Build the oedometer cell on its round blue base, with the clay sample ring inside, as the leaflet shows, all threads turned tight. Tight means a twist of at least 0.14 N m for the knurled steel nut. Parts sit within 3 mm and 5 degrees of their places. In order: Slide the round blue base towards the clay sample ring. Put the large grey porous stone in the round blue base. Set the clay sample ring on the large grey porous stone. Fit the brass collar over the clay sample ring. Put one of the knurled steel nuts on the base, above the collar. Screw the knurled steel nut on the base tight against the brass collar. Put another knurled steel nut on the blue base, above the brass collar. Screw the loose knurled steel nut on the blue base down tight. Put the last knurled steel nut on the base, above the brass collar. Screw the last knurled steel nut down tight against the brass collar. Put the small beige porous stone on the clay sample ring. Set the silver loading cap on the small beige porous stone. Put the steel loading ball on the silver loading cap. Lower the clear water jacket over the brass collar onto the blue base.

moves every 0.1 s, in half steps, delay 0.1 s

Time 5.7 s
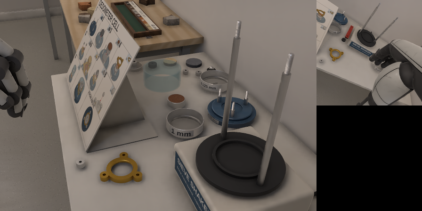C534 R429558346501600499598500519136t521485675i530648677m506649678r482650673l460647646e314470391

hold
B503500500
B512502500
R502500501 B524504500
B535505500
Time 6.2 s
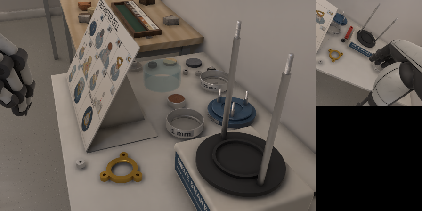C534 R431558347501600500598499519136t521484675i530648677m506649678r482650673l460647646e316470392

B545506500
B552508501
B559509501
B562509500
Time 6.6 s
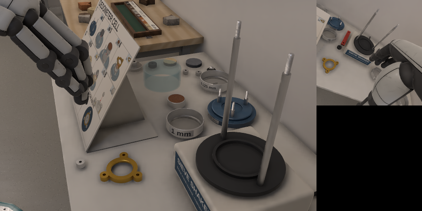C534 R452558354501600500598499519136t521484675i530648677m506649678r482650673l460647646e334470398

B564509500
B562509501
B559508501
B554508500
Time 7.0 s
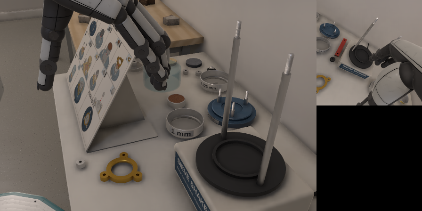C534 R478558364500600499598500519136t521484675i530648677m506649678r482650673l460647646e361470407

B547507500
B538505500
B527503500
B514502500
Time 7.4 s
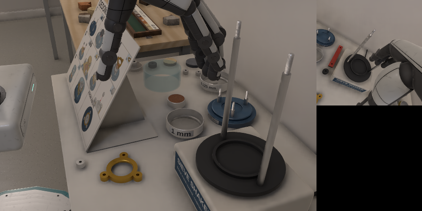C534 R497559370500600499598500519136t521484675i530648677m506649678r482650673l460647646e381470414

hold
hold
hold
hold
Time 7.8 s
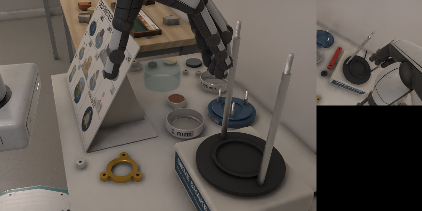C534 R499558370501600499598500519136t521484675i530648677m506649678r482650673l460647646e384470415

hold
hold
hold
R500502500
R500510500e500510500
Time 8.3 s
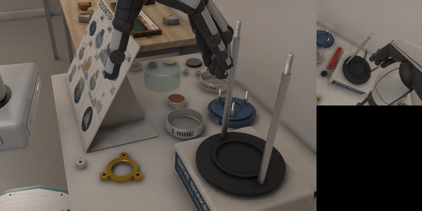C534 R499558371501600499598500519136t521484675i530648677m506649678r482650673l460647646e384470415

R500522500e500524500
R497534501e499536502
R497544501e500540500
R500550500e503542499
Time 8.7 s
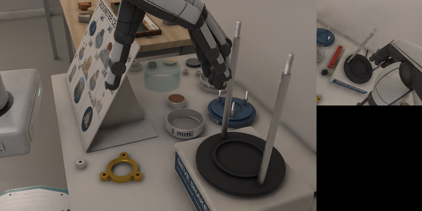C534 R499565371501600499598500519136t521484675i530648677m506649678r482650673l460647646e385474415

R500546500e503540499
R500542500e500540500
R500540500e500540500
R500538500e500540500
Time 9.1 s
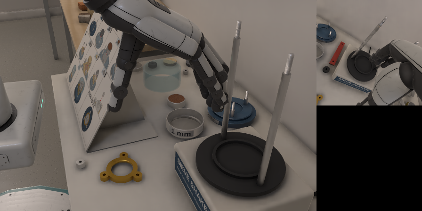C534 R499575371501600499598500519136t521484675i530648677m506649678r482650673l460647646e385483415

R497540501e499540502
R497538501e499540502
R500536500e500540500
R500536500e500540500
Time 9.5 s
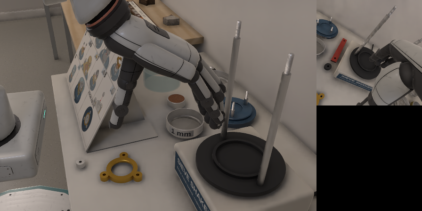C534 R499584371501600499598500519136t521484675i530648677m506649678r482650673l460647646e385492415

R500538500e500540500
R500538500e500540500
R500534500e499540502
R498524499e496538503
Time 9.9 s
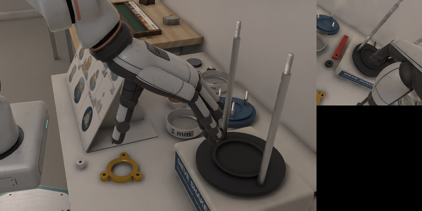C534 R499592371501600499598500519136t521484675i530648677m506649678r482650673l460647646e385501415

R498512499e496522503
hold
hold
hold
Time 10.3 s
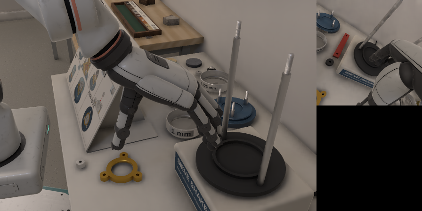C534 R499595370501600499598499519136t521484675i530648677m506649678r482650673l460647646e384506415

R499500502
hold
R497500512500498500500
R491502527503494499500
R485504546504488500500
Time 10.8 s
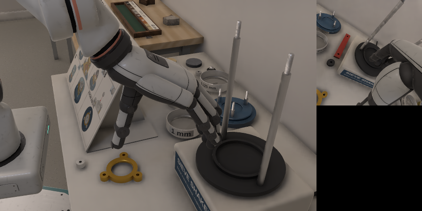C534 R498595372501600500598499520136t521484675i530648677m506649678r482650673l460647646e384506416

R480504564504484502500
R483502583504480502500
R485502595504476502500
R504500597502480501500
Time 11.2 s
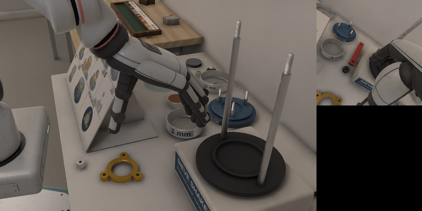C534 R495596388500600502594499533136t521484675i530648677m506649678r482650673l460647646e379507418

R528496598500486500500
R553498588498496499500
R575506574499510497500
R586516557497520496500
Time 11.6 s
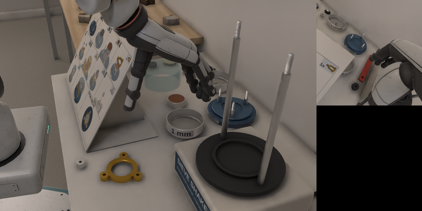C534 R503596408499600500592501540136t521484675i530648677m506649678r482650673l460647646e377507415

R588520549497526496500
R582522546498530495500
R571522541498530495500
R563522539498530495500
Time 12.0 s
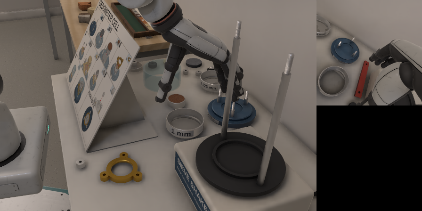C534 R521600419499600498598501521136t521484675i530649677m506649678r482650673l460647646e390506412

R557522538500528496500
R553522539500530496500
R549522537500532496500
R547526540499534497500
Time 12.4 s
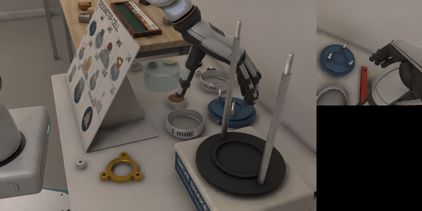C534 R533605427499600497600501498136t521484675i530649677m506649678r482650673l460647646e402507413

R547528545499538497500
R546532551500544496500
R547536554500548496500
R542536551501544498500
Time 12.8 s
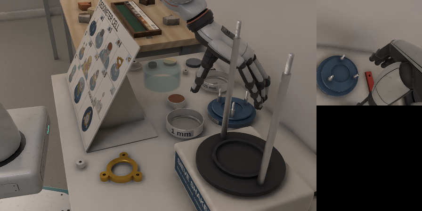C534 R543612438499600498594500467136t521484675i530649677m506649678r482650673l460647646e416510418

R536534546501538498500
R528534538502532496500
R521534530502526496500
R511532519501516498500
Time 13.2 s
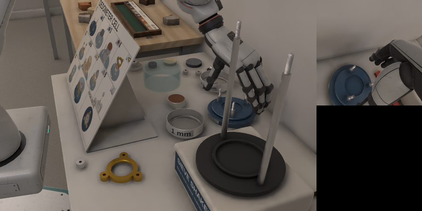C534 R551620448500600500581500441136t521484675i530649677m506649678r482650673l460647646e430517427

R505530509500506500500
R502520501500502500500
hold
hold
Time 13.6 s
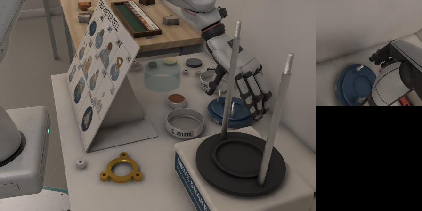C534 R552626450500600500577500437136t521484675i530649677m506649678r482650673l460647646e436521431

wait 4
R497498496
hold
hold
R494504499
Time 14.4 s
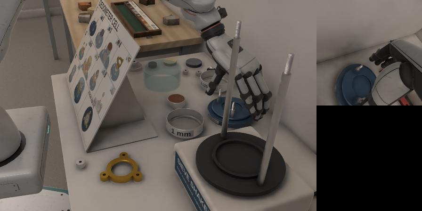C534 R552626449500600500578500437136t521484675i530649677m506649678r482650673l460647646e435521430

R490512502
R495520502
R498524499
R498526499
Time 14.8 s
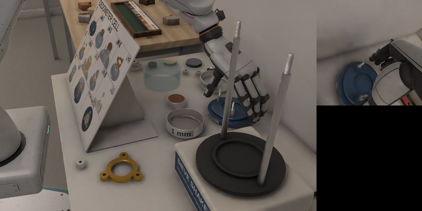C534 R551628450500600500578500437136t521484675i530649677m506649678r482650673l460647646e436521431

R498522499
R498516499
R499510497
R499506497
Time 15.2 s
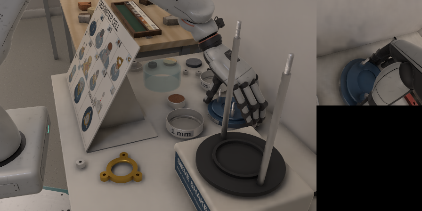C534 R551634450500600500578500437136t521484675i530649677m506649678r482650673l460647646e437522431

R498504499500500500500
hold
hold
Ri500498501m500497500r500497500l500498501
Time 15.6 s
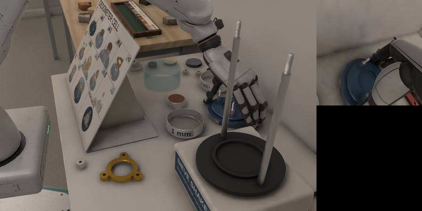C534 R551634450501600499578499437136t521484675i530649677m505649678r482650673l460647646e437523432

Ri500495501m500494500r500495500l500497502
Ri500495501r500495500l500495503
Ri500502499m500494500r500495500l500495503
Rt500503501i500503499m500499500r500495500l500498501
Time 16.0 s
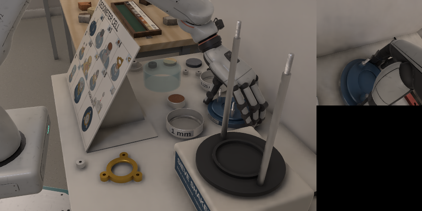C534 R551634450501600499578498437136t521483675i530643678m505644677r482645673l460643648e438523432

Rt500513504i500498501m500498501l500499501
Rt500523505i500492502m500496501
Rt501529506i500487503m500492501
Ri500486503
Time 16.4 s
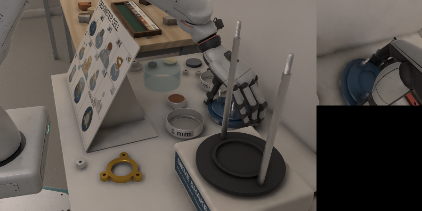C534 R551634450501600499578499437136t521487676i530645678m505644677r482640673l460639650e437522432

Rt501528505i499483503m500489501r500497500l500499501
hold
hold
hold
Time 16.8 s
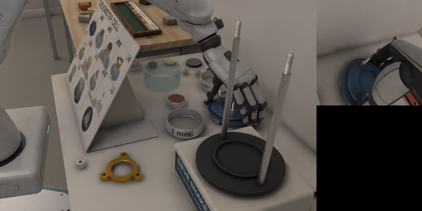C534 R551634450501600499578499437135t521487676i530643678m505642677r482638673l461638651e437523432

R499498497
R497496496
R494494499
R488494503
R480494506
R474494508t499525504i499480504m500488501
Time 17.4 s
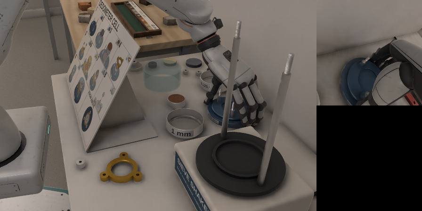C534 R550634450500600499578499437134t523490677i530646677m506644677r482638673l461638651e437522432

R471494510
R469496514t498525504i499481505m500487501r500496501
R468496516
R471496515
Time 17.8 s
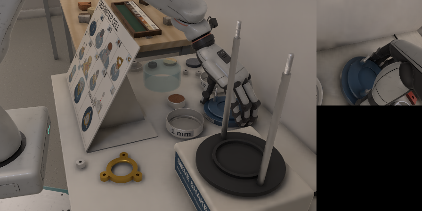C534 R546634452500600500578500437134t525495678i531651676m506649677r482639673l461638651e434520431

R473496514r500496501
R476496513
R479498512
R482498509m500483501r501497500
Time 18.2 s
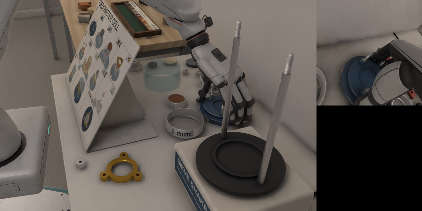C534 R543633453500600500577500437134t526496679i531653675m506650677r482640673l461638651e432519432

R485496508
hold
hold
hold
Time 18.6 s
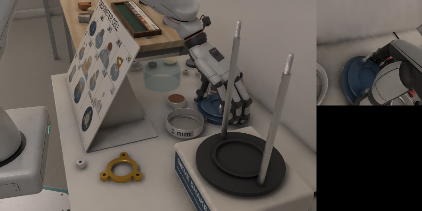C534 R541633454500600500577500437134t525496679i530652676m505650677r482640673l461638651e431519432

R488496506
R483496507
R480496510
R480496510r500496501
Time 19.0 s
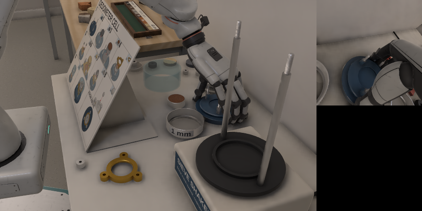C534 R540633455500600500577500437134t525496679i531652676m505649677r482640672l461638651e431518432

hold
hold
hold
hold
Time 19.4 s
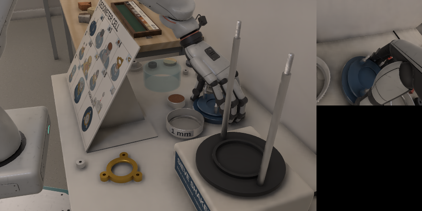C534 R539633455500600500577500437134t525495678i530652676m505649677r482640673l461638651e430518432

R504498497t498517503i499486504m500488501r500498500
R512498493498500499500t499506501i500495501m500496500r500499500
R511498492498502499500t501502501i500503499m500503500r500502500
R507496495t502503501m500505500r500503500l500501499
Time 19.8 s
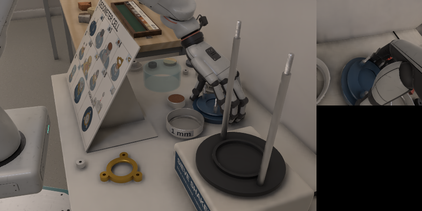C534 R540634455500600499577500436136t524490677i530648677m505645677r482638673l461638651e431518432

Rt502504501i500505498r500504500l500502499
Rt502504501i500502499r500503500
R501492498
R501486498t501506502
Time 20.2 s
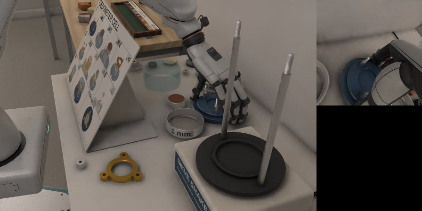C534 R540634454500600499577499436136t525488676i530650677m505650678r482642673l460640650e431519432

R501474498t501507502
R500464500t501507502
R499452511t501506501
R497444525t499498499i500503499r500504500l500504498
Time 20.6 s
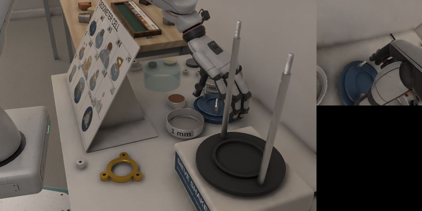C534 R540628455500600499577499436135t526494678i530650676m505650678r482643673l460640650e430518431

R494440546500498500500t497492498i500501500m501500500r500507500l500506497
R491444560t496491497i500499500m501499500l500506497
R489452559t497493498
R489458555
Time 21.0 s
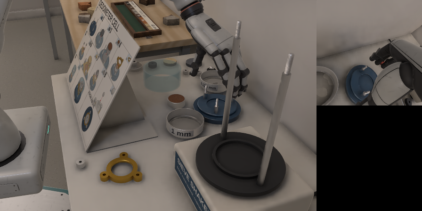C534 R539617464501600499577499437136t523489676i530650676m506650678r482649673l460646647e427517433

R488470548r501501499l500501500
R486482542
R488490534
R491494524
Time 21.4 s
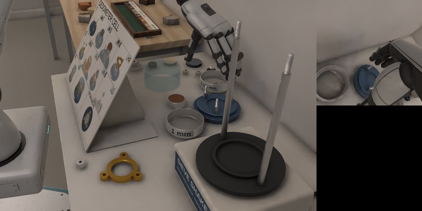C534 R537610476501600499577499436136t522485675i530649676m506649678r482650672l460646646e426518437

R495498511
hold
hold
hold
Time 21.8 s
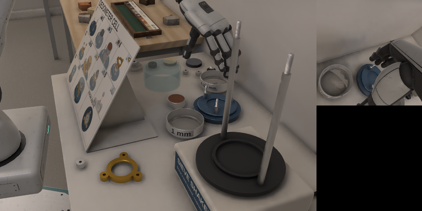C534 R536610479500600499577499436136t522485675i530649676m506649678r482650672l460646647e426518438

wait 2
Ri499500500m500490501r500497501
Ri496500500m500454492r500469501l501490505
Ri493500500m501423461r501425479l504452507
Ri493499500m503430436r503416443l509415479
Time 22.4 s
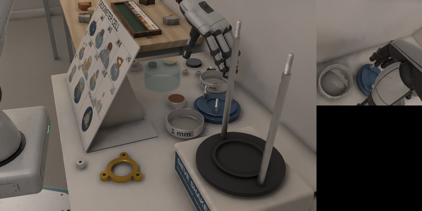C534 R536610479500600499577499437135t522485675i528649676m506632677r482641674l461643648e426518438

Ri497499500m499463446r503446424l508426442
Ri497502499m501489468l503464434
Ri499501499m501497490l502496461
Rm501499493r500501496l500501487
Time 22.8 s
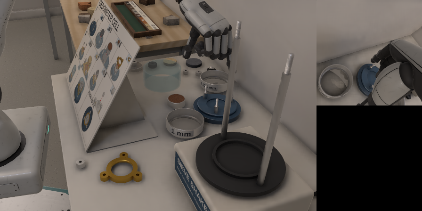C534 R536610479500600499577499436099t522485675i523647677m508562612r485557599l469554599e426518438

Ri499502499r500500498l501500497
Rl501500498
Rt500499500
hold
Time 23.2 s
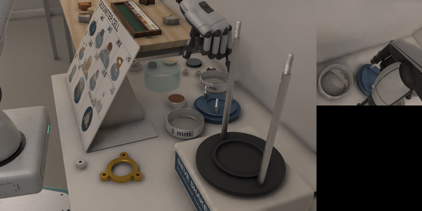C534 R536610479500600499577499437096t522485675i522644678m509561605r486557594l470555585e426518438

hold
R498502514500498500500t500503501i500498500
R497506534500494500500t500508501i500493500
R495512557500490500500t500513501i500491500
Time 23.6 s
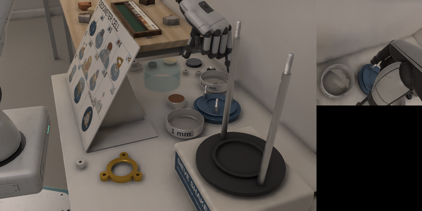C534 R536610481500600499578499438094t522486676i522640679m509561605r486557594l470555585e427519439

R491516573500486500500t499512500i499492499
R488524590500482500500t499512500i499491499
R489526597500480500500t500513500i500489500
R489526601503480499500t500513500i500489500
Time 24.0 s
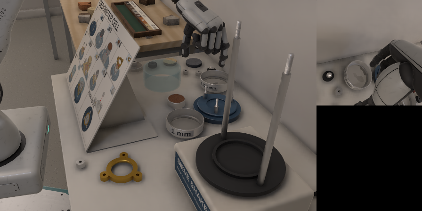C534 R534615499500600498585499447072t521502676i521628678m509561605r486557594l470555585e429523446

R489524597503480499500t500512500i500488500
R488518590503480499500t500511500i500489500
R490514582504482500500t500502500i500498500
R492514567504486500500t501510499i501490499m500500497r500500497l501501497
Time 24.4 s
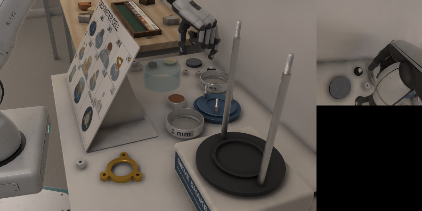C534 R532620520500600498592499460049t521517677i521614678m509561605r486557594l470555585e431530456

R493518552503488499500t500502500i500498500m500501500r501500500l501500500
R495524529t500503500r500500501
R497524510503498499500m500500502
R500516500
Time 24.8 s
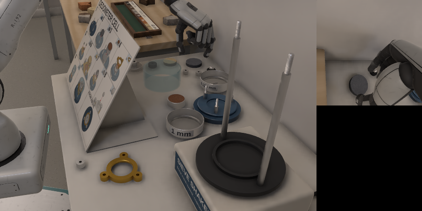C534 R531626530500600498594499467045t522521676i521611678m509562605r486557594l470555585e432535461

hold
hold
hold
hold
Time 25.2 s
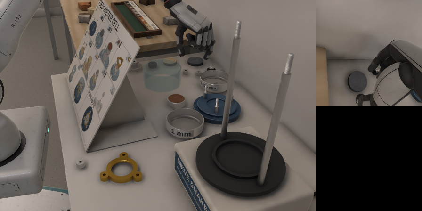C534 R531627531500600499594499467044t522521676i521611678m509562605r486557594l470555585e433535462

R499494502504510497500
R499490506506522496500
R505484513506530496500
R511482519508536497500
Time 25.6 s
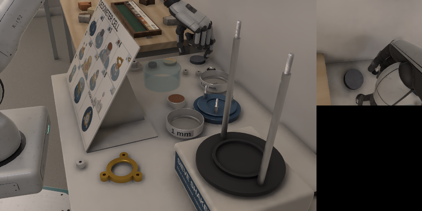C534 R531626532502600502590499457044t522521676i521611678m509562605r486557594l470555585e433536463

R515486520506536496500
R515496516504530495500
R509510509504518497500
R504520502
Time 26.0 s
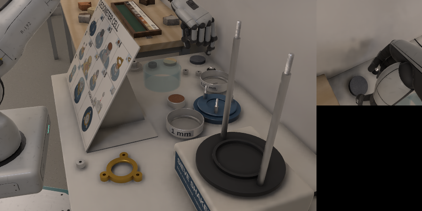C534 R535624536506600506577499436044t522521676i521611678m509562605r486557594l470555585e437546469

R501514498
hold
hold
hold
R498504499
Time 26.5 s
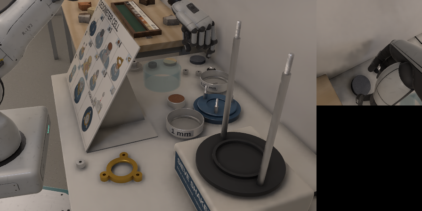C534 R535627536506600506576499436044t522521676i521611678m509562605r486557594l470555585e438549471

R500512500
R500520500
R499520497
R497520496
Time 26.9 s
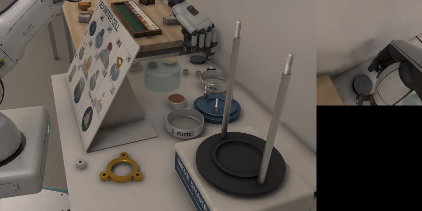C534 R535630537506600506577499436044t522521676i521611678m509562605r486557594l470555585e438550471

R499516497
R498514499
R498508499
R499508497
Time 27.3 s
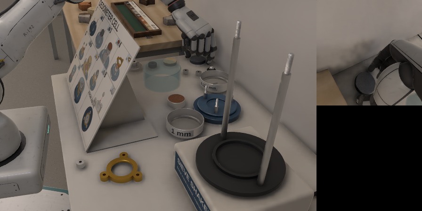C534 R535633537506600506577499436044t521521676i521611678m509562605r486557594l470555585e439551471

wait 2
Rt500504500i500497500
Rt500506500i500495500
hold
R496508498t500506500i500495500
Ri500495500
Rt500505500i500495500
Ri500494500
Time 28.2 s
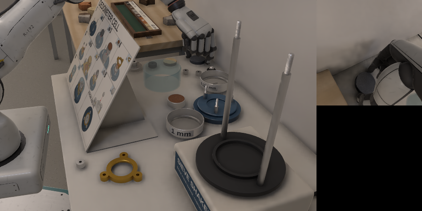C534 R535633537506600507577500436039t521524676i521608678m509562605r486557594l470555585e439551471

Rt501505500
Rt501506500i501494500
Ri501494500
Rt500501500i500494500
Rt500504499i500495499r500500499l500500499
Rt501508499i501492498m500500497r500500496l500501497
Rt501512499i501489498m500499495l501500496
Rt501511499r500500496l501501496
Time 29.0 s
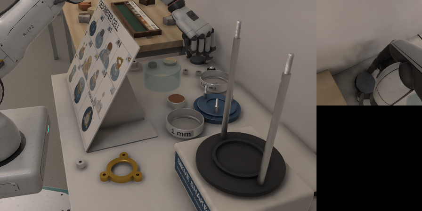C534 R535633537506600507576499436035t521526676i521603678m509562605r486557593l470555584e439551471

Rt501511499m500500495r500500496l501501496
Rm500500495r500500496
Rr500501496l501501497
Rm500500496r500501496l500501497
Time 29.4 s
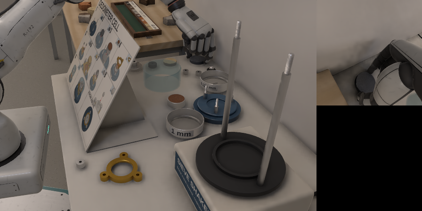C534 R535633537506600507577500436034t521527677i521603678m509561598r486557587l470557579e439551471

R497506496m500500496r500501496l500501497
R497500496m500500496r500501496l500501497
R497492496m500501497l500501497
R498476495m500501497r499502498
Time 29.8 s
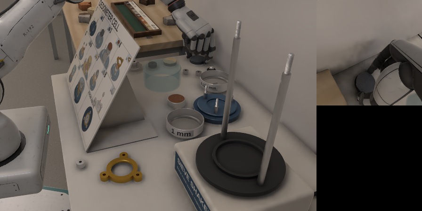C534 R535633537506600507577500436034t521527677i521603678m509561593r486558582l470558575e439550471

R501460489
R501452465500494500500m500502498r499502498l500501499
R501456438500488500500
R503460415500484500500
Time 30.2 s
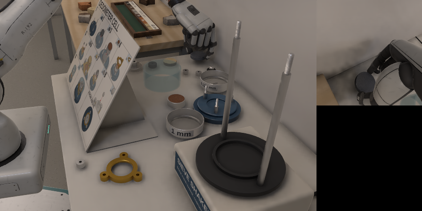C534 R535627533506600506578499437034t521527677i521603678m509562589r486560580l469559573e437545468

R505466402500482500500
R508470395500480500500
R511470394500480500500
R514470396500482500500
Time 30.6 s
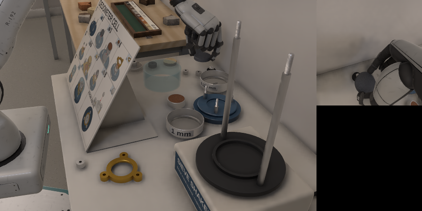C534 R537620513505600507586499449035t521527677i521603678m509564589r485560579l469560572e431527452

R516468397500482500500
R514468396500482500500
R510472396500484500500
R506478394500484500500
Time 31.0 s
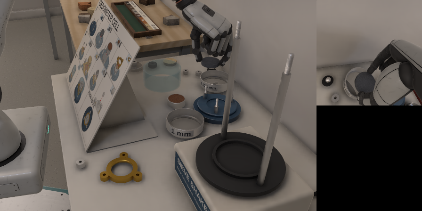C534 R540614493504600508592499461035t521527677i521603678m509564589r485560579l469560572e425517436

R504484395498484499500
R500492402498488499500
R496498416500490500500
R494504429500490500500
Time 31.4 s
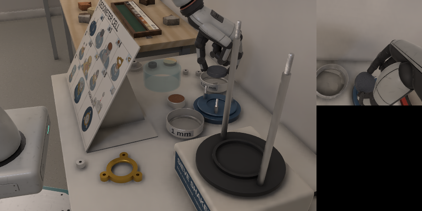C534 R541611468503600508596499474035t521527677i521603678m509564589r485560579l469560572e419512425

R495506440500492500500
R496514462
R497518479
R498514490498500499500
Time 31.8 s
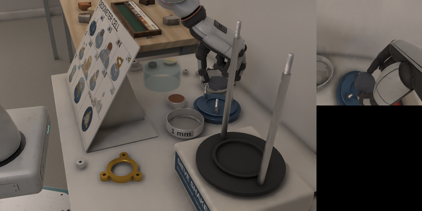C534 R541613455503600509598499479035t521527677i521603678m509564589r485560579l469560572e416510420

hold
hold
hold
hold
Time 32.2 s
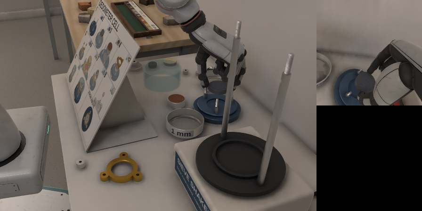C534 R541615454503600508598499480035t521527677i521603678m509564589r485560579l469560572e416510420

R498506499
R499514497
R501522498
R501526498
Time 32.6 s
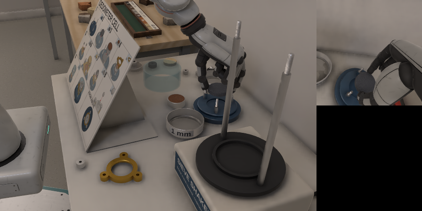C534 R541617454503600508598499479035t521527677i521603678m509564589r485560579l469560572e417511421

R499530497t500511498r500501500
R498530499
R498526499
R498518499
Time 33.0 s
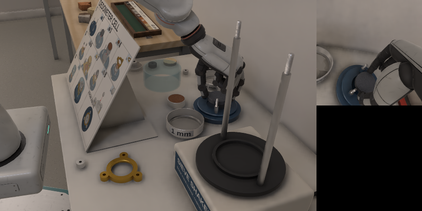C534 R541624454503600508598499479035t521528677i521603678m509564589r486561580l469560572e420512422

R498514499
R498512499
R498506499
hold
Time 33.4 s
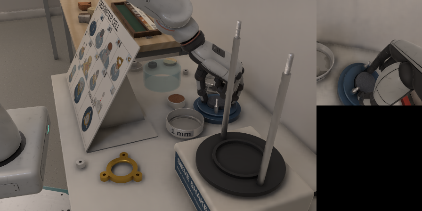C534 R541628454503600508598499479035t521527676i521603678m509564589r486561580l469560572e422512422

hold
Rt500505499i501495499
R499498497t500499500i500499500
Ri500501500
R498496499500502500500t500499500i500502500
R498494499t500498500i500503500
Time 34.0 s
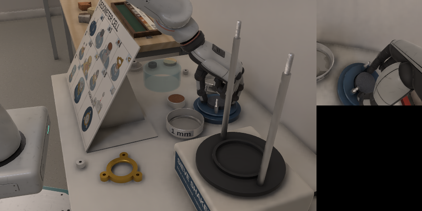C534 R541628454503600508598499479037t521526676i521603678m509564589r486561580l469560572e422512422

R498488499t500496500i500506500m500499503r500499502l500499502
R498478499t500495500i500507500m500499508r500496505l501498505
R498464499t501497500i500505500m500499508r500497509l501497508
R495446502499506502500m500500509r500500506l501499504
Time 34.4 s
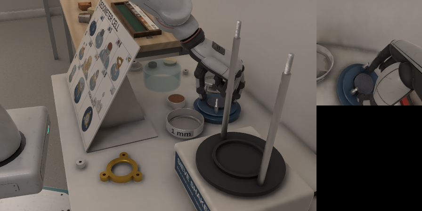C534 R541625454503600508598499479042t520523676i521609678m509563592r486559582l468559574e420512422

R491436505499514502500t500502500i500499500m500499510r500499509l501498508
R478450514496532503500t501506500i501495500m500499506r500499505l501499505
R465472521492550503500t500502500i500498500m500500504r500499505
R459492525490562502500i500499500
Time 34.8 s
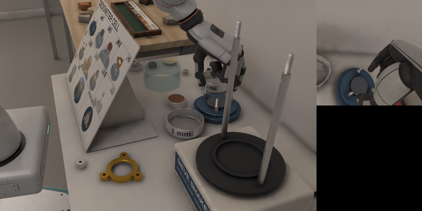C534 R539614455503600507594500466041t521524676i521610678m509562604r486557592l470556584e416510422

R457504524492566503500r500500501
R457510519496566503500
R460510514499564502500
R460512510499566502500
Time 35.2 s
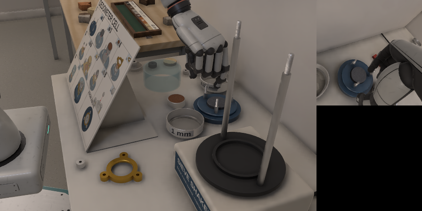C534 R530614460504600502568499426040t521524676i521609678m509562605r486557594l470556584e419513430

R462516506499568502500
R463522502499568502500
R463522502498566504500
R465516503499564506500
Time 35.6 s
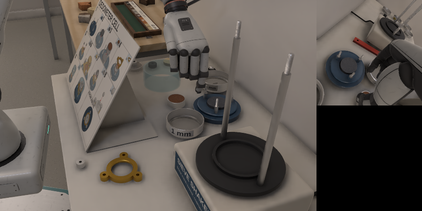C534 R522617462505600500523499403041t521524676i521609678m509562605r486557594l470556584e427518437

R467510504499564506500
R471506504500560504500
R476506504500552504500
R479510501502542505500
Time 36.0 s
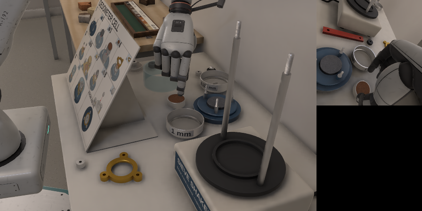C534 R515620463503600499475499403041t521524676i521609678m509562605r486557594l470556584e435525442

R485518499503532504500
R490524497501520503500
R495524497
R498514499
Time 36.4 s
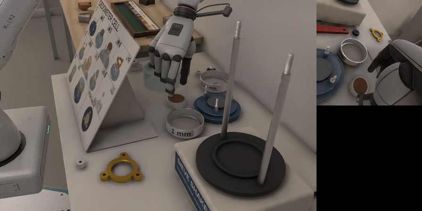C534 R511623463500600499452499412041t521524676i521609678m509562605r486557594l470556584e440528443

hold
hold
hold
R497506496
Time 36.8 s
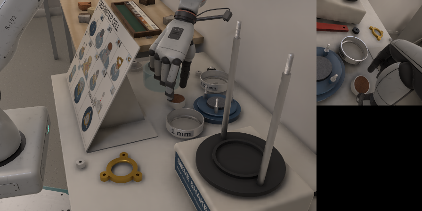C534 R511625463500600499452499413041t521524676i521609678m509562605r486557594l470556584e440529444

R497516496
R496524498
R496526498
R498526499
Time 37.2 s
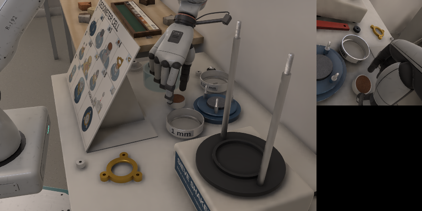C534 R511629463500600499452499413041t521524676i521609678m509562605r486557594l470556584e441530444

R499522497
R499516497
R499510497
R498508499
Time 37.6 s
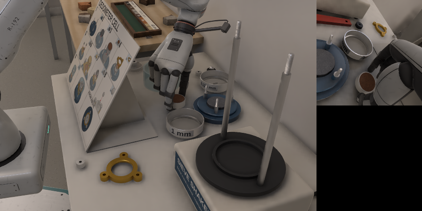C534 R511634463500600499452499412040t521524676i521609678m509562605r486557594l470556584e442531445

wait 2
R497504496
R497502496t500502501i500497500
Rt500505500i500495500
hold
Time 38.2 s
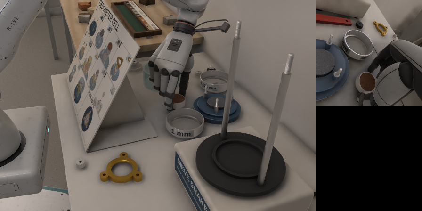C534 R511634463500600500452500412039t521525677i521608678m509562605r486557594l470556584e442531444

Rt500506500i500495500
Ri500495500
Rt501505500i500495500
Rt501506500i500495500
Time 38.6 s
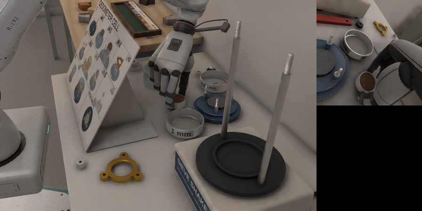C534 R511634464500600500452500412033t521527677i522602678m509562605r486557594l470556584e442531444

Rt501502500i500499500
Rt500505499i500496499m500500499r500500499
Rt501509498i501492498m500500496r500500496l500500497
Rt501512498i501490498m500499495l501501496
Rm500500495r500500496
Rm500500495r500500496l501501496
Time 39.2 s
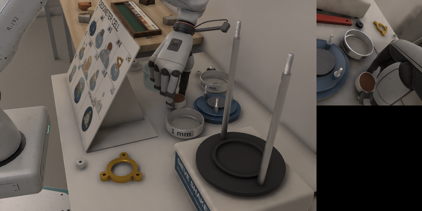C534 R511634464500600500452500412031t521528676i522599678m509562601r486557590l470556581e442531444

Rm500500496r500500496
Rm500500496r500501496l500501497
Rm500500496r500501496l500501497
R497498496
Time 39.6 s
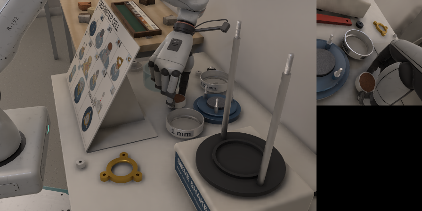C534 R511634464500600500452500412031t521528676i522599678m509562596r486557585l470558577e442531444

R497490496m500500496r500501496l500501497
R499476497
R502462496500494500500m500501497r499501497l500501497
R505456494500476500500
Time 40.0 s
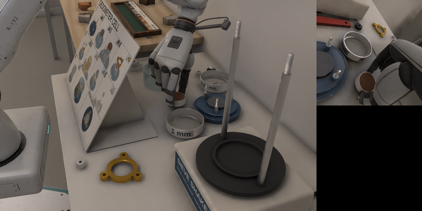C534 R511631463500600499452499412031t521529676i522600678m509562591r486558581l469559574e442530444

R509458486500458500500m500502498r499502499
R513462482500442500500
R519466478500432500500
R523462480500430500500r500502499
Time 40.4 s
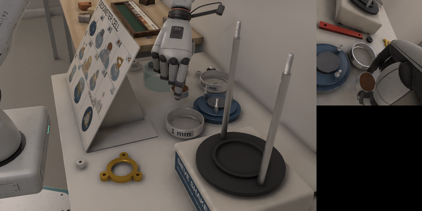C534 R514622460499600500486500401032t521529677i522600678m509564589r485560580l469559572e434524441

R526458483500432500500
R531454486499434497500
R536454489499436497500
R545462490501436498500
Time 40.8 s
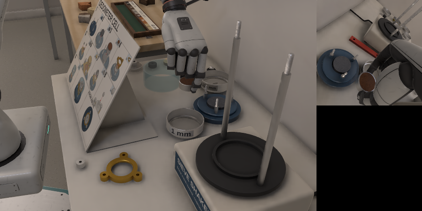C534 R520614457499600499538499407032t521529677i522600678m509564589r486561579l469559572e424516434

R551474491503436499500
R555486491503434499500
R551494491502436496500
R546500491503440495500
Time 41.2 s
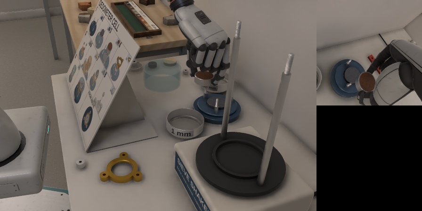C534 R532609456499600499577500437032t521529677i522600678m509564589r486561579l469559572e418512428

R537504493504446497500
R529508494504456497500
R525512494504464497500
R516516494504476497500
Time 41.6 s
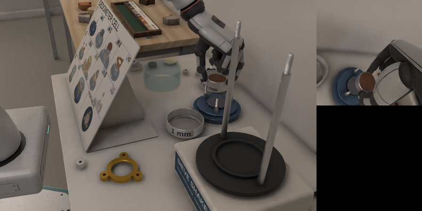C534 R540611455499600499596500471032t521529677i522600678m509564589r486561579l469559572e417511423

R507518495502486496500
R502512496
hold
hold
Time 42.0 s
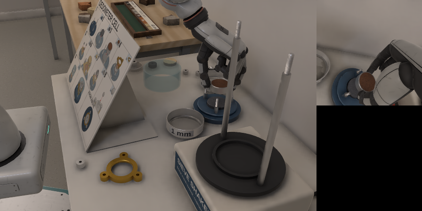C534 R542615454501600499598499480032t521529677i522600678m509564589r486561579l469559572e419511422

hold
R498506499
R498518499
R497528501
R497530501
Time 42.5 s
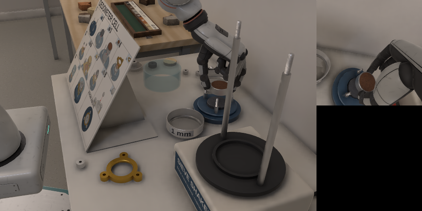C534 R542617454501600499598499480032t521529677i522600678m509564589r486561579l469559572e419512423

R498528499
R497524496
R496518498
R498512499
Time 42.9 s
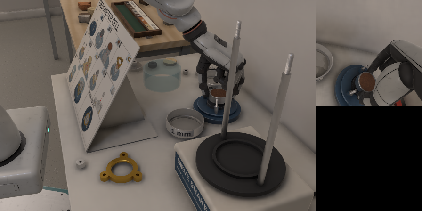C534 R541624454501600499598499480032t521529677i522600678m509564589r486561579l469559572e422513424

R498504499
R499500497
hold
hold
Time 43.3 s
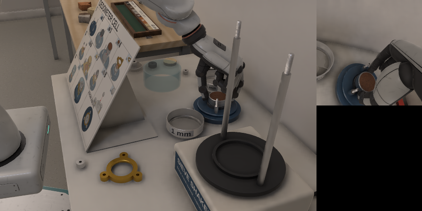C534 R541626454501600499598499480032t521529677i522600678m509564589r486561579l469559572e422513424

R498498499
R497496501
R497498501
hold
Rt499511498
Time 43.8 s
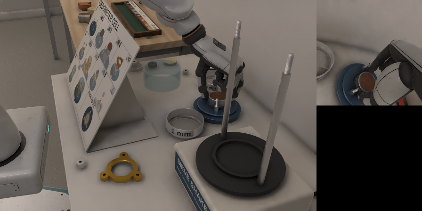C534 R541626454501600499598499480032t521529677i522600678m509564589r486561579l469559572e422513424

hold
hold
Rt501505499i501495499
Rt501500500i500499500
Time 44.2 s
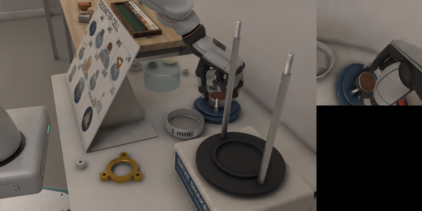C534 R541626455501600499598499480032t520529676i522600678m509564589r486561579l469559572e422513424

R499498497500502500500t501499500i500501500
R498496499t501498500i500502500
R498494499t500498500i500502500
R498488499t500497500i500503500
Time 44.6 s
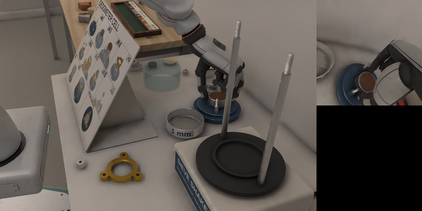C534 R541625455501600499598499479035t521527676i522602678m509564589r486561579l469559572e422513424

R499476497t500496500i500506500m500498506r500498505l501498505
R497462496502502501500t500499500i500504500m500497510l500498504
R491446487500510500500t501495500i500508500m500497511r500497509l501497508
R482436473497518501500t501490500i500511500m500500509r500499506l500499504
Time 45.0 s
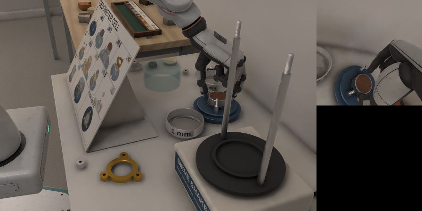C534 R541619454501600500597499477039t521524676i522607678m509561597r486559584l469557576e420512423

R470442457497530501500t500485500i500516500m500501506r500500505
R461452439497542501500t500486500i500514500m500501504r500500503l501500502
R455464432497546501500r500500503l501500502
R455470432496548503500l501500502
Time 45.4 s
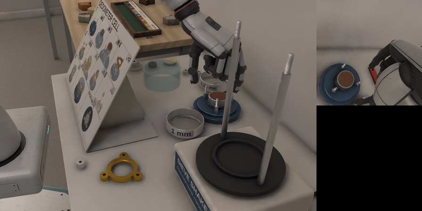C534 R534608443501600499589499454064t521508677i521625678m509562605r486558591l469556581e412509420

R453474431496550503500t500499500r500499502l500500503
R452474428496550503500
R451474430498550504500r500499501
R452476433499550502500r500500501
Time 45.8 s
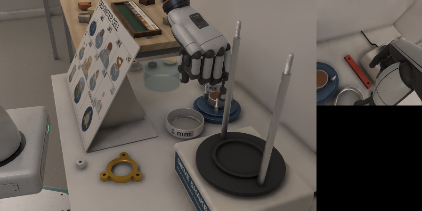C534 R524602428500600499566499424067t521506676i521626678m509562605r486557593l469556584e406508418

R450474434498552499500l501499501
R447474435498552499500
R448476437498552499500
R447478439499552497500
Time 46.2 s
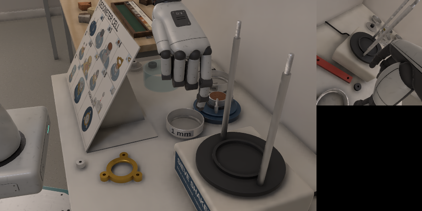C534 R513596415502600500532500405067t521506677i521626678m509562605r486557594l470555585e402507415

R446482441499554497500
R445488445498554499500
R445496445497556501500
R445502449497558501500
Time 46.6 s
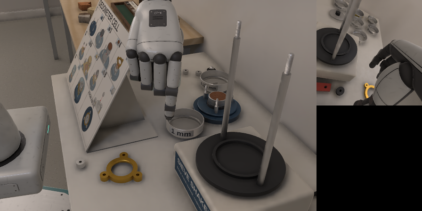C534 R501593402505600500491500400067t521506677i521626678m509562605r486557594l470555585e398506414

R446512452498558504500
R445518453498560504500
R447524457500560504500
R448528460499560506500
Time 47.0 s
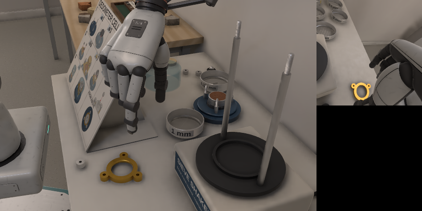C534 R490596392505600498449501414067t521506677i521626678m509562605r486557594l470555585e400506413

R451534463501562507500
R457536470502564505500
R461538475502566505500
R467538482503566504500
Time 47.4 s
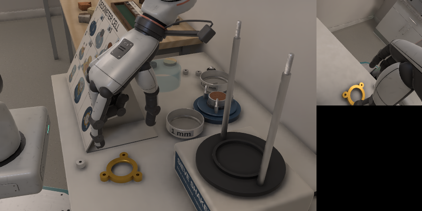C534 R479603385501600499415500447067t521506677i521626678m509562605r486557594l470555585e406507411

R476540491501570503500
R484540501501568503500
R495540511502568501500
R503538517500566500500
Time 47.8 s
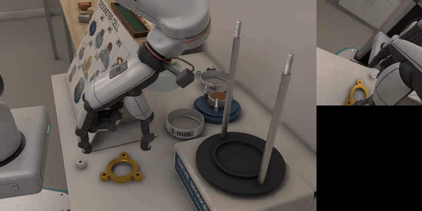C534 R475611383499600500400499491067t521506677i521626678m509562605r486557594l470555585e414509408

R508534521500558500500
R509532522501550498500
R510530520501540498500
R507530517501530498500
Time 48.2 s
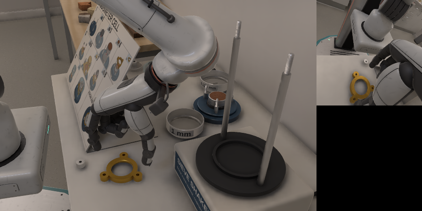C534 R477620388499600500408499540067t521506677i521626678m509562605r486557594l470555585e421512404

R504530511501518498500
R500526504501508498500
R500516500
hold
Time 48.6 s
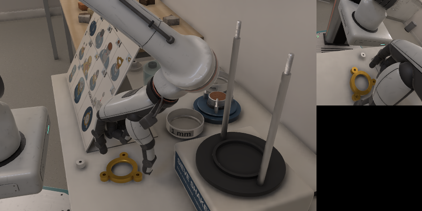C534 R478627390498600500414499551067t521506677i521626678m509562605r486557594l470555585e424513402

hold
hold
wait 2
R499500502
hold
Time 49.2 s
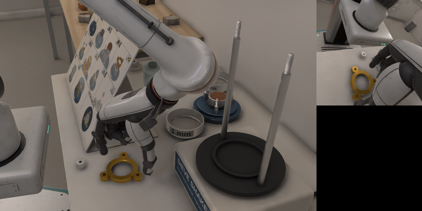C534 R478627390499600500414499551067t521506677i521626678m509562605r486557594l470555585e424513402

hold
hold
R497506501
R495514502
R496520500
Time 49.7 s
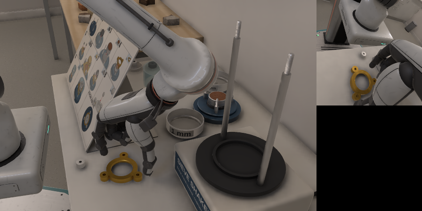C534 R478628391499600500414499550067t521506677i521626678m509562605r486557594l470555585e424513402

R497522501
R500522500
R500520500501500498500
R498516499
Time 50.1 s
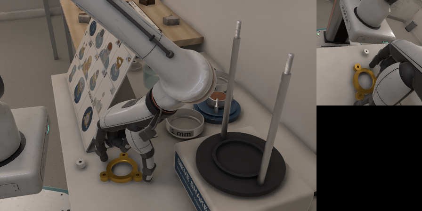C534 R478633391499600500414499551067t521506677i521626678m509562605r486557594l470555585e426514402

R497510501
R498508499
hold
hold
Rt500506500i500495500
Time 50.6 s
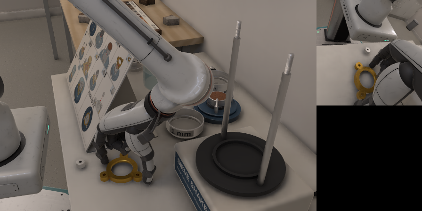C534 R478634391500600500414501551067t521506676i521627678m509562605r486557594l470555585e426514401

hold
Ri500494500
R497506501t500506500i500494500
Rt500506500i500494500
Rt500507500i500494500
Ri500494500
Ri500499500
Rt500507501
hold
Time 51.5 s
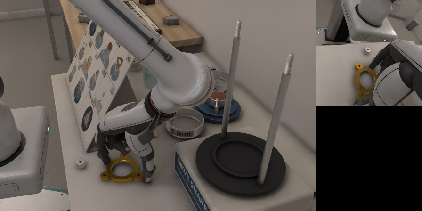C534 R478634390500600500414501551060t521510676i521621677m509562605r486557594l470555585e426514401

hold
Rt500501500i500498501
Rt500506500i501492501m500500499r500500498l500501499
Rt501513500i502486500m500500495r500500496l501500496
Rt501518499i502484499r500500496l501501496
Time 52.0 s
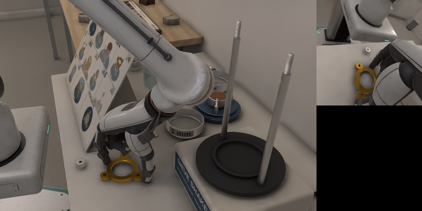C534 R478634391500600500414500551060t521510677i521621678m509562605r486557594l470555585e426514401

Rm500500495r500500496l501501496
Ri501486499m500500496r500500496l501501496
Rt501518499i501485499m500500496r500500496
Rm500500496r500501496l500501497
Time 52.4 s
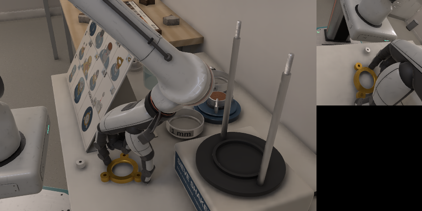C534 R478634391500600500414500551058t521511677i522618678m509562598r486557588l470557579e426514401

Rm500500496r500501496l500501497
Rm500500496r500501496l500501497
R497504501m500500496r499501496l500501497
R497496501
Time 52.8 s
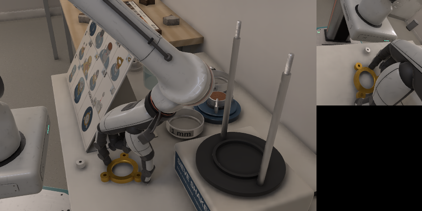C534 R478634391500600500414500551058t521511677i521618678m509562593r486558583l470558575e426514401

R497484501m500501497r499502498l500501498
R498470499502498501500
R495458491502488501500
R492450480500474500500m500501500r500502499
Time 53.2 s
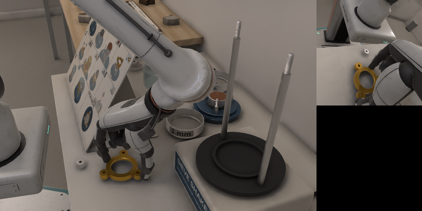C534 R478631391500600501413500550058t521512677i522618678m509563589r486560580l469559573e425514402

R490446475499460502500
R488448470499448502500
R489450472499440502500
R492452479499436502500
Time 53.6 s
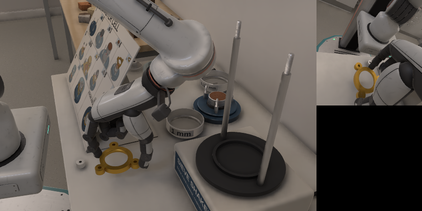C534 R476622386500600501404500528058t521512677i522618678m509564589r486561580l469559572e419511404

R500452491497434501500
R507450503497434501500
R515448514497434501500
R523450522497436501500
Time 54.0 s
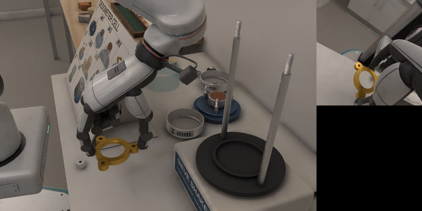C534 R475610383500600501403500474058t521512677i522618678m509564589r486561580l469559572e411509409

R528456529499440502500
R535460534499442502500
R542462538498442499500
R547466540501444498500
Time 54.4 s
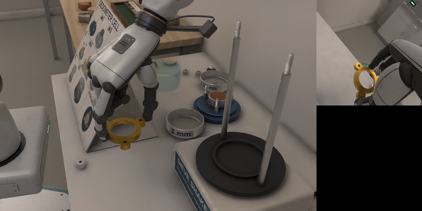C534 R482600389499600500426499433058t521512677i522618678m509564589r486561580l469559572e405507412

R551474542501448498500
R560480542501448498500
R564486546501450498500
R566494547501454498500
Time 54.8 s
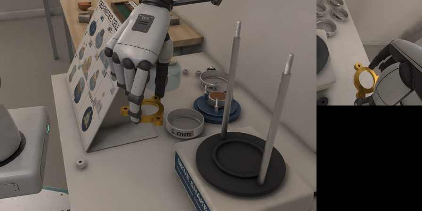C534 R493594398499600499461499408058t521512677i522618678m509564589r486561580l469559572e404507414

R567502550501456498500
R565508554502458496500t502517499i500485499
R564512560502458496500
R561516563502458496500
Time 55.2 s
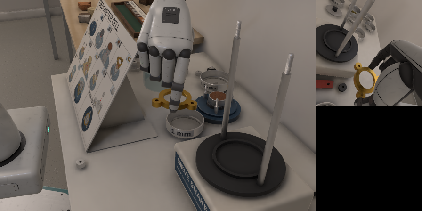C534 R508594410499600498494498400058t522512677i521618678m509564589r486561580l469559572e409508417

R555520566504460497500
R551522569504460497500
R547526569502462496500
R545526573504462497500
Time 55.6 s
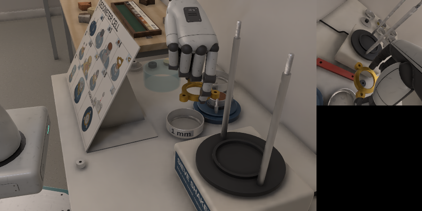C534 R521599425499600498526499403058t523512677i520618678m509564589r486561580l469559572e415510421

R545528573504462497500
R543528572504464497500
R538528569504466497500
R531526559504470497500t500517499i502485499
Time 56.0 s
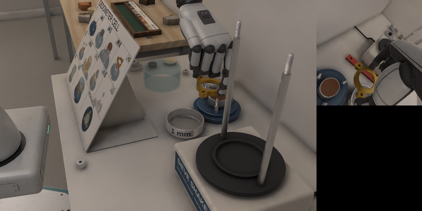C534 R531605441499600498552499415058t523512677i520618678m509564589r486561580l469559572e421513426

R527526551504474497500
R522522542504478497500
R517520530504484497500
R511520519504492497500
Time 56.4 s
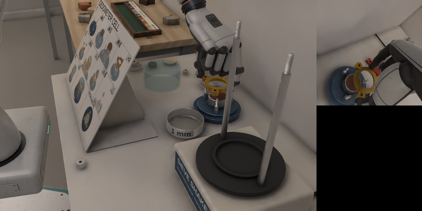C534 R538611453499600498569499428058t522512677i521619678m509564589r486561580l469559572e425515430

R505516507504496497500
R500506500
hold
Rt499517499
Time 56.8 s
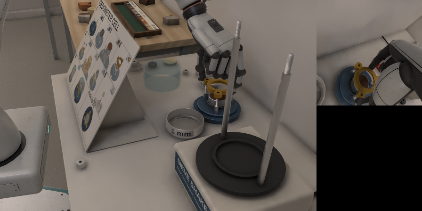C534 R539615456500600499572499431058t522512677i521619678m509564589r486561580l469559572e426516431

hold
hold
hold
R500496496
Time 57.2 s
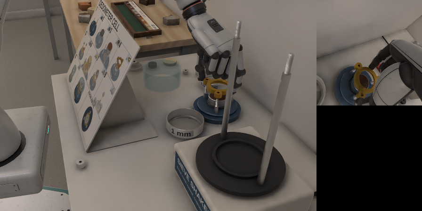C534 R539615456501600499572499431058t521512676i521619678m509564589r486561580l469559572e426516431

hold
hold
hold
R496502498
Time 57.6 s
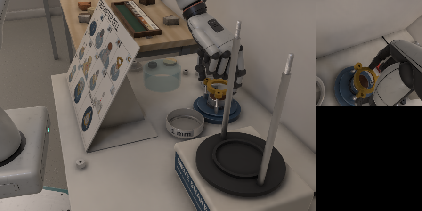C534 R540615456501600500572499431058t521512676i521619678m509564589r486561580l469559572e426516430

R496508498
R496514498
R496516498
R496518498
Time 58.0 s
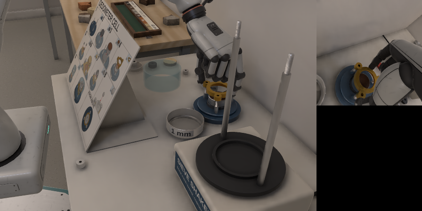C534 R539617456500600499572499431058t521512676i521619678m509564589r486561580l469559572e426516431

R499516497
R499514497t502517499
R499510497
R498508499
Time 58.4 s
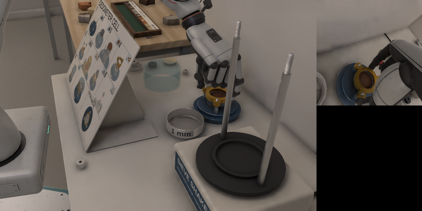C534 R539621456500600499572499431058t521512676i521619678m509564589r486561580l469559572e427517431

R498506499
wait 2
Rt501513500i501488500
R499498497500502500500t500504500i500496500
Rt500499500i500501500
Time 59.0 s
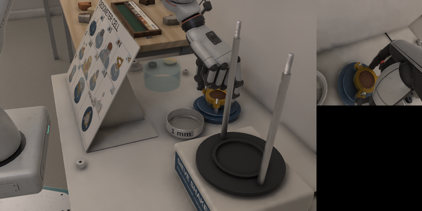C534 R539623456501600499572499431058t522512677i521619678m509564589r486561580l469559572e428517432

R498498499500502500500t500499500i500501500
R498494499t500498500i500502500
R498490499t500498500i500502500
R499480497t500495500i500506500m500499502r500499502l500499502
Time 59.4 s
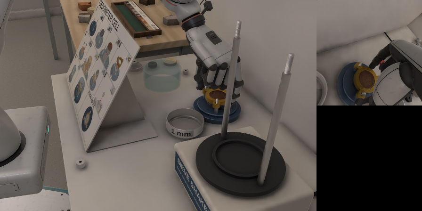C534 R539623456501600499571499430061t522510677i521621678m509564589r486561580l469559572e428517432

R500472500t500496500m500499508r500500505
R499460502m500497510r500497508l501497507
R497456507m500498510r500498505l501498505
R495468520m500500508r500499503
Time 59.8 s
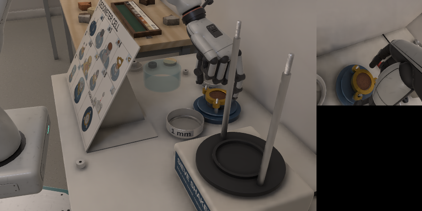C534 R539617456501600499571499430067t522506677i521627678m509562596r486560585l469557576e426516431

R492484530t499501500r500498505l501498504
R493496528m500501503
R494500522t500501500r500498504l501499503
Rr500500503l500501502
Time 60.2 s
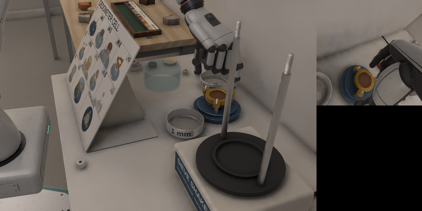C534 R538613462501600499571499430067t521506677i521627678m509562604r486557591l470554582e426516433

hold
R498498499l500501502
hold
hold
R499498497
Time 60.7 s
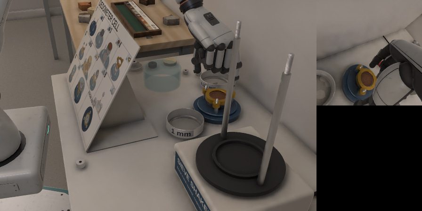C534 R538613463501600499571499430067t521507677i521627678m509562605r486557594l470555585e426517433

Rt500499500i501501500m499500501
Rt500494501i503507501m499501517
Rt500487500i507510501m498515545
Rt500484500i508517500m499555566
Rt500485499i508510500m501582552
Rt500491498i506506500m502569524
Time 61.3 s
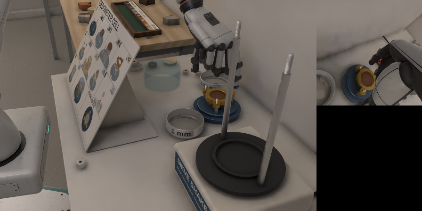C534 R538613463500600499571499430084t521497677i526636679m507568639r486557594l470555585e426517433

Ri503504499m501531502
Rm501511499
hold
hold
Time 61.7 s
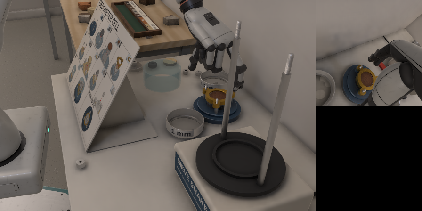C534 R538613463500600499571499430136t521485675i533645678m509645678r486557594l470555585e426517433

Rm500501500
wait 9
R498496504499490502500t500508502i501499500m500497500
R499494511497476501500t500514502i501493500m500492500
R500492518496462503500t500516501i500491500m500488500
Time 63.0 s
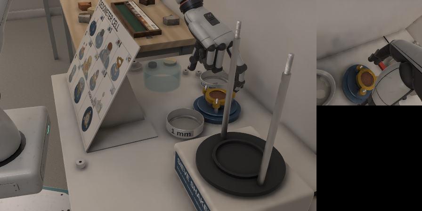C534 R538613464500600499573499432136t521486675i533644678m509649678r486557594l470555585e426516433

R500490522496452503500t500511500i500493499m500488500
R498490528497440501500t500509499i500492499m500488500
R495492533499434502500t500511500i500490500m500488500
R492494536502432501500t500513500i500489500m500488500
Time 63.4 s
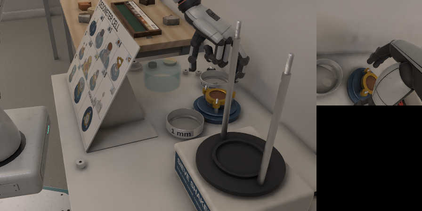C534 R538611469499600495593499463109t521504677i534633678m509633678r486557594l470555585e422514430

R492496536503430499500t500512500i500489500m500488500
R490498535504438500500t500510500i500490500m500488500
R490502535506446501500t500509500i500489500m500488500
R490504535506450501500t500509500i500489500m500488500
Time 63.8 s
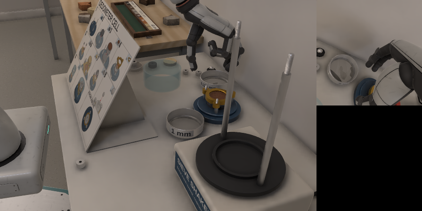C534 R536611477501600494599500513079t521518677i534619678m509618678r486557594l470555585e418512426

R489504532506454501500t500509500i500488500m500488500
R488506534506458501500t500509500i500488500m500488500
R488508534506460501500t500509500i500487500m500488500
R487510536504460500500t500509500i500488500m500494500
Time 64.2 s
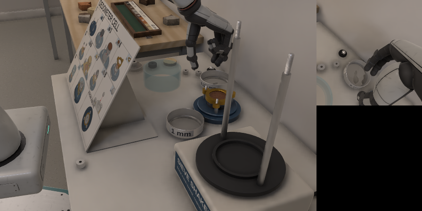C534 R534613485502600496588500547052t521529677i534604678m509602678r486557594l470555585e419512426

R485510535506458501500t500509500i500494500m500495500
R484510534505454503500t500503500i500496500m500497500
R484508532505450504500t500499500m500499500
R484508534505444503500t500503499i500497499m500498499r500500499l501500499
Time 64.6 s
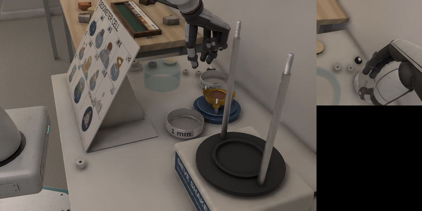C534 R531616493502600498568500573033t521539677i534593678m509594678r486557594l470555585e424514427

R484510534505438503500t500502500i500500499m500499500r500501500l501500500
R482510533503434504500t500503500i500499500r500500499
R482508533503432504500t500505499i500498500m500498500r500501497l500500498
R483508530503432504500t500501500i500501500m500499500r499500500l500500501
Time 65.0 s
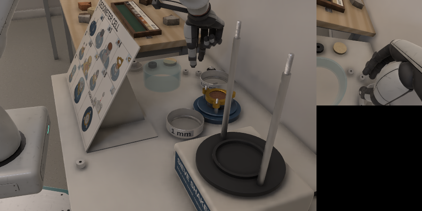C534 R528618500502600499534500594030t521540676i534591678m509592678r486557594l470555584e433519430

R483510527503432504500t500499500r500500501l500500501
R484512524503436504500m500501500
R485512522503444504500
R487514518500452504500
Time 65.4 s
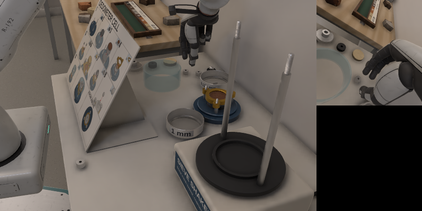C534 R524620508502600500478500597029t521541676i534592678m509592678r486557594l470555585e445529436

R489516513500464504500
R492522507501476503500
R495524502501488503500
R497516501499496502500
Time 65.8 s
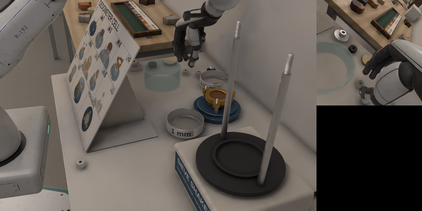C534 R522625511500600501451499587030t521541676i534592678m509592678r486557594l470555585e452539441

R498506499500498500500
hold
hold
R501504498
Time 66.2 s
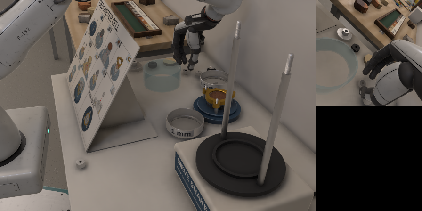C534 R522627511500600501448499586030t521541676i534592678m509592678r486557594l470555585e453540442

R500512500
R498518499
R498520499
R499518497
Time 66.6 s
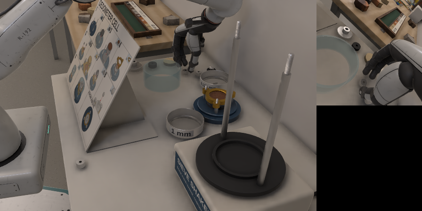C534 R522630511499600501449499586030t521541676i534592678m509592678r486557594l470555585e454541442

R499516497
R499512497
R498510499
hold
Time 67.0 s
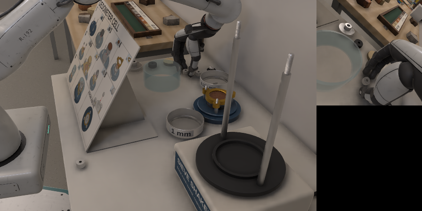C534 R522634511499600501449499586030t521541676i534592678m509592678r486557594l470555585e455542442

hold
R496500498
R495496496
hold
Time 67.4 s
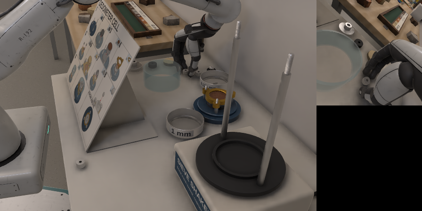C534 R522634511500600500449500586030t521541676i534592678m509592678r486557594l470555585e454542442

Rt500500501
R498500499
R498502499t500502500i500498500m500498500
Rt500506499i500496500m500495500
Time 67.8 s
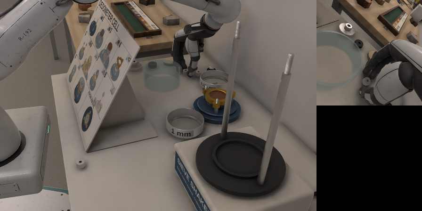C534 R522633511500600501449499586030t521541677i534592678m509592678r486557594l470555585e454542442

hold
Rt500505500i500496500m500495500
R498502499t500504500i500496500m500495500
Rt500504500i500496500m500495500
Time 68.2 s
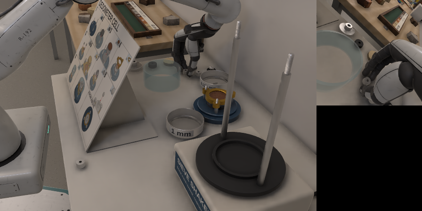C534 R522633511500600500449500586021t521545677i534587678m509586678r486557594l470555585e454542442

Rt500505500i500496500m500495500
Rt500505500i500496500m500495500
Rt500501500i500496500m499500500
Ri500495500m500501499
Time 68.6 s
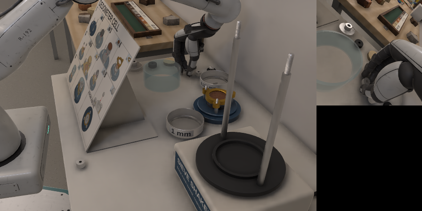C534 R522633511500600500449500586014t522547677i534583678m509582678r486557594l470555585e454542442

Rt500505499i500499500m500498499
Rt500511498i499499499m500495499r500500498l500500498
Rt501515496i499497498m500493498r500500496l501500496
Rt501516495i499495498m500493497r500500496
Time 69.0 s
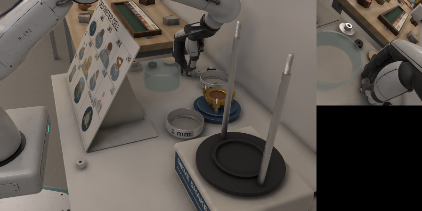C534 R522633511500600500449500586012t522548677i534582678m509581678r486557593l470555584e454542442

Ri499494498m500492497r500500496l501501496
Rr500500496l501501496
Rm499492497r500500496
Rr500501496l500501497
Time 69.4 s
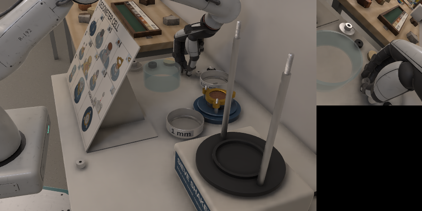C534 R522633511500600501449499586011t522549677i534581678m509581678r486557587l470556578e454542442

Rr499501496l500501497
hold
R498498499r499501496l500501497
R498490499
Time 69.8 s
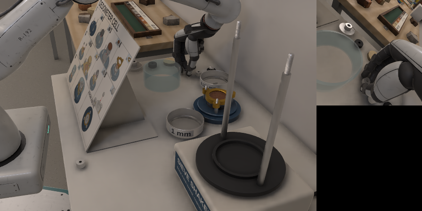C534 R522633511500600501449499586011t522549677i534581678m509581678r486558583l470558575e454542442

R499478497
R501464494t500513496r500502499l500501499
R511456477500502500500
R521454457500504500500
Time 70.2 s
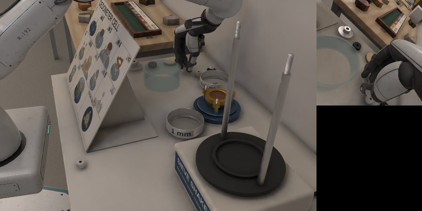C534 R522628510500600501449499586011t522549677i534581678m509581678r486559580l469559573e454541442

R531460435500504500500m500492496r500502499
R534464419
R528468409499498502500
R517472408499492502500
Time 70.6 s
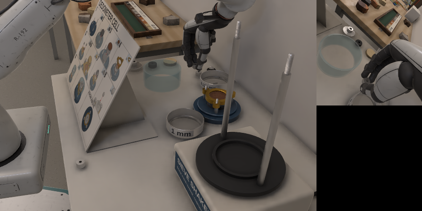C534 R529620495500600501450499587011t522549677i534581678m509581678r486561580l469559573e454539435

R511476408500486500500
R509480411499484502500
R507482421497484501500
R505484429497486501500
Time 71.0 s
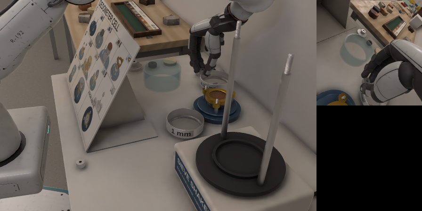C534 R532615476500600502442499581011t522549677i534581678m509581678r486561579l469559573e456538428

R502486441497488501500
R502492450496490503500
R500502467
R500514482499496502500
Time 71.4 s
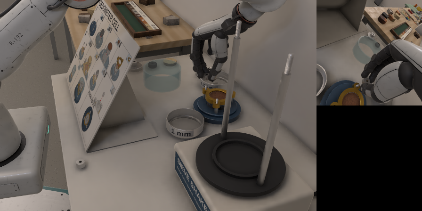C534 R533612463500600501436499576011t522549677i534581678m509581678r486561579l469559573e457538423

R497512492
R496504498497500501500
hold
hold
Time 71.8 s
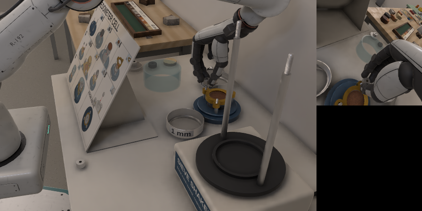C534 R533615462499600501435499576011t522549677i534581678m509581678r486561579l469559573e458539423

hold
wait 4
R498504499
R498512499t500513497m499491496
R498516499
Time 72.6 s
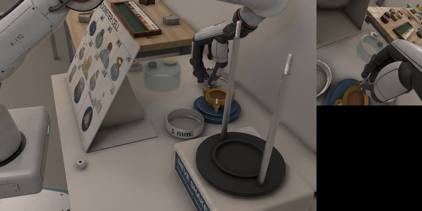C534 R533616462499600500435499576011t522549677i534581678m509581678r486561579l469559573e458539423

R498516499
R497512501
R497510501
hold
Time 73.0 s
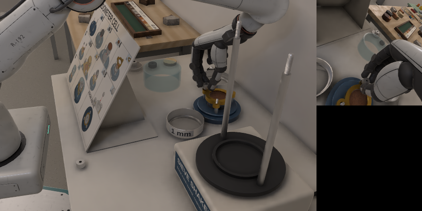C534 R533619462499600500435499576011t522548677i534581678m508579677r486561579l469559573e459540423

hold
R500502500501516498500
R497502501501536498500
R497502501500560500500
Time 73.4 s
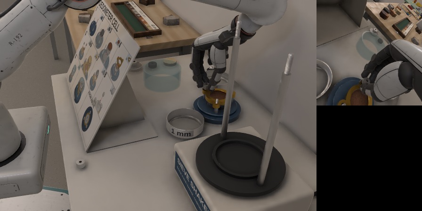C534 R533619462500600500442500581010t522548677i534581678m508579677r486561579l469559573e458538422

R497502501500578500500
R498502499501590498500
R497502501502592496500
R497502501502590496500
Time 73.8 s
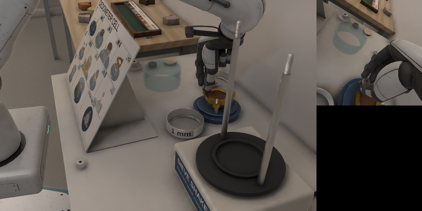C534 R533619462499600500497500600010t522548677i534580677m508579677r486561579l469559573e445525418

R496502500500590496500
R496502500500582496500i499497499m500495497
R497502501500572496500
R498502499499564497500
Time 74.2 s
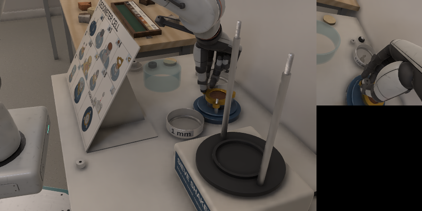C534 R533619462499600501558500581011t521548677i534580677m508579677r486561579l469559573e427514417

R497502501499554497500
R497502501499546497500
R497502501498540499500
R497502501498534499500
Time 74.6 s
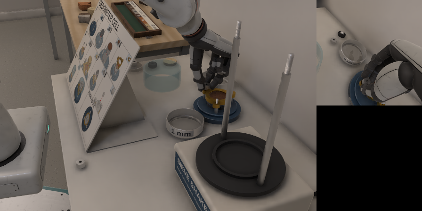C534 R533619462500600501585500552011t521549677i534580677m508580677r486561579l469559573e418511418

R498502499498532499500
R498502499498530499500
R498502499498530499500
R497502501498530499500
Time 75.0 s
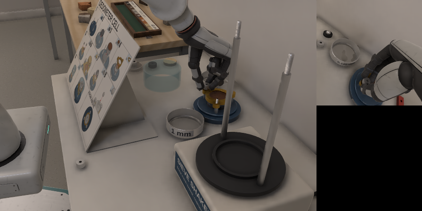C534 R533619462500600501594500533011t521549677i534581677m509580677r486561579l469559573e415510419

R498502499498530499500
R498504499498534499500
R498504499498540499500
R498502499497548501500
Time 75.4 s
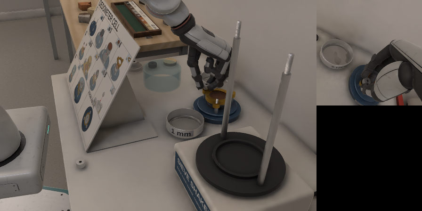C534 R533619462500600501600499509011t520549677i534581677m509581677r486561579l469559573e414510421

R500502500496556500500
R500502500496568498500
R500502500498580499500t502514496i499495499m500492497
R500502500497588501500
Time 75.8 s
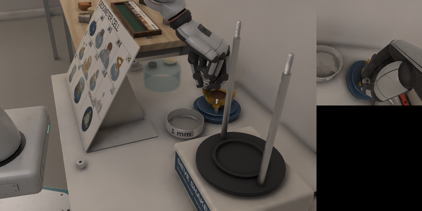C534 R532619462501600501591500459011t521549677i534581678m509581677r486561579l469559573e416511425

R501502498496592500500
R501502498496594500500
R501502498497594501500
R500504500498586504500t501508498i499498499m500495498
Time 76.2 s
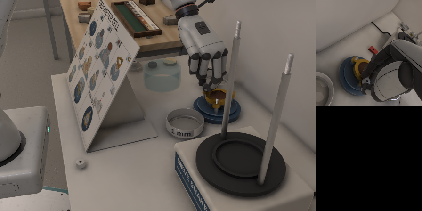C534 R533619462501600500544499410011t521549677i534581678m509581677r486561579l469559573e429519436

R500504500498568504500t500501500i500499500m500499500
R498502499499542502500t500499500i500501500m500501500
R498502499499518502500t500498500i500502500m500501500
Rt500498500i500502500m500502500
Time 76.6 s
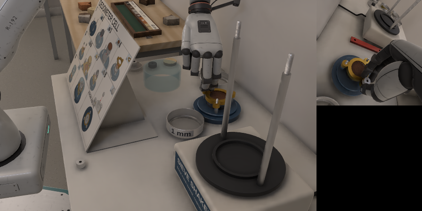C534 R533619462500600499502499400014t521548678i534582678m509583678r486561579l469559573e441530443

Rt500497500i500502500m500502500
Rt501496500i500506500m500506500r500499502l500499502
Rt501497499i499506499r500500505l500499505
Rt501499499m500503500r500498505l501498505
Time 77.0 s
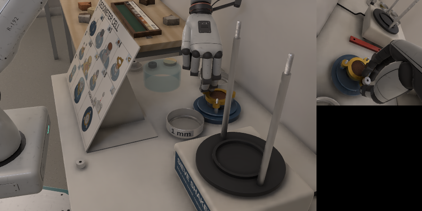C534 R533620463500600499502499400022t521544677i534587678m509587678r486561581l469559574e442531444

Ri500501500r500497509l502496505
R499496497501496498500r500497507l501497505
R496492498501478498500r499501505l501498504
R496490498500456500500i500499500r500500503
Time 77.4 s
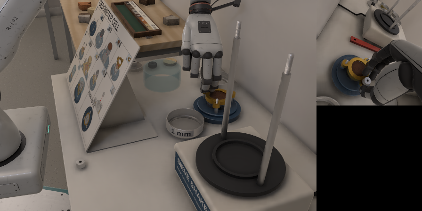C534 R533619462500600499505499400024t522544676i534589678m509589678r486558590l470555581e442530444

R496490498500432500500r500500503l501500502
R496494498502414501500r500499502
R496496498503410499500l500501502
R496498498503410499500r500499501
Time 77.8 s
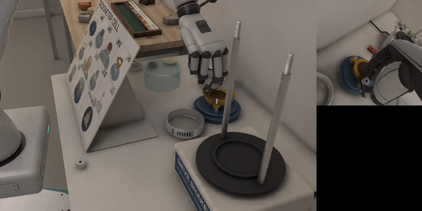C534 R532618462499600499556500417024t522544676i534589678m509589678r486558593l470555583e430520437

R496498498503410499500
R497496496503412499500
R497496496504420497500
R497496496504430497500
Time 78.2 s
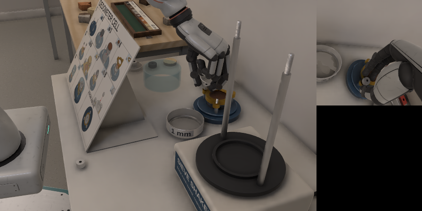C534 R532619462499600499596500471024t522544676i534588678m509589678r486557594l470555584e417512426

R497496496503444499500
R500496496503454499500
R502496496504462497500
R500498496503466499500
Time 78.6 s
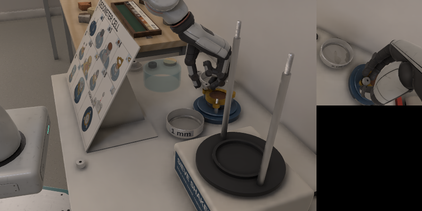C534 R532618462500600499599500512024t522544676i534588678m509589678r486557594l470555584e413510421

R499498497502470501500
R501498498503470499500
R499498497503470499500
R499500497502470501500
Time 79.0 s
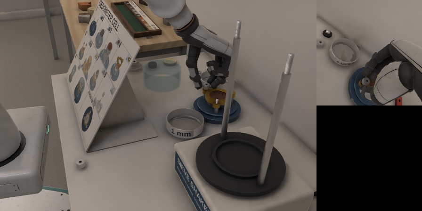C534 R532618462501600499594499535024t522544676i534588678m509589678r486557594l470555584e414509419

R501498498502468501500
R501498498502464501500
R499498497504460502500
R500498500504456502500
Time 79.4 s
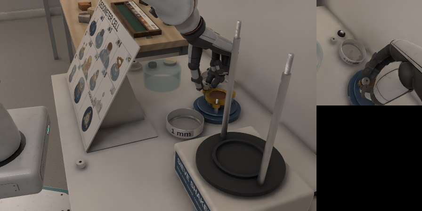C534 R532618462501600499581500558024t522544676i534588678m509589678r486557594l470555584e417510418

R500496500503448499500
R501498498502440501500
R501498498504432502500
R501498498504422502500
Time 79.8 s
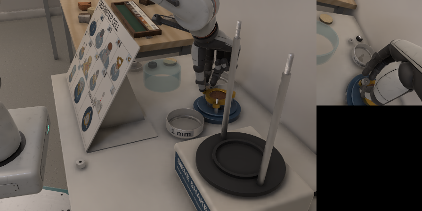C534 R532618462501600499550500587024t522544676i534588678m509589678r486557594l470555584e424513417

R501500498501414503500
R500500500501410503500t500501500m500499500
R501500498502410505500t500504500i500496500m500495500
R501500498500412504500m500495500
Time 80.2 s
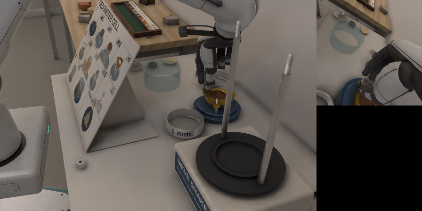C534 R533618462502600501486500599023t522544676i534588678m509588678r486557594l470555584e441523417

R500502500500426504500t500504500i500496500m500495500
R497504501500450504500t500504500i500496500m500495500
R498504499498472504500t500499500i500496500m500495500
Ri500501500m500498500
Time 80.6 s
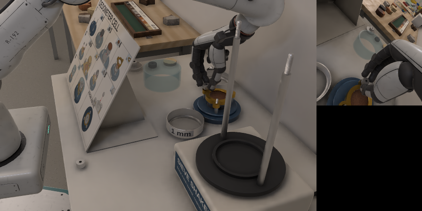C534 R533619462501600502441499581014t522548677i534584678m509581678r486557594l470555584e456536421

R498502499498510504500t500505499i499498499m500499499r500500499
R499502497499528502500t500511497i499497498m500498498r500500496l501501497
R497500496498552499500t501515496i499494498m500496497l501501496
R495498497498576499500t501513496r500500496
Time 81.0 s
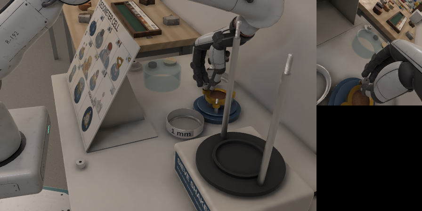C534 R533619462500600501452499587012t521549676i533583677m509581678r486557592l470556583e456536421

R495496497500590500500t503512497m499495498r500500496l501501496
R495498497501592498500r500500496
R495498497501592498500r500501496l500501497
R494498499499588497500r500501496l500501497
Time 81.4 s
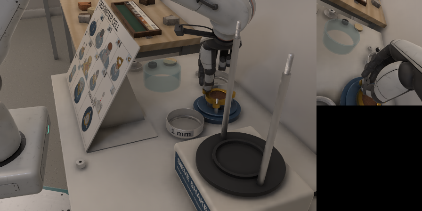C534 R533619462499600500507500600011t520550676i534582677m508580677r486557587l470557578e440522417

R496498500500582496500
R495498502500572496500t504511497r499501496l500501497
R495498502499562497500
R495498502496554498500r499501497l500501497
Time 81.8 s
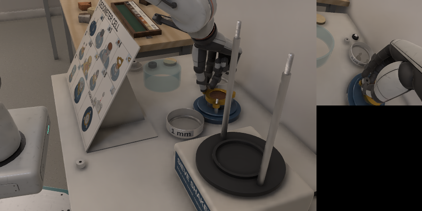C534 R533619461499600501568500573010t520550676i534583677m508580677r486558582l469559575e424513417

R496498500497546496500
R496498500499540497500t504511497i499494498r500502498
R495498502498534499500
R496500503498532499500
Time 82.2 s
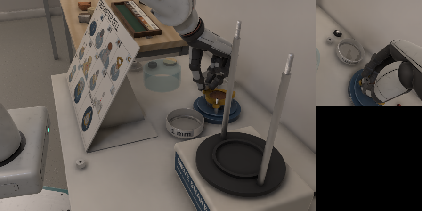C534 R533619461500600501587499549010t520550676i534583678m508580677r486559580l469559572e416510418

R496498503498530499500
R497498501498528499500
R497500501498528499500
R497498501498532499500
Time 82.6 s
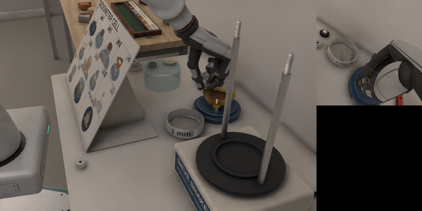C534 R532619462500600500597500525010t520550676i534583677m508580677r486560579l469559572e414510419

R496498503498536499500
R496500503498538499500
R497500501498548499500t505511497r500502500
R497498501498558499500
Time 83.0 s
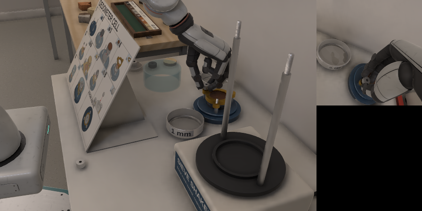C534 R532619462501600500600499497010t520550676i534583678m508580677r486560579l469559572e413510421

R499498502498568499500
R501498503497580501500
R501498503497588501500
R501498503496592500500
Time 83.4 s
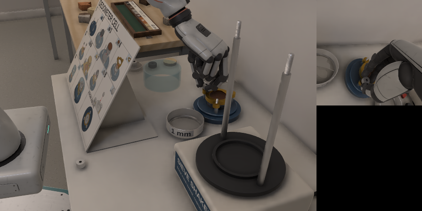C534 R532619462500600501584500445010t522550676i534583678m508580677r486562580l469559572e418512427

R501498503496592500500
R502498501497592501500
R502498501497586501500t502507498i499496499m500498499
R502498501497566501500t500501500i500499500m500499500
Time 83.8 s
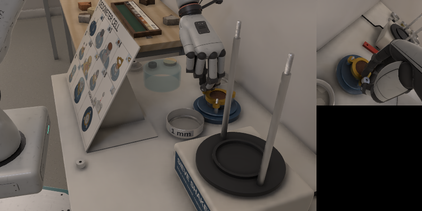C534 R532619462501600500528500404010t522550676i534583678m508579677r486562580l469559572e433522439

R502498501500544500500t500499500i500501500m500501500
R501500498500520500500t501498500i500501500m500501500
Rt501498500i500502500m500502500
Rt500497500i500503500m500502500
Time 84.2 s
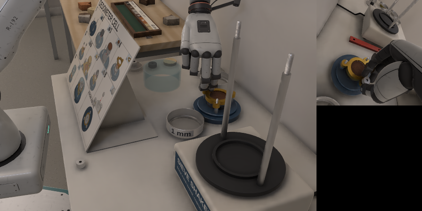C534 R532619463500600499502499400014t521548676i534585678m508581678r486562580l469559572e441530444

Rt500497500i500504500m500504500
Ri500502500m500503499
hold
R499496497m500503500r500497504l501498505
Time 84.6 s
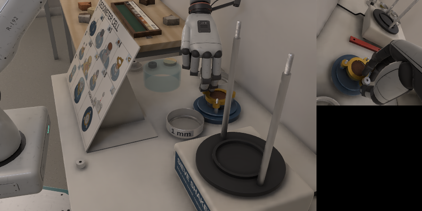C534 R532619463500600499502499400021t521545676i534588678m508585677r486562580l469559572e442530444

Rr500498504l500498504
Rt500499500i499500500m501502501r500497509l501497508
Rr500499505
Rl500500505
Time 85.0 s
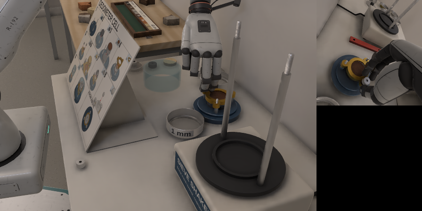C534 R533619463500600499502499400022t521545676i534588678m509588678r486558587l469556579e442530444

Rm500501500r500500503l500500502
R499496497500484500500l500500503
R497494496502464501500r500500503
R496492498502440501500r500500503l501500502
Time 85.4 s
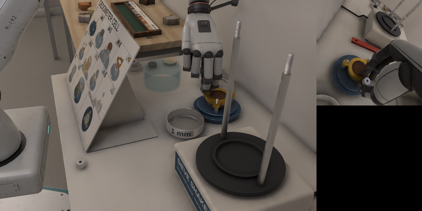C534 R533619462500600499511499401023t521544676i533588678m509589678r486558591l469556583e441529443

R496494498500418500500
R496496498501408498500r500499502
R497496496503406499500
R497496496503406499500
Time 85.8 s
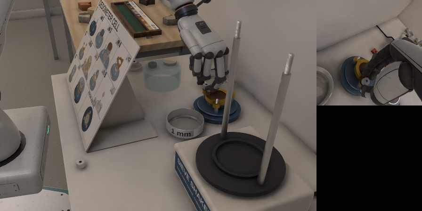C534 R532619462499600499567499425023t521544676i533588678m509589678r486557594l470556585e427518435

R495496496503406499500
R495496497504416497500
R497496496504430497500
R499496497503444499500
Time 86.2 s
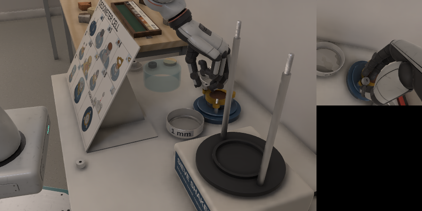C534 R532619462500600499599500483023t521544676i533588678m509589678r486557594l470556585e415511424

R499496497503454499500
R499496497504460500500
R500498496504464500500
R502498496503468499500
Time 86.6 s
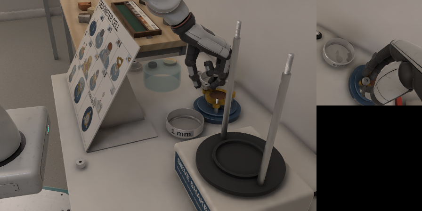C534 R532618462500600499598500518023t521544676i533588678m509589678r486557594l470556585e413509420

R501498498503470499500
R499498497503470499500
R499498497502470501500
R499498497502466501500
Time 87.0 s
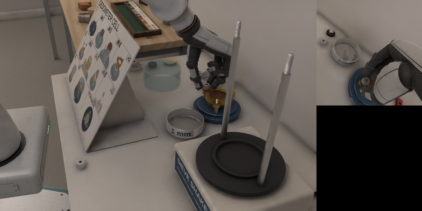C534 R532619462501600499591500541023t521544676i533588678m509589678r486557594l470556585e414510419

R501498498502462501500
R500498500502458501500
R500498500504452500500
R501498498504444500500
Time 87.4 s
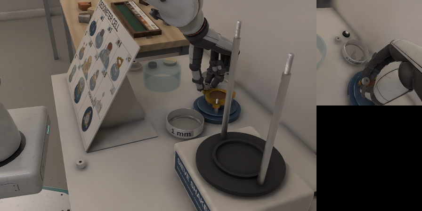C534 R532619462501600499575500566023t521544676i533588678m509589678r486557594l470556585e418511418

R501498498502436501500
R501498498501428503500
R501498498503420504500
R501500498503414504500t500501500i500499500m500498500
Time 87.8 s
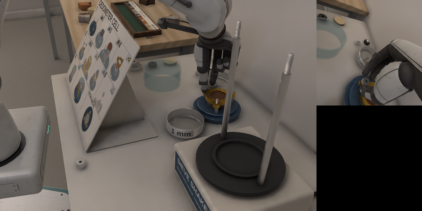C534 R533618462501600500532500595023t521544676i533588678m509589678r486557594l470556585e429515417

R498500499503410504500t500504500i500495500m500495500
R499500497501408503500
R501502498500422504500t500504500i500495500m500495500
R500504500500446504500t500504500i500499500m500495500
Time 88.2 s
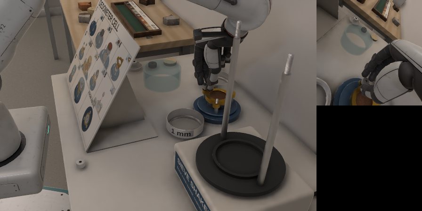C534 R533618462502600501465500594016t522548676i534585678m509584678r486557594l470556585e448528418

R498504499498468504500t500499500m500495500
Rm500498500
R498502499498512504500t500504499i500496499m500499499r500500499l500500499
R497502496499534502500t501510498i499494499m500497498r500500496l500500497
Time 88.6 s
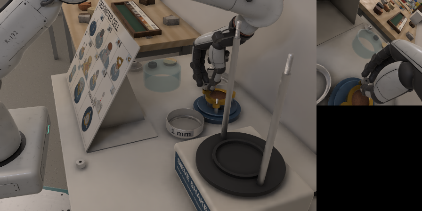C534 R533619462500600501448499585014t521547677i534584678m509581678r486557594l470556585e455535421

R497500496500558500500t501514496i499493498m500495497l501500496
R497498496500578500500r500500496l501501496
R495498497500588500500i499493498m499494498r500500496l501501496
R495498497499594497500r499500496
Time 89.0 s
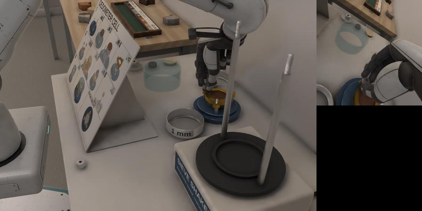C534 R533619462499600500493499600011t521549676i534582678m509580677r486557589l470556580e446526418

R495498497499590497500t503512497r499501496l500501497
R494498499499584497500m500495498r500501496l500501497
R494498499499574497500
R494498499499564497500r500501496l500501497
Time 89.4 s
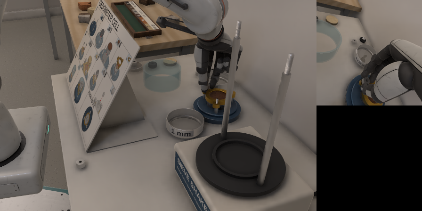C534 R533619461499600501555500584010t521550676i534582678m509580678r486558584l470558576e428515417

R496500500499556497500
R496500500497550496500
R496500500496542498500r499502498l500501498
R496500500498538499500
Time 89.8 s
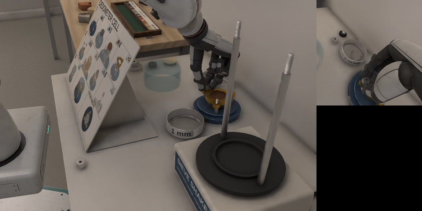C534 R533619461500600501584500554010t521550676i534582678m509580678r486558581l469559573e418511418

R496500500498534499500
R496500500498532499500
R496500500498530499500i498492497r500502499
R496500500498530499500
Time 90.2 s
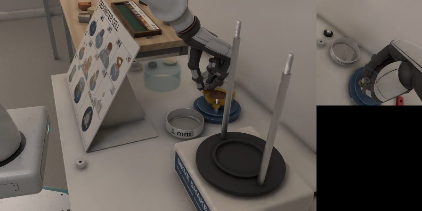C534 R532619461500600501595500532010t521550676i534582678m509580678r486560579l469560572e415510419

R497500501498532499500
R497500501498536499500
R496500500498540499500
R497500501498546499500
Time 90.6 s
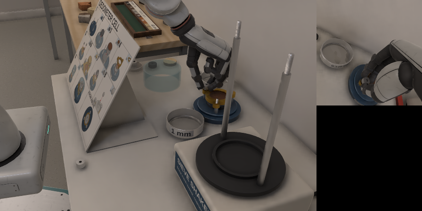C534 R532619462501600501600499506010t521550676i534582678m509580678r486561579l469560572e413509420

R497500501497554501500
R497500501497570501500
R499500502498586499500
R499498502496592498500
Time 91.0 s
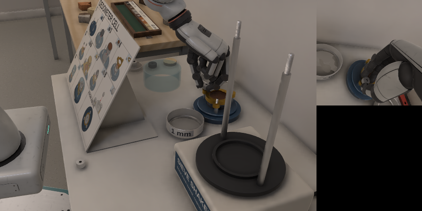C534 R532619462500600501592500461010t521550676i534582678m509580678r486561579l469560572e416511425

R499498502496592500500
R502500501497592501500
R502500501497594501500
R500498500497586501500t502507498i499496499m500498499
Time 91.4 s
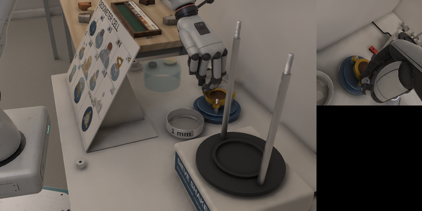C534 R532619462501600500553500415010t521549676i534582678m509580677r486561579l469560572e429519436

R500500500499566502500t500501500i500501500m500499500
R500500500499544502500t500499500i500501500m500501500
R500500500499520502500t500499500i500502500m500502500
Rt501498500i500502500m500502500
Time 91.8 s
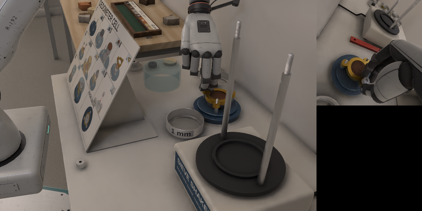C534 R532619463500600499502499400013t521548677i534584678m509581678r486561579l469560572e441529443

Rt501497500i500503500m500502500
R499498497t500496500i500505500m500507500r500499502l500499502
Rt500498500i499503500m500507500r500497509l501497508
Rm500504500r500498506l501498505
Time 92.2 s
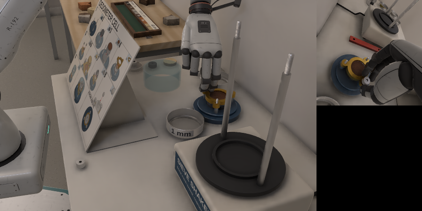C534 R532619463500600499502499400022t521545677i534588678m509587678r486561580l468559573e442530444

R499496497501496498500r500496506l501498508
R499494497501478498500r500497505l501499506
R497492496500458500500
R497494496500434500500r500500503
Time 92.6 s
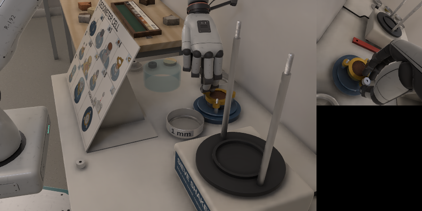C534 R533619462500600499509499400023t521544677i533589678m509589678r486556588l469556582e440528443

R496496498502414501500r500501502l501500501
R496496498503406499500r500501502
R496496498503408499500r500501502
R496496498503410499500
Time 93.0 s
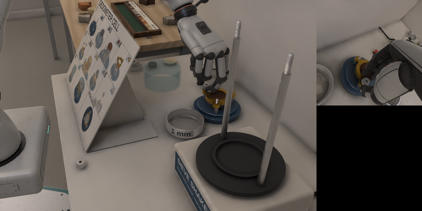C534 R532619462499600499571500429023t521544677i533589678m509589678r486557592l470556584e426517434

R497496496503410499500r500500501
R495496496504422497500
R497496496504436497500
R499496497503446499500
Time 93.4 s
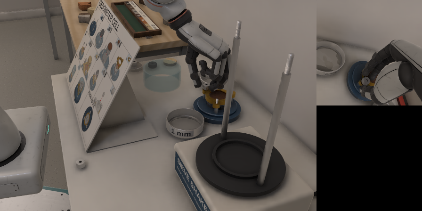C534 R532619462500600499599500485023t521544677i533589678m509589678r486557593l470556584e415511424

R500498496503454499500
R500496496504460497500
R499496497503466499500
R499498497502470501500
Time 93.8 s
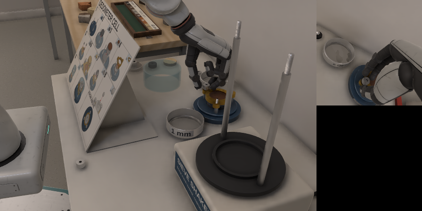C534 R532619462501600499598499519023t521544677i533589678m509589678r486557593l470556584e413509420

R501498498502472501500
R501498498504470500500
R499498497504468500500
R499498497502466501500
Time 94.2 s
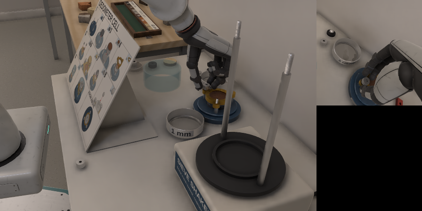C534 R532619462501600500591499541023t521544677i533589678m509589678r486557593l470556584e414510419

R501498498502464501500
R500498500502458501500
R499498497502452501500
R501498498504446502500
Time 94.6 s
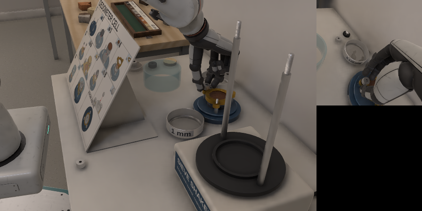C534 R532619462501600499574500567023t521544677i533589678m509589678r486557593l470556584e418511418

R501498498504438502500
R500498500504428502500
R500498500504418502500
R501500498501410503500t500505500i500494500m500495500
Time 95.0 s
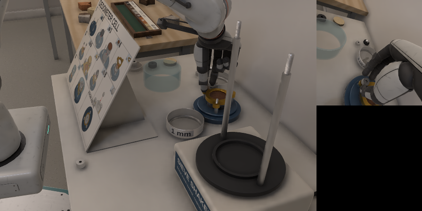C534 R533618462501600500532499595023t521544677i533589678m509589678r486557593l470556584e429515417

R501500498501408503500
R499502497500420504500t500505500i500494500m500495500
R499504497500438504500t500500499i500494500m500495500
R498504499500462504500t500499500i500499499m500495500
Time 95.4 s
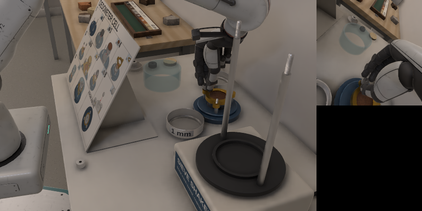C534 R533618462502600501475500597014t521548677i534584679m509584678r486557593l470556584e447527418

R498504499t500501500i500496499m500499500
R499502497498508504500t500507499i499495498m500500499r500500499
R497502496499528502500t501512497i499493498m500498498r500500496l500500496
R497500496499550502500t501514496i498492498m500496498l501500496
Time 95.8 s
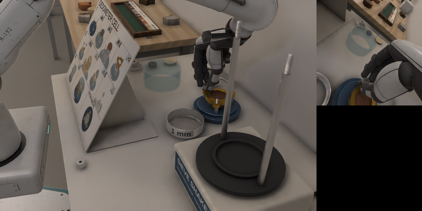C534 R533619462500600501464499593012t521548677i534582679m509582678r486557593l470556584e452531420

R496500498498572499500t502513496m500495498r500500496
R496500498498586499500r500500496l501501496
R495498497499590497500t504512497r500500496
R496498498499590497500r500501496l500501497
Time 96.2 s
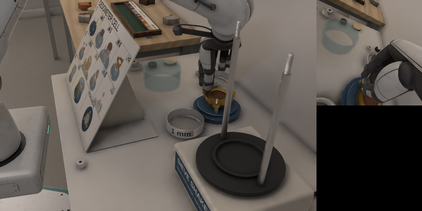C534 R533619462499600500519500598010t519550676i534582679m509581677r486557587l470557579e439521417

R496500498499582497500t505512497r500501496l500501497
R496500500500570496500
R494500499497560496500i498492497r499501497l500501497
R496500500497554496500
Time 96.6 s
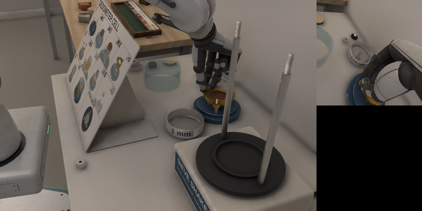C534 R533619461499600501570500571010t520550676i534582679m509581677r487557583l470558575e423513417

R496500500499544497500r499502498l500501498
R496500500498540499500
R496500500498536499500
R496500500498532499500t505512496r500502498
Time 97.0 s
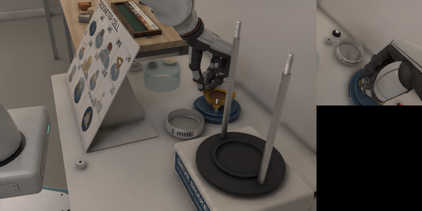C534 R532619462500600501588500547010t520550676i534582679m509581677r486559581l469559573e416510418

R496500500498528499500
R496500500498530499500
R497500501498530499500
R497500501497532501500
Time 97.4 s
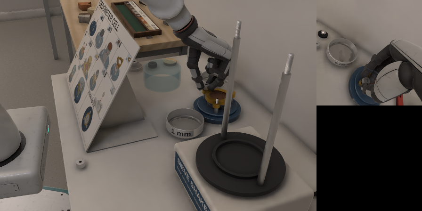C534 R532619462501600501597499522010t521550676i534582679m509581678r486561579l469559573e414509419

R497500501497536501500
R497500501497544501500
R497500501498552499500
R498500499496560498500
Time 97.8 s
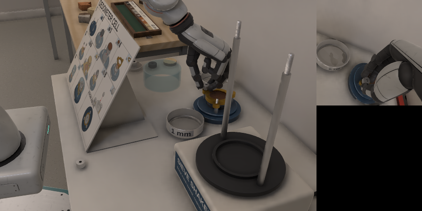C534 R532619462500600501600500492010t521550676i534582679m509581678r486561579l469559573e414510422

R498500499496574500500
R499500502497588501500
R499500502497592501500
R500500500496594500500
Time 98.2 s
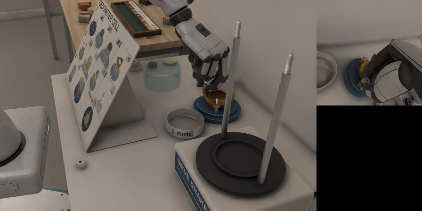C534 R532619462501600501579500438011t522550676i534582679m509581677r486561579l469559573e420513429

R500500500496594500500
R500500500497594501500t503510498i499493498m500497499
R500500500499576502500t501504499i500498499m500499499
R500500500499554502500t500499500i500501500m500501500
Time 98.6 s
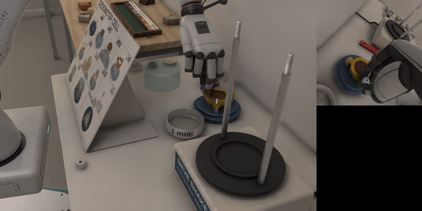C534 R532619462501600500520499402011t521549676i534582679m509581678r486561579l469559573e435524440

R500500500499530502500i499502500m500501500
Rt501498500i499502500m500502500
Rt501498500i500502500m500502500
Rt500496500i500505500m500505500r500499501l500499501
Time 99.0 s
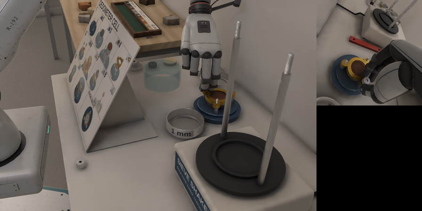C534 R532619463500600499501499400015t521547676i534585679m509583678r486561579l469559573e442530444

Ri500506499m500506500r500500505l500499502
Rt500499500m500504500r500498505l501497508
R499496497500488500500i500501500r500497509l501498505
R499492497500470500500i500499500r500499506
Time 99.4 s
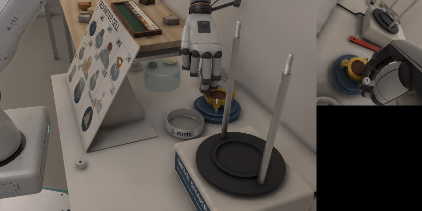C534 R533620463500600499503499400024t521544676i534590678m509589678r486559585l469556578e442530444

R497492496500446500500r500500505l500500502
R497494496502424501500r500500503
R496496498503410499500r500500503l500500502
R496496498503408499500r500500503l501500502
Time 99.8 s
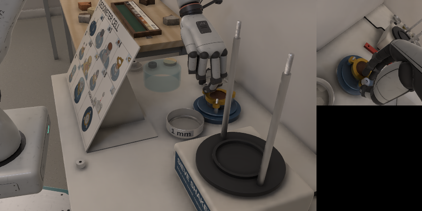C534 R533619462499600499548499412023t522545676i534589678m509589678r486558591l469556581e433522439

R495496497503406499500t500499500r500499502l501500502
R495496496504408497500l501500503
R497496496504416497500
R497498496503428499500
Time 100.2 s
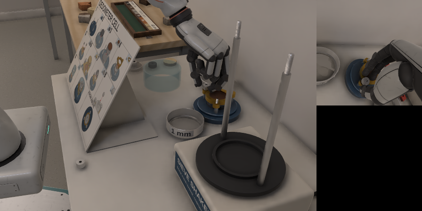C534 R532619462499600499593500464024t521544676i534589678m509589678r486557594l470556583e418512427

R497498496503440499500
R499496497504450497500
R500496496504458497500
R500496496503464499500
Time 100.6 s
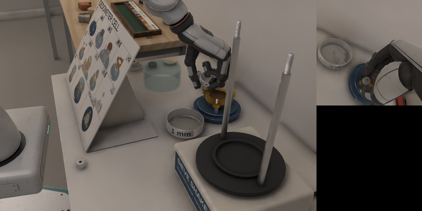C534 R532619462500600499600500508024t521544676i534589678m509589678r486557594l470556584e413510421

R499496497503468499500
R501498498503470499500
R502498496502472501500
R501498498504472502500
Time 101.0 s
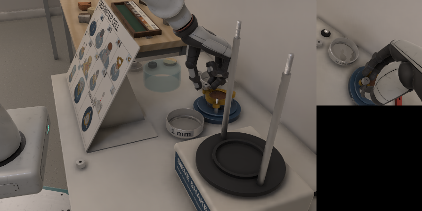C534 R532619462501600499595499532024t521544676i534589678m509589678r486557594l470556584e413509419

R498498499504470502500
R498498499502468501500
R501498498502464501500
R501498498502458501500
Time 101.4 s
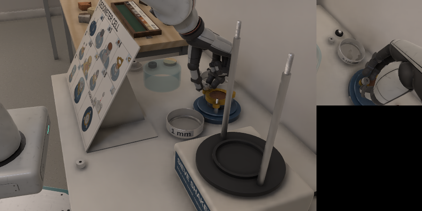C534 R532619462501600499584500554024t521544676i534589678m509589678r486557594l470556584e416510418

R501498498503452499500
R498496499504444500500
R498498499504436502500
R501498498501426503500
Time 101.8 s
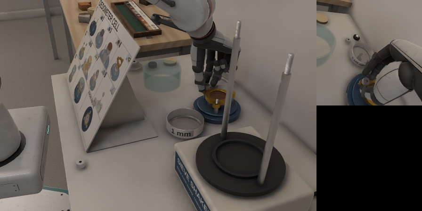C534 R532619462501600500556499583024t521544676i534589678m509589678r486557594l470556584e423512417

R501500498501418503500t500504500i500497500m500497500
R501500498503414504500t500505500i500496500m500495500
R501500498503416504500i500496500
R499502497500434504500t500501500i500495500m500495500
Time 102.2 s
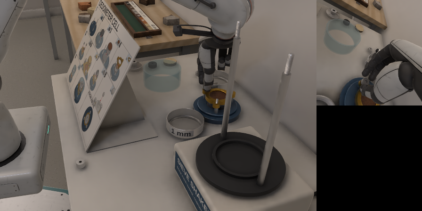C534 R533619462502600501497499600017t522547677i534586678m509585678r486557594l470556584e439521417

R498504499500456504500t500499500i500496500m500495500
R498504499500480504500i499500500m500495500
R499502497498500504500t500502500i500499500m500501500
R497500496499522502500t500508498i499497499m500500499r500501498l500500499
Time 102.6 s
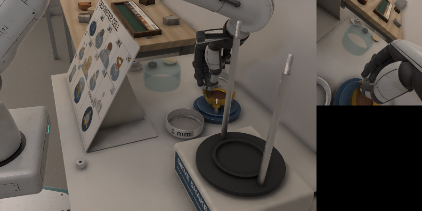C534 R533619462500600501469499595015t522546677i534583678m509581678r486557594l470556584e449529419

R497500496500544500500t501512497i499494498m500496498r500500496l500500496
R496500498498568499500t501512497i499494498m499494498r500500496l501500496
R496498498498584499500t502511497i499494498m499493497r500500496l501501496
R495498497498588499500r500500496l501501497
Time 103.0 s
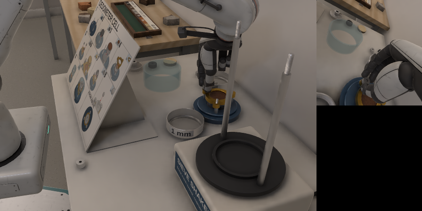C534 R533620462499600500509500600011t520549676i534582678m509581677r486557590l470556581e442523417

R495498497499584497500t503511497i499494498m500495498r500500496l501501497
R494498499500576496500m500496498r499501496l500501497
R496498500499566497500r499501496l500501497
R496498500499558497500
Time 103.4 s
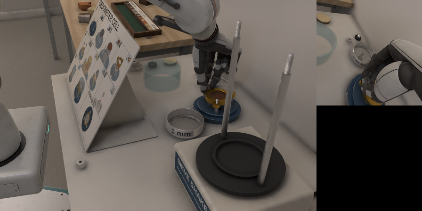C534 R533620461500600501564500577010t520550676i534582678m508581677r486557585l470558576e425513417

R496498500499550497500r500501497l500501497
R496498500498542499500
R496500500498538499500
R496498500496534498500i498493498r500502498l500501499
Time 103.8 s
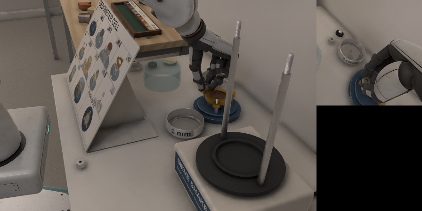C534 R532620461500600501587500549010t520550676i534583678m508581677r486558581l469559573e417510418

R497498501498530499500
R497500501498528499500
R496500500498528499500t504510497r499502499
R497500501498530499500
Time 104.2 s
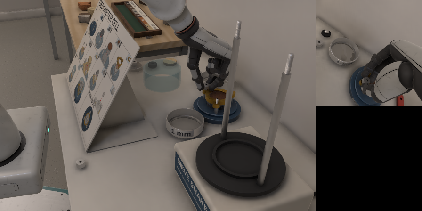C534 R532620462500600501596500528010t520550676i534583678m508581677r486560580l469560573e414510419

R497500501498532499500
R497500501498536499500
R497500501498544499500
R497500501497552501500
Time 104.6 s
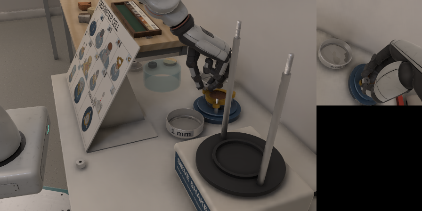C534 R532620462501600501600499502010t521550676i534583678m508581677r485561579l469560573e413510421

R498498499497562501500
R500498500498576499500
R499498502496586498500
R499498502496590500500
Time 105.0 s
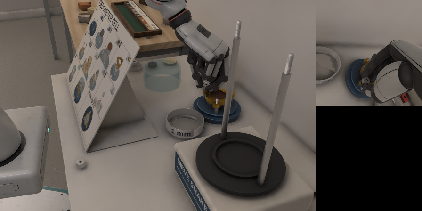C534 R532619462501600501588500452010t521550676i534583678m508580677r485561579l469560573e417512426

R500500500497590501500
R500498500497590501500
R502498501497592501500t503509497m500497499
R502500501497578501500t501504499i499497499m500499500
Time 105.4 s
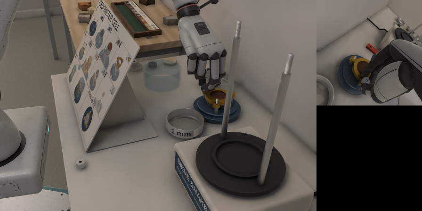C534 R532619462501600500537500407010t521550676i534582678m508580677r485561579l469560573e431520437

R500500500499558502500t500499500i500501500m500501500
R500498500499532502500m500501500
Rt501498500i500502500m500502500
Rt500498500i500502500m500502500
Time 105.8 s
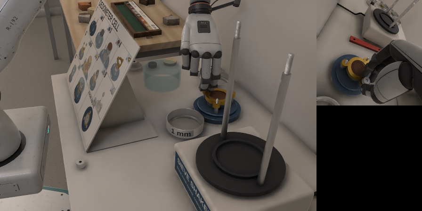C534 R532620463500600499501499400014t521548676i534584678m508582677r485561579l469560573e442530444

Rt500496500i500504500m500504500
R499498497t500498500
Ri500502500
R497496496500484500500i500501500m500502500r500498506l501497504
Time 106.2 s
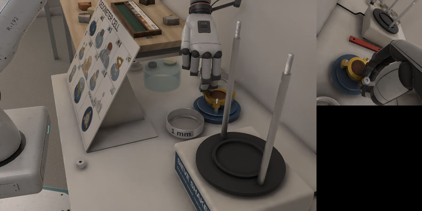C534 R532620463500600499501499400021t521545676i534588678m508586677r485561579l469560573e442530444

R497494496500462500500t500499500m500502500r500498505l500498504
R495492496501438498500m500502500r500497509l501497507
R497494496503418499500r500500506l501499505
R496496498502408501500r500500505l500500504
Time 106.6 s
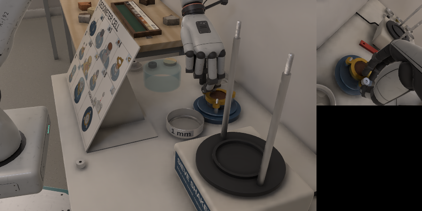C534 R532619462500600499536499407023t521544676i534589678m508588677r486558587l469557579e435524441

R496496498501408498500r500500503l500500502
R497496496503408499500r500500503l501500502
R495496496503406499500r500500502l501500502
R497496496504414497500r500499502l501500502
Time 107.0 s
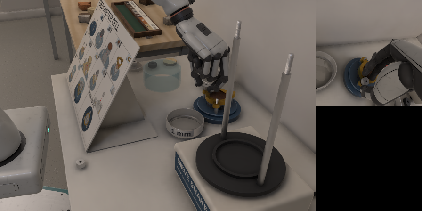C534 R532619462499600499588500453023t521544676i534589678m508588677r486558592l469556582e421513429

R497496496504430497500l500499502
R499496497503442499500r500499501
R499498497503452499500l501499501
R502496496504460500500
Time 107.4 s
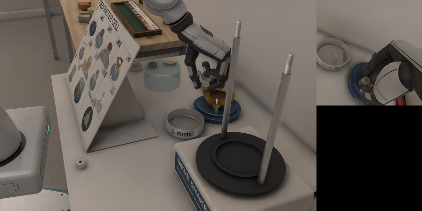C534 R532619462500600498600500503023t521544676i534589678m508588677r486557594l469556584e414510422

R500496496504466500500
R501498498503468499500
R499498497503470499500
R499498497503470499500
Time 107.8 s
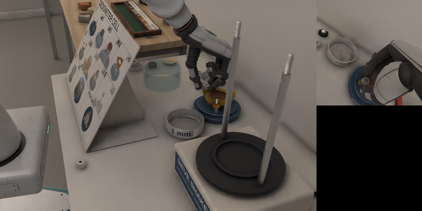C534 R532619462500600499596500529023t521544676i534589678m508588677r486557594l470555585e414510419

R499498497503468499500
R501498498502466501500
R501498498502464501500
R500498500502460501500
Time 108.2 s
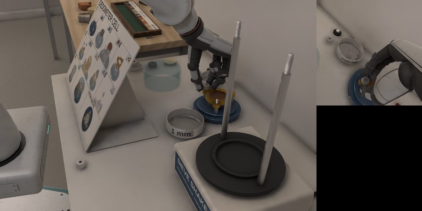C534 R533619461501600499586500552023t521544676i534589678m508588677r486557594l470555585e416510418

R500498500502454501500
R502496501504448502500
R501498498504438502500
R501498498504428502500i500498500
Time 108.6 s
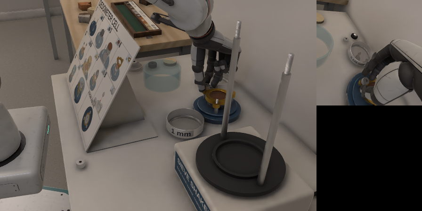C534 R533619461501600499560500580023t521544676i534589678m508588677r486557594l470555585e422512417

R500498500504418502500t500504501i500494500m501496501
R500500500502410501500
R500502500501422503500t500504500i500494500m500495500
R501504498502440505500t500506500i500494500m500494500
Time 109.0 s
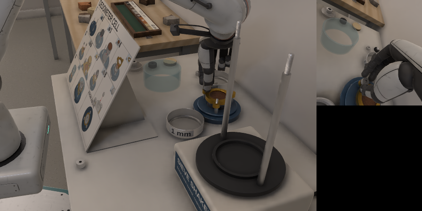C534 R533619462502600500502500600016t521547677i534584678m509585678r486557594l470555585e438520417

R499504497500464504500t500501500i500499500m500494500
Rm500494500
R499502497499512502500t501509497i498492497m500497498r500500499l500500499
R499502497501534503500t502519494i497487496m499494496r500500496l500501497
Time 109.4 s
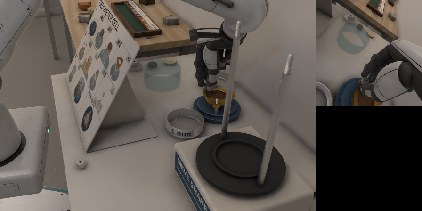C534 R533619462501600501481500598013t521548677i534583679m509580679r486557594l470555585e446527418

R497500496499560502500t503528490i497483495m499490494l501500496
R497498496498580499500t504528490r500500496l501501496
R495498497499588497500t505526491i496484494r500500496l501501496
R495498497499586497500r500500496
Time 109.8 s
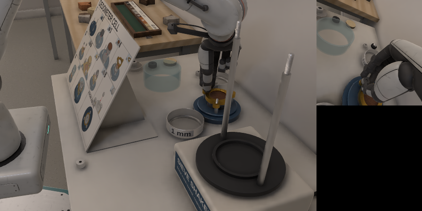C534 R533620461499600500530500595008t519551676i535581679m509579677r486557589l470556580e436519417

R496500498499574497500r500501496l501501497
R496498500499562497500r500501496l500501497
R496498500497552496500
R496500498496546498500t506526491r500501496l500501497
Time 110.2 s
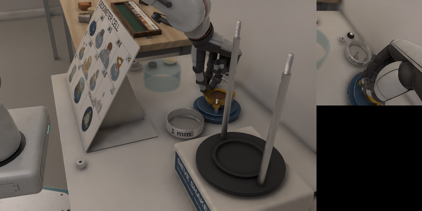C534 R533620461499600501575499567008t519551676i534581679m509579677r486558584l470558576e422512417

R496500498496540498500
R496500498498536499500
R496500498498534499500t506526491i496483494r499502498l500501498
R496500500498530499500
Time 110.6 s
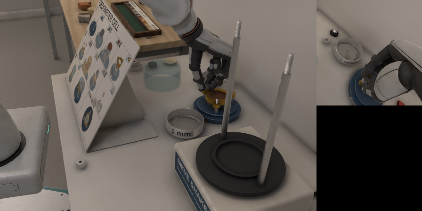C534 R533620461500600501591500541008t520551676i534582679m509579677r486559581l469558573e416510418

R497500501498528499500
R498500499498528499500
R498500499497532501500
R497500501497536501500
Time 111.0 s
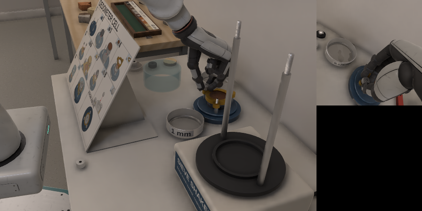C534 R532619461501600501598499519008t520551676i534582679m509579677r486560580l469559572e413509419

R497500501497542501500
R498500499497546501500
R498500499498556499500
R497500501498572499500
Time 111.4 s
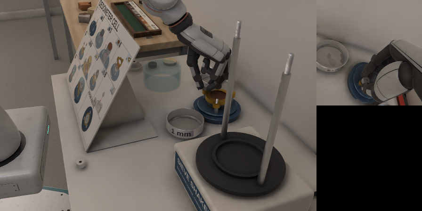C534 R532619462501600501599500487008t520551676i534582679m509579677r486560580l469559572e414510422

R497500501497578501500t507526491i496482493r500501499
R498500499496572503500
R498500499496566503500
R498500499497562501500
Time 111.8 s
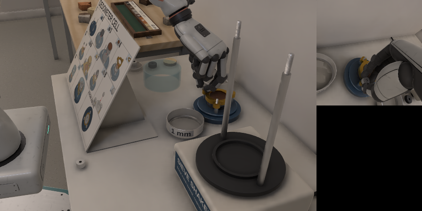C534 R532619462501600501577499437008t519551677i535581679m509579677r486561579l469559572e420513429

R498500499497562501500
R500500500498562504500t509527491
R500500500498562504500
R498500499499562502500
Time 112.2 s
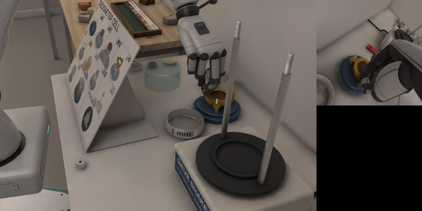C534 R532619462501600499540499409008t518550677i535580679m509579677r486561579l469559572e430520438

R498500499501556503500
R498500499501544503500t511527490
R498500499501528503500
R498500499501514503500t513527490
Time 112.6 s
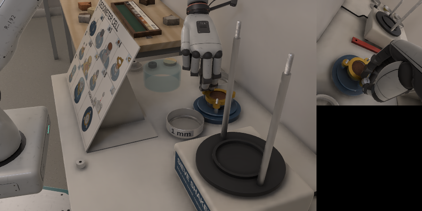C534 R532620462501600499505499400008t517551676i535580678m509580678r486561579l469559572e440528443

hold
hold
Rt514526490m499489495
hold
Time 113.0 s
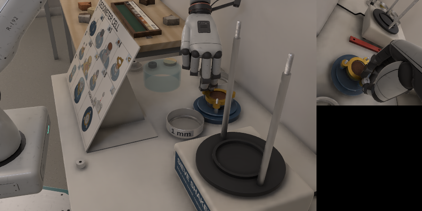C534 R532620462500600499502499400007t517551676i535580678m509580678r486561579l469559572e442530444

R496498498t508515496i497491497m500494498
R496496498500504500500t501501500i500499500m501500500
Rt500499500i500501500m501501500
R498492499t500499500i500501500m500502500
R498484499t501498499i499501499m500502499
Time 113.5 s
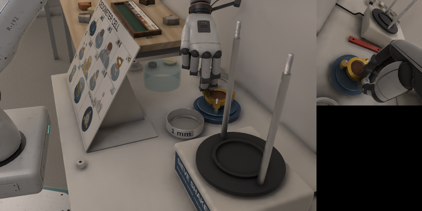C534 R532619462500600499501499400011t516549677i536582679m509581678r486561579l469559572e442530444

R498470499500498500500i499501499m500503499
R499464506500490500500t500496500i499504499m500504500r500500501l500500501
R500464518502474501500t502492501i499510500m500509501r500496504l500499502
R499470530502456501500t503493501r500497508l501497508
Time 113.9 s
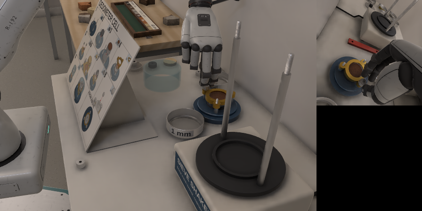C534 R532614463500600499504499400016t517547676i535584678m509584677r486561579l469559572e440529443

R498478541500444500500t503496500m500505500r500499505l501498505
R498484546500438500500t502499500i500501500r500500509l501498507
R499488548500434500500l501499506
R500492547500436500500t501500500r500499506
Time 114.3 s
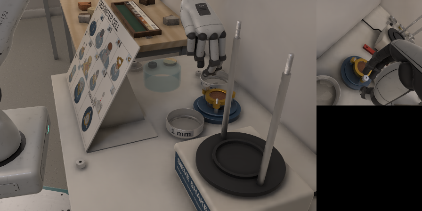C534 R532609472499600498543499409030t520541676i534592678m509592678r486558587l469557579e432523442

R499494548501434503500
R502496547501434503500l500500501
R501498549500434500500
R501500549500434500500
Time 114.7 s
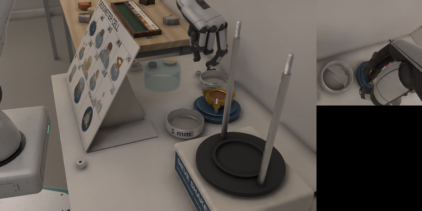C534 R533608482498600496581500441030t521541676i534592678m509592678r486557593l470556584e426518439

R499506548500434500500
R500512547500434500500
R498518546503436499500
R496522545507438499500
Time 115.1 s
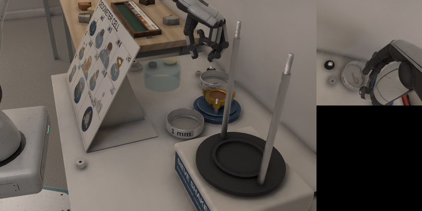C534 R533610493499600492599500488030t521541676i534592678m509592678r486557593l470556584e422516437

R495530542509442500500
R495532538510448503500
R497530530510458503500
R499526521509468500500
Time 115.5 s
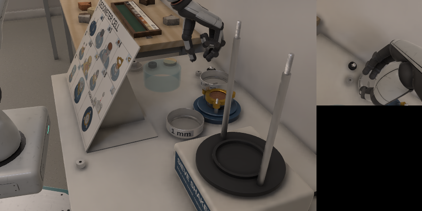C534 R532616503501600495596500528030t521541676i534592678m509592678r486557593l470556584e423516435

R498528514509476500500
R497530510506484501500
R498530504504492502500
R498522499
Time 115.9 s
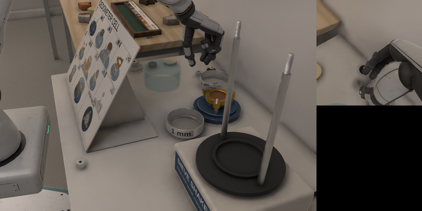C534 R532623508501600499586499550030t521541676i534592678m509592678r486557593l470556584e427518436

R499508497
hold
hold
R500506500
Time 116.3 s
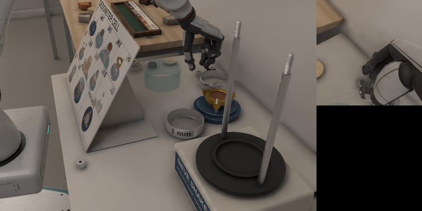C534 R532626509501600500586499551030t521541676i534592678m509592678r486557593l470556584e428518436

R502512501
R502518501
R499518497
R497520496
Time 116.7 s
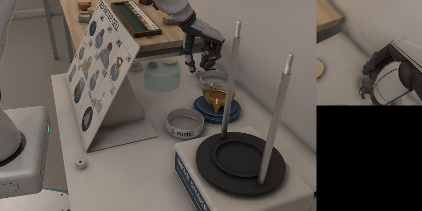C534 R533629509500600500586500551030t521541676i534592678m509592678r486557593l470556584e429519437

R499518497
R498514499
R498510499
hold
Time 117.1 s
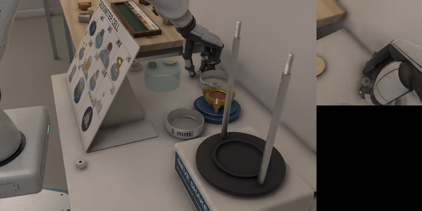C534 R533633509501600500586499551030t521541676i534592678m509592678r486557593l470556584e431520438

hold
Rt500504500i500495500m500495500
hold
Rt500505500i500495500m500495500
R497506496t501505500i500494500m500495500
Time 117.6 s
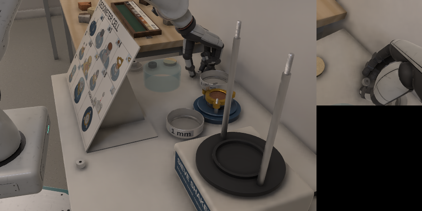C534 R533633509501600500586499551025t521542677i534589678m509588678r486557593l470556584e431520438

Ri500495500m500495500
Rt501506500i500494500m500495500
Rt500506500i500494500m500495500
Rt500507500i500494500m500495500
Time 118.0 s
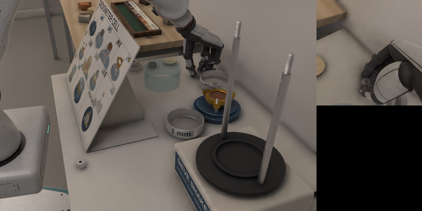C534 R533633509500600500586500551016t521545677i534582678m509582678r486557593l470556584e431520438

Rt500503499i499498499m500499499
Rt501508497i499497498m500498498l501500499
Rt501513496i499496498m500496497r500501496l501501496
Rt502516496i499494498m500494498r500500496
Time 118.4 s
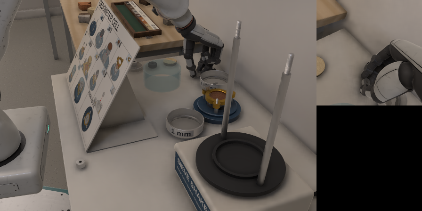C534 R533633509500600500586500551013t521546677i534580678m509580678r486557593l470556584e431520438

Rr500500496l501501496
Rt501514496r500500496l501501497
Rm499494497r500500496l500501497
Rr500501496l500500497
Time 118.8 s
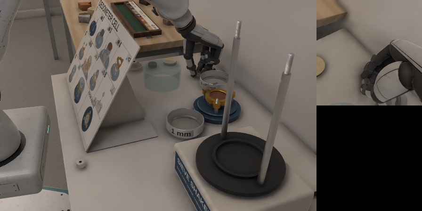C534 R533633509500600500586500551011t521548677i534579678m509580678r486557588l471557579e431520438

Rr499501496l500500497
R499502497r499501496l500501497
R499496497
R499482497r500501497l500501497
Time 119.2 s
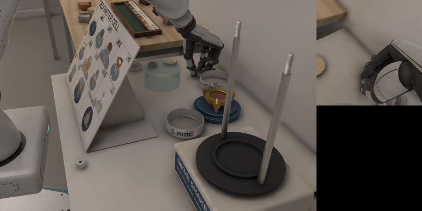C534 R533633509500600500586500551010t521548677i534579678m508580678r486558583l470558575e431520438

R500466496501498498500
R502456487501494498500r500502498l500501498
R501458474500488500500
R505462462502480501500
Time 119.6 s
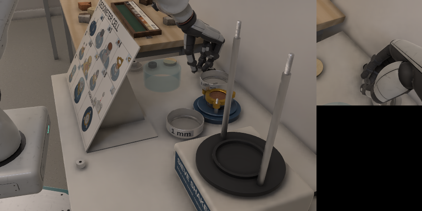C534 R533628508501600500585499553010t521548677i534579678m508580678r486559580l469559572e429519436

R507468452501476503500r499502499
R510470447501472503500
R512472443502468501500
R515470436502464501500
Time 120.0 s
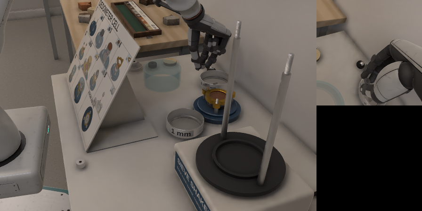C534 R534621498501600500574500567010t521548677i534579678m508580678r485561579l469560572e428517430

R518466431502458501500
R519466427502454501500
R519472423501450503500
R521478419501448503500
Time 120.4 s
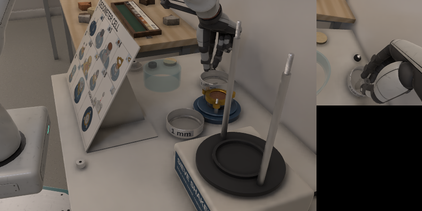C534 R538615486502600501554499584010t521548677i534579678m508580678r485561579l469560572e432518424

R523488420501448503500
R526494428500448504500
R530500437498452504500
R531502450498460504500
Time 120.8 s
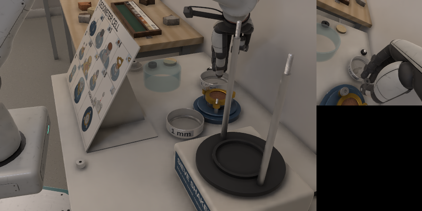C534 R544611468501600502512498599010t521548677i534579678m508580678r485561579l469560572e444525419

R528506460498466504500
R524512469499474502500
R514518480499484502500
R507518490497492501500
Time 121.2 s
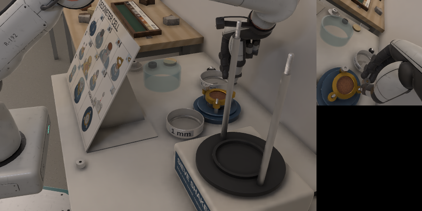C534 R550612459501600502485498599010t521548677i534579678m508580678r485561579l469560572e458537417

R503510495497496501500
hold
hold
hold
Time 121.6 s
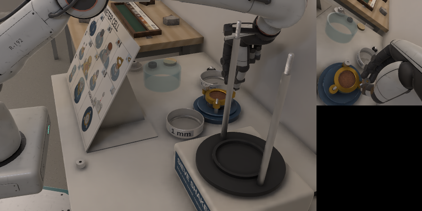C534 R551615457500600501481499598010t521548677i534579678m508580678r485561579l469560572e460541417

hold
hold
R497500501
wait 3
R500502500
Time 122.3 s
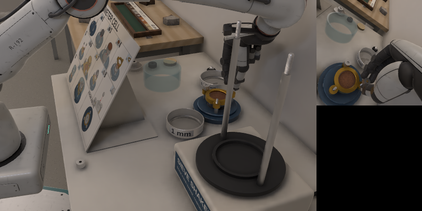C534 R551615458500600500481500598010t521548677i534579678m508580678r485561579l469560572e460541417

R500510500
R498514499
R498514499
R498512499
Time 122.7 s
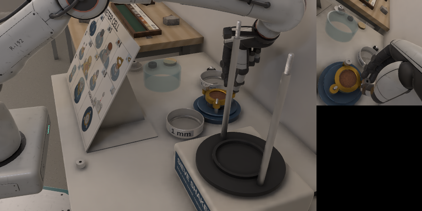C534 R551617458500600500481500598010t521548677i534579678m508580678r485561579l469560572e461541417

R498510499
R498504499
hold
Rt500513497i498494498
hold
R500500500500502500500
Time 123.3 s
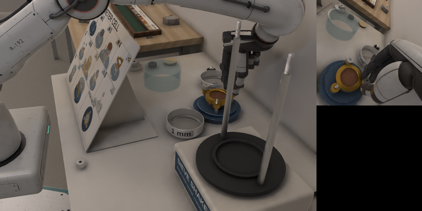C534 R551619458500600500481499598011t521548677i534579678m508580677r485561579l469560572e461542417

R500500500500516500500
R498500499500534500500
R498500499501556498500
R498500499501572498500
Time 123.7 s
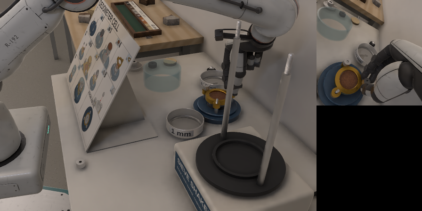C534 R551619458499600500500500600010t521548677i534579678m508580677r485561579l469560572e458538417

R498500499499580497500
R498500499499582497500
R498500499499574497500
R497500501499566497500
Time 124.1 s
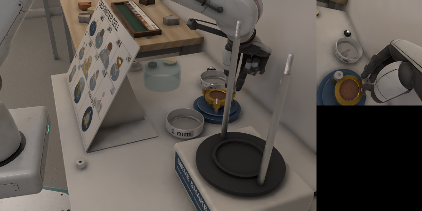C534 R551619458499600501556500583010t521548677i534579678m508580677r485561579l469560572e442523416

R497500501497558496500
R498500499497552496500
R498502499496544498500
R498502499496540498500
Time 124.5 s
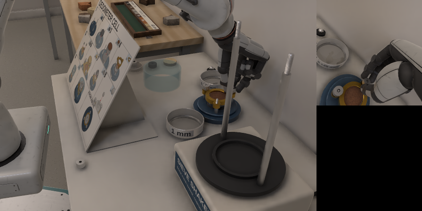C534 R551619458500600501586499551010t520548677i534579678m508580677r485561579l469560572e432517419

R498500499498536499500
R498500499498534499500
R498502499498532499500
R496502498498532499500
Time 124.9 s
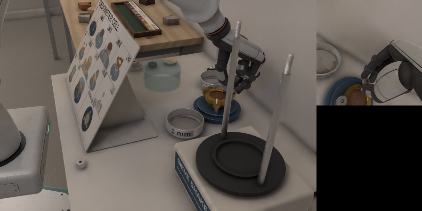C534 R551619458500600501597499525010t520548677i534579678m508580677r485561579l469560572e429515421

R496502498498534499500
R498502499497538501500
R498502499497544501500
R498502499496550500500
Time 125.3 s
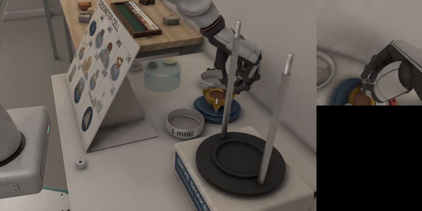C534 R551619458500600501600500497010t520548677i534579678m508580677r485561579l469560572e427515423

R498502499496564500500
R498502499497578501500
R498500499496584500500
R498502499496584500500t501510497i499495498m500495498
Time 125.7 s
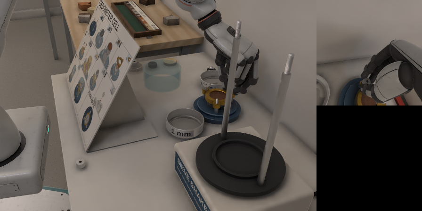C534 R551619458501600501585500447010t520548677i534579678m508580678r485561579l469560572e431518429

R498502499497568501500t500504499i500498499m500498499
R498500499496550503500t500499500i500501500m500501500
R496500498498528504500i500502500m500501500
Rt501499500i500502500m500502500
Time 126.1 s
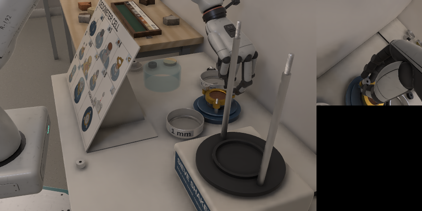C534 R551619458501600500555499416012t520547677i534580678m508581678r485561579l469560572e440526437

R496500498499502502500t500498500i500502500m500502500
Rt500495500i500506500m500505500r500499501l500499501
Rt501496500i500508500m500505500r500498506l501498505
Rt501499500i499507500r500498505l501498504
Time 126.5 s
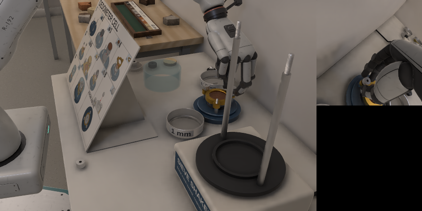C534 R551619458500600499551499414021t520543677i534585678m508586678r485560580l468559572e441528438

Ri499502500r500498509l501498508
Rr500499506l500499505
R500498496t500501500i500499500r500500505l500500504
Rr500500503l501500502
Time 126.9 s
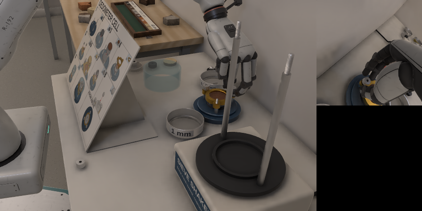C534 R551619458500600499551499414024t521543677i533589678m508588678r486558589l469556580e441528438

Rr500500503l501500502
Rl501500502
Rr500499502l501499502
R498496499500490500500
R497492501500474500500
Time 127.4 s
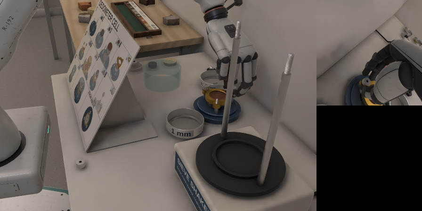C534 R551619457500600499551499414023t521544677i533589678m508588678r486558593l469556583e442528438

R496490500500454500500
R496492498503434499500
R497496496503420499500
R498496495503422499500
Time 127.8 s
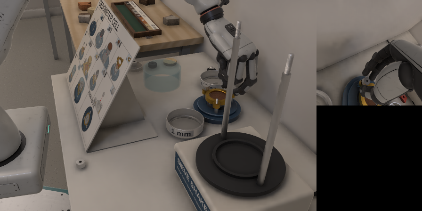C534 R551618458500600499577500436023t521544677i533589678m508588678r486557594l470556584e435521433

R497498496503426499500
R497498496503436499500
R497496496503446499500
R499496497505454498500
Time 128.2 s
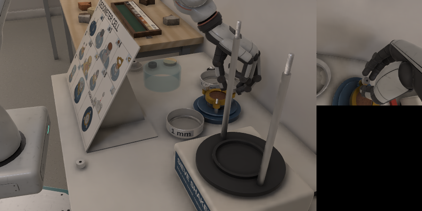C534 R551619457500600498599500487023t521544677i533589678m508588678r486557594l470556584e428516425

R500496496505458498500
R500496496503464499500
R499498497502466501500
R499498497502468501500
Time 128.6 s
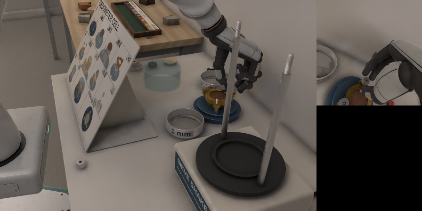C534 R551618457501600499599500516023t521544677i533589678m508588678r486557594l470556584e427515422

R501498498503466499500
R501496498503464499500
R498498499504460502500
R499498497504456502500
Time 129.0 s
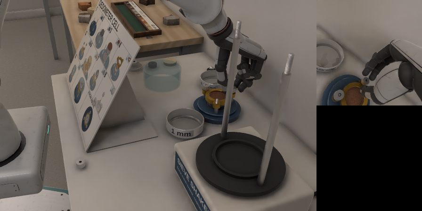C534 R551618457501600499590500544023t521544677i533589678m508588678r486557594l470556584e429516419

R501498498504450500500
R501498498504442500500
R500498500502436501500t500503500i500499500m500499500
R500498500502428501500t500507500i500495500m500495500
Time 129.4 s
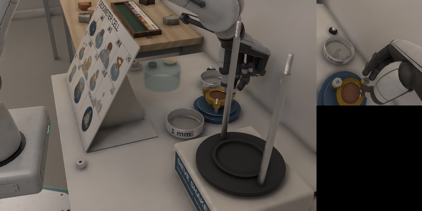C534 R551618457501600500567500575023t521544677i533589678m508588678r486557594l470556584e436519417

R501498498504422502500
R501500498503430504500t500506500i500495500m500495500
R501504498503446504500t500501499i500495500m500495500
R498504499503468504500i500499500m500495500
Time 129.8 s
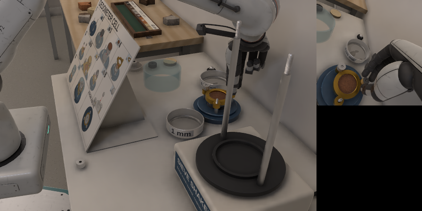C534 R551618457502600500518500598014t521549678i534585678m508583678r486557594l470556584e450529416

R498504499501490503500t500504499i500498500m501500500
R498502499499512502500t501510498i499496499m500499499r500500499l500500499
R498502499499530502500t501514497i499493498m500497498r500500496l501500496
R496500500500552500500t501516495i498492497m500495497
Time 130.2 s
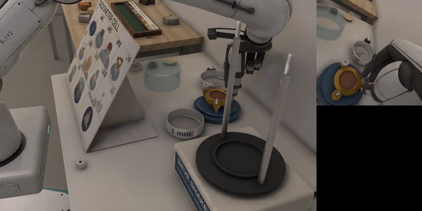C534 R552619457501600501506499600012t521549677i534584679m509581678r486557594l470555584e454533416

R496500500500572500500t502514496r500500496l501501496
R496498500500576500500t503514496r500500496l501501496
R497498501499574497500r500501496
R497500501497566496500r500501496l500501497
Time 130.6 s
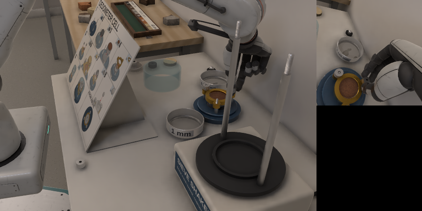C534 R551619457499600501553500584010t520551677i534583678m509581677r486557588l470556579e441523416

R496498500497558496500r500501496l500501497
R497498501499550497500
R497500501499544497500r500501496l500501497
R497500501498540499500
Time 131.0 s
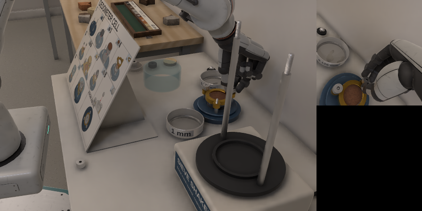C534 R551619457500600501583500556010t520551677i534583678m509581677r486558584l470558575e431517418

R497500501498536499500
R497500501496534498500t504514496r499502499l500501499
R499500502496532498500
R499500502498534499500
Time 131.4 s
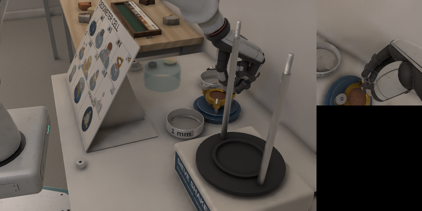C534 R551619457500600501597499526010t520551677i534583678m509581677r486559580l469559573e428515421

R499500502498536499500r500502499
R499500502497542501500
R499500502497546501500
R499500502498558499500
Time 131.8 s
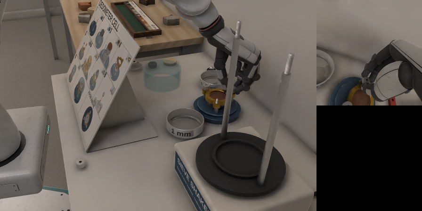C534 R551619457500600501600500498010t521551677i534583678m509581677r486561580l469559572e427515423

R499500502496570498500
R500500500496578500500
R502498501496584500500
R502498501496580500500t502509497i499495498m500498499
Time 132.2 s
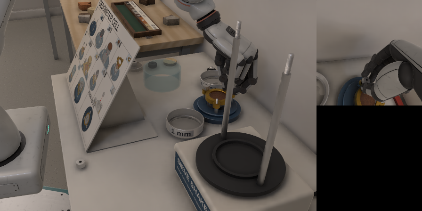C534 R551619457500600501586500450010t521551677i534583678m509581677r486561579l469559572e431518430

R502500501497562501500t500502500i500499500m500499500
R500500500497542501500t500499500i500501500m500501500
R500498500497520501500i500502500m500502500
Rt501499500i500503500m500503500
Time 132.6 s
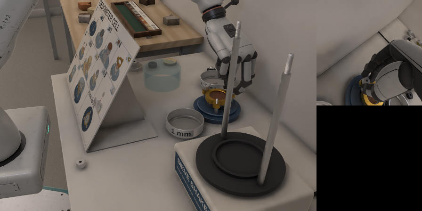C534 R551619458501600500553500415013t520549677i534584678m509581677r486561579l469559572e440526438

Rt501498500i500503500m500503500
Rt501495499i500505500m500506500r500498503l501498503
Ri500503500r500496505l500498505
Rt501497500i500501500m500503501r500497509l501497508
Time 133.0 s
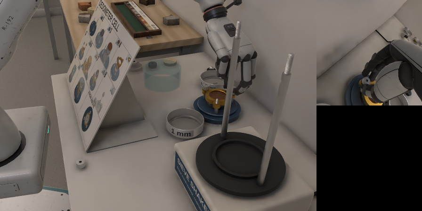C534 R551619458500600499551499414019t520546677i534588678m509586677r486561580l469559573e441527438

R499498497500498500500t501500500r500499506
R499496497500484500500r500500504l500500504
R497494496500464500500r500500503l501500502
R497492496503442499500r500500503l501500502
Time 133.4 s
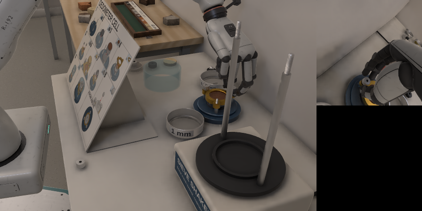C534 R551619458500600499556499417024t521544677i534589678m509589678r486558589l469556581e440526438

R497496496503426499500r500500503l501500502
R497496496503422499500r500500503l500500502
R496498498503424499500
R497496496503432499500l500499501
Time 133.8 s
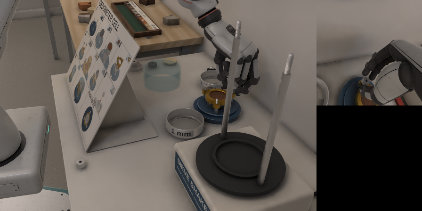C534 R551619458500600499590500455024t521544677i534589678m509589678r486557592l470556583e431518430

R497496496503442499500
R499496497503450499500
R499498497504456500500
R500496496504462500500
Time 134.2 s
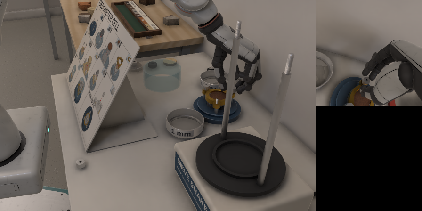C534 R550619457500600498600500501024t521544677i534589678m509589678r486557593l469555584e427515424

R500496496503466499500
R499498497503468499500
R499498497503466499500
R501498498503464499500
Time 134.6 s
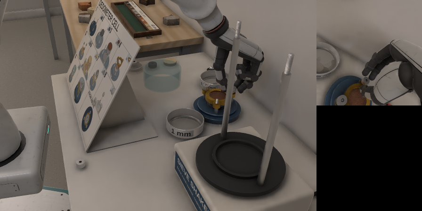C534 R551618457500600499596500528024t521544677i534589678m509589678r486557593l469555584e428515421

R501496498504462500500
R498498499504460502500
R500498500502454501500
R500498500502446501500
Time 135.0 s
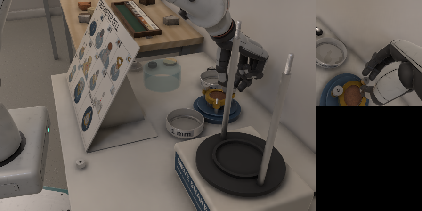C534 R551618457501600499584500555024t521544677i534589678m509589678r486557593l469555584e431516419

R500498500504440502500
R501498498504434502500t500504500i500495500m500495500
R501498498504426502500t500505500i500494500m500494500
R501500498504426502500i500494500m500494500
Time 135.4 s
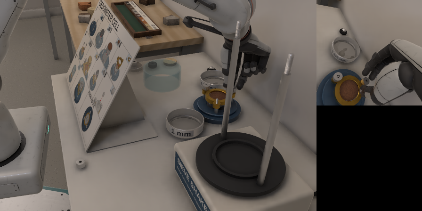C534 R551618457501600499557500582023t521544677i534589678m509589678r486557593l469555584e441522416

R500502500504438502500t500504500i500494500m500494500
R498502499503456504500t500499500i500499499m500494499
R498502499501480503500t500503499i499496499m500499499
R499504497501500503500t500509497i498495498m500498498r500500497l501501497
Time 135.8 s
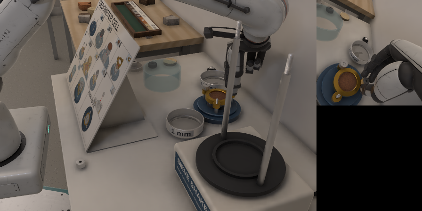C534 R551618457501600501508499600013t522548677i535583679m509581679r486557593l469555584e453533416

R496502498499522502500t501514496i498492498m499497498r500500496l501501496
R496500498499540502500m499496498r500500496
R496500498500562500500r500500496l501501496
R496500498500576500500t503511497m500495498r500500496
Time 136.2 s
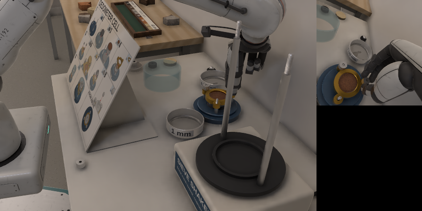C534 R551619457500600500521500598011t520550676i534582679m508581678r486557590l470556581e450530416

R496500500499576497500r500501496l501501497
R496500500497570496500r499501496l500501497
R496500500496562498500
R496500500498554499500r499501496l500501497
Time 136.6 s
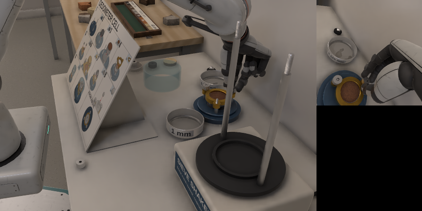C534 R551619457500600501570500572010t520550676i534582679m509581677r486558585l470558577e436519417

R496500500499546497500
R496500500499540497500i498492497r500501497l500501497
R497500501498538499500
R497502501496536500500m500496498r500502498
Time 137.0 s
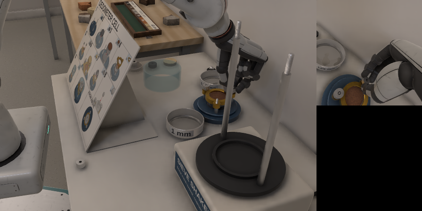C534 R551619457500600501591499542010t520550676i534583679m509581677r486559581l469559573e429516419

R498500499496534498500
R497500501498534499500
R497500501498534499500
R497500501497538501500
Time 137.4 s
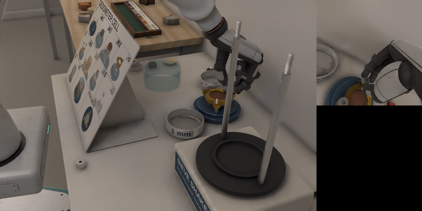C534 R551619457501600501599499516010t520550676i534582678m509580677r486560579l469559572e427515422

R497500501497544501500
R498500499498552499500t505511497r500501500
R497500501498564499500
R497500501497576501500
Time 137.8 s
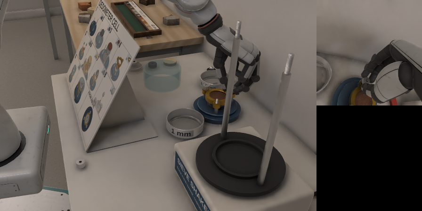C534 R551619457500600501599500488010t520550676i534582678m509581677r486560579l469559572e427515425

R499500502496582500500
R500500500496582500500t503510497i499493498m500497499
R500500500497570501500t501504499i499497499m500499500
R500500500497554501500t500501500i500501500m500501500
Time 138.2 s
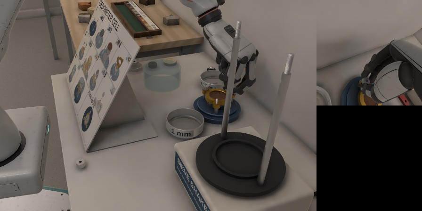C534 R551619457501600500572499430011t521549676i534582678m509580677r486561580l469559572e435522434

R498500499497530501500t500499500i500502500m500501500
R497500501499510502500t501499500i500503500m500502500
Rt501498500i500503500m500503500
Rt501496500i500504500m500505500
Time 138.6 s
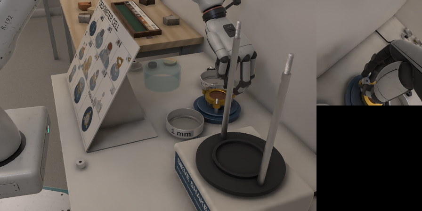C534 R551619458501600499551499414014t520547676i534584678m509582677r486561580l469559572e441527438

Rt500497500
R499498497t500499500i500503500m500503500r500498503l501498503
R499496497500486500500m500502500r500496505l500498505
R499494497500466500500r500497508l501496506
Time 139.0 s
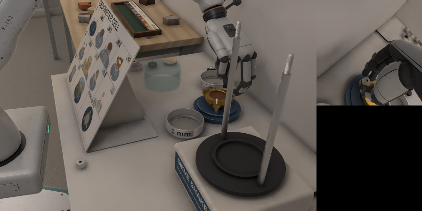C534 R551619458500600499551499414022t521544677i534588678m509587677r486560580l469559573e441527438

R499492497500444500500l501498507
R497494496502424501500l501500505
R497496496503418499500r500500503l500501504
R497498496503420499500i500499500r500500503l500500503
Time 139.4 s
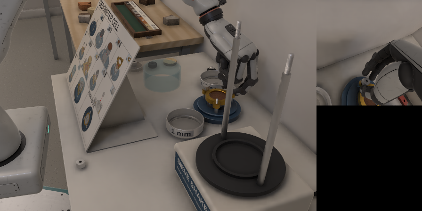C534 R551619458500600499576499435023t521545677i534589678m509588677r486557588l470555580e433520432

R497498496503430499500r500500503
R499496497505440498500r500500503l501500502
R499494497505450498500r500500503l501500501
R500496496503458499500
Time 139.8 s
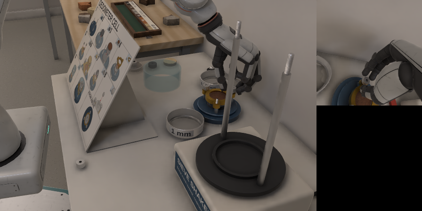C534 R551619457500600499600500492022t521545677i534588678m509588677r486557592l469556584e427515425

R499496497503462499500
R499498497503464499500
R499496497503466499500
R499498497503466499500
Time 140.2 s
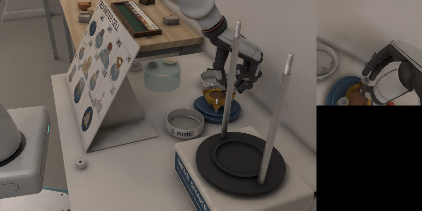C534 R551619457501600499598500522022t521545677i534588678m509588677r486557594l470556585e427515421

R501498498502466501500
R501498498504464502500
R500498500504458502500
R498498499503454499500
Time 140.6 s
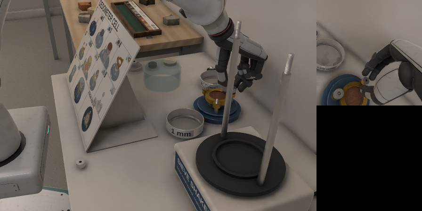C534 R551618457501600499590500544022t521545677i534588678m509588677r486557594l470556585e430516419

R501496498503448499500
R501496498504440502500
R501498498504434502500t500504500i500495500m500497501
R500500500504426502500t500505500i500494500m500496501
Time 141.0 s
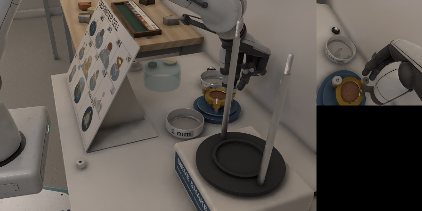C534 R551618457501600499563500578022t521545677i534588678m509588677r486557594l470556585e437520417

R500500500504426502500i500494500m500495500
R501502498503442504500t500504500i500499500m500494500
R501502498501462503500t500499500m500494500
R498502499501482503500t500501500i499497499m500499500
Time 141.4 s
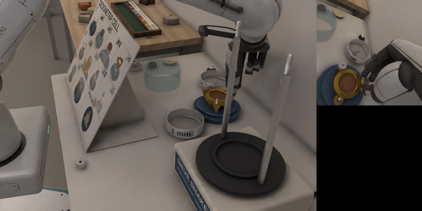C534 R551618457501600500516500599014t521549677i534584679m509583678r486557594l470556585e451530416

R498502499501502503500t501505498i499494498m500499498r500500499l500500499
R498502499501524503500t501511497i499492498m500498498r500500496l500500496
R496500498500544500500t501514496i498492498m500495498l501500496
R496498498498562499500r500500496l501501496
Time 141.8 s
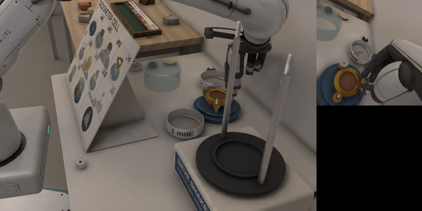C534 R552619457500600501516499599012t521549676i534583678m509581677r486557592l470556583e452531416

R496498498498574499500r500500496l501501496
R496500498499574497500t502512497r500500496
R496500500499568497500i499492497m500496498r499501496l501501497
R496500500499558497500r499501496l500501497
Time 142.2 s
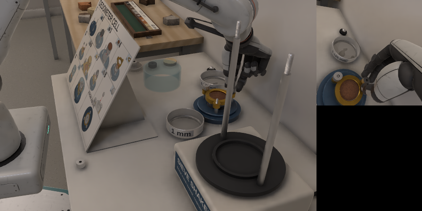C534 R551619457499600501563500578011t520550676i534583679m509581678r486557587l470557578e439521417

R497500501497552496500
R497500501496546498500r500501496l500501497
R497500501498540499500
R498500499498536499500t503512496l500501498
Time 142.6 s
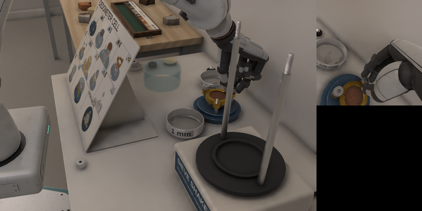C534 R551619457500600501588500547010t520550677i534582678m509581677r486558583l469558575e431516419

R498500499498534499500r500502498
R497500501498534499500
R497500501496534498500
R497500501496534498500
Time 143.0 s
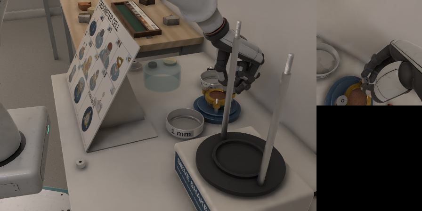C534 R551619457500600501598499521010t521550676i534582678m509581677r486560580l469559573e428515421

R497500501497538501500
R498500499497544501500
R498500499497554501500
R497500501498564499500
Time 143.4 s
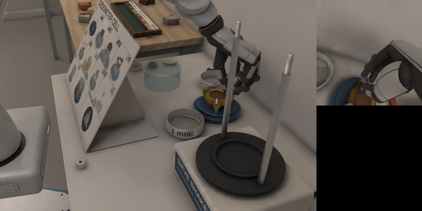C534 R551619457500600501600500492010t521550676i535582678m509581677r486560580l469559573e427515424

R499500502496574498500
R500498500496584500500
R500498500497584501500t502509498i498495499m500497499r499501499
R500500500497570501500t501504499i500498499m500499499r500501500
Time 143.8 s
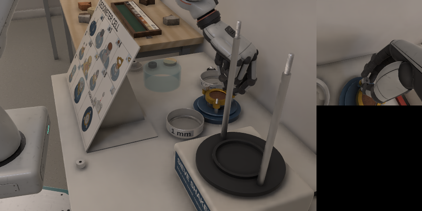C534 R551619457501600501580499440011t521549676i534582678m509580677r486560580l469559573e433520432

R500500500496550503500t500500499i500501500m500501500r500499500
R500500500496526503500t500500499i500502500m500502500r500499500
R498500499499508502500t501499500i500503500m500502500
R498498499t501499500i500503500m500503500
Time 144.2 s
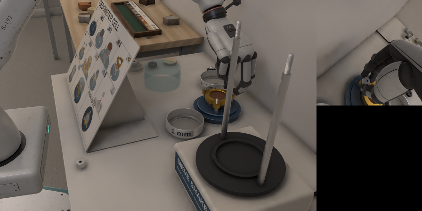C534 R551619458501600499551499414014t520547676i534583678m509582677r486560580l469559573e441527438

Rt501496500i500504500m500505500
Rt500497500m500504500
R498498499500496500500t500498500i500503500m500503500r500499502l500499502
R499494497500482500500i500501500l500499504
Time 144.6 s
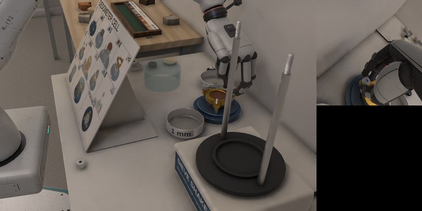C534 R551619458500600499551499414022t521544676i534588678m509587677r486560580l469559573e441527438

R497492496500464500500m500501501r500498508l501498504
R497494496500442500500i499500500l501498508
R496496498503424499500
R497496496503420499500r500500503l501499506
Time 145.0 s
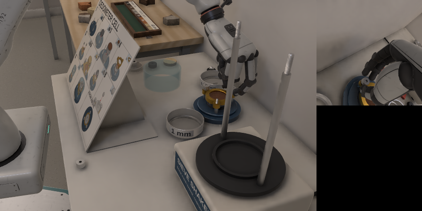C534 R551619457500600498573499431023t521544676i534589678m509588678r486557587l469557578e436522434

R497496496503422499500r500500503
R499498497504430500500r500500503
R499496497504440500500r500500503
R499496497504450497500r500500503
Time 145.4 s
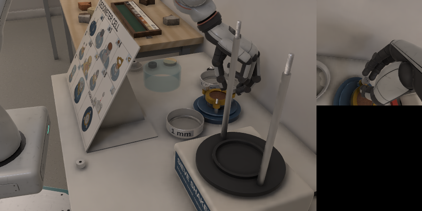C534 R551619457499600499599500483023t521544676i533589678m509588678r486557591l470555584e428516426

R499498497504458497500
R499496497503464499500
R499496497503468499500
R499498497503468499500
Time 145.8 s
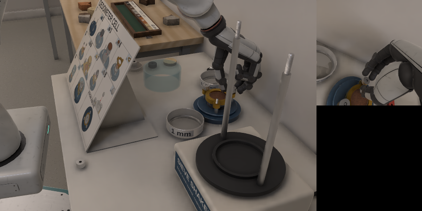C534 R551619457500600499599500517023t521544676i533589678m509588678r486557594l470555584e427515422

R499498497504466502500
R499498497504464502500
R501496498503464499500
R501498498503460499500
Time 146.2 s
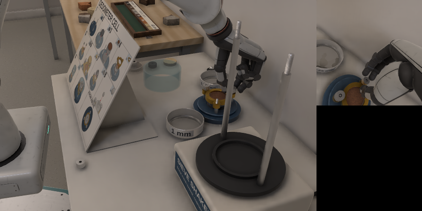C534 R551619457500600499591500542023t521544676i533589678m509588678r486557594l470555584e429515420

R500498500502454501500
R501498498504448502500
R500498500504442502500i500499500m500498500
R501498498504434502500t500504501i500495500m500494500
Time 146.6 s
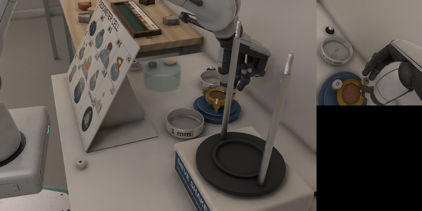C534 R551618457501600499571500570023t521544676i533589678m509588678r486557594l470555584e435519417

R500498500504426502500i500495500
R499502497504434502500t500504500i500494500m500494500
R499502497501450503500t500506500i500494500m500494500
R499502497501470503500t500506500i500499500m500499500
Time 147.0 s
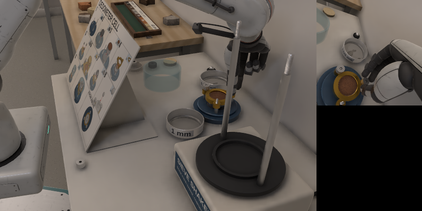C534 R551619457501600500527499596015t521547677i534584678m509582678r486557594l470555584e448527416

R498504499501490503500t500502499i500497499m500498499
R496504498501512503500t500506497i499495498m500496498r500500498l500500499
R496502498499530502500t501510496i499492497m500494497r500500496l501500496
R496500498500550500500t501513496i498492497m499493497r500500496
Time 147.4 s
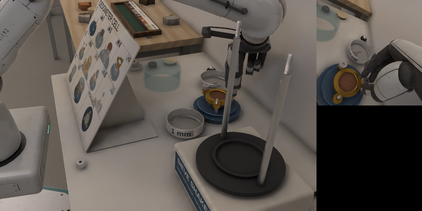C534 R552619457501600501518499598012t521549677i534583679m509581678r486557593l470556584e451530416

R496500498500568500500t502512497r500500496l501501496
R496500498500574500500r500500496l501501496
R496500500498570499500r500500496
R496500500498560499500m500495498r499501496l500501497
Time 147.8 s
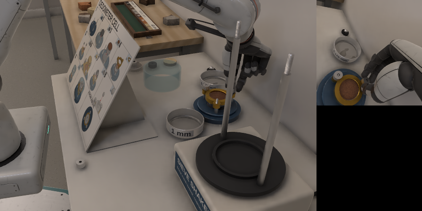C534 R551619457499600501560499580010t520550676i534582678m508579678r486557588l470556579e440521416

R496500500499554497500r499501496l500501497
R496500500497546496500
R496500500496542498500r500501497l500501497
R497500501498538499500
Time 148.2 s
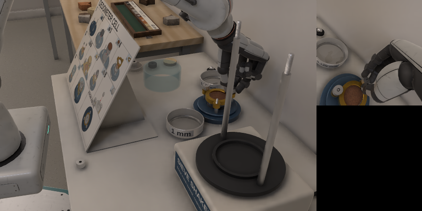C534 R551619457500600501587499550010t520550676i534582678m508580678r486557583l470558575e431516419

R497500501498534499500
R496500498498534499500t503512497r500502498l500501499
R497500501498534499500
R497500501498534499500
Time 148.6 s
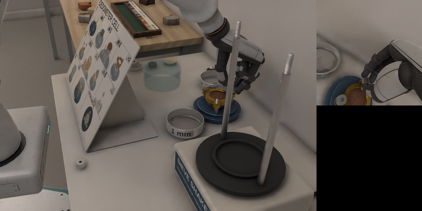C534 R551619457501600501597499524010t521550676i534582678m508580678r486559581l469559573e428515421

R497500501498536499500t503512496r499502499
R497502501497542501500
R497502501497550501500
R497500501498562499500
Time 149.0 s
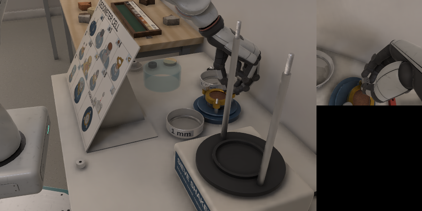C534 R551619457501600500600499496010t521550676i534582678m508580678r486561579l469559572e427515424

R497500501498574499500
R499500502497584501500
R500500500497586501500t502511497
R499500502497576501500t501506499i499496499m500498499
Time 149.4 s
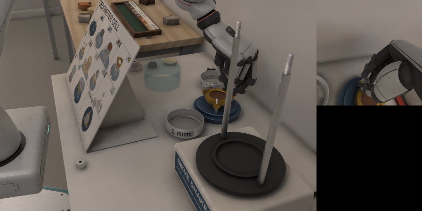C534 R551619457501600501584500445010t521550676i534582678m508579678r486561579l469559572e432519431

R499500502497556501500t500501500i500501500m500501500
R500500500497534501500t501500500i500502500m500501500
Rt501499499i500503500m500502500
R498500499t501499499i500503500m500502500
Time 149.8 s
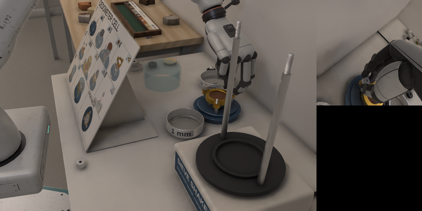C534 R551619458501600500552499415013t520548677i534583678m508581678r486561579l469559572e440527438

Rt501497500i500503500m500504500
Rt501496500i500503500m500508500r500499502l500500503
Rm500506500r500497509l501497507
R498496499500490500500t500499500r500498506l500498505
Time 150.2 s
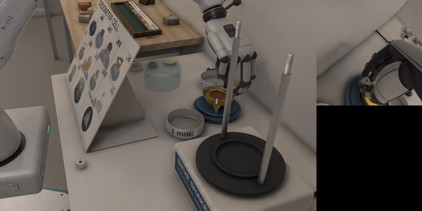C534 R551619458501600499551499414020t521545676i534587678m508585678r486561580l469559573e441527438

R498494499500472500500i500501500r501496506l501498507
R499492497502450501500r500497505l501499506
R498496495502428501500l501498504
R497496496503418499500r500500503l501500502
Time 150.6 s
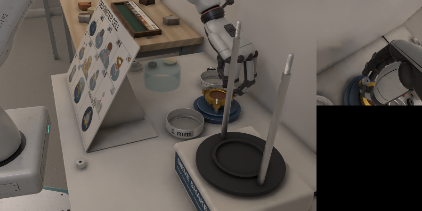C534 R551619458500600499568499427024t521544676i534589678m508589678r486556589l469556582e437523435

R497496496503420499500r500501502l501500501
R497496496503428499500
R497498496503438499500r500501502
R499496497504446497500
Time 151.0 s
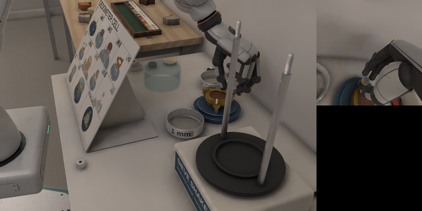C534 R551619457499600498598500478024t521544676i534589678m508589678r486556592l470556584e428516426

R499496497505454498500
R500496496504462500500
R500498496503466499500
R501498498503466499500
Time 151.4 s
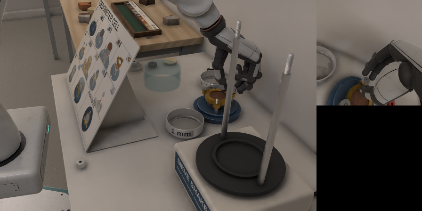C534 R551619457500600499599500514024t521544676i534589678m508589678r486557594l470556584e427515422

R499498497503468499500
R498498499502466501500
R498496499502464501500
R501496498504460500500
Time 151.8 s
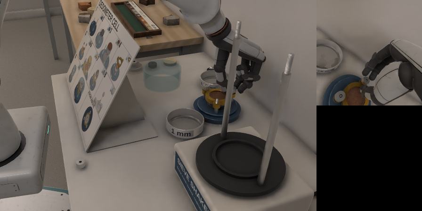C534 R551619457501600499593500536024t521544676i534589678m508589678r486557594l470556584e429515420

R501498498504454500500
R501498498502450501500
R500498500502442501500
R501498498504434502500t500504500i500496500m501496500
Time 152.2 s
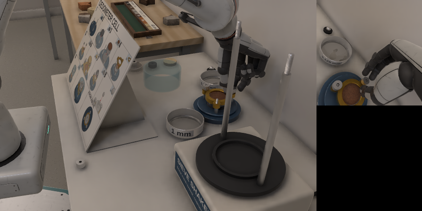C534 R551619457501600499573500568024t521544676i534589678m508589678r486557594l470556584e434518418

R501498498504426502500i500495500m501495500
R501500498504426502500t500504500i500495500m500495500
R500502500504442502500t500503500i500495500m500495500
R500502500503462504500t500503500i500499500m500495500
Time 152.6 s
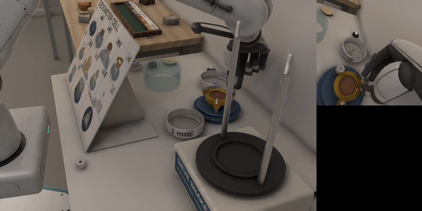C534 R551618457501600500528500596016t521548676i534585678m509584678r486557594l470556584e447527416

R498502499501482503500t500498500m500498500
R498502499501504503500t500504499i499497499m500499499r500501499
R496502498499524502500t501509497i499494498m500497498r500501496l500500497
R496500498500540500500t501513497i499493498m499495498r500500496l501500496
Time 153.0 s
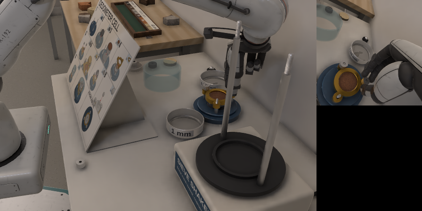C534 R551619457500600501513499599014t521547676i534584678m509582678r486557593l470556584e452531416

R496500498500560500500m499495498r500500496
R496500498500574500500t502511497m499494497r500500496l501501496
R496500498499572497500i498494498r499500496
R497498501497566496500i498493498m500495498r499501496l500501497
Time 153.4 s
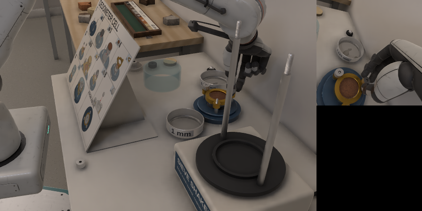C534 R551619457499600501553500585010t520550676i534582678m508581678r486557588l470556580e442523416

R497500501496558498500r500501496l500501497
R497500501498550499500
R496500498499544497500t504510497r500501496l500501497
R496500498497540496500
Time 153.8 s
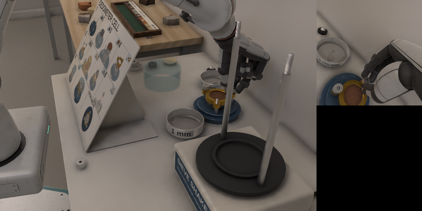C534 R551619457499600501585500553010t520550676i534582678m508581677r486558583l470558576e432517419

R498498499496536498500r499501497l500501497
R497500501498534499500
R497500501498532499500r499502499l500501499
R497500501498532499500
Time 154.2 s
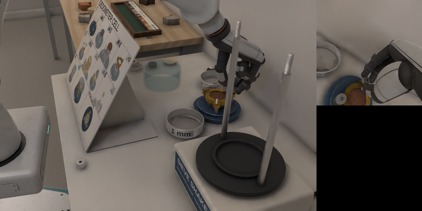C534 R551619457500600501596499527010t521550676i534583678m508580677r486559580l469559573e428515421

R497500501497536501500
R497500501497540501500
R497500501498544499500
R498500499498552499500
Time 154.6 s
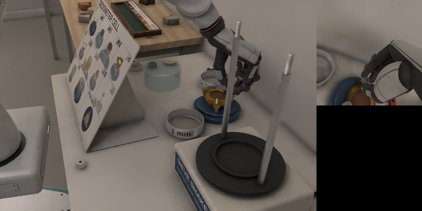C534 R551619457500600501600500500010t521550676i534583678m508580677r485560580l469560572e427515423

R498500499497564501500
R499500502497576501500
R499500502496584500500
R499498502496584500500t502508498i499495498m500498499
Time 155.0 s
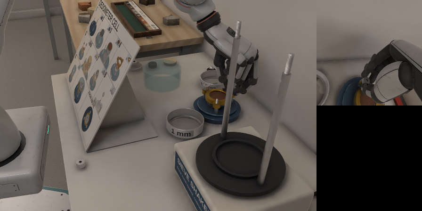C534 R551619457501600501589500453010t521550676i534582678m508580677r485560580l469560572e431518429

R500500500497568501500t501503500i500498500m500499500
R500500500498548504500t501500500i500501500m500501500
R498498499498524504500t501500500i500502500m500502500
R497500501499508502500t501499500i500503500m500502500
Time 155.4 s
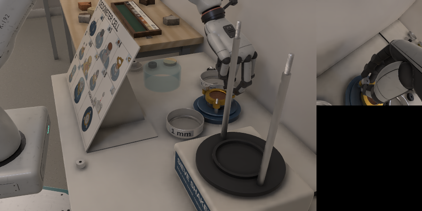C534 R551619458501600500554499416012t520548677i534582678m508581678r485560580l469560572e440526437

Rt501498499i500503500m500503500
Rt501496499i500504500m500504500
Rt500498500
R499498497500496500500i500503500m500504500r500499502l501498503
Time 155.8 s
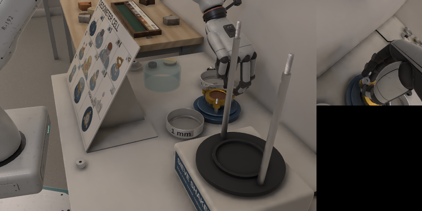C534 R551619458501600499551499414018t521546676i534586678m508584677r485560580l469560572e441527438

R499496497500482500500t500500501r500499505l500498504
R499492497500464500500r501496507l501497508
R497492496500440500500r500498509l501499505
R497496496502420501500l501500504
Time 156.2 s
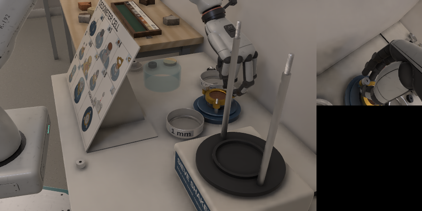C534 R551619458500600499563499422023t521545677i534589678m508588678r486558585l469557577e438524436

R497498496503418499500i499500500r500501505l501500502
R497496496503422499500r500500503l500500502
R496496498504432500500l500500502
R499496497505444498500l500500502
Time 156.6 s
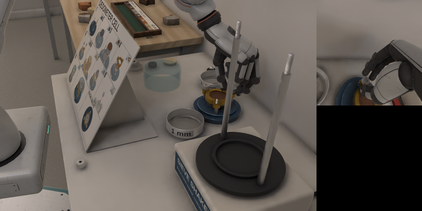C534 R551619457500600498596500472023t521545677i533589678m508588678r486557592l469556582e429517427

R500496496504452497500r500500501
R500496496503458499500l501499501
R499496497503462499500l501499501
R499498497503466499500
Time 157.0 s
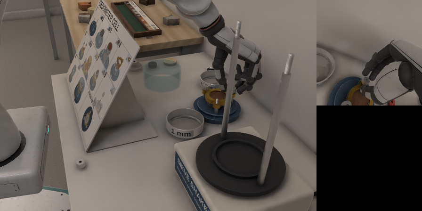C534 R551619457500600499600500510023t521545677i533589678m508588678r486557594l469556584e427515423

R499498497503468499500
R501498498504466502500
R501498498504464502500
R500496500503464499500
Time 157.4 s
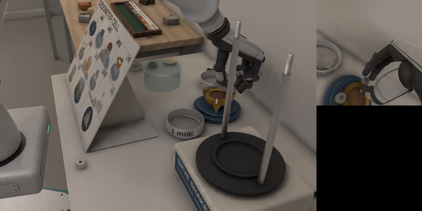C534 R551619457500600499594500535023t521545677i533589678m508588678r486557594l470556584e429515420

R498498499503458499500
R498498499502454501500
R501498498504448502500
R500498500504440502500
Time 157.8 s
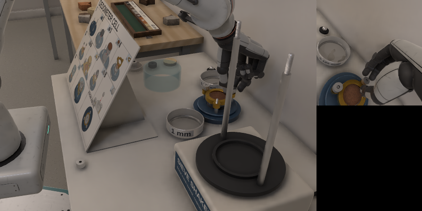C534 R551619457501600499578500563023t521545677i533589678m508588678r486557594l470556584e433517418

R501498498504432502500t501505500i500495500m501496500
R501498498504426502500
R501500498504430502500t500505500i500494500m500496500
R500502500504444502500t500505500i500494500m500496500
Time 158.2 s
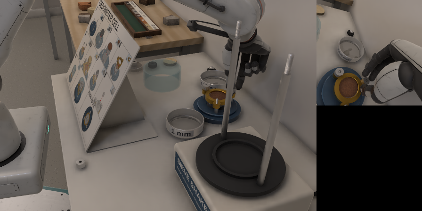C534 R551619457501600500538500593016t521548677i533585678m509585678r486557594l470556584e445525416

R498502499501464503500t500500499i500499500m500496501
R498502499t500500499i500500499m500496500
R498502499501508503500t500506498i499495498m500499499r500501499
R498502499501526503500t500511498i499492498m500498498r500500496l500501497
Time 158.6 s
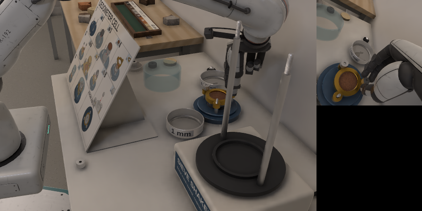C534 R551619457501600500510500600014t522548677i534584679m509582679r486557594l470556584e453532416

R496500498500546500500t501515496i499492498m499496497l501501496
R498500499498566499500i499492498r500500496
R498500499498574499500r500500496l501501496
R498500499499572497500m500495498r500500496
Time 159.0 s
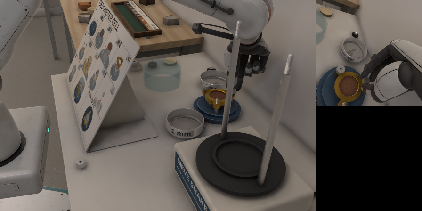C534 R551619457499600501543500590011t520550676i534582678m508582677r486557590l470556581e444525416

R498498499499566497500t503513496r500501496l500501497
R498500499497554496500t504513497r500501496l500501497
R497500501497548496500
R497500501496542498500r500501496l500501497
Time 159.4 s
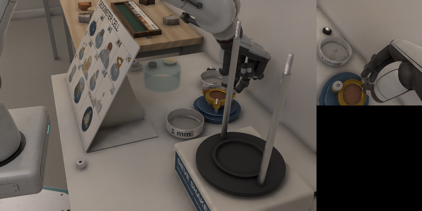C534 R551619457500600501581500559010t520551676i535582678m509581677r486558585l470558577e433517418

R498500499496538498500
R498500499498534499500t505513496i497492497r499501497l500501497
R498500499498532499500
R498500499498532499500r499502499
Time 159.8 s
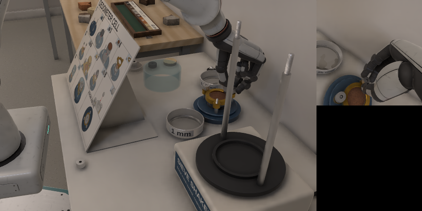C534 R551619457500600501595499532010t520551677i535582679m509581677r486558581l469559573e429515420

R498500499498534499500
R498500499497536501500
R498500499496540500500r500502499
R498500499496546500500
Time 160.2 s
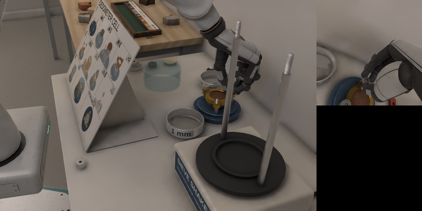C534 R551619457500600501600500506010t521551677i534583678m509581677r486560580l469559572e427515422

R498500499497554501500
R500500500497568501500
R500500500496578500500
R500500500496584500500
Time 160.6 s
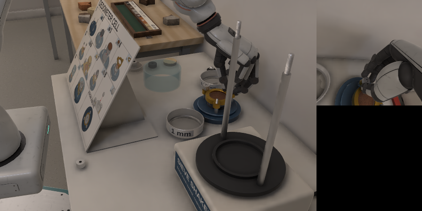C534 R551619457500600501594500465010t521551677i534582678m509581677r486561579l469559572e429517428

R500500500496582500500t503509498i499494498m500498499
R500500500496564500500t501502500i500499500m500499500
R499500497496542503500t500499500i500501500m500501500
R498500499498520504500i500502500m500502500
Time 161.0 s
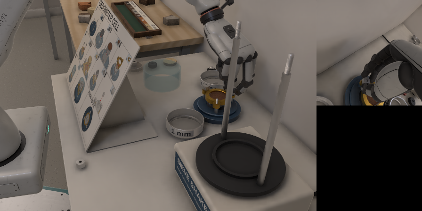C534 R551619458502600500559499419011t520549677i534582678m508581677r486561579l469559572e439525437

R498500499499506502500t501499500i500503500m500503500
Rt501498500i500503500m500503500
Rt501495499i500505500m500505500r500499502l500499502
Rr500500505l501496504
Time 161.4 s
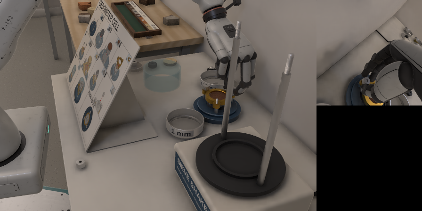C534 R551620458501600499551499414016t521547677i534585678m509584677r486561579l469559572e441527438

Rt500498500m500503501r500498505l500498506
R499498497500498500500r500497509l501499504
R499494497500482500500l501499508
R499492497500462500500i500499500r500501505
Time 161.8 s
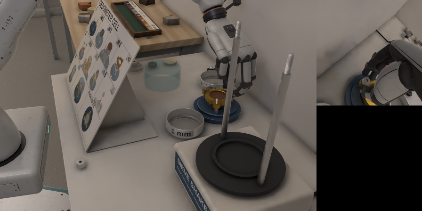C534 R551620458500600499552499414024t521544676i534589678m509588678r486560585l469557577e441527438

R499492497502440501500r500500503
R497496496502424501500r500500503
R497496496503420499500r500499502
R496498498503424499500
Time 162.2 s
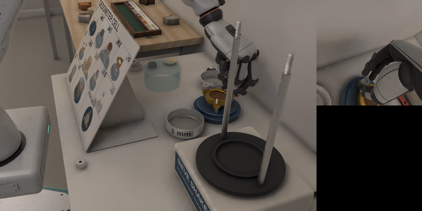C534 R551619457499600499583500444023t521544677i534588678m509589678r486558592l470555584e433520432

R497498496503432499500r500499501
R499496497505442498500
R499494497505452498500
R499496497503458499500
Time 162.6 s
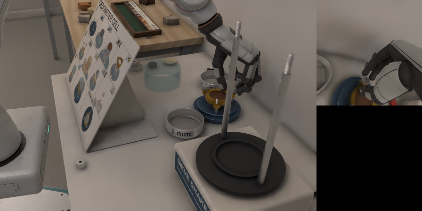C534 R551619458500600499600500492023t521544677i534588678m509589678r486557594l470555584e427515425

R499496497503462499500
R500498496503464499500
R499498497503466499500
R501498498503466499500
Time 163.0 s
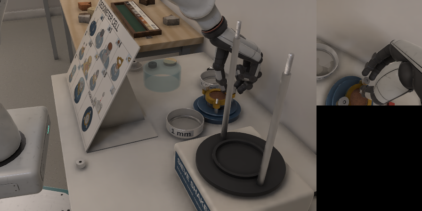C534 R551619457500600499597500523023t521544677i534588678m509589678r486557594l470555584e427515421

R501498498503464499500
R499496497502462501500
R499498497504458502500
R500498500504452502500
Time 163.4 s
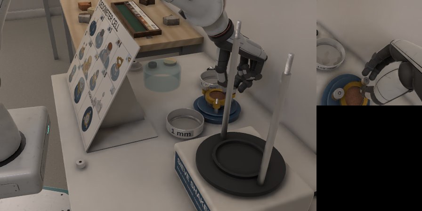C534 R551619457501600499588500548023t521544677i534588678m509589678r486557594l470555584e430516419

R501498498503444499500t500506500i500494500m500495500
R500498500504438500500
R501498498504440502500t500506500i499493500m500495500
R501500498504450502500t500501500i499499500m500495500
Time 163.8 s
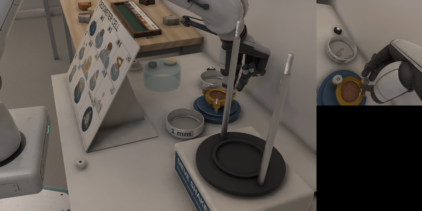C534 R551619457501600500560499580015t521548677i534584679m509585678r486557594l470555584e438520417

R500502500502464501500m500495499
R498504499i500500499m500498500
R498502499501504503500t501507498i500494498m500499499r500500499
R498500499501524503500t501512497i499492498m500498499r500500496l501501497
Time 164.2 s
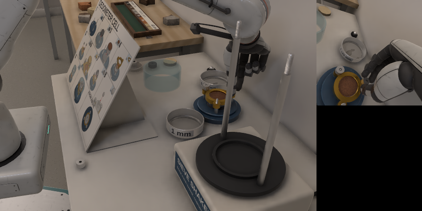C534 R551619457501600500537499593013t521548677i534584679m509581678r486557594l470555584e445525416

R496500498500542500500t501515496i499491498m500496498l501501496
R496500498500556500500t502514496r500500496
R497500501498562499500m500495497r500500496l501501496
R497500501498560499500i498491497r500500496
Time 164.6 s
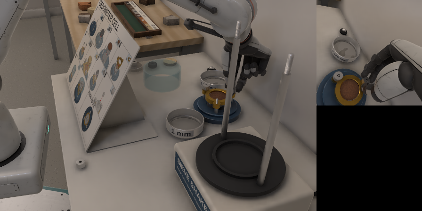C534 R551619457500600501562499579010t520550677i535582679m509581678r486557590l470556581e439521417

R497500501499554497500t504513496m500495498r500501496l500501497
R497498501496546498500r500501496l500501497
R497498501496540498500
R497500501498536499500r499501496l500501497
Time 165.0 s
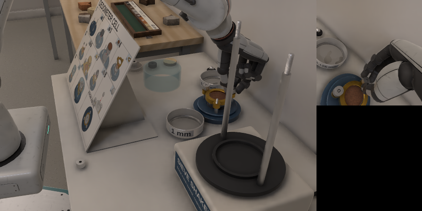C534 R551619457500600501588500547010t520550676i535582679m509581677r486558585l470558576e431516419

R497500501498534499500
R497500501498534499500
R497500501498534499500t504513496m500496498r500502498l500501498
R497500501498536499500
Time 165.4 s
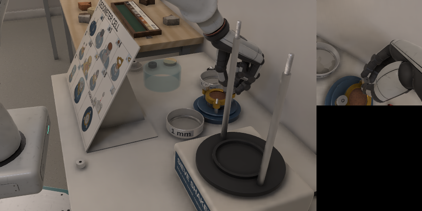C534 R551619457500600501597500525010t520550677i535581678m509580677r486558581l469559574e428515421

R497500501496540500500
R497500501496546500500t505514496r499502499
R497500501497554501500
R497500501498566499500
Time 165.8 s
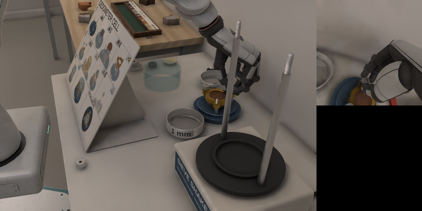C534 R551619457500600501600500496010t520550676i535581678m509580677r486560580l469560572e427515424

R499500502496576498500
R499498502496582500500
R501498503496582500500t503510497i498493498m500497499
R501500503497568501500t501504499i499498499m500499499
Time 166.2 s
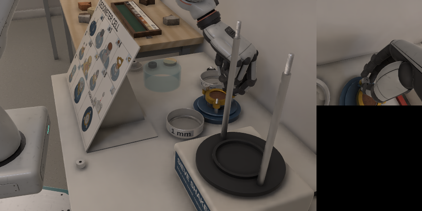C534 R551619457501600501580500440010t521550676i535582679m509580677r485561579l469560572e433520432

R500500500497548501500t500499500i500501500m500501500
R500498500497526501500i500502500m500501500
Rt501499500i500502500m500502500
R500498500499500502500t501498500i500503500m500503500
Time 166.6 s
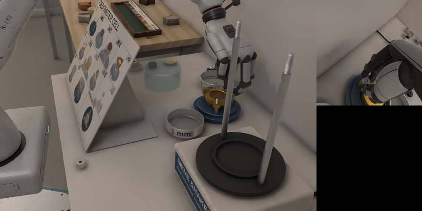C534 R551620458501600500551499414013t520548677i535583679m509582677r485561579l469560572e441527438

Rt501495500i500507500m500506500r500499502l500499502
Ri499505500m500506500
Rt501498500r500497508l501497507
R497498496500498500500r500498505l502496506
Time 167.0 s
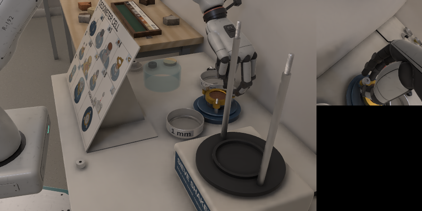C534 R551620458500600499551499414023t521544677i535589678m509587677r485560581l468559573e441528438

R497496496500482500500r501496506l501498507
R497492496500462500500i500499500r501498505l501499505
R497492496502440501500l500501504
R497496496503422499500r500500503l501500503
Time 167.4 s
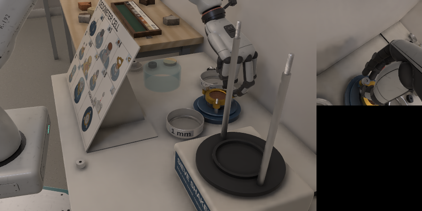C534 R551619458500600499563499422024t521544677i534589678m509589677r486556589l469555582e438524436

R498496495503420499500r499501502
R497496496503424499500r499501502
R499498497503432499500
R499498497503442499500r500501501
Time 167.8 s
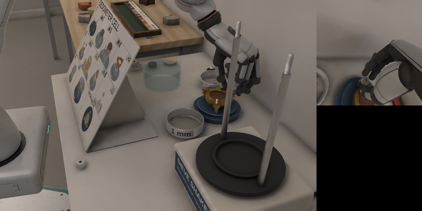C534 R551619457500600499596500471024t521544677i534588678m509589677r486556593l470556584e429517427

R500496496505450498500
R500496496505458498500
R502494496503464499500
R499496497503466499500
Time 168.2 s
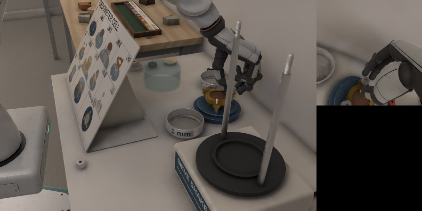C534 R551619457500600499600500510024t521544677i534588678m509589677r486557593l470555585e427515422

R499498497503466499500
R499498497503466499500
R501498498502464501500
R500498500502460501500
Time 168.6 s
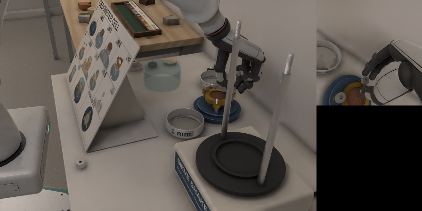C534 R551619457501600499594500535024t521544677i534588678m509589677r486557593l470555585e428515420

R500498500504456502500
R500498500504452500500
R501496498504444500500
R502496501504436502500
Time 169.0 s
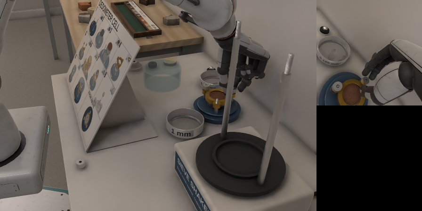C534 R551619457501600499577500564024t521544677i534588678m509589677r486557593l470555585e434518418

R502498501502432501500t500505500i500494500m500496501
R501500498502424501500
R501500498504424502500t500505500i500493499m500495500
R501502498503440504500t500505500i500498499m500494499
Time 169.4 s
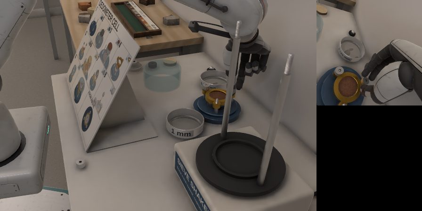C534 R552619457502600499534500594017t522547677i534585679m509586678r486557593l470555585e446526416

R498502499503460504500t499500500m500494500
R498502499501482503500m500495500
R498504499501502503500t500504499i499497500m500499500
R498502499499522502500t502515496i498493498m499496497r500500498l500500498
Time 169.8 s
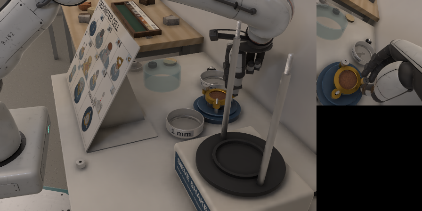C534 R552619457501600501502499600014t521548677i534584678m509581678r486557593l470555585e455535416

R497500496500544500500t503525492i498489496m499492495r500500496l500500496
R496500498500568500500t504528490i497486494m499489494r500500496l501500496
R496498500500578500500i497486495m500491496r500500496l501501496
R496498500499578497500i497486495r500500496l501501496
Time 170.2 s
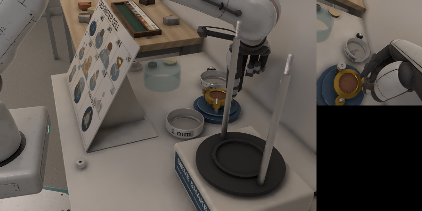C534 R552620457499600501533500594008t519552676i534583678m508579676r486557590l470556581e447527416

R496498500499572497500t510525491r500501496
R496498500498564499500t512523492i497485495r500501496l500501497
R495498502498556499500t513523492i496485495r500501496l500501497
R496498503497548496500
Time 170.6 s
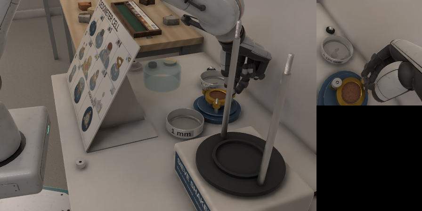C534 R551620456499600501577500563005t516554675i535583678m509577676r486558585l470557577e435518418

R496498503496542498500i496484494r499501497l500501497
R496498503498538499500
R496498503498534499500t511524492i496483494m499495498r499502498l500501498
R496498503498534499500
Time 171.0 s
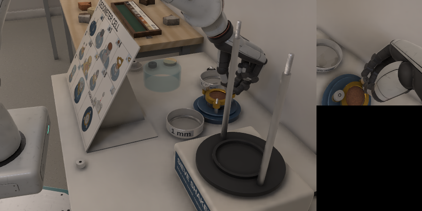C534 R551620456500600501594500534005t517553676i535584678m509576676r486558581l469558573e429515420

R496498505498534499500
R498498504498538499500t513524491r500502499
R498498504498540499500
R498498504497546501500
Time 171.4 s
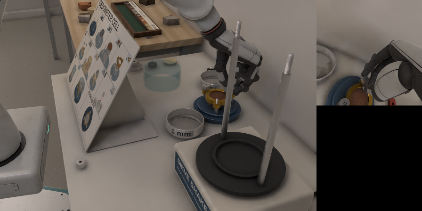C534 R551620456500600501600500508005t517553676i534584679m508575676r486560580l469559572e427515422

R500498504496552500500t513524491i496482493m500497498
R500498504496556498500
R500498504498560499500
R501498503498564499500
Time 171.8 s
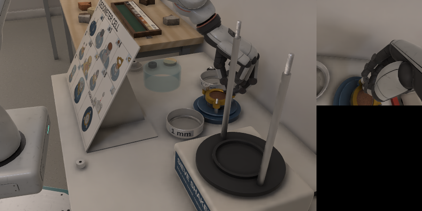C534 R550620457501600501595500470005t517553676i534584678m508575675r486561580l469559572e428516427

R501498503496564500500t515524491i496481493m500498499
R503498504497562501500
R503498504497558501500
R502498501497548501500t516525491
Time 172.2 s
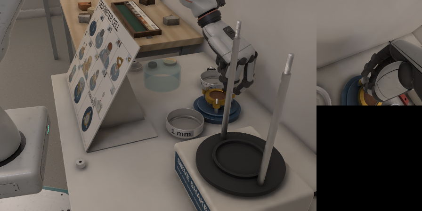C534 R550620457501600500571500430005t517553676i535584678m508575675r486561580l469559572e435522434

R502498501498532499500
R502498501500516500500
hold
Rt517525490
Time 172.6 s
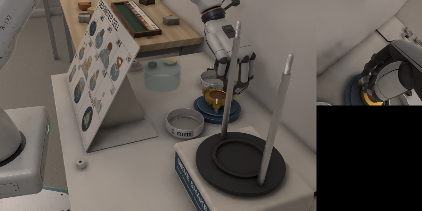C534 R550620458501600500551499414005t517553676i535584678m508575675r486561580l469559572e440527438

hold
Rt512516495i497487496m500498500
R503496499500502500500t503504499i499497499m500499500
Rt500499500i500501500m500501500
R503494499500502500500t500499500i500501500m500502500
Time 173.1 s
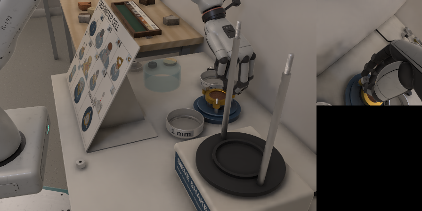C534 R550620458500600499551499414006t517553676i535584679m508576676r486561580l469559572e441527438

R501486498t501498500i500502500m500503500
R499472497500502500500t502498500i500502500m500503500
R492460489500506500500t502498500i500503500m500503500
R477460469500514500500t502492500i499507500m500510501r500500504l501497503
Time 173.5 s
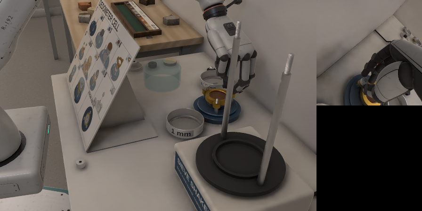C534 R550617457500600499550499414011t517550676i535586679m508579676r486561580l469559572e441527438

R462466451499520502500t503492500i499505499m501511501r500499506l501497508
R451470436498526504500t503494501m501509502r500498505
R443474428498532504500m501505501r500497508l500499503
R441476423497534505500l500500502
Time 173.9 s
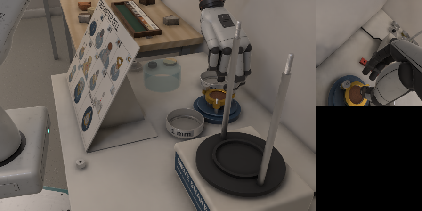C534 R543609448499600499537499407028t520542676i534592678m509590677r486560585l469556579e436522434

R440476422497534505500t501500500r500498506l501500502
R440476422497532505500r500500503
R437476423498534504500r500500502l501500502
R437474423498534504500l500500503
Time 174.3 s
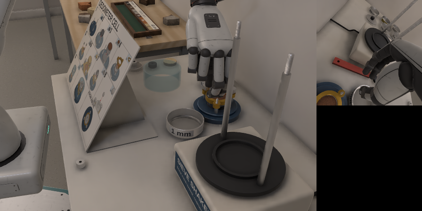C534 R530604431497600499513500401030t521541677i534592678m509592678r486557592l470555581e429517427

R438472426498534504500
R436472429498534504500
R431474431498536504500
R427478434498536504500
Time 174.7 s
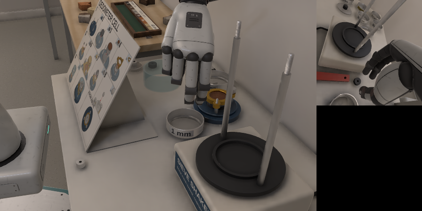C534 R516599415496600501487500401030t521541677i534592678m509592678r486557593l469555584e421512421

R426482438498536504500
R422488445498538504500
R418494449498542504500
R416500458497544501500
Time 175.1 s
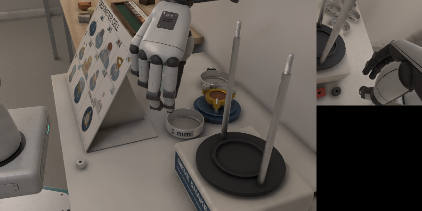C534 R500595402496600502460500408030t521541677i534592678m509592678r486557593l469555584e412509416

R415508464497546501500
R418516472498546504500
R423524481498550504500
R426532489496554503500
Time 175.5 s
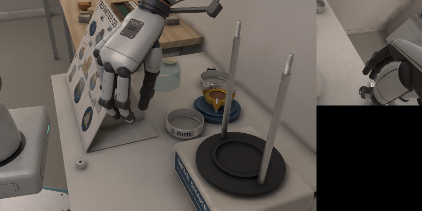C534 R483596394498600503432501427030t521541677i534592678m509592678r486557593l469555584e404507413

R429540495496554503500
R436544500497554501500
R441546503497554501500
R444548506499554502500
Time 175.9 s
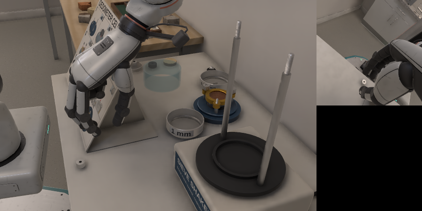C534 R468605393499600502408500460030t521541677i534592678m509592678r486557593l469555584e400506411

R449550509499550502500
R456546508499544502500
R463542507499538502500
R471540506500530500500
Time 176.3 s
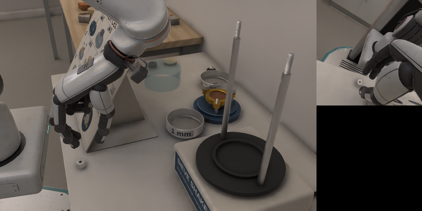C534 R458615394499600500400500494030t521541677i534592678m509592678r486557593l469555584e399506411

R478536505500522500500
R488532503500512500500
R495526502502504501500
hold
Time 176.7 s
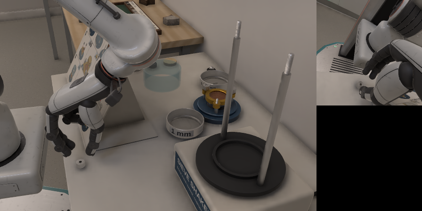C534 R452625396499600499401499515030t521541677i534592678m509592678r486557593l469555584e400507410

R498502499501500498500
hold
hold
hold
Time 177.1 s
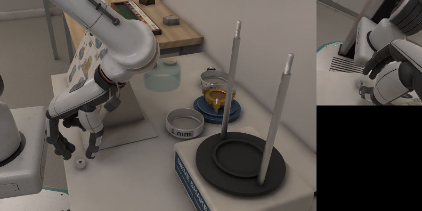C534 R451626396500600500401500516030t521541677i534592678m509592678r486557593l469555584e401507410

hold
R499500502
hold
R500500500
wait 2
R500506500
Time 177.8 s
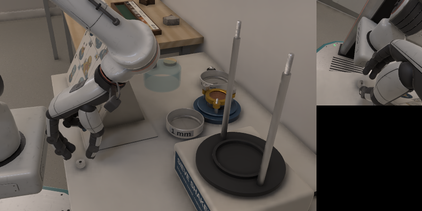C534 R451627396499600500401499516030t521541677i534592678m509592678r486557593l469555584e401507410

R500514500
R500520500
R500522500500500500500
R498522499
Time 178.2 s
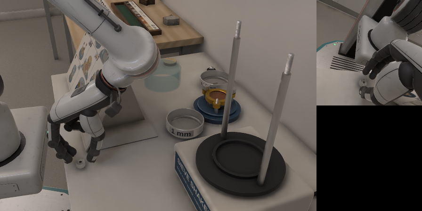C534 R452630396499600500401499516030t521541677i534592678m509592678r486557593l469555584e403507409

R498520499
R500516500
R500510500
R500504500
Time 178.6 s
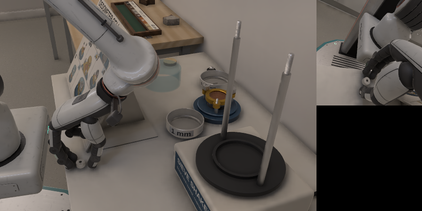C534 R452634396499600500401499516030t521541677i534592678m509592678r486557593l469555584e406507409

hold
Rt500499500
hold
Rt500502500i500499500m500498500
Rt500504500i500496500m500496500
R498502499m500496500
Rt500505500i500496500m500496500
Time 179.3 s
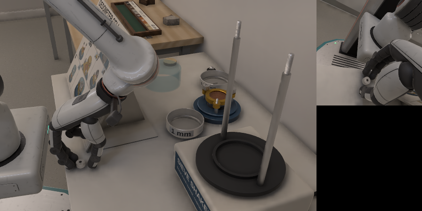C534 R452634396500600500401500516027t521542677i534591678m509590678r486557593l469555584e406507409

Rt500505500i500496500m500496500
Rt500505500i500496500m500496500
Rt500505500i500496500m500495500
R498504499t500506499i500496500m500495500
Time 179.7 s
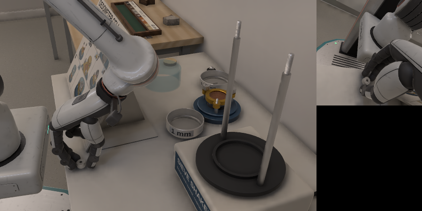C534 R452634396500600500401500516018t521546677i534585678m509585678r486557593l469555584e406507409

Rt500506499i500496500m500495500
Rt500502499i500496500m500501500
Rt500505499i499500500m500499499
Rt501510497i499498499m500497498r500500497l501500498
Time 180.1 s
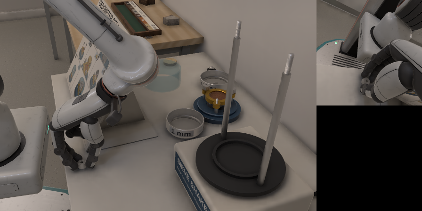C534 R452634396500600500401500516013t521547677i534582678m509581678r486557593l469555584e406507409

Rt501514496i498496498m500494497r500500496l501501496
Rt501514496i499494498r500500496
Rr500500496l501501496
Rr500500496l501501497
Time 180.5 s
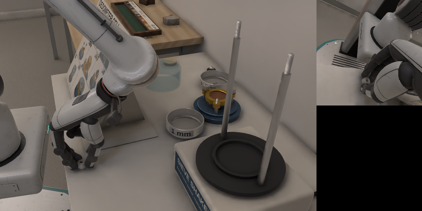C534 R452634396500600500401500516011t521549676i534582678m509581677r486557590l470556581e406507409

Rr500501496l501501497
Rr500501496l500501497
hold
Rr499501496l500501497
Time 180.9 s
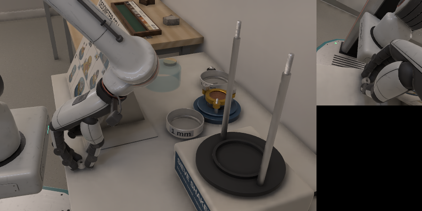C534 R452634396500600500401500516011t521549676i534582678m509581677r486558585l470558577e406507409

R498498499
R498492499t501512497r499501497l500501497
R501478498500498500500
R504464497500494500500t501510497i499495498m499495499r500502498
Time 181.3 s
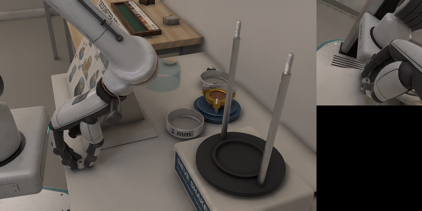C534 R452634396499600500401499516011t521550676i534582678m509581677r486559581l469559574e405507409

R511454492500482500500t501508498i499496498m499496499
R519452484499468502500t501509497i499495498r500502499
R527450480499454502500t501510497m500495498
R532454475500444500500t501512497i498493498
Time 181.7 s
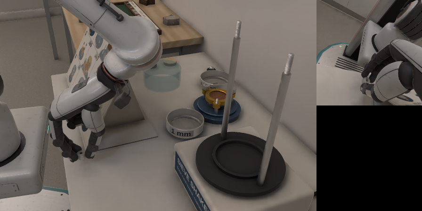C534 R454624394500600500400500502011t521550676i534583678m508581678r486561580l469559572e401507410

R536456475500438500500t501511497
R537458478499436502500
R541460480497436501500
R540464481498436499500
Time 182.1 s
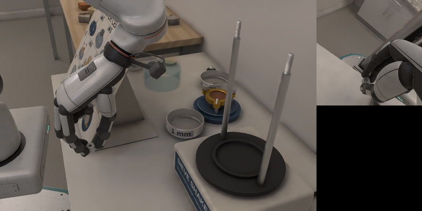C534 R461614389499600501409500458011t521550676i534583678m509581678r486561579l469559572e397506411

R541466489498436499500
R544466492498434499500
R546466496499434497500
R547466500501434498500
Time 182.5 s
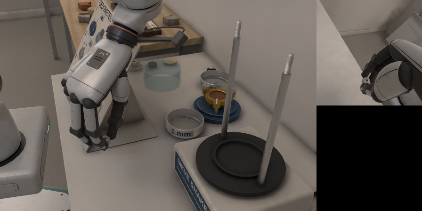C534 R471607386499600500440499420011t521550676i534583678m509581678r486561579l469559572e392506412

R548468507501434498500
R548472512499438497500
R548474516499436497500
R549474519501436498500
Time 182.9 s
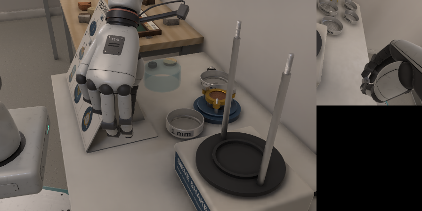C534 R480601387499600500480500402011t521550676i534583678m509581678r486561579l469559572e384506411

R549476523501436498500
R549478528502436496500
R549480532502438496500
R548482534502438496500
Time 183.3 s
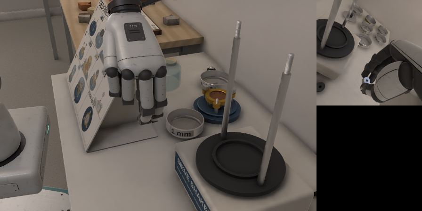C534 R492595392499600499534500406011t521550676i534583678m509581678r486561579l469559572e378507410

R547486536502438496500
R545488540504438497500
R545492544504438497500
R542496547504440495500
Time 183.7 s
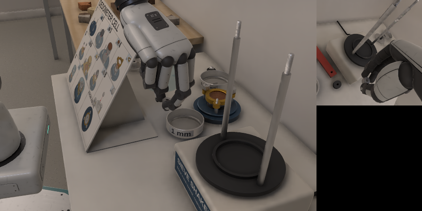C534 R502592400499600499573500432011t521550676i534583678m509581678r486561579l469559572e375507410

R540502550504442495500
R540506550504442497500
R538510549504442497500
R537514549504444497500
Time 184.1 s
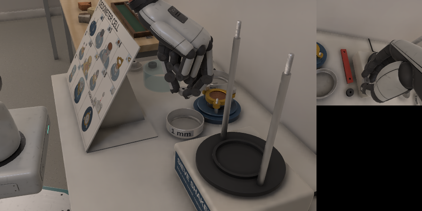C534 R512592411499600499596501471011t521550676i534583678m509581678r486561579l469559572e379507411

R536516546504448495500
R533518542504452495500
R531520542505452498500
R534522541505452498500
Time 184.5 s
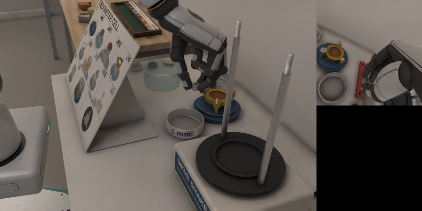C534 R520596422500600498599500512011t521550676i534583678m509581678r486561579l469559572e388506412

R534526541505450498500
R536530541504448500500
R537534542504448500500
R537534542504448500500
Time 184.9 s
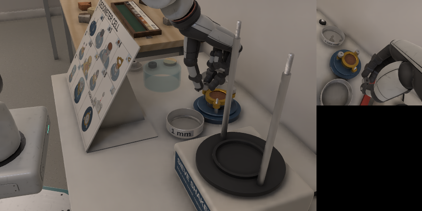C534 R527601431500600499587501549011t521550676i534583678m509581678r486561579l469559572e403507412

R533532538505452498500
R531532533505456498500
R525528526504464500500
R519526520503472499500t500511497
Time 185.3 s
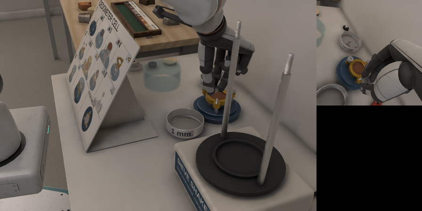C534 R535609440501600499563500578011t521550676i534583678m509581678r486561579l469559572e421511411

R511524514503480499500
R505522509502490501500
R503512504502496501500
R499504502
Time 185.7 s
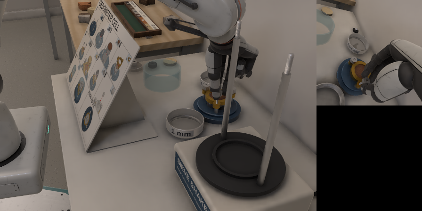C534 R538614443500600500549500587011t521550677i533582678m509581678r486561579l469559572e430515412

R498498499
hold
hold
hold
R498504499
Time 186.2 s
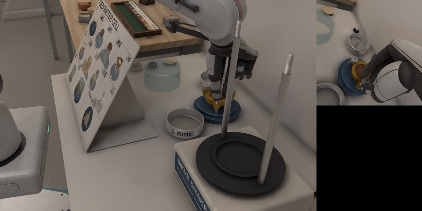C534 R538615443500600500549500587011t521550677i533582678m509581678r486561579l469559572e430516411

R500512500
R500516500
R498514499
R496518498
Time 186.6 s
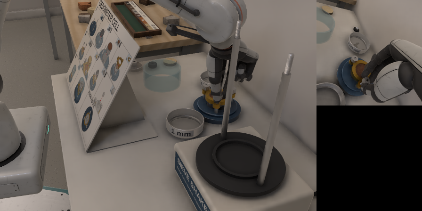C534 R539617443500600501549499587011t520550676i533582678m509581678r486561579l469559572e431516411

R496518498
hold
hold
hold
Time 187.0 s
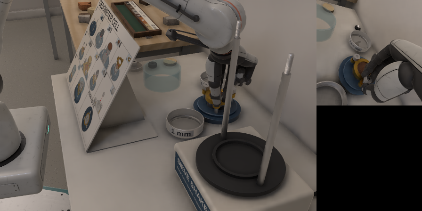C534 R539620443500600501549500587010t519550676i534582678m509580677r486561579l469559572e432517411

R498498499t503510497
Rt502507498i499494498m500497498
Rt501502499i500498499m500499499
Rt499499500i500501500m500501500
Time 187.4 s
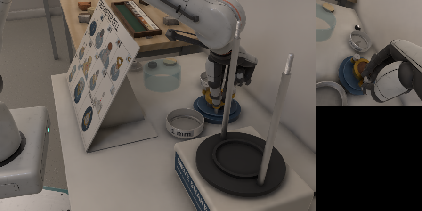C534 R539620443500600500549500587009t520551676i534582678m509580677r486561579l469559572e432517411

Rt499499500m500502501
Rt500499500i499502500m500502500
Rt500498500i500502500m500503500
Rt500498500i500503500m500503500
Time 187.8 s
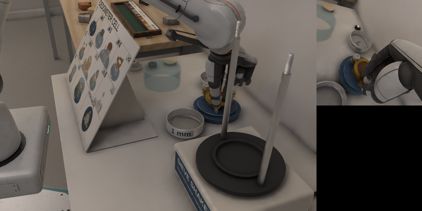C534 R539620443500600500549500587014t519548676i533585678m509582677r486561579l469559572e432517411

Ri500502500
Rt501499500i500501500m500502500r500499502l500499502
Ri500499500
Rr500499502l500499502
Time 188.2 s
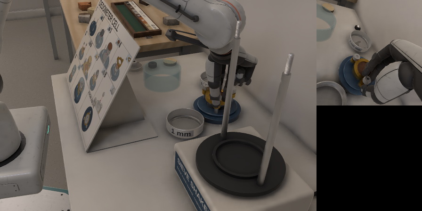C534 R539620443500600500549500587018t520547676i534587678m509585677r486560581l469559573e432517411

Rr500499503l501500502
Rl501500502
hold
R496496500r500500501l501499501
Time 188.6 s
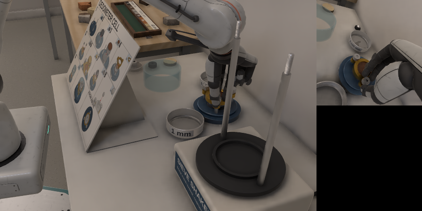C534 R539620443500600500549500587018t520546676i534586678m509586677r486559584l469558576e432517411

R496494500t501503500i500498500m500498500r500498510l501497509
Rt501505500i500495500m500496500
hold
Rt501499500i500495500m500496500
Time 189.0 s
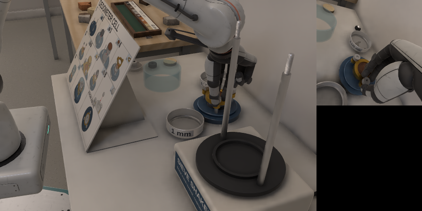C534 R538619443500600500549500587014t520548677i534583678m509583677r486557593l470555584e431516411

Ri500500499m500496501
Rm500496500
Rt501506499i499497499m500500499
Rt501510498i499494499m500500498r500500497l500501497
Rt501511497m500498498r500500496l501501496
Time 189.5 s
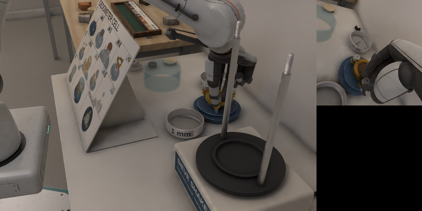C534 R538619443500600500549500587013t521547677i534583678m509580678r486557594l470555585e432516411

Rr500500496
Rm500497499r500500496l501501496
Rt501509498r500500496
Ri499494499r500500496l501501497
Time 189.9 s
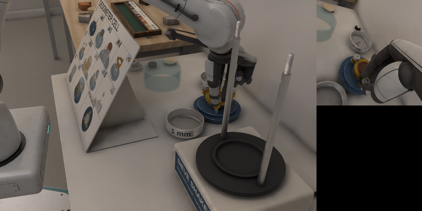C534 R538619443500600501549500587011t521549676i534582678m509581677r486557588l470556579e432516411

Rr500501496l500501497
hold
R498498499500508500500r499501496l500501497
R498500499500524500500
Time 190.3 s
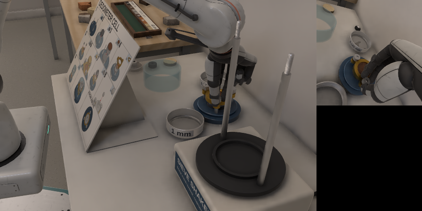C534 R538619443500600501549500587011t521549677i534581679m509580677r486558584l470558576e432516411

R497500501498542499500t502510497r499501497l500501497
R496500500498556499500i498494498m500497499r500502498l500501498
R496500500499558497500t503512497r500502498
R496500500498552499500t503513496i498493497m500495498r500502499
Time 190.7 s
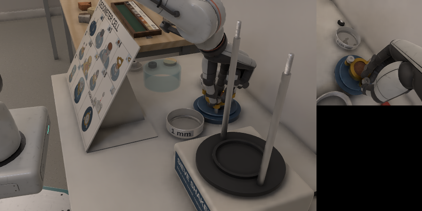C534 R538619443500600501576500565011t520549677i534581679m509581677r486559580l469559573e424513413

R497500501498546499500
R497500501498540499500
R496500500498536499500
R497500501498532499500
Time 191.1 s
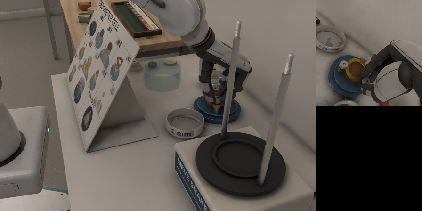C534 R538619443500600501593500536010t520549676i534581678m509580677r486560580l469559572e418510415

R497500501498530499500
R497500501498528499500
R497500501497528501500
R497500501497530501500
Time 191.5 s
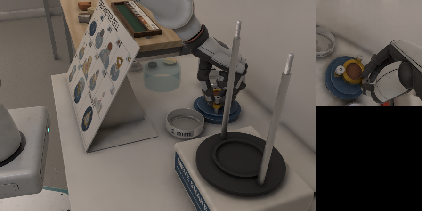C534 R538619444501600501599499513010t520549676i534581678m509580677r486560580l469559572e415510416

R497500501497536501500
R497500501497540501500
R497500501497546501500
R497500501496556498500
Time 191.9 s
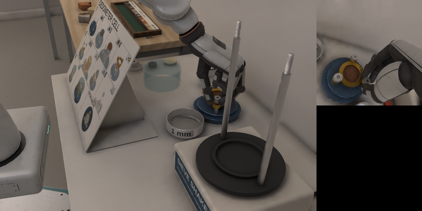C534 R538619444500600501599500485010t520549676i534581678m509580677r486560580l469559572e415510418

R499500502496568498500
R499500502497580501500
R499500502497586501500
R501500503497590501500
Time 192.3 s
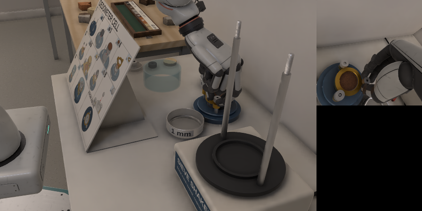C534 R538619444501600501577500436010t520549676i534581678m509580677r486560580l469559572e420512424

R502500501496594503500
R502500501496592503500
R502500501496590503500t503509498i499495498m500496498
R502500501499572502500t501503499i500498499m500499499
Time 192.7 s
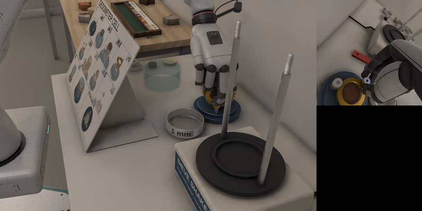C534 R538619444501600499517499401010t520549676i534581678m509581677r486560580l469559572e436522433

R502500501499552502500t500499500i500501500m500501500
R500500500501528503500t500498500i500501500m500501500
Rt501498500i499502500m500501500
Rt500497500i500502500m500501500
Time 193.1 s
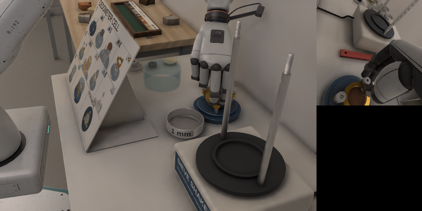C534 R538619444500600499484499401014t519548676i534583678m509583678r486560580l469559572e447532437

Rt501496500i500506500m500505500r500499502l500499502
R498498499500500500500t501498500i500506500m500506500r500498506l500499504
Ri500504500r500498505l500498504
R499496497500490500500i499500500m500501500r500498509l501498507
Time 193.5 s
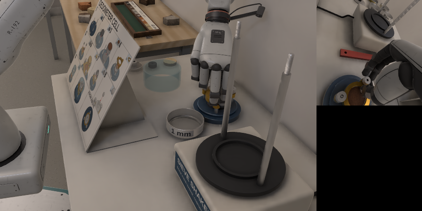C534 R538619444500600499484499401024t520544676i534589678m509589678r486559584l469558575e447532437

R496492498500470500500i500499500r500499507l501498506
R496490498500446500500r500499506l500501504
R497492496501424498500r500500503l501500502
R496496498501412498500t501500500r500500502l501500502
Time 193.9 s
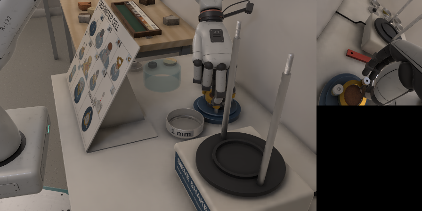C534 R538619444499600499514499401023t521545676i534589678m509589678r486557592l469557582e441527436

R496496498501408498500
R496498498503406499500l500499502
R497496496503406499500
R497496496503408499500
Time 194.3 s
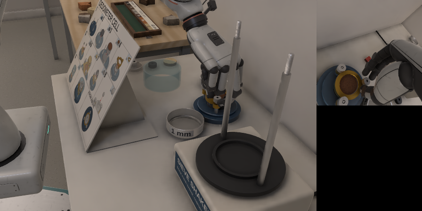C534 R538619444499600499575500434023t521544676i534589678m509589678r486557594l470556584e425515427

R496496498504422497500
R497496496504436497500
R497496496504448497500
R500496496503456499500
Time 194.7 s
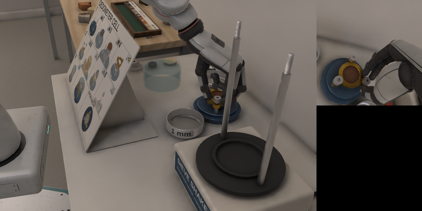C534 R537619444500600499599500485023t521544676i534589678m509589678r486557594l469555585e415510419

R502496496503462499500
R501496498503466499500
R499498497503468499500
R499498497503470499500
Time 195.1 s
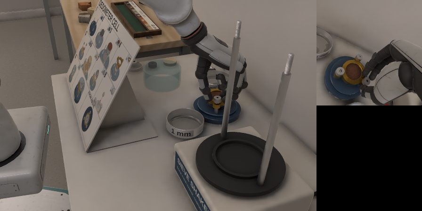C534 R538618444500600499599500513023t521544676i534589678m509589678r486557594l469555585e414510417

R499498497503470499500
R499498497502468501500
R501498498502464501500
R501496498503462499500i500498500m500499500
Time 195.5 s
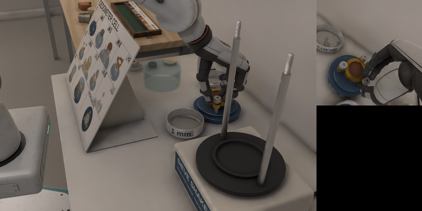C534 R538619443500600499594500534023t521544676i534589678m509589678r486557594l469555585e416510415

R500498500503456499500t500504500i500494500m500495500
R501498498502450501500
R501498498504454502500i500494500m500495500
R500500500504462502500t500503500i500494500m500495500
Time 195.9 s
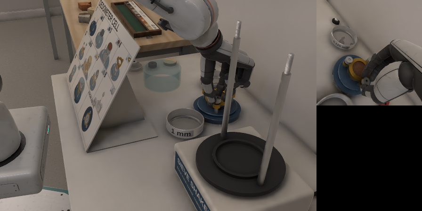C534 R538618443501600499575500566015t522547676i534584678m509584678r486557594l469555585e421512413

R498502499502478501500t500499500i500499499m500495500
R498502499502494501500i499500499m500495500
R498502499502512501500t500505499i499496499m500499499l501500499
R496500498502526501500t500510498i499493499m500498498r500501496l501501497
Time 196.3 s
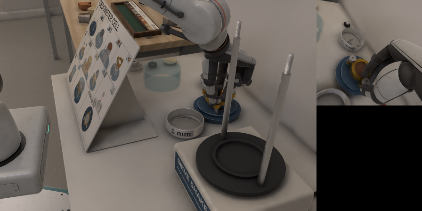C534 R538619444501600500566499575014t522546677i534582678m509580679r486557594l469555585e426514412

R496500498500538500500t501514496i499491498m499496497r500500496l501501496
R496500498497548501500m499494497r500500496l501501496
R496500500498548499500r500500496l501501496
R497500501498544499500r500500496
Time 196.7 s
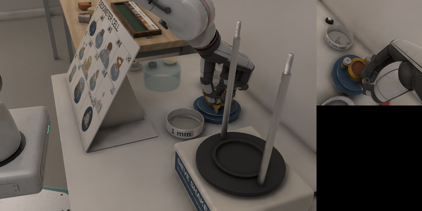C534 R538619443500600501586500551010t520550676i535581679m508581677r486557589l470557580e421511414

R498498499498538499500t504511497r500501496l500501497
R497498501498534499500r500501496l500501497
R497500501498532499500
R497500501498530499500t504511497r499501496l500501497
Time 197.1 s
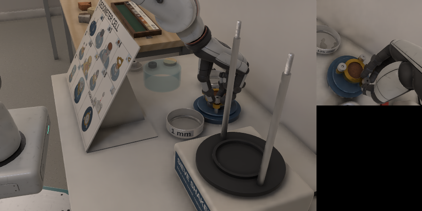C534 R538619443500600501597499525010t520549676i535580679m508580677r486558584l470558576e416510415

R497498501497530501500
R497500501497532501500
R497500501498534499500t505511497i497492497m500496498r500502498l500501498
R497498501498538499500
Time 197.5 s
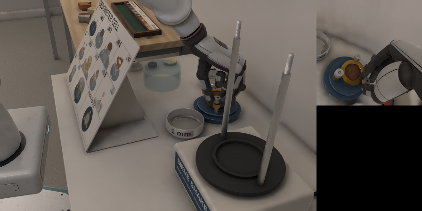C534 R538619444500600501600499501010t520549676i535580679m508580677r486559581l469559573e415510417

R497500501497546501500
R497500501497556501500
R497498501497568501500
R499500502497582501500
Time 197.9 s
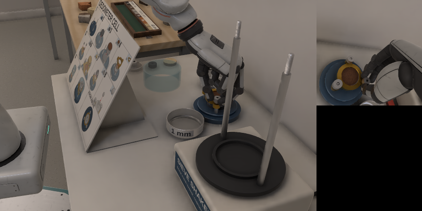C534 R538619444501600501593500464010t521549676i534581679m508580677r486560580l469560572e416510420

R499498502496590500500
R499498502496594500500
R499500502496594503500
R501498503498596504500
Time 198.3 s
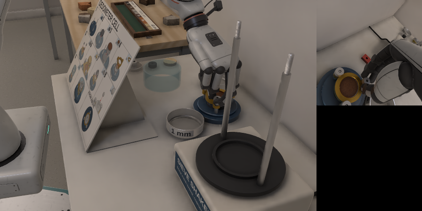C534 R538619444502600500549499413010t521549676i534581679m508580677r486560580l469560572e427516429

R501498503499590502500t503508498i499494498m500497499
R499500502499572502500t501502500i500498500m500499500
R499500502499550502500t500499500i500501500m500501500
R499500502501526503500t500498500i499501500
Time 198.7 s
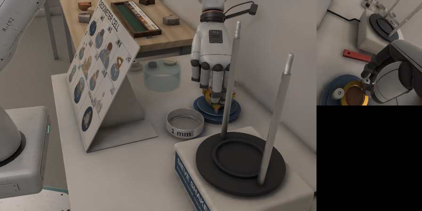C534 R538619444501600499491499400012t520549676i534582679m508581678r486560580l469560572e443528436

R500500500501508503500i499502499m500501499
Rt500497500i500502500m500502500
Rt500497500i500504500m500504500
Rt500499500m500504500
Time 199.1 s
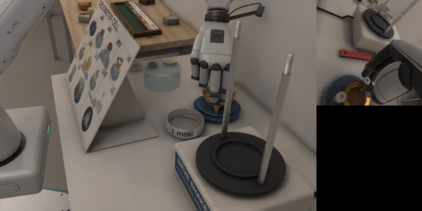C534 R538619444500600499484499401017t520546676i534585679m508584678r486560580l469560572e447532437

hold
R496496498500484500500t501500500i500503499r500500504l501498504
R497494496500464500500i500502499m500501500r500498505l500498504
R497492496500442500500t501499500r500496506l501497508
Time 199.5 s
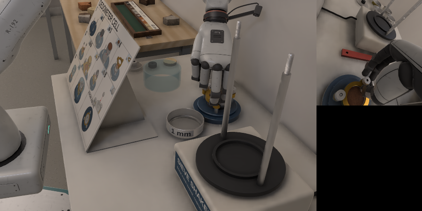C534 R538619444500600499493499400021t521545676i534588678m508587677r486560582l469559574e446531437

R497494496502420501500r500498508l500499505
R496496498503410499500i500499500l500500504
R496496498501408498500r500501505l500500502
R496496498501410498500r500500503l500500502
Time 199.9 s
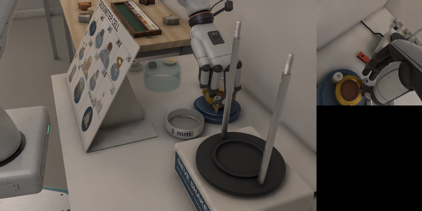C534 R538619444499600499551500414023t521545676i534589678m508588677r486557590l469557581e432519431

R496496498503410499500r500500503l501500502
R496496498504418497500l501500502
R497496496504430497500
R497496496504440497500l500499501
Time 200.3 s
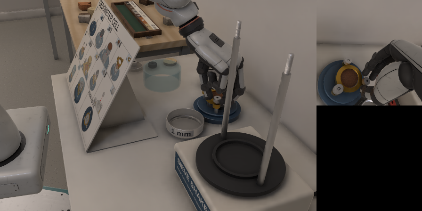C534 R538619444500600499593500462022t521545676i534588678m508588677r486557594l470557583e418511422

R499496497503446499500l500499501
R499496497503454499500
R500496496503462499500
R500496496503468499500
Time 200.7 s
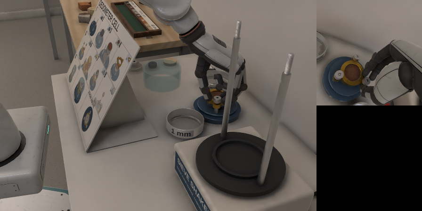C534 R537619444500600499600500501022t521545676i534588678m508588677r486557594l469556584e415510418

R499498497503470499500
R499498497503470499500
R499498497503472499500
R501498498503470499500
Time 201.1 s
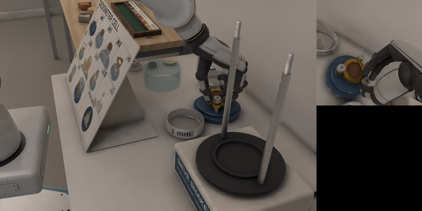C534 R538619443500600499598500522022t521545676i534588678m508588677r486557594l469556584e415510416

R500498500502468501500
R501496498502464501500t500502500i500497500m500497500
R500498500502458501500t500503500i500496500m500496500
R500498500503458499500i500496500
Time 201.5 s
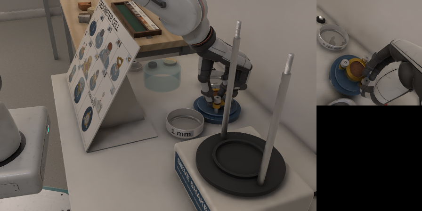C534 R538619443501600499587500549020t521546676i534587678m508587678r486557594l469556584e418510414

R500500500504464500500t500503500i500495500m501496500
R499502497504474502500t500500501i500495500m501496500
R499502497502488501500t500498500i500495500m500496500
R498502499500500500500t500501500i499499500m499500500
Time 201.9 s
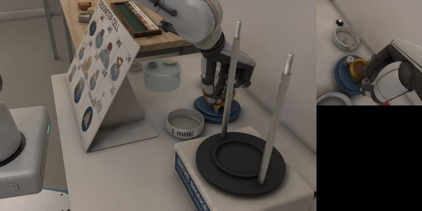C534 R538619443501600500573499568014t522546677i534582678m509582678r486557594l469556584e423512413

R496500498500514500500t500507498i499498499m500499499r500500498l501500499
R496500498500526500500t501511497i499496498m500497498r500500496l501501496
R496500498500538500500t501511497i499494498m500495498r500500496
R498498499499542502500t501510497r500500496l501501496
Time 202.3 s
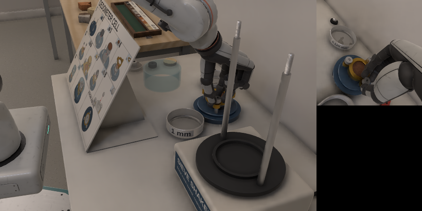C534 R538619443501600500582499558012t521549676i534582678m509582677r486557591l470556582e421512413

R498498499498540499500i498493498r500500496l501501497
R498498499498538499500r500500496l500501497
R498498499498534499500r499501496l500501497
R498500499498530499500r499501496l500501497
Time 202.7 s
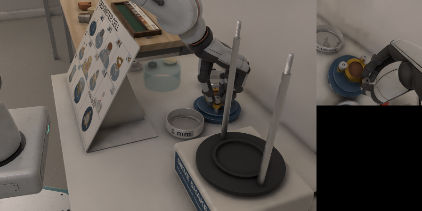C534 R538619444500600501595500531011t521549676i534582678m509582677r486557586l470558577e417510415

R498498499498528499500
R498498499500530500500r500501496l500501497
R496498498500532500500
R496498498497532501500
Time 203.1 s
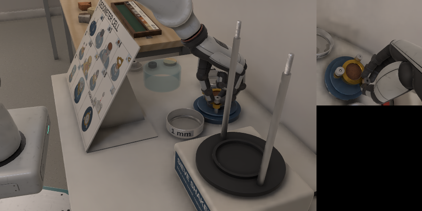C534 R538619444501600501600499508011t521549676i534581678m509581677r486558582l469559574e415510416

R498500499497538501500r500502498l500500499
R497500501497544501500
R498498499498554499500
R498498499498564499500
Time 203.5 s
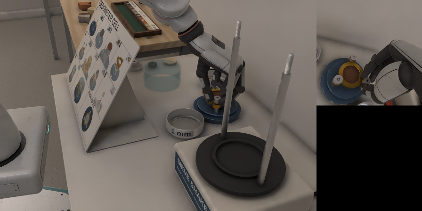C534 R538619444501600500597500477011t521549676i534582678m509582678r486560580l469559573e415510419

R498498499497576501500
R498498499497586501500
R497498501497590501500
R499498502496590503500
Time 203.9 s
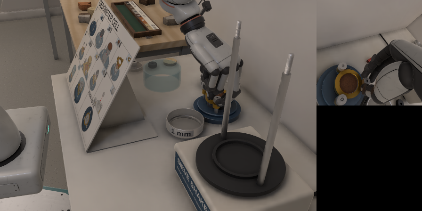C534 R538619444502600500568499427011t521549676i534581678m509581677r486560580l469559572e423513425

R500500500498594504500
R499500502499592502500t502509498i499495498r499501500
R497498501499576502500t501504499i500498499m500498499
R497500501501558503500t501500500i500501500m500501500r500499500
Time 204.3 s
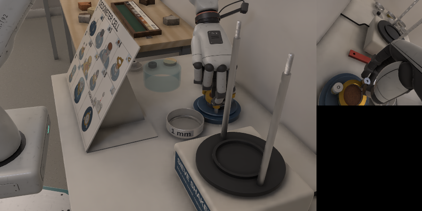C534 R538619444502600499506499400012t520548676i534581678m509581678r486561580l469559572e439524435

R499500502501536503500t500499500i500501500r501499500
Rt500498500i500502500m500502500
Rt500497500i500502500m500502500
Rt500496500i499503500m500503500
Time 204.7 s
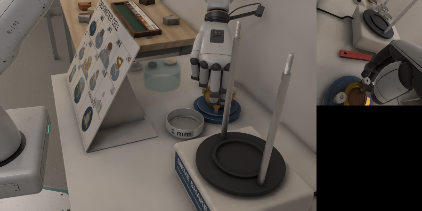C534 R538619444501600499484499401016t520547676i534584678m509584678r487560580l469559572e447532437

Rt500499500i499503500
hold
R496496498502486501500t501501500i500503500m500502500r500499502l500499502
R496492498502466501500r499499502l501496504
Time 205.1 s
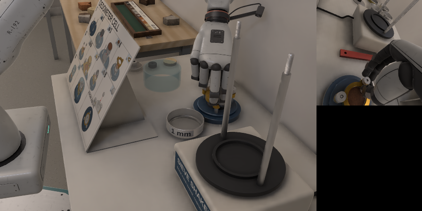C534 R538619444500600499484499401021t520545676i533587678m509587678r487560580l469559572e447532437

R497492496500442500500r499498508l500499506
R497494496500422500500l501499504
R496496498503412499500t500499501
R496496498503408499500r500500503l501498506
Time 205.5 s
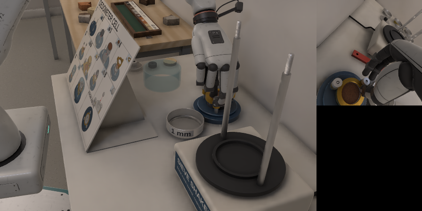C534 R538619444499600499533499406022t521545676i533589678m509588678r486557587l469557578e437522434

R496496498501406498500r500500503l501499506
R496496498502408496500r500500503l501499504
R497498496504412497500r500500503l501500502
R497498496503426499500r500500503
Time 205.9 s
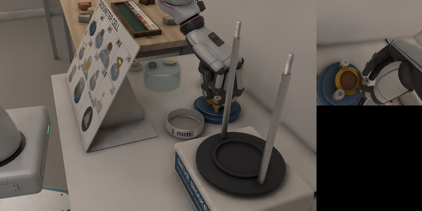C534 R538619444499600499587500451023t521544677i533589678m509588678r486557591l470555584e421512424

R499496497503438499500
R499494497504448497500
R499496497504456497500
R500496496503464499500
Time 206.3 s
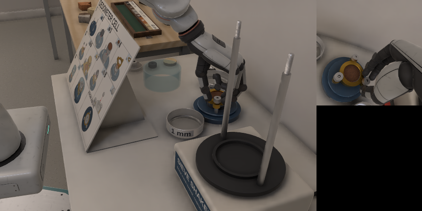C534 R537619444500600499600500495023t521544677i533589678m509588678r486557594l470555585e415510418

R500498496503468499500
R499498497503470499500
R499498497502470501500
R499498497502470501500
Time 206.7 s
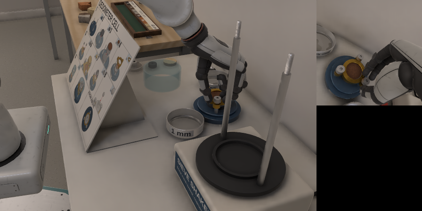C534 R538619443501600499598499520023t521544677i533589678m509588678r486557594l470555585e414510416

R501498498504468500500
R500498500504466500500
R501498498502462501500t500505500i500497500m500497500
R498498499502456501500t500507500i500494500m500495500
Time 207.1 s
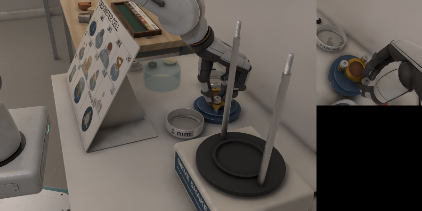C534 R538619443501600500590500544023t521544677i533589678m509588678r486557594l470555585e417510415

R500498500503452499500m500495500
R501500498503456499500i500494500m500495500
R501500498504466502500t500501499i500499500m500494500
R499502497t501507498i500498499m500499499l500500499
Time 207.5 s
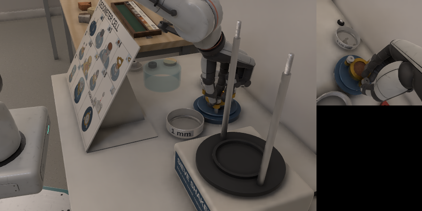C534 R538619443501600500570499571013t521548678i534583679m509582678r486557594l470555585e423512413

R498502499t501512497i499496498m500498498r500500497l500501497
R497502501500514500500t501516495i499493497m500497497r500500496l501500496
R497500501500528500500r500500496l501501496
R497500501500540500500r500500496l501501496
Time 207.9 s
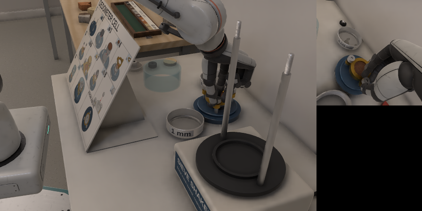C534 R538619443501600501572499569011t521550677i534582678m509581677r486557590l470556582e425513413

R497500501498548499500t503514496r500500496l501501496
R497500501498546499500r500501496
R499500502498542499500r500501496l500501497
R499500502498538499500
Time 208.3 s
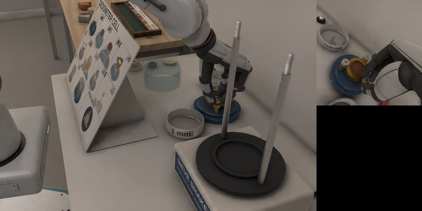C534 R538619443500600501591499542010t520551676i534583678m509582677r486558585l470557577e418511414

R497500501498534499500r500501496l500501497
R499500502498530499500
R499500502498530499500r499501497l500501497
R499500502498532499500
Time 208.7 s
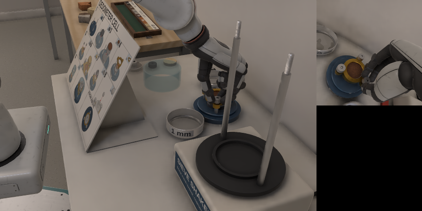C534 R538619443500600500598500518010t520551676i534583678m509582677r486559581l470558574e415510416

R499500502498532499500t504513496r499502498l500501499
R499500502498536499500
R499500502498540499500
R500500500497548501500
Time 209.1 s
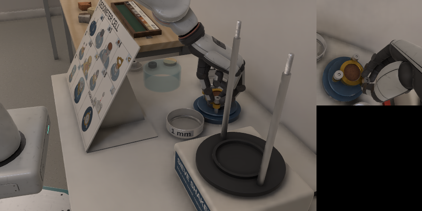C534 R537619444501600500600499492010t520551676i534583678m509582677r485560580l469559572e414510418

R500500500498558499500
R501500503498570499500
R501500503497584501500
R502500501497592501500
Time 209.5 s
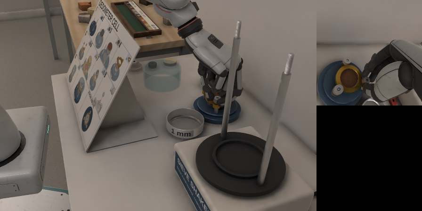C534 R537619444500600501584500446010t521551676i534583678m509582677r485560579l469559572e418511422

R502500501496592500500
R502500501496594500500
R502500501497594501500
R503500499497586501500t502508498i499495499m500498499
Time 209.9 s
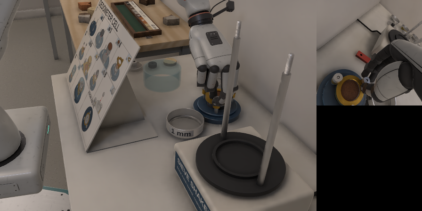C534 R538619444501600500529500404011t521551676i534583678m509582677r485560579l469559572e433519432

R503500499499568502500t500501500i500499500m500499500
R501500498499546502500t500499500i500501500m500501500
R499500497499522502500t501498500i500502500m500501500
Rt501498500i500503500m500502500
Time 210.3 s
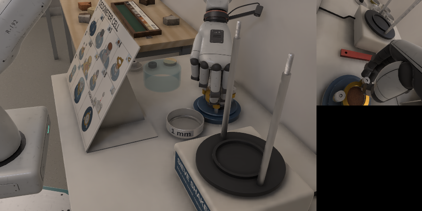C534 R538619444500600499485499401013t520549677i534584678m509583677r485560579l469559572e446531437

Rt501498500i500503500m500503500
Rt500497500i500503500m500504500
R500498500r500499501l500499501
Rt500498500r500500505l501497504
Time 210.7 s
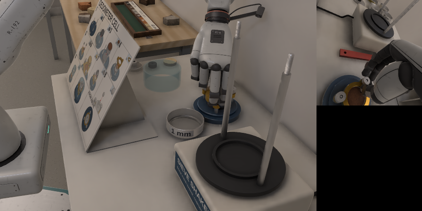C534 R538619444499600499484499401020t521546677i534588678m509587677r485560580l469559572e447532437

R498496499501486498500m500501500r500498505l501498504
R497494496501466498500i499500500r500498510l501498508
R497490496500444500500
R499494497500422500500r500499506l501499503
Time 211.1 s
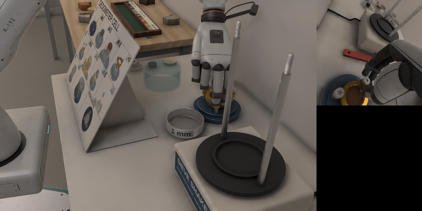C534 R538619444500600499502499400022t521545677i534588678m509588677r486557588l469556579e444529436

R498496499503412499500r500500503l501500502
R496496498503408499500r500500503l501500503
R496496498501410498500
R496496498501410498500
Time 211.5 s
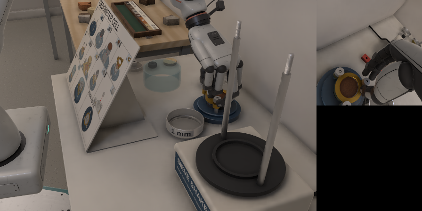C534 R538619444499600499564500423022t521545677i533588678m509588677r486557593l470556583e428517429

R496496498504418497500
R497496496504428497500
R497496496504436497500m500501501
R499496497503446499500
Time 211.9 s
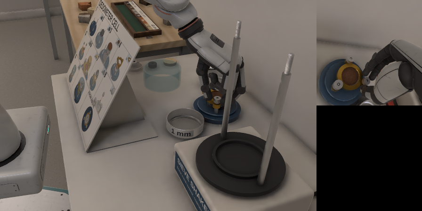C534 R538619444500600499596500473022t521545677i533588678m509588677r486557594l470556584e417511421

R500496496503456499500
R500496496503464499500
R499496497503468499500
R501496498503470499500
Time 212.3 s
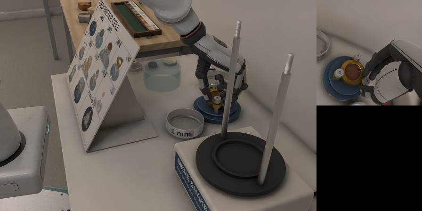C534 R538619444500600499600500506023t521545677i533588678m509589678r486557594l470556584e414510417

R501498498503472499500
R499498497503472499500
R499498497503470499500
R501496498502468501500
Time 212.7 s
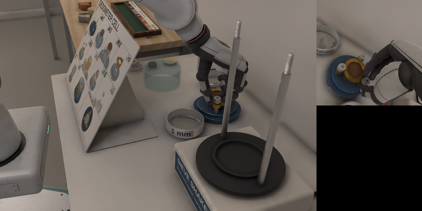C534 R538619444501600499597500525023t521545677i533588678m509589678r486557594l470556584e415510416

R501498498502466501500t501505500i500495500m500494500
R500498500503464499500
R500498500503466499500t500505500i500495500m500494500
R500498500502470501500t500500499i500494500m500494500
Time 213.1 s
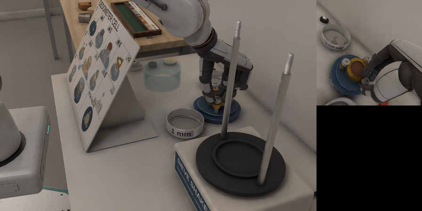C534 R538619443501600499585499552015t521548677i533584678m509584678r486557594l470556584e419511414

R499502497502480501500i500494500m500497500
Rt500504499i500498499m500498499
R496502498502506501500t500510498i499498498m499498498r500500497l500500498
R496502498502516501500t501515497i499496497m499495497r500500496l501500496
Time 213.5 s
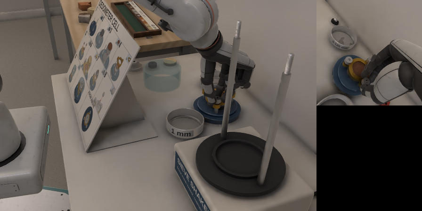C534 R538619443501600500579499562013t522547677i534582679m509581678r486557594l470556584e422512413

R498500499500524500500t501514496i499494498r500500496
R497500501498534499500r500500496l501501496
R497500501498538499500i498493498r500500496l501501496
R499500502500536500500m500495498r500501496
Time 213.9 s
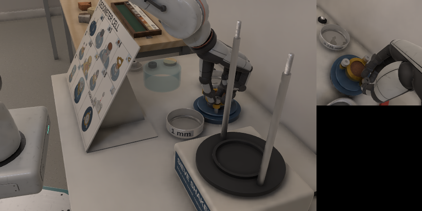C534 R538619443501600500590499544010t520550676i534582678m508581678r486557589l470556579e418511414

R500500500500532500500t503511497r500501496l500501497
R498500499498528499500r500501496l500501497
R497500501498528499500
R499500502497528501500t503512497r500501496l500501497
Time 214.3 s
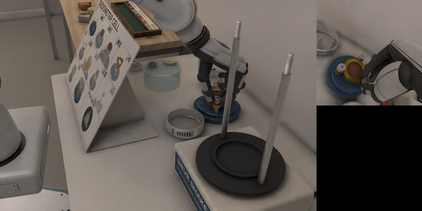C534 R538619443501600501598499521010t520550676i534582678m509581678r486558584l470558575e415510416

R500500500497530501500
R497500501498530499500
R497500501498534499500r499502499l500501499
R499500502498542499500
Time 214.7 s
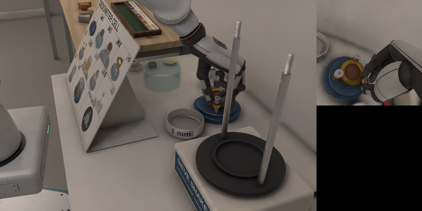C534 R538619444501600501600499498010t520550676i534582678m509581678r486559580l469559573e414510417

R500502500497550501500
R500500500497560501500r500502499
R499500502497572501500
R499500502497584501500
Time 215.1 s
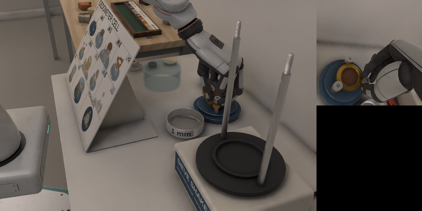C534 R538619444500600501590500457010t520550676i534582678m509581678r486561580l469560572e417511421

R500500500496590500500
R502500501496592500500
R502500501497592501500
R500500500499590502500
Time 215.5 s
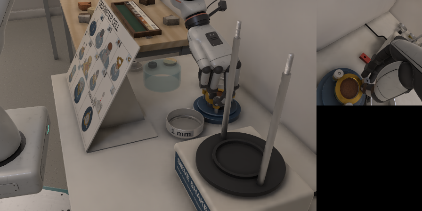C534 R538619444501600500543499410010t520550677i534582678m509581678r486561579l469560572e429517430

R500500500498584504500t502508498i499496499m500497499
R500500500498564504500t500501500i500499500m500499500
R500500500499540502500t500499500i500501500m500501500
R500502500502520501500t500498500i500501500m500501500
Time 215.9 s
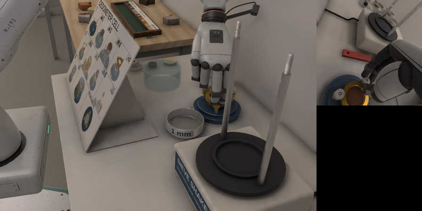C534 R538619444501600499489499401012t520549677i534583678m509582678r486561579l469560572e444529437

Rt501498500i500502500m500502500
Rt501497500i500503500m500502500
R498498499t501496500i500505499m500506499r500498503l501498503
Rt501497500m500506499r500496505l500498505
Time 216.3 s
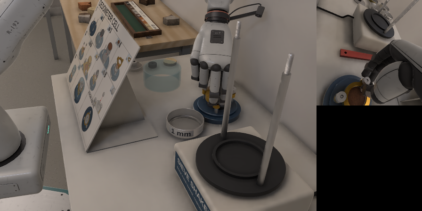C534 R538620444500600500484500401018t520546677i534586678m509584678r486561579l469560572e447532437

Ri500502500r500497509l501497508
R497496496m500501501r500500506l501498507
Rr500499504l500500504
Rm500499500r500500503l500500502
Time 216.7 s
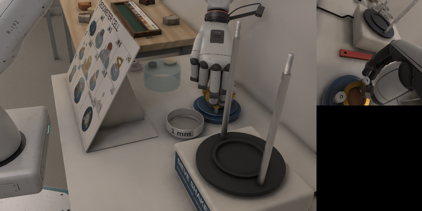C534 R538619444500600500484500401024t521544677i534589678m509590678r486558588l470556581e447531437

Rr500500503l500500503
Rr500500503l501499503
Rr500500503
R498496499500484500500r500499502
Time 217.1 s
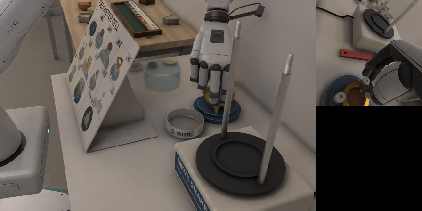C534 R538619444500600500484500401024t521544677i534588678m509589678r486558592l469556584e447531437

R498494499500464500500
R497492496500440500500
R497494496500420500500
R496496498501410498500
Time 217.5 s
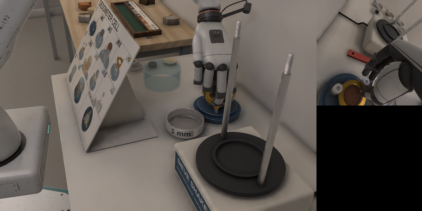C534 R538619444499600499518499402024t521544677i534588678m509589678r486557593l470555584e440525435

R496498498501406498500
R495498497503408499500
R495496497503410499500
R496496498504418497500
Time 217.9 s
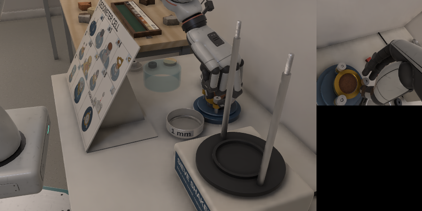C534 R538619444499600499578500437024t521544677i534588678m509589678r486557593l470555584e424514426

R497496496504430497500
R497496496503440499500
R499496497503448499500
R499498497503456499500
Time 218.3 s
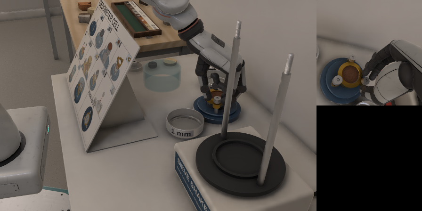C534 R537619444500600499599500485024t521544677i534588678m509589678r486557593l470555584e415510419

R499496497504464497500
R499496497503466499500
R500498496503468499500
R501500498503470499500
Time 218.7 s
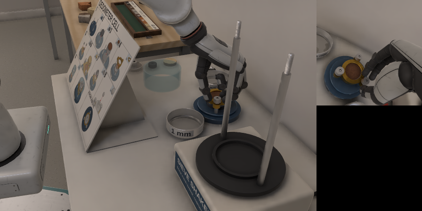C534 R537618443500600499599500513024t521544677i534588678m509589678r486557593l470555584e414509417

R498500499502472501500
R499498497502470501500
R499498497503466499500
R501498498503464499500t500504500i500497500m500497500
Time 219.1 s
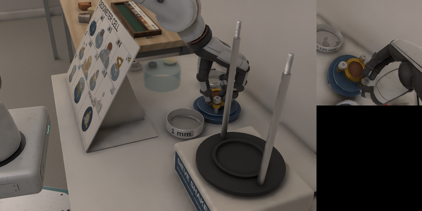C534 R538619443501600499593500536024t521544677i534588678m509589678r486557593l470555584e416510415

R500498500502460501500t500506500i500495500m500495500
R500498500504458502500i500495500
R500500500504462500500t500505500i500495500m500495500
R499502497502470501500t500500499i500499500m500495500
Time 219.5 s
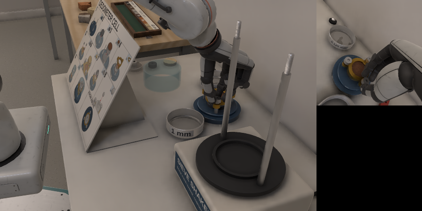C534 R538618443501600500578499562015t521548677i534584678m509584678r486557593l470555584e421511414

R499502497502484501500m500495500
R498502499502500501500t500505499i499497499m500499499
R498500499502514501500t500510498i499494498m500499498r500501497l500500498
R497500501500526500500t501513497i498493498m500497498r500500496l501501496
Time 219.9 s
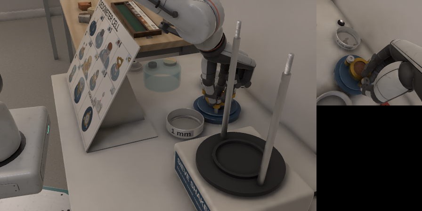C534 R538619443501600501573499568013t521548677i534583678m509581678r486557593l470555584e424513413

R496500500498536499500t501511497i499494498r500500496
R498500499498544499500t502512497i499494498r500500496l501501496
R498500499500542500500t503512497i499493498m500495498r500500496l501501497
R498500499498538499500t503513496i498493498r500501496l501501497
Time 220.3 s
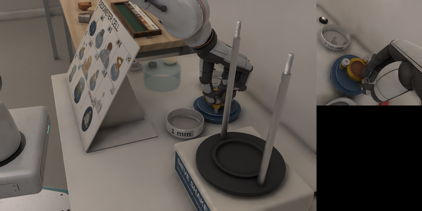C534 R538619443500600501589499545011t520550676i534582678m509582678r486557588l470557579e419511414

R497500501498534499500r499501496l500501497
R497500501498530499500r499501496l500501497
R498500499497528501500t504512497r499501496l500501497
R498500499497530501500
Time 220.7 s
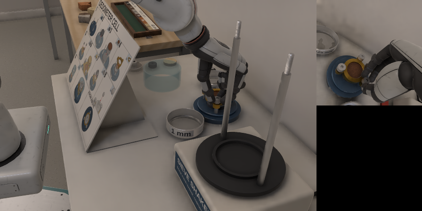C534 R538619443501600501598499521011t520551676i534583678m509582678r486558583l470558575e415510416

R498500499498532499500r500502497l500501498
R498500499500532500500
R498500499500536500500
R497500501497542501500i498492497m499495497r499502499l500500499
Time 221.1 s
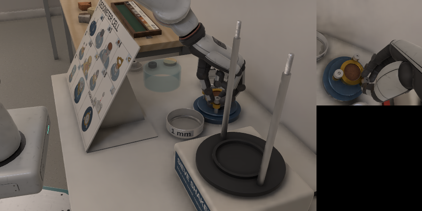C534 R537619443501600501600499497011t520551676i534583678m509582678r486560580l469559573e414509417

R500500500497554501500
R500500500498562499500
R500500500498572499500
R500500500497586501500
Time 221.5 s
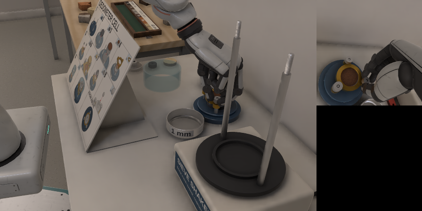C534 R537619444501600501590499456010t520551677i534583678m508581677r485561579l468559572e417511421

R500500500496592503500
R500500500496592503500
R500500500497594501500t505513496m500497499
R501500498497594501500
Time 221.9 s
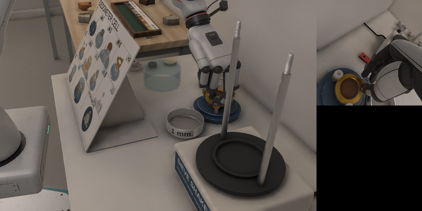C534 R538619444501600500540499409010t520550677i534582678m508580676r485561579l468559572e429517430

R501500498498580504500t502506498i499497499m500499499
R501500498501562503500t499500500i500501500m500500499
R498500499501538503500t500499500m500501500
Rt501499500i500502500m500502500
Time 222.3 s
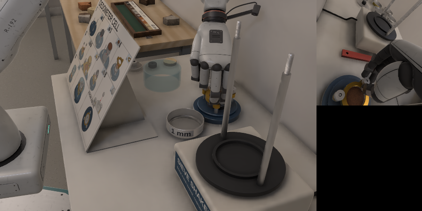C534 R538619444501600499487499401012t519549677i534583678m508581676r485561579l468559572e445529437

Rt501498500i500502500m500502500
Rt501497500i500504500m500503500
Rt501496500i500504500m500504501r500499502l500499502
Rm501504501r500497509l501497507
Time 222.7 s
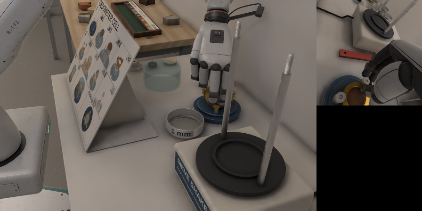C534 R538619444500600499484499401018t520546677i534587678m508584676r485561579l468559572e447532437

Rt501499500m501503501r500498506l501498505
Rm501502501r500498509l502498508
Rr500499507l501499506
Rm500501500l501499505
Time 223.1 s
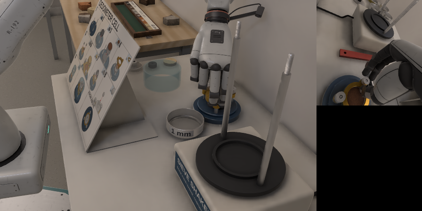C534 R538619444500600499484499401023t521544677i534589678m509588678r486558589l469556581e447532437

hold
Rr500500501l501500501
R500498500500496500500
R500496500500480500500
R499494497501460498500
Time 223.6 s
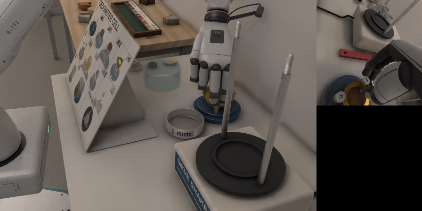C534 R538619444499600499485499401023t521544677i534589678m509588678r486558593l470555584e447531437

R497492496501434498500
R496494498502416501500
R496496500502410501500
R496498498501408498500
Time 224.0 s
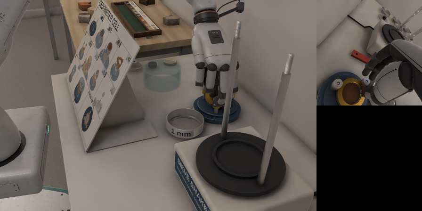C534 R538619444499600499531499405023t521544677i534589678m509588678r486558593l470556584e435521433

R495496496502410496500
R495496496504412497500
R496496498503422499500
R496496498503432499500
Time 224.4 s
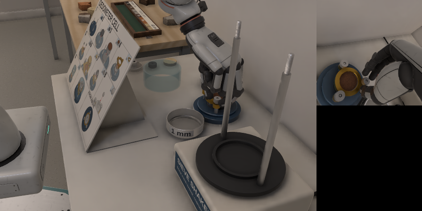C534 R538619444500600499585500447023t521544677i534589678m509588678r486558593l470556584e420512423

R499498497504442497500
R500496496504450497500
R497496496503456499500
R499496497503462499500
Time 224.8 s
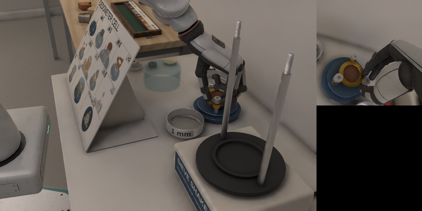C534 R537619444500600499600500491023t521544677i534589678m509588678r486558593l470556584e415510418

R499498497503468499500
R499498497503470499500
R499498497503472499500
R499498497502472501500
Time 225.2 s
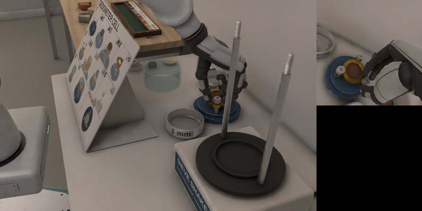C534 R537619444501600499599500517023t521544677i534589678m509588678r486558593l470556584e415510416

R499498497502470501500
R501498498503466499500
R501498498503462499500t500506500i500495500m500495500
R500498500502458501500
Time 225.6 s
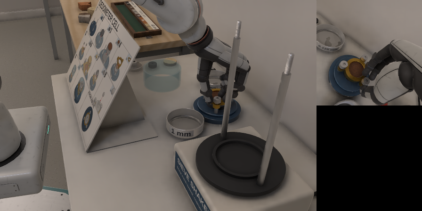C534 R538619443501600499592499540023t521544677i534589678m509588678r486558593l470556584e417510415

R500498500502460501500t500506500i500495500m500495500
R499500497502468501500t500501500i500495500m500495500
R499502497502478501500i500498500m500495500
Rt500505498m500499499
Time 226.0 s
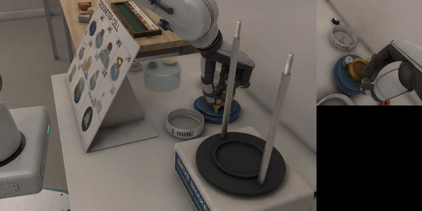C534 R538619443501600499576500565014t522548677i534583678m509583678r486558593l470556584e422512413

R498504499502506501500t500510497i499497498m500499498r500500498l500500498
R498502499502518501500t501515496i498495498m500497498r500500496l501500496
R497500501500528500500i498494498r500500496l501501496
R497500501500540500500m499496498r500500496l501501496
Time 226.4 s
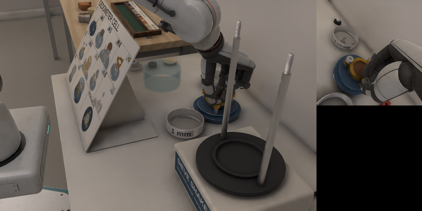C534 R538619443500600500578500563012t521549677i534583678m509582677r486558591l470556582e422512413

R498500499498542499500m499495498r500501496l501501496
R498500499498540499500r500501496
R498500499498534499500r500501496l500501497
R498500499498532499500r500501496l500501497
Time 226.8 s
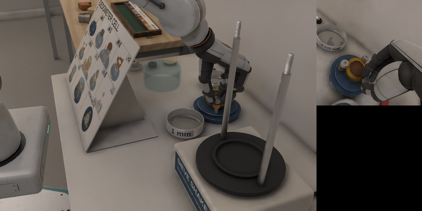C534 R538619443500600501593500537011t521550677i533583678m508582677r486558586l470557577e417510415

R499500502498530499500
R500500500498528499500r500501496l500501497
R498500499498528499500
R498500499498530499500
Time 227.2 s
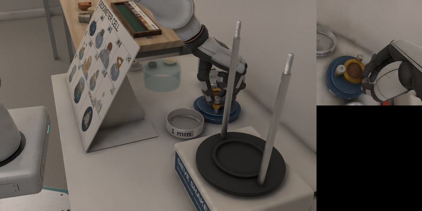C534 R538619444500600501599499515011t521550677i533583678m508582677r486559582l469558574e415510416

R498502499497534501500r499502499l500501499
R498502499497540501500
R498500499497548501500
R500500500498558499500
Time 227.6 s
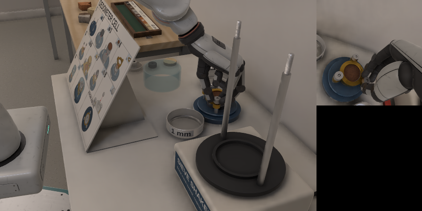C534 R537619444501600500599500489011t521550677i533583678m508582677r486561580l469560572e415510418

R500500500498568499500
R500500500497578501500
R500500500497586501500
R500500500497590501500
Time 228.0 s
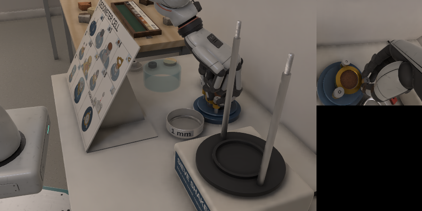C534 R538619444501600500581499441011t521550677i533583678m508582677r485561580l469560572e420512424

R500500500497594501500
R500500500498592504500
R500502500498588504500t501510497i499496498m500497499
R498502499499570502500t501503499i500498499m500499499
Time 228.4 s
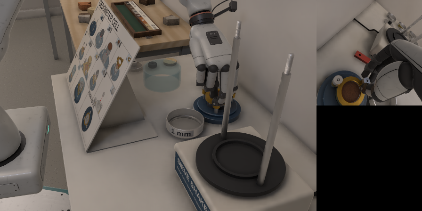C534 R538619444501600499524499403011t521550677i533583678m508582677r485561580l469560572e436522434

R498500499501552503500t500499500i500501500m500501500
R498500499501528503500t501499500i500502500m500501500
R498502499501508503500t501498500i500502500m500502500
Rt501498500i500503500m500502500
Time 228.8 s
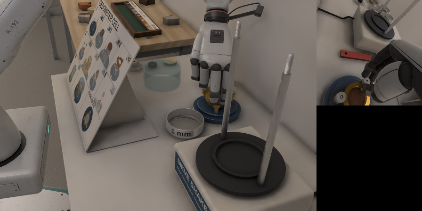C534 R538619444501600499484499401014t520548677i533584678m508583678r485561580l469560572e447531437

Rt500495500i500504500m500505500r500499502l500499502
Rt500497500m500504500r500500505
Rr500498505l501497507
R498496499500486500500r500498509l502496506
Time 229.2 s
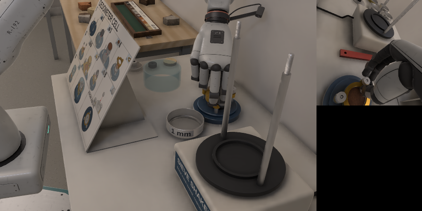C534 R538620444500600499484499401021t521545677i534587678m508587678r486560581l468559573e447532437

R496492498500468500500l501498507
R496492498502446501500r500499507l501499505
R497494496502422501500r500500503l500501504
R496496498501410498500r500499502l501500503
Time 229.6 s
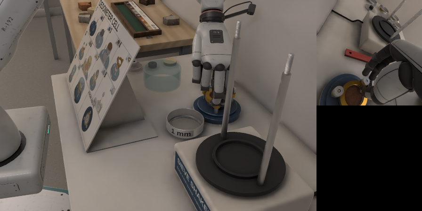C534 R538619444499600499508499400023t521544677i534588678m508589678r486558591l469555582e441526435

R496496498501408498500r500499501
R496498498503408499500
R496498498503406499500
R495496496504416497500
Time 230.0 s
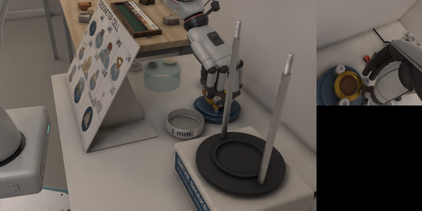C534 R538619444499600499564499423024t521544677i534588678m508589678r486557593l470555585e425514427

R497494496504428497500
R497496496504438497500
R499498497503446499500
R499496497503456499500
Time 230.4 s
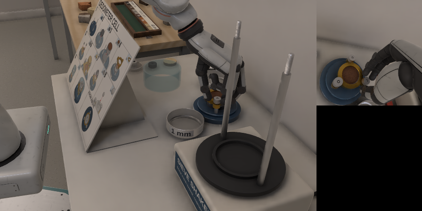C534 R537619444500600499598500479024t521544677i534588678m508589678r486557593l470555585e415510419

R501494498503464499500
R499496497503468499500
R500498496503470499500
R499498497503472499500
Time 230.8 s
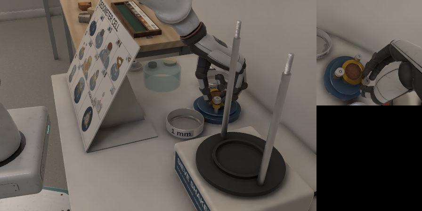C534 R537619444500600499600500510024t521544677i534588678m508589678r486557594l470555585e414510417

R499500497503472499500
R499500497502470501500t500506499i500497500m500496500
R501498498502468501500i500496500
R500496500503470499500t500506500i500496500m500496500
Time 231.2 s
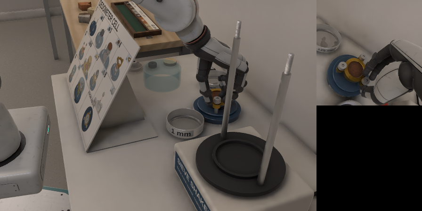C534 R537619443500600499595500532022t521545677i534588678m508588678r486557594l470555585e416510415

R500500500503474499500i500496500m501496500
R500502500502484501500t500498500i500501500m501496500
R500502500i500501500m500496500
R498502499502502501500t501506498i500498499m500500499l500500499
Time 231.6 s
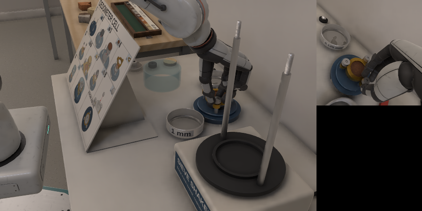C534 R538619443501600500588499548014t521549677i534584678m509583678r486557594l470555585e419511414

R496502498502510501500t501512497i499495499m499499499r500501496l501501497
R496500498500518500500t501508499i499497500m500499499r500500496l501501496
R498498499500526500500t501507499i499497499m500497499r500500496l501501496
R498498499500532500500t501507498i499496498m500496498r500500496l501501496
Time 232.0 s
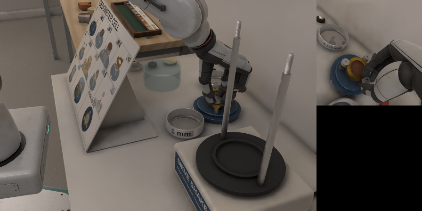C534 R538620443500600500590500543012t521550676i534584678m509583678r486557590l470556582e418510414

R497500501498532499500t501509498i499495499m500495498r500500496
R499498502498528499500t501510498i499494499r500501496l500501497
R500498500498528499500t502511497m500494498r500501496l500501497
R498500499498528499500t503512496i499494498r500501496l500501497
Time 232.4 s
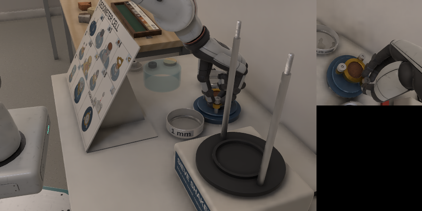C534 R538620443500600501598500521012t520550677i533583678m509583677r486557586l470557578e415510416

R498500499498530499500i499495498r500501496l500501497
R497500501498534499500l500501497
R497500501500540500500m499494497r499502498
R498498499499546502500
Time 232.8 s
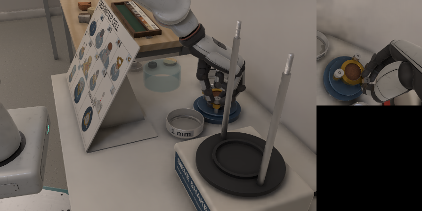C534 R537620444501600500600499498011t520551676i534583678m509583678r486559581l469559574e414510417

R500498500497556501500
R500498500496566500500t503511497i499494498m500495498r500502499
R500498500496578500500
R500498500497590501500
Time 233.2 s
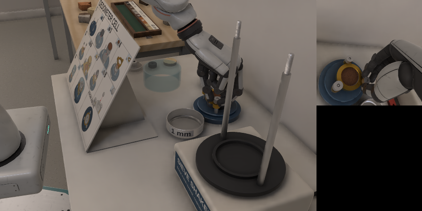C534 R537620444501600500590500457011t520551676i534584678m509581677r486560580l469559573e418511422

R502498501497594501500
R502498501497594501500
R500498500497592501500
R500500500499590502500t503509498i499496499m500498499
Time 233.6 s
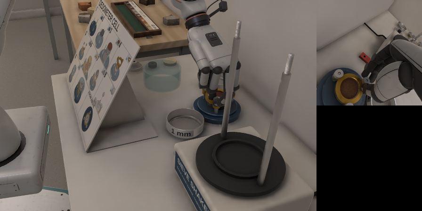C534 R538620444501600500541499409011t520550676i534583678m509581677r486561580l469559572e431519431

R500500500501574503500t501503500i500499500m500499500
R500500500501550503500t500499500i500501500m500501500
R500500500501526503500t500499500m500501500
Rt501498500i500502500m500502500
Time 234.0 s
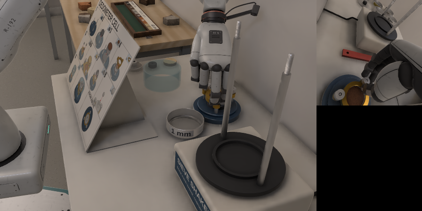C534 R538619444501600499488499401012t519549677i534584678m509582677r486561580l469559572e445530437

Rt501498500i500503500m500502500
Rt500496500i500504500m500504500
hold
Rt500498500i500501500r500499502l500499502
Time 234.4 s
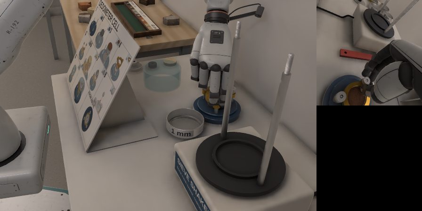C534 R538620444500600499484499401018t520546677i534587678m509585677r486561580l469559572e447531437

Rt501499500m500502500r500500505l500499504
R496496498500486500500r500499506l500498504
R496492498500466500500t501500500r500499504l501498508
R495492496500442500500r500496506
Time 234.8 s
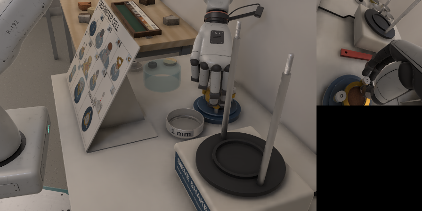C534 R538620444500600499489499401022t520544677i534588678m509588677r486561584l469558576e446530437

R495494496500420500500r500498506l500501504
R496496498500410500500i500501501r500498506l501500503
R496496498503408499500i500501501
R497498496503406499500i499500500r500500502
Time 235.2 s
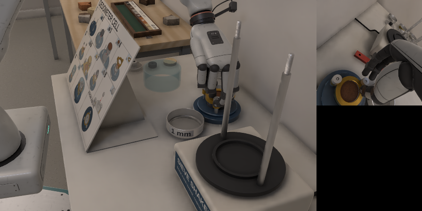C534 R538619444499600499543499410023t521544677i534588678m509588677r486557591l469557583e432519431

R497498496503406499500l500499501
R496496498504418497500
R497496496504430497500
R499496497504440497500i501500500
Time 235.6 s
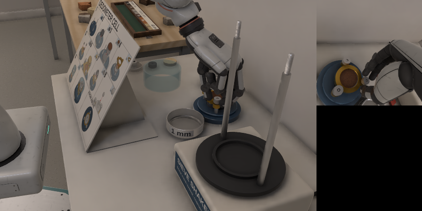C534 R537619444499600499591500458023t521544677i533588678m509588677r486557593l469555585e418511422

R499498497503448499500
R500496496503456499500
R500496496503462499500
R499496497503468499500
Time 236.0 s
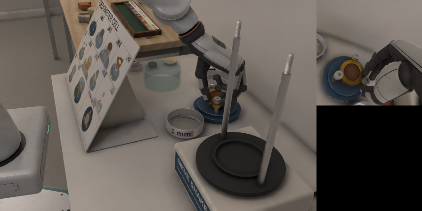C534 R537619443500600499600500498023t521544677i534588678m509588677r486557593l469555585e415510418

R499498497503472499500
R501498498503472499500
R501500498503472499500
R499500497502470501500
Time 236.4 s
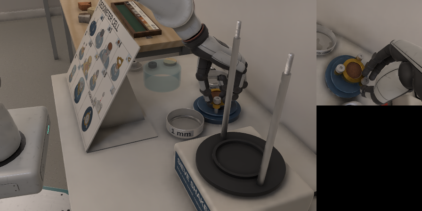C534 R538619443501600499598500521023t521544677i534588678m509588677r486557593l469555585e415510416

R498498499502468501500
R501496498503464499500
R501498498502458501500
R501498498502452501500t501506500i500495500m500496501
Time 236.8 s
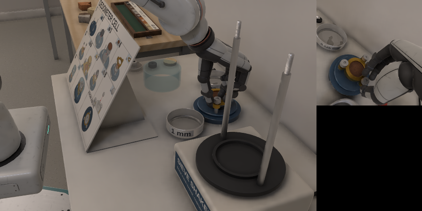C534 R538619443501600499589500545023t521544677i534588678m509588677r486557593l469555585e418510414

R500498500504446500500
R500498500504448502500t500506500i500494500m500495500
R501502498502456501500t500500499i499499500m500494500
R500504500502468501500m500494500
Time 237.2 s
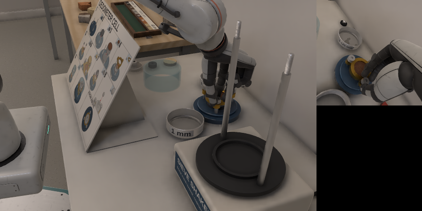C534 R538619443501600500566499575015t521548677i534584679m509584678r486557593l469555585e426513412

Rm500495500
R498502499501504503500t500504499i500497499m500499499
R496500498502522501500t501514496i499492497m500496497r500500497l501501497
R496500498500536500500t502520495i499489497m500493496r500500496l501501496
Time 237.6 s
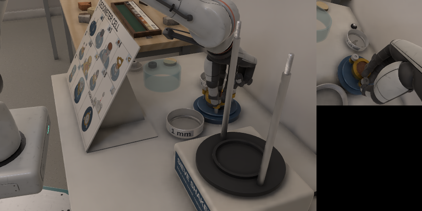C534 R539619443501600500555499584013t521547676i533584678m509579679r486557593l469555585e429515412

R496498498498550499500t503521494i498489497m499491496r500500496
R496498500498554499500t503522493i498488496m499490495r500500496l501501496
R496500500498550499500t504524491i497486495m499489495r500500496
R496500500498546499500r500501496l501501497
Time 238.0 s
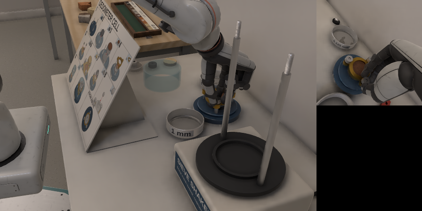C534 R538620443500600501580499560009t521551676i534583678m508579677r486557589l470557580e422512413

R497500501498540499500r500501496l500501497
R497500501498534499500t504523492r499501496l500501497
R497500501498530499500
R497500501498530499500m500490495r499501497l500501497
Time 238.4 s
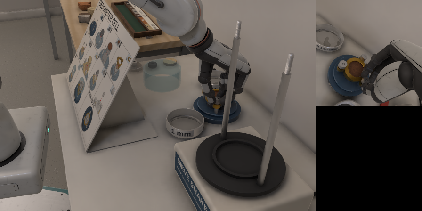C534 R538620443500600501595499532008t520551676i535582678m508578677r486558584l470558576e416510415

R497500501497530501500
R497500501497528501500
R497500501498530499500t505524492m499490495r500502498l500500499
R497500501498532499500
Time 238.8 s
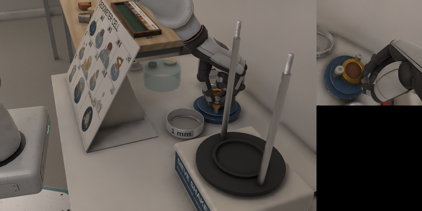C534 R538620443500600501599499510008t520551676i535582678m509579677r486559581l469559573e415510416

R497500501497536501500
R497500501497544501500
R497500501497556501500
R497500501497562501500
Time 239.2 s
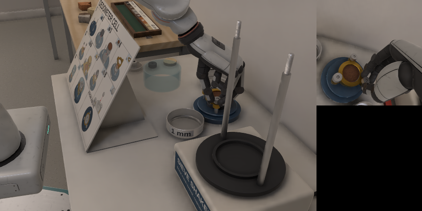C534 R537620443501600501598500482008t520551676i535582678m509579677r486560579l469559572e415510419

R499500502497572501500t506523491i496486494r500501500
R499498502496576500500
R499498502496568500500
R499498502497562501500
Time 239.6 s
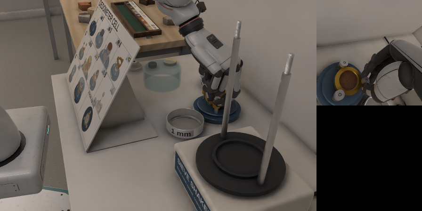C534 R537620444501600500576500435008t520551676i534583678m509579677r486561579l469559572e422513425

R500498500497560501500
R500498500497558501500
R500498500500560500500t508524492
R500498500500560500500
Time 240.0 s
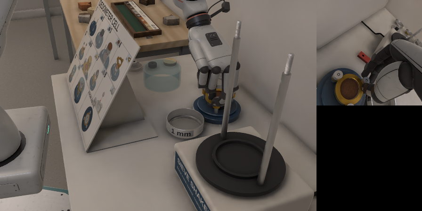C534 R537620444501600499540499408008t519551675i534583678m509579677r486561580l469559572e432519432

R502498501499558502500
R502498501499556502500t510523492i497484495m500493497
R500498500499542502500
R500498500500530500500t512523492
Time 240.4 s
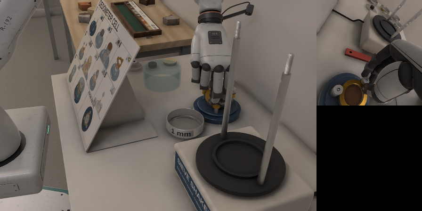C534 R537620444500600499498499400007t517552675i534583678m509577677r486561580l469559572e443528436

R501498498500516500500
Rt512523492m499491496
hold
hold
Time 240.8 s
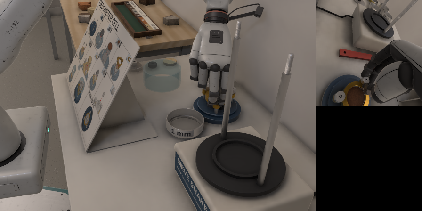C534 R537620444500600499484499401007t518552675i535582678m509578677r486561580l469559572e447531437

Rt509515495i497490496m500494497
R499496497500502500500t502504499i499498499m500499499
R499494497t500499500i500501500m500501500
R500488500t500499500i500501500m500502500
R500476500t500499500i500502500m500502500
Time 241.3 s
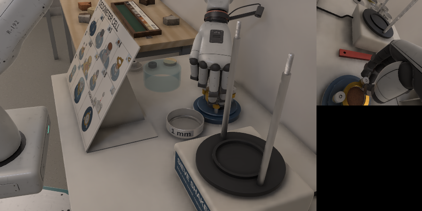C534 R537619444500600499484499401011t517550676i535584678m509580677r486561580l469559572e447531437

R496466500500502500500t500498500i500502500m500502500
R483470507t501493500i500507500m500509500r500499502l500499502
R473476516t502493501i499506500m500509501r500496505l500499504
R471486519t503495501r500497509l501498504
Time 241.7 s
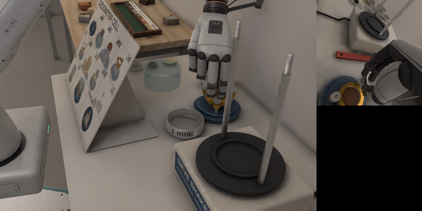C534 R536613446500600499483499401020t518546676i535589678m509586677r486560581l468558574e445530437

R475496515m500503500r500499506l501498508
R485500508t502499500i499500500r500500503l501498506
Rr500500503l500500504
Rl501500503
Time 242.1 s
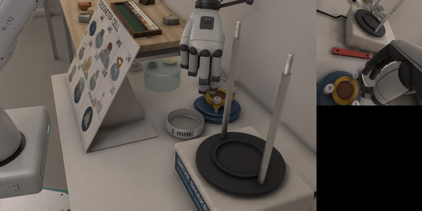C534 R531612449500600499483499402028t521542677i534591678m509591678r486558588l469556582e442528438

Rr500500503
Ri500501500r500500502
Rt500494502i500509502m500495497
Rt500477504i497527504m499479480r500500501
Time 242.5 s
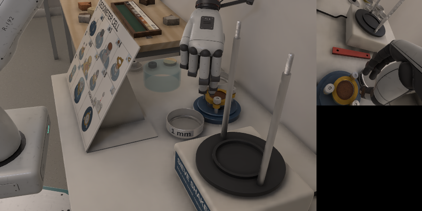C534 R531612449500600499483499402028t521542676i533592678m509591678r486557592l470556584e442528438

Rt500458502i494543501m499471455r500500501
Rt501454497i492544496m500481444r500500502
Rt500465495i492528495m501496455
Rt500482496i494514496m501501476
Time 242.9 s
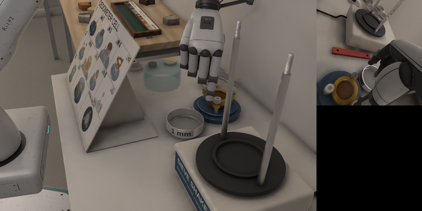C534 R531612449500600499483499402084t521496678i526641679m508562623r486557593l470556584e442528438

Rm501499489
hold
R498498499500498500500t500502501i499497501
R497496507500490500500t500508502i499491502
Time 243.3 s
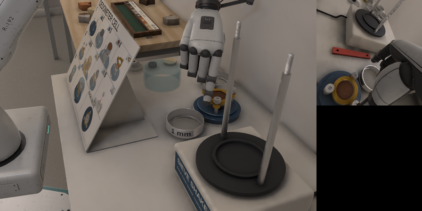C534 R531612449500600499483499401100t521484675i522648676m509562606r486557594l470556584e442528438

R496492518502482501500t500512501i499489501
R493486532502470501500t500513501i500489501
R494486541500460500500i500489500
R491488551500452500500i500488500
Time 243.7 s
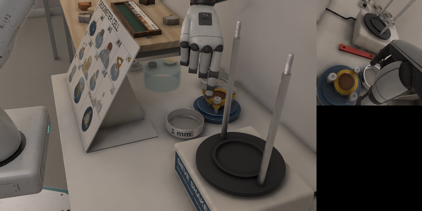C534 R531611454499600499501499400078t521499679i521635678m509562606r486557594l470556584e439526438

R488490558501444503500t500503498i500490500
R486490562501442503500t500508499i500489500
R488494563500442500500t500510500i500489500
R489496564500440500500t500511500i500489500
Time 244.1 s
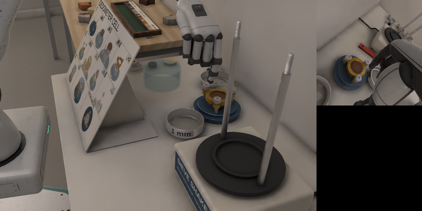C534 R528609467497600498543499410064t521506677i521620678m509562606r486557594l470556584e430521439

R490494562501442503500t500511500i500489500
R490492562500442504500t500510500i500495500
R490492562499440502500t500510500i500496500
R491490565499440502500t500501500i500496500
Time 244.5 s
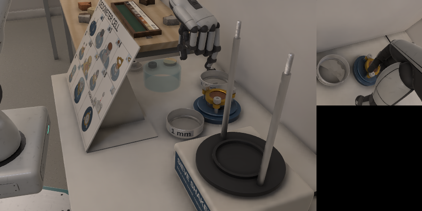C534 R526608482496600494578499438045t521519677i521609678m509562606r486557594l470556584e424517439

R492490563499442502500t500507499i501488498m500500497r500500498l500500498
R490492562499442502500t500502500i500499500m499500500r499500500l500499501
R488494563500440500500t500505500i500503500m500500501r500500501
R486498562503442499500r500500501
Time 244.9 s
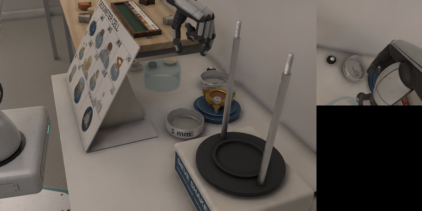C534 R524607496498599489598500479037t521524676i522603678m509562604r486557593l470555584e419515438

R481502562503442499500
R477508562504442500500
R473514560506444501500
R471520560510446503500
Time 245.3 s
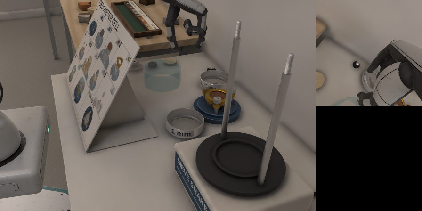C534 R521608509502599489598500518037t521526677i522606678m509562606r486557594l470555585e417514437

R468524558509446504500
R469528551511452505500
R469530550511454505500
R476532542511462505500
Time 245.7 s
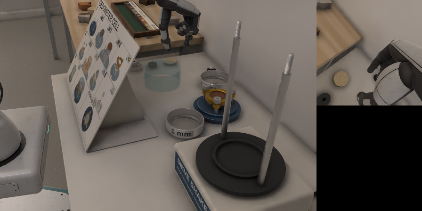C534 R514615524503600495581500559037t521526677i522607678m509562606r486557594l470555585e417514437

R480530533509470504500
R483532525507476503500
R487532518506484505500
R491532509505490504500
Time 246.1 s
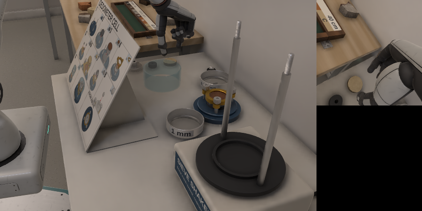C534 R509622531502600499566500575037t521526677i522607678m509562606r486557594l470555585e420516440

R496526503
R498516499
hold
hold
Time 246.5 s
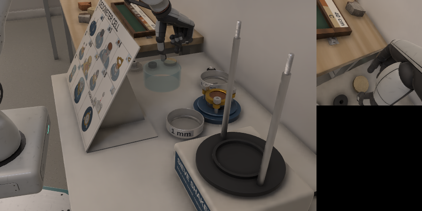C534 R509627533501600500563500577037t521526677i522607678m509562606r486557594l470555585e423518441

hold
R501504498
R503512499
R501518498
R499520497
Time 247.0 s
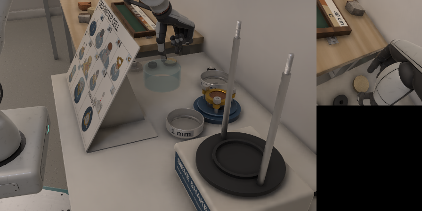C534 R509628533501600500563499577037t521526677i522607678m509562606r486557594l470555585e423518442

R498520499
R498516499
R499512497
R499510497
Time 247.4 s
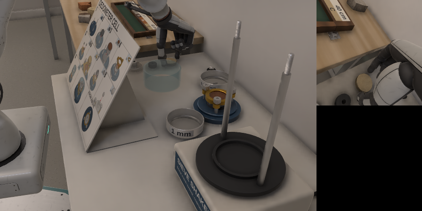C534 R509633533500600500563500577037t521526677i522607678m509562606r486557594l470555585e425519443

hold
hold
Rt500506500i499496500
hold
Ri500496500
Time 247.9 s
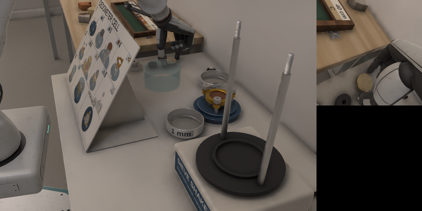C534 R509633533501600501563499577034t521528677i521605678m509562606r486557594l470555585e425520443

Rt500505500i500495500
Rt500505500
Rt500505500i500495500
Rt500505500i500495500
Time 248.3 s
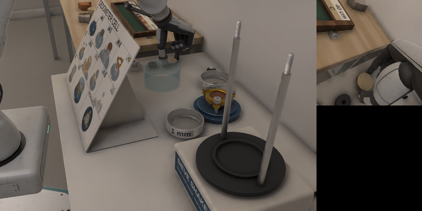C534 R509633533501600501563499577028t521532677i521602678m509562606r486557594l470555585e425520443

Rt500505500i500494500
Rt500501500i500498500
Rt501505499i501495499m500500499r500500499l501501499
Rt501509498i502491498m500500495r500500496l501501496
Rt501511498i502489498
Ri501490498m500500495r500500496l501501496
Rm500500495r500500496l501501496
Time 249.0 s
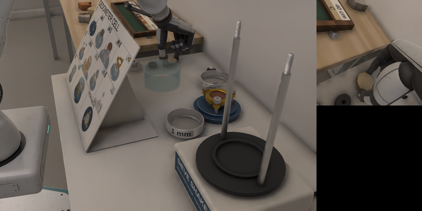C534 R510633533501600501563499577026t521534677i522600678m509562601r486557591l470556582e425520443

Rt501511498r500500496
Ri501490498m500500496r500501496l500501497
Rm500500496r500501496l500501497
R497504496
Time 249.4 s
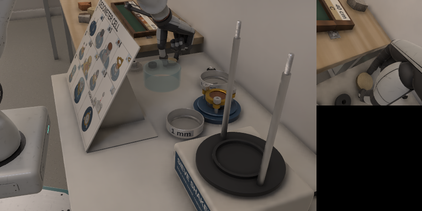C534 R509633533501600501563499577025t521534677i522599678m509562596r486557586l470557578e425520443

R497496496m500500496r499501496l500501497
R497484496
R500466496m500501497r499501497l500501497
R507450486500506500500
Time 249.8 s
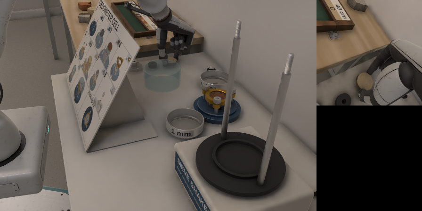C534 R509633533500600500563499577025t521534677i522599678m509562591r486558581l469559574e425519443

R515440469500514500500m500502498r500502499
R523436451500520500500
R531434435500526500500
R535444422500532500500
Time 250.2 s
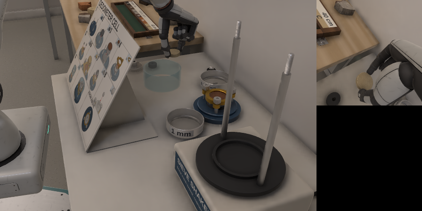C534 R512621527501600501570499571026t521534677i522599678m509564589r486560580l469559572e421516438

R537454414498534499500
R534470410497534501500
R533482407497534501500
R532490400498534499500
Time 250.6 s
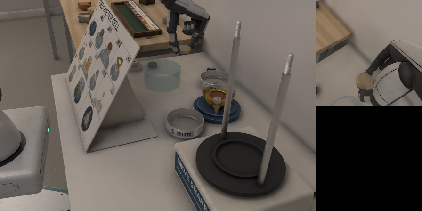C534 R520611509500600501586499551026t521534677i522599678m509564589r486560580l469559572e416512430

R532492402496534498500
R531494404496536500500
R532494405497536501500
R532496405498536499500
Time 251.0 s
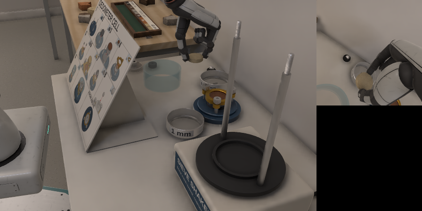C534 R528609488500600501596499527026t521534677i522599678m509564589r486560580l469559572e413510425

R532498405496538498500
R532502411496536498500
R529506421496532500500
R524510432497528501500
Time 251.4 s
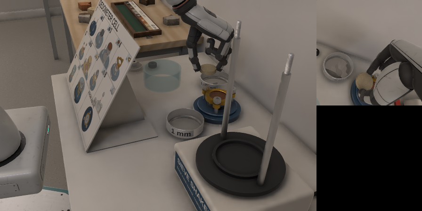C534 R535609468501600501600499500026t521534677i522599678m509564589r486560580l469559572e413510422

R520514445498522499500
R514518458496516498500
R509522473496510498500
R502518486498506499500
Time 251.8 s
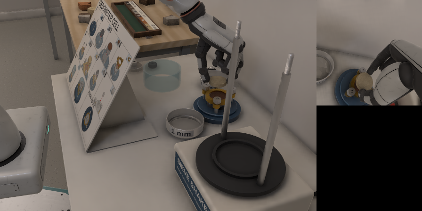C534 R540612455501600501598500483026t521534677i522599678m509564589r486560580l469559572e416511422

hold
R498500499
hold
hold
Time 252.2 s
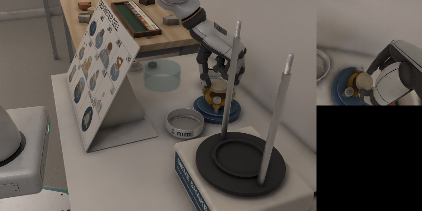C534 R540615454501600500598499480026t521534677i522599678m509564589r486560580l469559572e417511422

R499504497
R501512498
R501516498
R499514497
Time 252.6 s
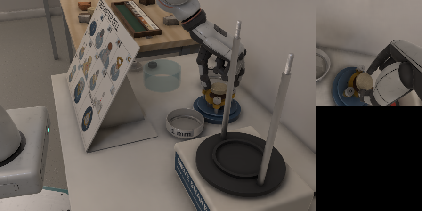C534 R541616454501600500598499480026t521534677i522599678m509564589r486560580l469559572e418511422

R496512498
R498510499
R498504499
hold
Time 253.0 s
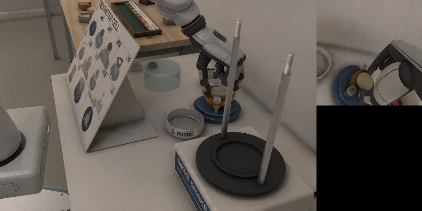C534 R541620454501600500598499480026t521534677i522599678m509564589r486560580l469559572e420512423

hold
Rt501508499i500493499
R498498499500502500500t500503500i500498500
Rt500499500i500501500
R498496499t500498500
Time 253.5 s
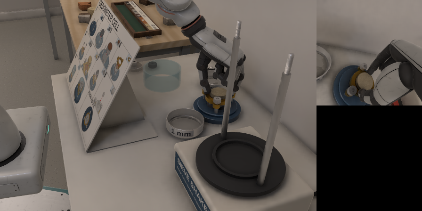C534 R541620454501600500598499479027t521534677i521600678m509564589r486560580l469559572e420512423

R499492497t500498500i500502500
R499488497t500497500i500503500
R497478501500502500500t500493500i500506500m500498506r500500504l500498504
R493468505500506500500t500498500i500501500m500497510r500498505l500498505
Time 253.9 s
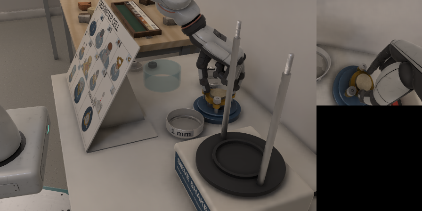C534 R541618454501600500598499479030t521532677i521602678m509564589r486560580l469559572e419512423

R480466519500516500500t500494500i500505500m500497511r500496506l501498508
R467470533500526500500t500494500i500505500m499500509r500498507l501499506
R455476547500536500500m499501506r500499506l500500504
R447480555500544500500m500501504r500501505l500500502
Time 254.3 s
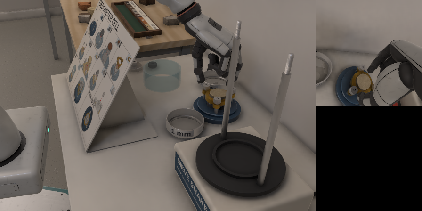C534 R537612458501600500595499468038t521525677i521608678m509561601r486557587l469556580e416511424

R443488559499546502500i500501500r500500503l500500502
R443490559499546502500r500500503
R444494557499546502500m500500501l501500502
R443496559499546502500l501499501
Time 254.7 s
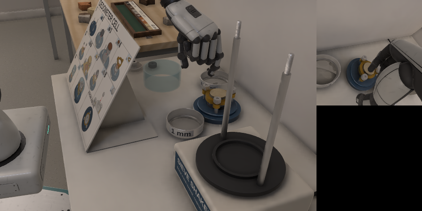C534 R525609470502600501578499437043t521522677i521610678m509562605r486557593l469556583e415512430

R441498558499544502500l501499501
R439498557499546502500
R439500557502546501500
R440502556503546499500
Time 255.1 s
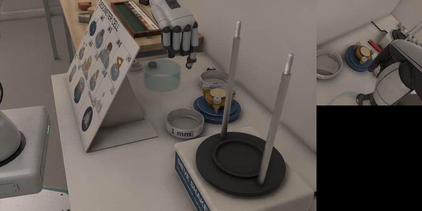C534 R512608483503600500551498414043t521522677i521610678m509562606r486557594l470556584e418515440

R437504556501546498500
R438506555500546500500
R438508555502546501500
R440512556502546501500
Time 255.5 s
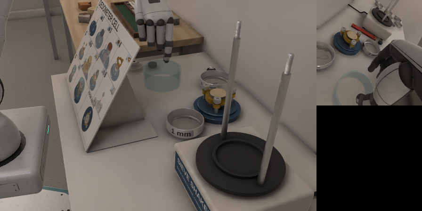C534 R499609495506600499518498402043t521522677i521610678m509562606r486557594l470555584e421521450

R444516557501546503500
R445520558501546503500
R451526556500544504500
R454528554502542505500
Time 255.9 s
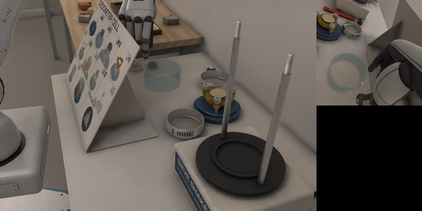C534 R487612508505600498483499401043t521522677i521610678m509562606r486557594l470555584e425530461

R461528548504538506500
R466528543504534506500
R475530533505526504500
R480530524505518504500
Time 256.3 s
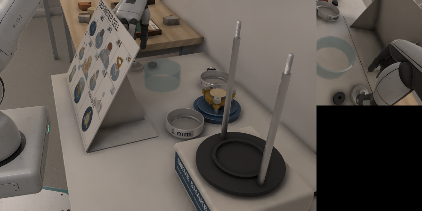C534 R479617518502600497458498409043t521522677i521610678m509562606r486557594l470555584e430540469

R487530514503512504500
R495526506
R497514501
R499502497
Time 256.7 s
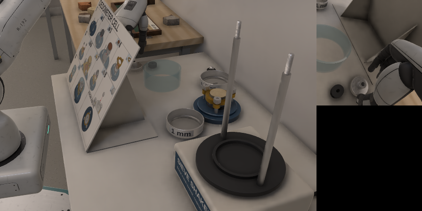C534 R475625523500600498447498415043t521522677i521610678m509562606r486557594l470555584e431544472

hold
hold
R499506497
R500514496
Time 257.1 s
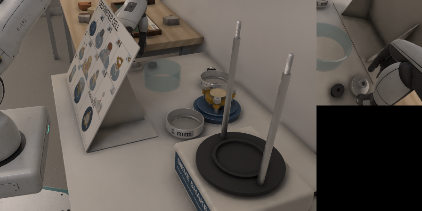C534 R475625523499600499447499415043t521522677i521610678m509562606r486557594l470555584e431544471

R500522496
R499526497
R499526497
R498522499
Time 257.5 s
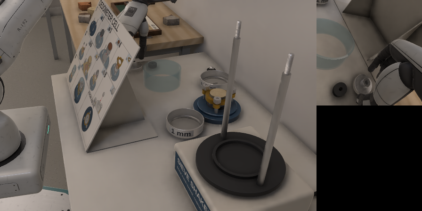C534 R476630523499600499447498415043t521522677i521610678m509562606r486557594l470555584e432545472

R499516497
R497510496
R497508496
hold
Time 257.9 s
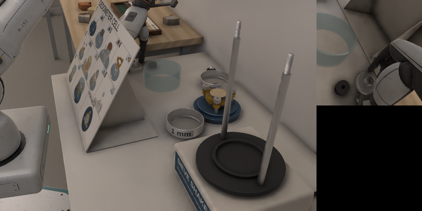C534 R476634523500600499447499415043t521522677i521610678m509562606r486557594l470555584e432545472

R499508497499500502500
hold
Rt500499500
Rt500503500i500497500
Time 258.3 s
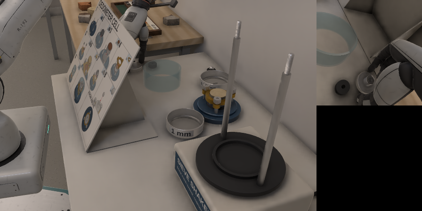C534 R476634523500600500447501415042t521523677i521611678m509562606r486557594l470555584e432545472

Rt500505500i500495500
hold
Rt500506500i500495500
Ri500495500
Rt500506500i500495500
Rt500507500i500499500
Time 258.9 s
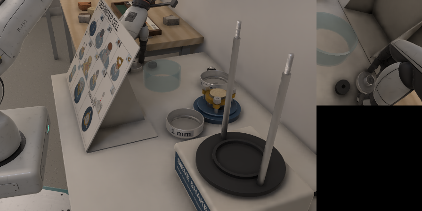C534 R476634523500600500447500415038t521525677i521606678m509562606r486557594l470555584e432545472

hold
Rt500507500
Rt500507500
hold
Rt500507499
Rt501507498i501494499m500500499r500500499
Rt501513497i501488498m500500496r500500496l500501497
Rt502517497i502483497m500499495l501500496
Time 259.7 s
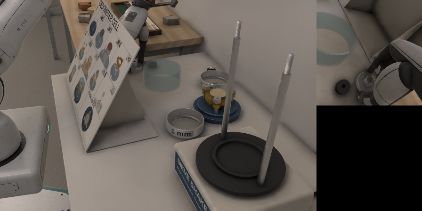C534 R476634523500600501447501415033t521529677i521606678m509562605r486557594l470555584e432545472

Rm500500495r500500496l501501496
Rm500500495r500500496l501501496
Rm500500496r500500496
Ri501486498m500500496r500501496l500501497
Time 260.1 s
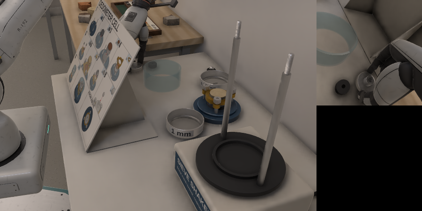C534 R476634523500600500447501415031t521530677i521603678m509562599r486557589l470557579e432545472

R497506496m500500496r500501496l500501497
R497500496m500500496r499501496l500501497
R496492494m500500496r499501496l500501497
R498476495497498501500
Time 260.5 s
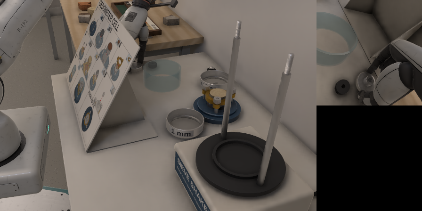C534 R476634523500600500447500415031t521530677i521603678m509562594r486558584l470558576e432545472

R501460494500494500500t500516497i502485497m500501497r500502498l500501498
R507450486500482500500
R514446476500468500500m500502498r500502498
R521444470500454500500
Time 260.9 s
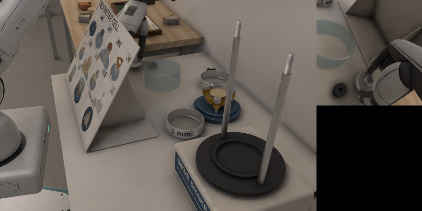C534 R476627521500600500453500412031t521531677i521604678m509563590r486559581l469559573e430542470

R524446463498446499500
R529450458498442499500
R532454457498442499500
R534456457498440499500
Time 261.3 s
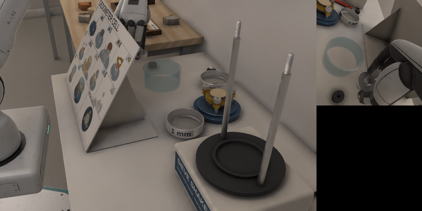C534 R481617515500600500484500401032t521531677i521604678m509564589r486560580l469559572e424531463

R540460455498440499500
R542466454498442499500
R546470455499442497500
R548474454501442498500
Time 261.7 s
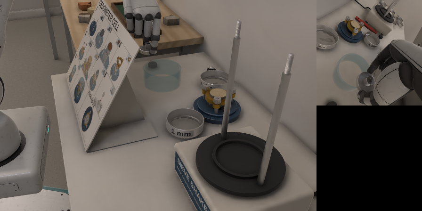C534 R491608505499600499535500406032t521531677i521604678m509564589r486560579l469559572e418521452

R552476452501442498500
R555480451501442498500
R554484453501444498500
R555484451502442496500
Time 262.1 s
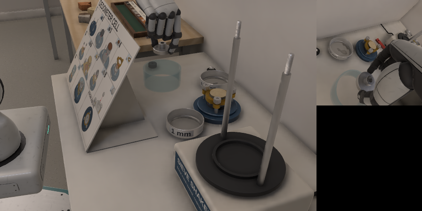C534 R502604495499600499571500430032t521531677i521604678m509564589r486560579l469559572e412513438

R553486450502442496500
R551488449502442496500
R551490449504440497500
R546494451503442499500
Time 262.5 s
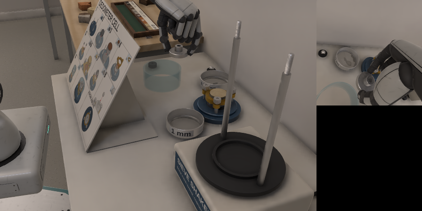C534 R514602484499600499595500468032t521531677i521604678m509564589r486560579l469559572e407509426

R544500450504444497500
R540504453504450497500
R536502457504458497500
R531504464504464497500
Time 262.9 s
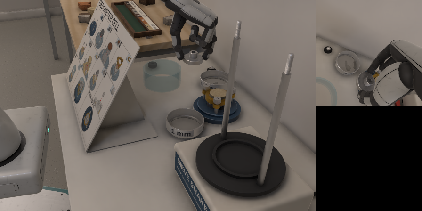C534 R524602474499600499599501510032t521531677i521604678m509564589r486560579l469559572e405508420

R528508465502466496500
R527510466502468496500
R526510468503470499500
R525510467503470499500
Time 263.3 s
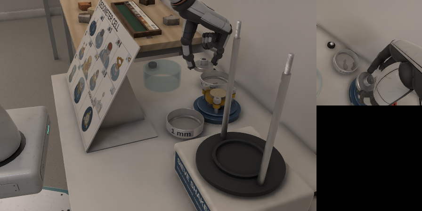C534 R530605467500600499593500536032t521531677i521604678m509564589r486560579l469559572e409508418

R525512467503470499500
R525514467503470499500
R522516468501472498500
R520516472501474498500
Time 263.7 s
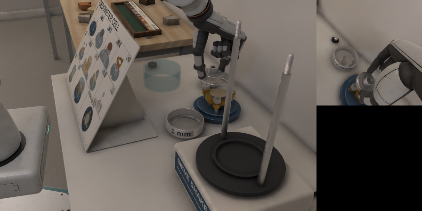C534 R536608460500600500582500557032t521531677i521604678m509564589r486560579l469559572e417510417

R516516476503478499500
R510520483502484501500
R505520489500490500500
R503512495
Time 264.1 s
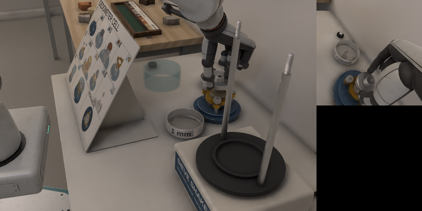C534 R540613455500600501572499570032t521531677i521604678m509564589r486560579l469559572e424513416

hold
hold
hold
R498502499
R498508499
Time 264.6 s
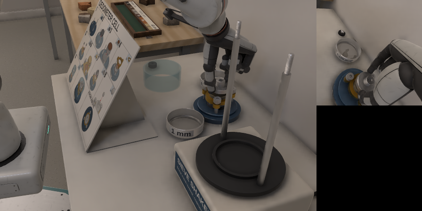C534 R541614455500600501570499571032t521531677i521604678m509564589r486560579l469559572e426513416

R498512499
R498512499
R498510499
R498508499
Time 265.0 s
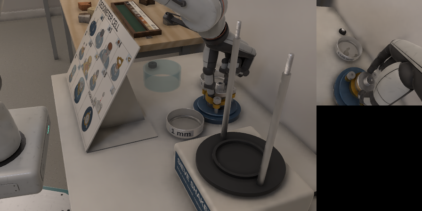C534 R541617455500600500570499571032t521531677i521604678m509564589r486560579l469559572e427514416

hold
hold
hold
Rt500508499i501492499
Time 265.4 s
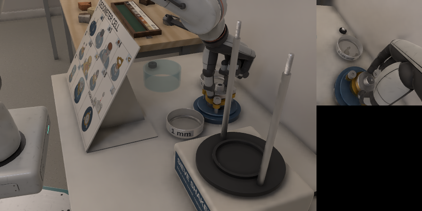C534 R540618455500600500570500571032t521530677i521604678m509564589r486560579l469559572e427514416

R500498500t501500500i500500501
R500498500500502500500t500499500i500501500
Rt500499500i500502500
R498494499t500499500i500502500
R498490499t500498500i500503500
R498480499t500493500i500505500m500499506r500500504l501497503
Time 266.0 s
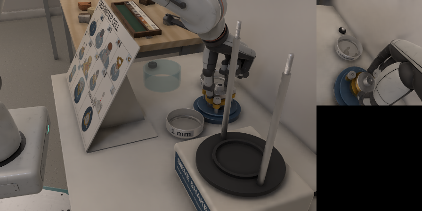C534 R541618455500600500571500570036t521528677i521606678m509564589r486560579l469559572e427514416

R497472501t500494500m500499508r500498505l501496505
R498460504t500496500m500499508r500498510l501498507
R497458510m500500509l500499504
R495472520m500499508l500500503
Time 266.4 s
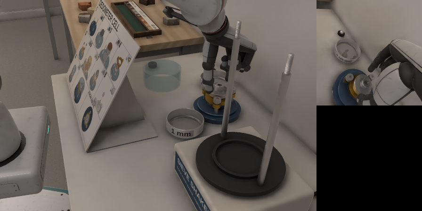C534 R541612455501600500571499570044t521522677i521611678m509563596r486558586l470556577e425513416

R492488530m500499506r500500503l500500502
R493496528t500501500r500500503l501500502
R494498522m500500501l501500502
Rr500499502l501500503
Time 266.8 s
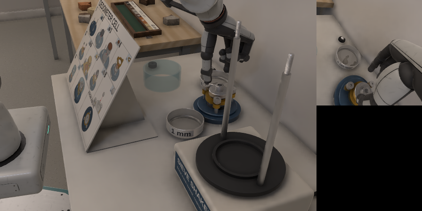C534 R540609461500600500571500570043t521522677i521611678m509561605r486558592l469556581e423513417

R497498501
Rl500500502
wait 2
Rt500496501i500506501
Rt500484502i500517502
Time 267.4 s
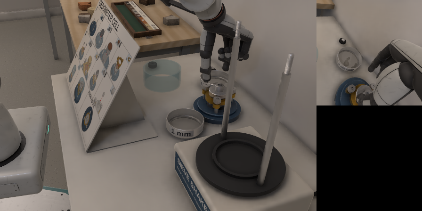C534 R539609462500600500571500570043t521522677i521611678m509562605r486557594l470556584e423513418

Rt500472500i500527500
Rt501470498i501526498
Rt501479497i501519496
Rt500489497i500510497
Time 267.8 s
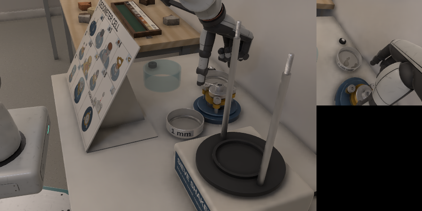C534 R539609462500600500571500570090t522491677i521642678m509562605r486557594l470556584e423513418

Rt500496499i500504499
hold
hold
hold
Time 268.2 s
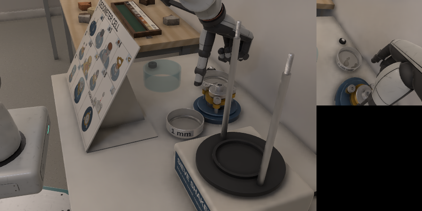C534 R539609462500600500571500570100t522484675i521648676m509562605r486557594l470556584e423513418

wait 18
Rt500507502i500491502
Rt500513502i500486502
Rt500515501i500484501
Rt500511500i500489500
Rt500508499i500489499
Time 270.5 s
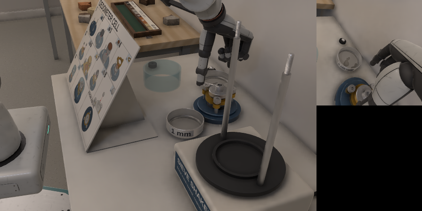C534 R539609462500600500571500570080t522497677i522634678m509562605r486557594l470556584e423513418

Rt500511500i500489500
Rt500511500i500488500
Rt500512500i500487494
Rt500510500i500488489
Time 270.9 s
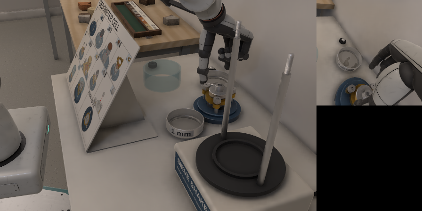C534 R539609462500600500571500570060t522510677i522619678m509562605r486557594l470556584e423513418

Rt499509497i501488482
Rt500509491i502489484
Rt501510483i502490490
Rt501507485i502490497
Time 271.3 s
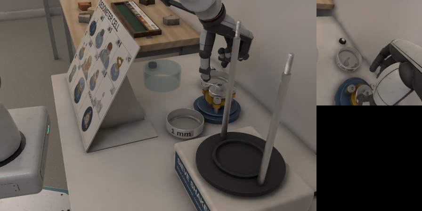C534 R539609462500600500571500570037t522523674i523601659m509562605r486557594l470556584e423513418

Rt500504489i500495500
Rt501508493i501495500
Rt501511496i500497500
hold
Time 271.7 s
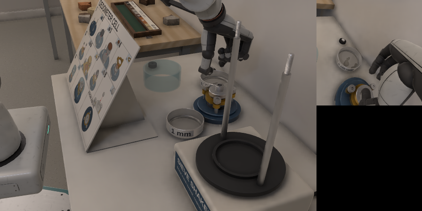C534 R539609462500600500571500570024t523532657i524593656m509562605r486557594l470556584e423513418

Rt501507499
Rt501502500i500499500
hold
Rt500498500
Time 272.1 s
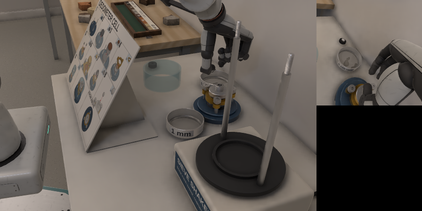C534 R539609462500600500571500570013t524542655i525590657m509562605r486557594l470556584e423513418

Rt500501499i501497499r500500499l501500499
Rt500502500i500499500r499500500l501500500
Ri500498499
Ri500501500l500500501
Ri500501500
hold
R497498501500502500500
R497498507500506500500
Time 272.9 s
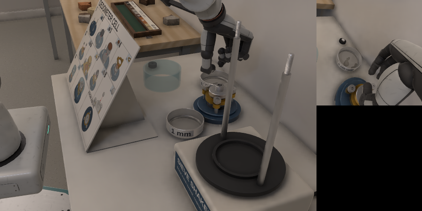C534 R539609462500600500571500570011t525544655i525589656m509562605r485557594l470556585e423513418

R495498515499512497500
R492498525497520496500
R491496533496526498500
R492496540498528499500
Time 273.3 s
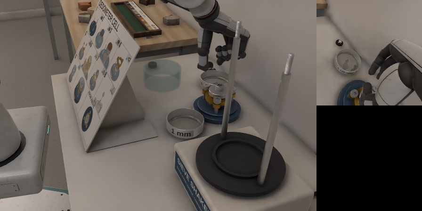C534 R538609466501600499579500561011t525544655i525589656m509562605r485557594l470556585e421512419

R492496545499530497500
R490498544496530498500
R491498542496528498500
R490498544496530498500
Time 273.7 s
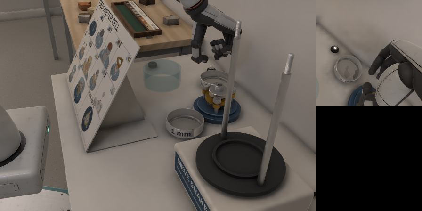C534 R537608476501600498591500542011t525544655i525589656m509562605r485557594l470556585e418511422

R486498542496532498500
R484500543496536498500
R485502546495540497500
R490508553495548497500
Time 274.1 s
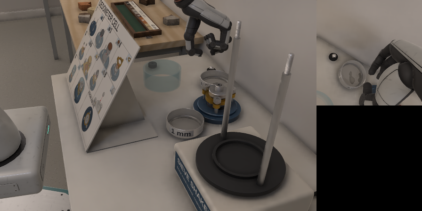C534 R534609486501600495599500517011t525544655i525589656m509562605r485557594l470556585e417512427

R494516559498556499500
R505524560503558499500
R517530557505556498500
R524536556508554497500
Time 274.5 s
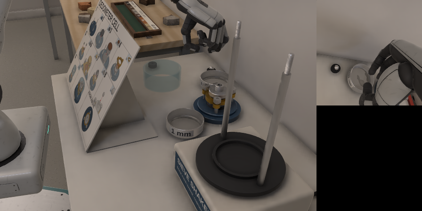C534 R534613499500600496597499476011t525543655i525589656m509562605r485557594l470556585e424517439

R528538553509550495500
R529536545509544495500
R528534538509538495500
R522536533507530495500
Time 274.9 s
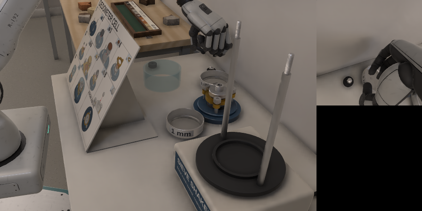C534 R540620509502600502583499445011t525543655i525589656m509562605r485557594l470556585e435531454

R516534523505520494500
R509532513504512495500
R505526504501506498500
R502514501501502498500
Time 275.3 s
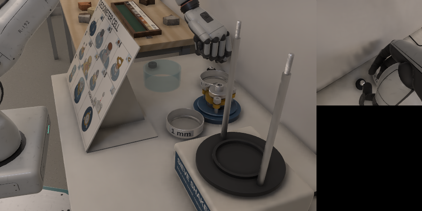C534 R545629516506600505572499430011t525543655i525589656m509562605r485557594l470556585e441541461

hold
R499498497
hold
R499500497
R498504495
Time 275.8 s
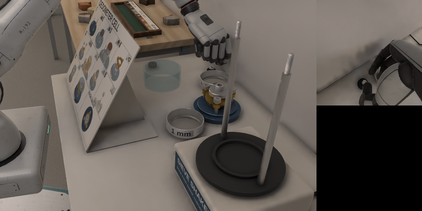C534 R545630516507600506572499430011t525543655i525589656m509562605r485557594l470556585e441543462

R499510493
R501516494
R500522496
R499522497
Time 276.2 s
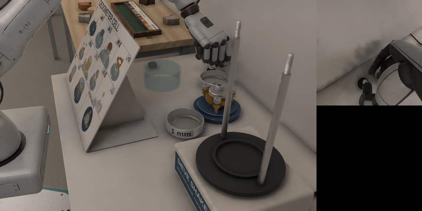C534 R545633515507600506572499430011t525543655i525589656m509562605r485557594l470556585e442543462

R498518499
R498512499
R498510499
hold
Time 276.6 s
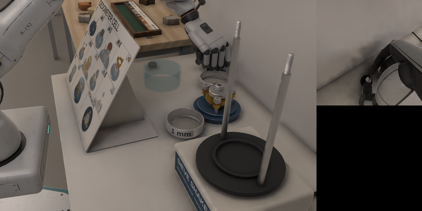C534 R545637515507600505572499430011t525544655i525589656m509562605r485557594l470556585e442544462

hold
Rt500505500i500496500
hold
Ri500495500
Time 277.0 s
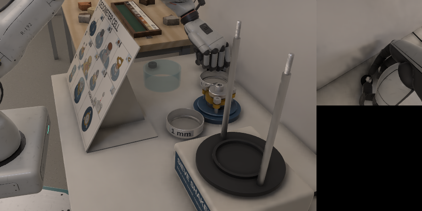C534 R545637515507600505572499430010t524544654i525589656m509562605r485557594l470556585e442544463

R497504496t500502500i501495500
Rt500498500i500499500
Rt500501499i500497498m500500498r500500498l501500498
Rt501504498i501495497m500500495r500500496l501500496
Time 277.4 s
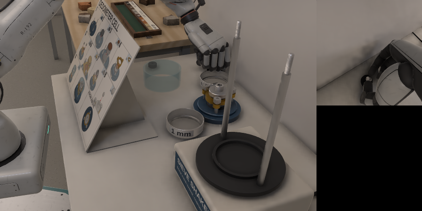C534 R545637515507600505572498430005t524548654i525585657m509562605r485557594l470556585e442544462

Rt501506497i501494497
R498504499t501506498i501494498m500500495r500500496l501501496
Rt500505499m500500495r500500496l501501496
Rr500501496
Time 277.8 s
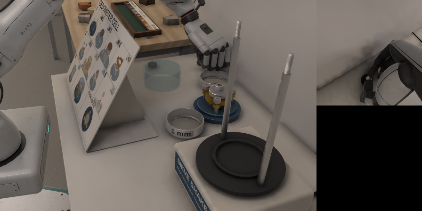C534 R545637515507600505572498430000t525550653i526582655m509562601r486557590l470556581e442544463

Rt500505499m500500496r500501496l500501497
Ri501495499m500500496r500501496l500501497
Rt501505499m500500496r500501496l500501497
R497500496m500500496r500501496l500501497
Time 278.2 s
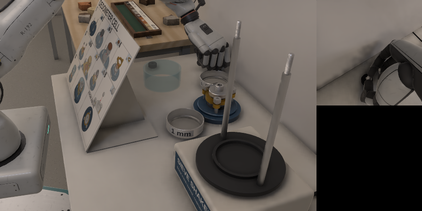C534 R545638515507600505572499430000t525551653i526581655m509562594r486557584l469558576e442544462

R496498498
R498494499t501506498i501494498m500501497r500502498l500501498
R499484497
R499472497t500505498m500502499r499502499
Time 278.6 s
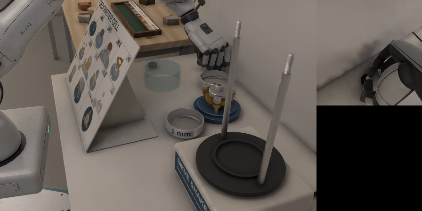C534 R545637515507600506572499430000t525551654i526581656m509562590r486558581l469559573e442544462

R498462486t500503499i500497499r499502499
R495458464499502502500t500502499i500498499m500500501r499501500l501500501
R495460440498502504500t500503499i500498499m500499502r500500501
R493468421496502503500t500502500i500499500m500499502r500500502l501499502
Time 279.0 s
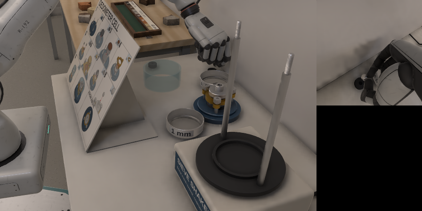C534 R545630511507600505571499430000t525553653i526578655m509564589r485561580l469559572e441540459

R491470407496504505500t500502500i500498500m500500501r500500501l501499501
R493468404496504505500t499502502i500498502m499499515r500497513l501496511
R495464404496506505500t499503502i500497502
R494462406i500497501
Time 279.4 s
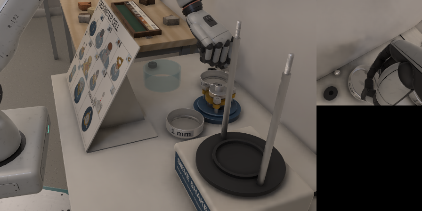C534 R544623493504600503570499428000t525555653i526577656m509562594r486559584l470557576e437530449

R495464409496504503500t500500499i500499500
R494474433t501504498i501495498m500500499r500500499l500501499
R496490471t501507497i501493496m500500495r500500496l501501496
Rt501508497i501492496r500500496
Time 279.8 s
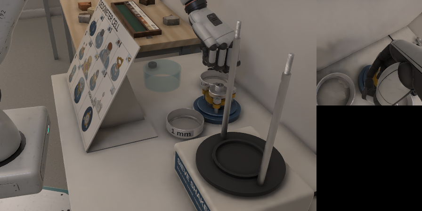C534 R542617474502600502568500427000t524557654i526576657m509561605r486557593l470555584e433522440

R500500500t501503499i501496498m500500495r500500496l502501496
Rt501500499i501499499m500500496r500500496l501501497
Rt500500499m500500496r500501496l500500497
Rm500501497r500501497l499501498
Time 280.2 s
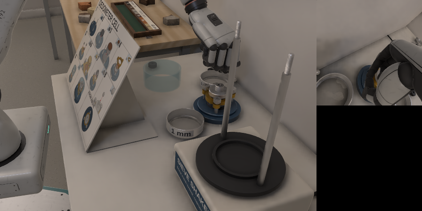C534 R542617474502600501568499426000t525558654i527575657m509562598r486557588l471557579e433522440

Rm500501499r500502498
hold
Rm500500501r500501500l501500501
hold
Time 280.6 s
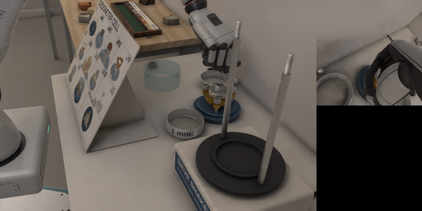C534 R542617474502600500568499426000t524557654i527575656m509563596r486559585l469558577e433522440

hold
R497498501
R498502514
R495506533503498499500
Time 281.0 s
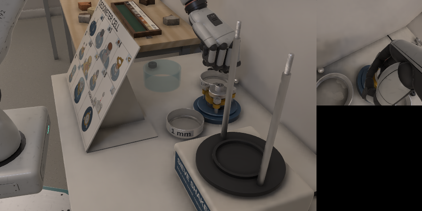C534 R542617474502600500568499426000t524557654i527575656m509562596r486559586l470558578e433522440

R494510555504498497500
R492512572504498495500
R492514581504496495500
R491514578
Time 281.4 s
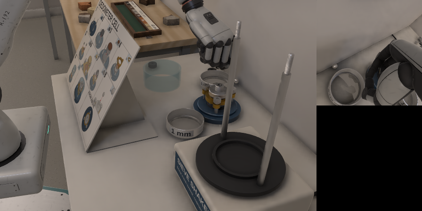C534 R542619486504600503569499427000t524557654i527575656m509562596r486559586l470558578e434525445

R492512567504498497500
R494510555504498495500
R495506542
R497504530503498499500
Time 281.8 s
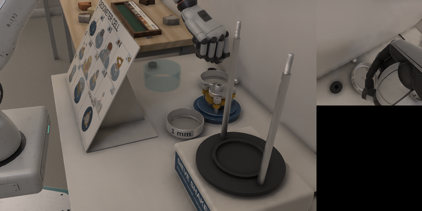C534 R540622501506600504570499428000t524557654i527575656m509562596r486559586l470558578e436530452

R498500514
hold
hold
hold
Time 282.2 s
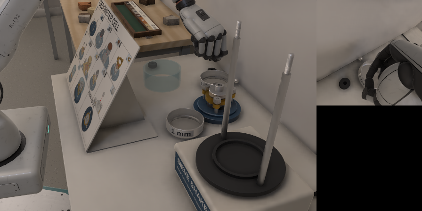C534 R540623506507600505570499429000t524557654i527575656m509562596r486559586l470558578e436532455

Rt501502500i500499500
Rt514507502i499507504m500499507r500499502
Rt544526497i497551517m498507545r499496525l502496506
Rt560546483i503603500m496562580r495528572l498503540
Rt549561465i510610477m498640550r489601576l485547568
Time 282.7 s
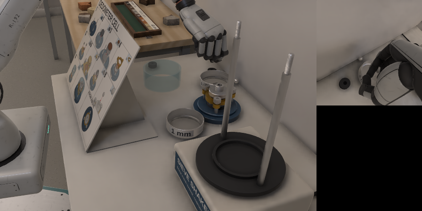C534 R540623506507600506570499429000t543565656i525590666m507560611r486556592l470556579e436532454

Rt516563455i510568471m503644499r490645525l474611541
Rt496546463i508528478m499589467r494614480l475610501
Rt491534468i503504496m500518487r500538481l488556484
Rt498511486i503497502m498488510r501503497l499512491
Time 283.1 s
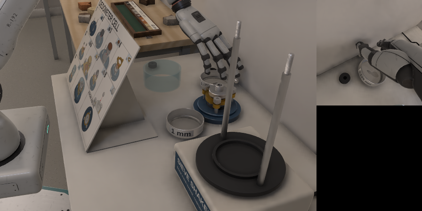C534 R536625506507600505571499430054t588630625i536699644m508711652r475692651l446654638e434531454

Rt500490508i503481516m499426531r502459523l501488508
Rt493477520i504470522m500365496r507390510l508443518
Rt479470522i503466523m501369436r510364453l520395487
Rt475478513i501476514m502425418r508407416l522406442
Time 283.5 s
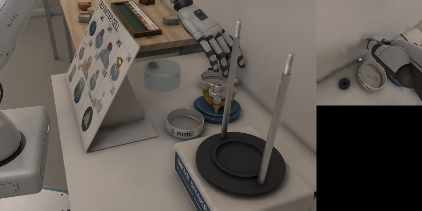C534 R540622506509599506570498428000t573635621i540682658m505630679r478645671l447646642e435531454

Rt481487506r503470433l522453435
Rt491496501i500494502l507495463
Rt498497502i500497501m500501491r500500496l500500490
R499498497500498500500t500498500r500500497l500501497
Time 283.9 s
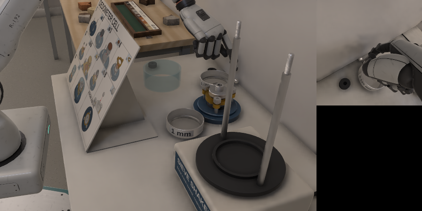C534 R540623506507600506570499429000t547613634i541658672m507555598r486551589l469552583e436532454

R498498495500492500500t500498500r500500497l500500497
R494498488500486500500r500500497
R493498481499476502500r500501498l500500498
R492500476496466503500r500501498
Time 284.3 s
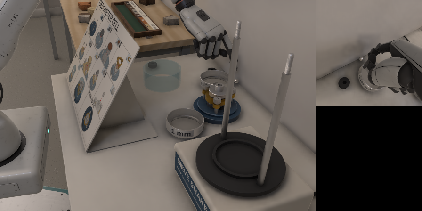C534 R540623505506600505574499433000t546611634i541656672m507557591r486551586l469553579e435530453

R491500469496460503500r500501499
R490500466497456501500r500501499
R493502463497456501500
R497504465496456503500
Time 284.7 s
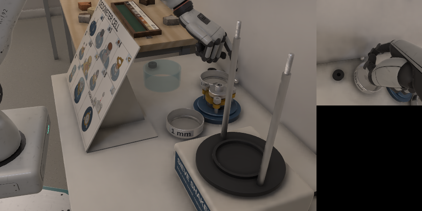C534 R538624499503600503591499458000t546611634i541656672m507557591r486553584l469553578e430523445

R500504467497460501500
R502506472498464499500
R504510478498472499500
R506514483499482502500
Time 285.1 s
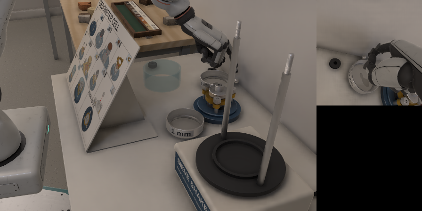C534 R538626492501600501599499489000t546611634i541656672m507557591r486553584l469553578e427518437

R504518491500490500500
R504516497
R500510500
hold
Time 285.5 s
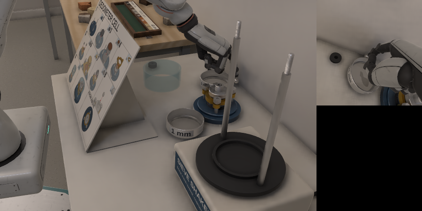C534 R539630490501600500600499498000t546611634i541656672m507557591r486553584l469553578e428518436

hold
hold
R503500499
R505504498
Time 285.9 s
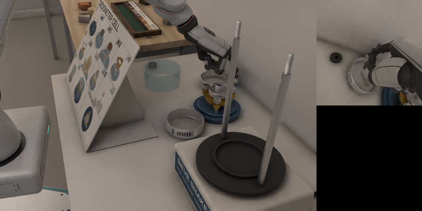C534 R539630490501600500600499498000t546611634i541656672m507557591r486553584l469553578e428519436

R504506500
R504504500
R503502499
R499502497
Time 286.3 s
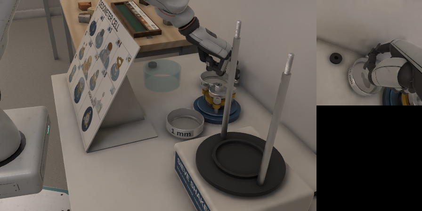C534 R541632490501600500600499498000t546611634i541656672m507557591r486553584l469553578e430520437

R495502497
R493500497
R493500497
R493500497
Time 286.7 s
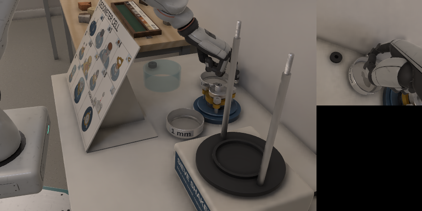C534 R540632490501600500600499498000t546611634i541656672m507557591r486553584l469553578e429519437

R493500497
R491500496
R491500496
R493500497
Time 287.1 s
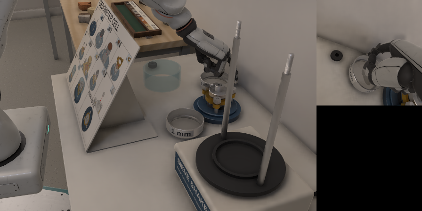C534 R538632490502600500600498498000t546611634i541657672m507557591r486553584l469553578e429519436

Ri499498501
hold
R496498498
R497496496
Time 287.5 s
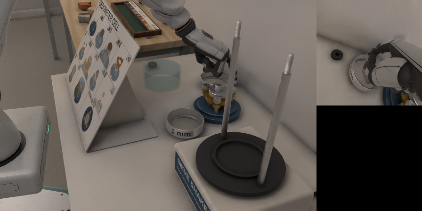C534 R538632490502600500600498498000t546611634i541657672m507557591r486553584l469553578e428518436

R499492497i500498501
R502488496
R501490498
Ri500501499
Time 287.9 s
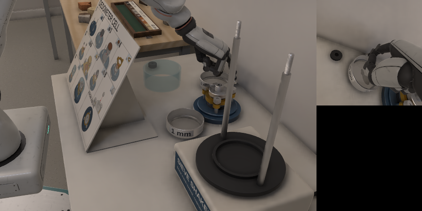C534 R538631489501600500600499498000t546611634i540655673m507557591r486553584l469553578e428518436

hold
hold
R506496492
R514496485
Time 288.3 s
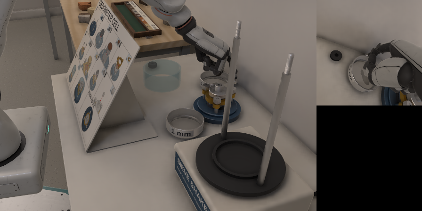C534 R538631489501600500600499498000t546611634i541656672m507557591r486553584l469553578e428518436

R518500480
R517506479
R510512483
R504514491500500500500
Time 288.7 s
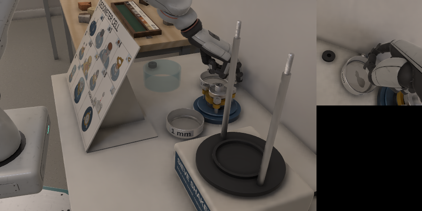C534 R542632485501600500600499498000t546611634i540656672m507557591r486553584l469553578e430519435

R500514496
R498510499
R496506503
R497502507
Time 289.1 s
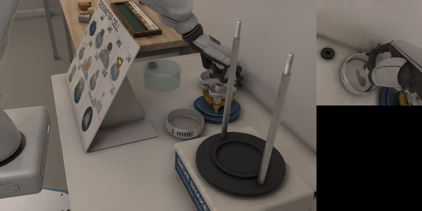C534 R542635485501600500600499498000t546611634i540656672m507557591r486553584l469553578e431520436

R496498509
R496496509
R496496509
R497498507
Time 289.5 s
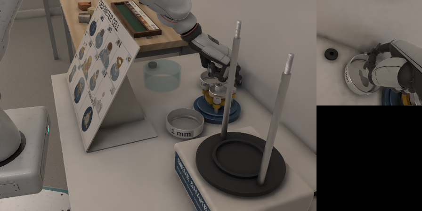C534 R542635487501600500600499498000t546611634i540656672m507557591r486553584l469553578e431520437

R497498505
R496498505
hold
hold
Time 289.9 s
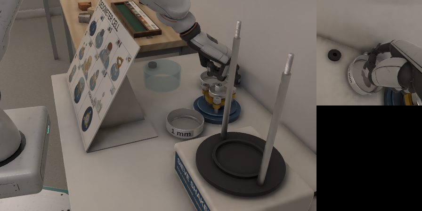C534 R541635489501600500600499498000t546611634i540656672m507557591r486553584l469553578e431520437

hold
hold
hold
R496498503
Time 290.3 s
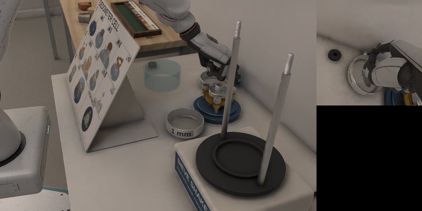C534 R541635489501600500600499498000t546611634i540656672m507557591r486553584l469553578e431520437

R495498506
R496498509
R495496511
R494496513
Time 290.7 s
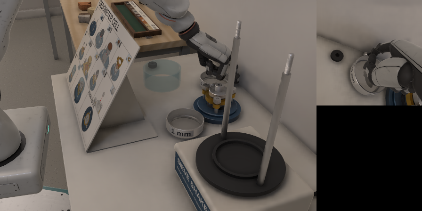C534 R541635491501600500600499498000t546611634i540656672m507557591r486553584l469553578e431521438

R495498511
R496500509
R494498508
R494498508
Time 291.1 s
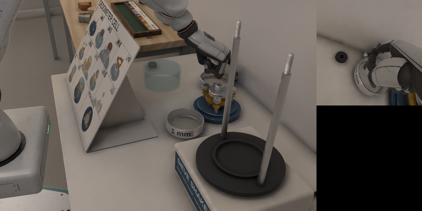C534 R540635493501600500600499498000t546611634i540656672m507557591r486553584l469553578e431521439

R496498505
hold
R498498499
hold
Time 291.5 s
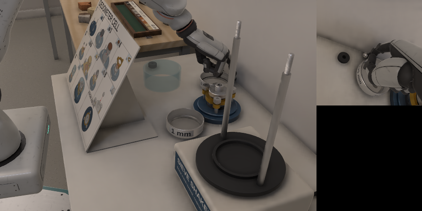C534 R539635495501600500600499498000t546611634i540656672m507557591r486553584l469553578e431521439

hold
R496498503
R497498507
R495498511
R494498513
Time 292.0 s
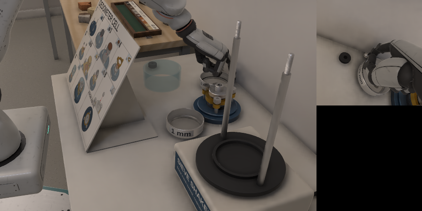C534 R539635496501600500600499498000t546611634i540656672m507557591r486553584l469553578e431521440

R494498513
R494498513
R494496513
R494496513
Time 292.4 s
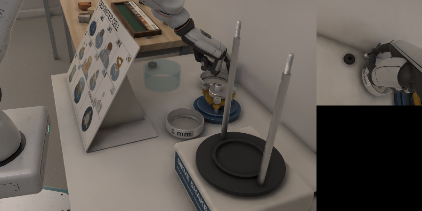C534 R538635499501600500600499498000t546611634i540656672m507557591r486553584l469553578e431522441

R496498509
R497498505
hold
hold
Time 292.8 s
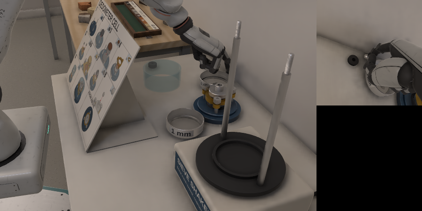C534 R537635501501600500600499498000t546611634i540656672m507557591r486553584l469553578e431522442

hold
hold
hold
R496498503
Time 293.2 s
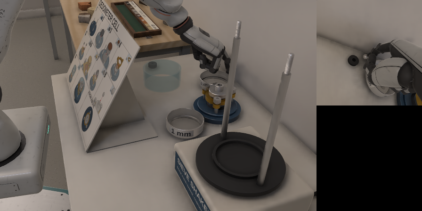C534 R537635501501600500600499498000t546611634i540656672m507557591r486553584l469553578e431522442

R494498508
R495498511
R495498511
R496498509
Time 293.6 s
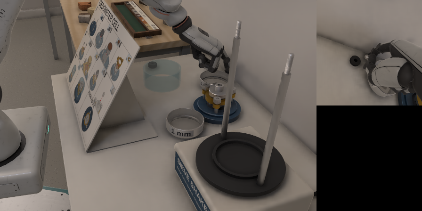C534 R536635503501600500600499498000t546611634i540656672m507557591r486553584l469553578e431522443

R497498507
R495498506
R496498505
R498498504
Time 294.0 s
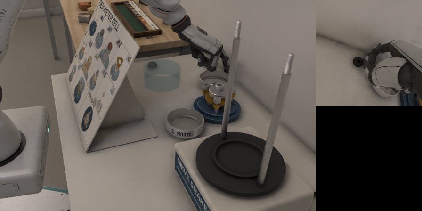C534 R535635505501600500600499498000t546611634i540656672m507557591r486553584l469553578e431523444

R499498502
hold
hold
R496498503
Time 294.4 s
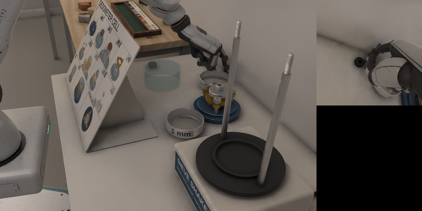C534 R535635506501600500600499498000t546611634i540656672m507557591r486553584l469553578e431523444

R495498506
hold
hold
R495496497
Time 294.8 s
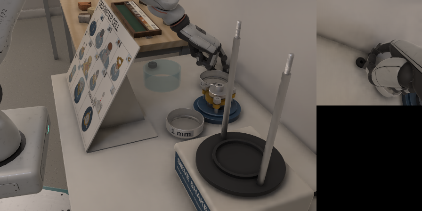C534 R535635507501600500600499498000t546611634i540656672m507557591r486553584l469553578e431523445

R490496497
R487498498500502500500
R487498498500504500500
R487496500498506499500
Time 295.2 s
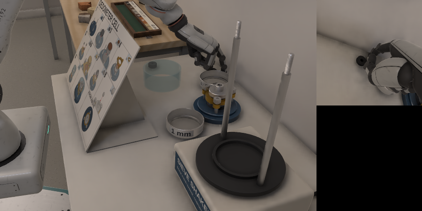C534 R533635507501600500600499497000t546611634i540656672m507557591r486553584l469553578e430522445

R486496502496508500500
R485496504493508501500
R485496504491508500500
R484496506490510502500
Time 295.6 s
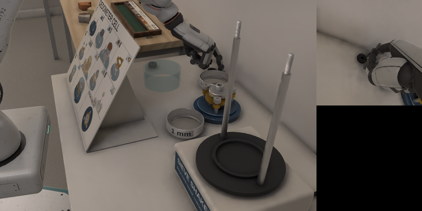C534 R530635508501600496600499491000t546611634i540656672m507557591r486553584l469553578e429523446

R486498506488510501500
R486498506488508501500
R487496505488508501500
R487496505489508504500
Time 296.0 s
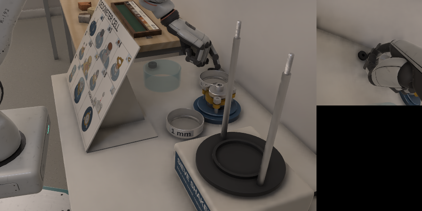C534 R527634509499599488599499484000t546611634i540656672m507557591r486553584l469553578e429525450

R487496505489508504500
R488498503490510502500
R488498506493508501500
R492496503496504500500
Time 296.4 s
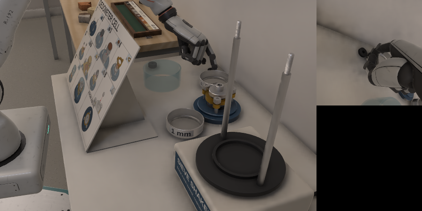C534 R524634510496598481597499477000t546611634i540656672m507557591r486553584l469553578e429528455

R496498498
hold
hold
hold
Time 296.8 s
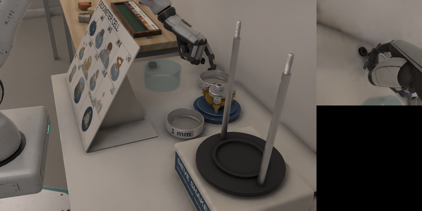C534 R523634510496598480597499476000t546611634i540656672m507557591r486553584l469553578e430529456

hold
hold
hold
R494496499500506500500
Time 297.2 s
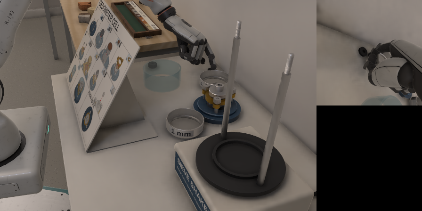C534 R523634510496598480597499476000t546611634i540656672m507557591r486553584l469553578e430529456

R488496501500512500500
R487498505500514500500
R488500507500512500500
R489500508500510500500
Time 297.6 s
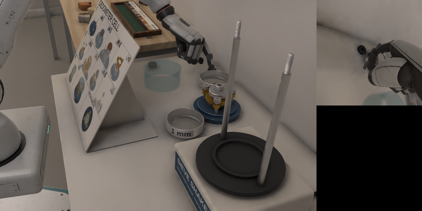C534 R521634511494598480595499467000t546611634i540656672m507557591r486553584l469553578e430530457

R489498508500510500500
R489498510499510502500
R489496510499508502500
R489498510500508500500
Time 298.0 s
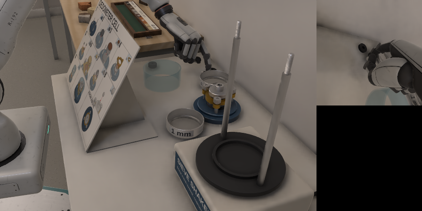C534 R519634513492598481592499460000t546611634i540656672m507557591r486553584l469553578e430532460

R490498511500508500500
R489498510500508500500
R488498507500506500500
R488498507500504500500
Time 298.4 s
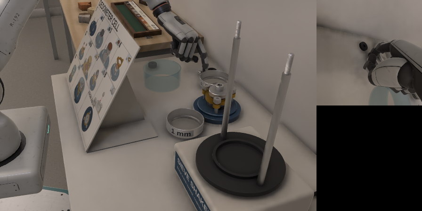C534 R517634516491598481589499455000t546611634i540656672m507557591r486553584l469553578e430534462

R488498507500504500500
R488498507500504500500
R488498507500504500500
R488498506
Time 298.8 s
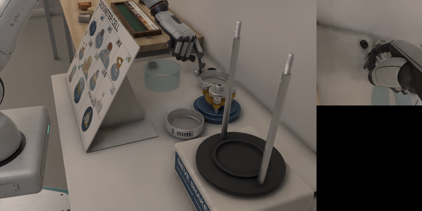C534 R514634518491598481588499452000t546611634i540656672m507557591r486553584l469553578e430535464

R492496503
R496488498
R500478496
R498464490503492499500
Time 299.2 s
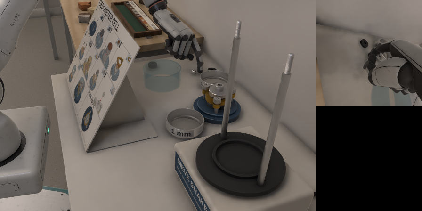C534 R513633519491598481587499451000t546611634i540656672m507557591r486553584l469553578e429535464

R494452484505484498500
R491442478508476497500
R492442476511472496500
R492452474511472496500
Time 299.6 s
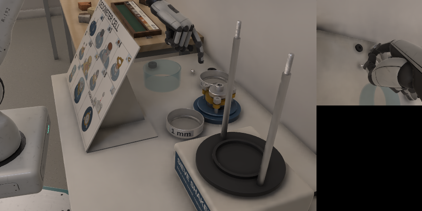C534 R512623515495599485593499464000t546611634i540656672m507557591r486553584l469553578e424527457

R495466478510478498500
R497480488507488499500
hold
hold
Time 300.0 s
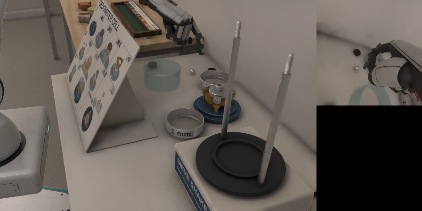C534 R511616512498599490597500477000t546611634i540656672m507557591r486553584l469553578e418518446

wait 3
R499498497
R500496496
hold
hold
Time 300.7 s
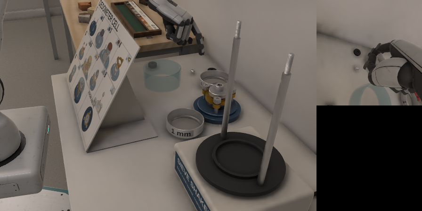C534 R512617512498599490597500477000t546611634i540656672m507557591r486553584l469553578e418518446

hold
Rt500497503i499500501
Rt498479521i494498502m501501502
Rt491437543i489493504m501502507r500501502l500501501
Rt483403540i488491504m501503510r500501504l501501503
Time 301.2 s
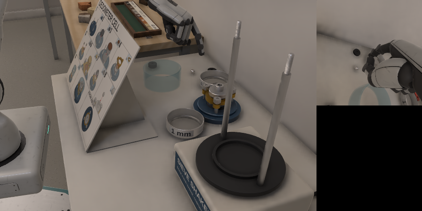C534 R512616512498599490597500477000t546599648i537655673m508557592r486553584l469553578e418518446

Rt481401519i490495502m501501508r500503509l501501504
Rt485443502i492498501m500503507
Rt491469495m500503505l501500502
Rt495486496r500501502l501501502
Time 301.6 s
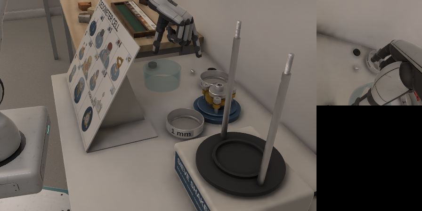C534 R512616512498599490597500477085t526498679i524649676m509559602r486556592l470554582e418518446

hold
R501496498500498500500t499506500i499496501l500501502
R504492500500492500500t500514501i500490501
R506486501500486500500t500515501i500488501
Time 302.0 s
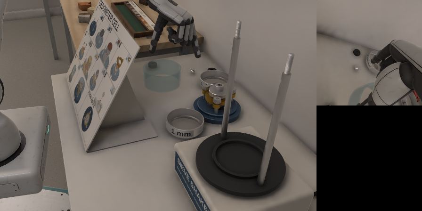C534 R512616512498599490598500478091t521490676i521643678m509562605r486557594l470555584e418518446

R508482502500480500500t500512500i500490500
R510482503501474498500t500512500i500490499
R513482500501468498500t500513500i500490500
R516482499502464501500t500513500i500489500
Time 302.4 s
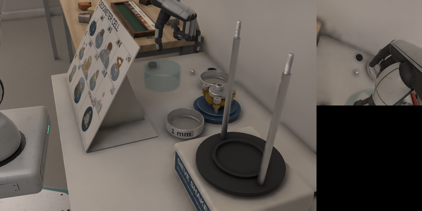C534 R514613513500599489600499496066t522507677i522628678m509562605r486557594l470555585e417516443

R516486499502462501500t500510500i500488500
R516492499504462500500t500509496i500489498
R517492497504462500500t500509490i500489490
R518496495504464500500t500510483i501488481
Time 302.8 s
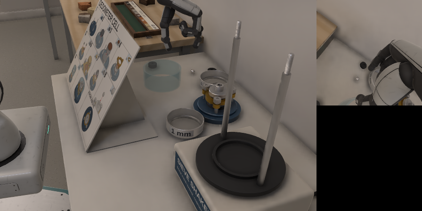C534 R518611513503599490597500525045t522522675i522613677m509562605r486557594l470555585e416514438

R520498496504464500500i502489482
R520498496504462502500t501503491i502490489
R521496497504462502500t502506494i502490497
R521498497504466502500t502512495i500494499
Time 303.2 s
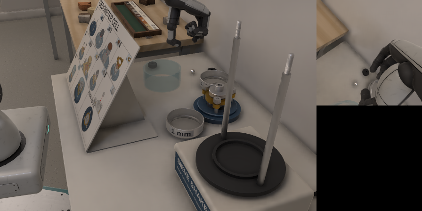C534 R523611513505600492586500552028t523530658i524597657m509562605r486557594l470555585e418514435

R520500496504468502500t501510497i500495500
R518504495505466503500t501506499i500496500
R515508496505466503500
R511512496505466503500
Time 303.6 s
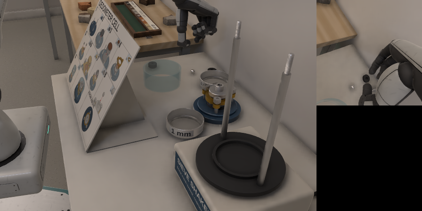C534 R527612513505600494569500572014t524541655i524591657m509562605r486557594l470555585e423515434

R508516497507464503500t500501500
R506520496506464505500
R504524495504466506500t500499500
R504528497504468506500t500500499i501497498m500500499r500501499l500501499
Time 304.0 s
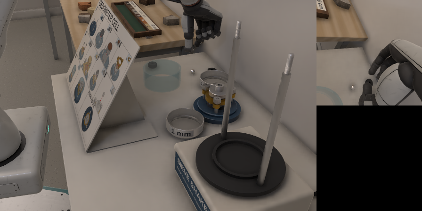C534 R529616513504600498547500588012t525543655i525590657m509562605r486557594l470555585e430519434

R502532496505470504500t500501500i500499499m500500501r500501500l501500500
R502536496505474504500m500500501
R499536497503482504500m500500501l500500501
R498532499501490503500
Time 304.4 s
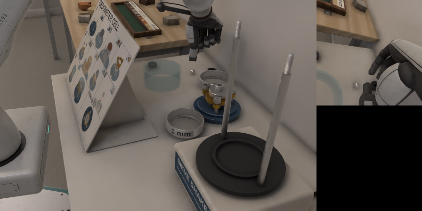C534 R530624513501600500527499596011t525543654i525589656m509562606r486557594l470555584e438524436

R499528497501494503500
R499524497
R499520497
R499510497
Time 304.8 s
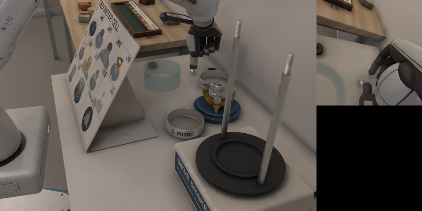C534 R530630513500600501523500597011t525543655i525589656m509562606r486558594l469555585e442527437

hold
hold
hold
R496504500
R495512502
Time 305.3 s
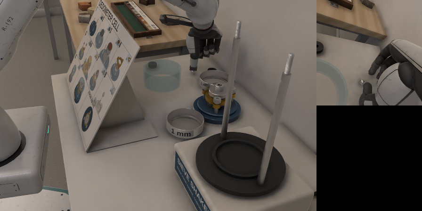C534 R530631513500600501523499597011t525543655i525589656m509562606r486558594l469555585e442528437

R496520500
R498522499
R499522497
R499518497
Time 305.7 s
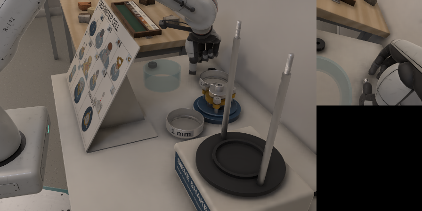C534 R529636513500600501523500597011t525543655i525589656m509562606r486558594l469555585e443529438

R499512497
R498510499
hold
hold
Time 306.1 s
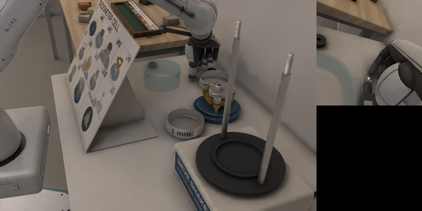C534 R529639513500600501523499597011t525543655i525589656m509562606r486558594l469555585e444530438

Ri500501501
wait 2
R499500497
Rt500503500i500498501
Rt500505500i500496501
hold
Rt500503500i500495500
Rt500502500i501495500
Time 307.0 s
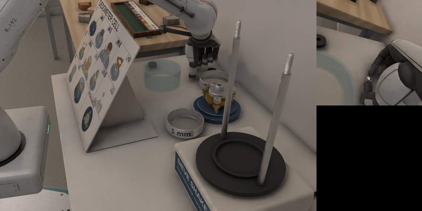C534 R529639513500600501523499597005t525547655i525586656m509562606r486558594l469555585e444530438

Rt500502500
Rt500498500i500501500
Rt500501499i500499499m500500499r500500499l501500499
Rt500504497i500496498m500500495r499500496l501500496
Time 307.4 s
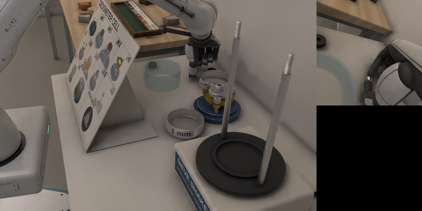C534 R529639513500600501523499597003t525548655i526583656m509562606r486558594l469555585e444530438

Rt501507497i501494497
Rm500500495r500500496l501501496
Ri501494498m500500495r500500496l501501496
Rr500501496
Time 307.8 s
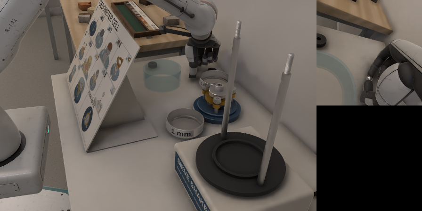C534 R529640513500600501523499597001t525550653i526582655m509562600r486557590l470556581e444530438

Rm500500496r500501496l500501497
Rt501506498m500500496r500501496l500501497
hold
R498496499i501494498m500500496r500501496l500501497
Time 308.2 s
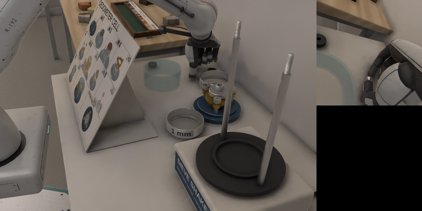C534 R529640513500600501523499597001t525549654i526581655m509562595r486558585l470557576e444530438

R498494499
R499490497t500507498m500501497r499501497l500501498
R499486497
R499482497i501493497m500502498r499502499l500501499
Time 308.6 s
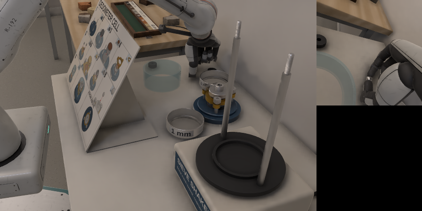C534 R529639513500600501523499597001t525549654i526581656m509562591r486559581l469559573e444530438

R498480499
R500478500
R501476498
R499474497
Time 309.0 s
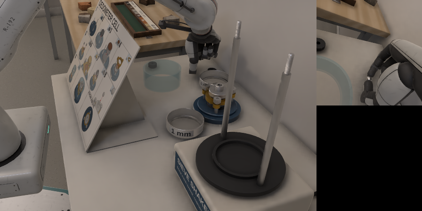C534 R529635513500600501523499597002t524550655i526581656m509564589r485560580l469560573e443528438

R497476496
R498484499
hold
hold
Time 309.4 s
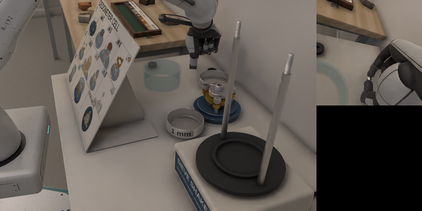C534 R529631513500600501523499597002t524550655i526581656m509564589r485560580l469560573e442527437

hold
R502490487
R504482478
R507476463
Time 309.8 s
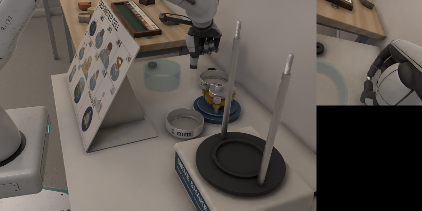C534 R530630512500600501523499597002t524550655i526581656m509564589r485561580l469560573e442527437

R507474452500498500500
R509472440
R511470432
R510472427
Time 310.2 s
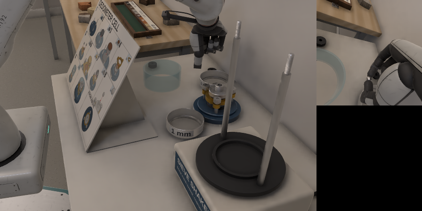C534 R532624501500600501523499597002t524550655i526581656m509564589r485561580l469560573e440524432

R510470425
R507470426
R507470426499502502500
R511472426
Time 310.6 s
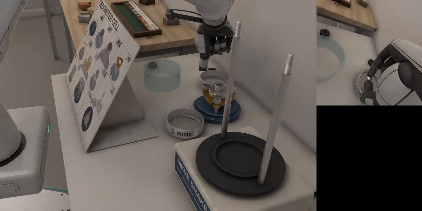C534 R534618484500600501523499597002t524550655i526581656m509564589r485561580l469560573e438521425

R515476427
R519480427
R520484430
R518490435
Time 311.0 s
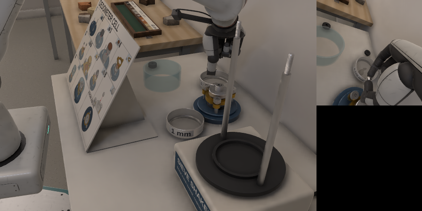C534 R537614470500600501523499597002t524550655i526581656m509564589r485561580l469560573e437520419

R515494445
R515498454
R512502461
R508508475
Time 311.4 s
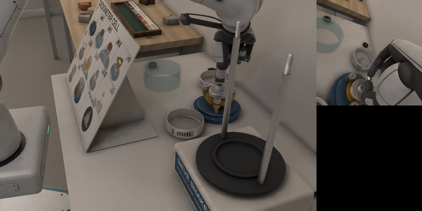C534 R541613457500600501523499597002t524550655i526581656m509564589r485561580l469560573e440521416

R502512487
R500508496
R498502499
hold
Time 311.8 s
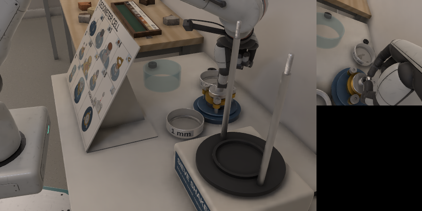C534 R542615454499600501523499597002t524550655i526581656m509564589r485561580l469560573e441522414

hold
hold
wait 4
R497504501
R497508501
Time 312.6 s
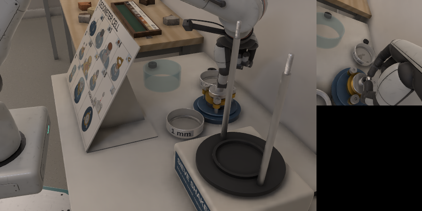C534 R542615454500600501523500597002t524550655i526581656m509564589r485561580l469560573e441522415

R497510501
R498508499501498498500
R498504499
R498500499500500500500
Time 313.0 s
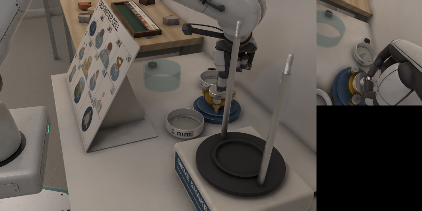C534 R542617455500600501523499597002t524550655i526581656m509564589r485561580l469560573e442523415

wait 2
Rt501503499i501496499
R500498500500502500500t500501500i500499500
Rt500499500i500501500
R498498499t500499500i500502500
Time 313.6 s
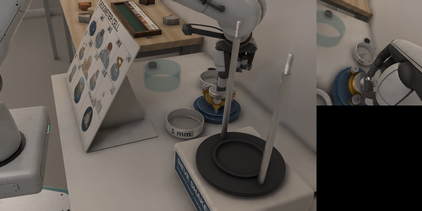C534 R542617455500600501523499597003t524549655i526581657m509564589r485561580l469560573e442523415

R498494499t500498499i500502499
R499488497t500497499i500503499
R498478499t500495500i499506500m500498506r500499502l501497503
R495468502t500497500m500497510r500497509l500498504
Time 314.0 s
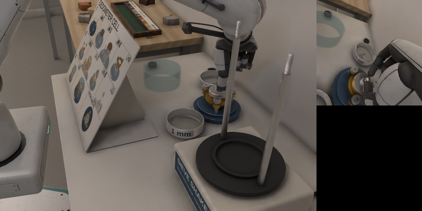C534 R542617455500600501524499597006t524547655i526584656m509564589r485561580l469560573e441522415

R484468510m500497511l501497508
R474476517m500500509r500499504l501499505
R471488519m500501506r500500503
R475496515m500500503r500500503l501500502
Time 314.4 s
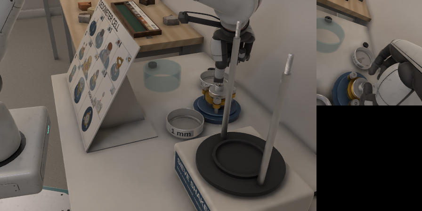C534 R539611457500600501524499597010t524544654i525589656m509561601r486558588l469556580e437520415

R486500506m500500502r500499504l500500502
Rr500500503l500500502
R498498499r500500503l500500502
Rl501500502
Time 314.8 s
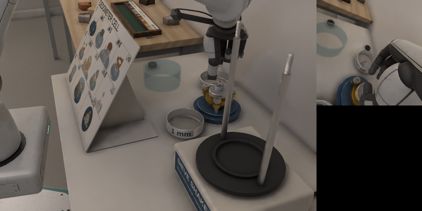C534 R536610459500600501524499597011t524544654i525590657m509561605r486557593l469556583e435518416

hold
Rt501496506i499506508m499500506
Rt500482517i497524519m498502527
Rt500464522i504544521m497531559
Rt500451514i507544511m498577563
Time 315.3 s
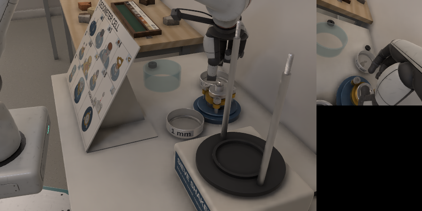C534 R536610459500600501524499597031t524532667i523607672m508561624r486557594l470556584e435518416

Rt499462504i506529501m500573541l500499501
Rt497478498i506510499m503548511
Ri504506498m503523500
Rt498496499
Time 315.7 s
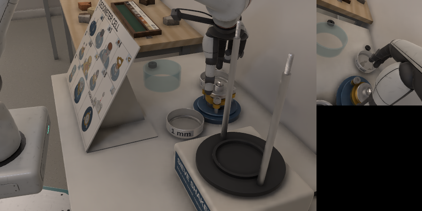C534 R536610459500600501524499597134t522487676i531645678m508639678r486557594l469555585e435518416

hold
Rt500499500
hold
hold
R489498508500496500500
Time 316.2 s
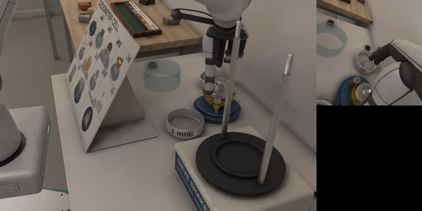C534 R536610459500600501524499597136t521484675i533649677m509649678r486557594l469555585e435518416

R479498521500492500500
R466498535500486500500
R458498542500482500500
R448498553500476500500
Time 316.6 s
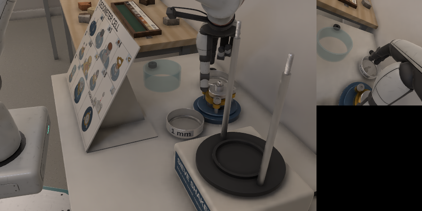C534 R530610465500600501516500599136t521484675i533649677m509649678r486557594l469555585e433518417

R442500561502472501500
R438504565501470503500
R439506562501472503500
R439502562501470503500
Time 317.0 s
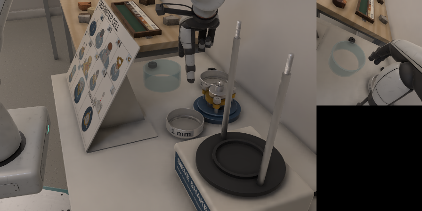C534 R518611478500600500494500600136t521484675i533649677m509649678r486557594l469555585e430516421

R444498557502472501500
R448494553502474501500
R452496544502476501500
R461502535502480501500
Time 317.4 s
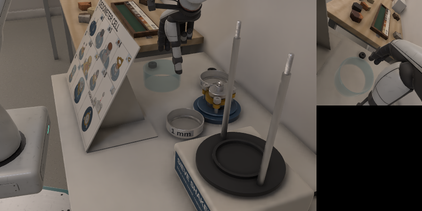C534 R506611491500600500474500596136t521484675i533649677m509649678r486557594l469555585e429516425

R472512526502486501500
R483518516502492501500
R491520505
R496512498
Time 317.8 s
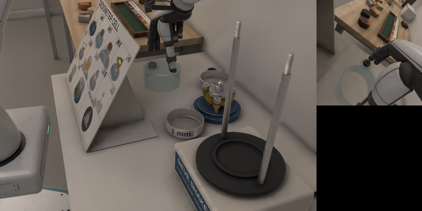C534 R501614496500600500465500594136t521484675i533649677m509649678r486557594l469555585e429516428

R499504497500500500500
hold
hold
R498506499
R498516499
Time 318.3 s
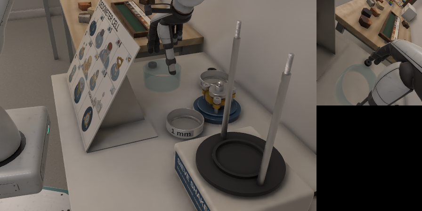C534 R501616496499600500465500594136t521484675i533649677m509649678r486557594l469555585e429517428

R498524499
R498526499
R498526499
R496522498
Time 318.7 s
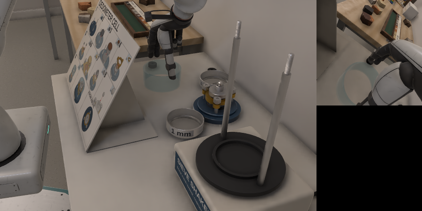C534 R501621496499600500465500594136t521484675i533649677m509649678r486557594l469555585e431518429

R497516496
R499512497
hold
hold
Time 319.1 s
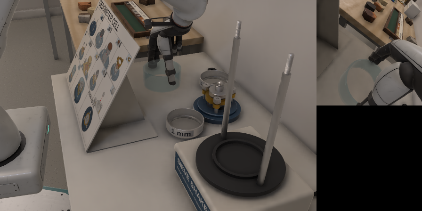C534 R501625496499600500465500594136t521484675i533649677m509649678r486557594l469555585e432519430

hold
hold
Rt500503501i500492501m500496500
Rt500505501i500490501m500494500
Rt500505501i500492501m500494500
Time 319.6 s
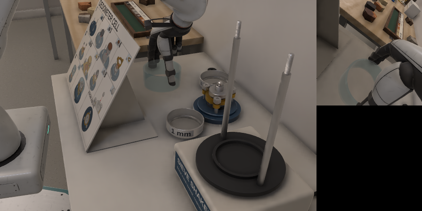C534 R501626496499600500465499594136t521486676i533643677m509647678r486557594l469555585e432519430

Rt500505500i501493500m500494500
Rt500506500i501493500m500494500
Rt500506500i500499500m500494500
Rt500501501m500494501
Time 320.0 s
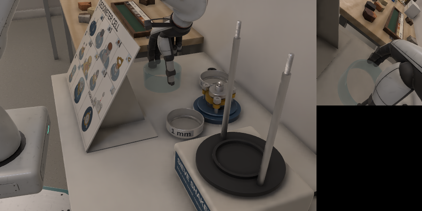C534 R501626496499600500465500594125t521492676i534636677m509639677r486557594l469555585e432519430

Rm500494501
Rt500506501i500496501m500499500
Rt500513501i500494501m500498500r500500497l501501498
Rt500517502i500492501m500497500r500500496l501501496
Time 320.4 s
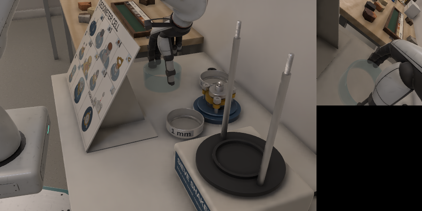C534 R501626496499600500465499594123t521493677i534637678m509637678r486557594l469555585e432519430

Rm500494500r500500496
Rt501513502i499491501r500500496l501501496
Rr500500496l501501496
Rr500501496
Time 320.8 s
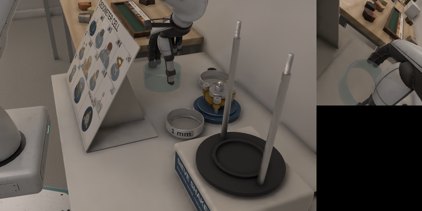C534 R501626496499600500465499594121t521495677i534636678m509637678r486557589l470557580e432519430

Rr500501496l500501497
Rr500501496l500501497
hold
R498494499r500501496l500501497
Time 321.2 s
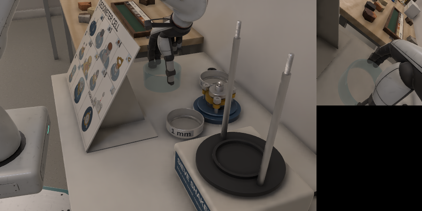C534 R501626496499600500465499594121t521495677i534636678m509637678r486558584l470558575e432519430

R498490499
R499478497
R503464495500502500500r499502498l500501499
R518452482500506500500
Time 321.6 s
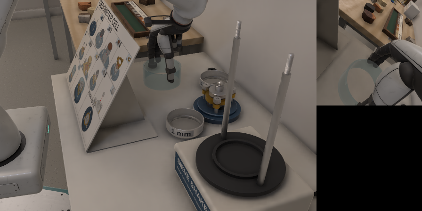C534 R501624496499600500465499594121t521495677i534636678m509637678r486559581l469559573e431518429

R532446466500512500500
R548444452500518500500
R554446444500520500500
R558446439500522500500
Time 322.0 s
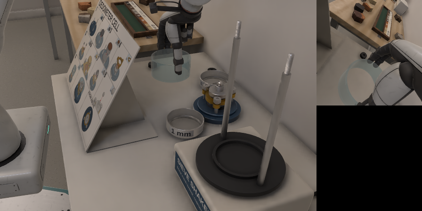C534 R509611488500600501475499597121t521495677i534636678m509637678r485560579l469560572e430517426

R556442438500522500500
R554440439498522499500
R552440438498524499500
R553452437500524500500
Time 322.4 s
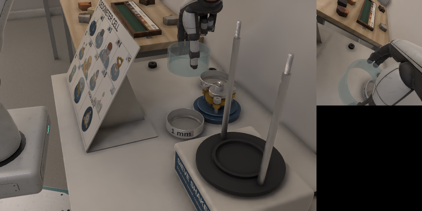C534 R522599475499600501492499600121t521495677i534636678m509637678r485560579l469560572e431517421

R555468436498524499500
R555486440498522499500
R550500446499516497500
R541512456499512497500
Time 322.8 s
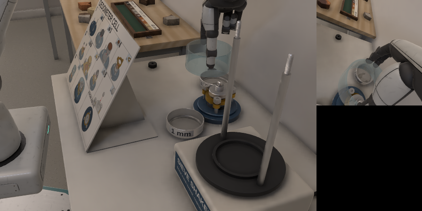C534 R534593461499600501509499600121t521495677i534636678m509637678r485560579l469560572e434518417

R534516465498510499500
R522518477498506499500
R510520489
R502512496501502498500
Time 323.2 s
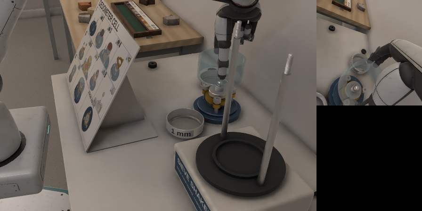C534 R541597455499600501516500599121t521495677i534636678m509637678r485560579l469560572e439521414

hold
hold
hold
R497508501
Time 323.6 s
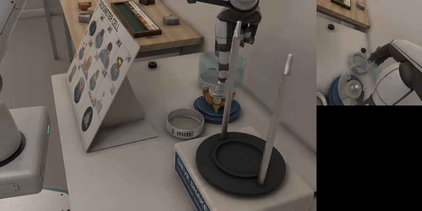C534 R541599454500600501516499599121t521495677i534636678m509637678r485560579l469560572e439521414

R497520501
R500532500
R500540500
R498546499
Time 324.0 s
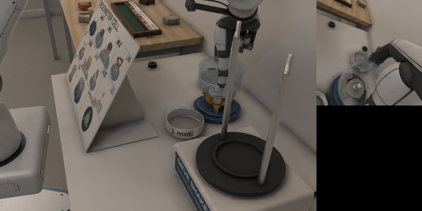C534 R541604455500600501516499599121t521495677i534636678m509637678r485560579l469560572e440521414

R497548501
R498546499
R498540499
R496534498
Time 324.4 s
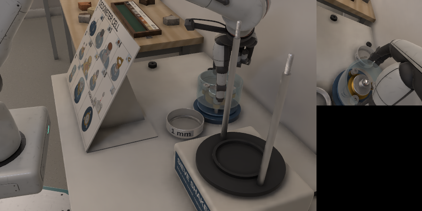C534 R541615455499600501516499599121t521495677i534636678m509637678r485560579l469560572e442523415

R498528499
R498520499
R498514499
R498506499
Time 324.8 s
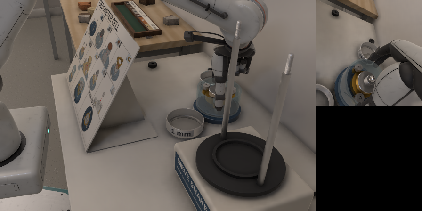C534 R541621455499600501516499599121t521495677i534636678m509637678r485560579l469560572e444524415

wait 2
Rt500507501i499496501m500497500
R498498499t500499500i500499500m500499500
R498498499498502499500i500501500m500501500
R498496499t500499500i500502500m500502500
R498494499t500499500i500503500m500503500
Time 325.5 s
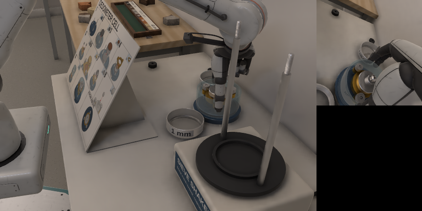C534 R541622455500600501517499599124t521492676i534637678m509637678r485560579l469560572e444524415

R498490499t500498500i500503500m500503500
R500478500t500493499i500508500m500509500r500500504l501497503
R500466500t500493499i500509499m500510500r500498505l500498504
R498452499m500507500r501496506l501497508
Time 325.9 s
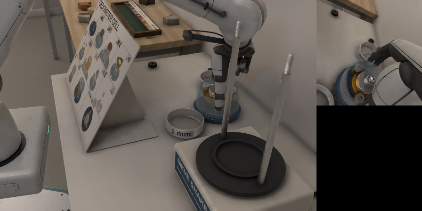C534 R541620455500600501517499599129t521490676i534641678m509640678r485560580l469560572e443524415

R494440499r500498508l501499505
R485428495
R473424491r500501505l500500502
R465436490r500500503l500500502
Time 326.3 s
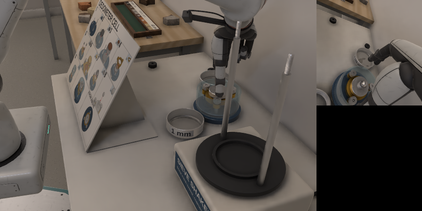C534 R540607454500600501517499599136t521484675i534645678m509649678r486557590l469557580e439521414

R463446489501498503500i500504499r500500503l500500502
R468456489l501500502
R473462491
R480468495l501499502
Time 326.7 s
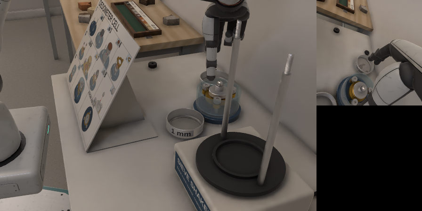C534 R532594452500600501516499599136t521484675i534648677m509649678r486557593l469556583e430516413

R485476495
R491486496
hold
hold
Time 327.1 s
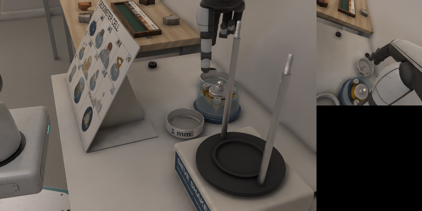C534 R529589451500600501516499599136t521484675i534649677m509649678r486557594l470555584e427514413

hold
hold
hold
hold
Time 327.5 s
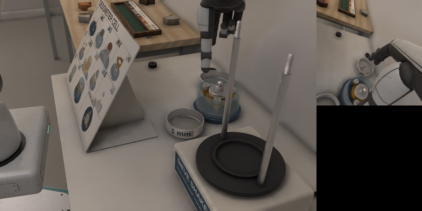C534 R529589451499600501516499599136t521484675i534649677m509649678r486557594l470555584e427514413

hold
hold
hold
hold
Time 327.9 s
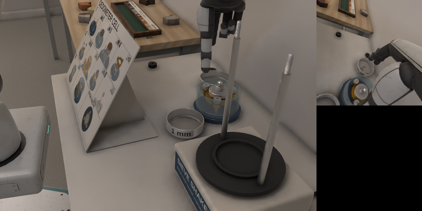C534 R529589451499600501516499599136t521484675i534649677m509649678r486557594l470555584e427514413

hold
hold
hold
hold
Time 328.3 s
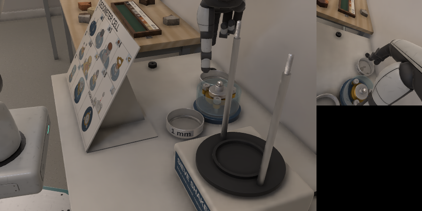C534 R529589451499600501516499599136t521484675i534649677m509649678r486557594l470555584e427514413

done
